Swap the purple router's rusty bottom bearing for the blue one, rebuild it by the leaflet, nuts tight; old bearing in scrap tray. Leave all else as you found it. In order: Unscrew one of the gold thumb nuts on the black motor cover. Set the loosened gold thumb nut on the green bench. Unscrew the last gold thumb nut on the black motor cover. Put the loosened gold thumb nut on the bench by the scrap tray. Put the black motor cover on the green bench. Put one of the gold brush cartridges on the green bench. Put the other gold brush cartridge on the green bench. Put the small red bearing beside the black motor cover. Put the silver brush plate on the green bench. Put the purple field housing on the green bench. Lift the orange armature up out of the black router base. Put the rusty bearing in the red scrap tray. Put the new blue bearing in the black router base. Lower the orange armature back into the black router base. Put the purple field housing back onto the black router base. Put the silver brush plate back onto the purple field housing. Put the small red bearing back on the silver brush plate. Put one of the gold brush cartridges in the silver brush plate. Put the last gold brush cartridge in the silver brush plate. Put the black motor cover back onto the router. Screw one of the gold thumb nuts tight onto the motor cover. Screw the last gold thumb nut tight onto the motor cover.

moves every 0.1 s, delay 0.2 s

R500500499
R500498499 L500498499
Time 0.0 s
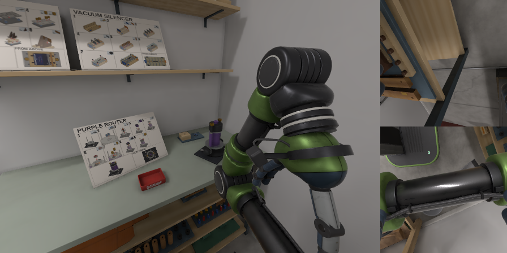C523 R540558292500600499490501599126t500425646i512574647m488574647e533584337 L385714277462588529504533406126t500575645i512426647m488426647e460665211 E493523

R500495499e500496500 L500495499e500495500
R501490499e500491500 L500490499e500490500
R501485499e501486500 L500484499e500484500
R501480499e500481500 L500479500e500480500
R500474499e500475500 L500474500e499477500
R500470498e500470500 L500470500e499475500
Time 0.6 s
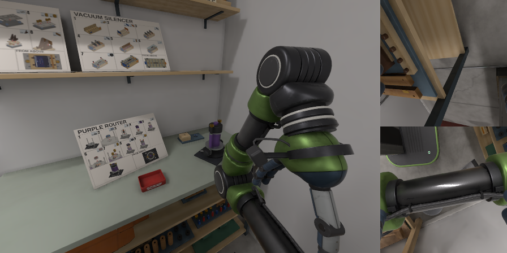C523 R540558292500600499490501599126t500425646i512574647m488574647e533584337 L385714277462588529504533406126t500575645i512426647m488426647e460665211 E493523

R500468498e500469500 L500469499e500474500
R500471499e500472500 L501471499e500474500
R500474499e500475500 L501473499e500474500
R501475499e500476500 L500474499e500474500
R501474499e500475500 L500474500e500474500
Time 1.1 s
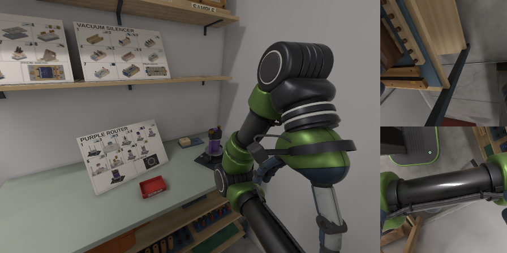C523 R540556292500600499490501599126t500425646i512574647m488574647e533582337 L385713277462588529504533406126t500575645i512426647m488426647e460665211 E493523

R501473499e501474500 L500474500e500474500
R500473499e500474500 L500473500e499474500
R500472498e500473500 L500472499e500474500
R500474498e500475500 L500473499e500474500
R500474499e500474500 L500474499e500474500
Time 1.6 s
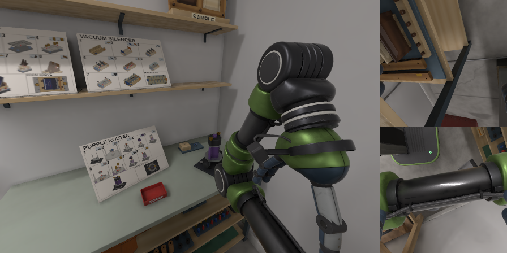C523 R540557292500600499490501599126t500425646i512574647m488574647e533582337 L385713277462588529504533406126t500575645i512426647m488426647e459665211 E493523

R501473499e500474500 L500473499e500474500
R501474499e500475500 L500474499e500474500
R501474498e500475500 L500474499e500474500
R500475499e500475500 L501474499e500474500
R500474499e500475500 L501474500e499474500
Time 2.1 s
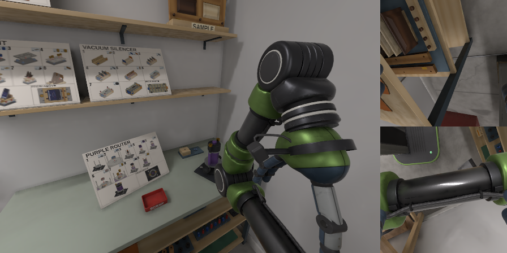C523 R540556292500600499490501599126t500425646i512574647m488574647e533582337 L385713277462588529504533406126t500575645i512426647m488426647e460665211 E493523

R500473499e500474500 L500473500e499474500
R500473498e500474500 L500473500e499474501
R501473498e500474500 L500473499e500474500
R501474499e500475500 L500474499e500474500
R501474499e501475500 L500474499e500474500
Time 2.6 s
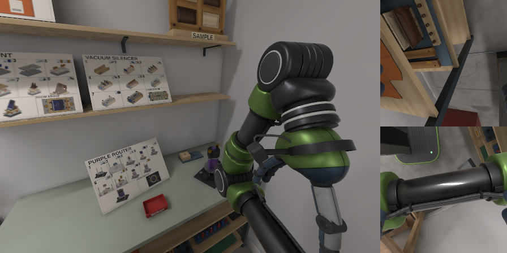C523 R540556292500600499490501599126t500425646i512574647m488574647e533582337 L385713277462588529504533406126t500575645i512426647m488426647e459665211 E493523

R500475499e500476500 L500475499e500474500
R500477499e500478500 L500477499e500474500
R500481498e500482499 L501481499e500475500
R500486498 L501486499e500482500
Le500490500
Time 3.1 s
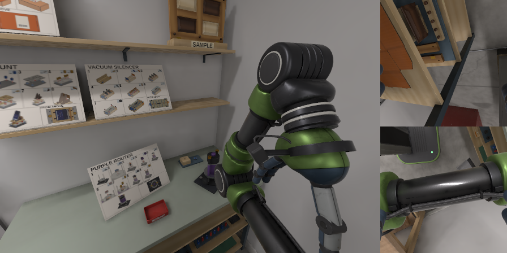C523 R540557292500600499490501599126t500425646i512574647m488574647e533582337 L385713277462588529504533406126t500575645i512426647m488426647e460665211 E493523

R501497499
L500498500
hold
hold
hold
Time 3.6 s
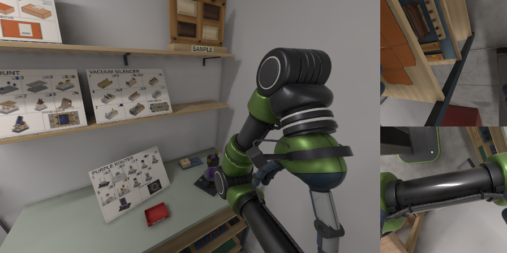C523 R540558292500600499490501599126t500425646i512574647m488574647e533584336 L385715277462588529504533406126t500575645i512426647m488426647e460665211 E493523

hold
E506512
E517536
E528561
E532570
E526557
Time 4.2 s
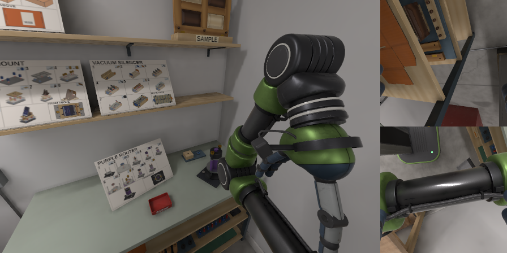C528 R543556291500600499493501600126t500425646i512574647m488574647e538582335 L387713282463588531500533406126t500575645i512426647m488426647e459663212 E496528

hold
hold
hold
hold
hold
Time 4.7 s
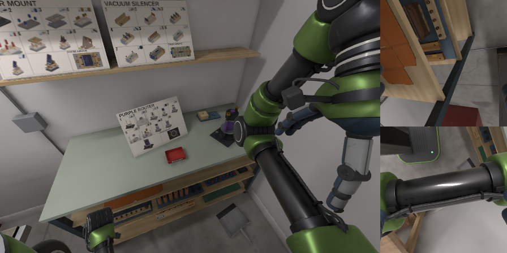C541 R549551287500600499504501600126t500425646i512574647m488574647e549577332 L393707295467588535490533406126t500575645i512426647m488426647e458658218 E502541

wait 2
R500502499e500503500 L500502499e500503500
R500509499e500510500 L500509499e500510500
R500517499e500518500 L500517499e500518500
R500521498e500522500 L500521499e500523500
R500519498e500519500 L500519499e500521500
R500511498 L500511499
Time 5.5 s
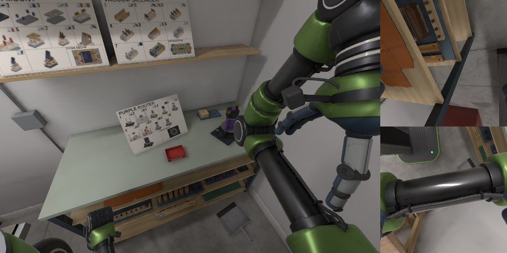C541 R549551288500600499504501600126t500425646i512574647m488574647e549576332 L394708295467588535490533406126t500575645i512426647m488426647e458657218 E502541

hold
hold
hold
hold
hold
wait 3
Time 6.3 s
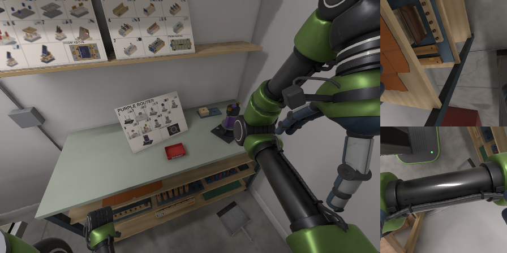C541 R549551287500600499504501600126t500425646i512574647m488574647e549577332 L394707295467588535490533406126t500575645i512426647m488426647e458658218 E502541

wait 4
R506503506485503492500t500507500i500493500m500493500 L492487491493504499500t500492500i500508500m500508500
R511507512469506483500t500512500i500488500m500488500 L482473485485509499500t500488500i500512500m500512500
R514509518458507475500t500511500i500489500m500489500 L469459487482515501500t500489500i500511500m500511500
R514508520456506471500t500511499i500490499m500490499 L459451494482519503500t500489500i500511500m500511500
R514506520457503469500t500511500i500489500m500489500 L453445497483522504500t500489500i500511500m500511500
R512503519458500469500t500511500i500489500m500489500 L452441497483523502500t500489500i500511500m500511500
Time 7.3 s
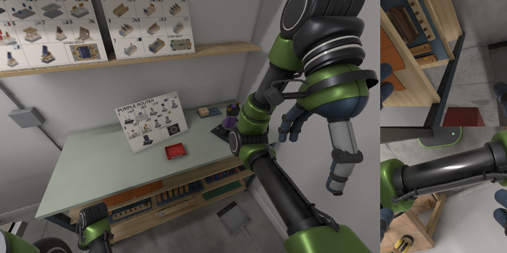C541 R553553290514594470512528595110t500436646i512563647m488563647e546591330 L388700292470592526481521404110t500564646i512437647m488437647e456659224 E502541

R511500521458496468500t500512500i500488500m500488500 L452441500483525498500t500489500i500511500m500511500
R509497525459493468500t500511497i500489497m500489497 L452442508484527495500t500489500i500511500m500511500
R506496531459490468500t500511492i500489492m500489492 L452449522488529491500t500489500i500511500m500511500
R503494535460487468500t500513485i500487485m500487485 L453457535491530489500t500489500i500511500m500511500
R500494541460484469500t500512487i500489487m500489487 L451465542493528486500t500489500i500512500m500512500
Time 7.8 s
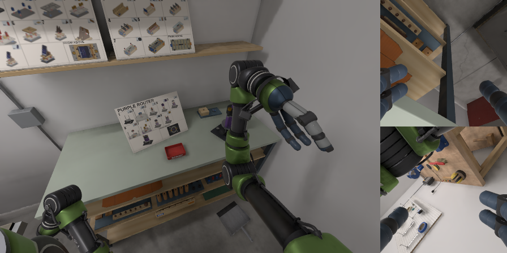C541 R559553299549540423537570561075t500453645i512546646m488546646e543620316 L368675292478597512447499415077t500548646i512454647m488454647e442662245 E502541

R498494546460481471500t500508498i500495499m500495499 L449471542494524486500t500488500i500512500m500512500
R495496552459479473500t500501497i500499497m500499497 L448476530493518491500t500488500i500512500m500512500
R493498557459478475500t500505497i500497498m500497498 L452481517493512497500t500498499i500501499m500501499
R491502562458476478500t500516491i500488494m500488494 L468488506495507501500t500488497i500510498m500510498
R490506566458475481500t500499500i500501500m500501500 Lt500496500i500504500m500504500
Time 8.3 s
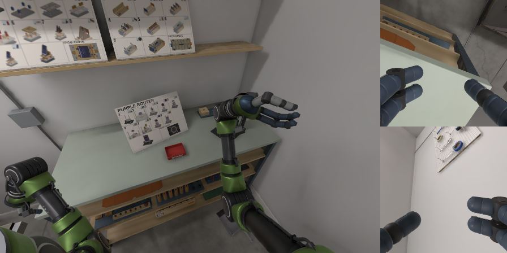C541 R559548318569465437561574526047t500468633i512532634m488532634e543641297 L346660308500600504418503442042t500530646i512471647m488471647e414653269 E502541

R488513569457474484500t500495501i500502500m500502500 Lt500496500i500504500m500504500
R487518571457475487500 Lt500495499i500505499m500505499
R487525571456475491500 L501499499t500479492i500516495m500516495
R489530569456477494500 Lt500495499i500504499m500504499
R490536565454482496500 Lt500507503i500496502m500496502
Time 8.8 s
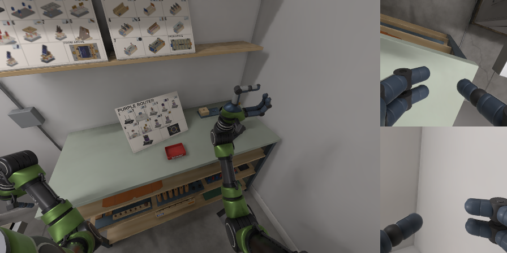C541 R554551350565424502576565506042t500470630i512529631m488529631e545652280 L338658310500600500415500448028t500523645i512477646m488477646e407650273 E502541

R491540562452488496500
R491543557449494494500
R492545552448497492500
R493548546447497494500
R495550542448496500500
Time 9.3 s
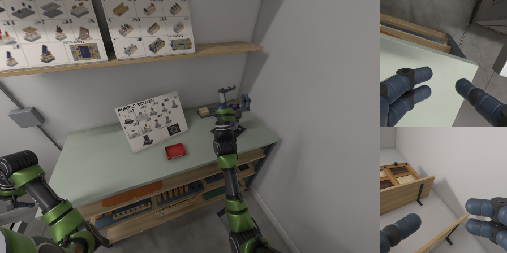C541 R549568382553446566581556481043t500469630i512529631m488529631e547656271 L338658310500600500415500447027t500522646i512479647m488479647e408650273 E502541

R498553536449494508500
R500553532449494515500
R499552526449495519500
R498548522449496520500
R496541518450497520500
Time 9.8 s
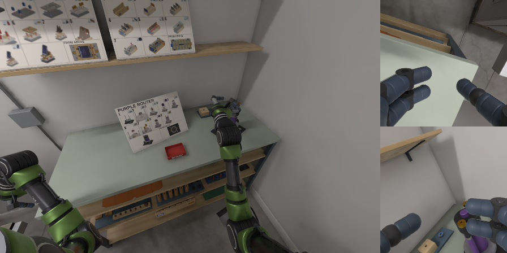C541 R547593402546511588582532453043t500469630i512529631m488529631e546651282 L338658310500600500415500447028t500523646i512478647m488478647e408650273 E502541

R494533516450497520500
R492522512450496520500
R491512508450494520500
R491502503451493521500
R491494498454493521500
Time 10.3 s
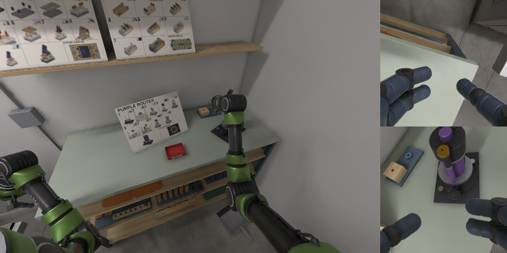C541 R543613410527580553578514438043t500469630i512529631m488529631e548631308 L338658310500600500415500447028t500523646i512478647m488478647e408650273 E502541

R494492495468495516500
hold
R499498497495499503500
hold
R501499499
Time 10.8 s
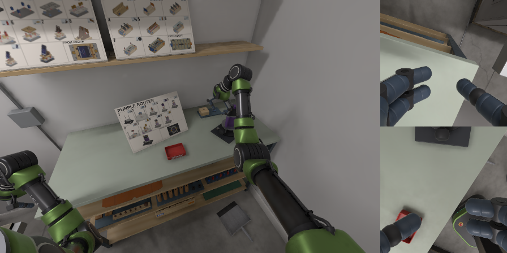C541 R539613409501600501581500441043t500469630i512529631m488529631e553604325 L338658310500600500415500447028t500523646i512478647m488478647e407650272 E502541

hold
hold
hold
R503499498 L502498499
hold
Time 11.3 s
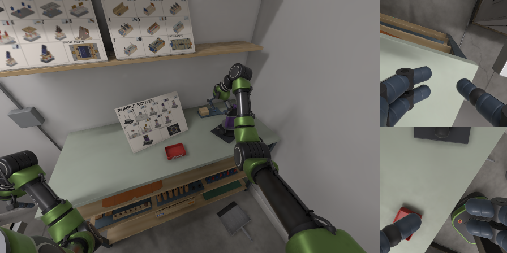C541 R539613409500600500581499441043t500469630i512529631m488529631e553603325 L338658310500600500415500447028t500523646i512478647m488478647e408650272 E502541

hold
hold
hold
B504499498
B513497496
B523494493
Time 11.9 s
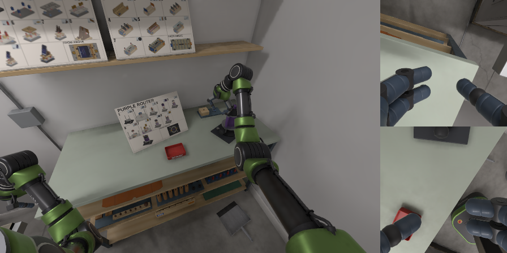C541 R539613409501600500581499441043t500469630i512529631m488529631e554603325 L338657310500600500415500447028t500523646i512478647m488478647e408650273 E502541

B531492489
R503503503 B539490486
B545489485
B548488484
B550487483
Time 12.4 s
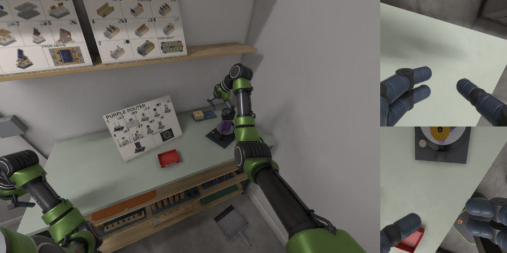C541 R540613410501600500581499441043t500469630i512529631m488529631e553603324 L338658311500600500415500447028t500523646i512478647m488478647e407650270 E502541

B550487482
B548488483
B544489485
B538490487
B531492489
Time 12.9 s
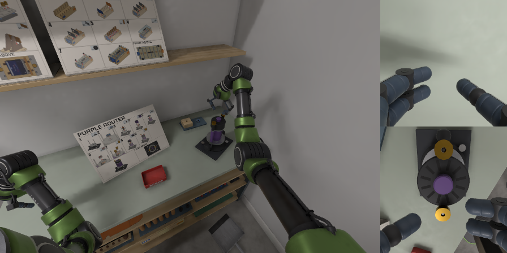C541 R539613409500600499581499441043t500469630i512529631m488529631e552603323 L338657310500600500415500447028t500523646i512478647m488478647e406650269 E502541

B523494492
B513497495
hold
hold
hold
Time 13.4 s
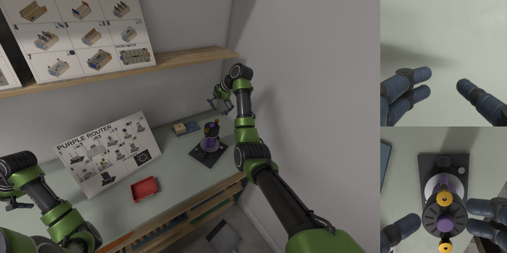C541 R539613408500600499581499441043t500469630i512529631m488529631e553603324 L338657309500600500415499447028t500523646i512478647m488478647e407650271 E502541

hold
hold
hold
hold
hold
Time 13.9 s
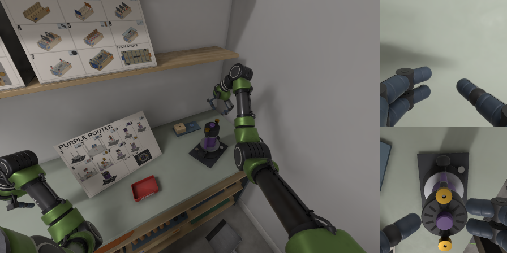C541 R539613409501600500581499441043t500469630i512529631m488529631e554603325 L338658310500600500415500447028t500523646i512478647m488478647e408650273 E502541

hold
hold
hold
hold
R501510498500498500500t500498500i500502500m500502500
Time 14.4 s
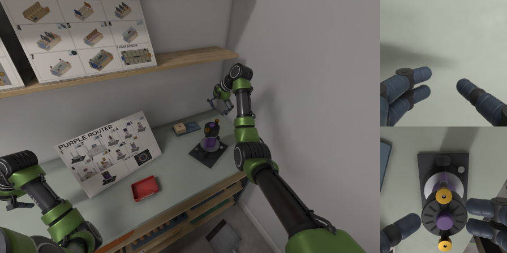C541 R539613409501600500581499441043t500469630i512529631m488529631e554603325 L338657310500600500415500447028t500523646i512478647m488478647e408650273 E502541

R500521497500496500500
R500530496500495501500t500499500
R500529496501495501500
R500520497501496501500
hold
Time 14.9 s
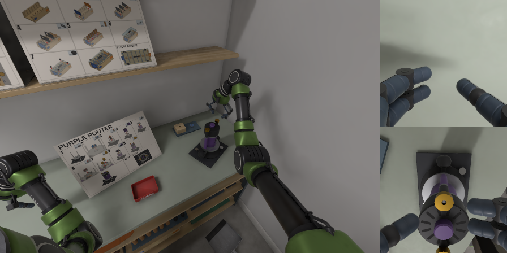C541 R539621408500600500583500445047t500467630i512531631m488531631e554606324 L338657310500600500415500447028t500523646i512478647m488478647e408650273 E502541

R501502498500499500500
R501500498
hold
hold
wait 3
R500498498
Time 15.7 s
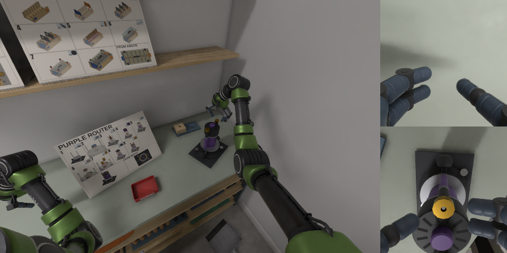C541 R539624408500600500585500447047t500467630i512531631m488531631e554610322 L338657310500600500415500447028t500523646i512478647m488478647e408650273 E502541

hold
R501499499
hold
hold
R501505499t500509500i500491500m500491500
R500510499t500503499i500498499m500498499
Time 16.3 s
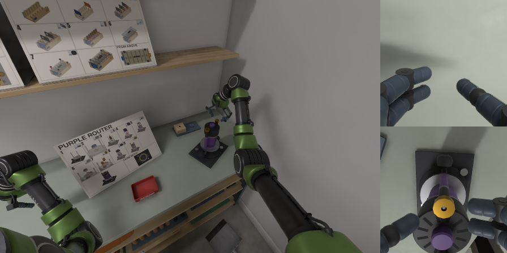C541 R539624408500600500585500447047t500467630i512531631m488531631e554610322 L338657310500600500415500447028t500523646i512478647m488478647e408650273 E502541

R500515499t500512495i500491497m500491497
R500515499t500505500i500495500m500495500
R502511503
R504505508t500501502i500497501m500497501
R507500510t500509496i500493497m500493497
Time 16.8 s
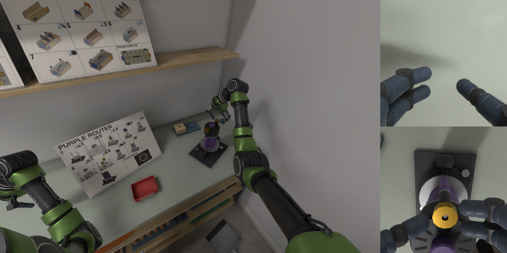C541 R538629408500600500585500447028t500478628i512523630m488523630e554612321 L338657310500600500415500447028t500523646i512478647m488478647e408650273 E502541

R510499508t500501500i500498500m500499500
R512499497t500505497i500496498m500494497
R511499484t500496503i500502502m500499501
R499499473t500497502
R485500468
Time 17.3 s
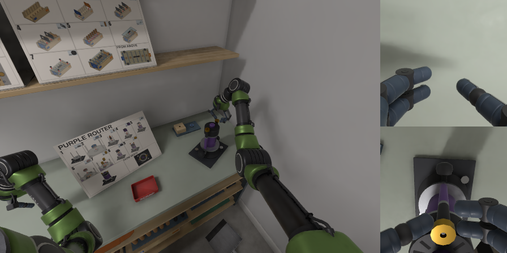C541 R542630411500600500585500447019t500482627i512518629m488519629e555609323 L338657310500600500415500447028t500523646i512478647m488478647e408650272 E502541

R475501477
R476499495t500506498
R489499518
R503500533t500501500
R520501532i500496499
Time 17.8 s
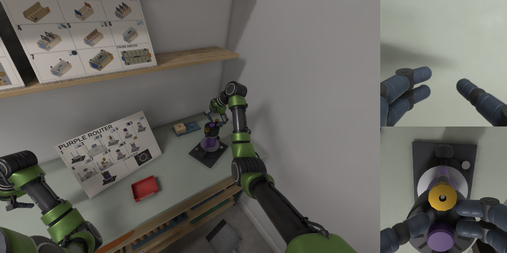C541 R534630404500600500585500447024t500479629i512520631m488520631e552617319 L338657310500600500415500447028t500523646i512478647m488478647e408650273 E502541

R527501522i500491497
R527502503i500492497m500494498
R516501482i500498499m500494498
R497499466m500498499
R482497464
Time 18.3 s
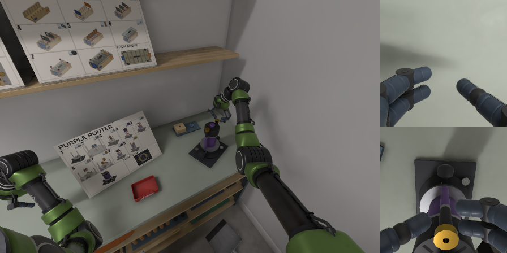C541 R542630412500600500585500447024t500479630i512519630m488521631e555607323 L338658310500600500415500447028t500523646i512478647m488478647e408650272 E502541

R473499476
R476499495t500507497
R489499519t500502498
R504500533t500500499
R520501533t500499500
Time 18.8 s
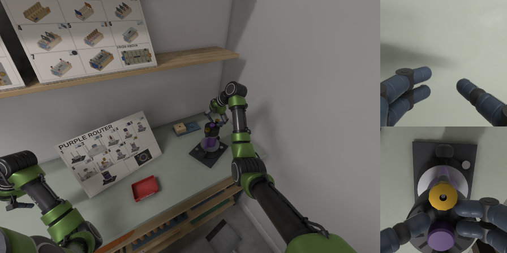C541 R535630404500600500585500447023t500479629i512520630m488520630e552617319 L338657310500600500415500447028t500523646i512478647m488478647e408650273 E502541

R527501522i500491498
R526502503t500500501i500493498
R516501482i500498500m500494499
R498499467
R483497465i500501500m500499500
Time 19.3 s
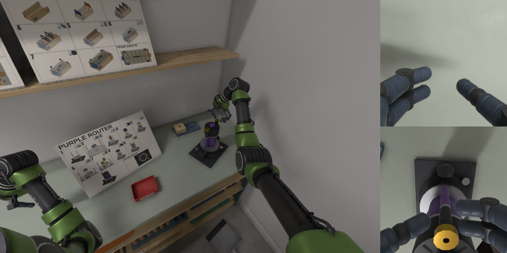C541 R542631412500600500585500447024t500479629i512519630m488521631e555607323 L338658310500600500415500447028t500523646i512478647m488478647e408650272 E502541

R473499476m500501500
R476499495t500507497m500501500
R489499519t500503499
R504500533t500501500
R520500532t500499500
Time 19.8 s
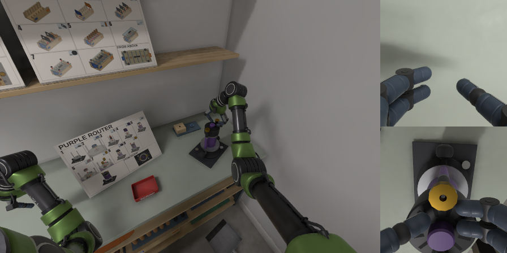C541 R535630404500600500585500447024t500479629i512520631m488520631e552617319 L338657310500600500415500447028t500523646i512478647m488478647e408650273 E502541

R527501522t500499500i500491498
R524500501i500494499m500494499
R515500480i500498499m500493498
R497499466m500498499
R483498465i500501500
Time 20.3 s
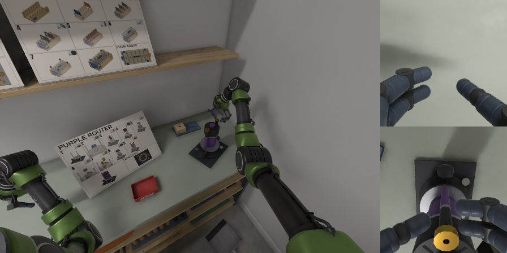C541 R542630412500600500585500447024t500479629i512519631m488521631e555607323 L338658310500600500415500447028t500523646i512478647m488478647e408650272 E502541

R474500477
R476499496t500507498
R489499519t500503499
R504500533t500501500
R520500532t500499500
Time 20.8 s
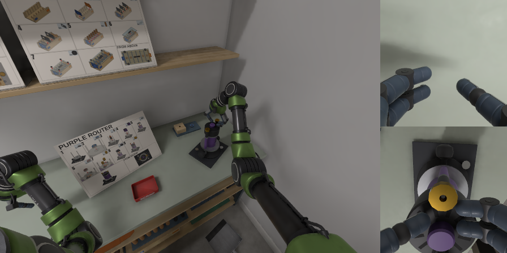C541 R534630404500600500585500447024t500479629i512520630m488520630e552617319 L338657310500600500415500447028t500523646i512478647m488478647e408650273 E502541

R527501522i500490497
R525500502m500494499
R515500481i500498500m500494499
R498499466i500500501m500498500
R483498465i500501501
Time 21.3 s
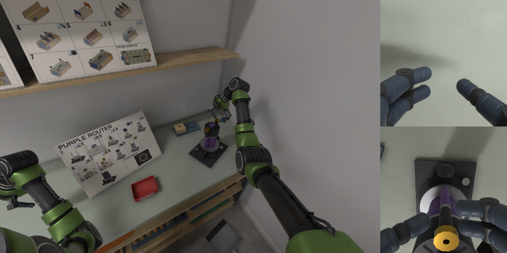C541 R542630412500600500585500447024t500479629i512519630m488521631e555607323 L338658310500600500415500447028t500523646i512478647m488478647e408650272 E502541

R474500477t500504499i500501500
R476499496t500507498
R489499519t500503499
R504500533t500501500
R520500532
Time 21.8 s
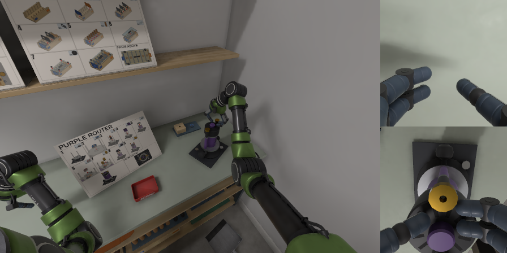C541 R535630404500600500585500447024t500479629i512520631m488520631e552617319 L338657310500600500415500447028t500523646i512478647m488478647e408650273 E502541

R527501521i500490497
R525501501
R515500480i500498500m500494498
R497498466m500498499
R483498465i500501501
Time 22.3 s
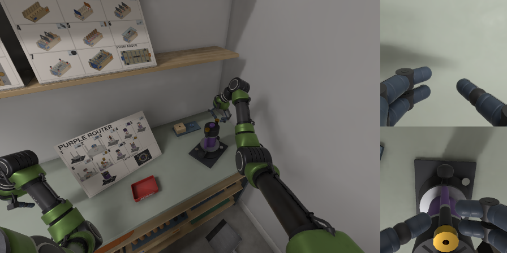C541 R542630412500600500585500447024t500479630i512519630m488521631e555607323 L338658310500600500415500447028t500523646i512478647m488478647e408650272 E502541

R474500477i500501500
R476499496t500507497
R489499519t500502499
R504500533
R520500532
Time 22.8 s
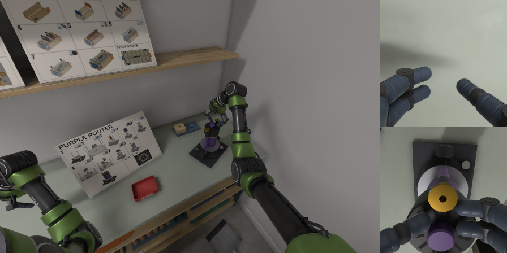C541 R535630404500600500585500447023t500479629i512520631m488520630e552617319 L338657310500600500415500447028t500523646i512478647m488478647e408650273 E502541

R527501522t500499500i500491497
R525500501i500494498
R515500480i500498500m500494499
R497499466
R483498465i500501501m500499500
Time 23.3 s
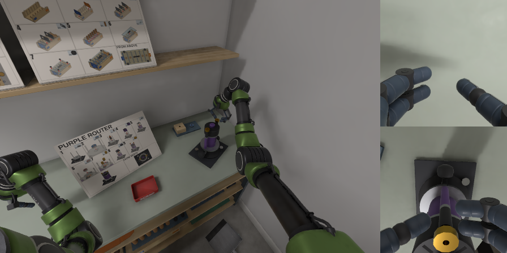C541 R542630412500600500585500447024t500479629i512519630m488521631e555607323 L338658310500600500415500447028t500523646i512478647m488478647e408650272 E502541

R474500477t500505499m500501500
R476499496t500507498m500501500
R489499519t500503499
R504500533t500501500
R520500532t500499500i500497499
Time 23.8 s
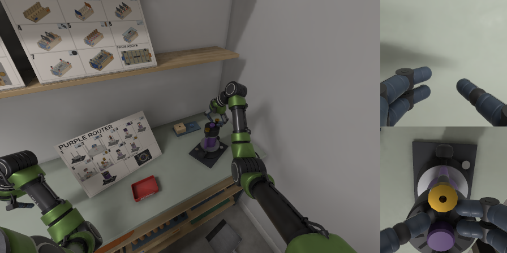C541 R534630404500600500585500447024t500479630i512520631m488520631e552617319 L338657310500600500415500447028t500523646i512478647m488478647e408650273 E502541

R526501524i500491497
R522500514i500494498m500494499
Ri500498499m500493498
R505498499m500497499
R502498497i500501500m500499500
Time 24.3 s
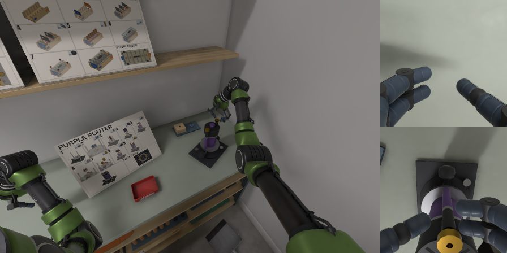C541 R542630414500600499585500447024t500479629i512519630m488521631e555606324 L338658310500600500415500447028t500523646i512478647m488478647e407650272 E502541

Rm500501500
hold
hold
hold
R501500499
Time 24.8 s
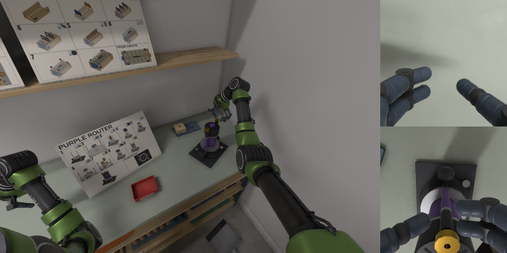C541 R542630414500600500585500447024t500479629i512520630m488520630e556606324 L338657310500600500415500447028t500523646i512478647m488478647e408650273 E502541

hold
hold
R504499486
R504499474
R495499465
R483499466
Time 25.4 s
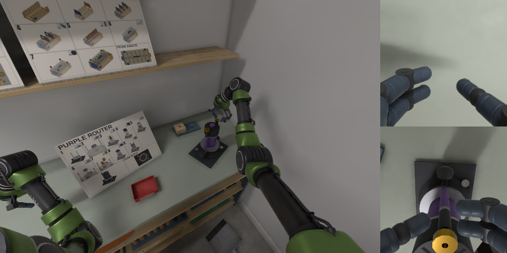C541 R543630412500600500585500447024t500479629i512520630m488520630e556607324 L338657310500600500415500447028t500523646i512478647m488478647e408650272 E502541

R474500477t500505498
R476499495t500508497
R488498518t500504499
R503500532t500501500
R519501532
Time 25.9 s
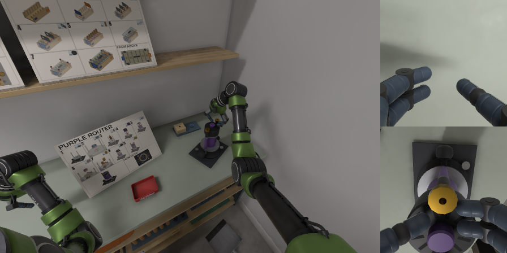C541 R535630405500600500585500447024t500479629i512520630m488520630e552617319 L338657310500600500415500447028t500523646i512478647m488478647e408650273 E502541

R527502522i500491498
R525501501t500499500m500494499
R515500480i500498500m500493499
R498498466m500497499
R483498465i500501500m500499500
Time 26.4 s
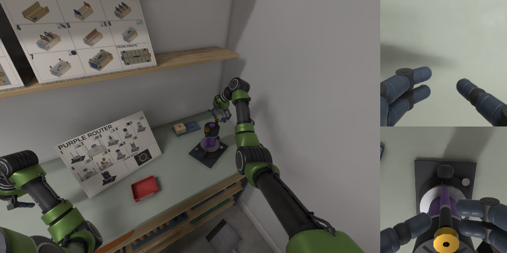C541 R542630412500600500585500447024t500479629i512520630m488521631e555607323 L338658310500600500415500447028t500523646i512478647m488478647e408650272 E502541

R474500477m500501500
R477500496t500507498
R489499520t500502500
R504500533
R519500532i500496499
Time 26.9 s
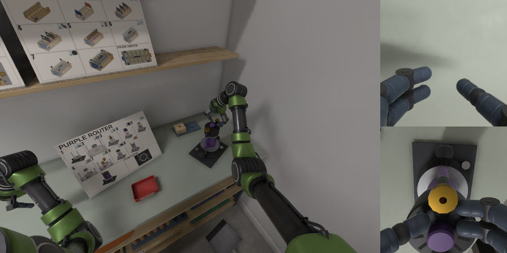C541 R535630405500600500585500447024t500479629i512521631m488520630e552617319 L338657310500600500415500447028t500523646i512478647m488478647e408650273 E502541

R525501520i500492498
R521500501m500493499
R511500482i500499500m500494499
R499499476m500498500
R492498481
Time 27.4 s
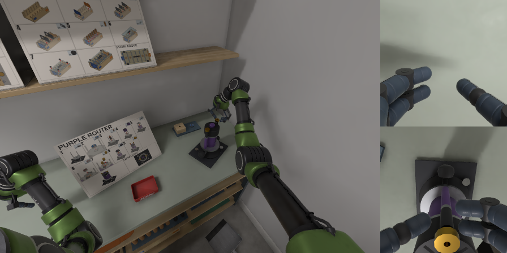C541 R542630412500600500585500447024t500479630i512520630m488521631e555607323 L338658310500600500415500447028t500523646i512478647m488478647e408650272 E502541

R491499492
R494500499
R498500503t500503499
Rt500502499
hold
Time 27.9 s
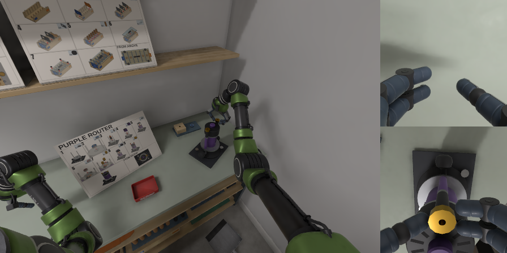C541 R539630408500600500585500447024t500478630i512520630m488520631e554613321 L338657310500600500415500447028t500523646i512478647m488478647e408650273 E502541

R500499499t500499500
Rt500499500
hold
hold
R502499498t500505500i500495500m500495500
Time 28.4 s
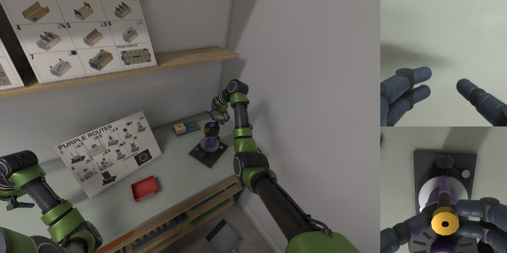C541 R538630408500600500585500447024t500479629i512520630m488520631e554612321 L338657310500600500415500447028t500523646i512478647m488478647e408650273 E502541

R502498498
Rt500505500i500495500m500495500
R501499498t500501500i500499500m500499500
R501500498t500503498i500498499m500498499
Rt500506496i500497498m500496497
Rt500508495i500495497m500495497
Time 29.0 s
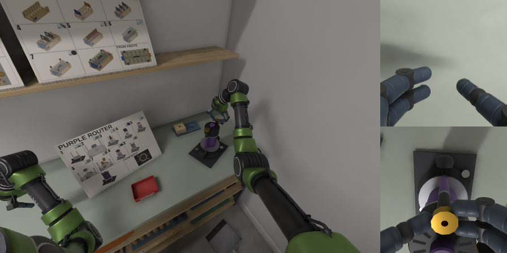C541 R539630408500600500585500447018t500481630i512516631m488516631e554612321 L338657310500600500415500447028t500523646i512478647m488478647e408650273 E502541

R501499499500499500500t500507496
R502499499500494500500t500507497i500495498m500495498
R502498498500487500500
R502497498500482500500
R502495498500482500500
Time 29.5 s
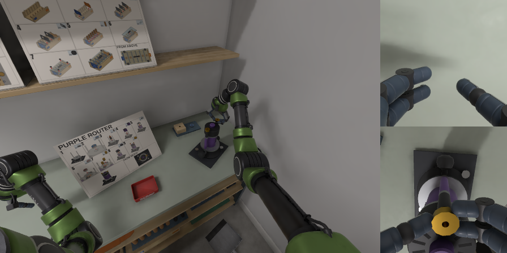C541 R539630408500600500587500451016t500483629i512515630m488515630e554612321 L338657310500600500415500447028t500523646i512478647m488478647e408650273 E502541

R501488498
R500479497500497501500
R495469491500507501500
R488465483500514500500
R477471471500515500500
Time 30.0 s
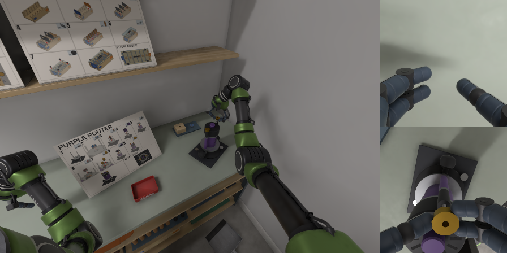C541 R538625408500600500594500466015t500483629i512515630m488515631e555607323 L338657310500600500415500447028t500523646i512478647m488478647e408650272 E502541

R468481461500512500500
R462492455500508500500
R461500453500505500500
R461509453
R462517454
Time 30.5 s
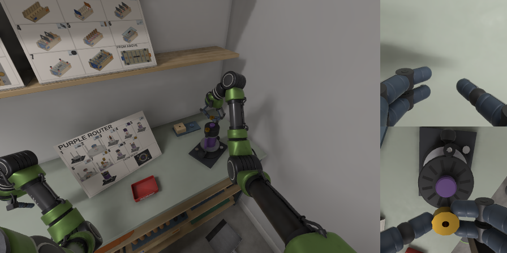C541 R526616394500600501587500450015t500483629i512515630m488515631e548615320 L338658310500600500415500447028t500523646i512478647m488478647e408650273 E502541

R465526457499499500500
R467533459499497500500
R470540463499496500500
R473544466499496500500
R476548470500495500500
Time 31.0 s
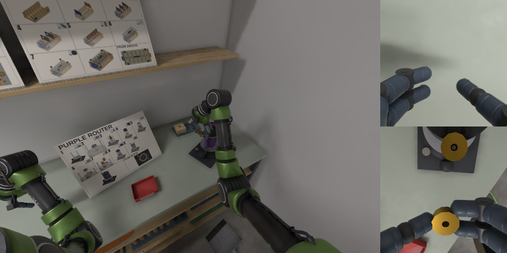C541 R510626375500600501587500450015t500483629i512515630m488515631e539630308 L338657310500600500415500447028t500523646i512478647m488478647e408650273 E502541

R478550472500495501500
R478551473500494501500
R479552473499493501500
R479552473500492500500
R479552474500491500500
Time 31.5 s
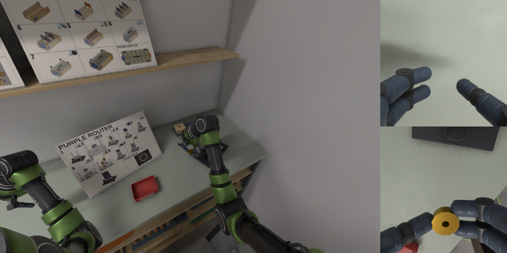C541 R498648363500600500590500457015t500483629i512515630m488515631e537644292 L338657310500600500415500447028t500523646i512478647m488478647e408650273 E502541

R479552474500491500500
R480552474500490501500
R481550475500488501500
R484545478500488501500
R489535486500491500500
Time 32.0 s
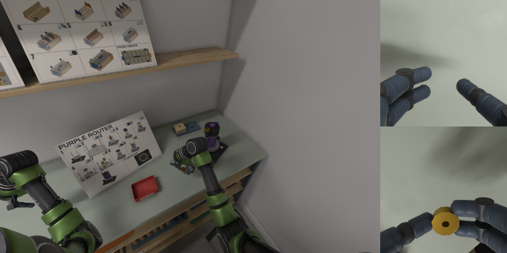C541 R489672352500600500596500471015t500483629i512515630m488515631e537652277 L338657310500600500415500447028t500523646i512478647m488478647e408650273 E502541

R496524493
R499512497
hold
hold
R501500499t500504498i500496498m500496498
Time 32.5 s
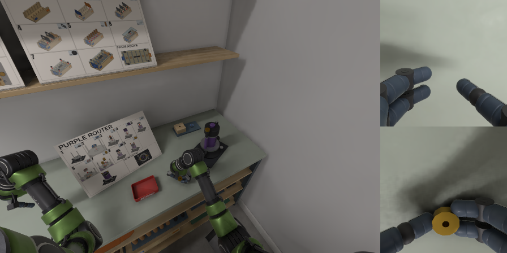C541 R485684347500600500598500480015t500483629i512516630m488516631e538655270 L338657310500600500415500447028t500523646i512478647m488478647e408650273 E502541

R501499499t500501499i500499499m500498499
Rt500499500i500501500m500501500
R501496499t500498500i500502500m500502500
R501483499t500497500i500503500m500503500
R502467500t500496500i500504500m500504500
R504451504501504500500t500488501i500512500m500513500
R509443508501508500500t500488501i500512500m500513500
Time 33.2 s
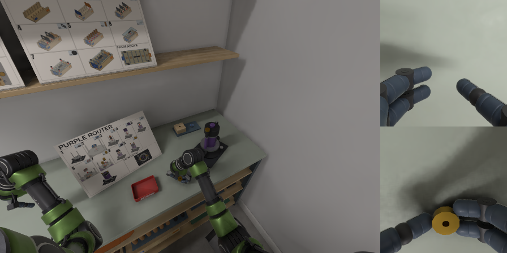C541 R485683347500600500598500480020t500481629i512518631m488518631e538655270 L338658310500600500415500447028t500523646i512478647m488478647e408650273 E502541

R516443516500512500500
R524447524500515500500
R530453532499518500500
R534458537500519500500i500501500
R536461539500520500500
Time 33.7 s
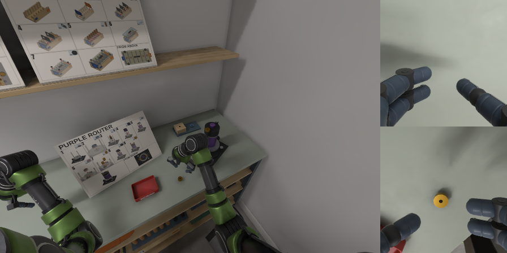C541 R490660353500600500595500468046t500468630i512531631m488531631e536651280 L338657310500600500415500447028t500523646i512478647m488478647e408650273 E502541

R537463539500520500500
R537463539500520500500
R537463539500519500500
R537463539500519499500
R537463538501518499500
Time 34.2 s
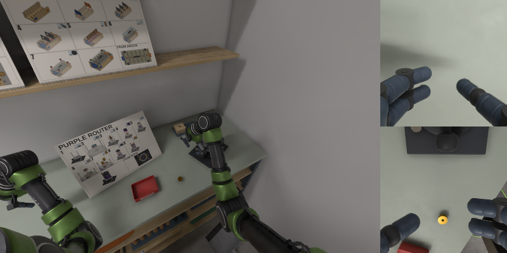C541 R505643369499600500581500441047t500468630i512531631m488532631e538641295 L338657310500600500415500447028t500523646i512478647m488478647e408650273 E502541

R535465536501517499500
R531469532501515500500
R521479521
R510489509501505500500
hold
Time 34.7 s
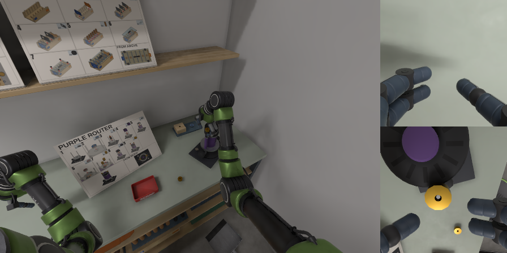C541 R520627386500600500562500422047t500468630i512531631m488532631e542629309 L338657310500600500415500447028t500523646i512478647m488478647e408650273 E502541

hold
hold
hold
hold
R501505500500499500500t500509500i500491500m500492500
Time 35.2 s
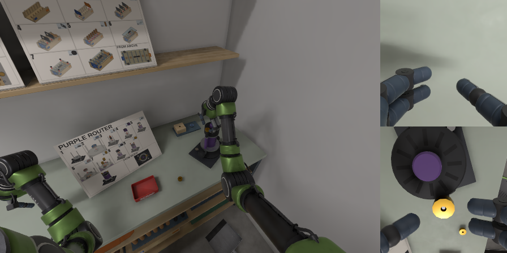C541 R523625389500600500559500419047t500468630i512531631m488532631e543627311 L338657310500600500415500447028t500523646i512478647m488478647e408650273 E502541

R501510500t500511500i500489500m500488500
R501515500t500505500i500495500
R501515500t500504500i500495500
R504511503t500503499i500498499m500499499
R508505506t500509496i500493498m500496498
R511501507t500503499i500498499m500497499
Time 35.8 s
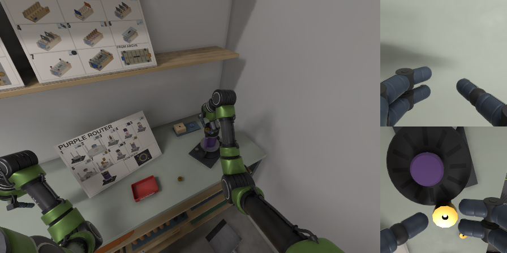C541 R523629389500600500559500419029t500476630i512523631m488521631e543629309 L338657310500600500415500447028t500523646i512478647m488478647e408650273 E502541

R512499505t500499501i500500501m500499500
R510499494
R505499482i500501501
R490500475
R475499478
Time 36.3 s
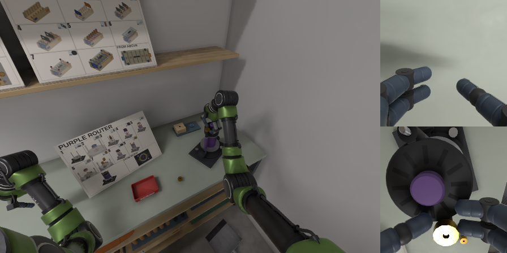C541 R526631391500600500559500420023t500480629i512520631m488520631e545629310 L338657310500600500415500447028t500523646i512478647m488478647e408650273 E502541

R469500489
R476499504t500507498
R497499521
R516500529t500501500
R532500523
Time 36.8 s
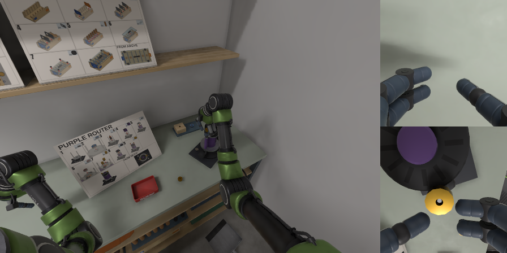C541 R518630386500600500559500419024t500478630i512520631m488520631e541631307 L338657310500600500415500447028t500523646i512478647m488478647e408650273 E502541

R535501511t500499500i500490497
R526501494i500492497
R507501477i500498499m500494498
R485499470m500498499
R471498474
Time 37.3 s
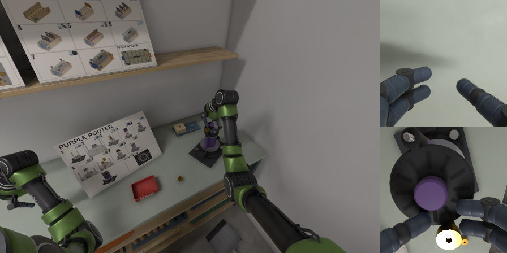C541 R527631392500600500559500419025t500479629i512520630m488522631e546628310 L338657310500600500415500447028t500523646i512478647m488478647e408650273 E502541

R467499488t500504499
R476499504t500508498m500500501
R497499522t500503499
R516500530
R532500524
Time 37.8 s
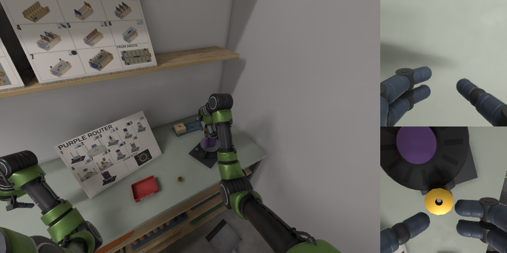C541 R518630386500600500559500419024t500479630i512519630m488520630e541631307 L338658310500600500415500447028t500523646i512478647m488478647e408650273 E502541

R535501511t500499500i500490497
R526501494i500492498m500494498
R507501477i500498500m500493497
R486499470m500498499
R471498473i500501500
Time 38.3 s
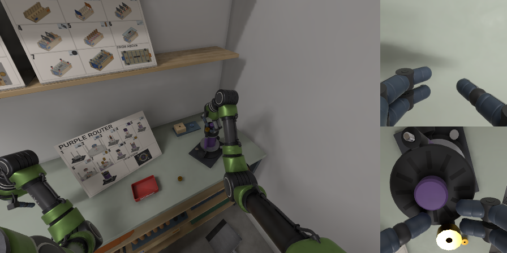C541 R527631393500600500559500419025t500479629i512520630m488522631e545628310 L338657310500600500415500447028t500523646i512478647m488478647e408650273 E502541

R467499488t500504499i500501500
R476499505t500508498
R497499522t500503499m500501500
R517500530
R532500523
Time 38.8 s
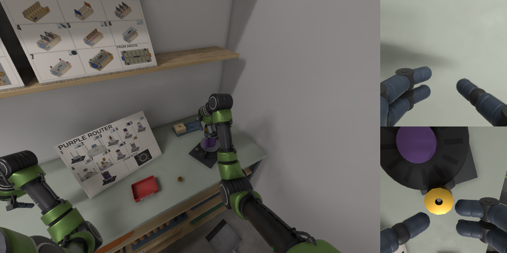C541 R518630386500600500559500419024t500479630i512520630m488519630e541631307 L338658310500600500415500447028t500523646i512478647m488478647e408650273 E502541

R535501511t500499500i500490497
R525501493i500492498m500494499
R507500477i500498499m500493498
R486499470i500500501m500498499
R472498474
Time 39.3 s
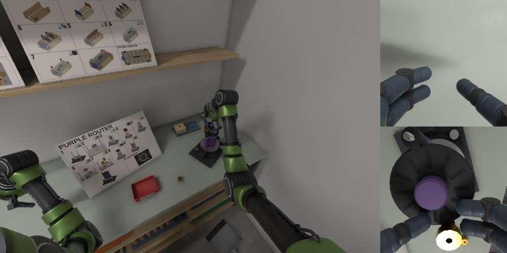C541 R527631392500600500559500419025t500479629i512520630m488522631e545628310 L338657310500600500415500447028t500523646i512478647m488478647e408650273 E502541

R467499488t500504499m500500501
R476499505t500508498
R497499522t500503499
R517500530
R532501523i500497498
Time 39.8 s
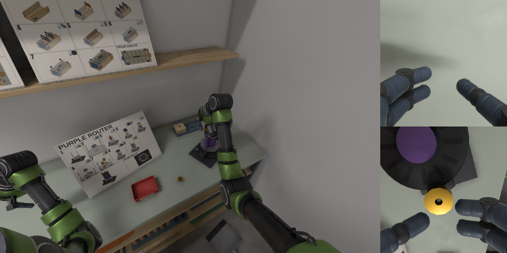C541 R518630386500600500559500419024t500478630i512520631m488520631e541631307 L338658310500600500415500447028t500523646i512478647m488478647e408650273 E502541

R535501512i500490496
R526501494i500492497m500494498
R507500477i500498499m500494497
R486499470i500500501m500498499
R471498474i500501501
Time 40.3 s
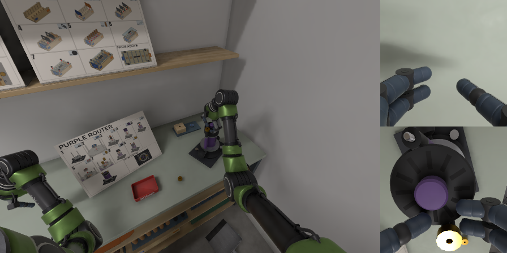C541 R527631393500600500559500419024t500479629i512520630m488521631e545628310 L338657310500600500415500447028t500523646i512478647m488478647e408650273 E502541

R467499488
R476499504t500507498
R497499522
R516500529t500501500
R532500523
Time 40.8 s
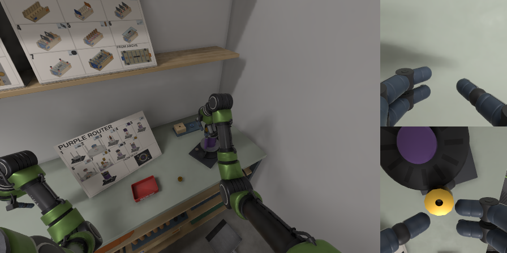C541 R518630386500600500559500419024t500479629i512520631m488520630e541631307 L338658310500600500415500447028t500523646i512478647m488478647e408650273 E502541

R535501512t500499500i500490497m500501500
R526501494i500492497m500495499
R507501477i500498499m500494498
R486499470
R471498474m500499500
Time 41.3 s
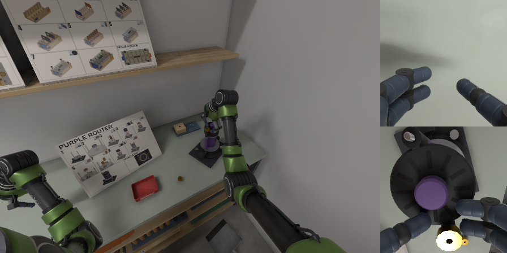C541 R527631393500600500559500419025t500479629i512520631m488522631e545628310 L338657310500600500415500447028t500523646i512478647m488478647e408650273 E502541

R467499488t500504499
R476499504t500508498i500501500
R497499522t500503499
R517500530
R532500524t500499500
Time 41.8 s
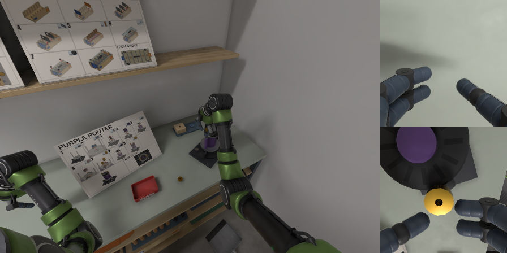C541 R518630386500600500559500419024t500478630i512519630m488520630e541631307 L338658310500600500415500447028t500523646i512478647m488478647e408650273 E502541

R535501512i500490498
R526501494i500492498
R508501477i500498499m500493498
R486499470m500498499
R471498473i500501500
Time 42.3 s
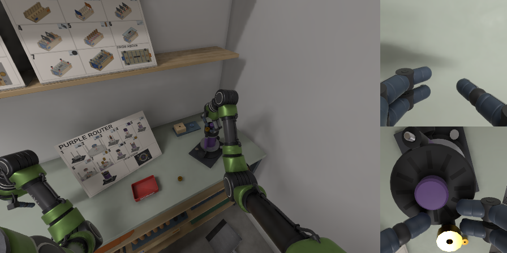C541 R527631393500600500559500419025t500479629i512520631m488522631e545628310 L338657310500600500415500447028t500523646i512478647m488478647e408650273 E502541

R467499488t500504499
R476499504t500508498
R497499522t500503499
R516500530
R532500524
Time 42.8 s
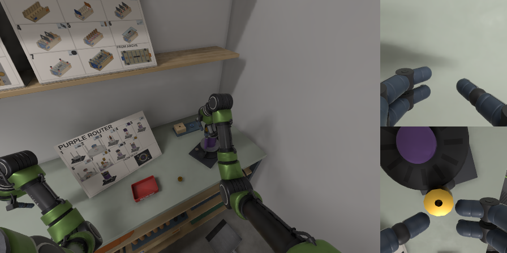C541 R518630386500600500559500419024t500479630i512520630m488519630e541631307 L338658310500600500415500447028t500523646i512478647m488478647e408650273 E502541

R535501514t500499500i500490498
R529501506i500491498
Ri500497499m500493498
Ri500501500m500498500
R501498497i500502500
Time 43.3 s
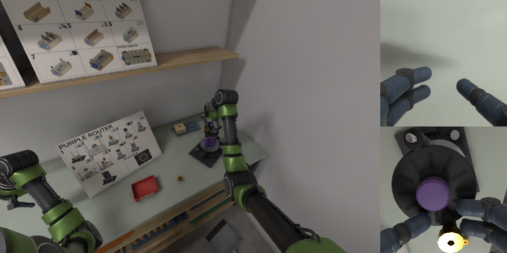C541 R527631394500600500559500419025t500479629i512520631m488522631e546627311 L338657310500600500415500447028t500523646i512478647m488478647e408650273 E502541

hold
hold
hold
R499499487
R495499474
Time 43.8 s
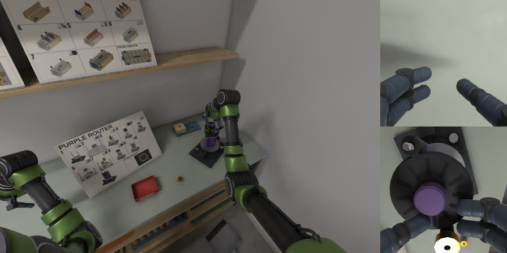C541 R528630393500600500559500419024t500479629i512520630m488520631e546627311 L338657310500600500415500447028t500523646i512478647m488478647e408650273 E502541

R482499469
R471498475
R467500489t500505498
R476499504t500509497
R497499522t500504499
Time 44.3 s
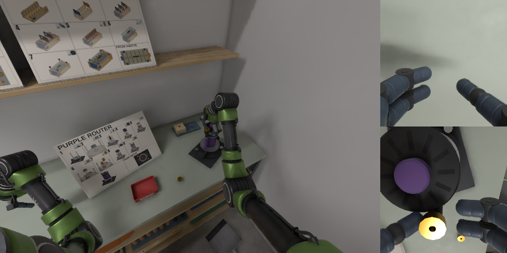C541 R523630386500600501559501419031t500472631i512520630m488520631e543631306 L338657310500600500415500447028t500523646i512478647m488478647e407650272 E502541

R516499529t500501500
R532500523
R535501511i500490498
R526501494t500499500i500492498
R507500477i500498500m500494498
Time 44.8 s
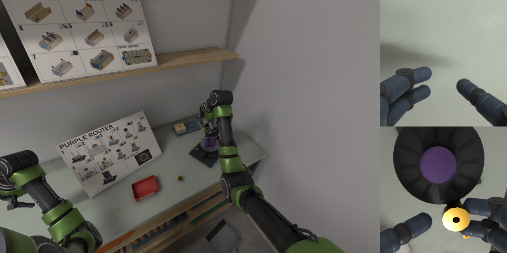C541 R522630393500600500559500419028t500480629i512525632m488525632e543627312 L338657311500600500415500447028t500523646i512478647m488478647e408650274 E502541

R485499470m500498499
R471498474
R468499488t500504499m500501500
R477499505t500507498
R498499522
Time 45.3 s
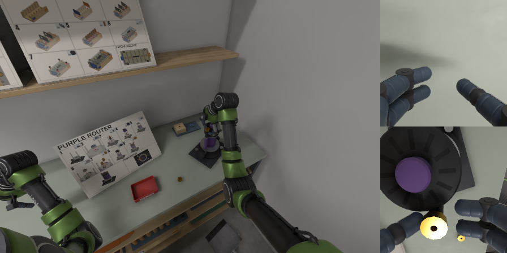C541 R523630386500600501559501419029t500473631i512519631m488519630e543631306 L338657310500600500415500447028t500523646i512478647m488478647e407650272 E502541

R517500530t500501500
R531500523i500497499
R533501511i500491497
R522501494i500494498m500493499
R505500480i500498499m500494498
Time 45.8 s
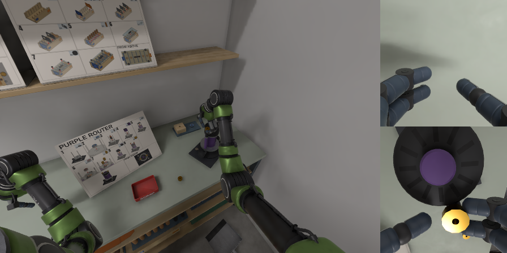C541 R522630393500600500559500419029t500479629i512524632m488526632e543627312 L338657311500600500415500447028t500523646i512478647m488478647e408650274 E502541

R491499478m500498499
R485498486i500501500
R488499496t500501499
R494500502t500504498
hold
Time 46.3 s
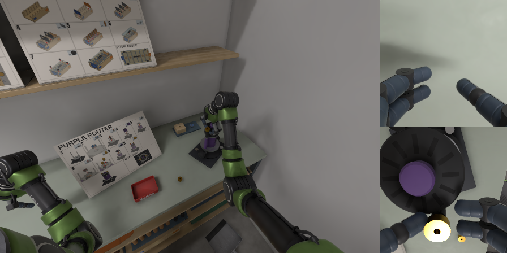C541 R524630388500600501559501419027t500476631i512519630m488520630e544630308 L338657310500600500415500447028t500523646i512478647m488478647e408650272 E502541

Rt500503499
Rt500501500
Rt500500501
R501499499
Rt500499500
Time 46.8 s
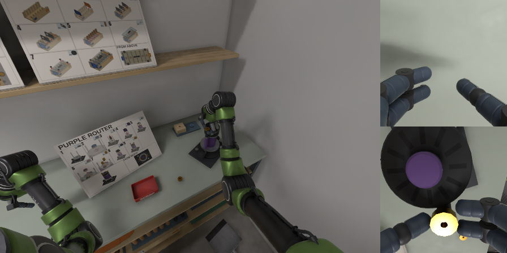C541 R523630389500600500559500419023t500480629i512520630m488520630e543629309 L338657310500600500415500447028t500523646i512478647m488478647e408650273 E502541

hold
Rt500505500i500495501m500496501
R501499499t500505500
Rt500505500i500495500m500495500
Rt500499500i500494500m500500499
R502500498t500502499i500498499m500498499
Rt500506497i500497498m500496498
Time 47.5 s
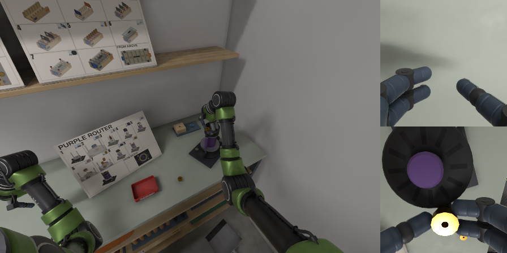C541 R523630389500600500559500419018t500482630i512516631m488517631e543629309 L338657310500600500415500447028t500523646i512478647m488478647e408650273 E502541

Rt500509495i500497497m500495498
Rt500507496i500498498
R501499498500496500500i500497498
R501498498500490500500t500507497i500496498m500495498
R501498498500484500500t500507496
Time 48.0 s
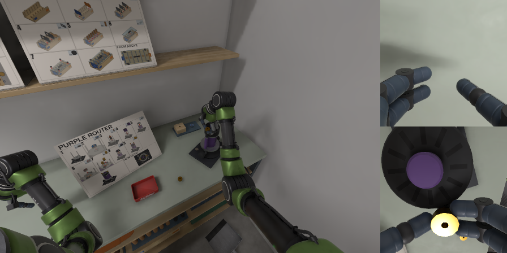C541 R523631389500600500559500419016t500482629i512515630m488517630e543629308 L338658310500600500415500447028t500523646i512478647m488478647e408650273 E502541

R502497498500481500500
R501491498500484500500
R501481498
R491483493500495501500
R475496486500496501500
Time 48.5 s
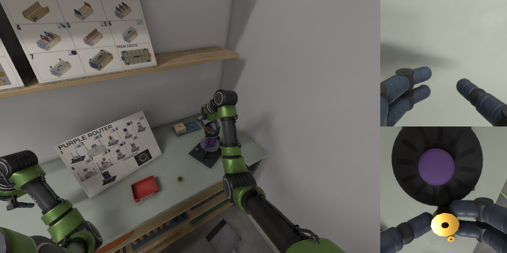C541 R523630389501600500575499434016t500483629i512515630m488516630e545628310 L338657310500600500415500447028t500523646i512478647m488478647e408650272 E502541

R460516480500495500500
R454530477500495500500
R454538476500496500500
R456541476500496501500
R456542477500496501500
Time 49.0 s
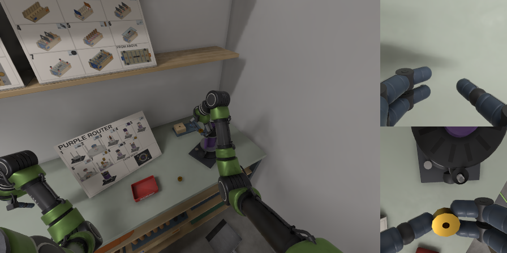C541 R511631383500600500580500440016t500483628i512515630m488517631e539630308 L338657310500600500415500447028t500523646i512478647m488478647e408650273 E502541

R456542477500495500500
R456542477500495500500
R456542477501495500500
R456542477501496501500
R455542477500496501500
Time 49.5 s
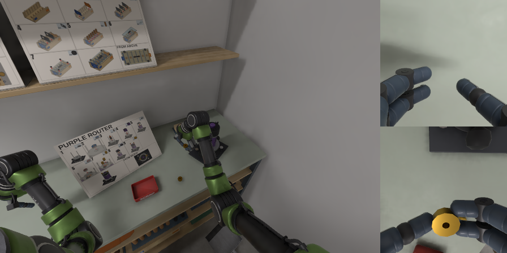C541 R491650374500600499584499445016t500483628i512515630m488517631e532639296 L338657310500600500415500447028t500523646i512478647m488478647e408650273 E502541

R456541477500496501500
R456542476500495500500
R457541477501495500500
R459540478501496501500t500506498i500495498m500494497
R468535483500497501500
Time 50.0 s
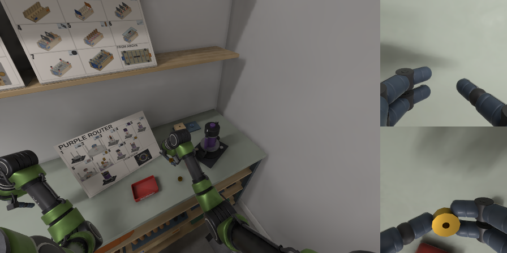C541 R471669364500600499587499451016t500483628i512515630m488517631e526644286 L338657310500600500415500447028t500523646i512478647m488478647e408650273 E502541

R481527489
R493517495
R499508498
hold
hold
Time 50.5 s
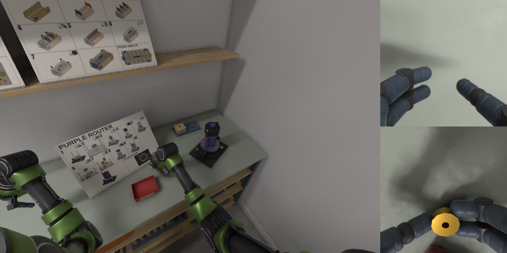C541 R458683358500600499589500455016t500483629i512515630m488516630e523646282 L338658310500600500415500447028t500523646i512478647m488478647e408650273 E502541

hold
Rt500503499i500497499m500497499
Rt500499500i500499500m500499500
R501499499t500498500i500501500m500501500
R502497500t500497500i500503500m500503500
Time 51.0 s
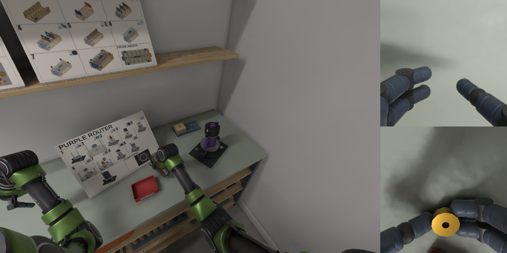C541 R458684358500600500589500455016t500483629i512515631m488517631e523646282 L338658310500600500415500447028t500523646i512478647m488478647e408650273 E502541

R505483502t500496500i500504499m500504499
R510466505t500492500i500509499m500508499
R519452509501500500500t500486501i500515501m500514501
R527446513t500489502i500513502
R533444517500502500500
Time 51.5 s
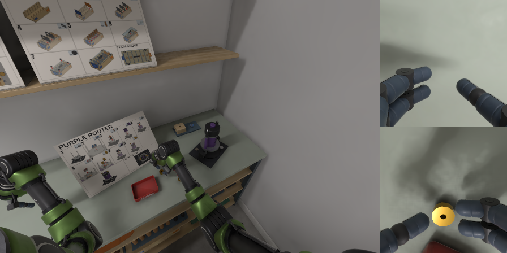C541 R460677359500600500589500455030t500475629i512522630m488523630e523645283 L338658310500600500415500447028t500523646i512478647m488478647e408650273 E502541

R535445518
R536445519500502500500t500499500
R536446519500502499500
R537446519500503499500
R538447520
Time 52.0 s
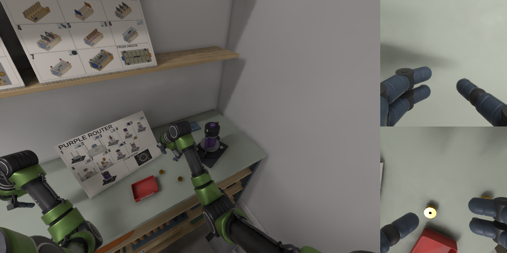C541 R474653367499600501588501453049t500466631i512533632m488533632e525641291 L338657310500600500415500447028t500523646i512478647m488478647e408650273 E502541

R541450521500503500500
R544453523500504500500
R548459525500505500500
R551465527499506500500
R555474528499506500500
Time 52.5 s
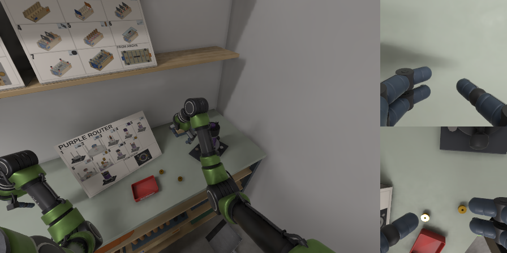C541 R492631377500600501586501448050t500466631i512533632m488533632e529631303 L338657310500600500415500447028t500523646i512478647m488478647e408650273 E502541

R557482530500506500500
R559491531500507499500
R559497531501507499500
R555505528501506500500
R547509524501505500500
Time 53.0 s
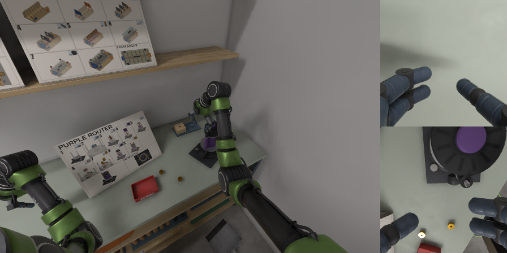C541 R516622390500600500580500440050t500466631i512533632m488533632e540622314 L338657310500600500415500447028t500523646i512478647m488478647e408650273 E502541

R531509515
hold
hold
hold
R501499499500500500500
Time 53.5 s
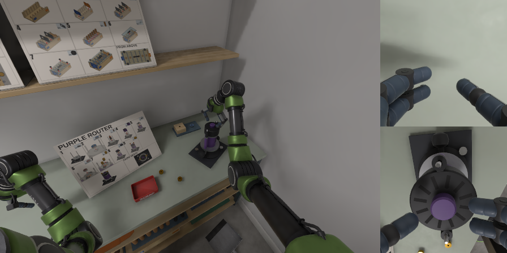C541 R531625398500600500577500436050t500466631i512533632m488533632e549619317 L338657310500600500415500447028t500523646i512478647m488478647e407650273 E502541

R501499499
hold
hold
hold
hold
R500499498
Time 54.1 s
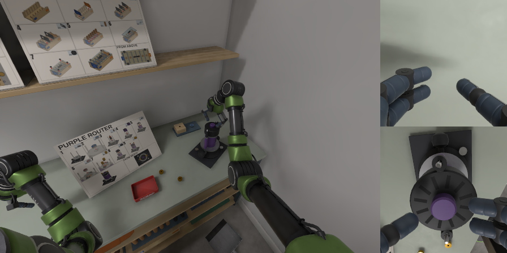C541 R531625398500600500577500436050t500466631i512533632m488533632e549619317 L338657310500600500415500447028t500523646i512478647m488478647e408650273 E502541

hold
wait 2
R502508499t500504499i500496499m500495499
R502516499t500505499
R502518498t500504499i500496499m500495499
R502512498t500505499i500495499m500495499
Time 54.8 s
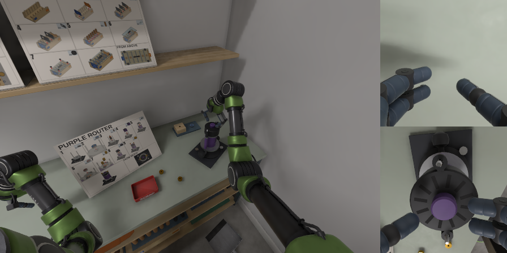C541 R531626398500600500577500436046t500468630i512531632m488531631e549620317 L338657310500600500415500447028t500523646i512478647m488478647e408650273 E502541

R501505499t500506500i500494500m500495500
Rt500505500i500495500m500495500
Rt500505500i500495500m500495500
Rt500505500i500495500m500495500
Rt500505500i500495500m500495500
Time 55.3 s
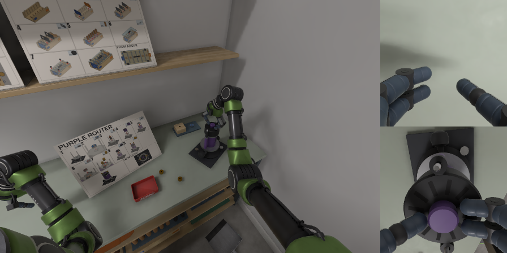C541 R531631398500600500577500436031t500476630i512524631m488524631e549622315 L338657310500600500415500447028t500523646i512478647m488478647e408650273 E502541

Rt500500499i500495500m500495500
Rt500499499i500499499m500495500
Rt500503499i500499499m500499500
Rt500508497i500497498m500499499
R501497499t500510496i500495498m500498498
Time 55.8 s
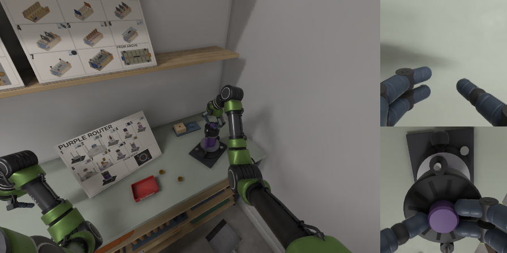C541 R531631398500600500577500436024t500477630i512519631m488517631e549622315 L338657310500600500415500447028t500523646i512478647m488478647e408650273 E502541

R501489498m500496498
R502477498i500494498
R502459498m500495497
R502446499
R503437499500501500500
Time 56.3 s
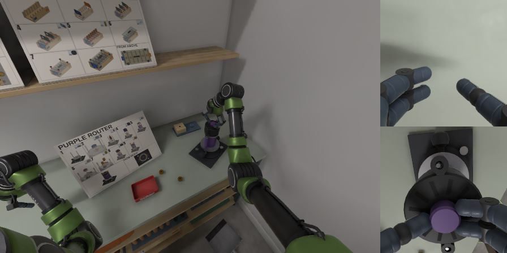C541 R531626398500600500577500436022t500480629i512520631m488519631e549621316 L338657310500600500415500447028t500523646i512478647m488478647e408650272 E502541

R506438499500503500500t500508497i500493497m500494497
R521453499500508500500t500508496i500492496m500493497
R537474499500512500500
R550500499500515500500
R555519500500517500500
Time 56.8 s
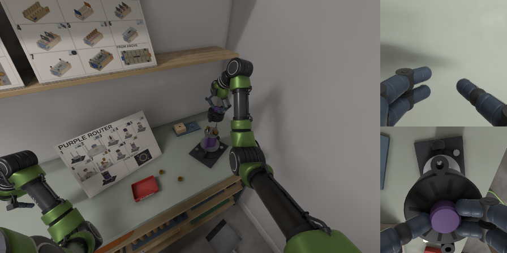C541 R535602398500600500573500432022t500480629i512520631m488519630e550607324 L338658310500600500415500447028t500523646i512478647m488478647e408650273 E502541

R556531500500517500500
R555535500500517500500
R554535500500517500500
R554535500500518500500
R554536500500518500500
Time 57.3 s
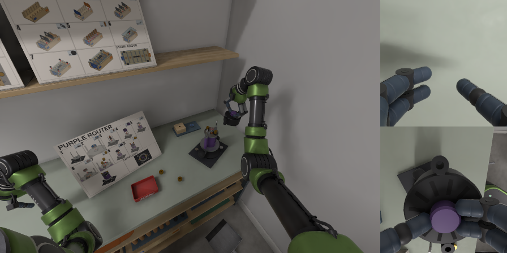C541 R558612399500600500553500415022t500480629i512520631m488519631e561613320 L338657310500600500415500447028t500523646i512478647m488478647e407650273 E502541

R552539500500517500500
R544545499500515499500
R535551499500513499500
R522557499501509499500
R513561499501506500500
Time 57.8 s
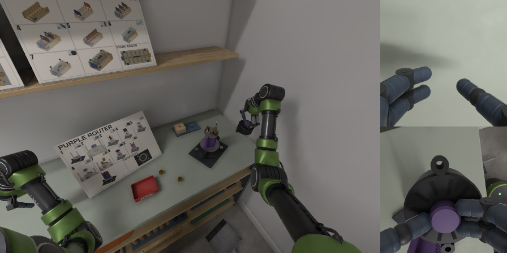C541 R580630399500600499530499405022t500480629i512520631m488519631e570622314 L338657310500600500415500447028t500523646i512478647m488478647e407650273 E502541

R505563499
R502563499
R500561499
R500556498
R500543498
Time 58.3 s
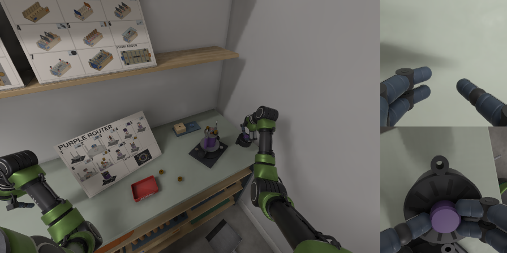C541 R584658399500600500523500403022t500480629i512520631m488519631e570633305 L338657310500600500415500447028t500523646i512478647m488478647e407650273 E502541

R500528498t500507498m500492496
R500514499
hold
R501500499
hold
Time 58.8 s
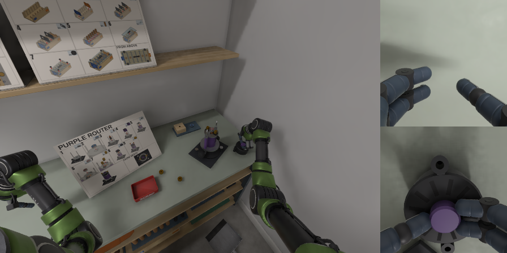C541 R584673399500600500523500403022t500480630i512520631m488518630e569637300 L338657310500600500415500447028t500523646i512478647m488478647e407650273 E502541

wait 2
Rt500506497i500494497m500495497 L501498499
R500498499t500502499i500498499m500498499 L504496499500502500500
Rt500499500i500501500m500501500 L524492498497510498500
R501497499t500498500i500502500m500502500 L547488498494521496500
R502489498500497500500t500497500i500503500m500504500 L566480499492534497500
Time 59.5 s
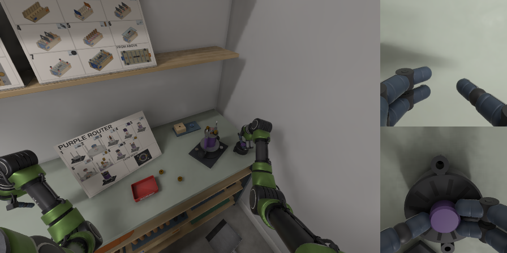C541 R584673399500600500523500403023t500479630i512520631m488519630e569637300 L339657310500600500414500449028t500523646i512478647m488478647e408650273 E502541

R505479496500494500500t500496500i500504500m500504500 L574473503491543500500
R509472491500490500500t500493500i500507500m500507500 L575468508491549504500
R514469486500487500500i500505500m500506500 L574466513492550506500
R519471481500485500500 L571466522496546507500
R521476478500485500500 L569467531501540506500
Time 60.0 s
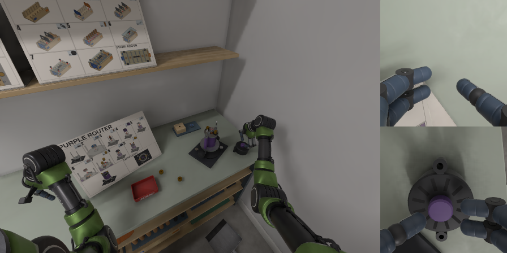C541 R586666397500600500531500405036t500473630i512526631m488525631e570636301 L367647311495599488400495504028t500523646i512478647m488478647e421655271 E502541

R517485483500489500500 L567471538505534505500
L566473543508529503500
L565476545509526501500
L565477545508525499500
L567479544506524498500
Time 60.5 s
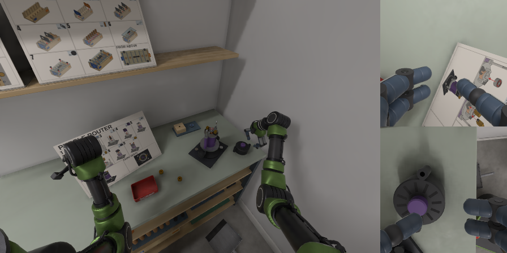C541 R592658391500600501547501412040t500470630i512528631m488528631e574636300 L396633327481598498418485555028t500523646i512478647m488478647e432656275 E502541

L568480543505523498500
L570481541504523498500
L571481540502522498500
L573482537501522498500
L574483535499521497500
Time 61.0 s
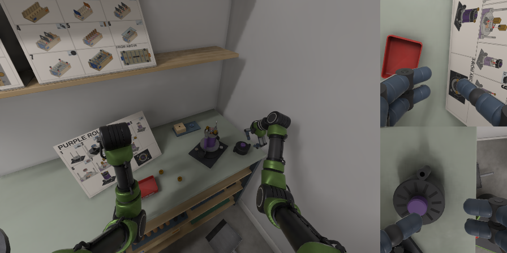C541 R592658391500600500547500412040t500470630i512528631m488528631e574636300 L426625346484598512442481579028t500523646i512478647m488478647e443652286 E502541

L575484533498521497500
L576485531497520498500
L578486527496520499500
L580487524494519499500
L581488521492519500500
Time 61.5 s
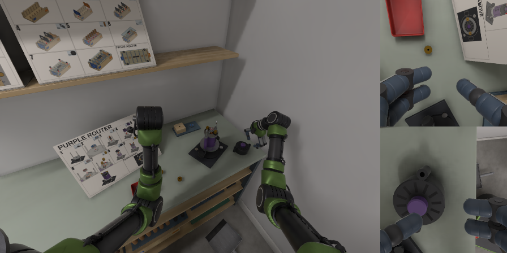C541 R592658391500600500547500412040t500470630i512528631m488528631e574636300 L459618361490599513469485594028t500523646i512478647m488478647e457643297 E502541

L581490520491519500500
L580491521491519501500
L578493524492519501500
L575495530496518500500
L573498536500516498500
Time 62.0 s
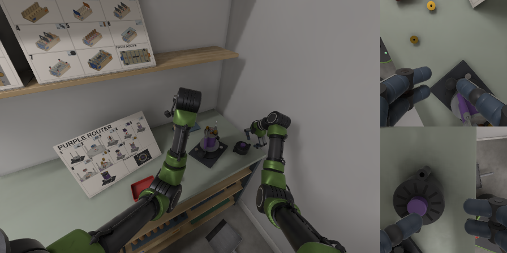C541 R592658391500600500547500412040t500470630i512528631m488528631e574636299 L495614370490599502498497600028t500523646i512478647m488478647e475630305 E502541

L570503540501513496500
L567510541501510493500
L559518539500507492500
L548526534499505492500
L529533522499503494500
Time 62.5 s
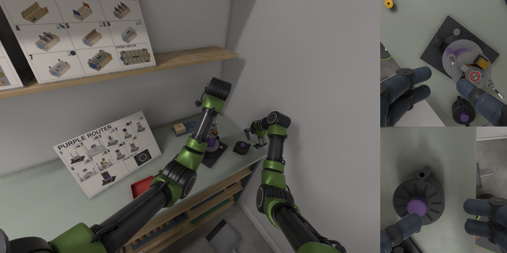C541 R592658391500600500547500412040t500470630i512528631m488528631e574636299 L526615386493600501519500598028t500523646i512478647m488478647e488614311 E502541

L513536510
L503526503
L500513500
L499503499
hold
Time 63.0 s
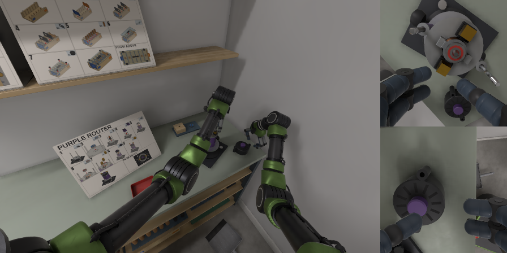C541 R592658391500600500547500412040t500470630i512528631m488528631e574636299 L537628394499600500522500597028t500523646i512478647m488478647e490610312 E502541

hold
hold
hold
R498498499 L498499499
R497498499 L496499498
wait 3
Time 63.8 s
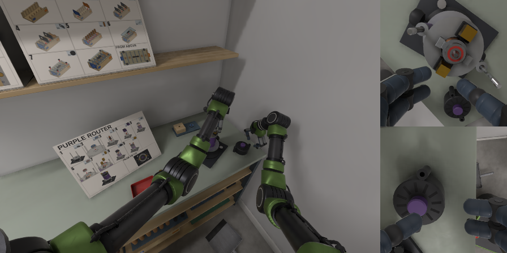C541 R592658391500600500547500412040t500470630i512528631m488528631e574636299 L536629394500600500522500597028t500523646i512478647m488478647e489611312 E502541

L499509499t500497500i500502500m500502500
L498517499500499499500t500494500i500505500m500505500
L498518498i500505500m500505500
L498512499t500494500i500505500m500505500
Lt500494500i500505500m500505500
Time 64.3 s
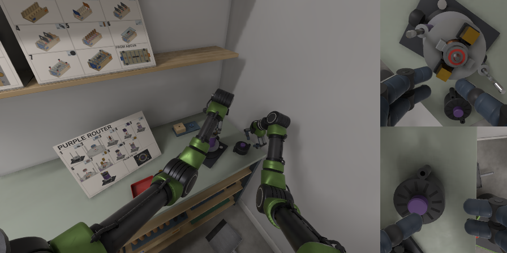C541 R591658391500600500547500412040t500470630i512528631m488528631e574636299 L536631394500600500522500598024t500521646i512480647m488480647e489613311 E502541

Lt500494500i500505500m500505500
Lt500494500i500505500m500505500
Lt500499500i500505500m500505500
Li500500499m500505500
Li500500499m500505500
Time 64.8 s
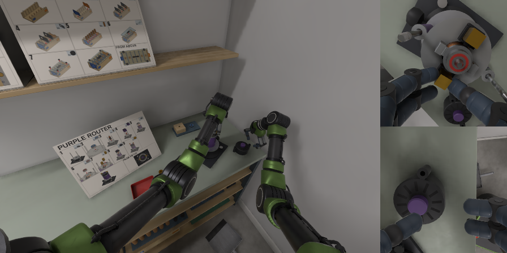C541 R592658391500600500547500412040t500470630i512528631m488528631e574636299 L536635394501600500521500598009t500513646i512486647m488487647e488614310 E502541

Lt500499499m500506500
Lt500495498i500504499m500501499
L499498498t500494498i500505499m500501499
L499495498
L499491498i500506498
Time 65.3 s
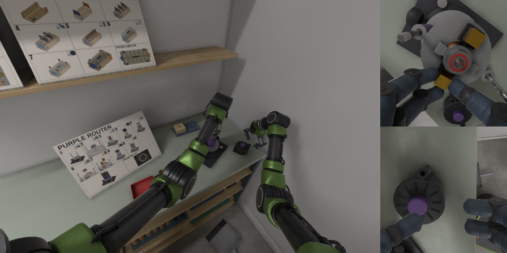C541 R591658391500600500547500412040t500470630i512528631m488528631e574636299 L536635394501600500521500598005t500512646i512486647m488494647e488614310 E502541

L500486498t500497499
L502474496500500501500
L506466493
L518479483499502501500i500507498
L529502474498504502500
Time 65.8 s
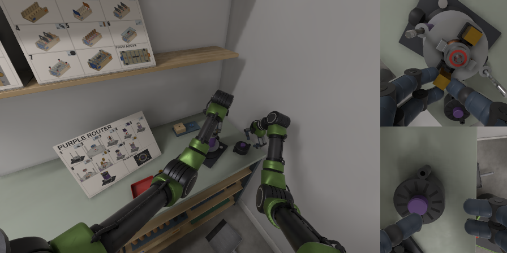C541 R592658391500600500547500412040t500470630i512528631m488528631e574636299 L536630393500600500521500598004t500511645i512486647m488494646e489612311 E502541

L536524468498505502500
L538534467498505502500
L536540468498504502500
L533543470498504502500
L526549476
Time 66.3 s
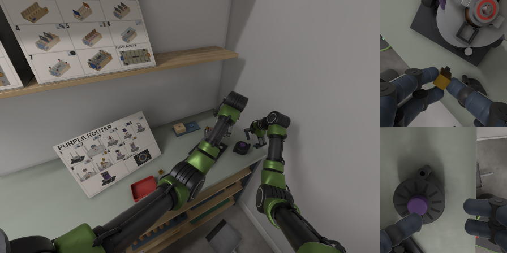C541 R591658391500600500547500412040t500470630i512528631m488528631e574636299 L548632383497600498526503596004t500511645i512486647m488494646e495612306 E502541

L519554482499501501500
L510560489499500501500
L504561494
L500560497
L499554498
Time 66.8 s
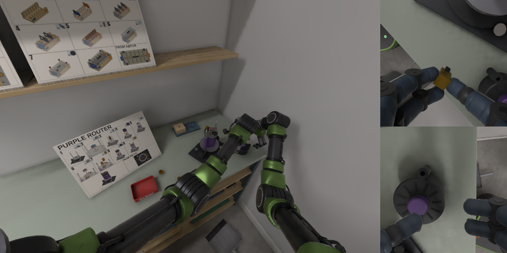C541 R591658391500600500547500412040t500470630i512528631m488528631e574636300 L560654374494600496530506595004t500511646i512486647m488494646e498618299 E502541

L499541499
L499527499
L499512499
hold
hold
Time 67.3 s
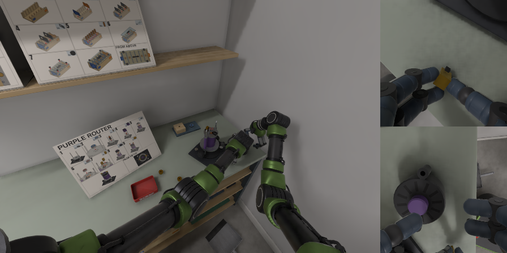C541 R591658391500600500547500412040t500470630i512528631m488528631e574636299 L560676373494600495529507595004t500511646i512486647m488494646e497621297 E502541

hold
Lt500498500i500503499
L499498499t500499500i500501500
Lt500501500i500498500m500498500
L499497499t500503500i500497500m500497500
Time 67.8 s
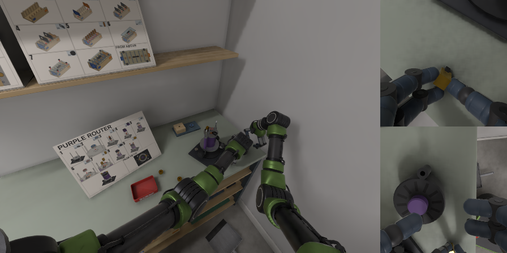C541 R591658391500600500547500412040t500470630i512528631m488528631e574636300 L560677373494600495529506595004t500511646i512486647m488494646e497622297 E502541

L499490499t500504499i500496499m500495500
L499480499t500508499i500493499m500489500
L499468499t500508500m500488501
L499462498499498499500i500497500
L499463494492485494500
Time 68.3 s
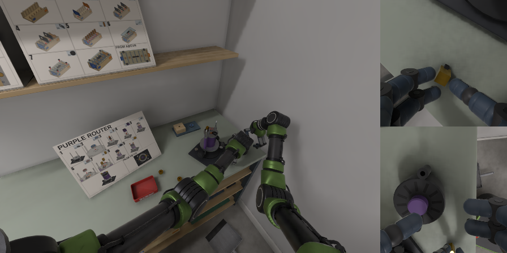C541 R591658391500600500547500412040t500470630i512528631m488528631e574636299 L560674373494600495529506595014t500516645i512482647m488489646e497622297 E502541

L500468490485470489500
L501470491481458486500
L503468494481454485500m500499500
L504465498482452486500
L505463502483451486500
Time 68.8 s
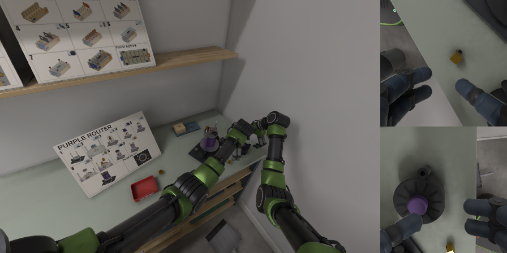C541 R591658391500600500547500412040t500470630i512528631m488528631e574636300 L561660371509598482502518598026t500522646i512479647m488480647e497617301 E502541

L504461507484451487500
L503459512485451488500
L500458517486450488500
L498458521488450489500
L494458525489449489500
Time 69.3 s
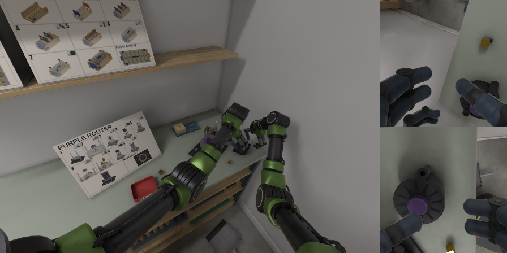C541 R591658391500600500547500412040t500470630i512528631m488528631e574636299 L564644372545586478443547568026t500522646i512479647m488479647e496610307 E502541

L491458529490449489500
L489456535493449487500
L488455541496450485500
L485456542497450483500
L481457541497450483500
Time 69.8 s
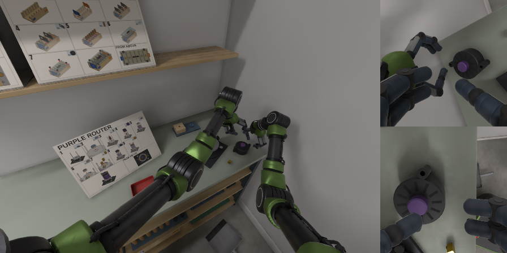C541 R591658391500600500547500412040t500470630i512528631m488528631e574636299 L563625385565575510425565504026t500522646i512479647m488479647e493604313 E502541

L476461537495450483500
L471465533493450483500
L466471527491451482500
L463476521489451483500
L460484515486451484500
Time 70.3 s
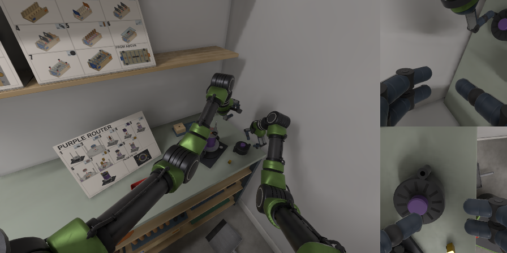C541 R591658391500600500547500412040t500470630i512528631m488528631e574636299 L555607404556561555461579452026t500522646i512479647m488479647e489600317 E502541

L459490510484452485500
L459499503482452486500
L459505498481452487500
L462510493480452487500
L465513490479453487500
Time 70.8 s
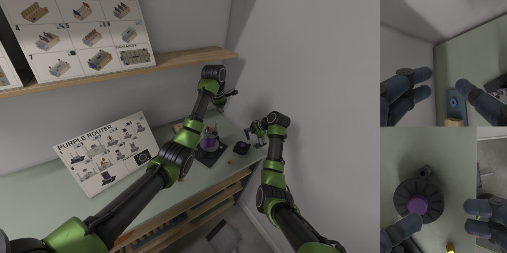C541 R592658391500600500547500412040t500470630i512528631m488528631e574636299 L537600412522566572526567431026t500522646i512479647m488479647e485599320 E502541

L471515490480453486500
L478516492481453485500
L485518493481453484500
L491520493481453483500
L496522492480454482500
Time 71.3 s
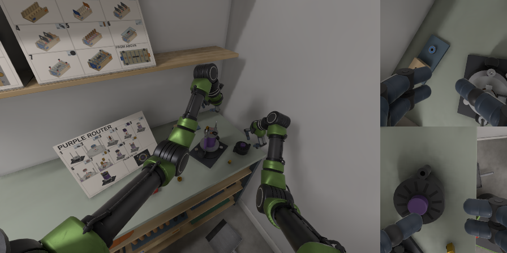C541 R592658391500600500547500412040t500470630i512528631m488528631e574636299 L523607409490585552581537455026t500522646i512479647m488479647e482599322 E502541

L501523491480455482500
L504524492479455481500
L507526493479458482500
L506530495485471487500
L503533496
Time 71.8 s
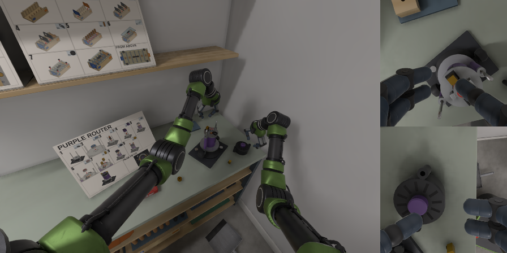C541 R592658391500600500547500412040t500470630i512528631m488528631e574636299 L522617405491599515599507515026t500522646i512479647m488479647e478600323 E502541

L500525497498495498500
L499513498
hold
hold
hold
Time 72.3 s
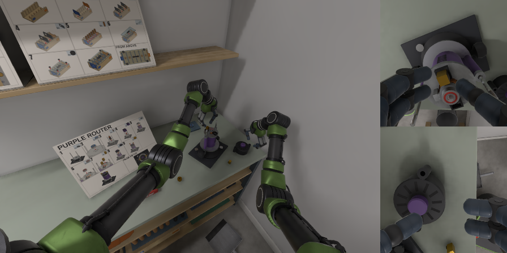C541 R592658391500600500547500412040t500470630i512528631m488528631e574636299 L524629404500600500592500540026t500522646i512479647m488479647e476604322 E502541

L499509498500501500500t500495500i500505500m500505500
L499517498m500506500
L499518498500501500500t500494500i500506500m500506500
L499511499t500494500i500506500m500506500
L499505499t500494500i500506500m500506500
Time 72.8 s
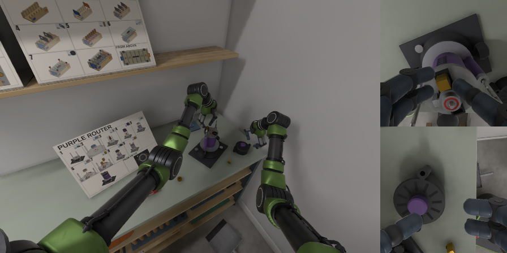C541 R592658391500600500547500412040t500470630i512528631m488528631e574636299 L524633404500600499592500539018t500518646i512482647m488483647e476606322 E502541

Lt500494500i500506500m500506500
Lt500499500i500506500m500501500
Li500506500m500501499
Li500506500
Lt500494498i500502499m500505498
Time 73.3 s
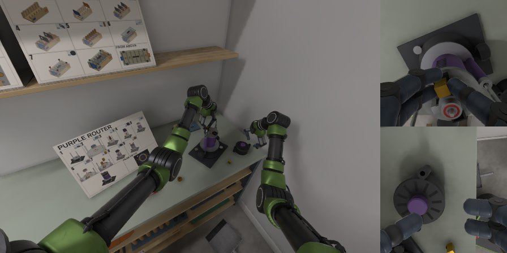C541 R592658391500600500547500412040t500470630i512528631m488528631e574636299 L524635404500600500592500539007t500513646i512491647m488487648e476607321 E502541

Lt500493497i500501498m500507498
hold
L498497499t500495498
L498495499
L498491499t500496499
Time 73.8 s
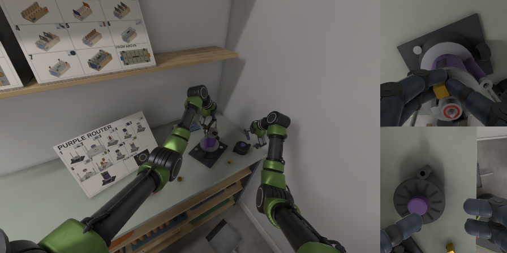C541 R592658391500600500547500412040t500470630i512528631m488528631e574636299 L524635404500600500592500539003t500511645i512495645m488487647e476607321 E502541

L498486499
L498473498
L498459495500501500500
L496452483500504500500
L492454469500507501500
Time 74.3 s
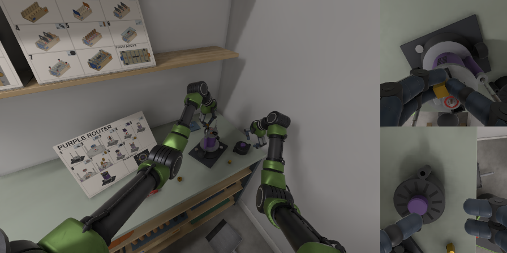C541 R592658391500600500547500412040t500470630i512528631m488528631e574636299 L524629404500600500592500539003t500511646i512495645m488487648e476605322 E502541

L488471454499508501500
L486490445499509502500
L485515443498509502500
L487532447498509502500
L488545454498509501500
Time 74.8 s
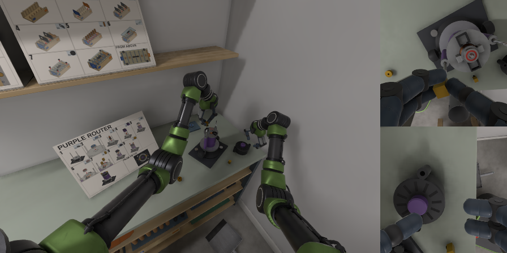C541 R592658391500600500547500412040t500470630i512528631m488528631e574636299 L520615388499600500596501529003t500511646i512495645m488487648e476609320 E502541

L490552461498509501500
L491556466498509501500
L492558469498508502500
L492559472498508501500
L493560473498508501500
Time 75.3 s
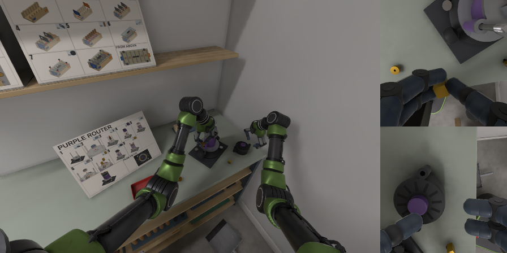C541 R592658391500600500547500412040t500470630i512528631m488528631e574636299 L515636370497600499599503516003t500511646i512495645m488487648e472630307 E502541

L493560474498509501500
L493559474498509501500
L493557475499508501500
L494553477499507501500
L495541484
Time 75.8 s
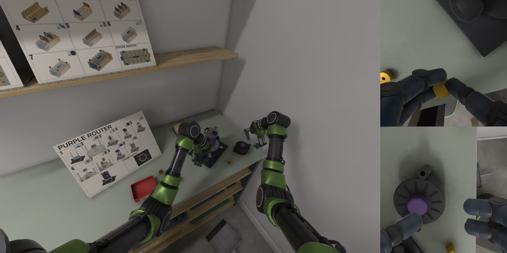C541 R592658391500600500547500412040t500470630i512528631m488528631e574636300 L512663359494600496600506503003t500511646i512495645m488487648e466645292 E502541

L497527492
L498514497500501500500
hold
hold
hold
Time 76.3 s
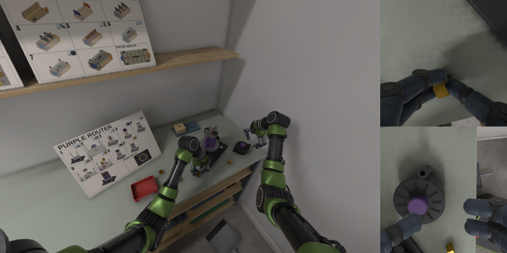C541 R592658391500600500547500412040t500470630i512528631m488528631e574636300 L511677354493600496600507497003t500511646i512495645m488487648e462651283 E502541

L500498499t500497499m500506498
R497497499 Lt500499500m500502499
R487485500500498500500 Lt500501500i500499500m500499500
R474472502500495500500 L499496499t500502500i500497500m500498500
R462459503500493500500 L498481499t500503500i500496500m500497500
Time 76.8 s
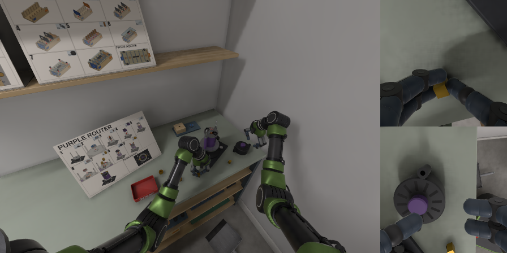C541 R591658391500600500547500412040t500470630i512528631m488528631e574636300 L511677354493600496600507497004t500512646i512495645m488486648e462651283 E502541

R456454503500492500500 L496465498501499499500t500504499i500495500m500496499
R453453503500492500500 L490451495501495499500t500506500i500491501m500496499
R452454504500492500500 L480448489501491499500i500492501m500498499
R449457504499491500500 L464459480501486499500i500494501
R446460504499490500500 L451476473502483499500t500501500
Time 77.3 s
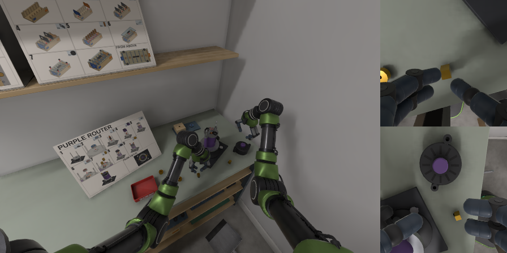C541 R575640393500600501556500417040t500470630i512528631m488528631e569631306 L509665353494600497600506500016t500517646i512487646m488482647e463650285 E502541

R442467505500489500500 L442492469502480498500
R439474505500489500500 L439499467501479498500
R436485505500489500500 L439502467501478498500i500499500m500501500
R437495505500489501500 L440503467501478499500
R445510505500490501500 L442503468501477499500
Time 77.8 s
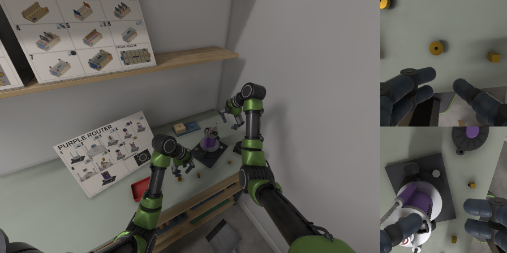C541 R550625396501600500568500427040t500470630i512528631m488528631e559623314 L487657342498600499596502528020t500519646i512483646m488481647e454655276 E502541

R456519504500492501500 L447503471501478499500
R473518501 L465502480500485500500
R488510500 L483501490
hold
R501500500501500500500 L500501499
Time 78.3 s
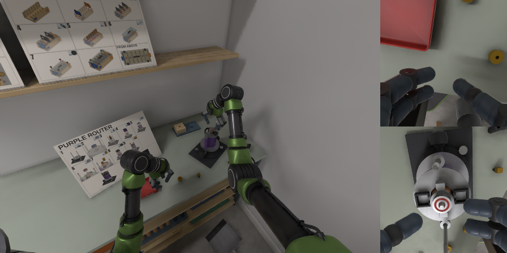C541 R530630398500600499577500436040t500470630i512528631m488528631e549622315 L466658331501600500584499555020t500519646i512482646m488482647e445661258 E502541

hold
R501500498t500505500i500495500m500496500
R502507498m500495500
R503515499t500506500i500495500m500495500
R502516500t500506500i500495500m500495500
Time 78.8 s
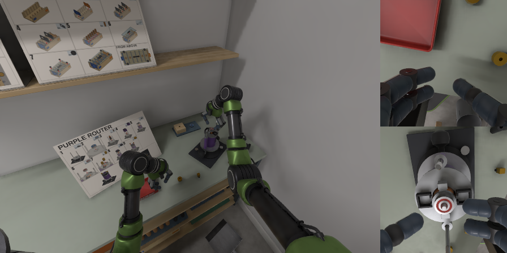C541 R530631398500600500577500436036t500473630i512525631m488526631e548622315 L465658330500600500583500555020t500519646i512482646m488482647e444661257 E502541

R501511500t500506500i500495500m500495500
Rt500506500i500495500m500495500 L500499499
Rt500506500i500495500m500495500
Rt500506500i500495500m500495500
Rt500500499i500495500m500495500
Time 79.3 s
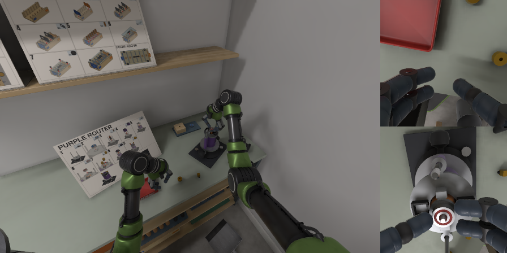C541 R531636399500600500577500436020t500482630i512518631m488519631e549625313 L465658330500600500583500555020t500519646i512482646m488482647e444661257 E502541

Rt500499499i500495500m500498500
Rt500501499i500500499m500499499
Rt500504499i500499499m500499499
Rt500506498i500499498m500498498
Rt500503499i500499499m500498499
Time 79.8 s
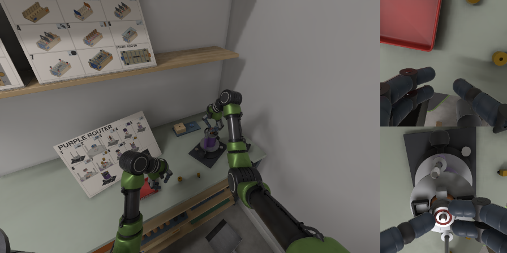C541 R531636399500600500577500436014t500484629i512513631m488515631e549625313 L465658330500600500583500555020t500519646i512482646m488482647e444661257 E502541

hold
Rt500503499i500498499
R501499498m500497499
R501491498
R501480498t500504498i500497499m500496498
R504462498500499500500
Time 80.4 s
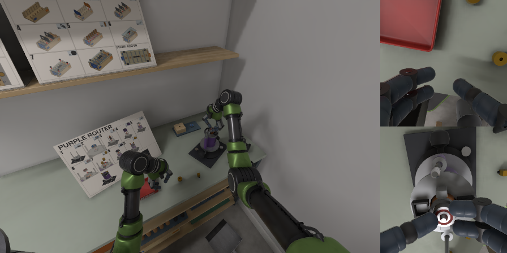C541 R531636398500600500577500436012t500486629i512513630m488516631e549625313 L465658330500600500583500555020t500519646i512482646m488482647e445661257 E502541

R510453495500498500500
R525464489
R539485482
R549507479
R552520478t500505498
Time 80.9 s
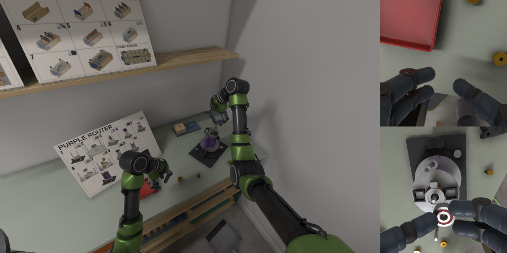C541 R536621396500600500578500437012t500486629i512513630m488516631e551619317 L465658330500600500583500555020t500519646i512482646m488482647e445661257 E502541

R552526477
R551528477
R549530478
R546534480
R538541483500499500500
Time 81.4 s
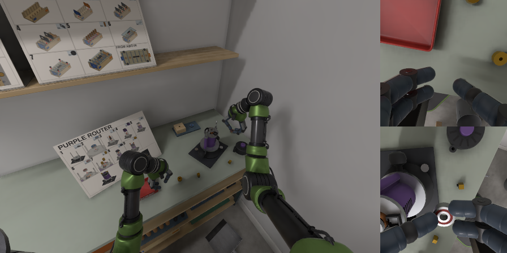C541 R558631387500600500578500437011t500486629i512513630m488516631e562628310 L465658330500600500583500555020t500519646i512482646m488482647e444661257 E502541

R529549487500498500500
R518556491500497499500
R509559495
R503561497
R500560499
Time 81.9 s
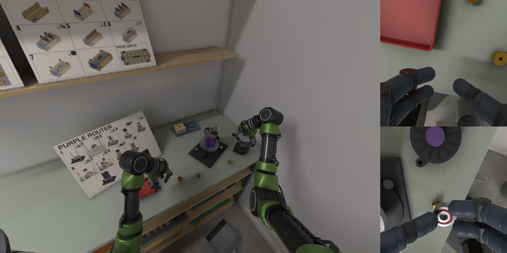C541 R572651381500600500579500439011t500486629i512513630m488516631e568638299 L465658330500600500583500555020t500519646i512482646m488482647e444661258 E502541

R500558499
R500553499
R500540499
R500526499
R499512499
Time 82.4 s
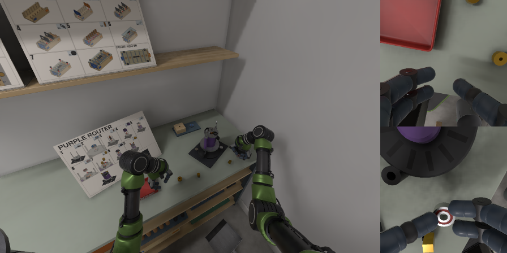C541 R573677381500600500580499439011t500486629i512513630m488516631e566645290 L465658330500600500583500555020t500519646i512482646m488482647e444661258 E502541

R499504499
hold
hold
Rt500502498i500499499m500498499
R499497500t500499500i500499500m500499500
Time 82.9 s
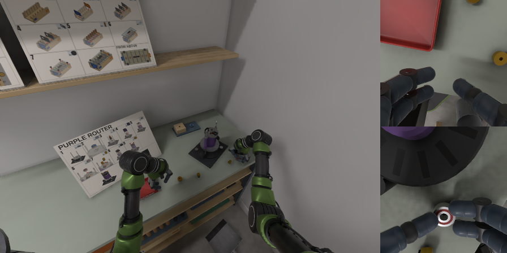C541 R573682381501600500580500439011t500486629i512513631m488516631e566647289 L465658330500600500583500555020t500519646i512482646m488482647e444661258 E502541

R495485504500502501500t500498500i500501500m500501500
R490469511500505500500t500497500i500503500m500503500
R484454517500508500500t500493500i500507500m500507500
R481447520500509500500t500493500i500508500m500505500
R480443521500510500500
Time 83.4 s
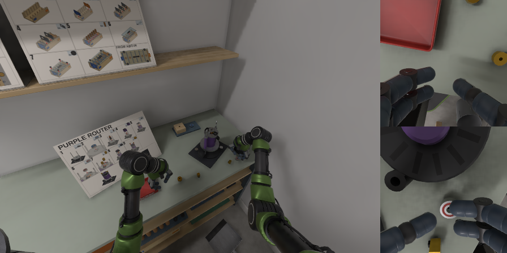C541 R571676383500600500577500437016t500484629i512515631m488518631e566645290 L465658330500600500583500555020t500519646i512482646m488482647e444661258 E502541

R480441521500510500500i500503500
R480442521500510500500
R481446520500509500500
R487463513
R493481506501503500500
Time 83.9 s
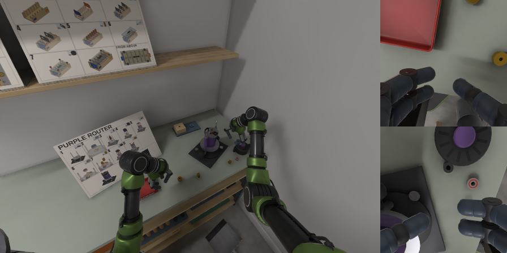C541 R562651393500600500567500426027t500478629i512522631m488522631e563636302 L465658330500600500583500555020t500519646i512482646m488482647e444661258 E502541

hold
hold
R501499499500500500500
hold
hold
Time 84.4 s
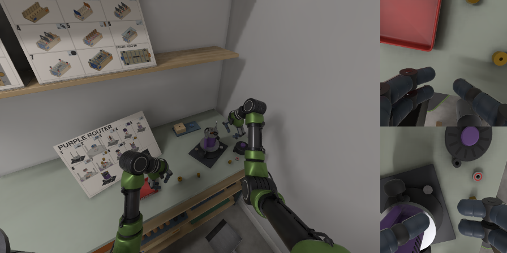C541 R560644396500600500564500423027t500478629i512522631m488522631e562631307 L465658330500600500583500555020t500519646i512482646m488482647e444661258 E502541

hold
hold
hold
R501500499
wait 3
Rt500499501m500501500
Rt500493507i500506506m500506506
Rt500477516i500522515m500522515
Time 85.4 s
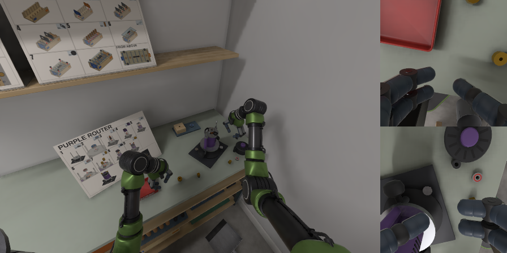C541 R560645396500600500564500423027t500477629i512522631m488522631e562631307 L465658330500600500583500555020t500519646i512482646m488482647e444661258 E502541

Rt500460516i500540516m500540516
Rt500460509i500543508m500543508
Ri500529501m500529501
Rt500485498i500515498m500514498
Ri500505499m500505499
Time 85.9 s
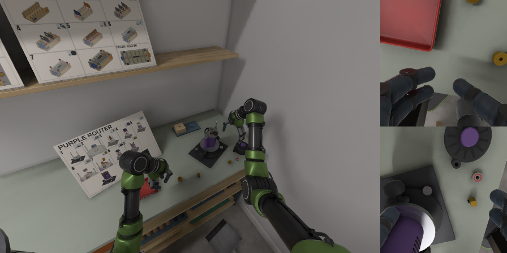C541 R560645396500600500564500423114t500435647i512565648m488565648e562631307 L465658330500600500583500555020t500519646i512482646m488482647e444661258 E502541

Ri500502500
R498497500t500504500i500495500m500496500
R490488509500498500500t500513500i500487500m500488500
R480479520500497500500m500488500
R469474530500495500500t500511500i500490500m500489500
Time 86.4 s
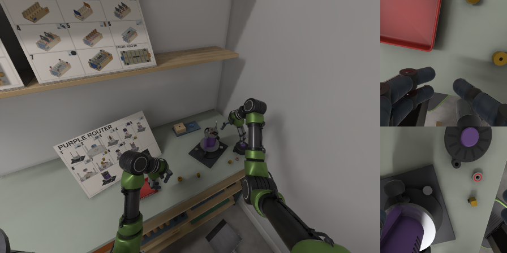C541 R560644396500600500564500423125t500428646i512570647m488571647e562631307 L465658330500600500583500555020t500519646i512482646m488482647e444661258 E502541

R460476532500493500500t500503500i500498500m500498500
R451480518500492500500t500502500i500497500m500498500
R446484498501491500500t500502500
R448490479501491500500t500506501i500495501m500496501
R457494469501492500500t500501500i500499500m500499500
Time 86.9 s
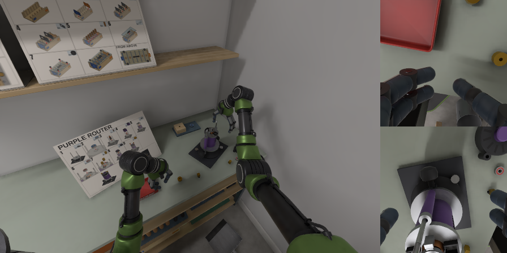C541 R544635407500600499571499429102t500440646i512559647m488559647e556619317 L465658330500600500583500555020t500519646i512482646m488482647e444661257 E502541

R473497475t500504500i500496500m500497500
R488499486t500500499i500500499m500501500
Rt500499500i500501500m500500499
hold
hold
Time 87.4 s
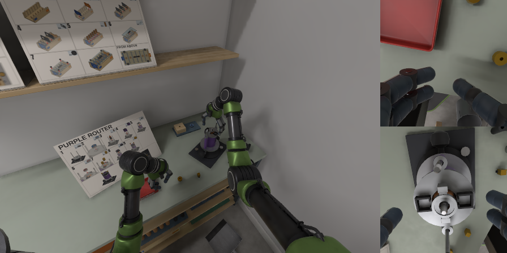C541 R530633399501600501577500436095t500444646i512555647m488557647e548623314 L465658330500600500583500555020t500519646i512482646m488482647e445661258 E502541

R500511499t500504500i500496500m500496500
R500522498m500494500
R501523498i500496500
R501514498t500504500i500495500m500495500
R501506499t500504500i500495500m500494500
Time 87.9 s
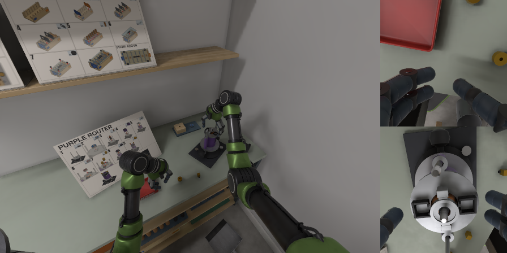C541 R530638398500600500576500436090t500446646i512553647m488553646e548625313 L465658330500600500583500555020t500519646i512482646m488482647e445661258 E502541

Rt500504500i500495500m500494500
Rt500504500i500495500m500494500
Rt500504500i500495500m500495500
Rt500499500i500495500m500495500
Ri500495500m500499500
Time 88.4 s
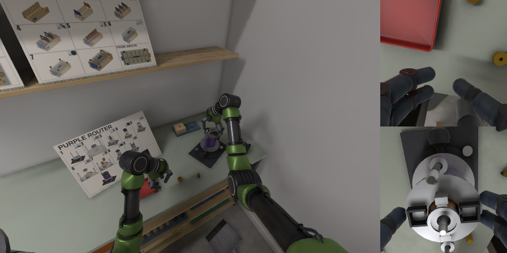C541 R530640398500600500576500436079t500450646i512547647m488545646e549627311 L465658330500600500583500555020t500519646i512482646m488482647e445661257 E502541

Rt500504500i500498500m500497500
Rt500513500i500495500m500493500
Rt500520498i500490499m500488499
Rt500520498i500487499m500486499
Rt500520498i500485499m500484499
R500498498
R500495498
R500490499
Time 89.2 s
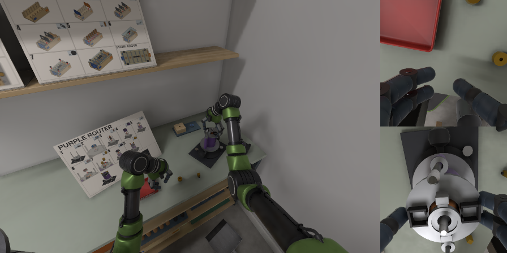C541 R530640398500600500576500436074t500453645i512544647m488544646e549627311 L465658330500600500583500555020t500519646i512482646m488482647e445661257 E502541

R500482499
R500475499
R500470498
R500466498
R500459498
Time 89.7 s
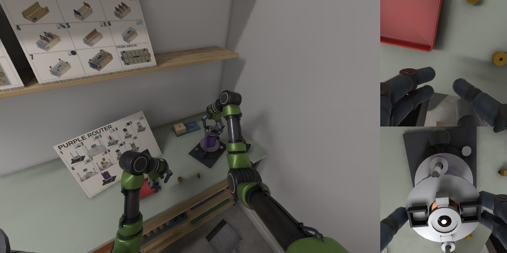C541 R530636398500600500576500436074t500453645i512544647m488544647e548625313 L465658330500600500583500555020t500519646i512482646m488482647e444661257 E502541

R498453497
R490448491
R479450484
R465465475
R455484468499498500500
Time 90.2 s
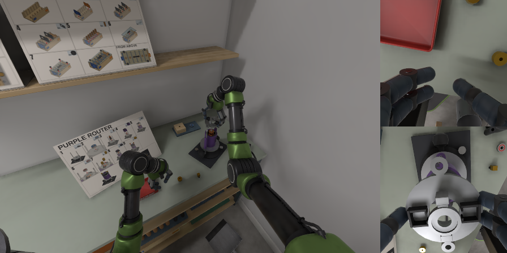C541 R529618397500600500576500436074t500453645i512544647m488544647e547616319 L465658330500600500583500555020t500519646i512482646m488482647e444661257 E502541

R451506466499497500500
R453522467499497500500
R458536470
R463544473500499501500
R467549475
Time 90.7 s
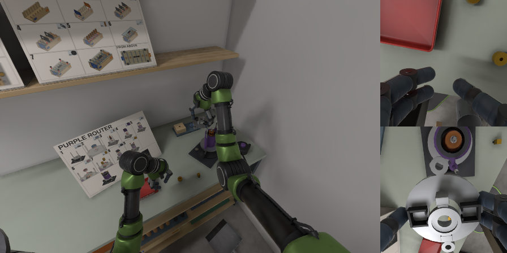C541 R511612385500600500578500438074t500453645i512544647m488544647e537619316 L465658330500600500583500555020t500519646i512482646m488482647e445661257 E502541

R469552477
R472554479
R474556481500501500500
R480558485500502500500
R485561488500502500500
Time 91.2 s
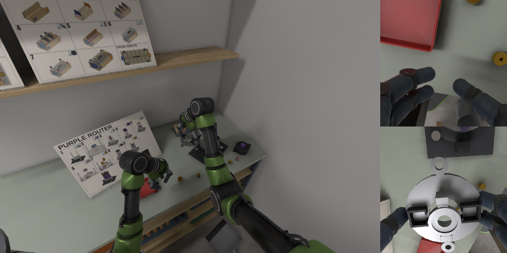C541 R496634375500600500579500438074t500453645i512544647m488544647e531634302 L465658330500600500583500555020t500519646i512482646m488482647e445661258 E502541

R492563492500502500500
R496563495
R499561497
R500557498
R501543499
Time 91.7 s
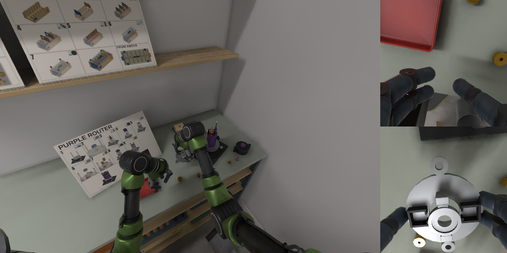C541 R489662371500600499577499436074t500453645i512544647m488544647e532645289 L465658330500600500583500555020t500519646i512482646m488482647e445661258 E502541

R501528499
R501513499
hold
R500500499
hold
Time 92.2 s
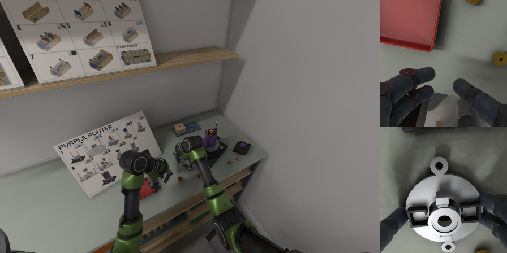C541 R489680371500600499577500436074t500453645i512544647m488544647e535649283 L465658330500600500583500555020t500519646i512482646m488482647e445661258 E502541

hold
Rt500509500i500492500m500492500
R500499499t500499500i500499500m500499500
Rt500498500i500501500m500501500
R500496499t500498500i500503500m500503500
R501482499t500498500i500504500m500504500
R501464499t500493500i500509500m500509500
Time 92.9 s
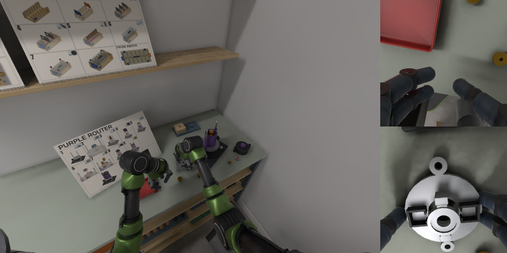C541 R489680371500600500577500436078t500450645i512545647m488545647e535649283 L465658330500600500583500555020t500519646i512482646m488482647e445661258 E502541

R502448500t500494500
R503439501
R511438506500501500500
R521442513500502500500
R534454522500504500500m500501500
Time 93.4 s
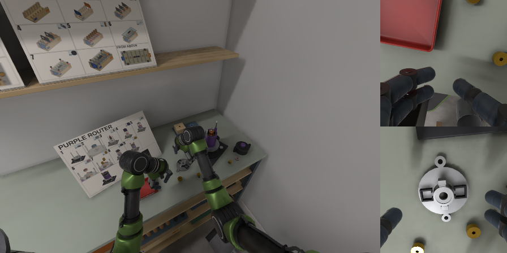C541 R490661371500600500577500436093t500444645i512554647m488554647e533646288 L465658330500600500583500555020t500519646i512482646m488482647e445661258 E502541

R544466529500505500500
R551476534500507500500i500501500
R554480535500507500500
R554482535500507500500
R553483535500507500500
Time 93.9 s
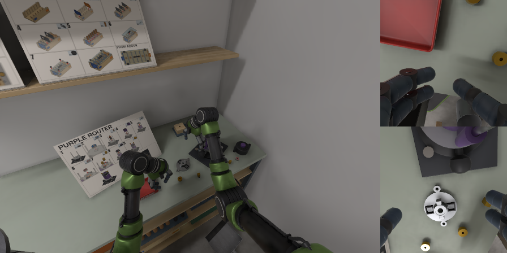C541 R506644382500600500572500431094t500444645i512554647m488555647e536637299 L465658330500600500583500555020t500519646i512482646m488482647e445661258 E502541

R550484533500507499500
R545485529500506499500
R530490519
R515494509
R504498501501500500500
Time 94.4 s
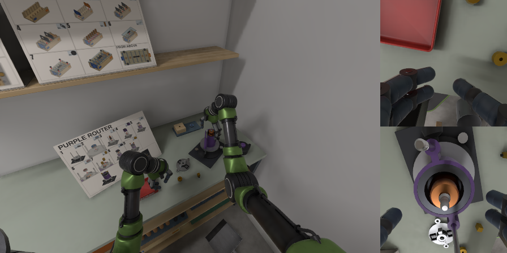C541 R528638397500600499565499424094t500444645i512555647m488555647e546628310 L465658330500600500583500555020t500519646i512482646m488482647e444661257 E502541

hold
hold
R500514499t500505500i500497500m500497500
R500527499i500496500m500496500
R500528499t500505500i500496500m500496500
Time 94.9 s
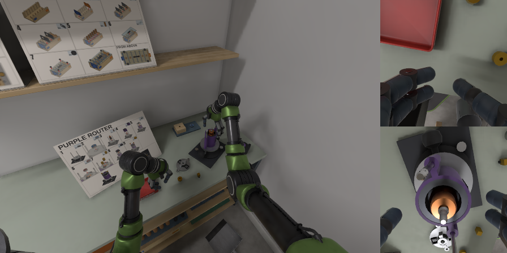C541 R530637398500600500564500424094t500444645i512555647m488555647e548627312 L465658330500600500583500555020t500519646i512482646m488482647e445661258 E502541

R500518499t500505500i500496500m500496500
Rt500505500i500496500m500496500
Rt500505500i500496500m500496500
Rt500505500i500496500m500495500
Rt500505500i500496500m500495500
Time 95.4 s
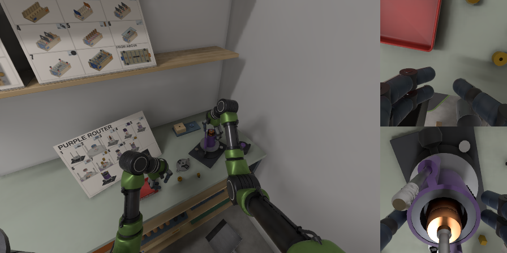C541 R530646398500600500564500424080t500452645i512549647m488549647e548630309 L465658330500600500583500555020t500519646i512482646m488482647e444661257 E502541

Rt500505500i500495500m500495500
Rt500505500i500495500m500495500
Rt500500501i500495500m500495500
Rt500499500i500495500m500495500
Ri500500499m500500499
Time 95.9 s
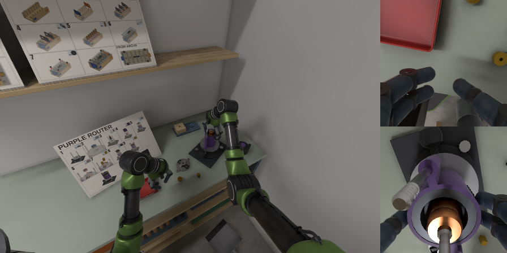C541 R530646398500600500564500424068t500458645i512542647m488542647e548630309 L465658330500600500583500555020t500519646i512482646m488482647e445661257 E502541

Rt500515498i500491499m500491499
Rt500530493i500481497m500480497
R500497499t500539487i500472494m500471494
R500489498t500537488i500472494
R500477498t500538488i500469493m500468493
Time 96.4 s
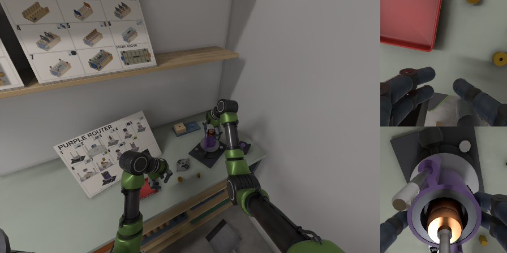C541 R530646398500600500564500424063t500460645i512540646m488540646e548630308 L465658330500600500583500555020t500519646i512482646m488482647e445661257 E502541

R500457498t500537488
R500442498
R500432498
R500430498
R500431498
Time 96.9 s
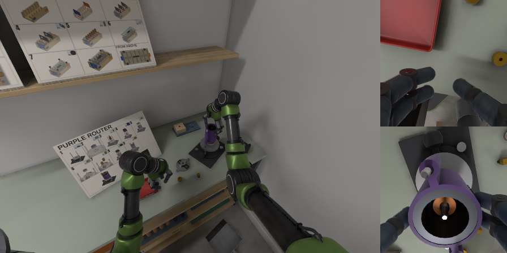C541 R530632398500600500564500423062t500461645i512540646m488540647e547626312 L465658330500600500583500555020t500519646i512482646m488482647e444661257 E502541

R500433499
R496434499
R489436500
R473447501500498500500
R458462502500496500500
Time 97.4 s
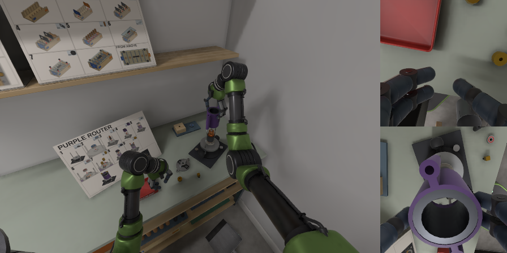C541 R529603398500600500564500423062t500461645i512540646m488540647e546609322 L465658330500600500583500555020t500519646i512482646m488482647e444661257 E502541

R446482503500494500500
R441499504501493500500
R442515504501494500500
R445527504501495500500
R451535503500496500500
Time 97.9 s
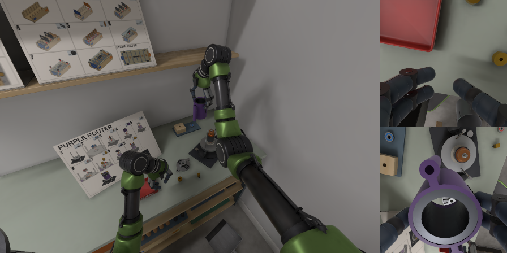C541 R509593401500600500570500428062t500461645i512540646m488540647e536596326 L465658330500600500583500555020t500519646i512482646m488482647e445661257 E502541

R455541502500496501500
R459544502501497501500
R463547502501497501500
R470552501
R477555500
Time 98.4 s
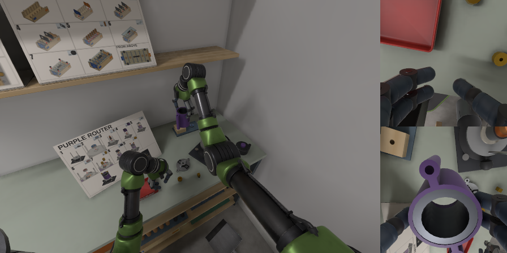C541 R488611403500600500574500433062t500461645i512540646m488540647e526600322 L465658330500600500583500555020t500519646i512482646m488482647e445661257 E502541

R487558500
R494559499
R499560499500501500500
R500560498
R501558498
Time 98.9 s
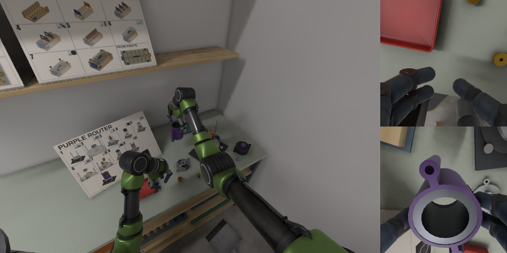C541 R480638404500600500575500434062t500461645i512540646m488540647e523609316 L465658330500600500583500555020t500519646i512482646m488482647e445661257 E502541

R501553498501500500500
R501539498
R501524498
R501510498
hold
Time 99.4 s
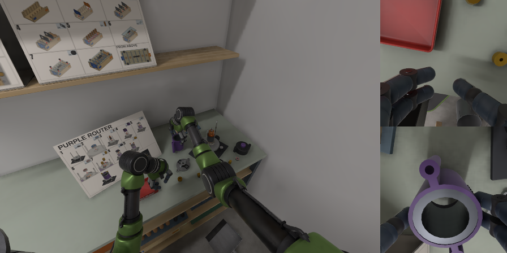C541 R480662404500600500574500433062t500461645i512540646m488540647e524618312 L465658330500600500583500555020t500519646i512482646m488482647e445661257 E502541

hold
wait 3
R501499499t500520497i500484498m500483498
R501498499t500501500i500499500m500500501
Rt500499500i500501500m500501500
Rt500498500i500503500m500503500
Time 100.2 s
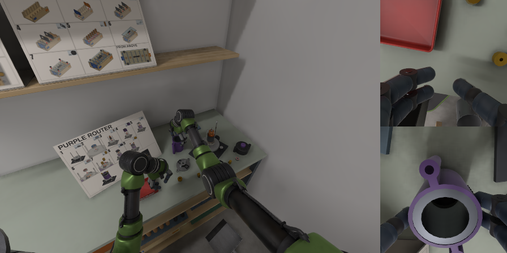C541 R480664404500600500574500433063t500460645i512541646m488541647e524619312 L465658330500600500583500555020t500519646i512482646m488482647e445661257 E502541

Rt500497500i500503500m500503500
R502497499t500492500i500508500m500507500
R504485500500499500500t500488500i500509500m500510500
R507473502t500491500m500507499
R506474503t500496500
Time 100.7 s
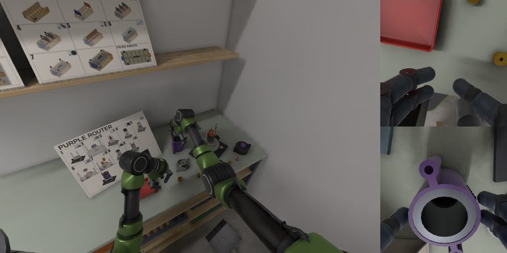C541 R480663404500600500574500433077t500453645i512547647m488547647e524618312 L465658330500600500583500555020t500519646i512482646m488482647e445661257 E502541

R504485501500499500500i500501500m500501500
hold
hold
hold
R510481505t500506501i500496500m500496500
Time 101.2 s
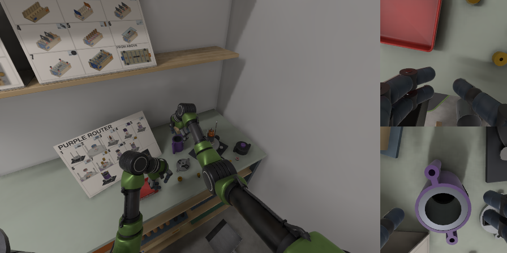C541 R482656405500600500575500434088t500447645i512552647m488552647e525616314 L465658330500600500583500555020t500519646i512482646m488482647e445661257 E502541

R519462511500499500500t500513501i500488500m500489500
R528449517t500513500i500488500m500489500
R531448518500498500500t500511500i500488500m500488500
R535449516i500489500m500488500
R539451511t500505500i500495500m500495500
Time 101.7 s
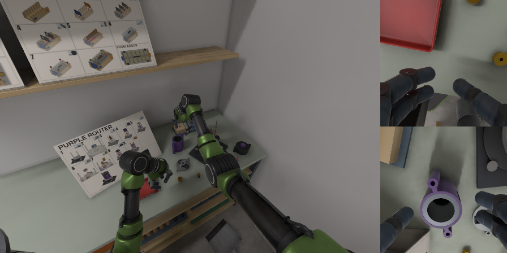C541 R488644410500600500576500435066t500459646i512541647m488543647e527611317 L465658330500600500583500555020t500519646i512482646m488482647e445661257 E502541

R545458502t500505500i500495500m500495500
R550465493t500505499m500497499
R554476483500501500500t500515497i500488498m500488498
R555487474t500505499i500496499m500496499
R554499469t500497501i500502501m500501501
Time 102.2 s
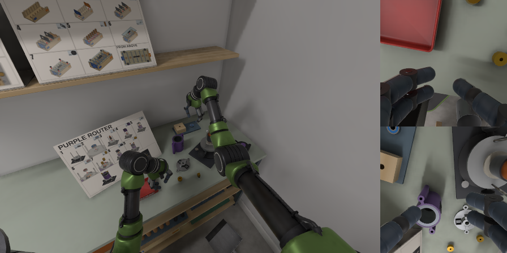C541 R507625412500600501577500436048t500467645i512532647m488533646e535604323 L465658330500600500583500555020t500519646i512482646m488482647e445661257 E502541

R551508468i500505501
R540522473
R528531480
R514527489499499500500
R506514495
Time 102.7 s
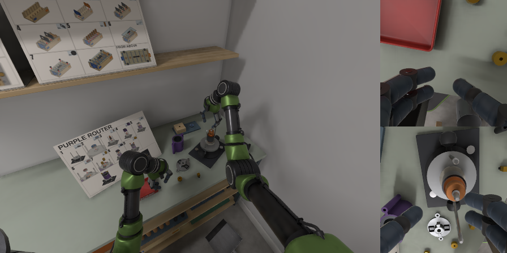C541 R528627400500600501576501435047t500467646i512531647m488531647e546618317 L465658330500600500583500555020t500519646i512482646m488482647e444661258 E502541

hold
hold
hold
R500512498t500505500i500496500m500495500
R500523498i500495500m500494500
R500524498t500505500i500495500m500494500
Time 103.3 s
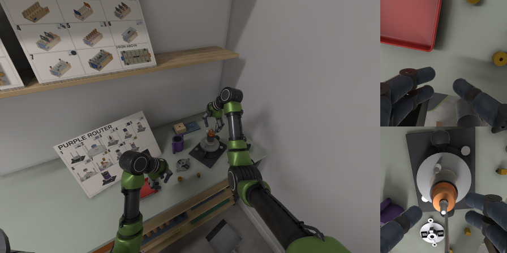C541 R530633398500600500577500436047t500467646i512532647m488531647e549623314 L465658330500600500583500555020t500519646i512482646m488482647e445661257 E502541

R500515499t500506500i500495500m500494500
Rt500506500i500495500m500494500
Rt500506500i500495500m500494500
Rt500506500i500495500m500494500
Rt500501500i500495500m500494500
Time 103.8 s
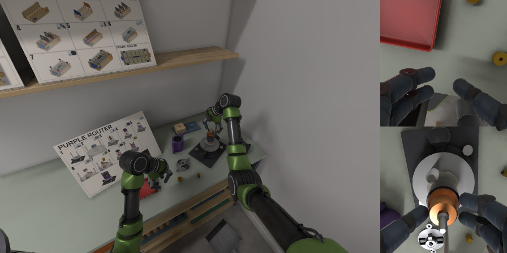C541 R530640398500600500577500436031t500476646i512525647m488523647e549627311 L465658330500600500583500555020t500519646i512482646m488482647e444661257 E502541

Ri500495500m500494500
Ri500495500m500499499
Ri500498500
Rt500517494i500490496m500487495
Rt500530485i500480491m500476490
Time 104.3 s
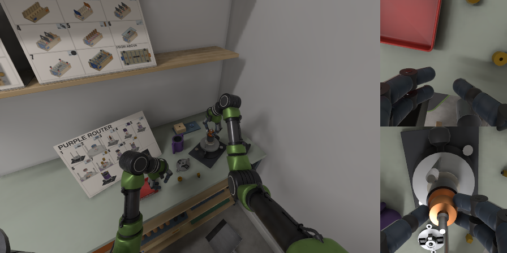C541 R530640398500600500577500436024t500477646i512518647m488518647e549627312 L465658330500600500583500555020t500519646i512482646m488482647e444661258 E502541

Rt500530485i500479490
Ri500479491
R500497499t500527487m500477490
R500489499
R500478499i500478490
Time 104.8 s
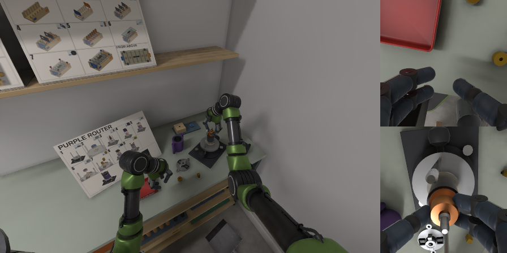C541 R530640398500600500577500436019t500481645i512518646m488516646e549627311 L465658330500600500583500555020t500519646i512482646m488482647e444661257 E502541

R500461499t500530484i500475488m500475488
R500451498t500533482i500472487m500472487
R500458498t500536478i500470484m500469484
R500475498
Rt500536479
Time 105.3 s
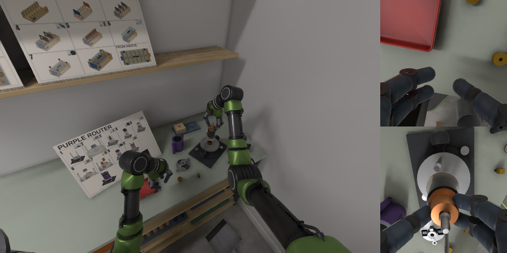C541 R530629398500600500577500436019t500481644i512518646m488516646e548623314 L465658330500600500583500555020t500519646i512482646m488482647e444661257 E502541

Rt500535479i500469484
hold
Lm500499500
Lt500508503i500492503m500492503
Lt500526505i500474505m500474505
Lt500541503i500460503m500456502
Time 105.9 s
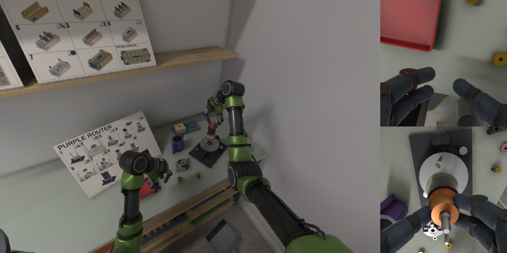C541 R530625398500600500577500436019t500481644i512518646m488516646e548620316 L465658330500600500583500555020t500519646i512482646m488482647e444661257 E502541

Lt500546497i500454497m500455497
Li500467495m500468495
Lt500517495
hold
Lt500502499
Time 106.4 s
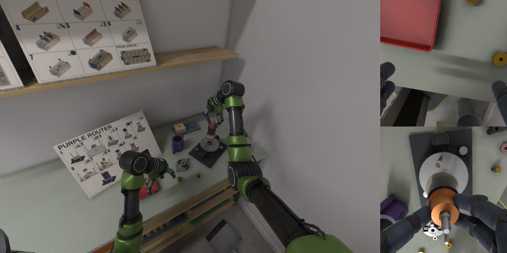C541 R530625398500600500577500436019t500481644i512518646m488516646e548620316 L465658330500600500583500555120t500569648i512433649m488432649e444661257 E502541

R502497497500501500500 L502498500t500496500i500504500m500503500
R512499488500506500500 L510489509500499500500t500488500i500512500m500511500
R525502477500512499500 L519478519t500488500i500512500m500511500
R537504468500517499500 L527468528500500500500t500489499i500511499m500510499
R542505464500520500500 L532462533501502500500t500489499i500511499m500510499
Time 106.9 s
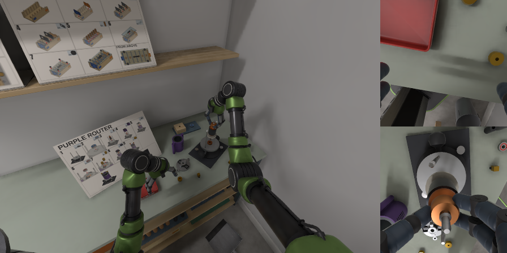C541 R533626396500600500574500433019t500481644i512518646m488516646e549621316 L467656332500600500583500555115t500567646i512435647m488434647e445661259 E502541

R544506463500521500500 L534460535501503500500t500488500i500511500m500510500
R542506463500521500500 L535460536501503500500t500487500i500513500m500512500
R541506463499521500500 L535462536500504499500t500487496i500513495m500512499
R537504466499520500500t500535480i500468483 L535463536500504499500t500488491i500512491m500511495
R525502476499514499500 L536466537500505499500t500488486i500511486m500512488
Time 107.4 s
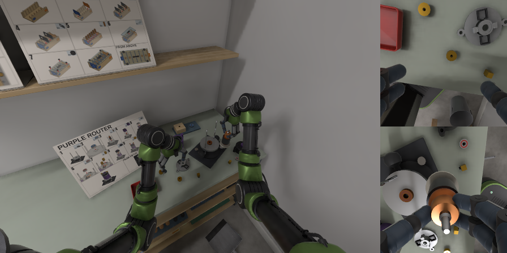C541 R550629381500600501551501414018t500481644i512518646m488516646e555634305 L481640347499600500585501553079t500548645i512453646m488451647e452653282 E502541

R512499488 L537468539501506500500t500495493i500504493m500509489
R503498496 L538473541501507500500t500496494i500503494m500504493
L538477542501507500500t500499500i500500499m500499501
L539482543501508499500t500496498i500503499m500501501
L541486543501510499500t500499500i500501500m500501499
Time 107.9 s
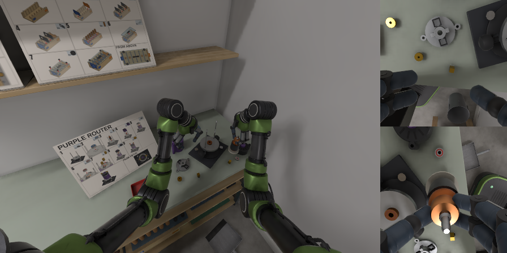C541 R559631373500600500536500407019t500481644i512518646m488516646e559639299 L498627365499600499589501545052t500535633i512466633m488466635e463638302 E502541

L542491544501511499500t500498499i500502500m500503498
L542495544501513499500
L542499545501515499500i500501499
L540503543501517499500t500499499i500501499m500501499
L533511536502518499500t500501500i500499500m500499500
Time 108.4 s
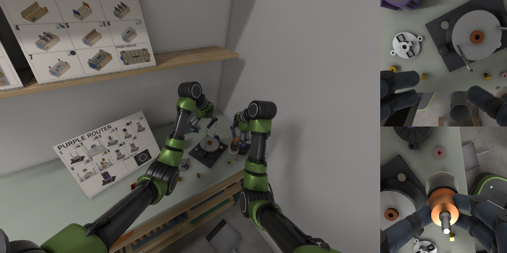C541 R559631373500600500537499407019t500481644i512518646m488516646e559639299 L517622385499600499595501530048t500532632i512468633m488467635e473620315 E502541

L524521526502518499500t500502500i500498500m500500498
L513538514502513499500t500502500
L504552506501507499500m500500498
L499561500
L498562499
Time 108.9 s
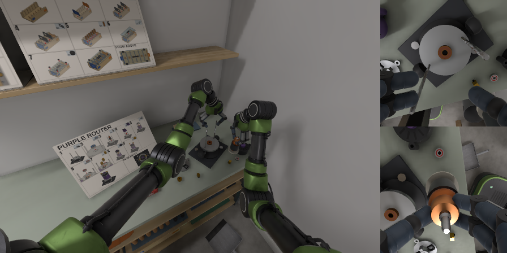C541 R559631373500600500537499407019t500481644i512518646m488516646e559639299 L529631398499600499600501506049t500534631i512467632m488468633e478602322 E502541

L498559498501500499500
L498552498
Rt500534481i500468482 L498534498
hold
hold
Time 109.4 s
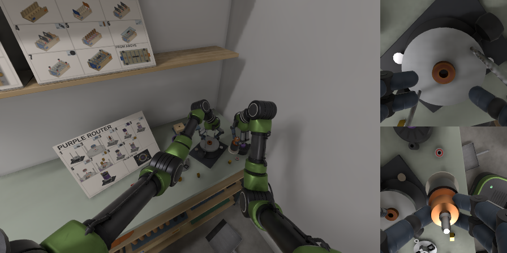C541 R559631373500600500537499407019t500481644i512518646m488516646e559639299 L529657398500600499600500505050t500534631i512467632m488467632e477611318 E502541

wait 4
R498496499
L499499497
hold
hold
L499498498
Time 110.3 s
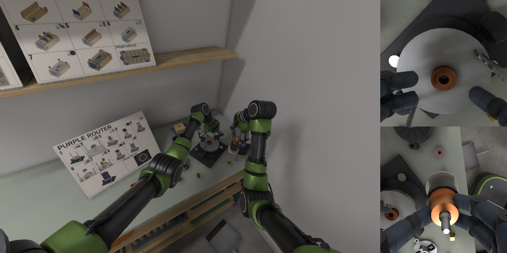C541 R558631373500600500537499407019t500481644i512518646m488516646e559639299 L529659398500600500600500505050t500534631i512467632m488467632e476612318 E502541

hold
L499500498t500496498i500504498m500504498
L498507498i500505498
L498515498t500496499m500504499
L498515499t500494500i500505500m500505500
L498510499t500495500i500505500m500505500
Lt500495500i500505500m500505500
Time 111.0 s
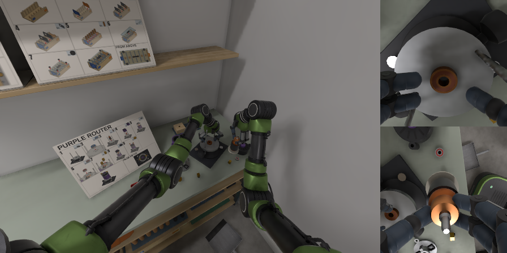C541 R558631373500600500537499407019t500481644i512518646m488516646e559639299 L529662398500600500600500505042t500530630i512471630m488471630e476613318 E502541

Lt500495500i500505500m500505500
L499499498t500495500i500505500m500505500
Lt500495500i500505500m500505500
Lt500495500i500505500m500505500
Rt500534482i500467481 Lt500500499i500505500m500505500
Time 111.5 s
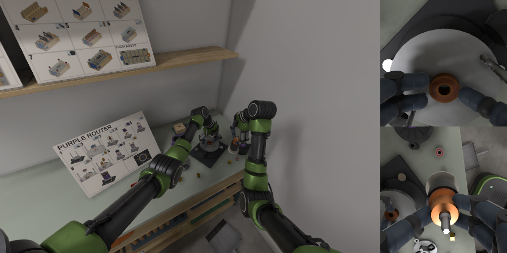C541 R558631373500600500537499407019t500481644i512518646m488516646e559639299 L529665398500600500600500505027t500522630i512478630m488478630e476613318 E502541

Lt500499499i500501500m500500501
Lt500497498i500501499m500501499
Lt500495498i500501498m500501498
Li500502499
Lt500496499i500503499m500503499
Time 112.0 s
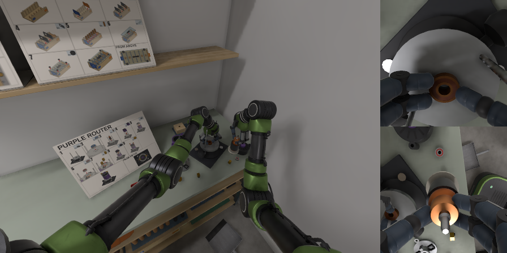C541 R559631373500600500537499407019t500481644i512517646m488515646e559639299 L529665398500600500600500505021t500520629i512482631m488482631e476613318 E502541

hold
L498498497t500496499m500504499
L498496497t500495498i500505498
L499493498m500505498
L499487498
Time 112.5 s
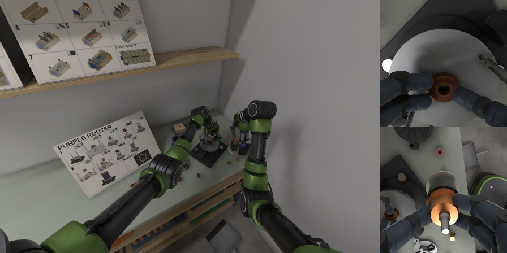C541 R558631373500600500537499407019t500481644i512517646m488515646e559639299 L529664398500600500600500505019t500518628i512482631m488482630e476613318 E502541

L499473498
L498458498
L499445499
L499438498
L499434498
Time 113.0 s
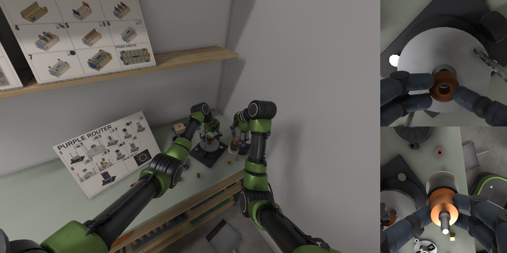C541 R558631373500600500537499407019t500481644i512517646m488515646e559639299 L529657398500600500600500505019t500518629i512482631m488482630e476612318 E502541

L496434497
L486441493500497500500
L472452487500494500500
L457470481500491500500
L446485476499489500500
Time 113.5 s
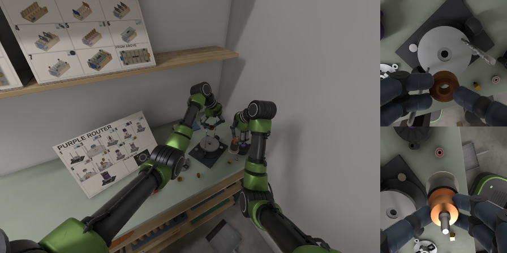C541 R558631373500600500537499407019t500481644i512517646m488515646e559639299 L528629397500600500600500506019t500518629i512482631m488482630e477604321 E502541

L440497473499488500500
L439503470499487500500
L441508468499487501500
L443513466499487501500
L446518464499488501500
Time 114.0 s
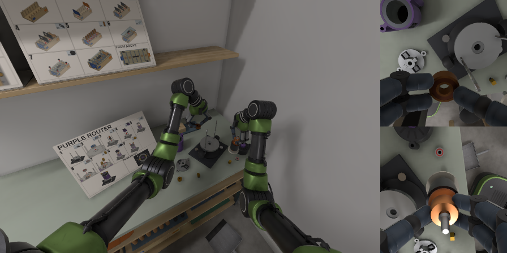C541 R559631373500600499537499407019t500481644i512517646m488515646e559639299 L506622388501600501598499522019t500518629i512482631m488482630e467618318 E502541

R499497498 L449522462499488500500
L452526461499488500500
L454529460499488500500
L456532459499488501500
L458533458500488501500
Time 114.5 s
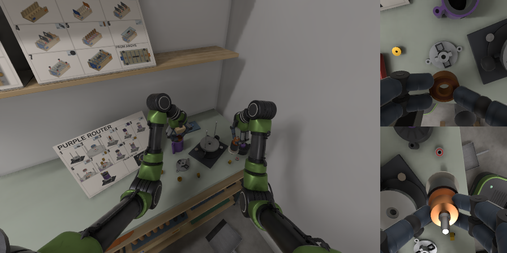C541 R559631373500600499537499407019t500481644i512517646m488515646e559639299 L483630373501600501592499540019t500518629i512482631m488482630e455636306 E502541

L459533458500487501500
L460533459499487500500t500494497
L460534459499486500500
L460534459499486500500
L460533459500486501500
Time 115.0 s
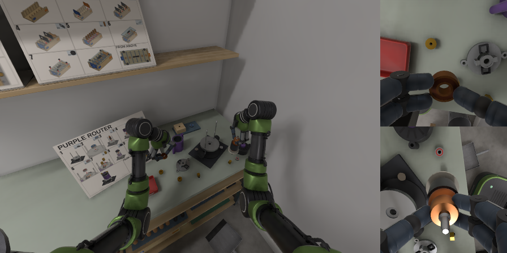C541 R559631373500600500537499407019t500481644i512517646m488515646e559639299 L464644356500600501582499557019t500518629i512482631m488482630e446651286 E502541

L460532459500485501500
L463531461500485501500
Rt500534482i500467480m500470485 L468528466500486500500
L479518477500491500500
L489508488
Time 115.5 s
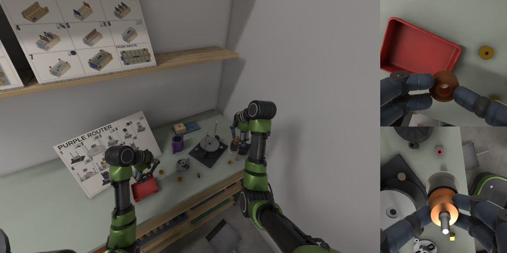C541 R559631373500600500537499407019t500481644i512517646m488515646e559639299 L447659339500600500567500574019t500518629i512482631m488482630e441660260 E502541

hold
hold
hold
hold
hold
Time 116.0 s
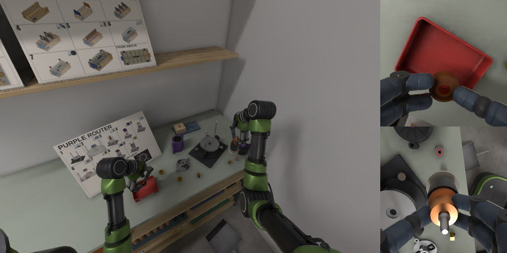C541 R559631374500600499537499407019t500480645i512517646m488515646e559639299 L441664333500600500561499579019t500518629i512482631m488482630e441662252 E502541

L501499499
L501500499
hold
hold
L500499499
hold
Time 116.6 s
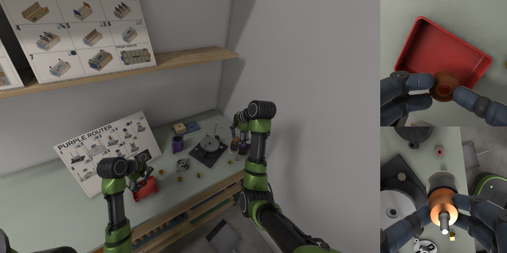C541 R559631374500600500537499407019t500480645i512517646m488515646e559639299 L442664333500600500561500579019t500518629i512482631m488482630e441662252 E502541

hold
L495514500
L492528502500501500500
L492537502
L495535501
L497528499
L499518499
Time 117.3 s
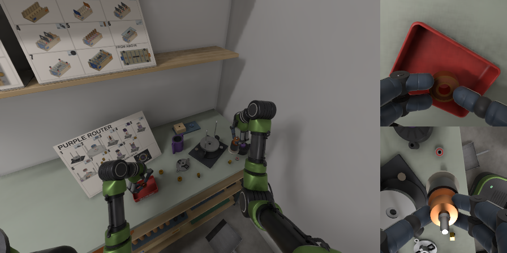C541 R559631374500600500537499407019t500480645i512517646m488515646e559639299 L440672334500600500562500578019t500518629i512482631m488482630e442662248 E502541

L500509499
L500503499
hold
hold
Lt500497498i500502499m500502499
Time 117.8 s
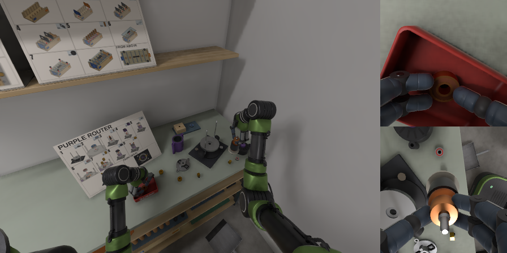C541 R559631374500600500537499407019t500480645i512517646m488515646e559639300 L439680334500600500562500578019t500518629i512482631m488482630e443662244 E502541

L500498499t500499500i500501500m500501500
Lt500502500i500498500m500498500
Lt500503500i500497500m500497500
Lt500505500i500495500m500495500
L499497498t500506500i500494500m500494500
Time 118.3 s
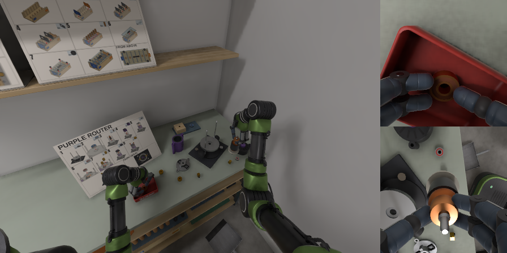C541 R559631374500600500537499407019t500480645i512517646m488515646e559639299 L439680334500600500562500578021t500519629i512481631m488481631e443662244 E502541

L499486498t500505501
L500473499
L500459499i500499500m500499500
L500455499
L499466499
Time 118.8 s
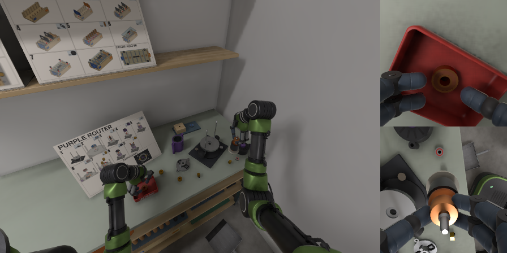C541 R559631374500600500537499407019t500480645i512517646m488515646e559639300 L439674334500600500562500578034t500526629i512475631m488475631e442662246 E502541

hold
L500494498
L500498498
hold
hold
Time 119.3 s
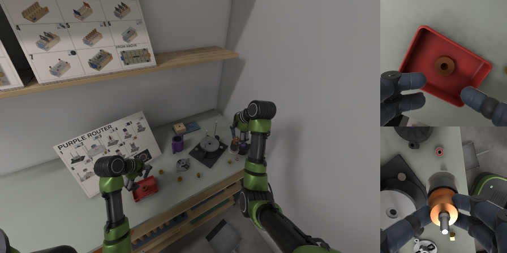C541 R559631374500600500537499407019t500480645i512517646m488515646e559639299 L439664334500600500562500578034t500526630i512475631m488475631e441662253 E502541

B500500494
B501501483
B501502470
B501503459
B502503449
B502503440
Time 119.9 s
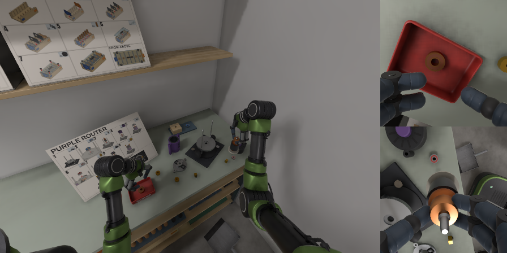C541 R559631374501600500537499407019t500480645i512517646m488515646e559639300 L439664334500600500562500578034t500526630i512475631m488475631e441662254 E502541

B502504433
B503504428
B503504424
B503504423
B503504425
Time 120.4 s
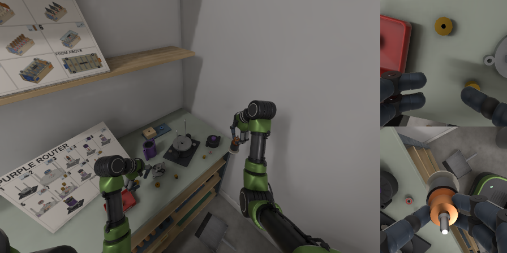C541 R559631374500600500537499407019t500480645i512517646m488515646e559639300 L439664334500600500562500578034t500526630i512475631m488475631e441662254 E502541

B503504428
B502504433
B502504440
B501503449
B501502459
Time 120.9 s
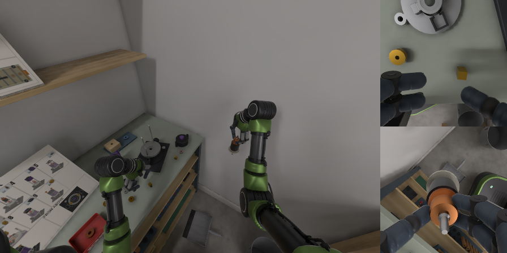C541 R559631373500600499537499407019t500480645i512517646m488515646e559639299 L439664334500600500562500578034t500526630i512475631m488475631e441662253 E502541

B501501470
B501501482
hold
hold
hold
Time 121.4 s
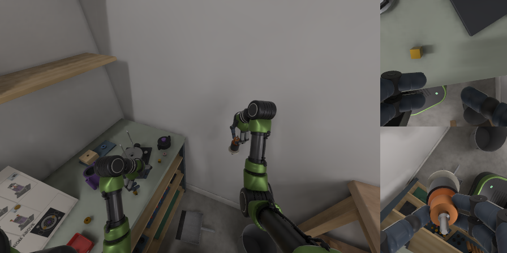C541 R558631374500600500537499407019t500480645i512517646m488515646e559639299 L439664334500600500562500578034t500526630i512475631m488475631e440662254 E502541

hold
hold
L494482499500496500500
L485466499500492500500
L470459500500486500500
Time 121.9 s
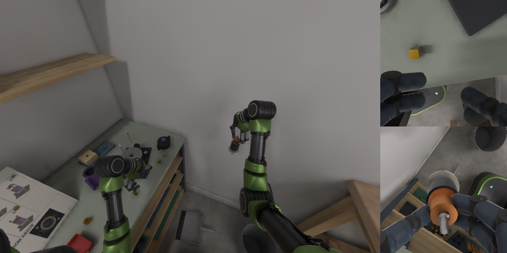C541 R559631374500600500537499407019t500480645i512517646m488515646e559639300 L439664334500600500562500578034t500526630i512475631m488475631e441662254 E502541

L458464501500481500500
L449473503500478500500
L445480507500477500500
L443489516500478501500
L443496525500479501500
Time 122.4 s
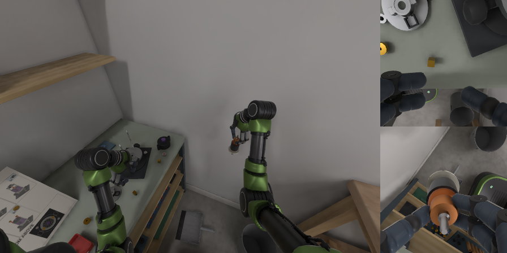C541 R559631374500600500537499407019t500480645i512517646m488515646e559639299 L426650335501600500544499590034t500526630i512475631m488475631e435659265 E502541

L445503534500482501500
Rt500534483i500467480 L448508539500484501500
L452512544500486501500
L456514546500487501500
L458516548501488501500
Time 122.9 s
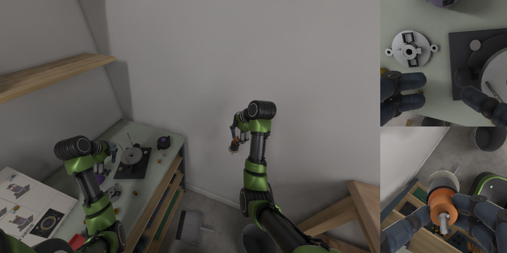C541 R559631374500600500537499407019t500480645i512517646m488515646e559639299 L401648347501600500515500599034t500526630i512475631m488475631e426654276 E502541

L459517549501489501500
L460517549501489501500
L460517549501489501500
L460517549501490501500
L460518549501490501500
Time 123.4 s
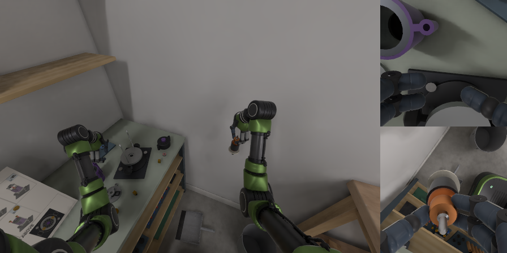C541 R559631373500600500537499407019t500480645i512516645m488514646e559639299 L382655369501600499496501600034t500526630i512475631m488475631e418646288 E502541

L461518549501490502500
L461517549502491502500
L463516546502492502500
L468514541502492501500
L480509527
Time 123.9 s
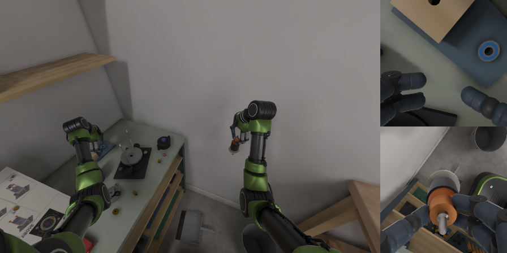C541 R559631373500600500537499407019t500480645i512516645m488514646e559639299 L365664391501600499480501598034t500526630i512475631m488475631e409632302 E502541

hold
hold
Rt500535481m500472485 L502499499
hold
hold
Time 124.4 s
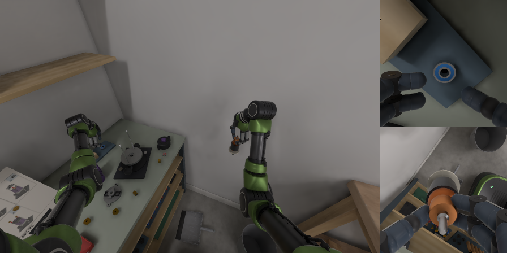C541 R559631373501600500537499407019t500480645i512516645m488514646e560639299 L356668402501600500473500596034t500526630i512475631m488475631e404620310 E502541

L501500499
L501505499t500505500i500496500m500496500
L500513500
L500523500
L500529500i500498500m500498500
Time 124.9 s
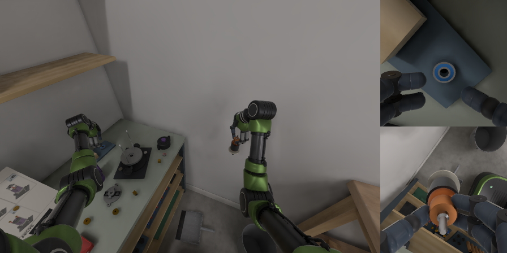C541 R559631373500600500537499407019t500480645i512516645m488514646e560639299 L356668402500600500473500596036t500527630i512474631m488474631e404620310 E502541

L501527499
L501518499
L501508498
hold
hold
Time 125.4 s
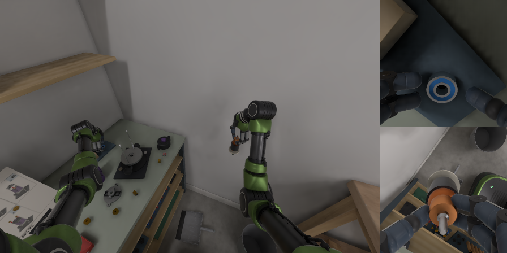C541 R559631373501600500537499407019t500480645i512516645m488514646e560639299 L356679403500600500473500596043t500531630i512471631m488471631e403619310 E502541

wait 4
L502498498
hold
hold
hold
Lt500496500i500504500m500504500
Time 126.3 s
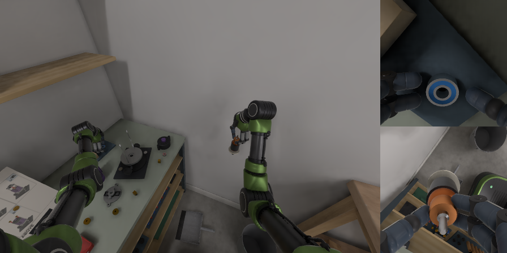C541 R559631373500600500537499407019t500480645i512516645m488514646e560639299 L356680403500600500473500596043t500531630i512471631m488471631e404620310 E502541

Lt500495500i500505500m500505500
Lt500495500i500505500m500505500
Lt500495500i500505500m500505500
Lt500495500i500505500m500505500
Lt500495500i500505500m500505500
Lt500495500i500505500m500505500
Lt500500499i500501500m500505500
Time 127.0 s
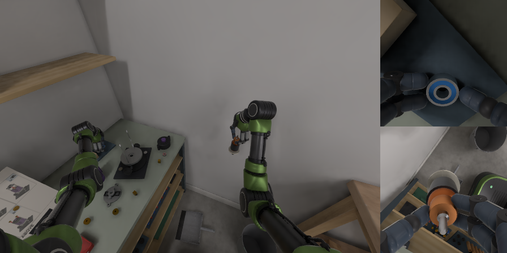C541 R559631373500600500537499407019t500480645i512516645m488514646e560639299 L356680403500600500473500596029t500523630i512478631m488478631e404620310 E502541

Lt500498499i500502499m500501499
Lt500495497i500503498m500502498
Lt500494497m500502498
Lt500495498
L501499498
hold
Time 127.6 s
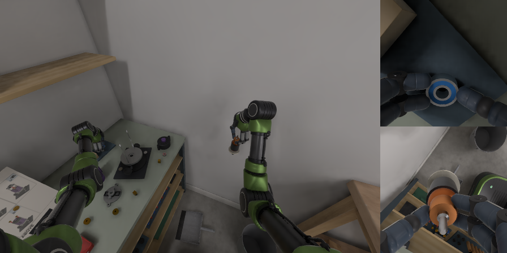C541 R559631373500600500537499407019t500480645i512516645m488514646e560639299 L356680403500600500473500596024t500521629i512480631m488480631e404620310 E502541

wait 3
Lm500503499
hold
Li500504498
L502497499
L505490500500501500500m500504498
L511481502500503500500
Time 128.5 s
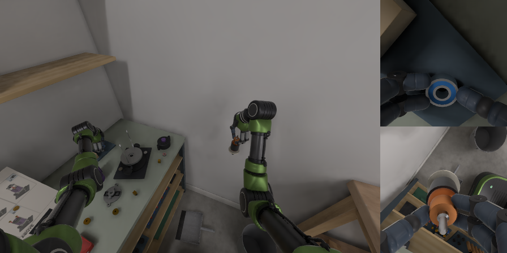C541 R559631373500600500537499407019t500480645i512516645m488514646e559639299 L356680403500600500473500596024t500521629i512480630m488480630e404620310 E502541

L524471506500507501500
L537465510500511500500t500495498
L546462514500514500500
L549460516500515500500
L550461516500516500500
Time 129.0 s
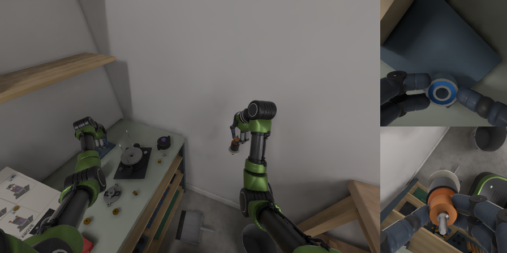C541 R559631373501600500537499407019t500480645i512516645m488514646e560639299 L363672405500600500480500598024t500521629i512480630m488480630e407622310 E502541

L550461515500516500500
L550461515500516500500
L551461514500516499500
L553463510500516499500
L554465506500516499500
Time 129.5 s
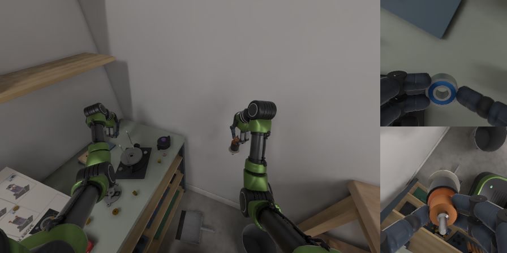C541 R559631373501600500537499407019t500480645i512516645m488514646e559639299 L384656412499600500504500600024t500521629i512480630m488480630e415620315 E502541

L556469500500516500500
L558472494500516500500
L559477487499516500500
L558482480499516499500
L557486474499516499500
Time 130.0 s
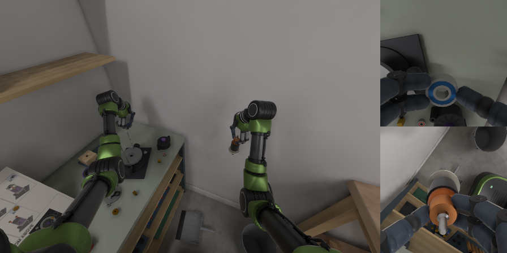C541 R559631373500600499537499407019t500480645i512516645m488514646e559639299 L408641415499600501529499596024t500521629i512480630m488480630e423618319 E502541

L556491469500516499500
L554495465500516500500
L553498462500516500500
L552499461499517500500
L552499460499517499500
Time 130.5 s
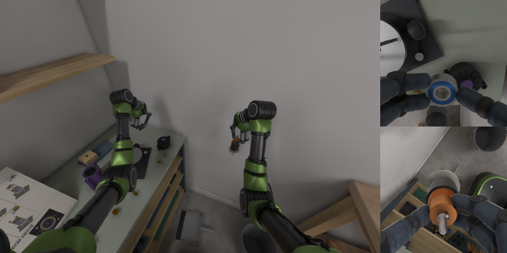C541 R559631373500600499537499407019t500480645i512516645m488514646e559639299 L434636404500600501551499586024t500521629i512480630m488480630e434626315 E502541

L551499460499517499500
L551499460499518499500
L551500461499518500500
L551500461499519500500
L551500461499519500500
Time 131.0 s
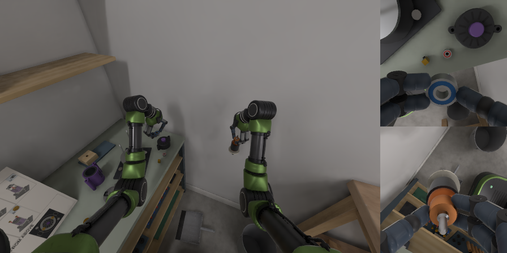C541 R559631373500600499537499407019t500480645i512516645m488514646e559639299 L456635387500600501572500570024t500521629i512480630m488480630e443635308 E502541

L547499464499518499500
L532499475499512499500
L515499487
hold
hold
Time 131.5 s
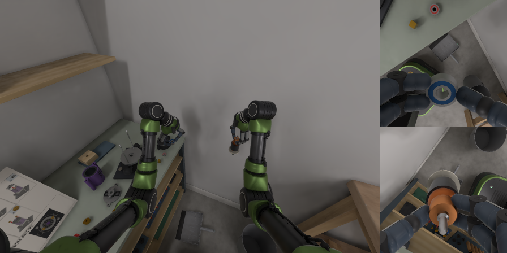C541 R558631373500600500537499407019t500480645i512516645m488514646e559639299 L477636372500600501588500548024t500521629i512480630m488480630e452640302 E502541

hold
hold
hold
L499499498
L498500499
hold
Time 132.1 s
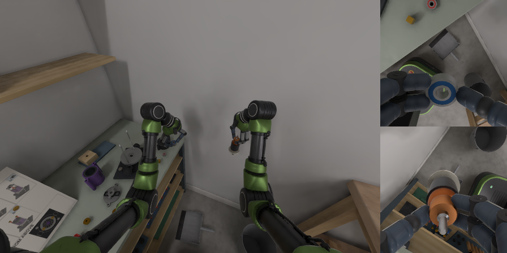C541 R559631373500600500537499407019t500480645i512516645m488514646e559639299 L478636371500600500588500547024t500521629i512480630m488480630e452640302 E502541

hold
hold
hold
B500500506
B499499517
B499498530
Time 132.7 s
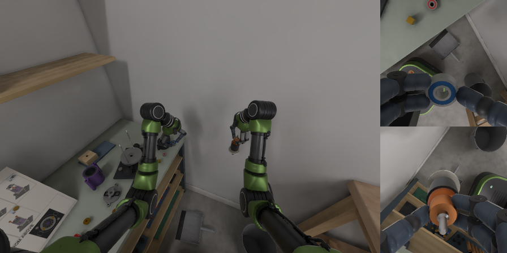C541 R559631373500600500537499407019t500480645i512516645m488514646e559639299 L478636371500600500588500547024t500521629i512480630m488480630e452640302 E502541

B499497541
B498496551
B498495560
B498495568
B498495573
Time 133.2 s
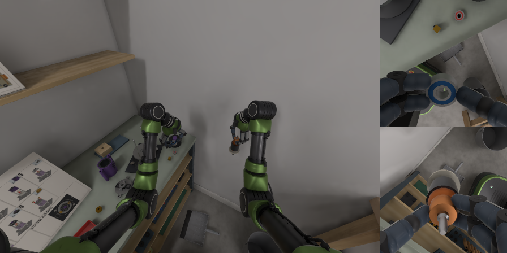C541 R559631373500600499537499407019t500480645i512516645m488514646e559639299 L478636371500600500588500547024t500521629i512480630m488480630e452640301 E502541

B497495575
B497494576
B498494576
B498495572
B498496567
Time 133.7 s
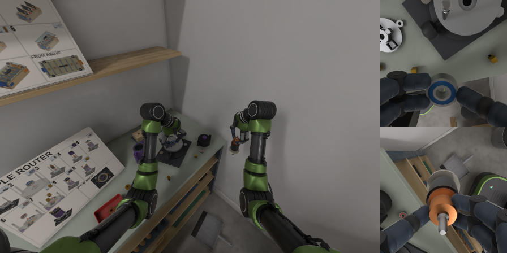C541 R559631373500600499537499407019t500480645i512516645m488514646e559639299 L478636371500600500588500547024t500521629i512480630m488480630e452640301 E502541

B498496560
B498496551
Rt500536480i500468481m500472486 B498497540
B499498529
B500499517
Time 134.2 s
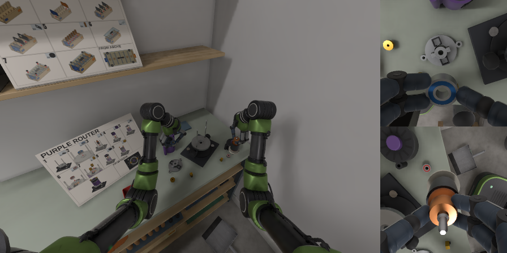C541 R559631373501600499537499407019t500480645i512516645m488514646e559639299 L478636371500600500588500547024t500521629i512480630m488480630e453640301 E502541

hold
L500499499
hold
hold
hold
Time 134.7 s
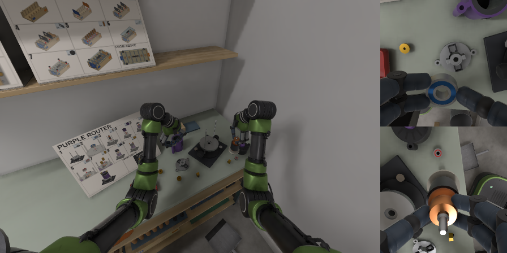C541 R559631373500600499537499407019t500480645i512516645m488514646e559639299 L478636371500600500588500547024t500521629i512480630m488480630e452640301 E502541

hold
hold
L509485504500503500500
L520472510500507500500
L536468519500511500500
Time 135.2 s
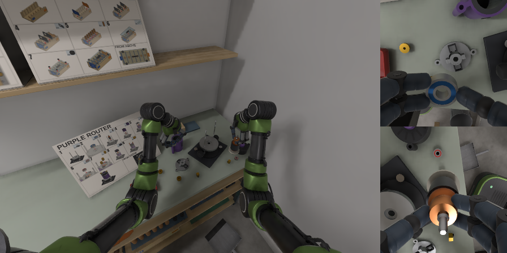C541 R559631373500600500537499407019t500480645i512516645m488514646e559639299 L478636371500600500588500547024t500521629i512480630m488480630e452640302 E502541

L546473525500513500500
L554480528501514500500
L556484529501514499500
L557488529501514499500
L557491530501513499500
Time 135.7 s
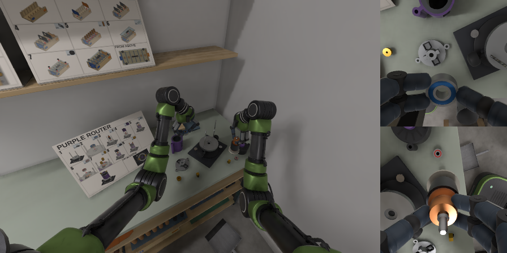C541 R558631373500600500537499407019t500480645i512516645m488514646e559639299 L496625381499600499595501531024t500521629i512480630m488480630e461628312 E502541

L557495530501513499500
L555501530501512499500
L547515525501511499500
L536531519502508499500
L521548511502505499500
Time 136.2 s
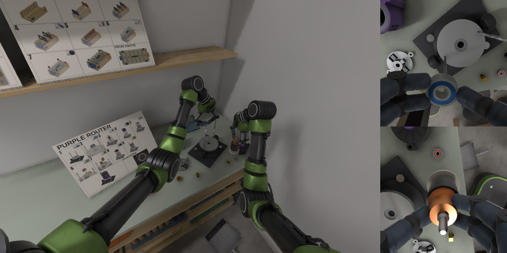C541 R558631373500600500537499407019t500480645i512516645m488514646e559639299 L521623395500600499599500511024t500521629i512480630m488480630e474609321 E502541

L508558504
L500564500
L498565499501500500500
L498559499
L499549498
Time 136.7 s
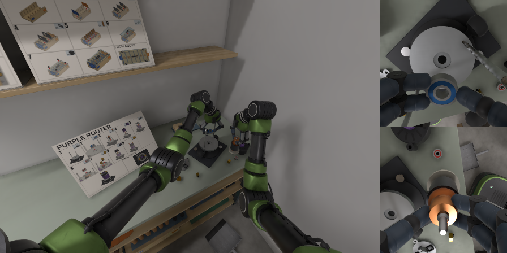C541 R558631373500600500537499407019t500480645i512516645m488514646e559639299 L529646399500600500600500505024t500521629i512480630m488480630e477607320 E502541

L499531497
hold
L498502498
hold
hold
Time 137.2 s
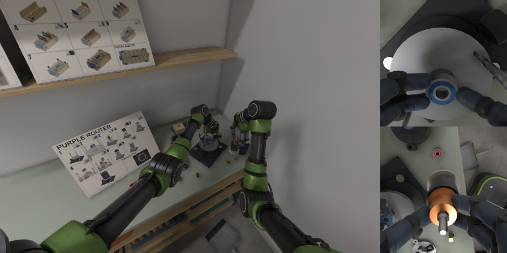C541 R558631373500600500537499407019t500480645i512516645m488514646e559639299 L529662399500600500600500505024t500521629i512480630m488480630e476612318 E502541

hold
hold
L498498498
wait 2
L498500498
L498502498
L498504497500500501500
L499505497
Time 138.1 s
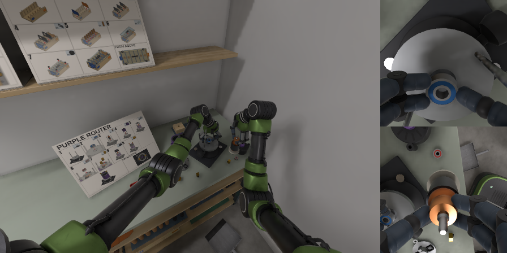C541 R558631373500600500537499407019t500480645i512516645m488514646e559639299 L529662399500600500600500505024t500521629i512480630m488480630e476612318 E502541

L499505497
L499505498
L499505498
L499504498
hold
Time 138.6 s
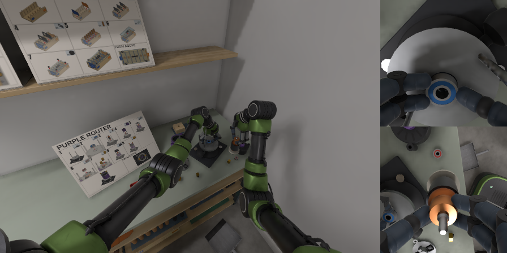C541 R558631373500600500537499407019t500480645i512516645m488514646e559639299 L529665399499600500600501505024t500521629i512480630m488480630e476612318 E502541

hold
L497499502t500497500
L496498504500500499500t500499500i500502499m500502499
L493497502t500501500i500499500m500499500
L491498498t500502499i500498500m500498500
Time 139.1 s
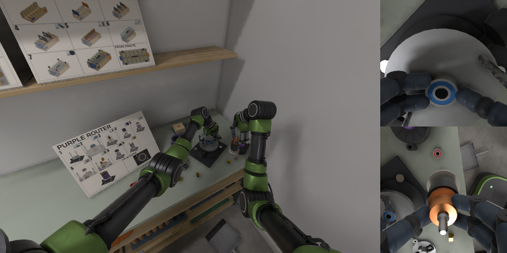C541 R558631373500600500537499407019t500480645i512516645m488514646e559639299 L529666399499600500600501505024t500520629i512480630m488480630e476612318 E502541

L494499493i500497500m500498500
Ri500469482 L498499489m500498500
L503499490
L506498495
L506499501
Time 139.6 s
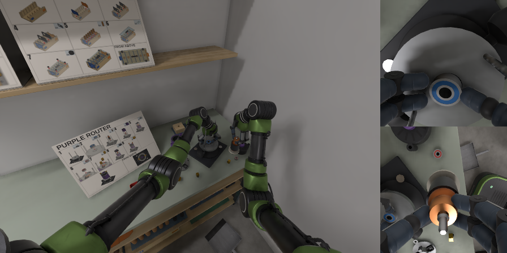C541 R558631373500600499537499407019t500480645i512516645m488514646e559639299 L527665398500600500600500505030t500524629i512477630m488477630e475614317 E502541

L503499506
L498498507t500500501
L494498505
L494498500
L496498494
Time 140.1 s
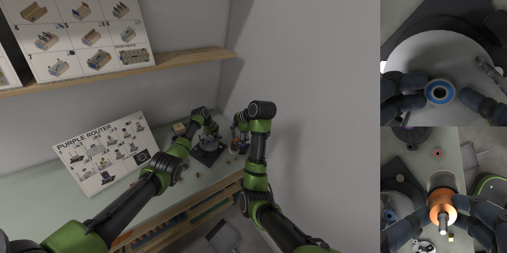C541 R558631373500600500537499407019t500480645i512516645m488514646e559639299 L529666400500600500600500505030t500523629i512476630m488476631e477611319 E502541

L498496492t500501500
L499492494
L499486496
L499482498
L499485498
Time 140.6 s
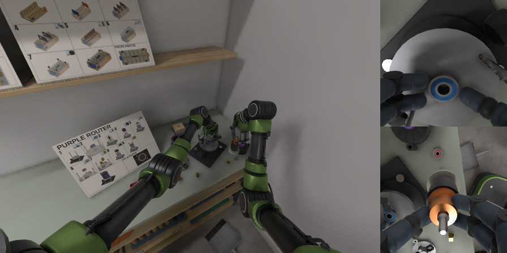C541 R558631373500600500537499407019t500480645i512516645m488514646e559639299 L528664399500600500600500505030t500524629i512477630m488476631e476613318 E502541

hold
L498497498
hold
hold
L499478498t500501500i500499500
L499456498
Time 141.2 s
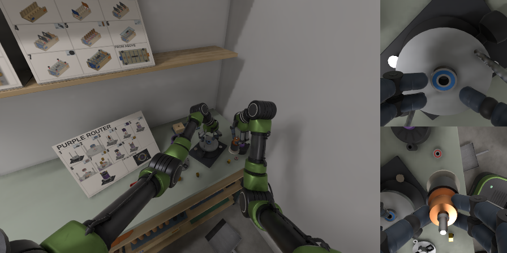C541 R558631373500600500537499407019t500480645i512516645m488514646e559639299 L528660399500600500600500505031t500524629i512477630m488476631e476612318 E502541

L499439498
L499435498
L498434498
R497496500500499500500 L495435496500499500500
R488495508500495499500 L482448486500497500500
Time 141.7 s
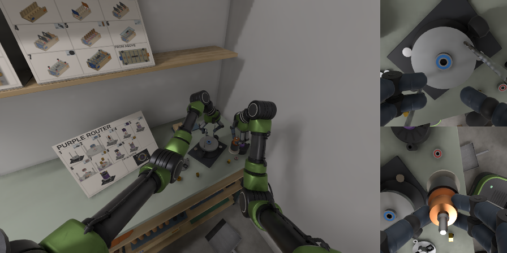C541 R558631373500600500537499407019t500480645i512516645m488514646e559639299 L528640399500600501600500505032t500525629i512476630m488476631e477608320 E502541

R477493517500489499500 L467464474499494500500
R466492525500484499500 L454483464499491500500
R460490529499482499500 L449495460499490500500
R458490531499481499500 L449507456499490500500
R458490532499481499500 L452513455499490500500
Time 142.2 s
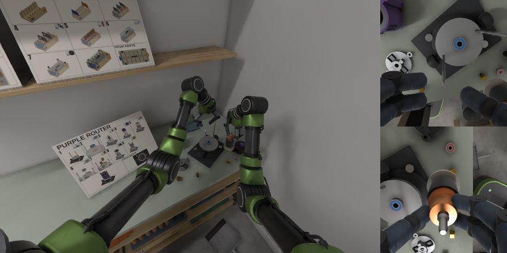C541 R551630380501600499549498413019t500480645i512516645m488514646e556636303 L517622390500600501599500513032t500525629i512476630m488476631e474610320 E502541

R458490532500481500500 L455520453499491501500
R459491532500482500500 L458523453499491501500
R466497526500485500500 L461527452499491501500
R476503518500489500500 L462529452499491500500
R487504509 L463531452499491500500
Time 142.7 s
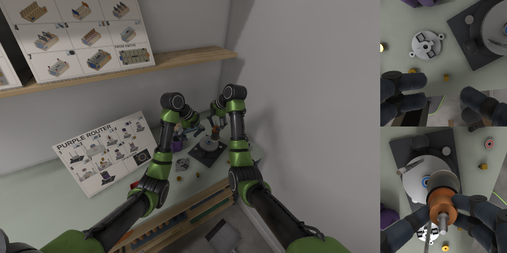C541 R533628395503600497572496430019t500480645i512516645m488514646e549624313 L497629371500600501596499527032t500525629i512476630m488476631e463632308 E502541

L464532452499491500500
L465533453499491501500
L466533453499491501500
L466532453499490501500
L466532453500490500500
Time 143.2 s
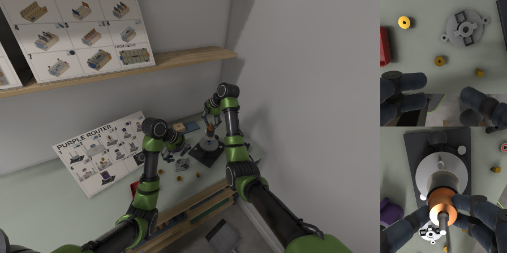C541 R528630399503600497577496436019t500480645i512516645m488514646e546620316 L481643351500600501592499540032t500525629i512476630m488476631e453649288 E502541

L466531454500489500500
L469529457500490500500
L479519470499493501500
L490509485
hold
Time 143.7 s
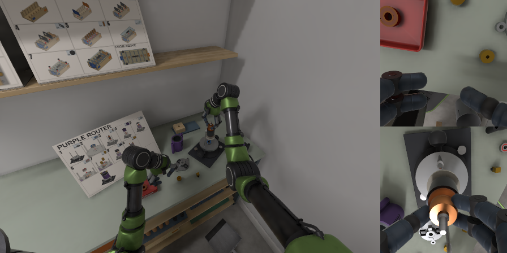C541 R528630399503600497576496436019t500480645i512516645m488514646e547620316 L467657332501600501584499554032t500525629i512476630m488476631e445660262 E502541

L500500499
L500499499500500500500
L500499498
hold
R500496497
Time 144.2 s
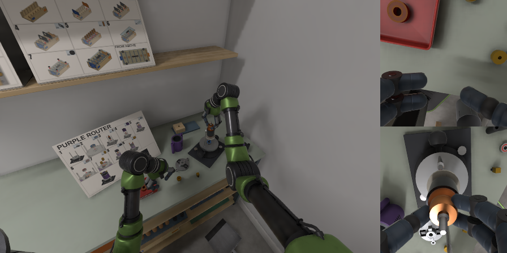C541 R528630399503600497576496436019t500480645i512516645m488514646e546620316 L465658330500600500583500555032t500525629i512476630m488476631e444661257 E502541

R501496497
hold
hold
R500496498
hold
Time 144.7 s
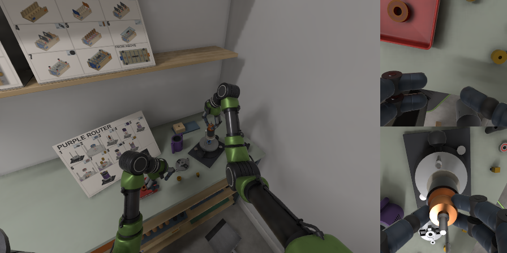C541 R529630399503600497576496436019t500480645i512516645m488514646e547620316 L465658330500600500583500555032t500525629i512476630m488476631e444661257 E502541

hold
R499497498
R499499497502500500500
R498502497
R498503497502500500500
R499503497
R500503498
R500503498
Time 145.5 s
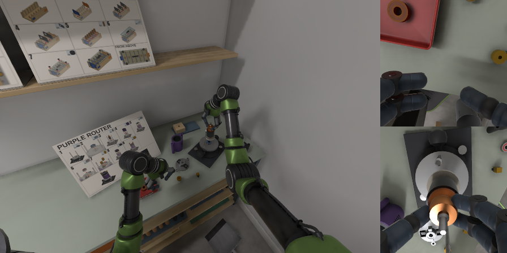C541 R528631398503600499576497436019t500480645i512516645m488514646e546622315 L465658330500600500583500555032t500525629i512476630m488476631e444661257 E502541

R500504499
R500497498
hold
hold
hold
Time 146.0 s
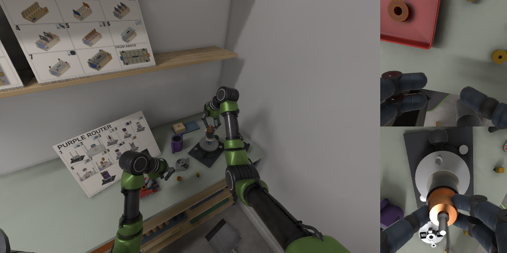C541 R528633398503600499576497436019t500480645i512516645m488514646e546623315 L465658330500600500583500555032t500525629i512476630m488476631e444661258 E502541

hold
hold
R500491499
R500485499
R500485499
hold
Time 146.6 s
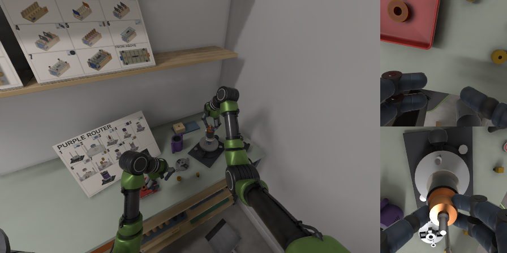C541 R528632398503600499576497436019t500480645i512516645m488514646e546622314 L465658330500600500583500555032t500525629i512476630m488476631e444661257 E502541

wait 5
R500497499
hold
hold
hold
R501497499500499501500
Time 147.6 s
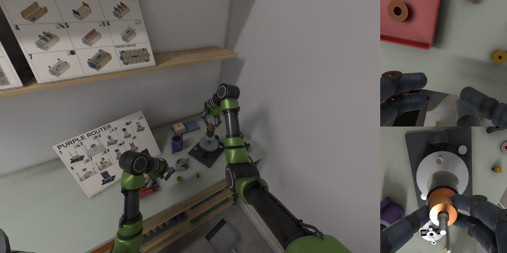C541 R528629398503600499576497436019t500480645i512516645m488514646e546621315 L465658330500600500583500555032t500525629i512476630m488476631e444661257 E502541

R502499500500499503500
R504501500499500504500
R503503500499500504500
R502503499
R501503499
R501503499
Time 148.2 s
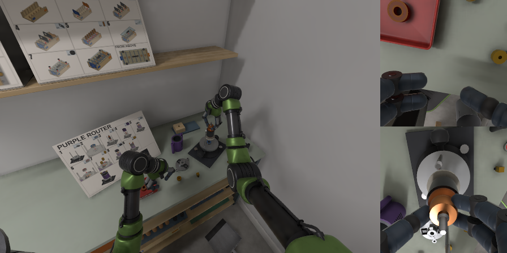C541 R529631399499600498577500436019t500480645i512516645m488514646e548621315 L465658330500600500583500555032t500525629i512476630m488476631e444661257 E502541

R500504499
R500497498
Rt500536479i500469483
hold
hold
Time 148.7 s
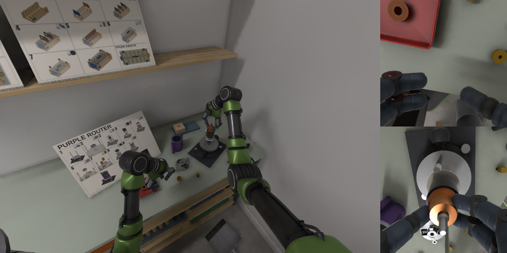C541 R529633399498600498577500436019t500480645i512516645m488514646e548622315 L465658330500600500583500555032t500525629i512476630m488476631e444661258 E502541

hold
hold
R500490499
R500485499
R500485499
R500490498
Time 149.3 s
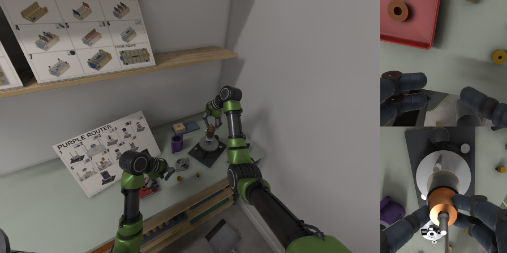C541 R529632399498600498577500436019t500480645i512517645m488515646e548622315 L465658330500600500583500555032t500525629i512476630m488476631e444661257 E502541

hold
hold
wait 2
R500499499
R500501498
R499503498499500500500
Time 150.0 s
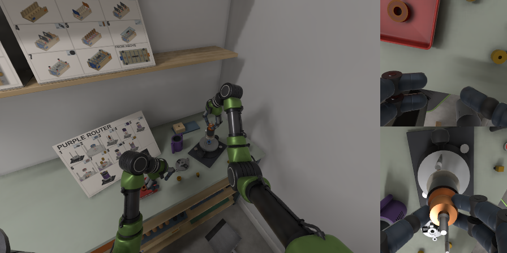C541 R529629399498600498577500436019t500480645i512517645m488515646e548620316 L465658330500600500583500555032t500525629i512476630m488476631e444661257 E502541

R499503498
R499504499
R500504499
R500504498
R500503498
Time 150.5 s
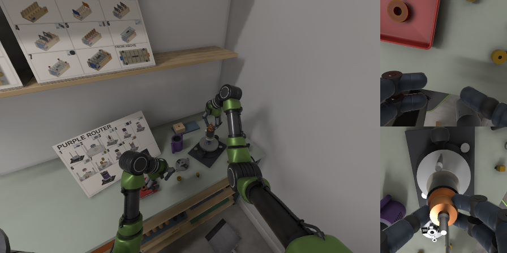C541 R529632399498600497577500436019t500480645i512517645m488515646e548621315 L465658330500600500583500555032t500525629i512476630m488476631e444661257 E502541

R500502498
R500500499
hold
hold
hold
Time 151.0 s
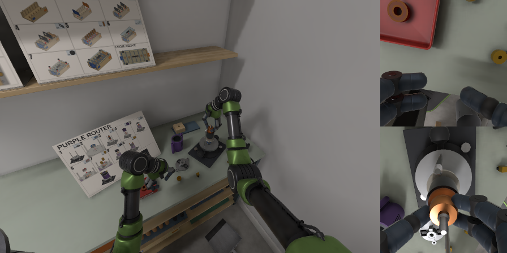C541 R529634399498600497577500436019t500480645i512517645m488515646e548622315 L465658330500600500583500555032t500525629i512476630m488476631e444661257 E502541

R500504498
R500511498
R500515498
R500513499
R500507499
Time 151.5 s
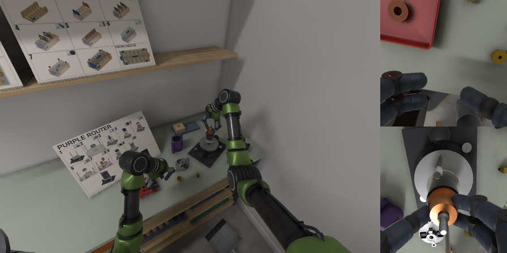C541 R529638399498600497577499436019t500480645i512517645m488515646e548623314 L465658330500600500583500555032t500525629i512476630m488476631e444661257 E502541

hold
hold
hold
R500501499t500528486i500476488m500478490
R500500499t500510496i500491497m500492497
Rt500499500i500501500m500501500
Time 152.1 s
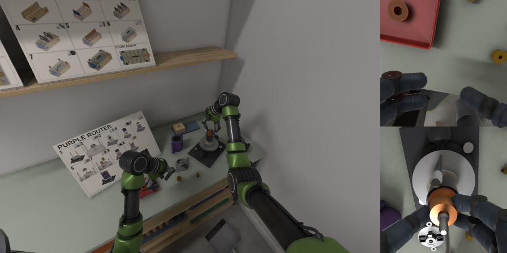C541 R529640399498600497577500436019t500480645i512517645m488515646e548625313 L465658330500600500583500555032t500525629i512476630m488476631e444661257 E502541

Rt500498500i500502500m500502500
Rt500497500i500503500m500503500
R499500496t500497500i500503500m500504500
R494500485501501500500t500490500i500510500m500514500
R486500471t500493501i500510501
R476500458t500496500i500507501m500509500
R470500454500499500500t500499500m500503500
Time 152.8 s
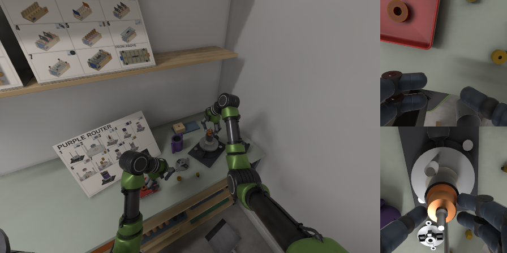C541 R528641396498600498577500436037t500471645i512525646m488525647e548626312 L465658330500600500583500555032t500525629i512476630m488476631e444661257 E502541

R477501466
hold
R497500495
R500499499500500500500
hold
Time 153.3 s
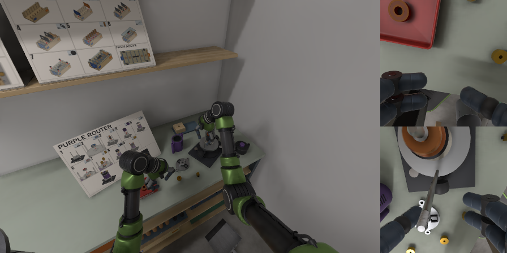C541 R519641383498600498577500436044t500469645i512530647m488530647e544635304 L465658331500600500583500555032t500525629i512476630m488476631e445661258 E502541

hold
R481502491500499500500t500496500i500505500m500504500
R462506486500497500500t500487500i500513500m500512500
R448511495t500480500i500521500m500520500
R446513510501499499500t500479500i500521500m500521500
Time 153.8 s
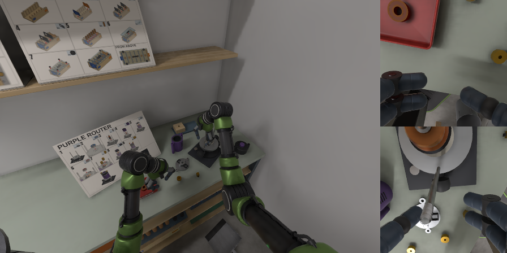C541 R515642382498600498577500437048t500467645i512532647m488532647e543636303 L465658330500600500583500555032t500525629i512476630m488476631e444661258 E502541

R449513526
R453513535501502500500
R456513540502503500500t500498500
R457514541502504500500
R462517538502504500500
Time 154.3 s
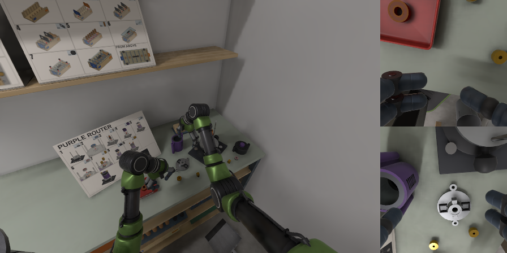C541 R493648390499600498578499437094t500444645i512555647m488555647e532631305 L465658330500600500583500555032t500525629i512476630m488476631e445661258 E502541

R469519531502504500500
R481514520
hold
hold
hold
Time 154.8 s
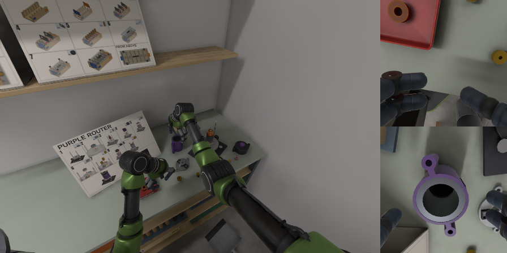C541 R479655404500600499575499433094t500444646i512555647m488555647e524616313 L465658330500600500583500555032t500525629i512476630m488476631e445661257 E502541

hold
R501500499
hold
R501508499t500505500i500496500m500495500
R501522499
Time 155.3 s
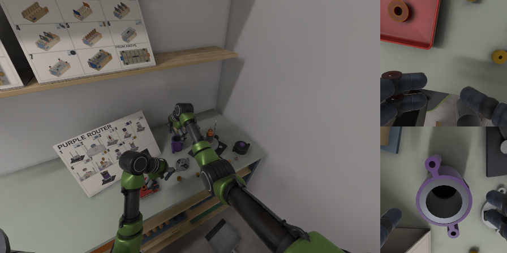C541 R479655405500600500574500433094t500444646i512555647m488555647e523616314 L465658330500600500583500555032t500525629i512476630m488476631e445661257 E502541

R502529499t500505500i500496500m500495500
R502522499t500505500i500496500m500495500
R501511499t500505500i500496500m500495500
Rt500505500i500496500m500495500
Rt500505500i500496500m500495500
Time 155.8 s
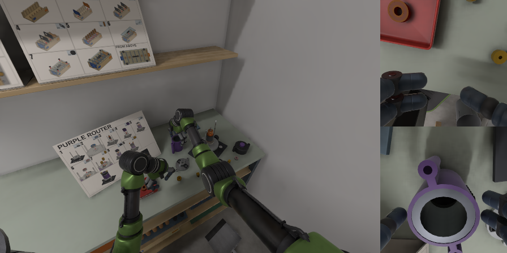C541 R479664405500600500574500433082t500451646i512550647m488549647e524617313 L465658330500600500583500555032t500525629i512476630m488476631e445661257 E502541

Rt500505500i500496500m500495500
Rt500505500i500495500m500495500
Rt500505500i500495500m500495500
Rt500500499i500495500m500495500
Rt500499500i500495500m500501500
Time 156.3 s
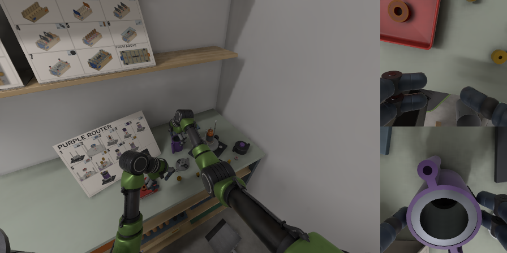C541 R479664405500600500574500433069t500457646i512544647m488542647e524617313 L465658330500600500583500555032t500525629i512476630m488476631e445661257 E502541

Rt500501500i500500499m500499500
Rt500516498i500491499m500490499
Rt500530493i500480496m500478496
Rt500539488i500471494m500470493
R501492498t500537488m500470493
R502482498t500538488i500469493m500468492
R504465498t500537488
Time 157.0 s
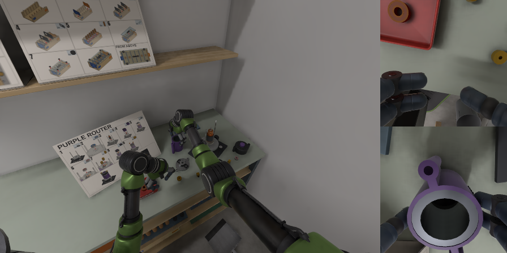C541 R479664405500600500574500433063t500461645i512540646m488540646e524617312 L465658330500600500583500555032t500525629i512476630m488476631e445661257 E502541

R508447499
R514434498
R520431497
R525432496
R528435495
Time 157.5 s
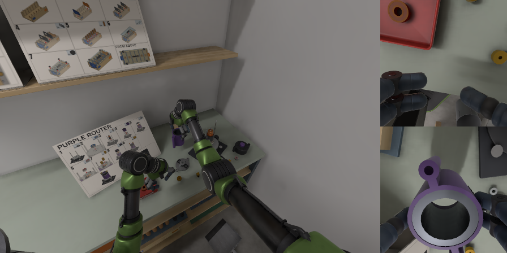C541 R482647404500600501574501433062t500461644i512540646m488540646e524616313 L465658330500600500583500555032t500525629i512476630m488476631e445661257 E502541

R530435496500501500500
R531437495
R534438495500502500500
R537440495499503500500
R542445495499504500500
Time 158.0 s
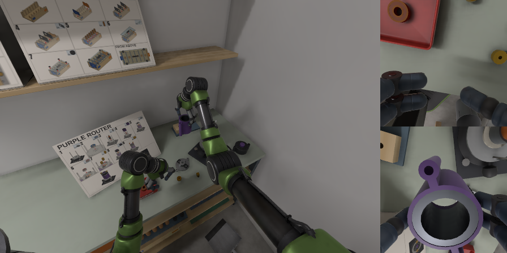C541 R494620403500600501574501432062t500461644i512540646m488540646e528609318 L465658330500600500583500555032t500525629i512476630m488476631e445661257 E502541

R548451494500504500500
R555464493500505500500
R561479492500507500500
R556497493500507500500
R544512494500505500500
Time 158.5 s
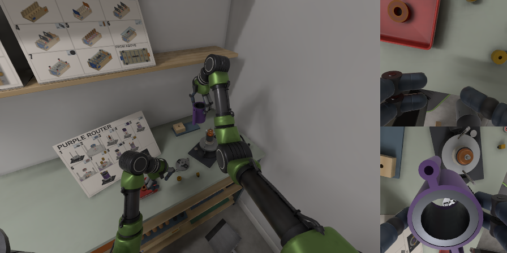C541 R514600401499600501569501428062t500461644i512540646m488540646e537602324 L465658330500600500583500555032t500525629i512476630m488476631e445661257 E502541

R527516496499503500500
R513511497
hold
hold
hold
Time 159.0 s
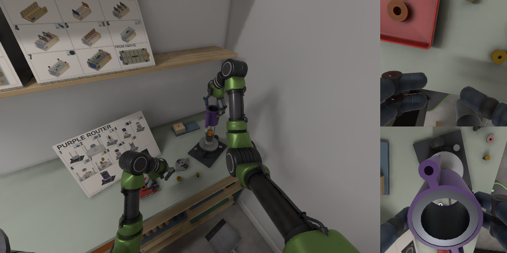C541 R529604399499600500564501424062t500461644i512540646m488540646e546608323 L465658330500600500583500555032t500525629i512476630m488476631e444661257 E502541

hold
R500498499
R499500499500500499500
R499502499
R499504499
R499504499
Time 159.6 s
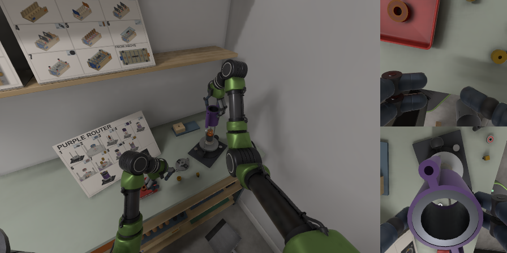C541 R529605399499600500564500424062t500461644i512540646m488540646e546608323 L465658330500600500583500555032t500525629i512476630m488476631e444661257 E502541

R500504499
R500503498
R500503498
R500504498
R500504498
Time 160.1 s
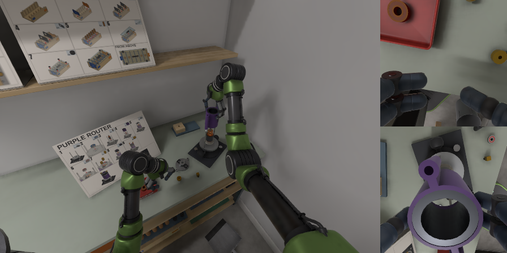C541 R529608399500600500564500424062t500461644i512540646m488540646e546610322 L465658330500600500583500555032t500525629i512476630m488476631e444661257 E502541

R500504499
R500504499
R500503499
R500501498
R500499498
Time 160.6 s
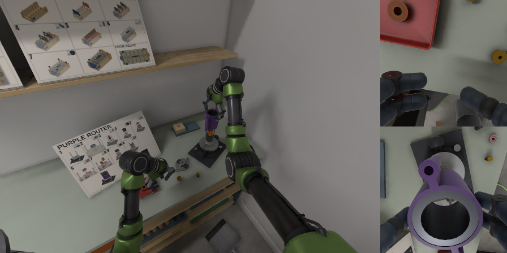C541 R529611399500600500564500424062t500461644i512540646m488540646e546612321 L465658330500600500583500555032t500525629i512476630m488476631e444661257 E502541

hold
hold
R501509499
R501521499
R501536499
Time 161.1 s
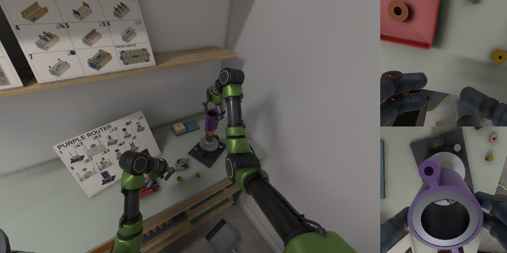C541 R529612399500600500564500424062t500461644i512540646m488540646e546612321 L465658330500600500583500555032t500525629i512476630m488476631e444661257 E502541

R503550501
R502553501
R501547499
R500543497
R500542498
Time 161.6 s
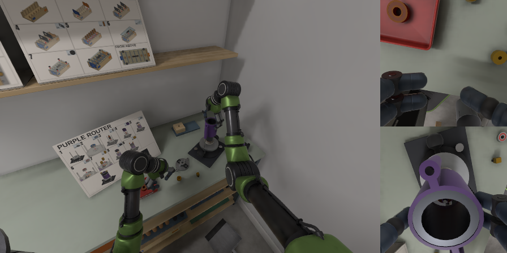C541 R529628399500600499564499424062t500461644i512541646m488541646e546621315 L465658330500600500583500555032t500525629i512476630m488476631e444661257 E502541

R500534499
R500523499
R500511498
hold
hold
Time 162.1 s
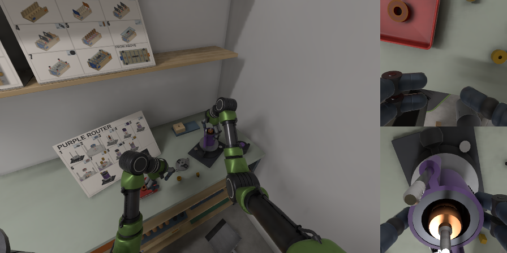C541 R529646399500600500564500424062t500461644i512541646m488541646e547629309 L465658330500600500583500555032t500525629i512476630m488476631e444661257 E502541

hold
R500499499
R500501499t500528493i500476496m500476496
R500500499t500510499i500492500m500492500
Rt500499500i500501500m500501500
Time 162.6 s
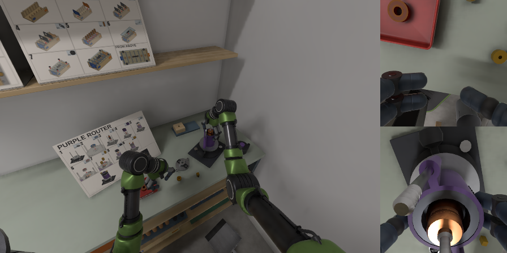C541 R529647400500600500565500424062t500461644i512541646m488541646e547629309 L465658330500600500583500555032t500525629i512476630m488476631e444661257 E502541

Rt500498500i500502500m500502500
Rt500497500i500503500m500503500
Rt500497500i500504500m500503500
R500497498t500486501i500512500m500512500
R500483498t500486501
R500467499m500508500
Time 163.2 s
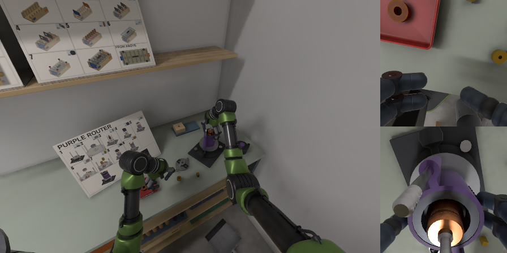C541 R529647400500600500565500424070t500457644i512545647m488545647e547629309 L465658330500600500583500555032t500525629i512476630m488476631e444661257 E502541

R500452499t500496500
R498446497t500499500i500501500
R488459490500499500500
R475480481500497500500
R465506474500496500500
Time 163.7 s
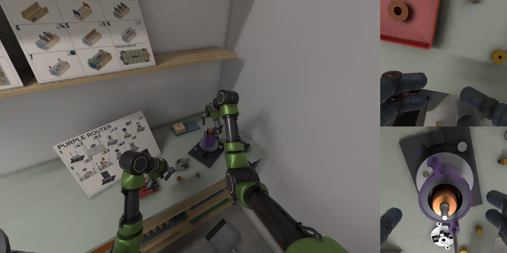C541 R529633399500600500564500424094t500444645i512555647m488555647e546624314 L465658330500600500583500555032t500525629i512476630m488476631e444661257 E502541

R462521472500495500500
R473520479
R487511489
hold
hold
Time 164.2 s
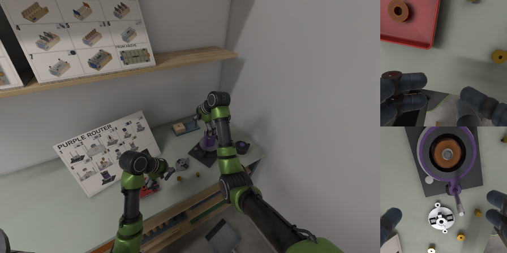C541 R516633390500600500568500427094t500444645i512555647m488555647e540629309 L465658330500600500583500555032t500525629i512476630m488476631e445661258 E502541

hold
hold
hold
R486511489500498500500t500498500i500502500m500502500
R472524479500496500500
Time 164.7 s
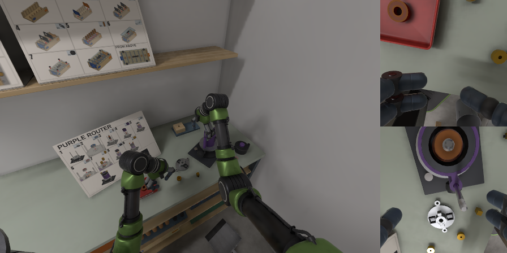C541 R515634390500600500569500427094t500444645i512555647m488555647e540629308 L465658330500600500583500555032t500525629i512476630m488476631e445661258 E502541

R461534471500494500500
R459535469500494500500
R459536469500494500500
R461539470500494500500
R466544475500495500500
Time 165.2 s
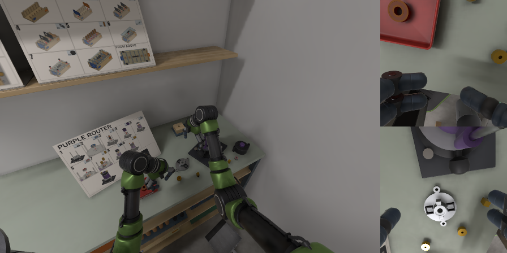C541 R501645381500600500573500432098t500442645i512557647m488557647e536636301 L465658330500600500583500555032t500525629i512476630m488476631e445661258 E502541

R473549479
R482551486500498501500
R490548491
R496532496
R499516497
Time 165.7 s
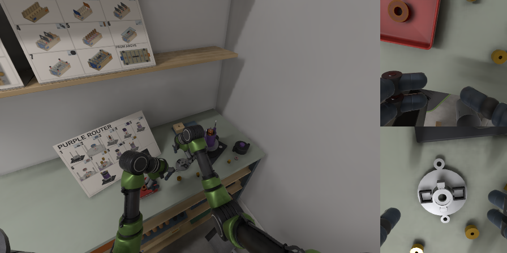C541 R489666372500600500577500436098t500442645i512557647m488557647e533645289 L465658331500600500583500555032t500525629i512476630m488476631e445661258 E502541

hold
R501500499501500500500
hold
R501501499t500504500i500496500m500496500
R500511499t500505500i500495500
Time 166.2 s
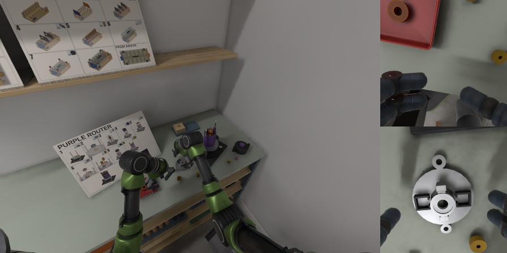C541 R488672371500600500577500437098t500442645i512557647m488557647e533647285 L465658331500600500583500555032t500525629i512476630m488476631e445661258 E502541

R499521500t500505500i500495500m500496500
R500521500t500505500i500495500m500495500
R500514499t500505500i500495500
Rt500505500i500495500m500495500
Rt500505500i500495500m500495500
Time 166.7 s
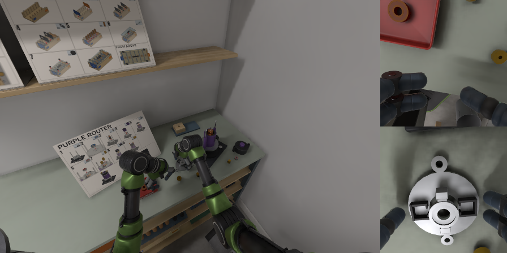C541 R488679371500600500577500437085t500449645i512551647m488551647e534648284 L465658331500600500583500555032t500525629i512476630m488476631e445661258 E502541

Rt500501500i500495500m500495500
Rt500499500i500495500m500495500
Ri500499500m500495500
Ri500501500m500495500
Rt500504500i500498500m500499500
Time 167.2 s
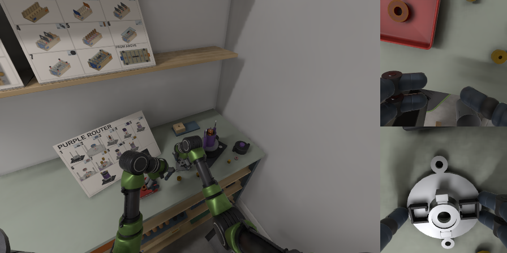C541 R488680371500600500577500437077t500451645i512545646m488545647e534648284 L465658331500600500583500555032t500525629i512476630m488476631e445661258 E502541

Rt500511500i500493500m500495500
Rt500517499i500488499m500490499
Rt500517499i500487499m500488499
R501500499t500516499i500486499m500486499
Rt500511499i500489499m500489499
Rt500512499i500488499m500489499
R501500499t500513499m500488499
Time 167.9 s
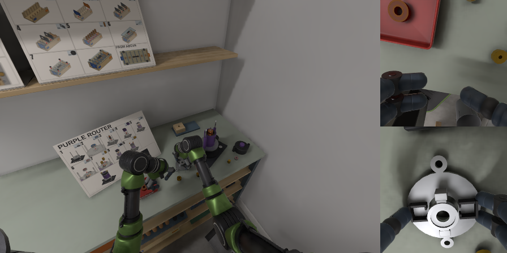C541 R488679371500600501577501437070t500456645i512543646m488543647e534648284 L465658331500600500583500555032t500525629i512476630m488476631e445661258 E502541

R501491499t500515499i500487499
R501478499
R500459500
R500444499
R500436499
R501433499
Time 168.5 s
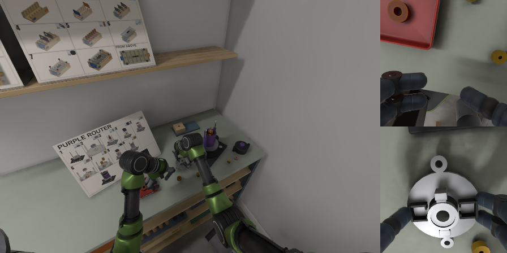C541 R488673371500600501577501437070t500456645i512543646m488543647e533647285 L465658331500600500583500555032t500525629i512476630m488476631e445661258 E502541

R503434501500499500500
R507434503500498500500
R513436507
R519438511500497500500
R527443516500498501500
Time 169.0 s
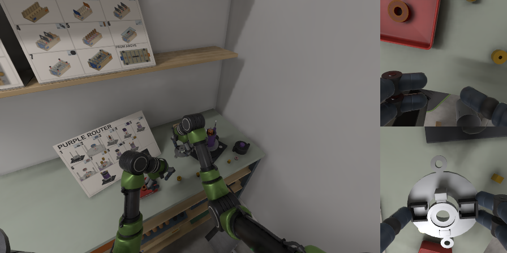C541 R489645372500600501578501437070t500456645i512543646m488543647e530639295 L465658331500600500583500555032t500525629i512476630m488476631e445661258 E502541

R533446521
R538452524501500501500
R541457526
R546468529501502501500
R550481532
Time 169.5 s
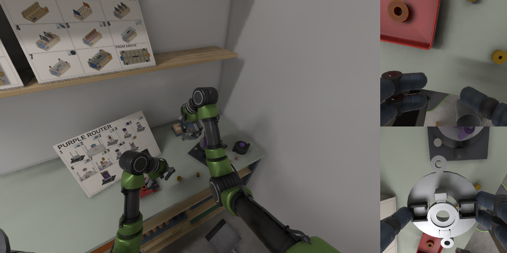C541 R500620380499600501579502439070t500456645i512543646m488543647e532625310 L465658330500600500583500555032t500525629i512476630m488476631e445661258 E502541

R552498534500503501500
R550511533501503501500
R541520527
R530522519
R517516510
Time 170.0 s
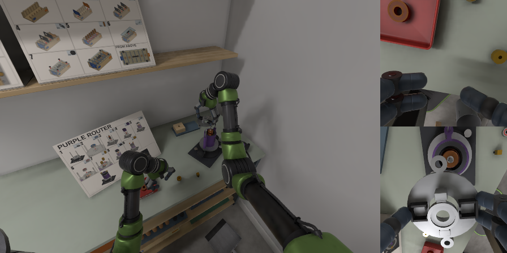C541 R521614394497600502577503437070t500456645i512543646m488543647e544616318 L465658330500600500583500555032t500525629i512476630m488476631e444661257 E502541

R507508503
hold
hold
hold
hold
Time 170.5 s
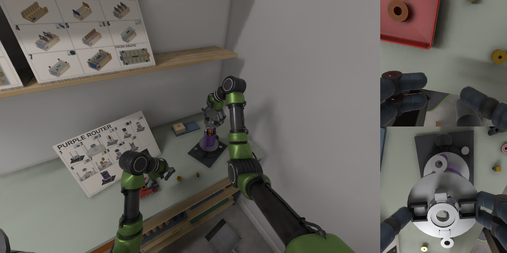C541 R529620399497600503577504436070t500456645i512543646m488543647e548618318 L465658330500600500583500555032t500525629i512476630m488476631e444661257 E502541

R500501498501500499500
R500504498
R499506498501500499500
R500506498
R500505499
R500505499
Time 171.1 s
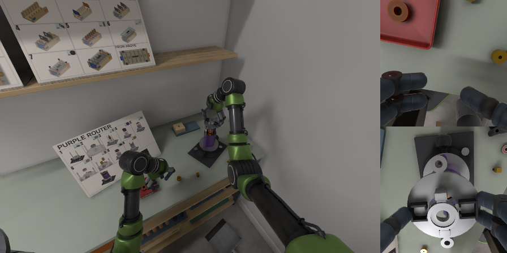C541 R529622399498600504577504436070t500456645i512543646m488543647e548619317 L465658330500600500583500555032t500525629i512476630m488476631e444661257 E502541

R500506499
R500506498
R500506498
R500506499
R500505499
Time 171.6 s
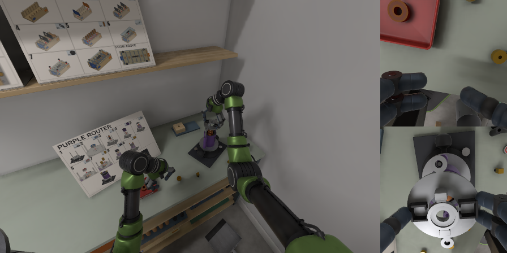C541 R529625399498600504577504436070t500456645i512543646m488543647e548620316 L465658330500600500583500555032t500525629i512476630m488476631e444661257 E502541

R500503499
hold
hold
hold
R500507499
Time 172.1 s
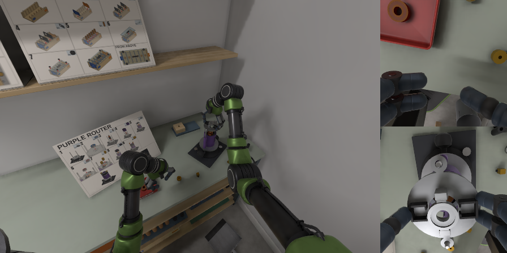C541 R529627399498600504577504436070t500456645i512543646m488543647e548622315 L465658330500600500583500555032t500525629i512476630m488476631e444661257 E502541

R500515499
R500522498
R501524498
R501522498
R500518499
R500510499
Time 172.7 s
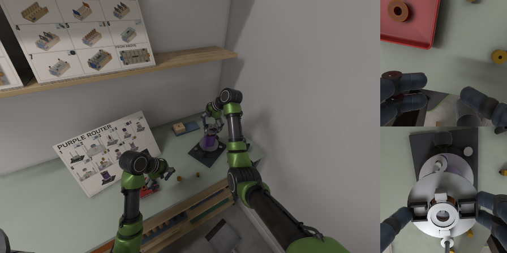C541 R529634399498600504577504436070t500456645i512543646m488543647e548625313 L465658330500600500583500555032t500525629i512476630m488476631e444661257 E502541

R500504499
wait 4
Rt500508500i500493500m500493500
R500499499t500499500i500499500m500499500
R500498499t500499500i500502500m500502500
R500496499t500498500i500503500m500503500
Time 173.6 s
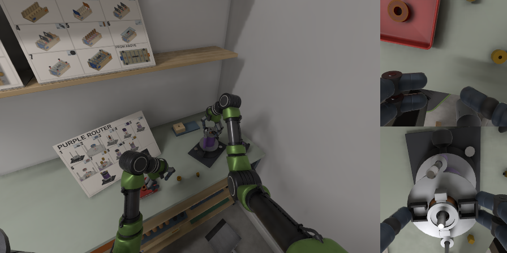C541 R529639399498600504577504436071t500455645i512543647m488543647e548627311 L465658330500600500583500555032t500525629i512476630m488476631e444661258 E502541

R501484498500501500500t500497500i500504500m500504500
R503469497500503500500t500492500i500507500m500507500
R510455494500506500500i500507500m500508500
R518451490499510500500
R531460485499514500500m500503500
R541476480498516500500
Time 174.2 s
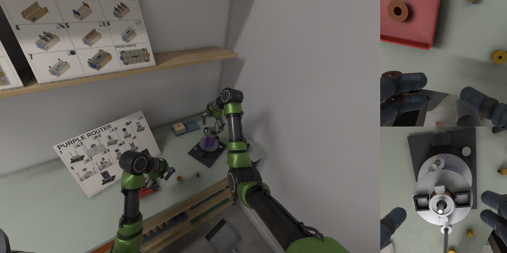C541 R530630398498600504575504434086t500448645i512550647m488550647e549624314 L465658330500600500583500555032t500525629i512476630m488476631e444661257 E502541

R544501479498517499500
R543524479498517499500
R537541481498517499500
R533547483499516500500
R529549486499515500500
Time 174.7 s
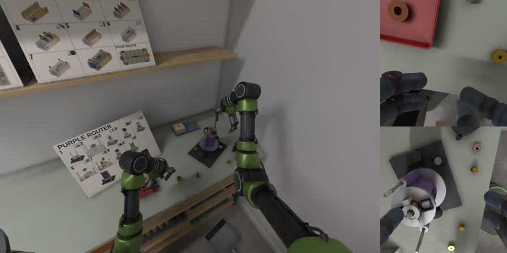C541 R546623391499600502557502418090t500446645i512553647m488553647e555626312 L465658330500600500583500555032t500525629i512476630m488476631e444661258 E502541

R525547487499514499500
R517533491
R508516495500505499500
hold
hold
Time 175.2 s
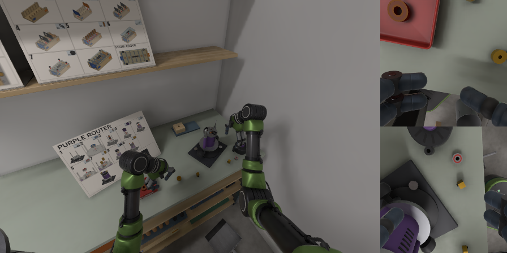C541 R559643385500600500538500407090t500446645i512553647m488553647e559639300 L465658330500600500583500555032t500525629i512476630m488476631e444661258 E502541

hold
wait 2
Rt500497501i500504501m500503501
Rt500490502i500510501m500510501
Rt500483501i500516501m500516501
Rt500483499i500516499m500516499
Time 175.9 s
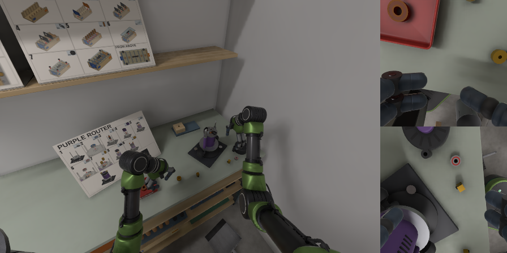C541 R559644385500600500537500407094t500444646i512555647m488555647e559640299 L465658330500600500583500555032t500525629i512476630m488476631e444661258 E502541

Ri500511499m500511499
Rm500505499
hold
hold
R504511498500494500500t500505500i500496500m500496500
R509523496500488500500t500512500i500488500m500488500
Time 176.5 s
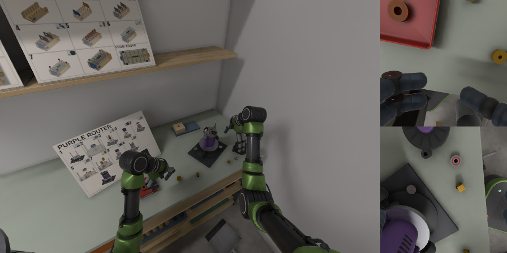C541 R559644385500600500537500407126t500425645i512574647m488574647e559640299 L465658330500600500583500555032t500525629i512476630m488476631e444661258 E502541

R513533495500484500500t500512500i500489500
R515536495500482500500t500511499i500490499m500490499
R515537495500482500500t500511500i500490500m500490500
R515538495500481501500t500512500i500489500m500489500
R515537495500481500500t500513500i500488500m500489500
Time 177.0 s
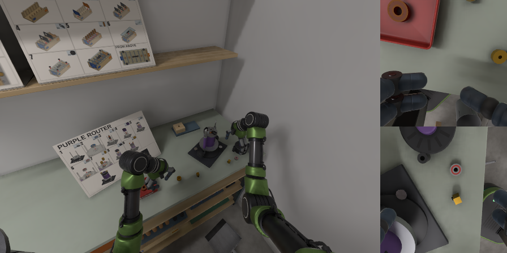C541 R563654384501600500552500414106t500438646i512561647m488561647e561643295 L465658330500600500583500555032t500525629i512476630m488476631e444661258 E502541

R515537494500481500500t500512496i500489499m500489499
R514536495501482500500t500512491i500489494m500489494
R512532495501484500500t500514485i500488489m500488489
R508522497500489500500t500512488i500487486m500487486
R504510498t500504493i500489489m500489489
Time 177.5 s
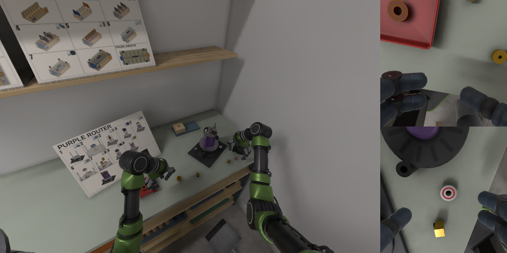C541 R570671382500600500574500433069t500458642i512544645m488544645e565645291 L465658330500600500583500555032t500525629i512476630m488476631e444661258 E502541

R501502499t500503497i500497494m500497494
Rt500503499i500498498m500498498
Rt500502499i500497499m500500499
R500500499t500503500i500497500m500497500
R499508499t500505500i500495500m500495500
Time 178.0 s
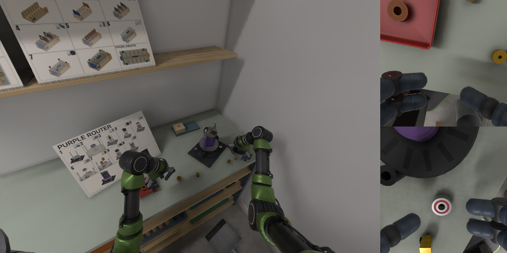C541 R572677381500600500580500441044t500469629i512530631m488530631e566646290 L465658330500600500583500555032t500525629i512476630m488476631e444661258 E502541

R498515499i500495500
R498516499t500505500i500495500m500495500
R499510499t500505500i500495500m500495500
R499504500t500505500i500495500m500495500
Rt500505500i500495500m500495500
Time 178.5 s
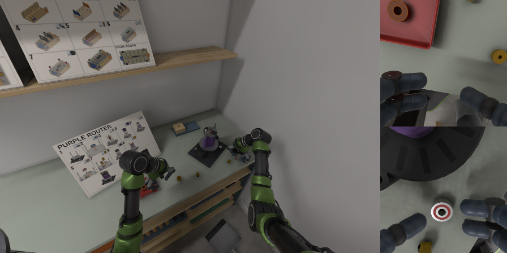C541 R572681381500600500580500440032t500475629i512524630m488525630e566646289 L465658330500600500583500555032t500525629i512476630m488476631e444661258 E502541

Rt500505500i500495500m500495500
R500499499t500505500i500495500m500495500
Rt500505500i500495500m500495500
Rt500505500i500495500m500495500
Rt500500501i500500501m500500501
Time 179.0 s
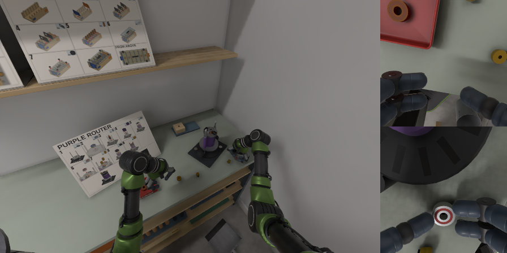C541 R571682381500600500580500440017t500483629i512516630m488517630e566646289 L465658330500600500583500555032t500525629i512476630m488476631e444661258 E502541

Rt500501499i500499499m500499499
Rt500503498i500497498m500497498
hold
Rt500504498i500496498m500496498
R499498499
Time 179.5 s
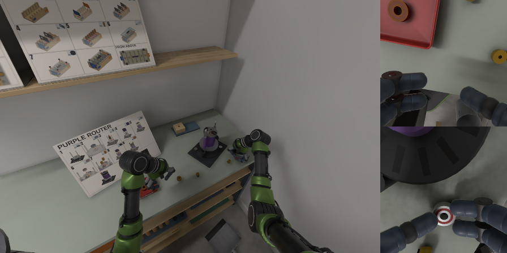C541 R572682381500600500580500440012t500486629i512514631m488515631e566646289 L465658331500600500583500555032t500525629i512476630m488476631e444661258 E502541

R498490500
R495478501501501500500
R489462504501502501500
R482449506501503501500
R477442508
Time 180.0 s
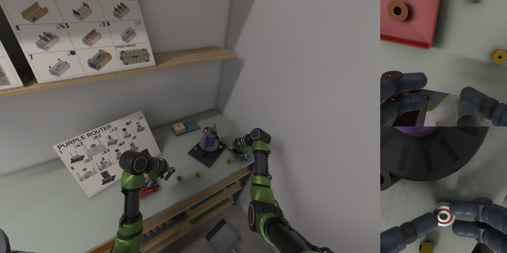C541 R571679381500600500580500440012t500486629i512514631m488515631e565646290 L465658330500600500583500555032t500525629i512476630m488476631e444661258 E502541

R476440509500503501500
R475440509500503501500
R475440509501503501500
R472441510501503501500
R470443511
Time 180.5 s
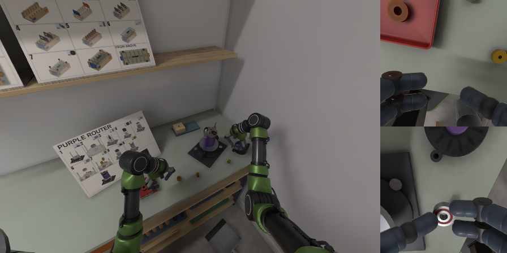C541 R562655385499600501577502437012t500486629i512514631m488515631e563640298 L465658330500600500583500555032t500525629i512476630m488476631e444661258 E502541

R464447513
R459454515500500501500
R452467519501499501500
R448482520
R453497518501499501500
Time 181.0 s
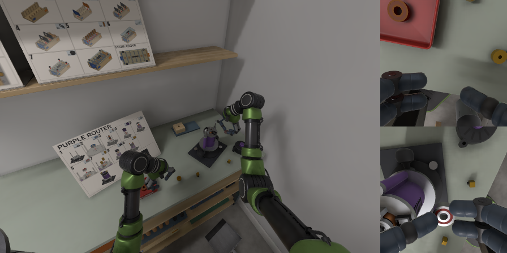C541 R548632391498600502576503435012t500486629i512514631m488515631e558629310 L465658330500600500583500555032t500525629i512476630m488476631e444661258 E502541

R464507513501499501500
R479508507
hold
hold
hold
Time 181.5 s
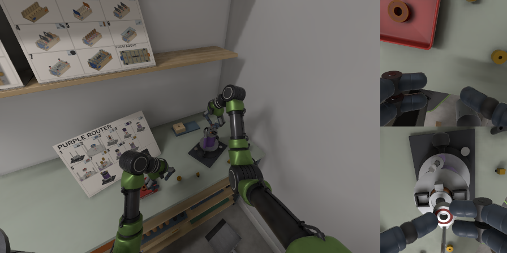C541 R530629399497600503577504436012t500486629i512514631m488515631e549623314 L465658330500600500583500555032t500525629i512476630m488476631e445661257 E502541

hold
R500500499
R500503500
R500505500
R501506500
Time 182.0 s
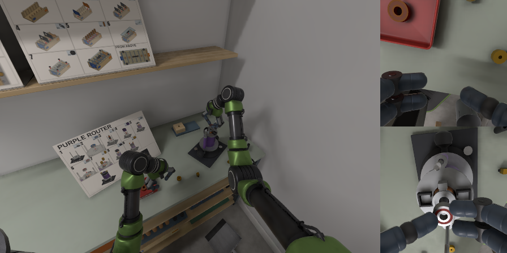C541 R529630399497600503577505436012t500486629i512514631m488515631e549623314 L465658330500600500583500555032t500525629i512476630m488476631e444661257 E502541

R501506500
R500506499
R500506499
R500506498
R500506499
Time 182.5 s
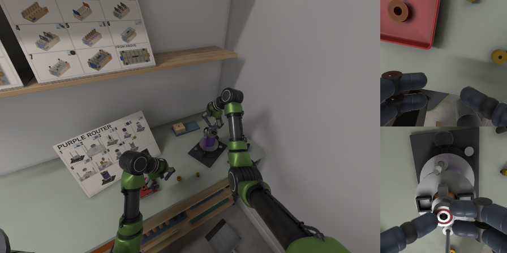C541 R529633400497600503577505436012t500486629i512514631m488515630e549624314 L465658330500600500583500555032t500525629i512476630m488476631e444661257 E502541

R500506499
R500505499
hold
hold
R501501499499500500500
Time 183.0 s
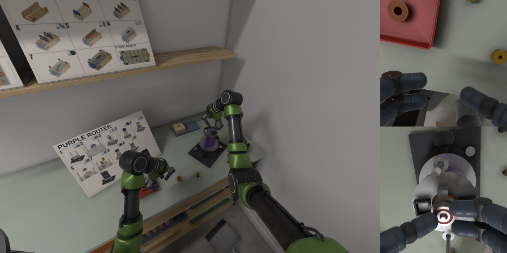C541 R529635400497600504577505436012t500486629i512514630m488515631e549625313 L465658330500600500583500555032t500525629i512476630m488476631e444661258 E502541

R500500500
R500500499
R499500498
R500500497
R501500497
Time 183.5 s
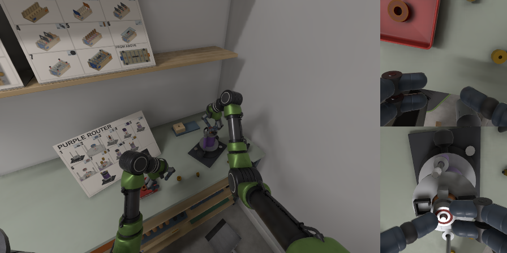C541 R529635400496600503577505436012t500486629i512514630m488515631e549625313 L465658331500600500583500555032t500525629i512476630m488476631e444661258 E502541

R502499498
R502499499
R501499500
R500499500
hold
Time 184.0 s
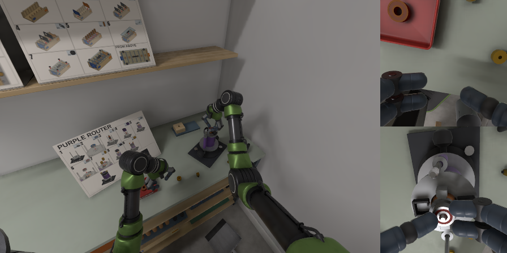C541 R530636399496600503577504436012t500486629i512514630m488515630e549625313 L465658330500600500583500555032t500525629i512476630m488476631e445661257 E502541

R499500499
hold
R500500498
hold
hold
hold
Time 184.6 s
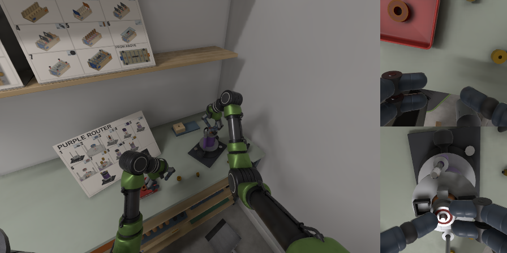C541 R529636400496600503577504436012t500486629i512514630m488515630e549625313 L465658330500600500583500555032t500525629i512476630m488476631e444661258 E502541

Lt500502502i500498502m500498502
Lt500513512i500488511m500487511
Lt500531517i500470517m500469517
Rt500505497i500498499m500497499 Lt500541513i500463513m500462513
Lt500534505i500468505m500468505
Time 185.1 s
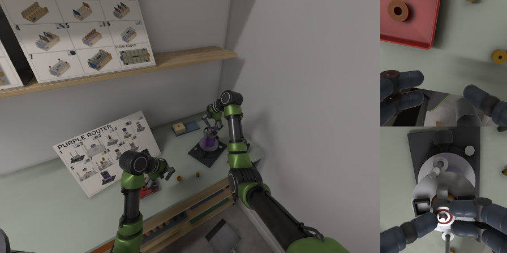C541 R529636399496600503577504436012t500486629i512514630m488515630e549625313 L465658330500600500583500555048t500533637i512468638m488468638e444661258 E502541

hold
Lt500509499i500489499m500489499
Li500494499m500494499
hold
R500499499t500502499i500499500m500498500 Lt500491500i500510500m500509500
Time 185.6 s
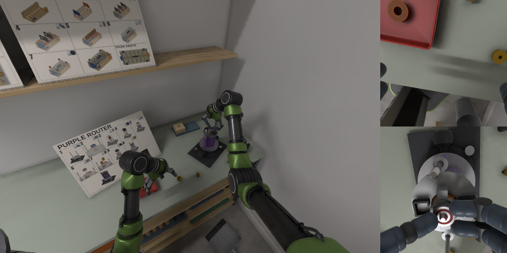C541 R529636399496600503577504436012t500486629i512514630m488515630e549625313 L465658330500600500583500555126t500574646i512428647m488428647e444661258 E502541

Rt500499500i500499500m500499500 Lt500488500i500512500m500512500
R501490499t500498500i500502500m500502500 Lt500489500i500511500m500511500
R504475498t500497500i500503500m500503500 Lt500490499i500511499m500510499
R515466497500502499500t500493500i500507500m500507500 L508502503500503500500t500490500i500511500m500511500
R531469495500506499500t500493501i500507500 L522506511500510500500t500490500i500512500m500511500
R547484493499508499500 L537510519500516500500t500489500i500512500m500512500
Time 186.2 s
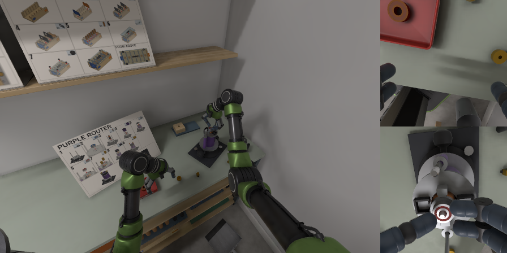C541 R530633399497600502577504436015t500484629i512515631m488517631e549624314 L465658330500600500583500555103t500561646i512441647m488441647e444661257 E502541

R557501493499510500500 L547513525500520500500t500489500i500512500m500511500
R560514492499510500500 L552514528500521500500t500489500i500512500m500511500
R560520492499511499500 L554515529501521499500t500489500i500512500m500512500
R560521491499511499500 L555515529501521499500t500489500i500512500m500512500
R559520491499511499500 L555515528501520499500t500488500i500512500m500512500
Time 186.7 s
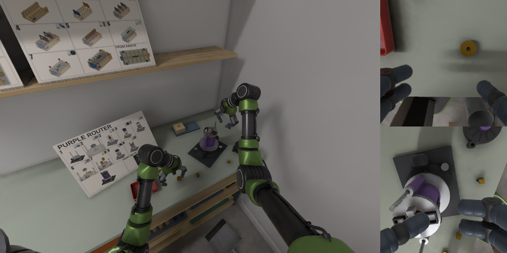C541 R549627397497600502569503427027t500477630i512522631m488522631e558624314 L480663339499600499594501535069t500545646i512459647m488458647e448659266 E502541

R559521491500511499500 L553515528501519499500t500488500i500512500m500512500
R559521491500511499500 L549514526500517499500t500489500i500505500m500506500
R557526492499510499500 L538511520500513499500t500494500i500504500m500506500
R552532492499509499500 L521505511t500497499m500503500
R540542494499507499500 L507501504501503499500t500495498i500506499m500506499
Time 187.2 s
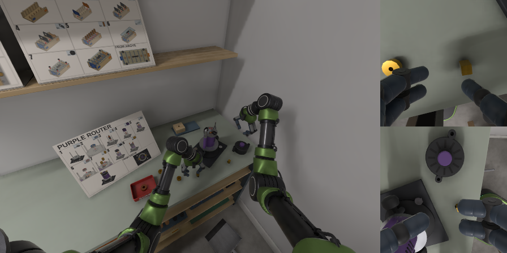C541 R575637393499600501555502417028t500477630i512522631m488522631e569629308 L504670351499600500600501506035t500527646i512476647m488474647e458653279 E502541

R525549495500505499500 Lt500499500i500501500m500501500
R512544497
R504527498 Lm500499500
hold
R500501499
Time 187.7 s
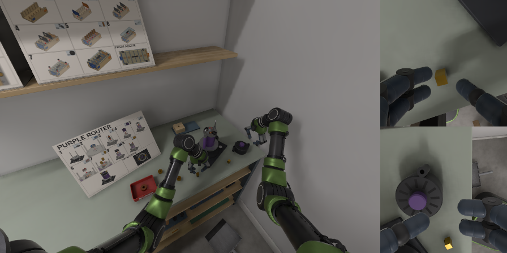C541 R592655391499600500547500412028t500477630i512522631m488522631e574635301 L510671354500600500600500499027t500523645i512479646m488478647e460651283 E502541

hold
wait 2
L499500499
R498498499 L500500500
hold
hold
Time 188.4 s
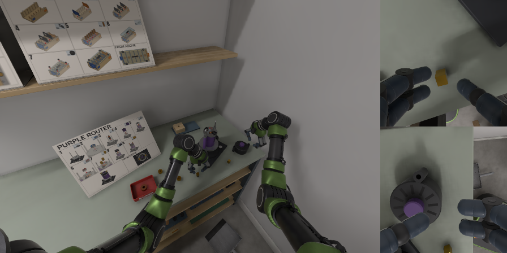C541 R592658391500600500547501412028t500477630i512522631m488522631e574636300 L510671354500600500600500499028t500524646i512478647m488478647e460652282 E502541

L499500499
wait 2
L498509499500506500500t500494500i500505500m500505500
L497518498500511500500
L497518498500511500500t500494500i500505500m500505500
L499512499t500494500i500505500m500505500
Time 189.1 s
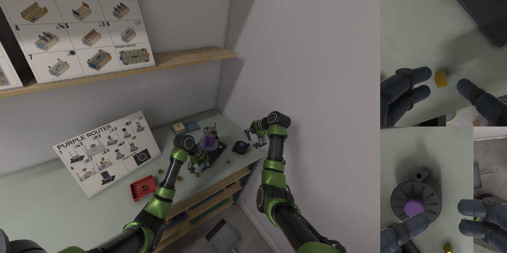C541 R592658391500600500547501412028t500477630i512522631m488522631e574636300 L510672355500600500600500497026t500522646i512479647m488479647e460652282 E502541

L499505499t500494500i500505500m500505500
R499499499 Lt500494500i500505500m500505500
Lt500494500i500505500m500505500
Lt500499500i500505500m500501500
Lt500500499i500505500m500500499
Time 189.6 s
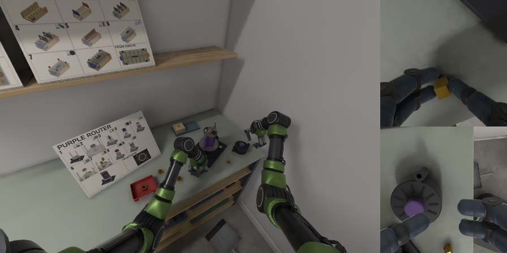C541 R592658391500600500547501412028t500477630i512522631m488522631e574636300 L509678354500600500599500488010t500513646i512487647m488486647e460652282 E502541

Li500505500m500500499
Lt500497499i500501500m500502499
L499498500t500493498i500502499m500505499
L500490501500499500500
L500479503500498500500m500506498
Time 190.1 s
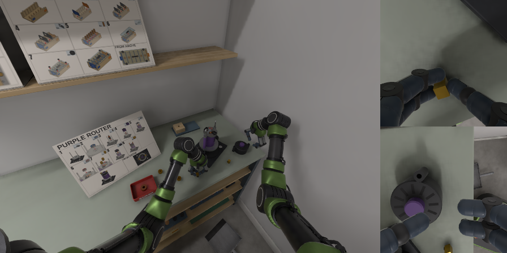C541 R592658391500600500547501412028t500477630i512522631m488522631e574636300 L509678354500600500599500488006t500512646i512493647m488485647e460652282 E502541

L502464509500495500500t500497499m500507498
L504452515499493501500
L505445520499491501500
L505442522499491501500
L505442522499491501500
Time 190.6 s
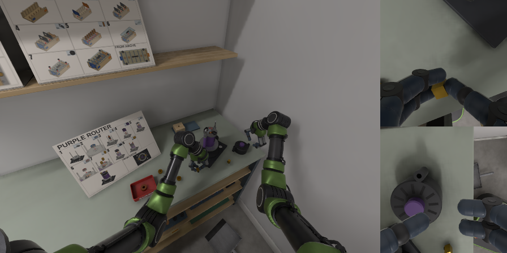C541 R592658391500600500547501412028t500477630i512522631m488522631e574636300 L510667358500600500600500493003t500510645i512494646m488485647e462649287 E502541

L505441522499491501500
L505441522499491501500
L505442523499491501500
L505443525500491501500
L506446528500491501500
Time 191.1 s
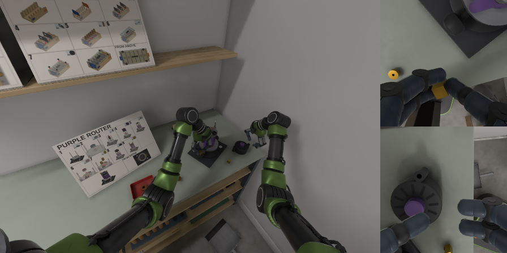C541 R592658391500600500547501412028t500477630i512522631m488522631e574636299 L513642368498600498600502507003t500510645i512494646m488485647e468636303 E502541

L508450534500490501500
L510458540500490501500
L512474547500490501500
L512492552500490501500
L512511553500490501500
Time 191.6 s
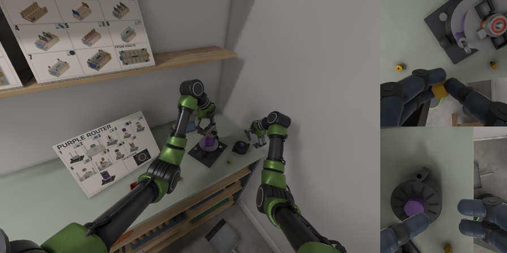C541 R592658391500600501547501412028t500477630i512522631m488522631e574636299 L517619382497600496598504521003t500510645i512494646m488485647e474616317 E502541

L511525548500490501500
L507534534501492501500
L503536519
L500526507
L499514502501499499500
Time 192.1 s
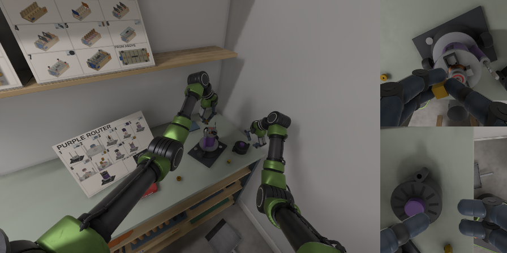C541 R592658391500600500547501412028t500477630i512522631m488522631e574636299 L522623403495600493593507535003t500510645i512494646m488485647e477596325 E502541

hold
hold
L499499498501500500500
L499499498
hold
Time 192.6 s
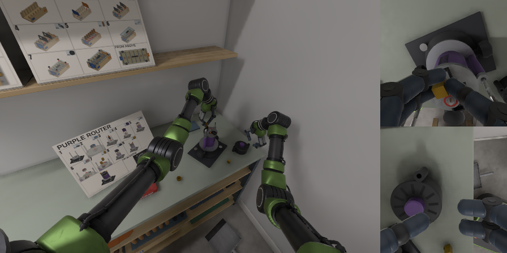C541 R592658391500600500547501412028t500477630i512522631m488522631e574636299 L523630405496600494593506537003t500510645i512494646m488485647e477597325 E502541

Lm500508497
L499501499499501500500
L500503499499502501500
L501505499
L501507498
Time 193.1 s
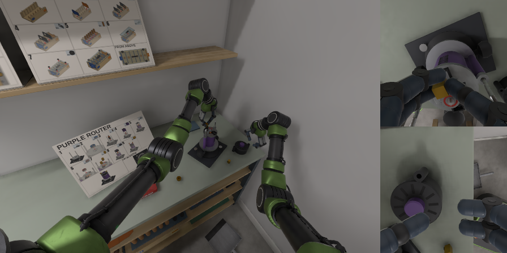C541 R592658391500600500547501412028t500477630i512522631m488522631e574636299 L523630405495600494593506537003t500510646i512494646m488486647e477598325 E502541

L500506498
L499505497
L499504498
L499504498
hold
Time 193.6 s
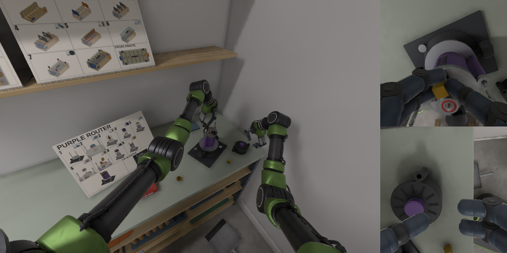C541 R592658391500600500547501412028t500477630i512522631m488522631e574636299 L524633405494600494593507536003t500510646i512494646m488486647e477597325 E502541

hold
hold
L499498498
L499497498
L498496498
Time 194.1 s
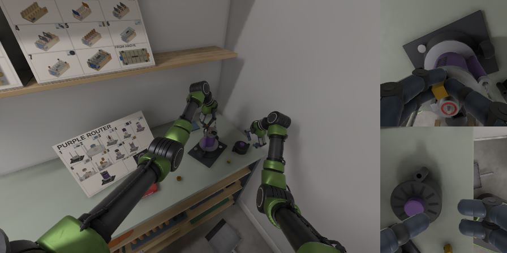C541 R592658391500600500547501412028t500477630i512522631m488522631e574636299 L524634405494600494593507536003t500510645i512494646m488486647e477597325 E502541

L498496498
L498498498
L498501498
L498503498
L499503498
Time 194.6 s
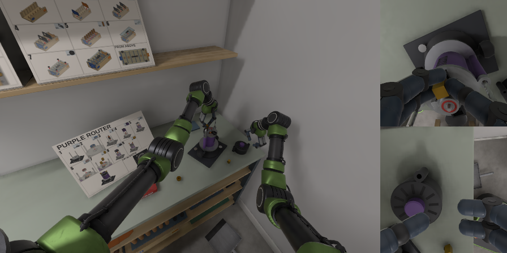C541 R592658391500600500547501412028t500477630i512522631m488522631e574636299 L523633405494600494593507536003t500510646i512494646m488486647e477597325 E502541

L499502498
hold
hold
hold
hold
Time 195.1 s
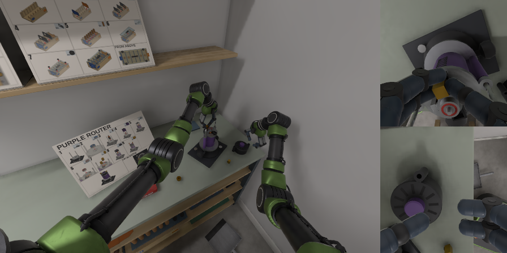C541 R592658391500600500547501412028t500477630i512522631m488522631e574636299 L524634405494600494593507536003t500510646i512494646m488486647e477598324 E502541

hold
L498499498
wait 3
L499501498
L499503498
L499503498
hold
hold
Lt500498500m500503499
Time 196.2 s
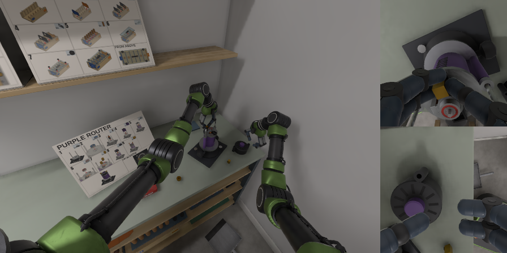C541 R592658391500600500547501412028t500477630i512522631m488522631e574636299 L523635405495600494593507536003t500510646i512494646m488486647e477599324 E502541

L499499498t500499500m500501500
Lt500501500i500498500m500498500
L499498498t500503500i500497500m500497500
L499490498t500505499i500495500m500496499
L499480498t500510499i500489500m500493499
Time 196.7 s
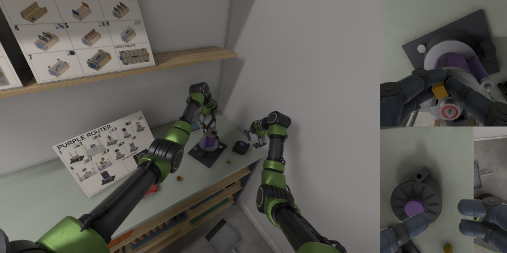C541 R592658391500600500547501412028t500477630i512522631m488522631e574636299 L523635405495600494593507536005t500511646i512493646m488484647e477599324 E502541

L499468498t500510500i500488501
L498462498501502501500t500507500m500498500
L495464495506515508500t500503500
L492471492512530515500
L491477492516540520500
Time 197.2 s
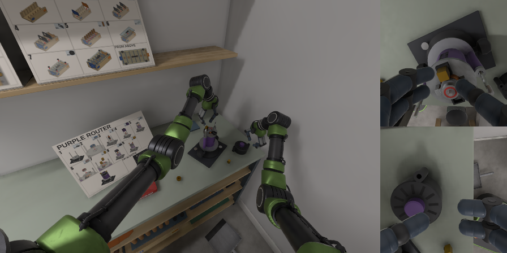C541 R592658391500600500547501412028t500477630i512522631m488522631e574636299 L523625405493600495594508534026t500522645i512481647m488478647e478595325 E502541

L491481494517544521500i500499500
L493483497516546520500
L496485499516547519500
L502486504518547517500
L509486508520547514500
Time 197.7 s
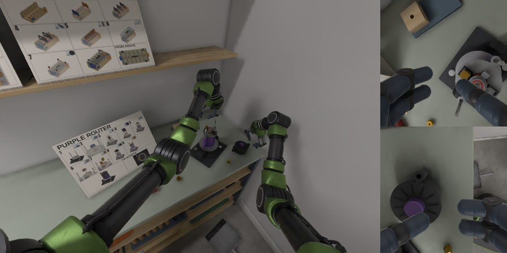C541 R592658391500600500547501412028t500477630i512522631m488522631e574636299 L519615404473591530592534479027t500523645i512479647m488479647e483597322 E502541

L516487510521546513500
L521487509522546512500
L525489505522547513500
L526492501521547513500
L528497495519548515500
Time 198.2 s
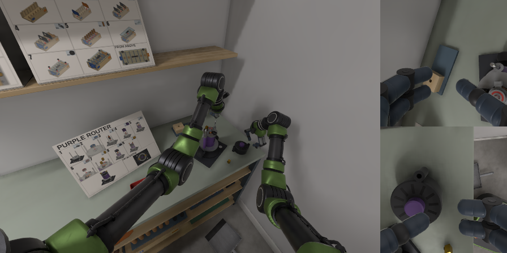C541 R592658391500600500547501412028t500477630i512522631m488522631e574636299 L526609409493571570551563442027t500523645i512479647m488479647e485605317 E502541

L529501489517548516500
L529507482515548517500
L528511477514548518500
L527517472513548519500
L525522468511549519500
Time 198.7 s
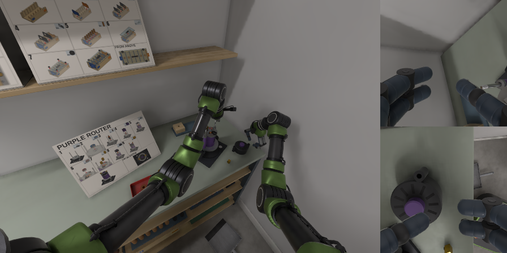C541 R592658391500600500547501412028t500477630i512522631m488522631e574636299 L540609405536553577490584447027t500523645i512479647m488479647e485614312 E502541

L523527464509549520500
L520531460507549520500
L516534457505549521500
L512536457505549520500
L510536460506549519500
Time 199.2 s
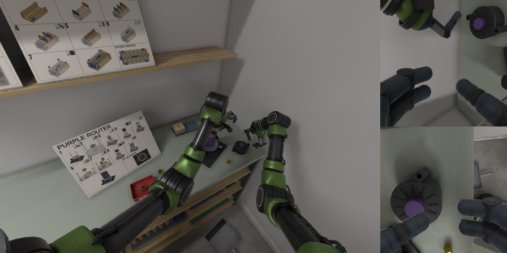C541 R592658391500600500547501412028t500477630i512522631m488522631e574636299 L552620390567559545439578489027t500523645i512479647m488479647e485621307 E502541

L510535466509549518500
L508533472512549517500
L507533477513549517500
L505534482514549518500
L503534486515548518500
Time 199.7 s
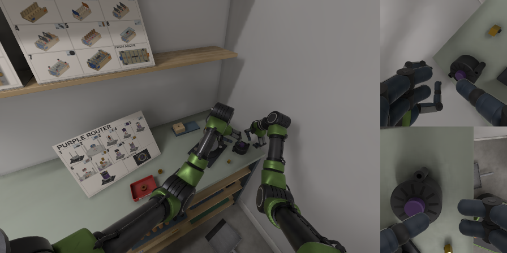C541 R592658391500600500547501412028t500477630i512522631m488522631e574636300 L556637374565576503433556549027t500523645i512479647m488479647e487625303 E502541

L501534491516547519500
L501533495516547519500
L501532500517546520500
L502531504518546521500
L504528509520545521500
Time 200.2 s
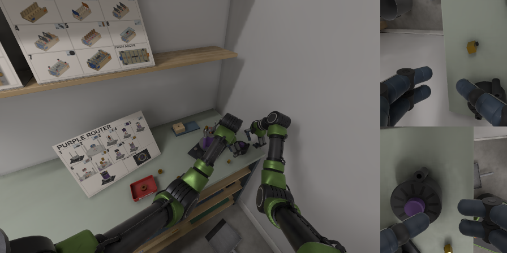C541 R592658391500600500547501412028t500477630i512522631m488522631e574636300 L557652369534593484477525594027t500523645i512479647m488479647e490626299 E502541

L506527512520542520500
L504530509514529514500
L501534504
L499526500503504502500
hold
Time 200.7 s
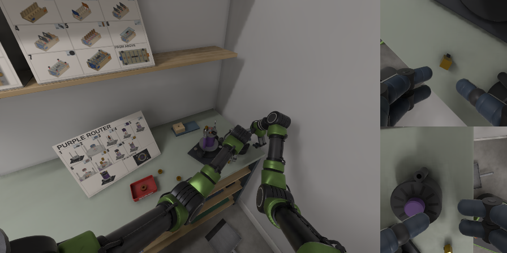C541 R592658391500600500547501412028t500477630i512522631m488522631e574636300 L559666373500600498531501595027t500523645i512479647m488479647e494626296 E502541

hold
hold
hold
L499509499500494500500t500496500i500506500m500505500
L498517499500490499500
L499518499500491499500t500496500i500506500m500505500
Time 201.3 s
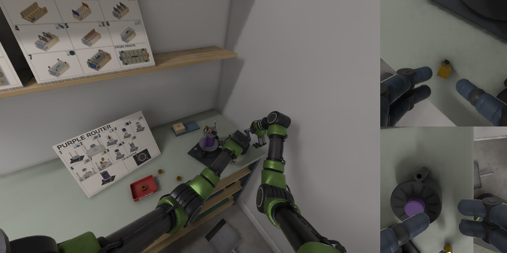C541 R592658391500600500547501412028t500477630i512522631m488522631e574636300 L559671374500600500533500594027t500523645i512479647m488479647e493627295 E502541

L499512499500495500500t500496500i500506500m500505500
L499505499500498500500t500496500i500506500m500505500
Lt500496500i500506500m500505500
Lt500496500i500506500m500505500
Lt500501500i500501499m500505500
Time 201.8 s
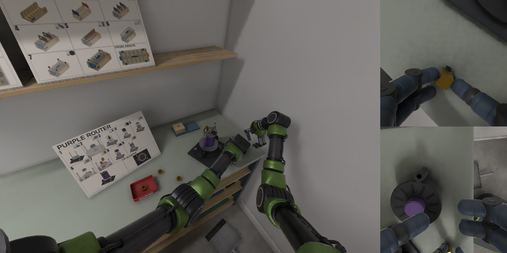C541 R592658391500600500547501412028t500477630i512522631m488522631e574636300 L559677374500600500523500597013t500516645i512488647m488486647e494627295 E502541

Lt500501500m500505500
Lm500505500
Lt500497499i500504499m500501499
L499497499t500494498i500505499m500501498
L498489500
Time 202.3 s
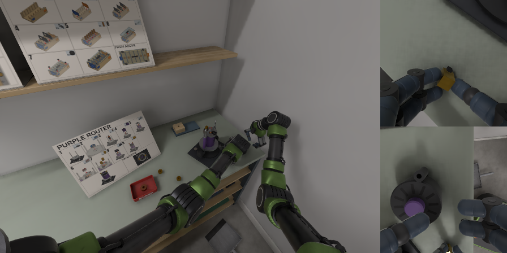C541 R592658391500600500547501412028t500477630i512522631m488522631e574636300 L559678374500600500523500597008t500517646i512489647m488493647e494627295 E502541

L496478501
L492463505500501501500t500497499i500506498
L488450509499501501500
L486442512498501501500
L484439512498501501500
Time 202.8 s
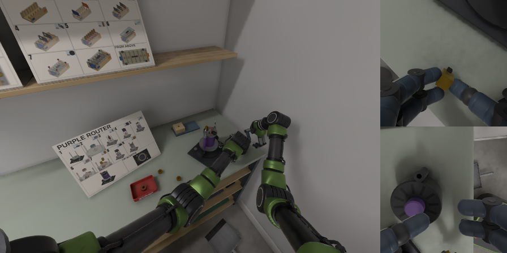C541 R592658391500600500547501412028t500477630i512522631m488522631e574636300 L558671374500600500523500597005t500514645i512489647m488494645e494627295 E502541

L484439512498501502500
L482440513498501502500
L481441515
L477444518498500502500
L470454524498498502500
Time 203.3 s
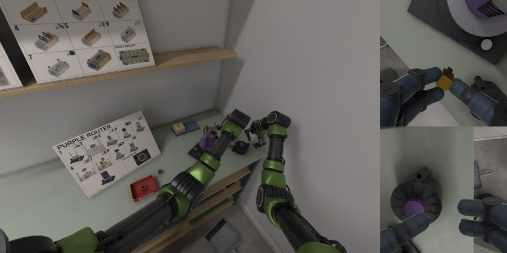C541 R592658391500600500547501412028t500477630i512522631m488522631e574636299 L552646380498600497525503597005t500514645i512489647m488494645e495618303 E502541

L465467528498497502500
L466487527499497501500
L473501521499497501500
L484507511
L492504504
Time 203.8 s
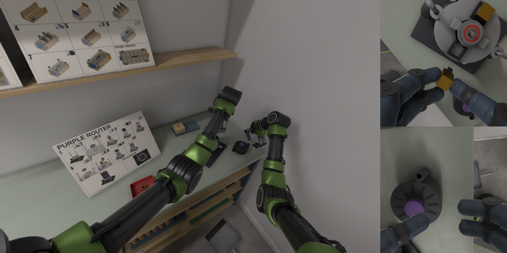C541 R592658391500600500547501412028t500477630i512522631m488522631e574636299 L539628391495600495522506597005t500514645i512489647m488494645e492607312 E502541

hold
L499499499
hold
hold
hold
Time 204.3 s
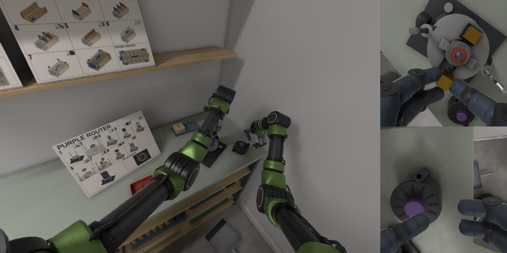C541 R592658391500600501547501412028t500477630i512522631m488522631e574636299 L535630394495600494521507598005t500514645i512489647m488494645e490607314 E502541

hold
L498501498500499500500
L498503497500498501500
L498506498
L498507499
L498506499
L497505499
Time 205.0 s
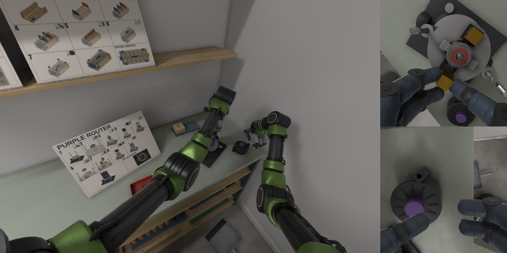C541 R592658391500600500547501412028t500477630i512522631m488522631e574636299 L535631394494600494519507598005t500514645i512489647m488494645e490607313 E502541

L498504499
L498504499
hold
hold
hold
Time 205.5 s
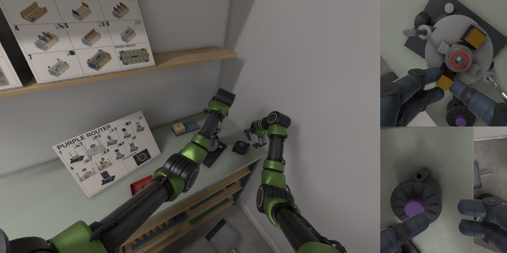C541 R592658391500600500547501412028t500477630i512522631m488522631e574636299 L535634394494600494519507598005t500514645i512489647m488494645e490608313 E502541

L499500498
L499501498
L499503499
L499503499
hold
hold
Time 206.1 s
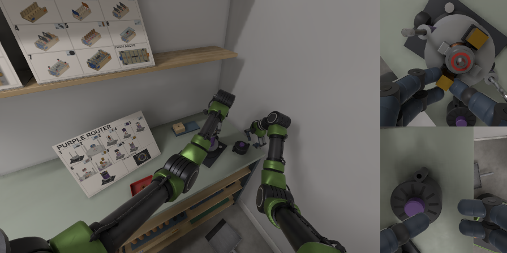C541 R592658391500600500547501412028t500477630i512522631m488522631e574636299 L535635394494600494519507598005t500514645i512489647m488494645e490609313 E502541

Rt500496500i500504500m500504500 Lt500498499i500505498
Rt500488501i500511501m500511501 L499499499t500499500i500502499
Lt500501500i500499500m500499500
R497500501500502499500t500493501i500507501 L499496499t500502500i500497500m500497500
R490507507500507500500 L498483498t500504500i500497500m500496500
R481514515500514500500 L497467498t500504500i500496500m500495500
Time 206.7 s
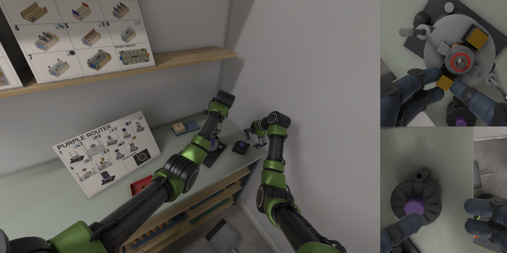C541 R592658391500600500547501412045t500468630i512530631m488530632e574636299 L535635394494600494519507598006t500515645i512489647m488494645e490609313 E502541

R474520521500519500500 L491452496501499499500i500494500m500492501
R474520522500519499500 L482448493501497499500t500501500m500493501
R481514515501513499500 L466456488501495499500i500497499m500494501
L452471483501494500500i500499499
R496501501501502500500 L443486479501493500500m500498501
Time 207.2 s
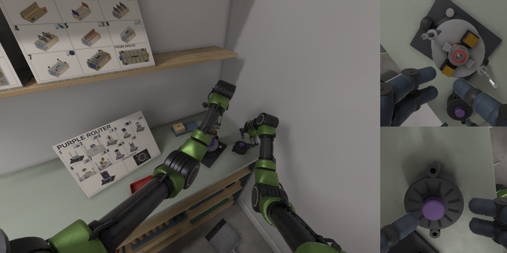C541 R585665398500600500528500404050t500466631i512533632m488533632e569636301 L533621393495600495518506598018t500519645i512482647m488486646e490605315 E502541

R499499499 L440495477500492500500
L439502475500491500500
L439507474500491500500
L441512471500491500500
L444516469500491500500
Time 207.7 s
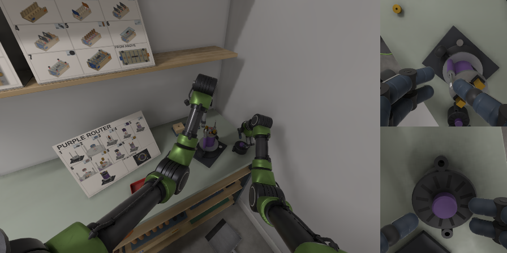C541 R583667400500600500523500403050t500466631i512533632m488533632e568636301 L510614386496600496507504600020t500519645i512482646m488482647e481616314 E502541

L446520467500491501500
L448524466500491501500
L451527465500491500500
L453530464501491500500
L455532463501492500500
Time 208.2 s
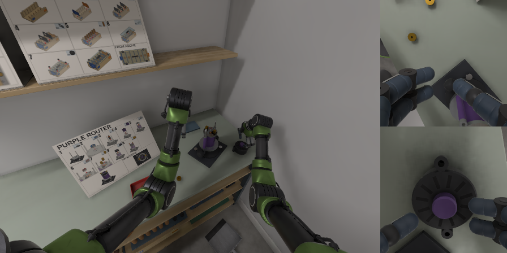C541 R583667400500600500523500403050t500466631i512533632m488533632e568636301 L486621373497600497493503600020t500519645i512482646m488482647e468632306 E502541

L457533462500492500500
L458533462500491500500
L458533463500490500500
L458533463501490500500
L458533463501490500500
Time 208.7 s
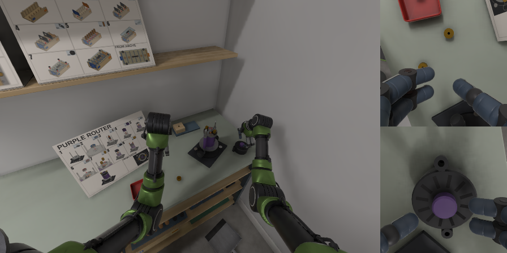C541 R583666400500600500523500403050t500466631i512533632m488533632e568636301 L466635357499600499480501598020t500519645i512482646m488482647e456648290 E502541

L458533462501489500500
L459533463500488500500
L460532463500487499500
L463530466500488499500
L474520476500491500500
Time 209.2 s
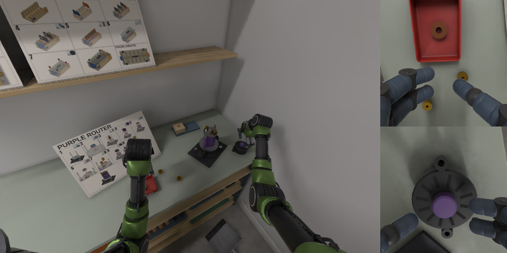C541 R583666400500600500523500403050t500466631i512533632m488533632e568636302 L448650341500600500464500593020t500519645i512482646m488482647e446659268 E502541

hold
hold
hold
hold
hold
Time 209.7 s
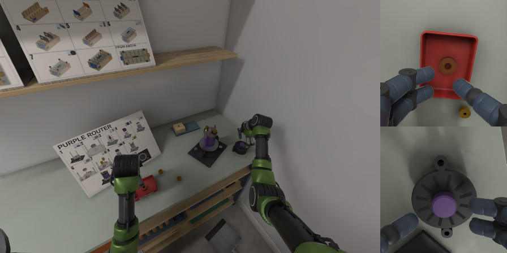C541 R583666400500600500523500403050t500466631i512533632m488533632e568636302 L438658333500600500453500588020t500519645i512482646m488482647e443662255 E502541

hold
L500500499
hold
R500499499
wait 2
R500510498500501500500t500505499i500495499m500495499
R500520497500502500500
R500521497
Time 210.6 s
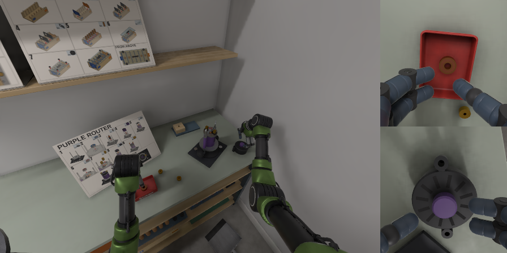C541 R583666400500600500523500403050t500466631i512533632m488533632e568636302 L438658333500600500453500588020t500519645i512482646m488482647e443662254 E502541

R500513498t500506499i500494499m500495499
Rm500495500
R500501499t500505500i500495500m500495500
Rt500505500i500495500m500495500
Rt500505500i500495500m500495500
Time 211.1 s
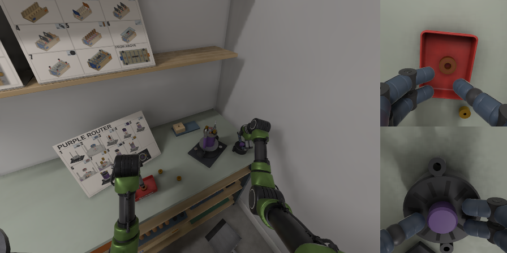C541 R583673399500600500521500402035t500474629i512525631m488526630e568638300 L438658333500600500453500588020t500519645i512482646m488482647e443662254 E502541

Rt500505500i500495500m500495500
Rt500505500i500495500m500495500
Rt500501499i500499499m500499499
Rt500503497i500498498m500498498
Rt500506496i500497498m500497498
R500497499i500496498m500496498
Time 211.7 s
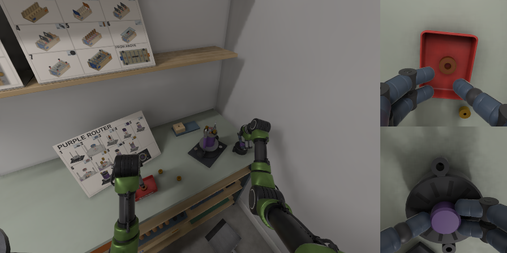C541 R583673399500600500521500402023t500479630i512519631m488520631e568638300 L438658333500600500453500588020t500519645i512482646m488482647e443662254 E502541

R499489499
R497479498500499500500
R491465494500496500500
R484453489500493500500
R479447485500491500500
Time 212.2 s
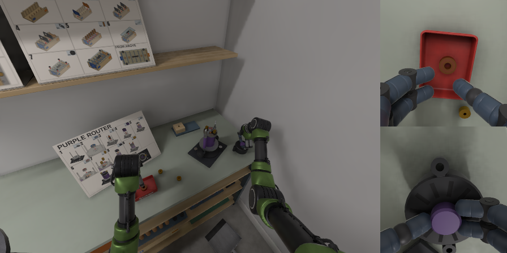C541 R583670399500600500521500402023t500480629i512520630m488520630e568637300 L438658333500600500453500588020t500519645i512482646m488482647e443661254 E502541

R476445483500490500500
R474446482499489500500
R473446482499489500500
R473446482499489500500
R473446483499489500500
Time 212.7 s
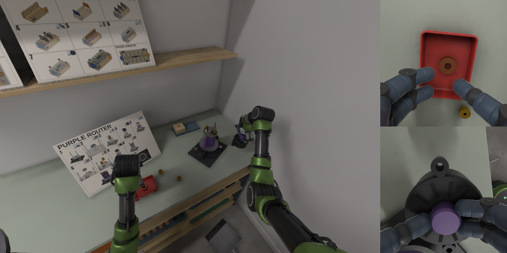C541 R574649394500600501534501406023t500480629i512520630m488520630e566635303 L438658333500600500453500588020t500519645i512482646m488482647e443662254 E502541

R471447484499488500500
R468448487499488500500
R463451492499487500500
R458455498499486500500
R453464507499485500500
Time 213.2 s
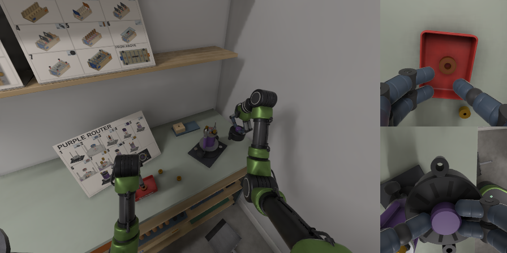C541 R562626387501600500550500413023t500480629i512520630m488520630e562629309 L438658333500600500453500588020t500519645i512482646m488482647e443662254 E502541

R450474515499484500500
R448486523500484500500
R450495527500485500500
R459504524500488501500
R470509518500492501500
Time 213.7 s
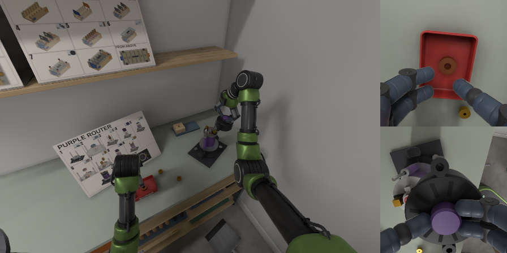C541 R542611392502600499568498427023t500480629i512520630m488520630e553617319 L438658333500600500453500588020t500519645i512482646m488482647e443662254 E502541

R484508509 L501499499
R494504503501498500500
hold
hold
hold
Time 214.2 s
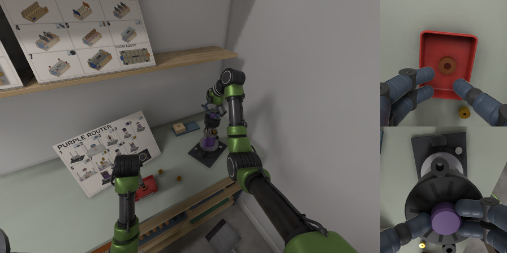C541 R529614399501600499576498436023t500480629i512520630m488520630e547612321 L438658333500600500453500588020t500519645i512482646m488482647e444661254 E502541

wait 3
R501499499
hold
Rt500504499i500495498m500495498
hold
hold
R500500499
R500503499
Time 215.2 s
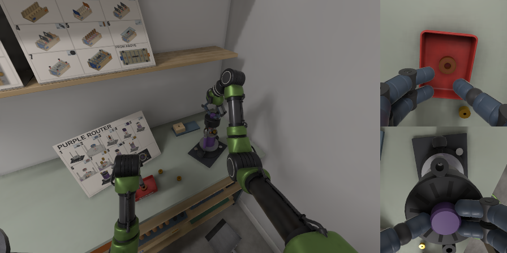C541 R529614399501600499577499436023t500480629i512519630m488520630e547612321 L438658333500600500453500588020t500519645i512482646m488482647e444662254 E502541

R499505499500501500500
R499506499
R499506499
R500506499
R500506499
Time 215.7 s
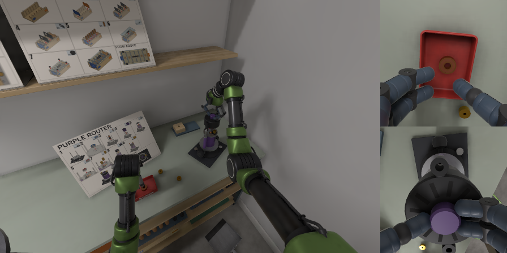C541 R529616400501600499576498435023t500480629i512519630m488520630e547613321 L438658333500600500453500588020t500519645i512482646m488482647e444661254 E502541

R500506499
R500506499
R500504499
hold
hold
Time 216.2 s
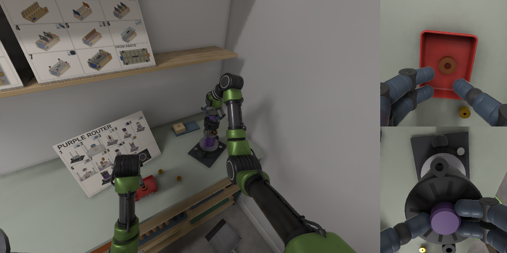C541 R529619400501600499576498435023t500480629i512519630m488520630e547615320 L438658333500600500453500588020t500519645i512482646m488482647e444662254 E502541

hold
R501500498
hold
R501501498501500501500
R500503499
R500505499
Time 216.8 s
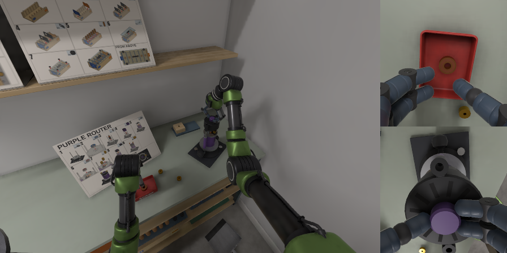C541 R529620400501600499576498435023t500480629i512519630m488520630e547615319 L438658333500600500453500588020t500519645i512482646m488482647e444661254 E502541

R500506499
R501506499
R501506499
R501506499
R500506498
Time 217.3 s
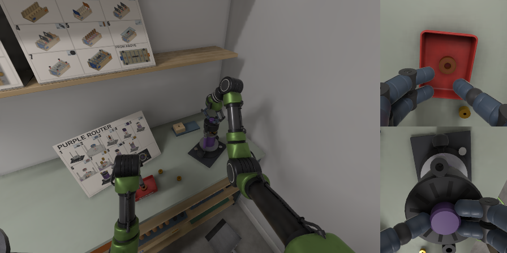C541 R529622400501600500576500435023t500480629i512519630m488520630e547617318 L438658333500600500453500588020t500519645i512482646m488482647e444662254 E502541

R500506498
R500506498
R500506499
R500506499
R500506499
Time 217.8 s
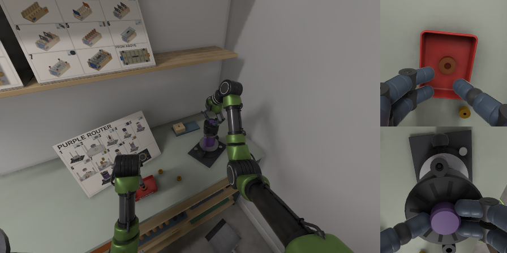C541 R529626400501600500576500435023t500480629i512519630m488520630e548619317 L438658333500600500453500588020t500519645i512482646m488482647e444662254 E502541

R500506499
R500506499
R500506499
R501506498
R501506498
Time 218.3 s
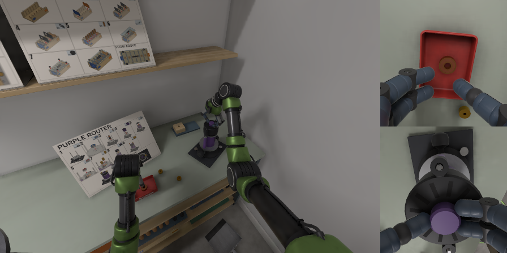C541 R529629400501600500576500435023t500480629i512519630m488520630e548620316 L438658333500600500453500588020t500519645i512482646m488482647e444662254 E502541

hold
R500501499
hold
hold
Rt500503499i500498499m500498499
R500499499t500501500i500499500m500499500
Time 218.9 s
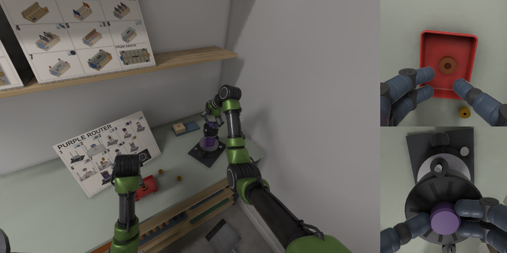C541 R529631400501600500576500435023t500480629i512520630m488520630e548621316 L438658333500600500453500588020t500519645i512482646m488482647e444661254 E502541

Rt500499500i500501500m500501500
R500496499t500497500i500503500m500503500
R499483497t500496500i500504500m500504500
R495470492500501500500t500492500i500507500m500507500
R484474479500500500500t500491500i500509500m500509500
R474490465t500493500
R467511456500498500500t500496500i500505500
R465526454
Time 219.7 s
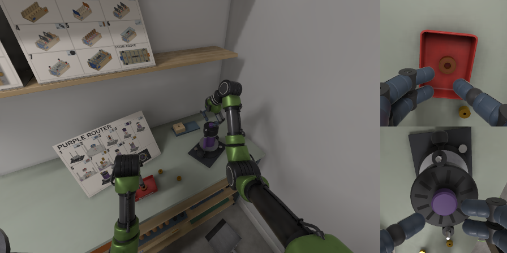C541 R527624397500600500576500435038t500471630i512527631m488527630e546619316 L438658333500600500453500588020t500519645i512482646m488482647e443661254 E502541

R465534456499498500500
R464537457499497500500
R462537460499496500500
R459538463500496500500
R456538467500496500500
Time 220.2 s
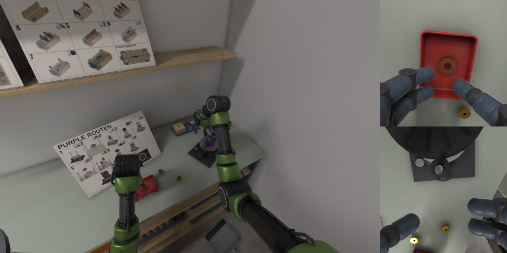C541 R512634379501600500578500437047t500468629i512531630m488531630e539634304 L438658333500600500453500588020t500519645i512482646m488482647e444661255 E502541

R454539471500496501500
R452539475500495501500
R451539479500495501500
R450539484500496500500
R448538487500496500500
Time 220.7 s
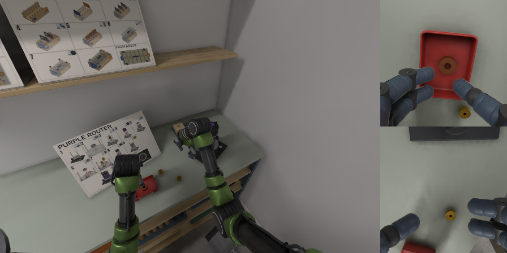C541 R492651365500600500582500442047t500468629i512531630m488531630e533645289 L438658333500600500453500588020t500519645i512482646m488482647e444662255 E502541

R447538490500497501500
R447537492500497501500
R450535493501497501500
R456531494
R471520495
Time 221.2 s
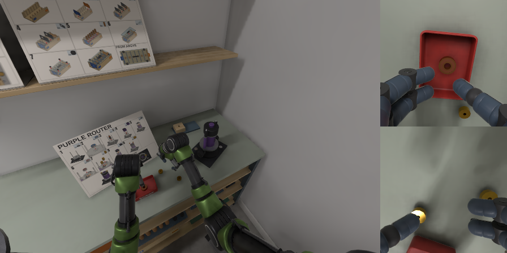C541 R469668360501600499585499447047t500468629i512532630m488531630e526646283 L438658333500600500453500588020t500519645i512482646m488482647e444662255 E502541

R486509498
hold
hold
hold
hold
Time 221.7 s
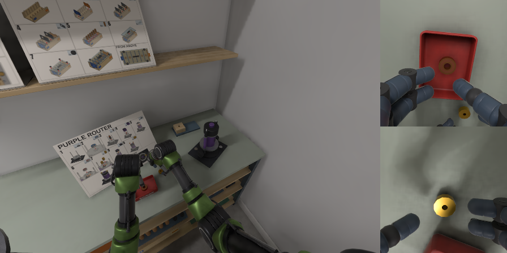C541 R457677359500600500586500449047t500468629i512532630m488531630e521645282 L438658333500600500453500588020t500519645i512482646m488482647e444662255 E502541

hold
R502510499t500505500i500495500m500495500
R503519499
R503520499t500505500i500495500m500495500
R502513499t500505500i500495500m500495500
R501506499500499500500t500505500i500495500m500495500
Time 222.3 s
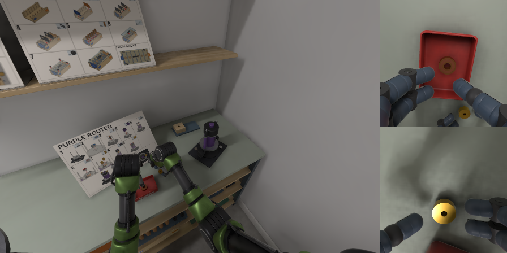C541 R457681359500600500586500449039t500472629i512528630m488528630e522645282 L438658333500600500453500588020t500519645i512482646m488482647e444661255 E502541

R501502499t500505500i500495500m500495500
Rt500505500i500495500m500495500
Rt500505500i500495500m500495500
Rt500505500i500495500m500495500
Rt500505500i500495500m500495500
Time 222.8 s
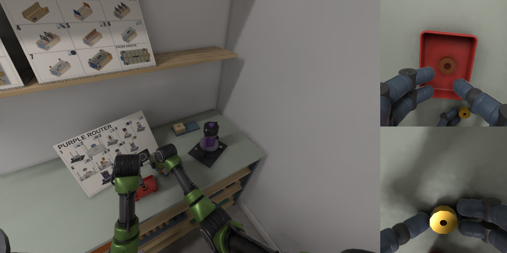C541 R457684359500600500586500450024t500479629i512521630m488520630e522646281 L438658333500600500453500588020t500519645i512482646m488482647e444662255 E502541

Rt500505500i500495500m500495500
Rt500501500i500499500m500499500
Rt500503497i500498498m500498498
Rt500506495i500496497m500496497
Rt500507495i500495497m500495497
R501497499t500506497
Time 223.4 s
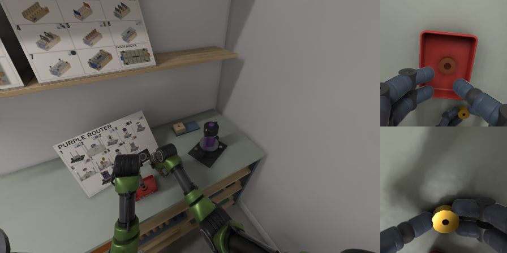C541 R457684359500600500586500450017t500482630i512517631m488517631e522646281 L438658333500600500453500588020t500519645i512482646m488482647e444662255 E502541

R501489499
R503479500
R509465503500502500500
R517454507500503500500
R527451513500505500500
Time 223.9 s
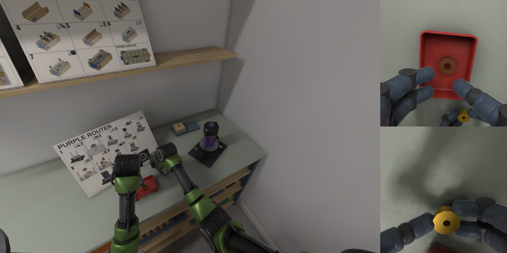C541 R457681359500600500586500450016t500484628i512516630m488516630e522645282 L438658333500600500453500588020t500519645i512482646m488482647e444661255 E502541

R536455517499506500500
R543460520499507500500
R545463521499508499500
R546464521500508499500
R546465521500509499500
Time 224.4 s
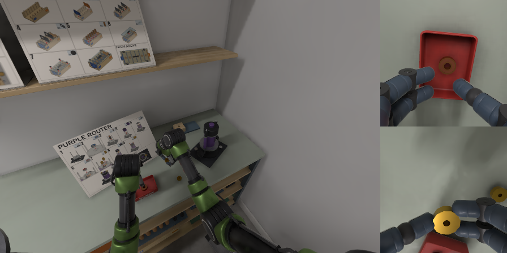C541 R469662365500600500582500443016t500484628i512516630m488516630e524643288 L438658333500600500453500588020t500519645i512482646m488482647e444661255 E502541

R547464522500509499500
R547465522499509499500
R547465522499508499500
R547465521499508499500
R546464521500508499500
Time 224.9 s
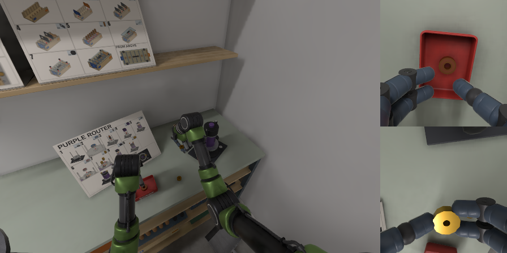C541 R490646375501600499574499433016t500484628i512516630m488516630e530638297 L438658333500600500453500588020t500519645i512482646m488482647e444661255 E502541

R546464521500509500500
R546465522500509500500
R546467521500508499500
R538477518500506499500
R528488513500505499500
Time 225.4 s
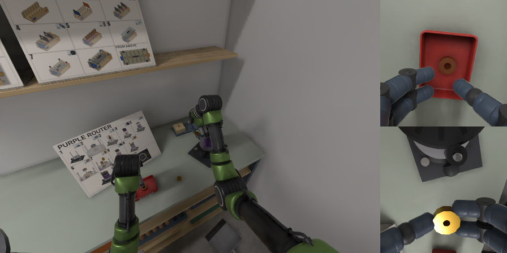C541 R510631384501600498564498424016t500484628i512516630m488516630e537630307 L438658333500600500453500588020t500519645i512482646m488482647e444662254 E502541

R516496506
R507499502
Rt500505499i500495498m500495498
hold
hold
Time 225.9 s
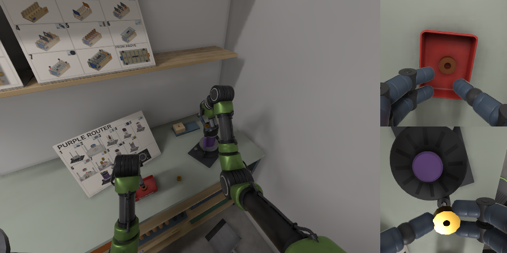C541 R521625390501600498559498419016t500484628i512516630m488516630e541625312 L438658333500600500453500588020t500519645i512482646m488482647e444661254 E502541

hold
R500502499
R500504499500500499500
R500506499499500498500
R500506499
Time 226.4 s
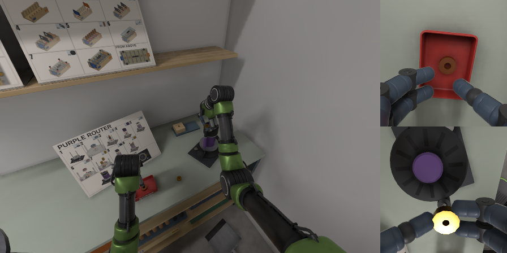C541 R521626390502600498559498419016t500484629i512516630m488516630e541625312 L438658333500600500453500588020t500519645i512482646m488482647e444662254 E502541

R500506499
R500506499
R500506499
R501505499
hold
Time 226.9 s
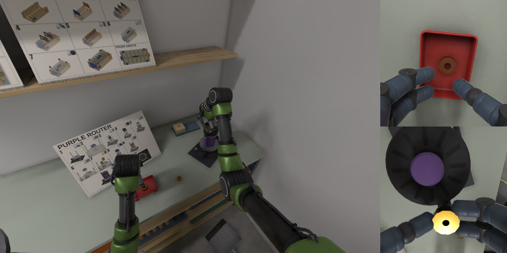C541 R521629390503600497559496419016t500484629i512516630m488516630e541626311 L438658333500600500453500588020t500519645i512482646m488482647e444661254 E502541

hold
R502500498502500502500t500504498i500496498m500496498
R502499498503500504500t500501499i500499499m500499499
Rt500499500i500501500m500501500
R501499498t500498500i500502500m500502500
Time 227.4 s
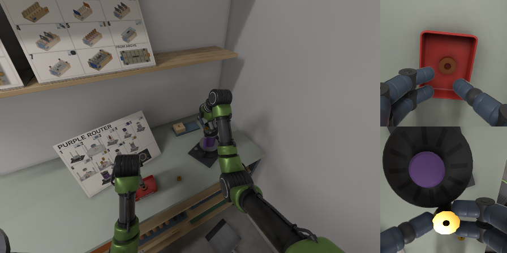C541 R521630390503600498559496419016t500484629i512516630m488516630e541627310 L438658333500600500453500588020t500519645i512482646m488482647e444662254 E502541

R497499497t500498500i500504500m500503500
R492499495i500503500m500503500
R489499492t500499500m500501500
R491499490
R502499488
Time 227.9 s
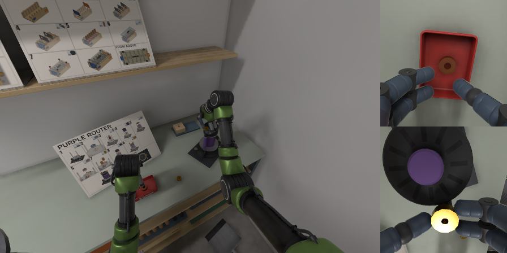C541 R520630390500600500559500419022t500480630i512520630m488519630e541629309 L438658333500600500453500588020t500519645i512482646m488482647e444662254 E502541

R515500490
R526500503t500499500i500499500
R529500518
R521500527t500504498
R503500524t500507497m500501500
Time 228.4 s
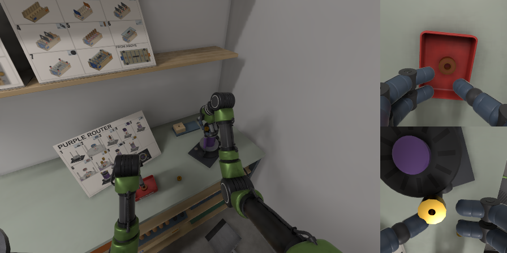C541 R521630387500600500560500420027t500475631i512520630m488519630e543631308 L438658333500600500453500588020t500519645i512482646m488482647e444662255 E502541

R481499510
R467499493t500501500
R469499477501500500500t500499501m500498500
R477499469m500492498
R498499475m500493498
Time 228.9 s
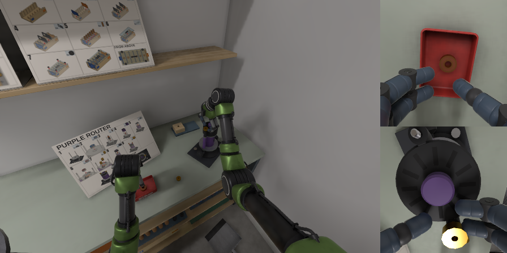C541 R521630394500600499559500419026t500480629i512519630m488527632e541626311 L437658333500600500453500588020t500519645i512482646m488482647e443661254 E502541

R518500486m500498500
R532500505
R532500520
R521500528
R503500524t500506497
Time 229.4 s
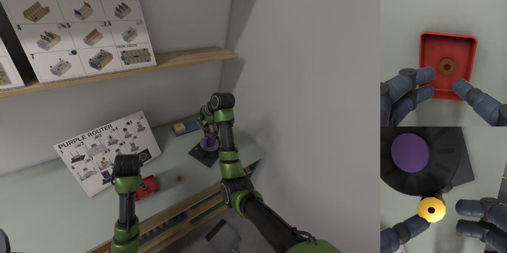C541 R521630386500600500560501420027t500476631i512520630m488519631e543631308 L438658333500600500453500588020t500519645i512482646m488482647e444661255 E502541

R481499509
R467498493t500501500
R468499477
R477500470m500492497 L498500499
R498500475m500494497
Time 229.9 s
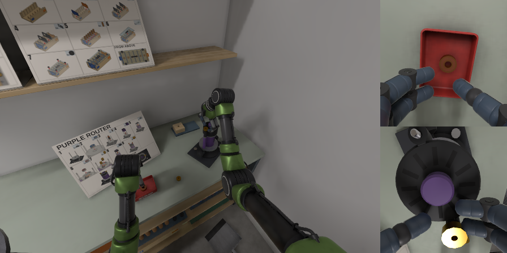C541 R521630394500600500559500419027t500479629i512520630m488527633e541626311 L437658333500600500453500588020t500519645i512482646m488482647e443661254 E502541

R518500486m500498499
R532499505
R532499520m500501501
R521500527
R503501524t500506497
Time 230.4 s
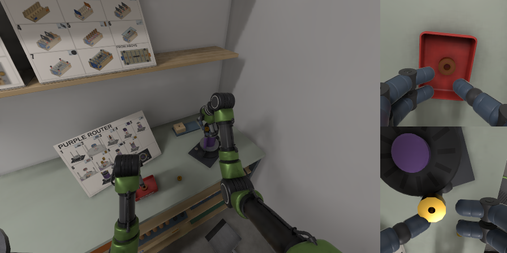C541 R521630386500600500560501420026t500476631i512520630m488519630e543631308 L438658333500600500453500588020t500519645i512482646m488482647e444661255 E502541

R481499509
R467498493t500500499
R468498477m500498499
R477499469m500492497
R498500474t500500501m500493498
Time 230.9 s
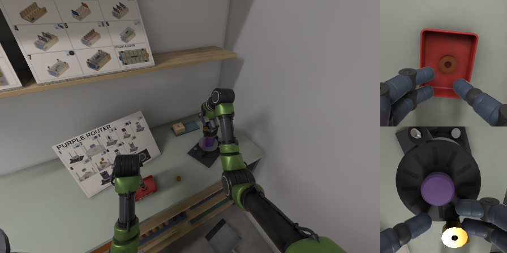C541 R521630394500600500559500419027t500480629i512520630m488527633e541626311 L437658333500600500453500588020t500519645i512482646m488482647e443661254 E502541

R519500486m500498500
R532500505
R532500520m500501500
R521500528
R503500524t500507497
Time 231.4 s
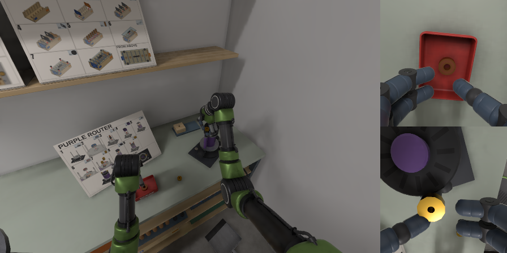C541 R521630386500600500560501420027t500476631i512520630m488519631e543631308 L438658333500600500453500588020t500519645i512482646m488482647e444662255 E502541

R481498509t500503498
R467499492t500500499
R468499477t500499500
R477500470m500492498
R498500475m500494498
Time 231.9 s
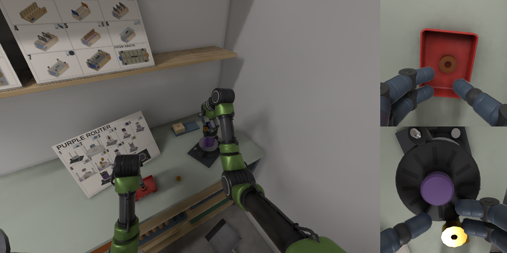C541 R521630393500600500559500419027t500480629i512520630m488527632e541626311 L437658333500600500453500588020t500519645i512482646m488482647e443661254 E502541

R519500486m500498500
R532499505
R532499520m500501500
R521500528
R503501524t500507498
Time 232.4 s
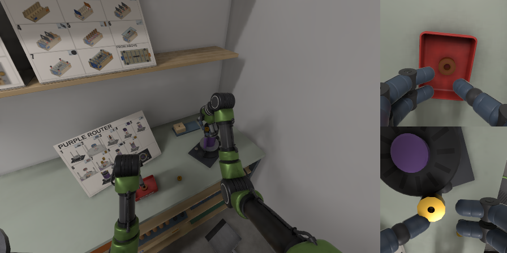C541 R521630386500600500560501420027t500476630i512520630m488519631e543631308 L438658333500600500453500588020t500519645i512482646m488482647e444661255 E502541

R480499509t500503499
R467498492t500501500
R468498477m500498500
R478499470m500492498
R498500475m500494498
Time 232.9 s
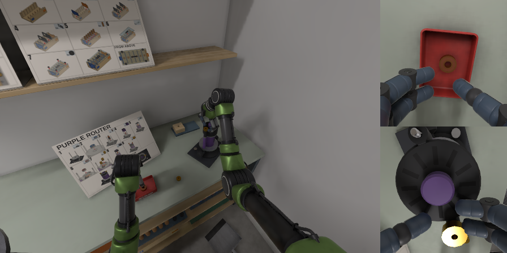C541 R521630393500600500559500419027t500479629i512520630m488527632e541626311 L437658333500600500453500588020t500519645i512482646m488482647e443661254 E502541

R519500486m500498500
R532500505
R532500520
R521500527
R503500524t500506498
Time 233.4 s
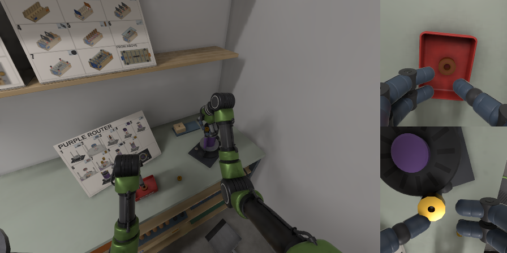C541 R521630386500600500560501420027t500476630i512520630m488520631e543631308 L438658333500600500453500588020t500519645i512482646m488482647e444662255 E502541

R481498509
R467498493
R468499477t500499500
R477500469t500499500m500492497
R498500474m500494497
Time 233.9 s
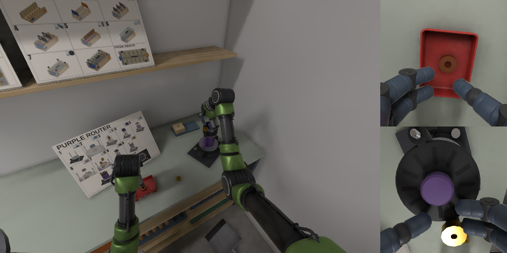C541 R521630393500600500559500419027t500479629i512520630m488527633e541626311 L437658333500600500453500588020t500519645i512482646m488482647e443661254 E502541

R519500486m500499499
R532500505
R532499520
R521500528t500504499
R503500524t500507498
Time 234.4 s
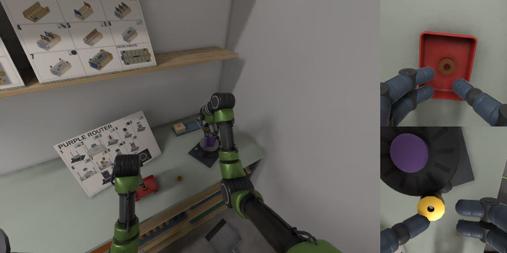C541 R522630386500600500560501420027t500475630i512520630m488520630e543631308 L438658333500600500453500588020t500519645i512482646m488482647e444662255 E502541

R480499509
R467499493t500501500
R468499477
R476499470t500499500m500492498
R485499476
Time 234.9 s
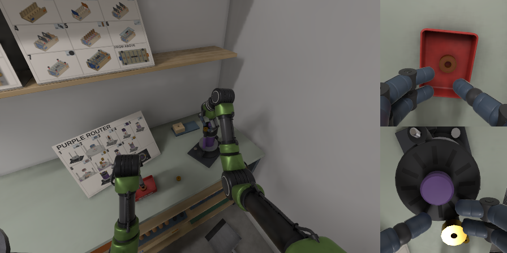C541 R521630393500600500559500419027t500480629i512520630m488527632e541626311 L437658333500600500453500588020t500519645i512482646m488482647e443661254 E502541

R494500486m500498500
R499500495
hold
hold
hold
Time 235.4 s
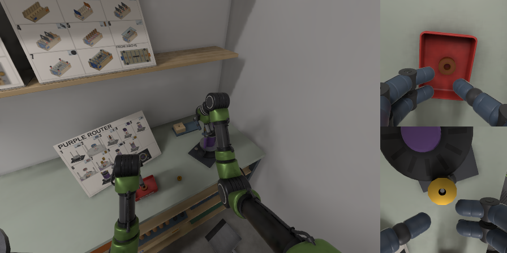C541 R516630386500600500559500419024t500479629i512520630m488520631e540630307 L438658333500600500453500588020t500519645i512482646m488482647e444661255 E502541

hold
R513499497
R526499498
R535499508
R532499521
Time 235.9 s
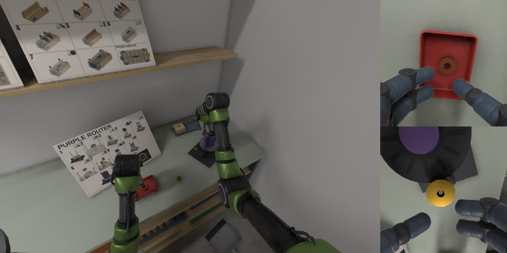C541 R516630386500600500559500419024t500479629i512520630m488520631e540631307 L438658333500600500453500588020t500519645i512482646m488482647e444661255 E502541

R521499528t500505499
R503500525t500508498
R481499510
R468499493t500501500
R469499476t500499500m500499499
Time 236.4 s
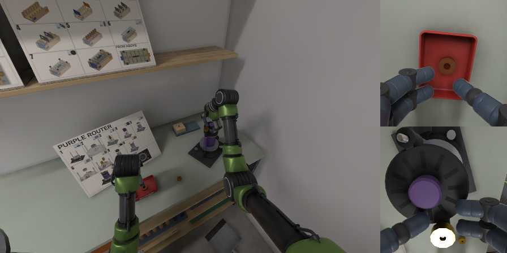C541 R526630393500600500559500419024t500479630i512520630m488520631e544627311 L438658333500600500453500588020t500519645i512482646m488482647e443661254 E502541

R478499469m500493498
R497500474m500494498
R518500486m500498500
R532500505i500499500
R532499520m500501500
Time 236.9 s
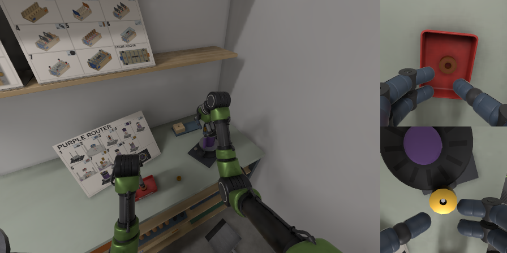C541 R517630386500600500559500420025t500479630i512521631m488520631e540630308 L438658333500600500453500588020t500519645i512482646m488482647e444662255 E502541

R521500528
R504501525t500507497
R481499510t500504499
R467498492t500501500
R469498476
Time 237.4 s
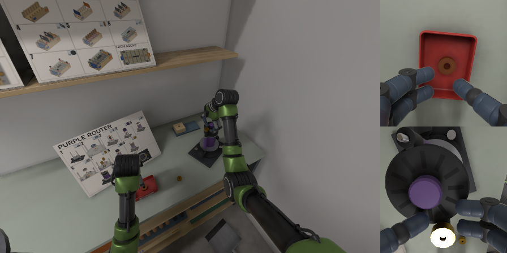C541 R526630393500600500559500419025t500478630i512520631m488520631e544627311 L438658333500600500453500588020t500519645i512482646m488482647e443661254 E502541

R478499469m500492498
R496500476
R514500489m500498500
R521500503
R517500511
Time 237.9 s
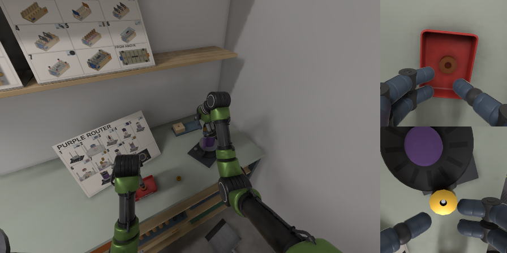C541 R517630387500600500559500420024t500479630i512521631m488520631e540630308 L438658333500600500453500588020t500519645i512482646m488482647e444662254 E502541

R509499511
R503500508
R499499503t500503499
hold
Rt500502499
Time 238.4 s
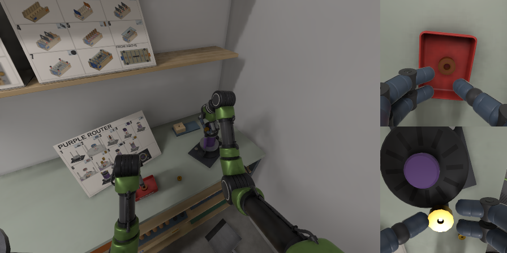C541 R522630389500600500559500419025t500478630i512520631m488520631e543629309 L438658333500600500453500588020t500519645i512482646m488482647e444661254 E502541

hold
hold
R495495492500499500500t500497499i500504500m500504500
R489493485500497500500t500487500i500511500m500512500
R479504475500494500500t500486500i500511500
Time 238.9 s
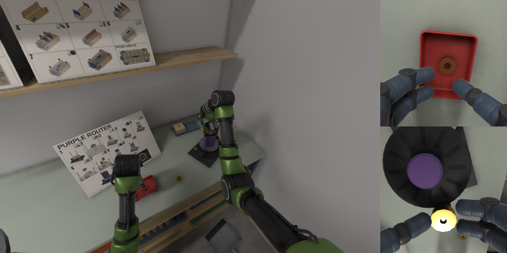C541 R521630390500600500559500419023t500479629i512520631m488520631e542628309 L438658333500600500453500588020t500519645i512482646m488482647e444662254 E502541

R473519467500492500500t500491500
R469531463500491500500t500498500
R468535462500491500500
R468536462500491500500
R469537462500490500500
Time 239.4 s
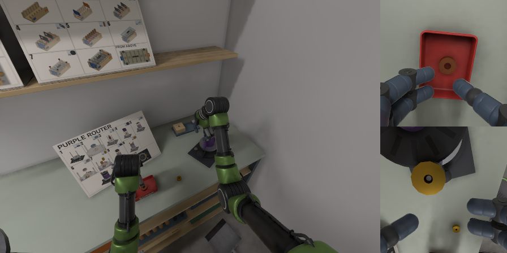C541 R512634380500600500566500425048t500467629i512531631m488531631e539635303 L438658333500600500453500588020t500519645i512482646m488482647e444662255 E502541

R469536462500490501500
R469536462499490501500
R468536462499490500500
R469537463500490500500
R471540465500490500500
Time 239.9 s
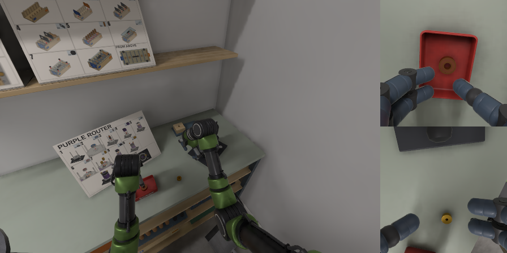C541 R498650363500600501576500435047t500467629i512532631m488532631e535647287 L438658333500600500453500588020t500519645i512482646m488482647e444661255 E502541

R474543469500491501500
R481546476500492501500
R488544484
R495530492500497500500
R498515496
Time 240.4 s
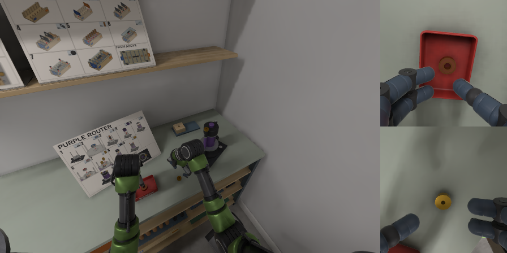C541 R485669350500600500585500447047t500467629i512532631m488532631e536654273 L438658333500600500453500588020t500519645i512482646m488482647e444662255 E502541

hold
hold
hold
R501510500t500504501i500496500m500497500
R502520500i500495500m500496500
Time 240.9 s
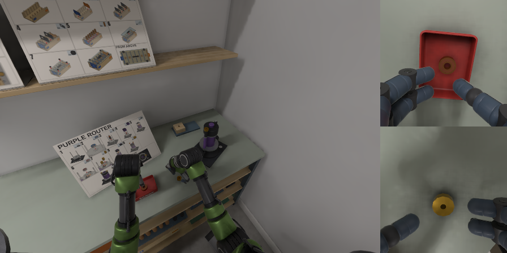C541 R484677348500600500586500449047t500467629i512532631m488532631e537656269 L438658333500600500453500588020t500519645i512482646m488482647e444662255 E502541

R502521500t500505500i500495500m500495500
R501513500t500505500i500495500m500495500
Rt500506500i500495500m500495500
Rt500505500i500495500m500495500
Rt500505500i500495500m500495500
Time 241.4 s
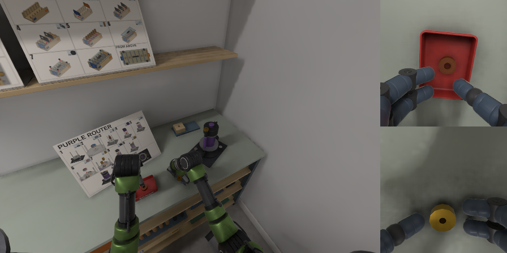C541 R484683348500600500586500449035t500474630i512525631m488526631e538656267 L438658333500600500453500588020t500519645i512482646m488482647e444662255 E502541

Rt500505500i500495500m500495500
Rt500505500i500495500m500495500
Rt500505500i500495500m500495500
Ri500495500m500495500
Rt500501499i500499499m500499499
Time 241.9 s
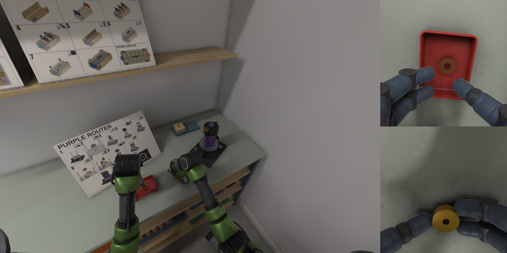C541 R484683348500600500586500449020t500481630i512518631m488519631e538656267 L438658333500600500453500588020t500519645i512482646m488482647e444662255 E502541

Rt500504497i500498498m500498498
Rt500507496i500496498m500496498
Rt500508495i500494497m500495497
R501498499m500495498
R502489501t500506497
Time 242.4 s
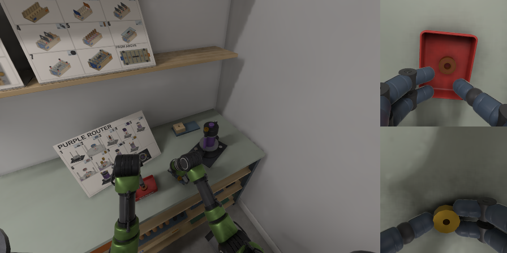C541 R484683348500600500586500449017t500483629i512518631m488517631e538656267 L438658333500600500453500588020t500519645i512482646m488482647e444661255 E502541

R505478504
R511462512
R517451518
R521444523
R522442525
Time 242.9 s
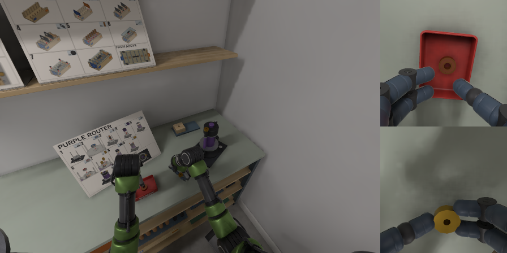C541 R486675351500600500586500450017t500483629i512518631m488517630e537655270 L438658333500600500453500588020t500519645i512482646m488482647e444662255 E502541

R523441525499499499500
R523441525
R522442525
R523442525500499499500
R524443526
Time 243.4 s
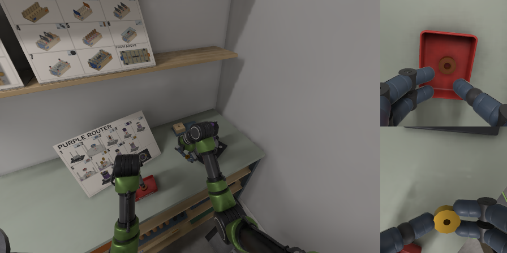C541 R496649362500600500587500450017t500483629i512518631m488517630e535647287 L438658333500600500453500588020t500519645i512482646m488482647e444661255 E502541

R525444528
R528449531
R532454535
R536463539500501500500
R539472543500502500500
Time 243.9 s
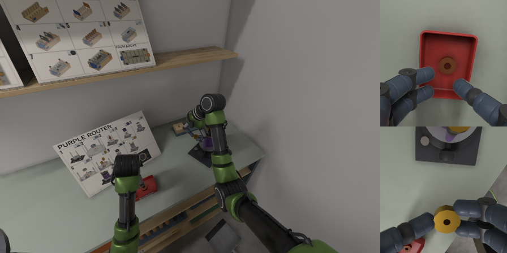C541 R507626375501600500587499451017t500483629i512518631m488517630e536632305 L438658333500600500453500588020t500519645i512482646m488482647e444661255 E502541

R541486546500502499500
R542498548500502499500
R542508548501502499500
R541514547501502500500
R535518539
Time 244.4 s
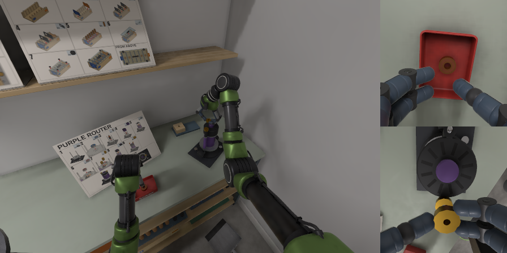C541 R525618395502600498586498449017t500483629i512518631m488517630e544616318 L438658333500600500453500588020t500519645i512482646m488482647e444662254 E502541

R526520528
R515515515
Rt500505498i500493496m500495497
hold
hold
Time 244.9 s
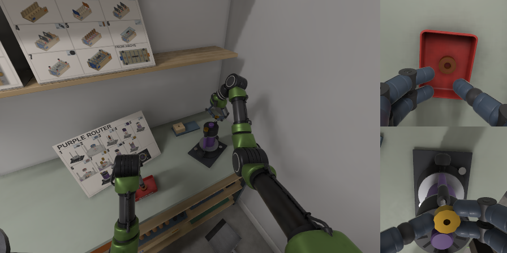C541 R537625408502600498585498448017t500483629i512518631m488517630e552608323 L438658333500600500453500588020t500519645i512482646m488482647e443661254 E502541

hold
R499500499
R499502500
R499504500501500500500
R499505500
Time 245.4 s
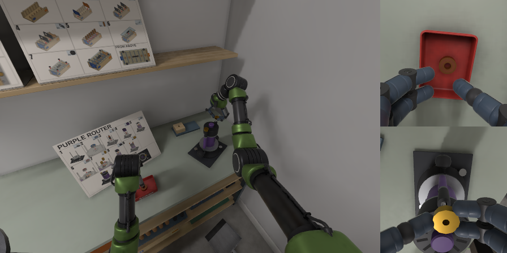C541 R537625409502600499585498448017t500483629i512517630m488517630e552609323 L438658333500600500453500588020t500519645i512482646m488482647e443662254 E502541

R499505499
R499505499
R499506499
R500506499
R500505499
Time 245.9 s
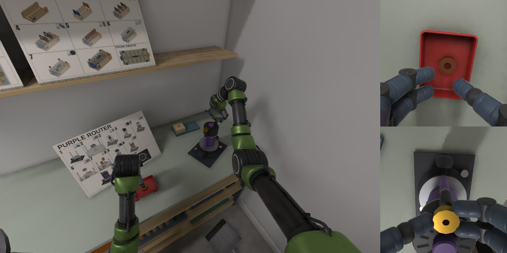C541 R536628409502600500585498448017t500483629i512517630m488517630e552610322 L438658333500600500453500588020t500519645i512482646m488482647e444662254 E502541

hold
hold
R500499499
hold
hold
hold
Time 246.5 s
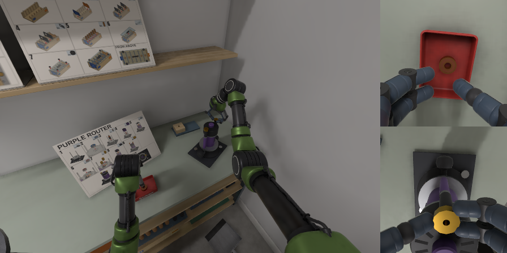C541 R537630409502600500585499448017t500483629i512517630m488517630e552611322 L438658333500600500453500588020t500519645i512482646m488482647e443662254 E502541

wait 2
R500499499500500501500i500495498m500496499
R500498498t500502499i500498499m500498499
Rt500499500i500501500m500501500
R500499498t500498500i500501500m500502500
R497499495t500498500i500502500m500502500
R493499491
R492499488
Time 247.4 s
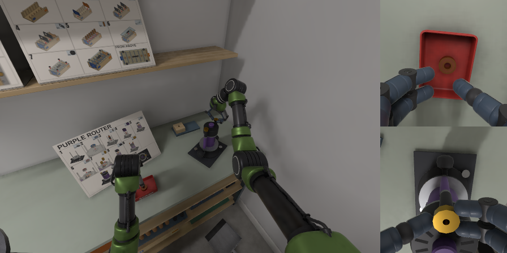C541 R537630409501600500585499448020t500481629i512519630m488518630e552611322 L438658333500600500453500588020t500519645i512482646m488482647e443661254 E502541

R495499487
R506500490i500498499
R517500496i500497499
R523499512t500499500
R519499527i500499500
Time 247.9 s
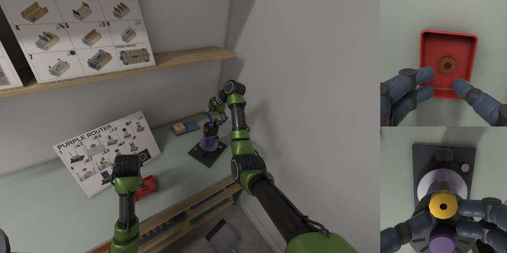C541 R535630405501600500585499448023t500480629i512521630m488519630e551615320 L438658333500600500453500588020t500519645i512482646m488482647e443662254 E502541

R508500531500501500500
R493501522t500505498
R478499501t500502499
R472498481i500501501
R478498467
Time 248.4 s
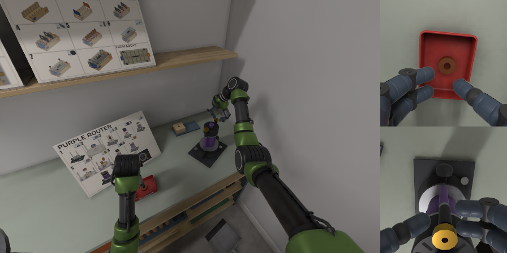C541 R539630414500600499585499448023t500479629i512519630m488519630e554606324 L438658333500600500453500588020t500519645i512482646m488482647e443661254 E502541

R489499464t500499500m500492498
R507500476m500494498
R522500495i500494498m500498500
R527500517i500497499m500500501
R521500530i500499499
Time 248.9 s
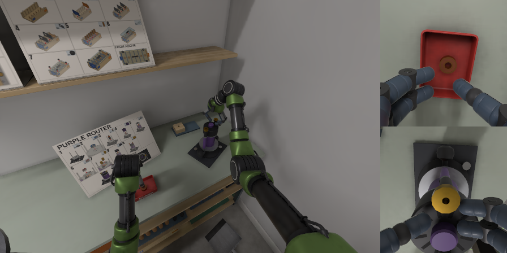C541 R534629404501600500585500448025t500479629i512522631m488520630e551616319 L438658333500600500453500588020t500519645i512482646m488482647e444662254 E502541

R508500531m500501500
R492500521t500505499i500501500
R477499500t500502500
R472498481
R478499467
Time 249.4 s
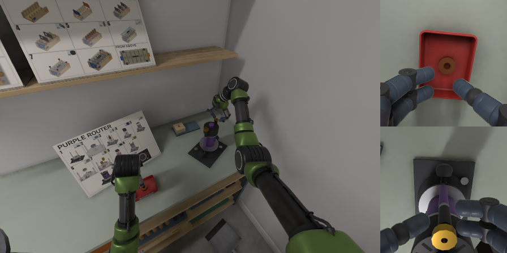C541 R539630414500600499585499447024t500478629i512520630m488520631e554606324 L438658333500600500453500588020t500519645i512482646m488482647e443661254 E502541

R490499465m500492498
R507500477i500496499
R522500495i500494499
R527500516i500498500m500499500
R521500529m500501500
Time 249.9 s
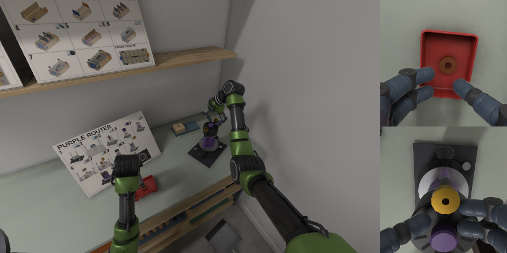C541 R534630404501600500585500448025t500479629i512522631m488520631e551616319 L438658333500600500453500588020t500519645i512482646m488482647e444662254 E502541

R508499531m500501500
R492500522t500505498
R477499501t500502499
R472498481
R479499466m500497499
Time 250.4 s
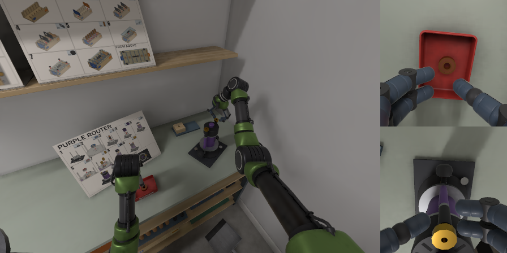C541 R539630414500600499585499447024t500479630i512520631m488520631e554606324 L438658333500600500453500588020t500519645i512482646m488482647e443661254 E502541

R490499464t500499500m500492498
R507500476m500494498
R521500495i500495498m500498499
R526500516i500498499
R521500530m500501500
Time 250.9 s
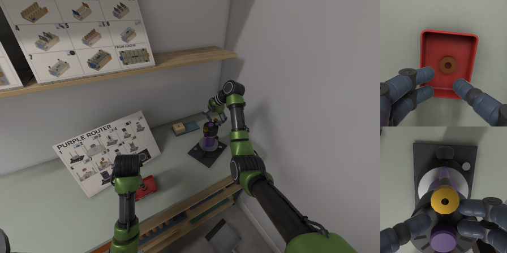C541 R534630404501600500585500448025t500479629i512521631m488520630e551616319 L438658333500600500453500588020t500519645i512482646m488482647e443662254 E502541

R508499531t500503500m500501501
R492500522t500505499
R477499500
R472498481t500501500
R479499467t500499500m500497499
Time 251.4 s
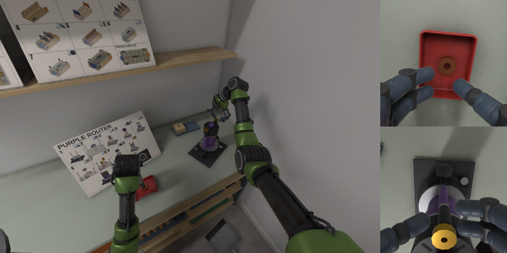C541 R539630414500600499585499447024t500479630i512520630m488520631e554606324 L438658333500600500453500588020t500519645i512482646m488482647e443661254 E502541

R490499464t500499500m500492497
R507500476m500494498
R521500494m500498500
R526499516
R521499530m500501500
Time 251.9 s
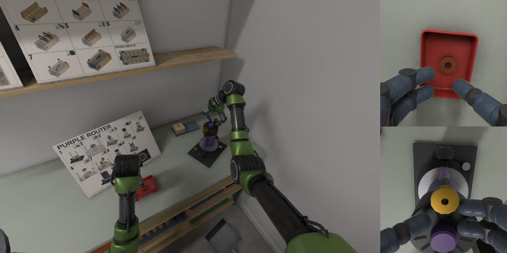C541 R534630404500600500585500448025t500479630i512521631m488520630e551616319 L438658333500600500453500588020t500519645i512482646m488482647e443661254 E502541

R508499532t500503499
R492500522t500505498
R477499500t500502499
R472498480
R479499466
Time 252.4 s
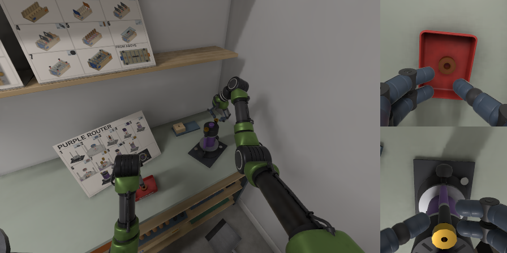C541 R539630414500600499585499447024t500479629i512520630m488520630e554605324 L438658333500600500453500588020t500519645i512482646m488482647e443661254 E502541

R490499464m500492498
R506501476i500496499
R521500495i500495499m500498500
R527500517i500499499
R521500530
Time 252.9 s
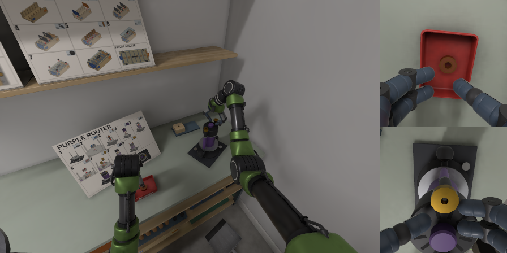C541 R534629404501600500585500448024t500479629i512521631m488520630e551616319 L438658333500600500453500588020t500519645i512482646m488482647e443662254 E502541

R508500531t500502500m500501500
R492500521t500505499
R477498500t500502500i500500501
R472497481
R479498467m500497499
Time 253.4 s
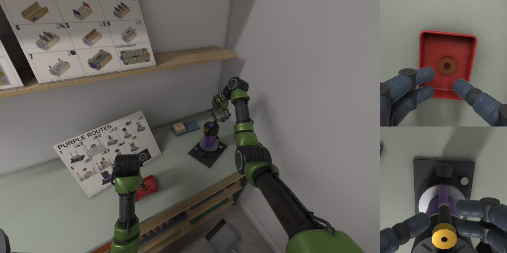C541 R539630414500600499585499447024t500479630i512520630m488520631e554606324 L438658333500600500453500588020t500519645i512482646m488482647e443661254 E502541

R490499464t500499500m500492498
R507501476i500496498m500494498
R521500495i500495498m500498500
R527500516i500498499
R521500530m500501500
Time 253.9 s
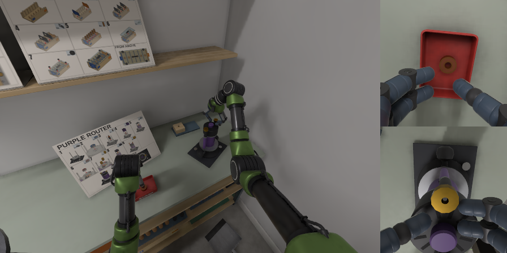C541 R534630404501600500585500448025t500479630i512521631m488520631e551616319 L438658333500600500453500588020t500519645i512482646m488482647e443662254 E502541

R508500531t500503499
R492500522t500505498
R477499500
R472498481
R479499466
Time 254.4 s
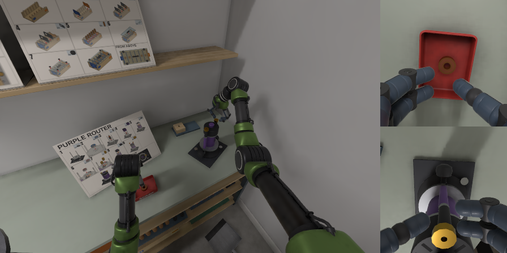C541 R540630414500600499585499447024t500478630i512520630m488520630e554606324 L438658333500600500453500588020t500519645i512482646m488482647e443661254 E502541

R488499463m500492498
R494500472
Rm500498500
R500500495
R501500498
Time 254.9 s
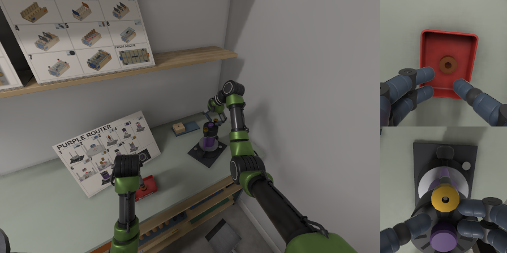C541 R533630404500600500585500447024t500479629i512521631m488520630e550616319 L438658333500600500453500588020t500519645i512482646m488482647e443662254 E502541

hold
R503499499
R513499502
R523499508
R526499520
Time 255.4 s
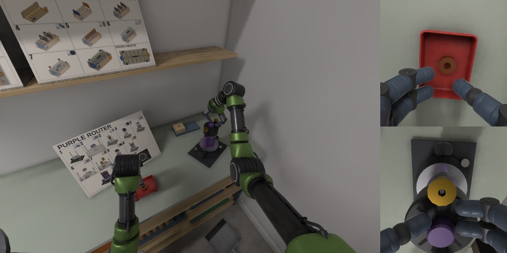C541 R533630403501600500585499447023t500479629i512520630m488520631e550617318 L438658333500600500453500588020t500519645i512482646m488482647e443661254 E502541

R520499531
R509500532
R493501522
R477500501t500502500
R472498481
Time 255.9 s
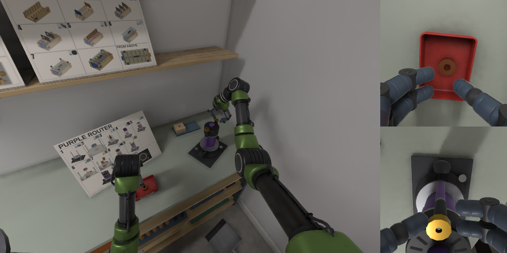C541 R541630412501600499585499448025t500478630i512520630m488520631e555607324 L438658333500600500453500589020t500519645i512482646m488482647e444662255 E502541

R479498467m500498499
R490499464t500499500m500493497
R506500476m500495498
R521500494m500498500
R527500516m500500501
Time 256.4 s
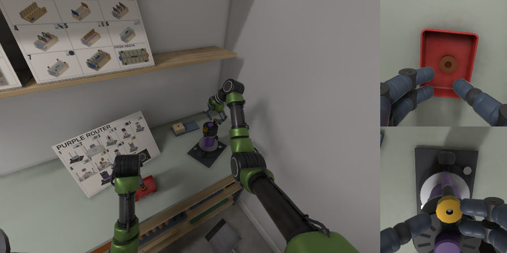C541 R533630406500600500585500448026t500479630i512524632m488521631e550614320 L438658333500600500453500588020t500519645i512482646m488482647e443661254 E502541

R521500530m500501500
R508500532t500503499
R493500522t500506498
R477499500t500502499
R472498481
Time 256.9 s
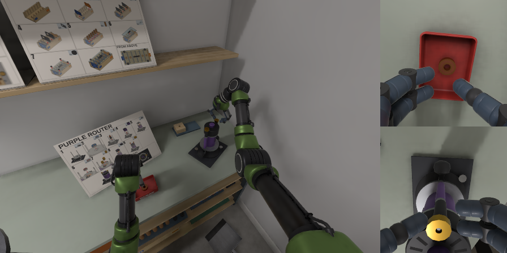C541 R541630412501600499585499447026t500477630i512520630m488520630e555608324 L438658333500600500453500588020t500519645i512482646m488482647e444662255 E502541

R478499466
R489499464m500492498
R504499477i500497499
R517499496i500496499m500498500
R519500511
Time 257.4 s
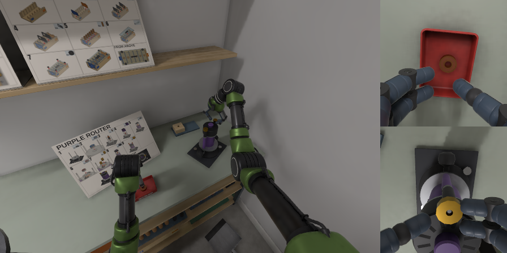C541 R533630406500600500585500448026t500479629i512523632m488522631e550614320 L438658333500600500453500588020t500519645i512482646m488482647e443661254 E502541

R511501516
R503500512t500501500
R498500506t500502500
Rt500502500
R497498498
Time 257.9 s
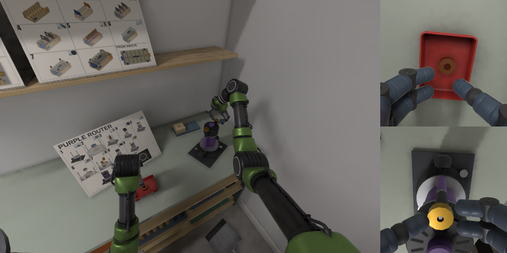C541 R538630409501600500585499448025t500477629i512520631m488520631e553611322 L438658333500600500453500588020t500519645i512482646m488482647e444661255 E502541

hold
hold
hold
R503487499t500496500i500504500m500504500
R509475498t500492500i500508500m500508500
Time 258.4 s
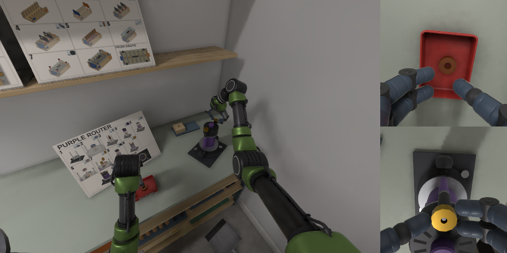C541 R537630409501600500585499447023t500479629i512520631m488520631e553611322 L438658333500600500453500588020t500519645i512482646m488482647e444662254 E502541

R524469497t500492500i500508500
R539474495m500505500
R551482494500501500500
R556489494500502500500
R558492494500503500500
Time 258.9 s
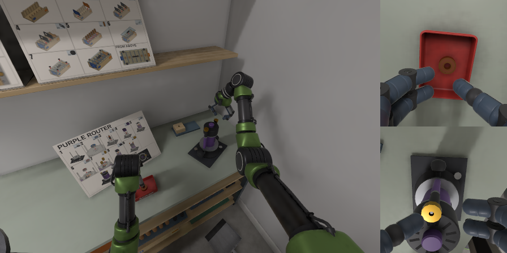C541 R544621409501600500585499447039t500471630i512527631m488527631e556607324 L438658333500600500453500588020t500519645i512482646m488482647e444662254 E502541

R558493494500503500500
R556493494500503500500
R551494494
R535495496
R517498497
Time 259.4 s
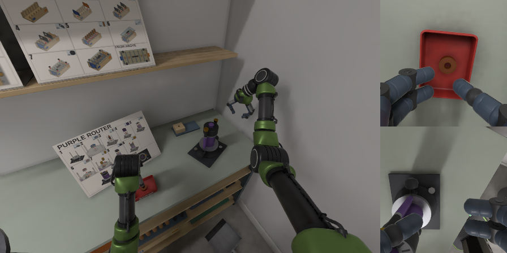C541 R569617406500600500583500444040t500471630i512528631m488528631e569605323 L438658333500600500453500588020t500519645i512482646m488482647e443661254 E502541

hold
hold
hold
hold
L504487504t500505500i500496500m500495500
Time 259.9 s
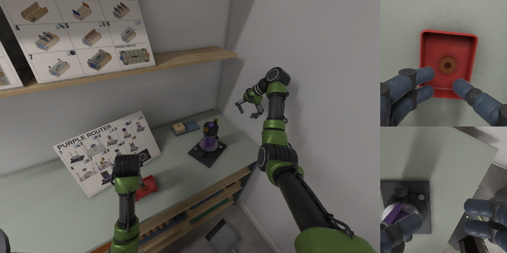C541 R578617405500600500583500444040t500471630i512528631m488528631e574604323 L438658333500600500453500588020t500519645i512482646m488482647e443661254 E502541

L509475510t500513500i500488500m500487500
L512466514m500488500
L512467514
L508477509
hold
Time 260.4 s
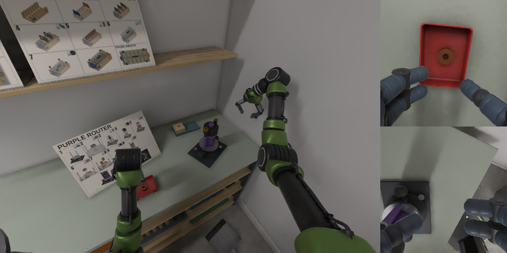C541 R578617405500600500582500443040t500471630i512528631m488528631e574604323 L440652336500600500453500588039t500529645i512473646m488473647e444660263 E502541

L500496500
hold
hold
hold
hold
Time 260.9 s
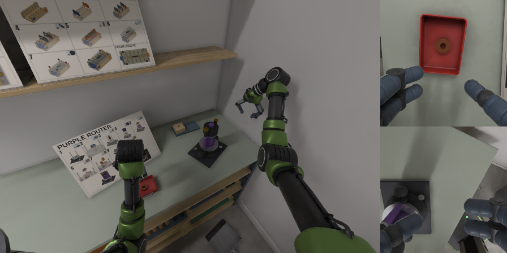C541 R578617405500600500582500443040t500471630i512528631m488528631e574604322 L442646338500600500453500588045t500532645i512470646m488469647e445658270 E502541

hold
hold
hold
hold
hold
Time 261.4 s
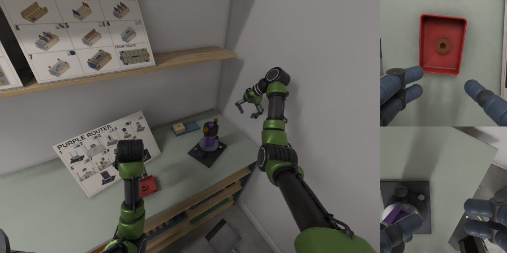C541 R578617405500600500582500443040t500471630i512528631m488528631e574604322 L442646338500600500453500588045t500532645i512470646m488469647e445658270 E502541

hold
hold
hold
hold
hold
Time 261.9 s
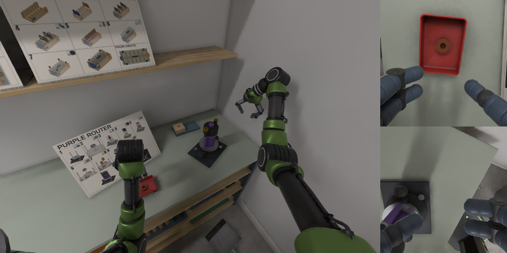C541 R578617405500600500582500443040t500471630i512528631m488528631e574604322 L442646338500600500453500588045t500532645i512470646m488469647e445658270 E502541

done
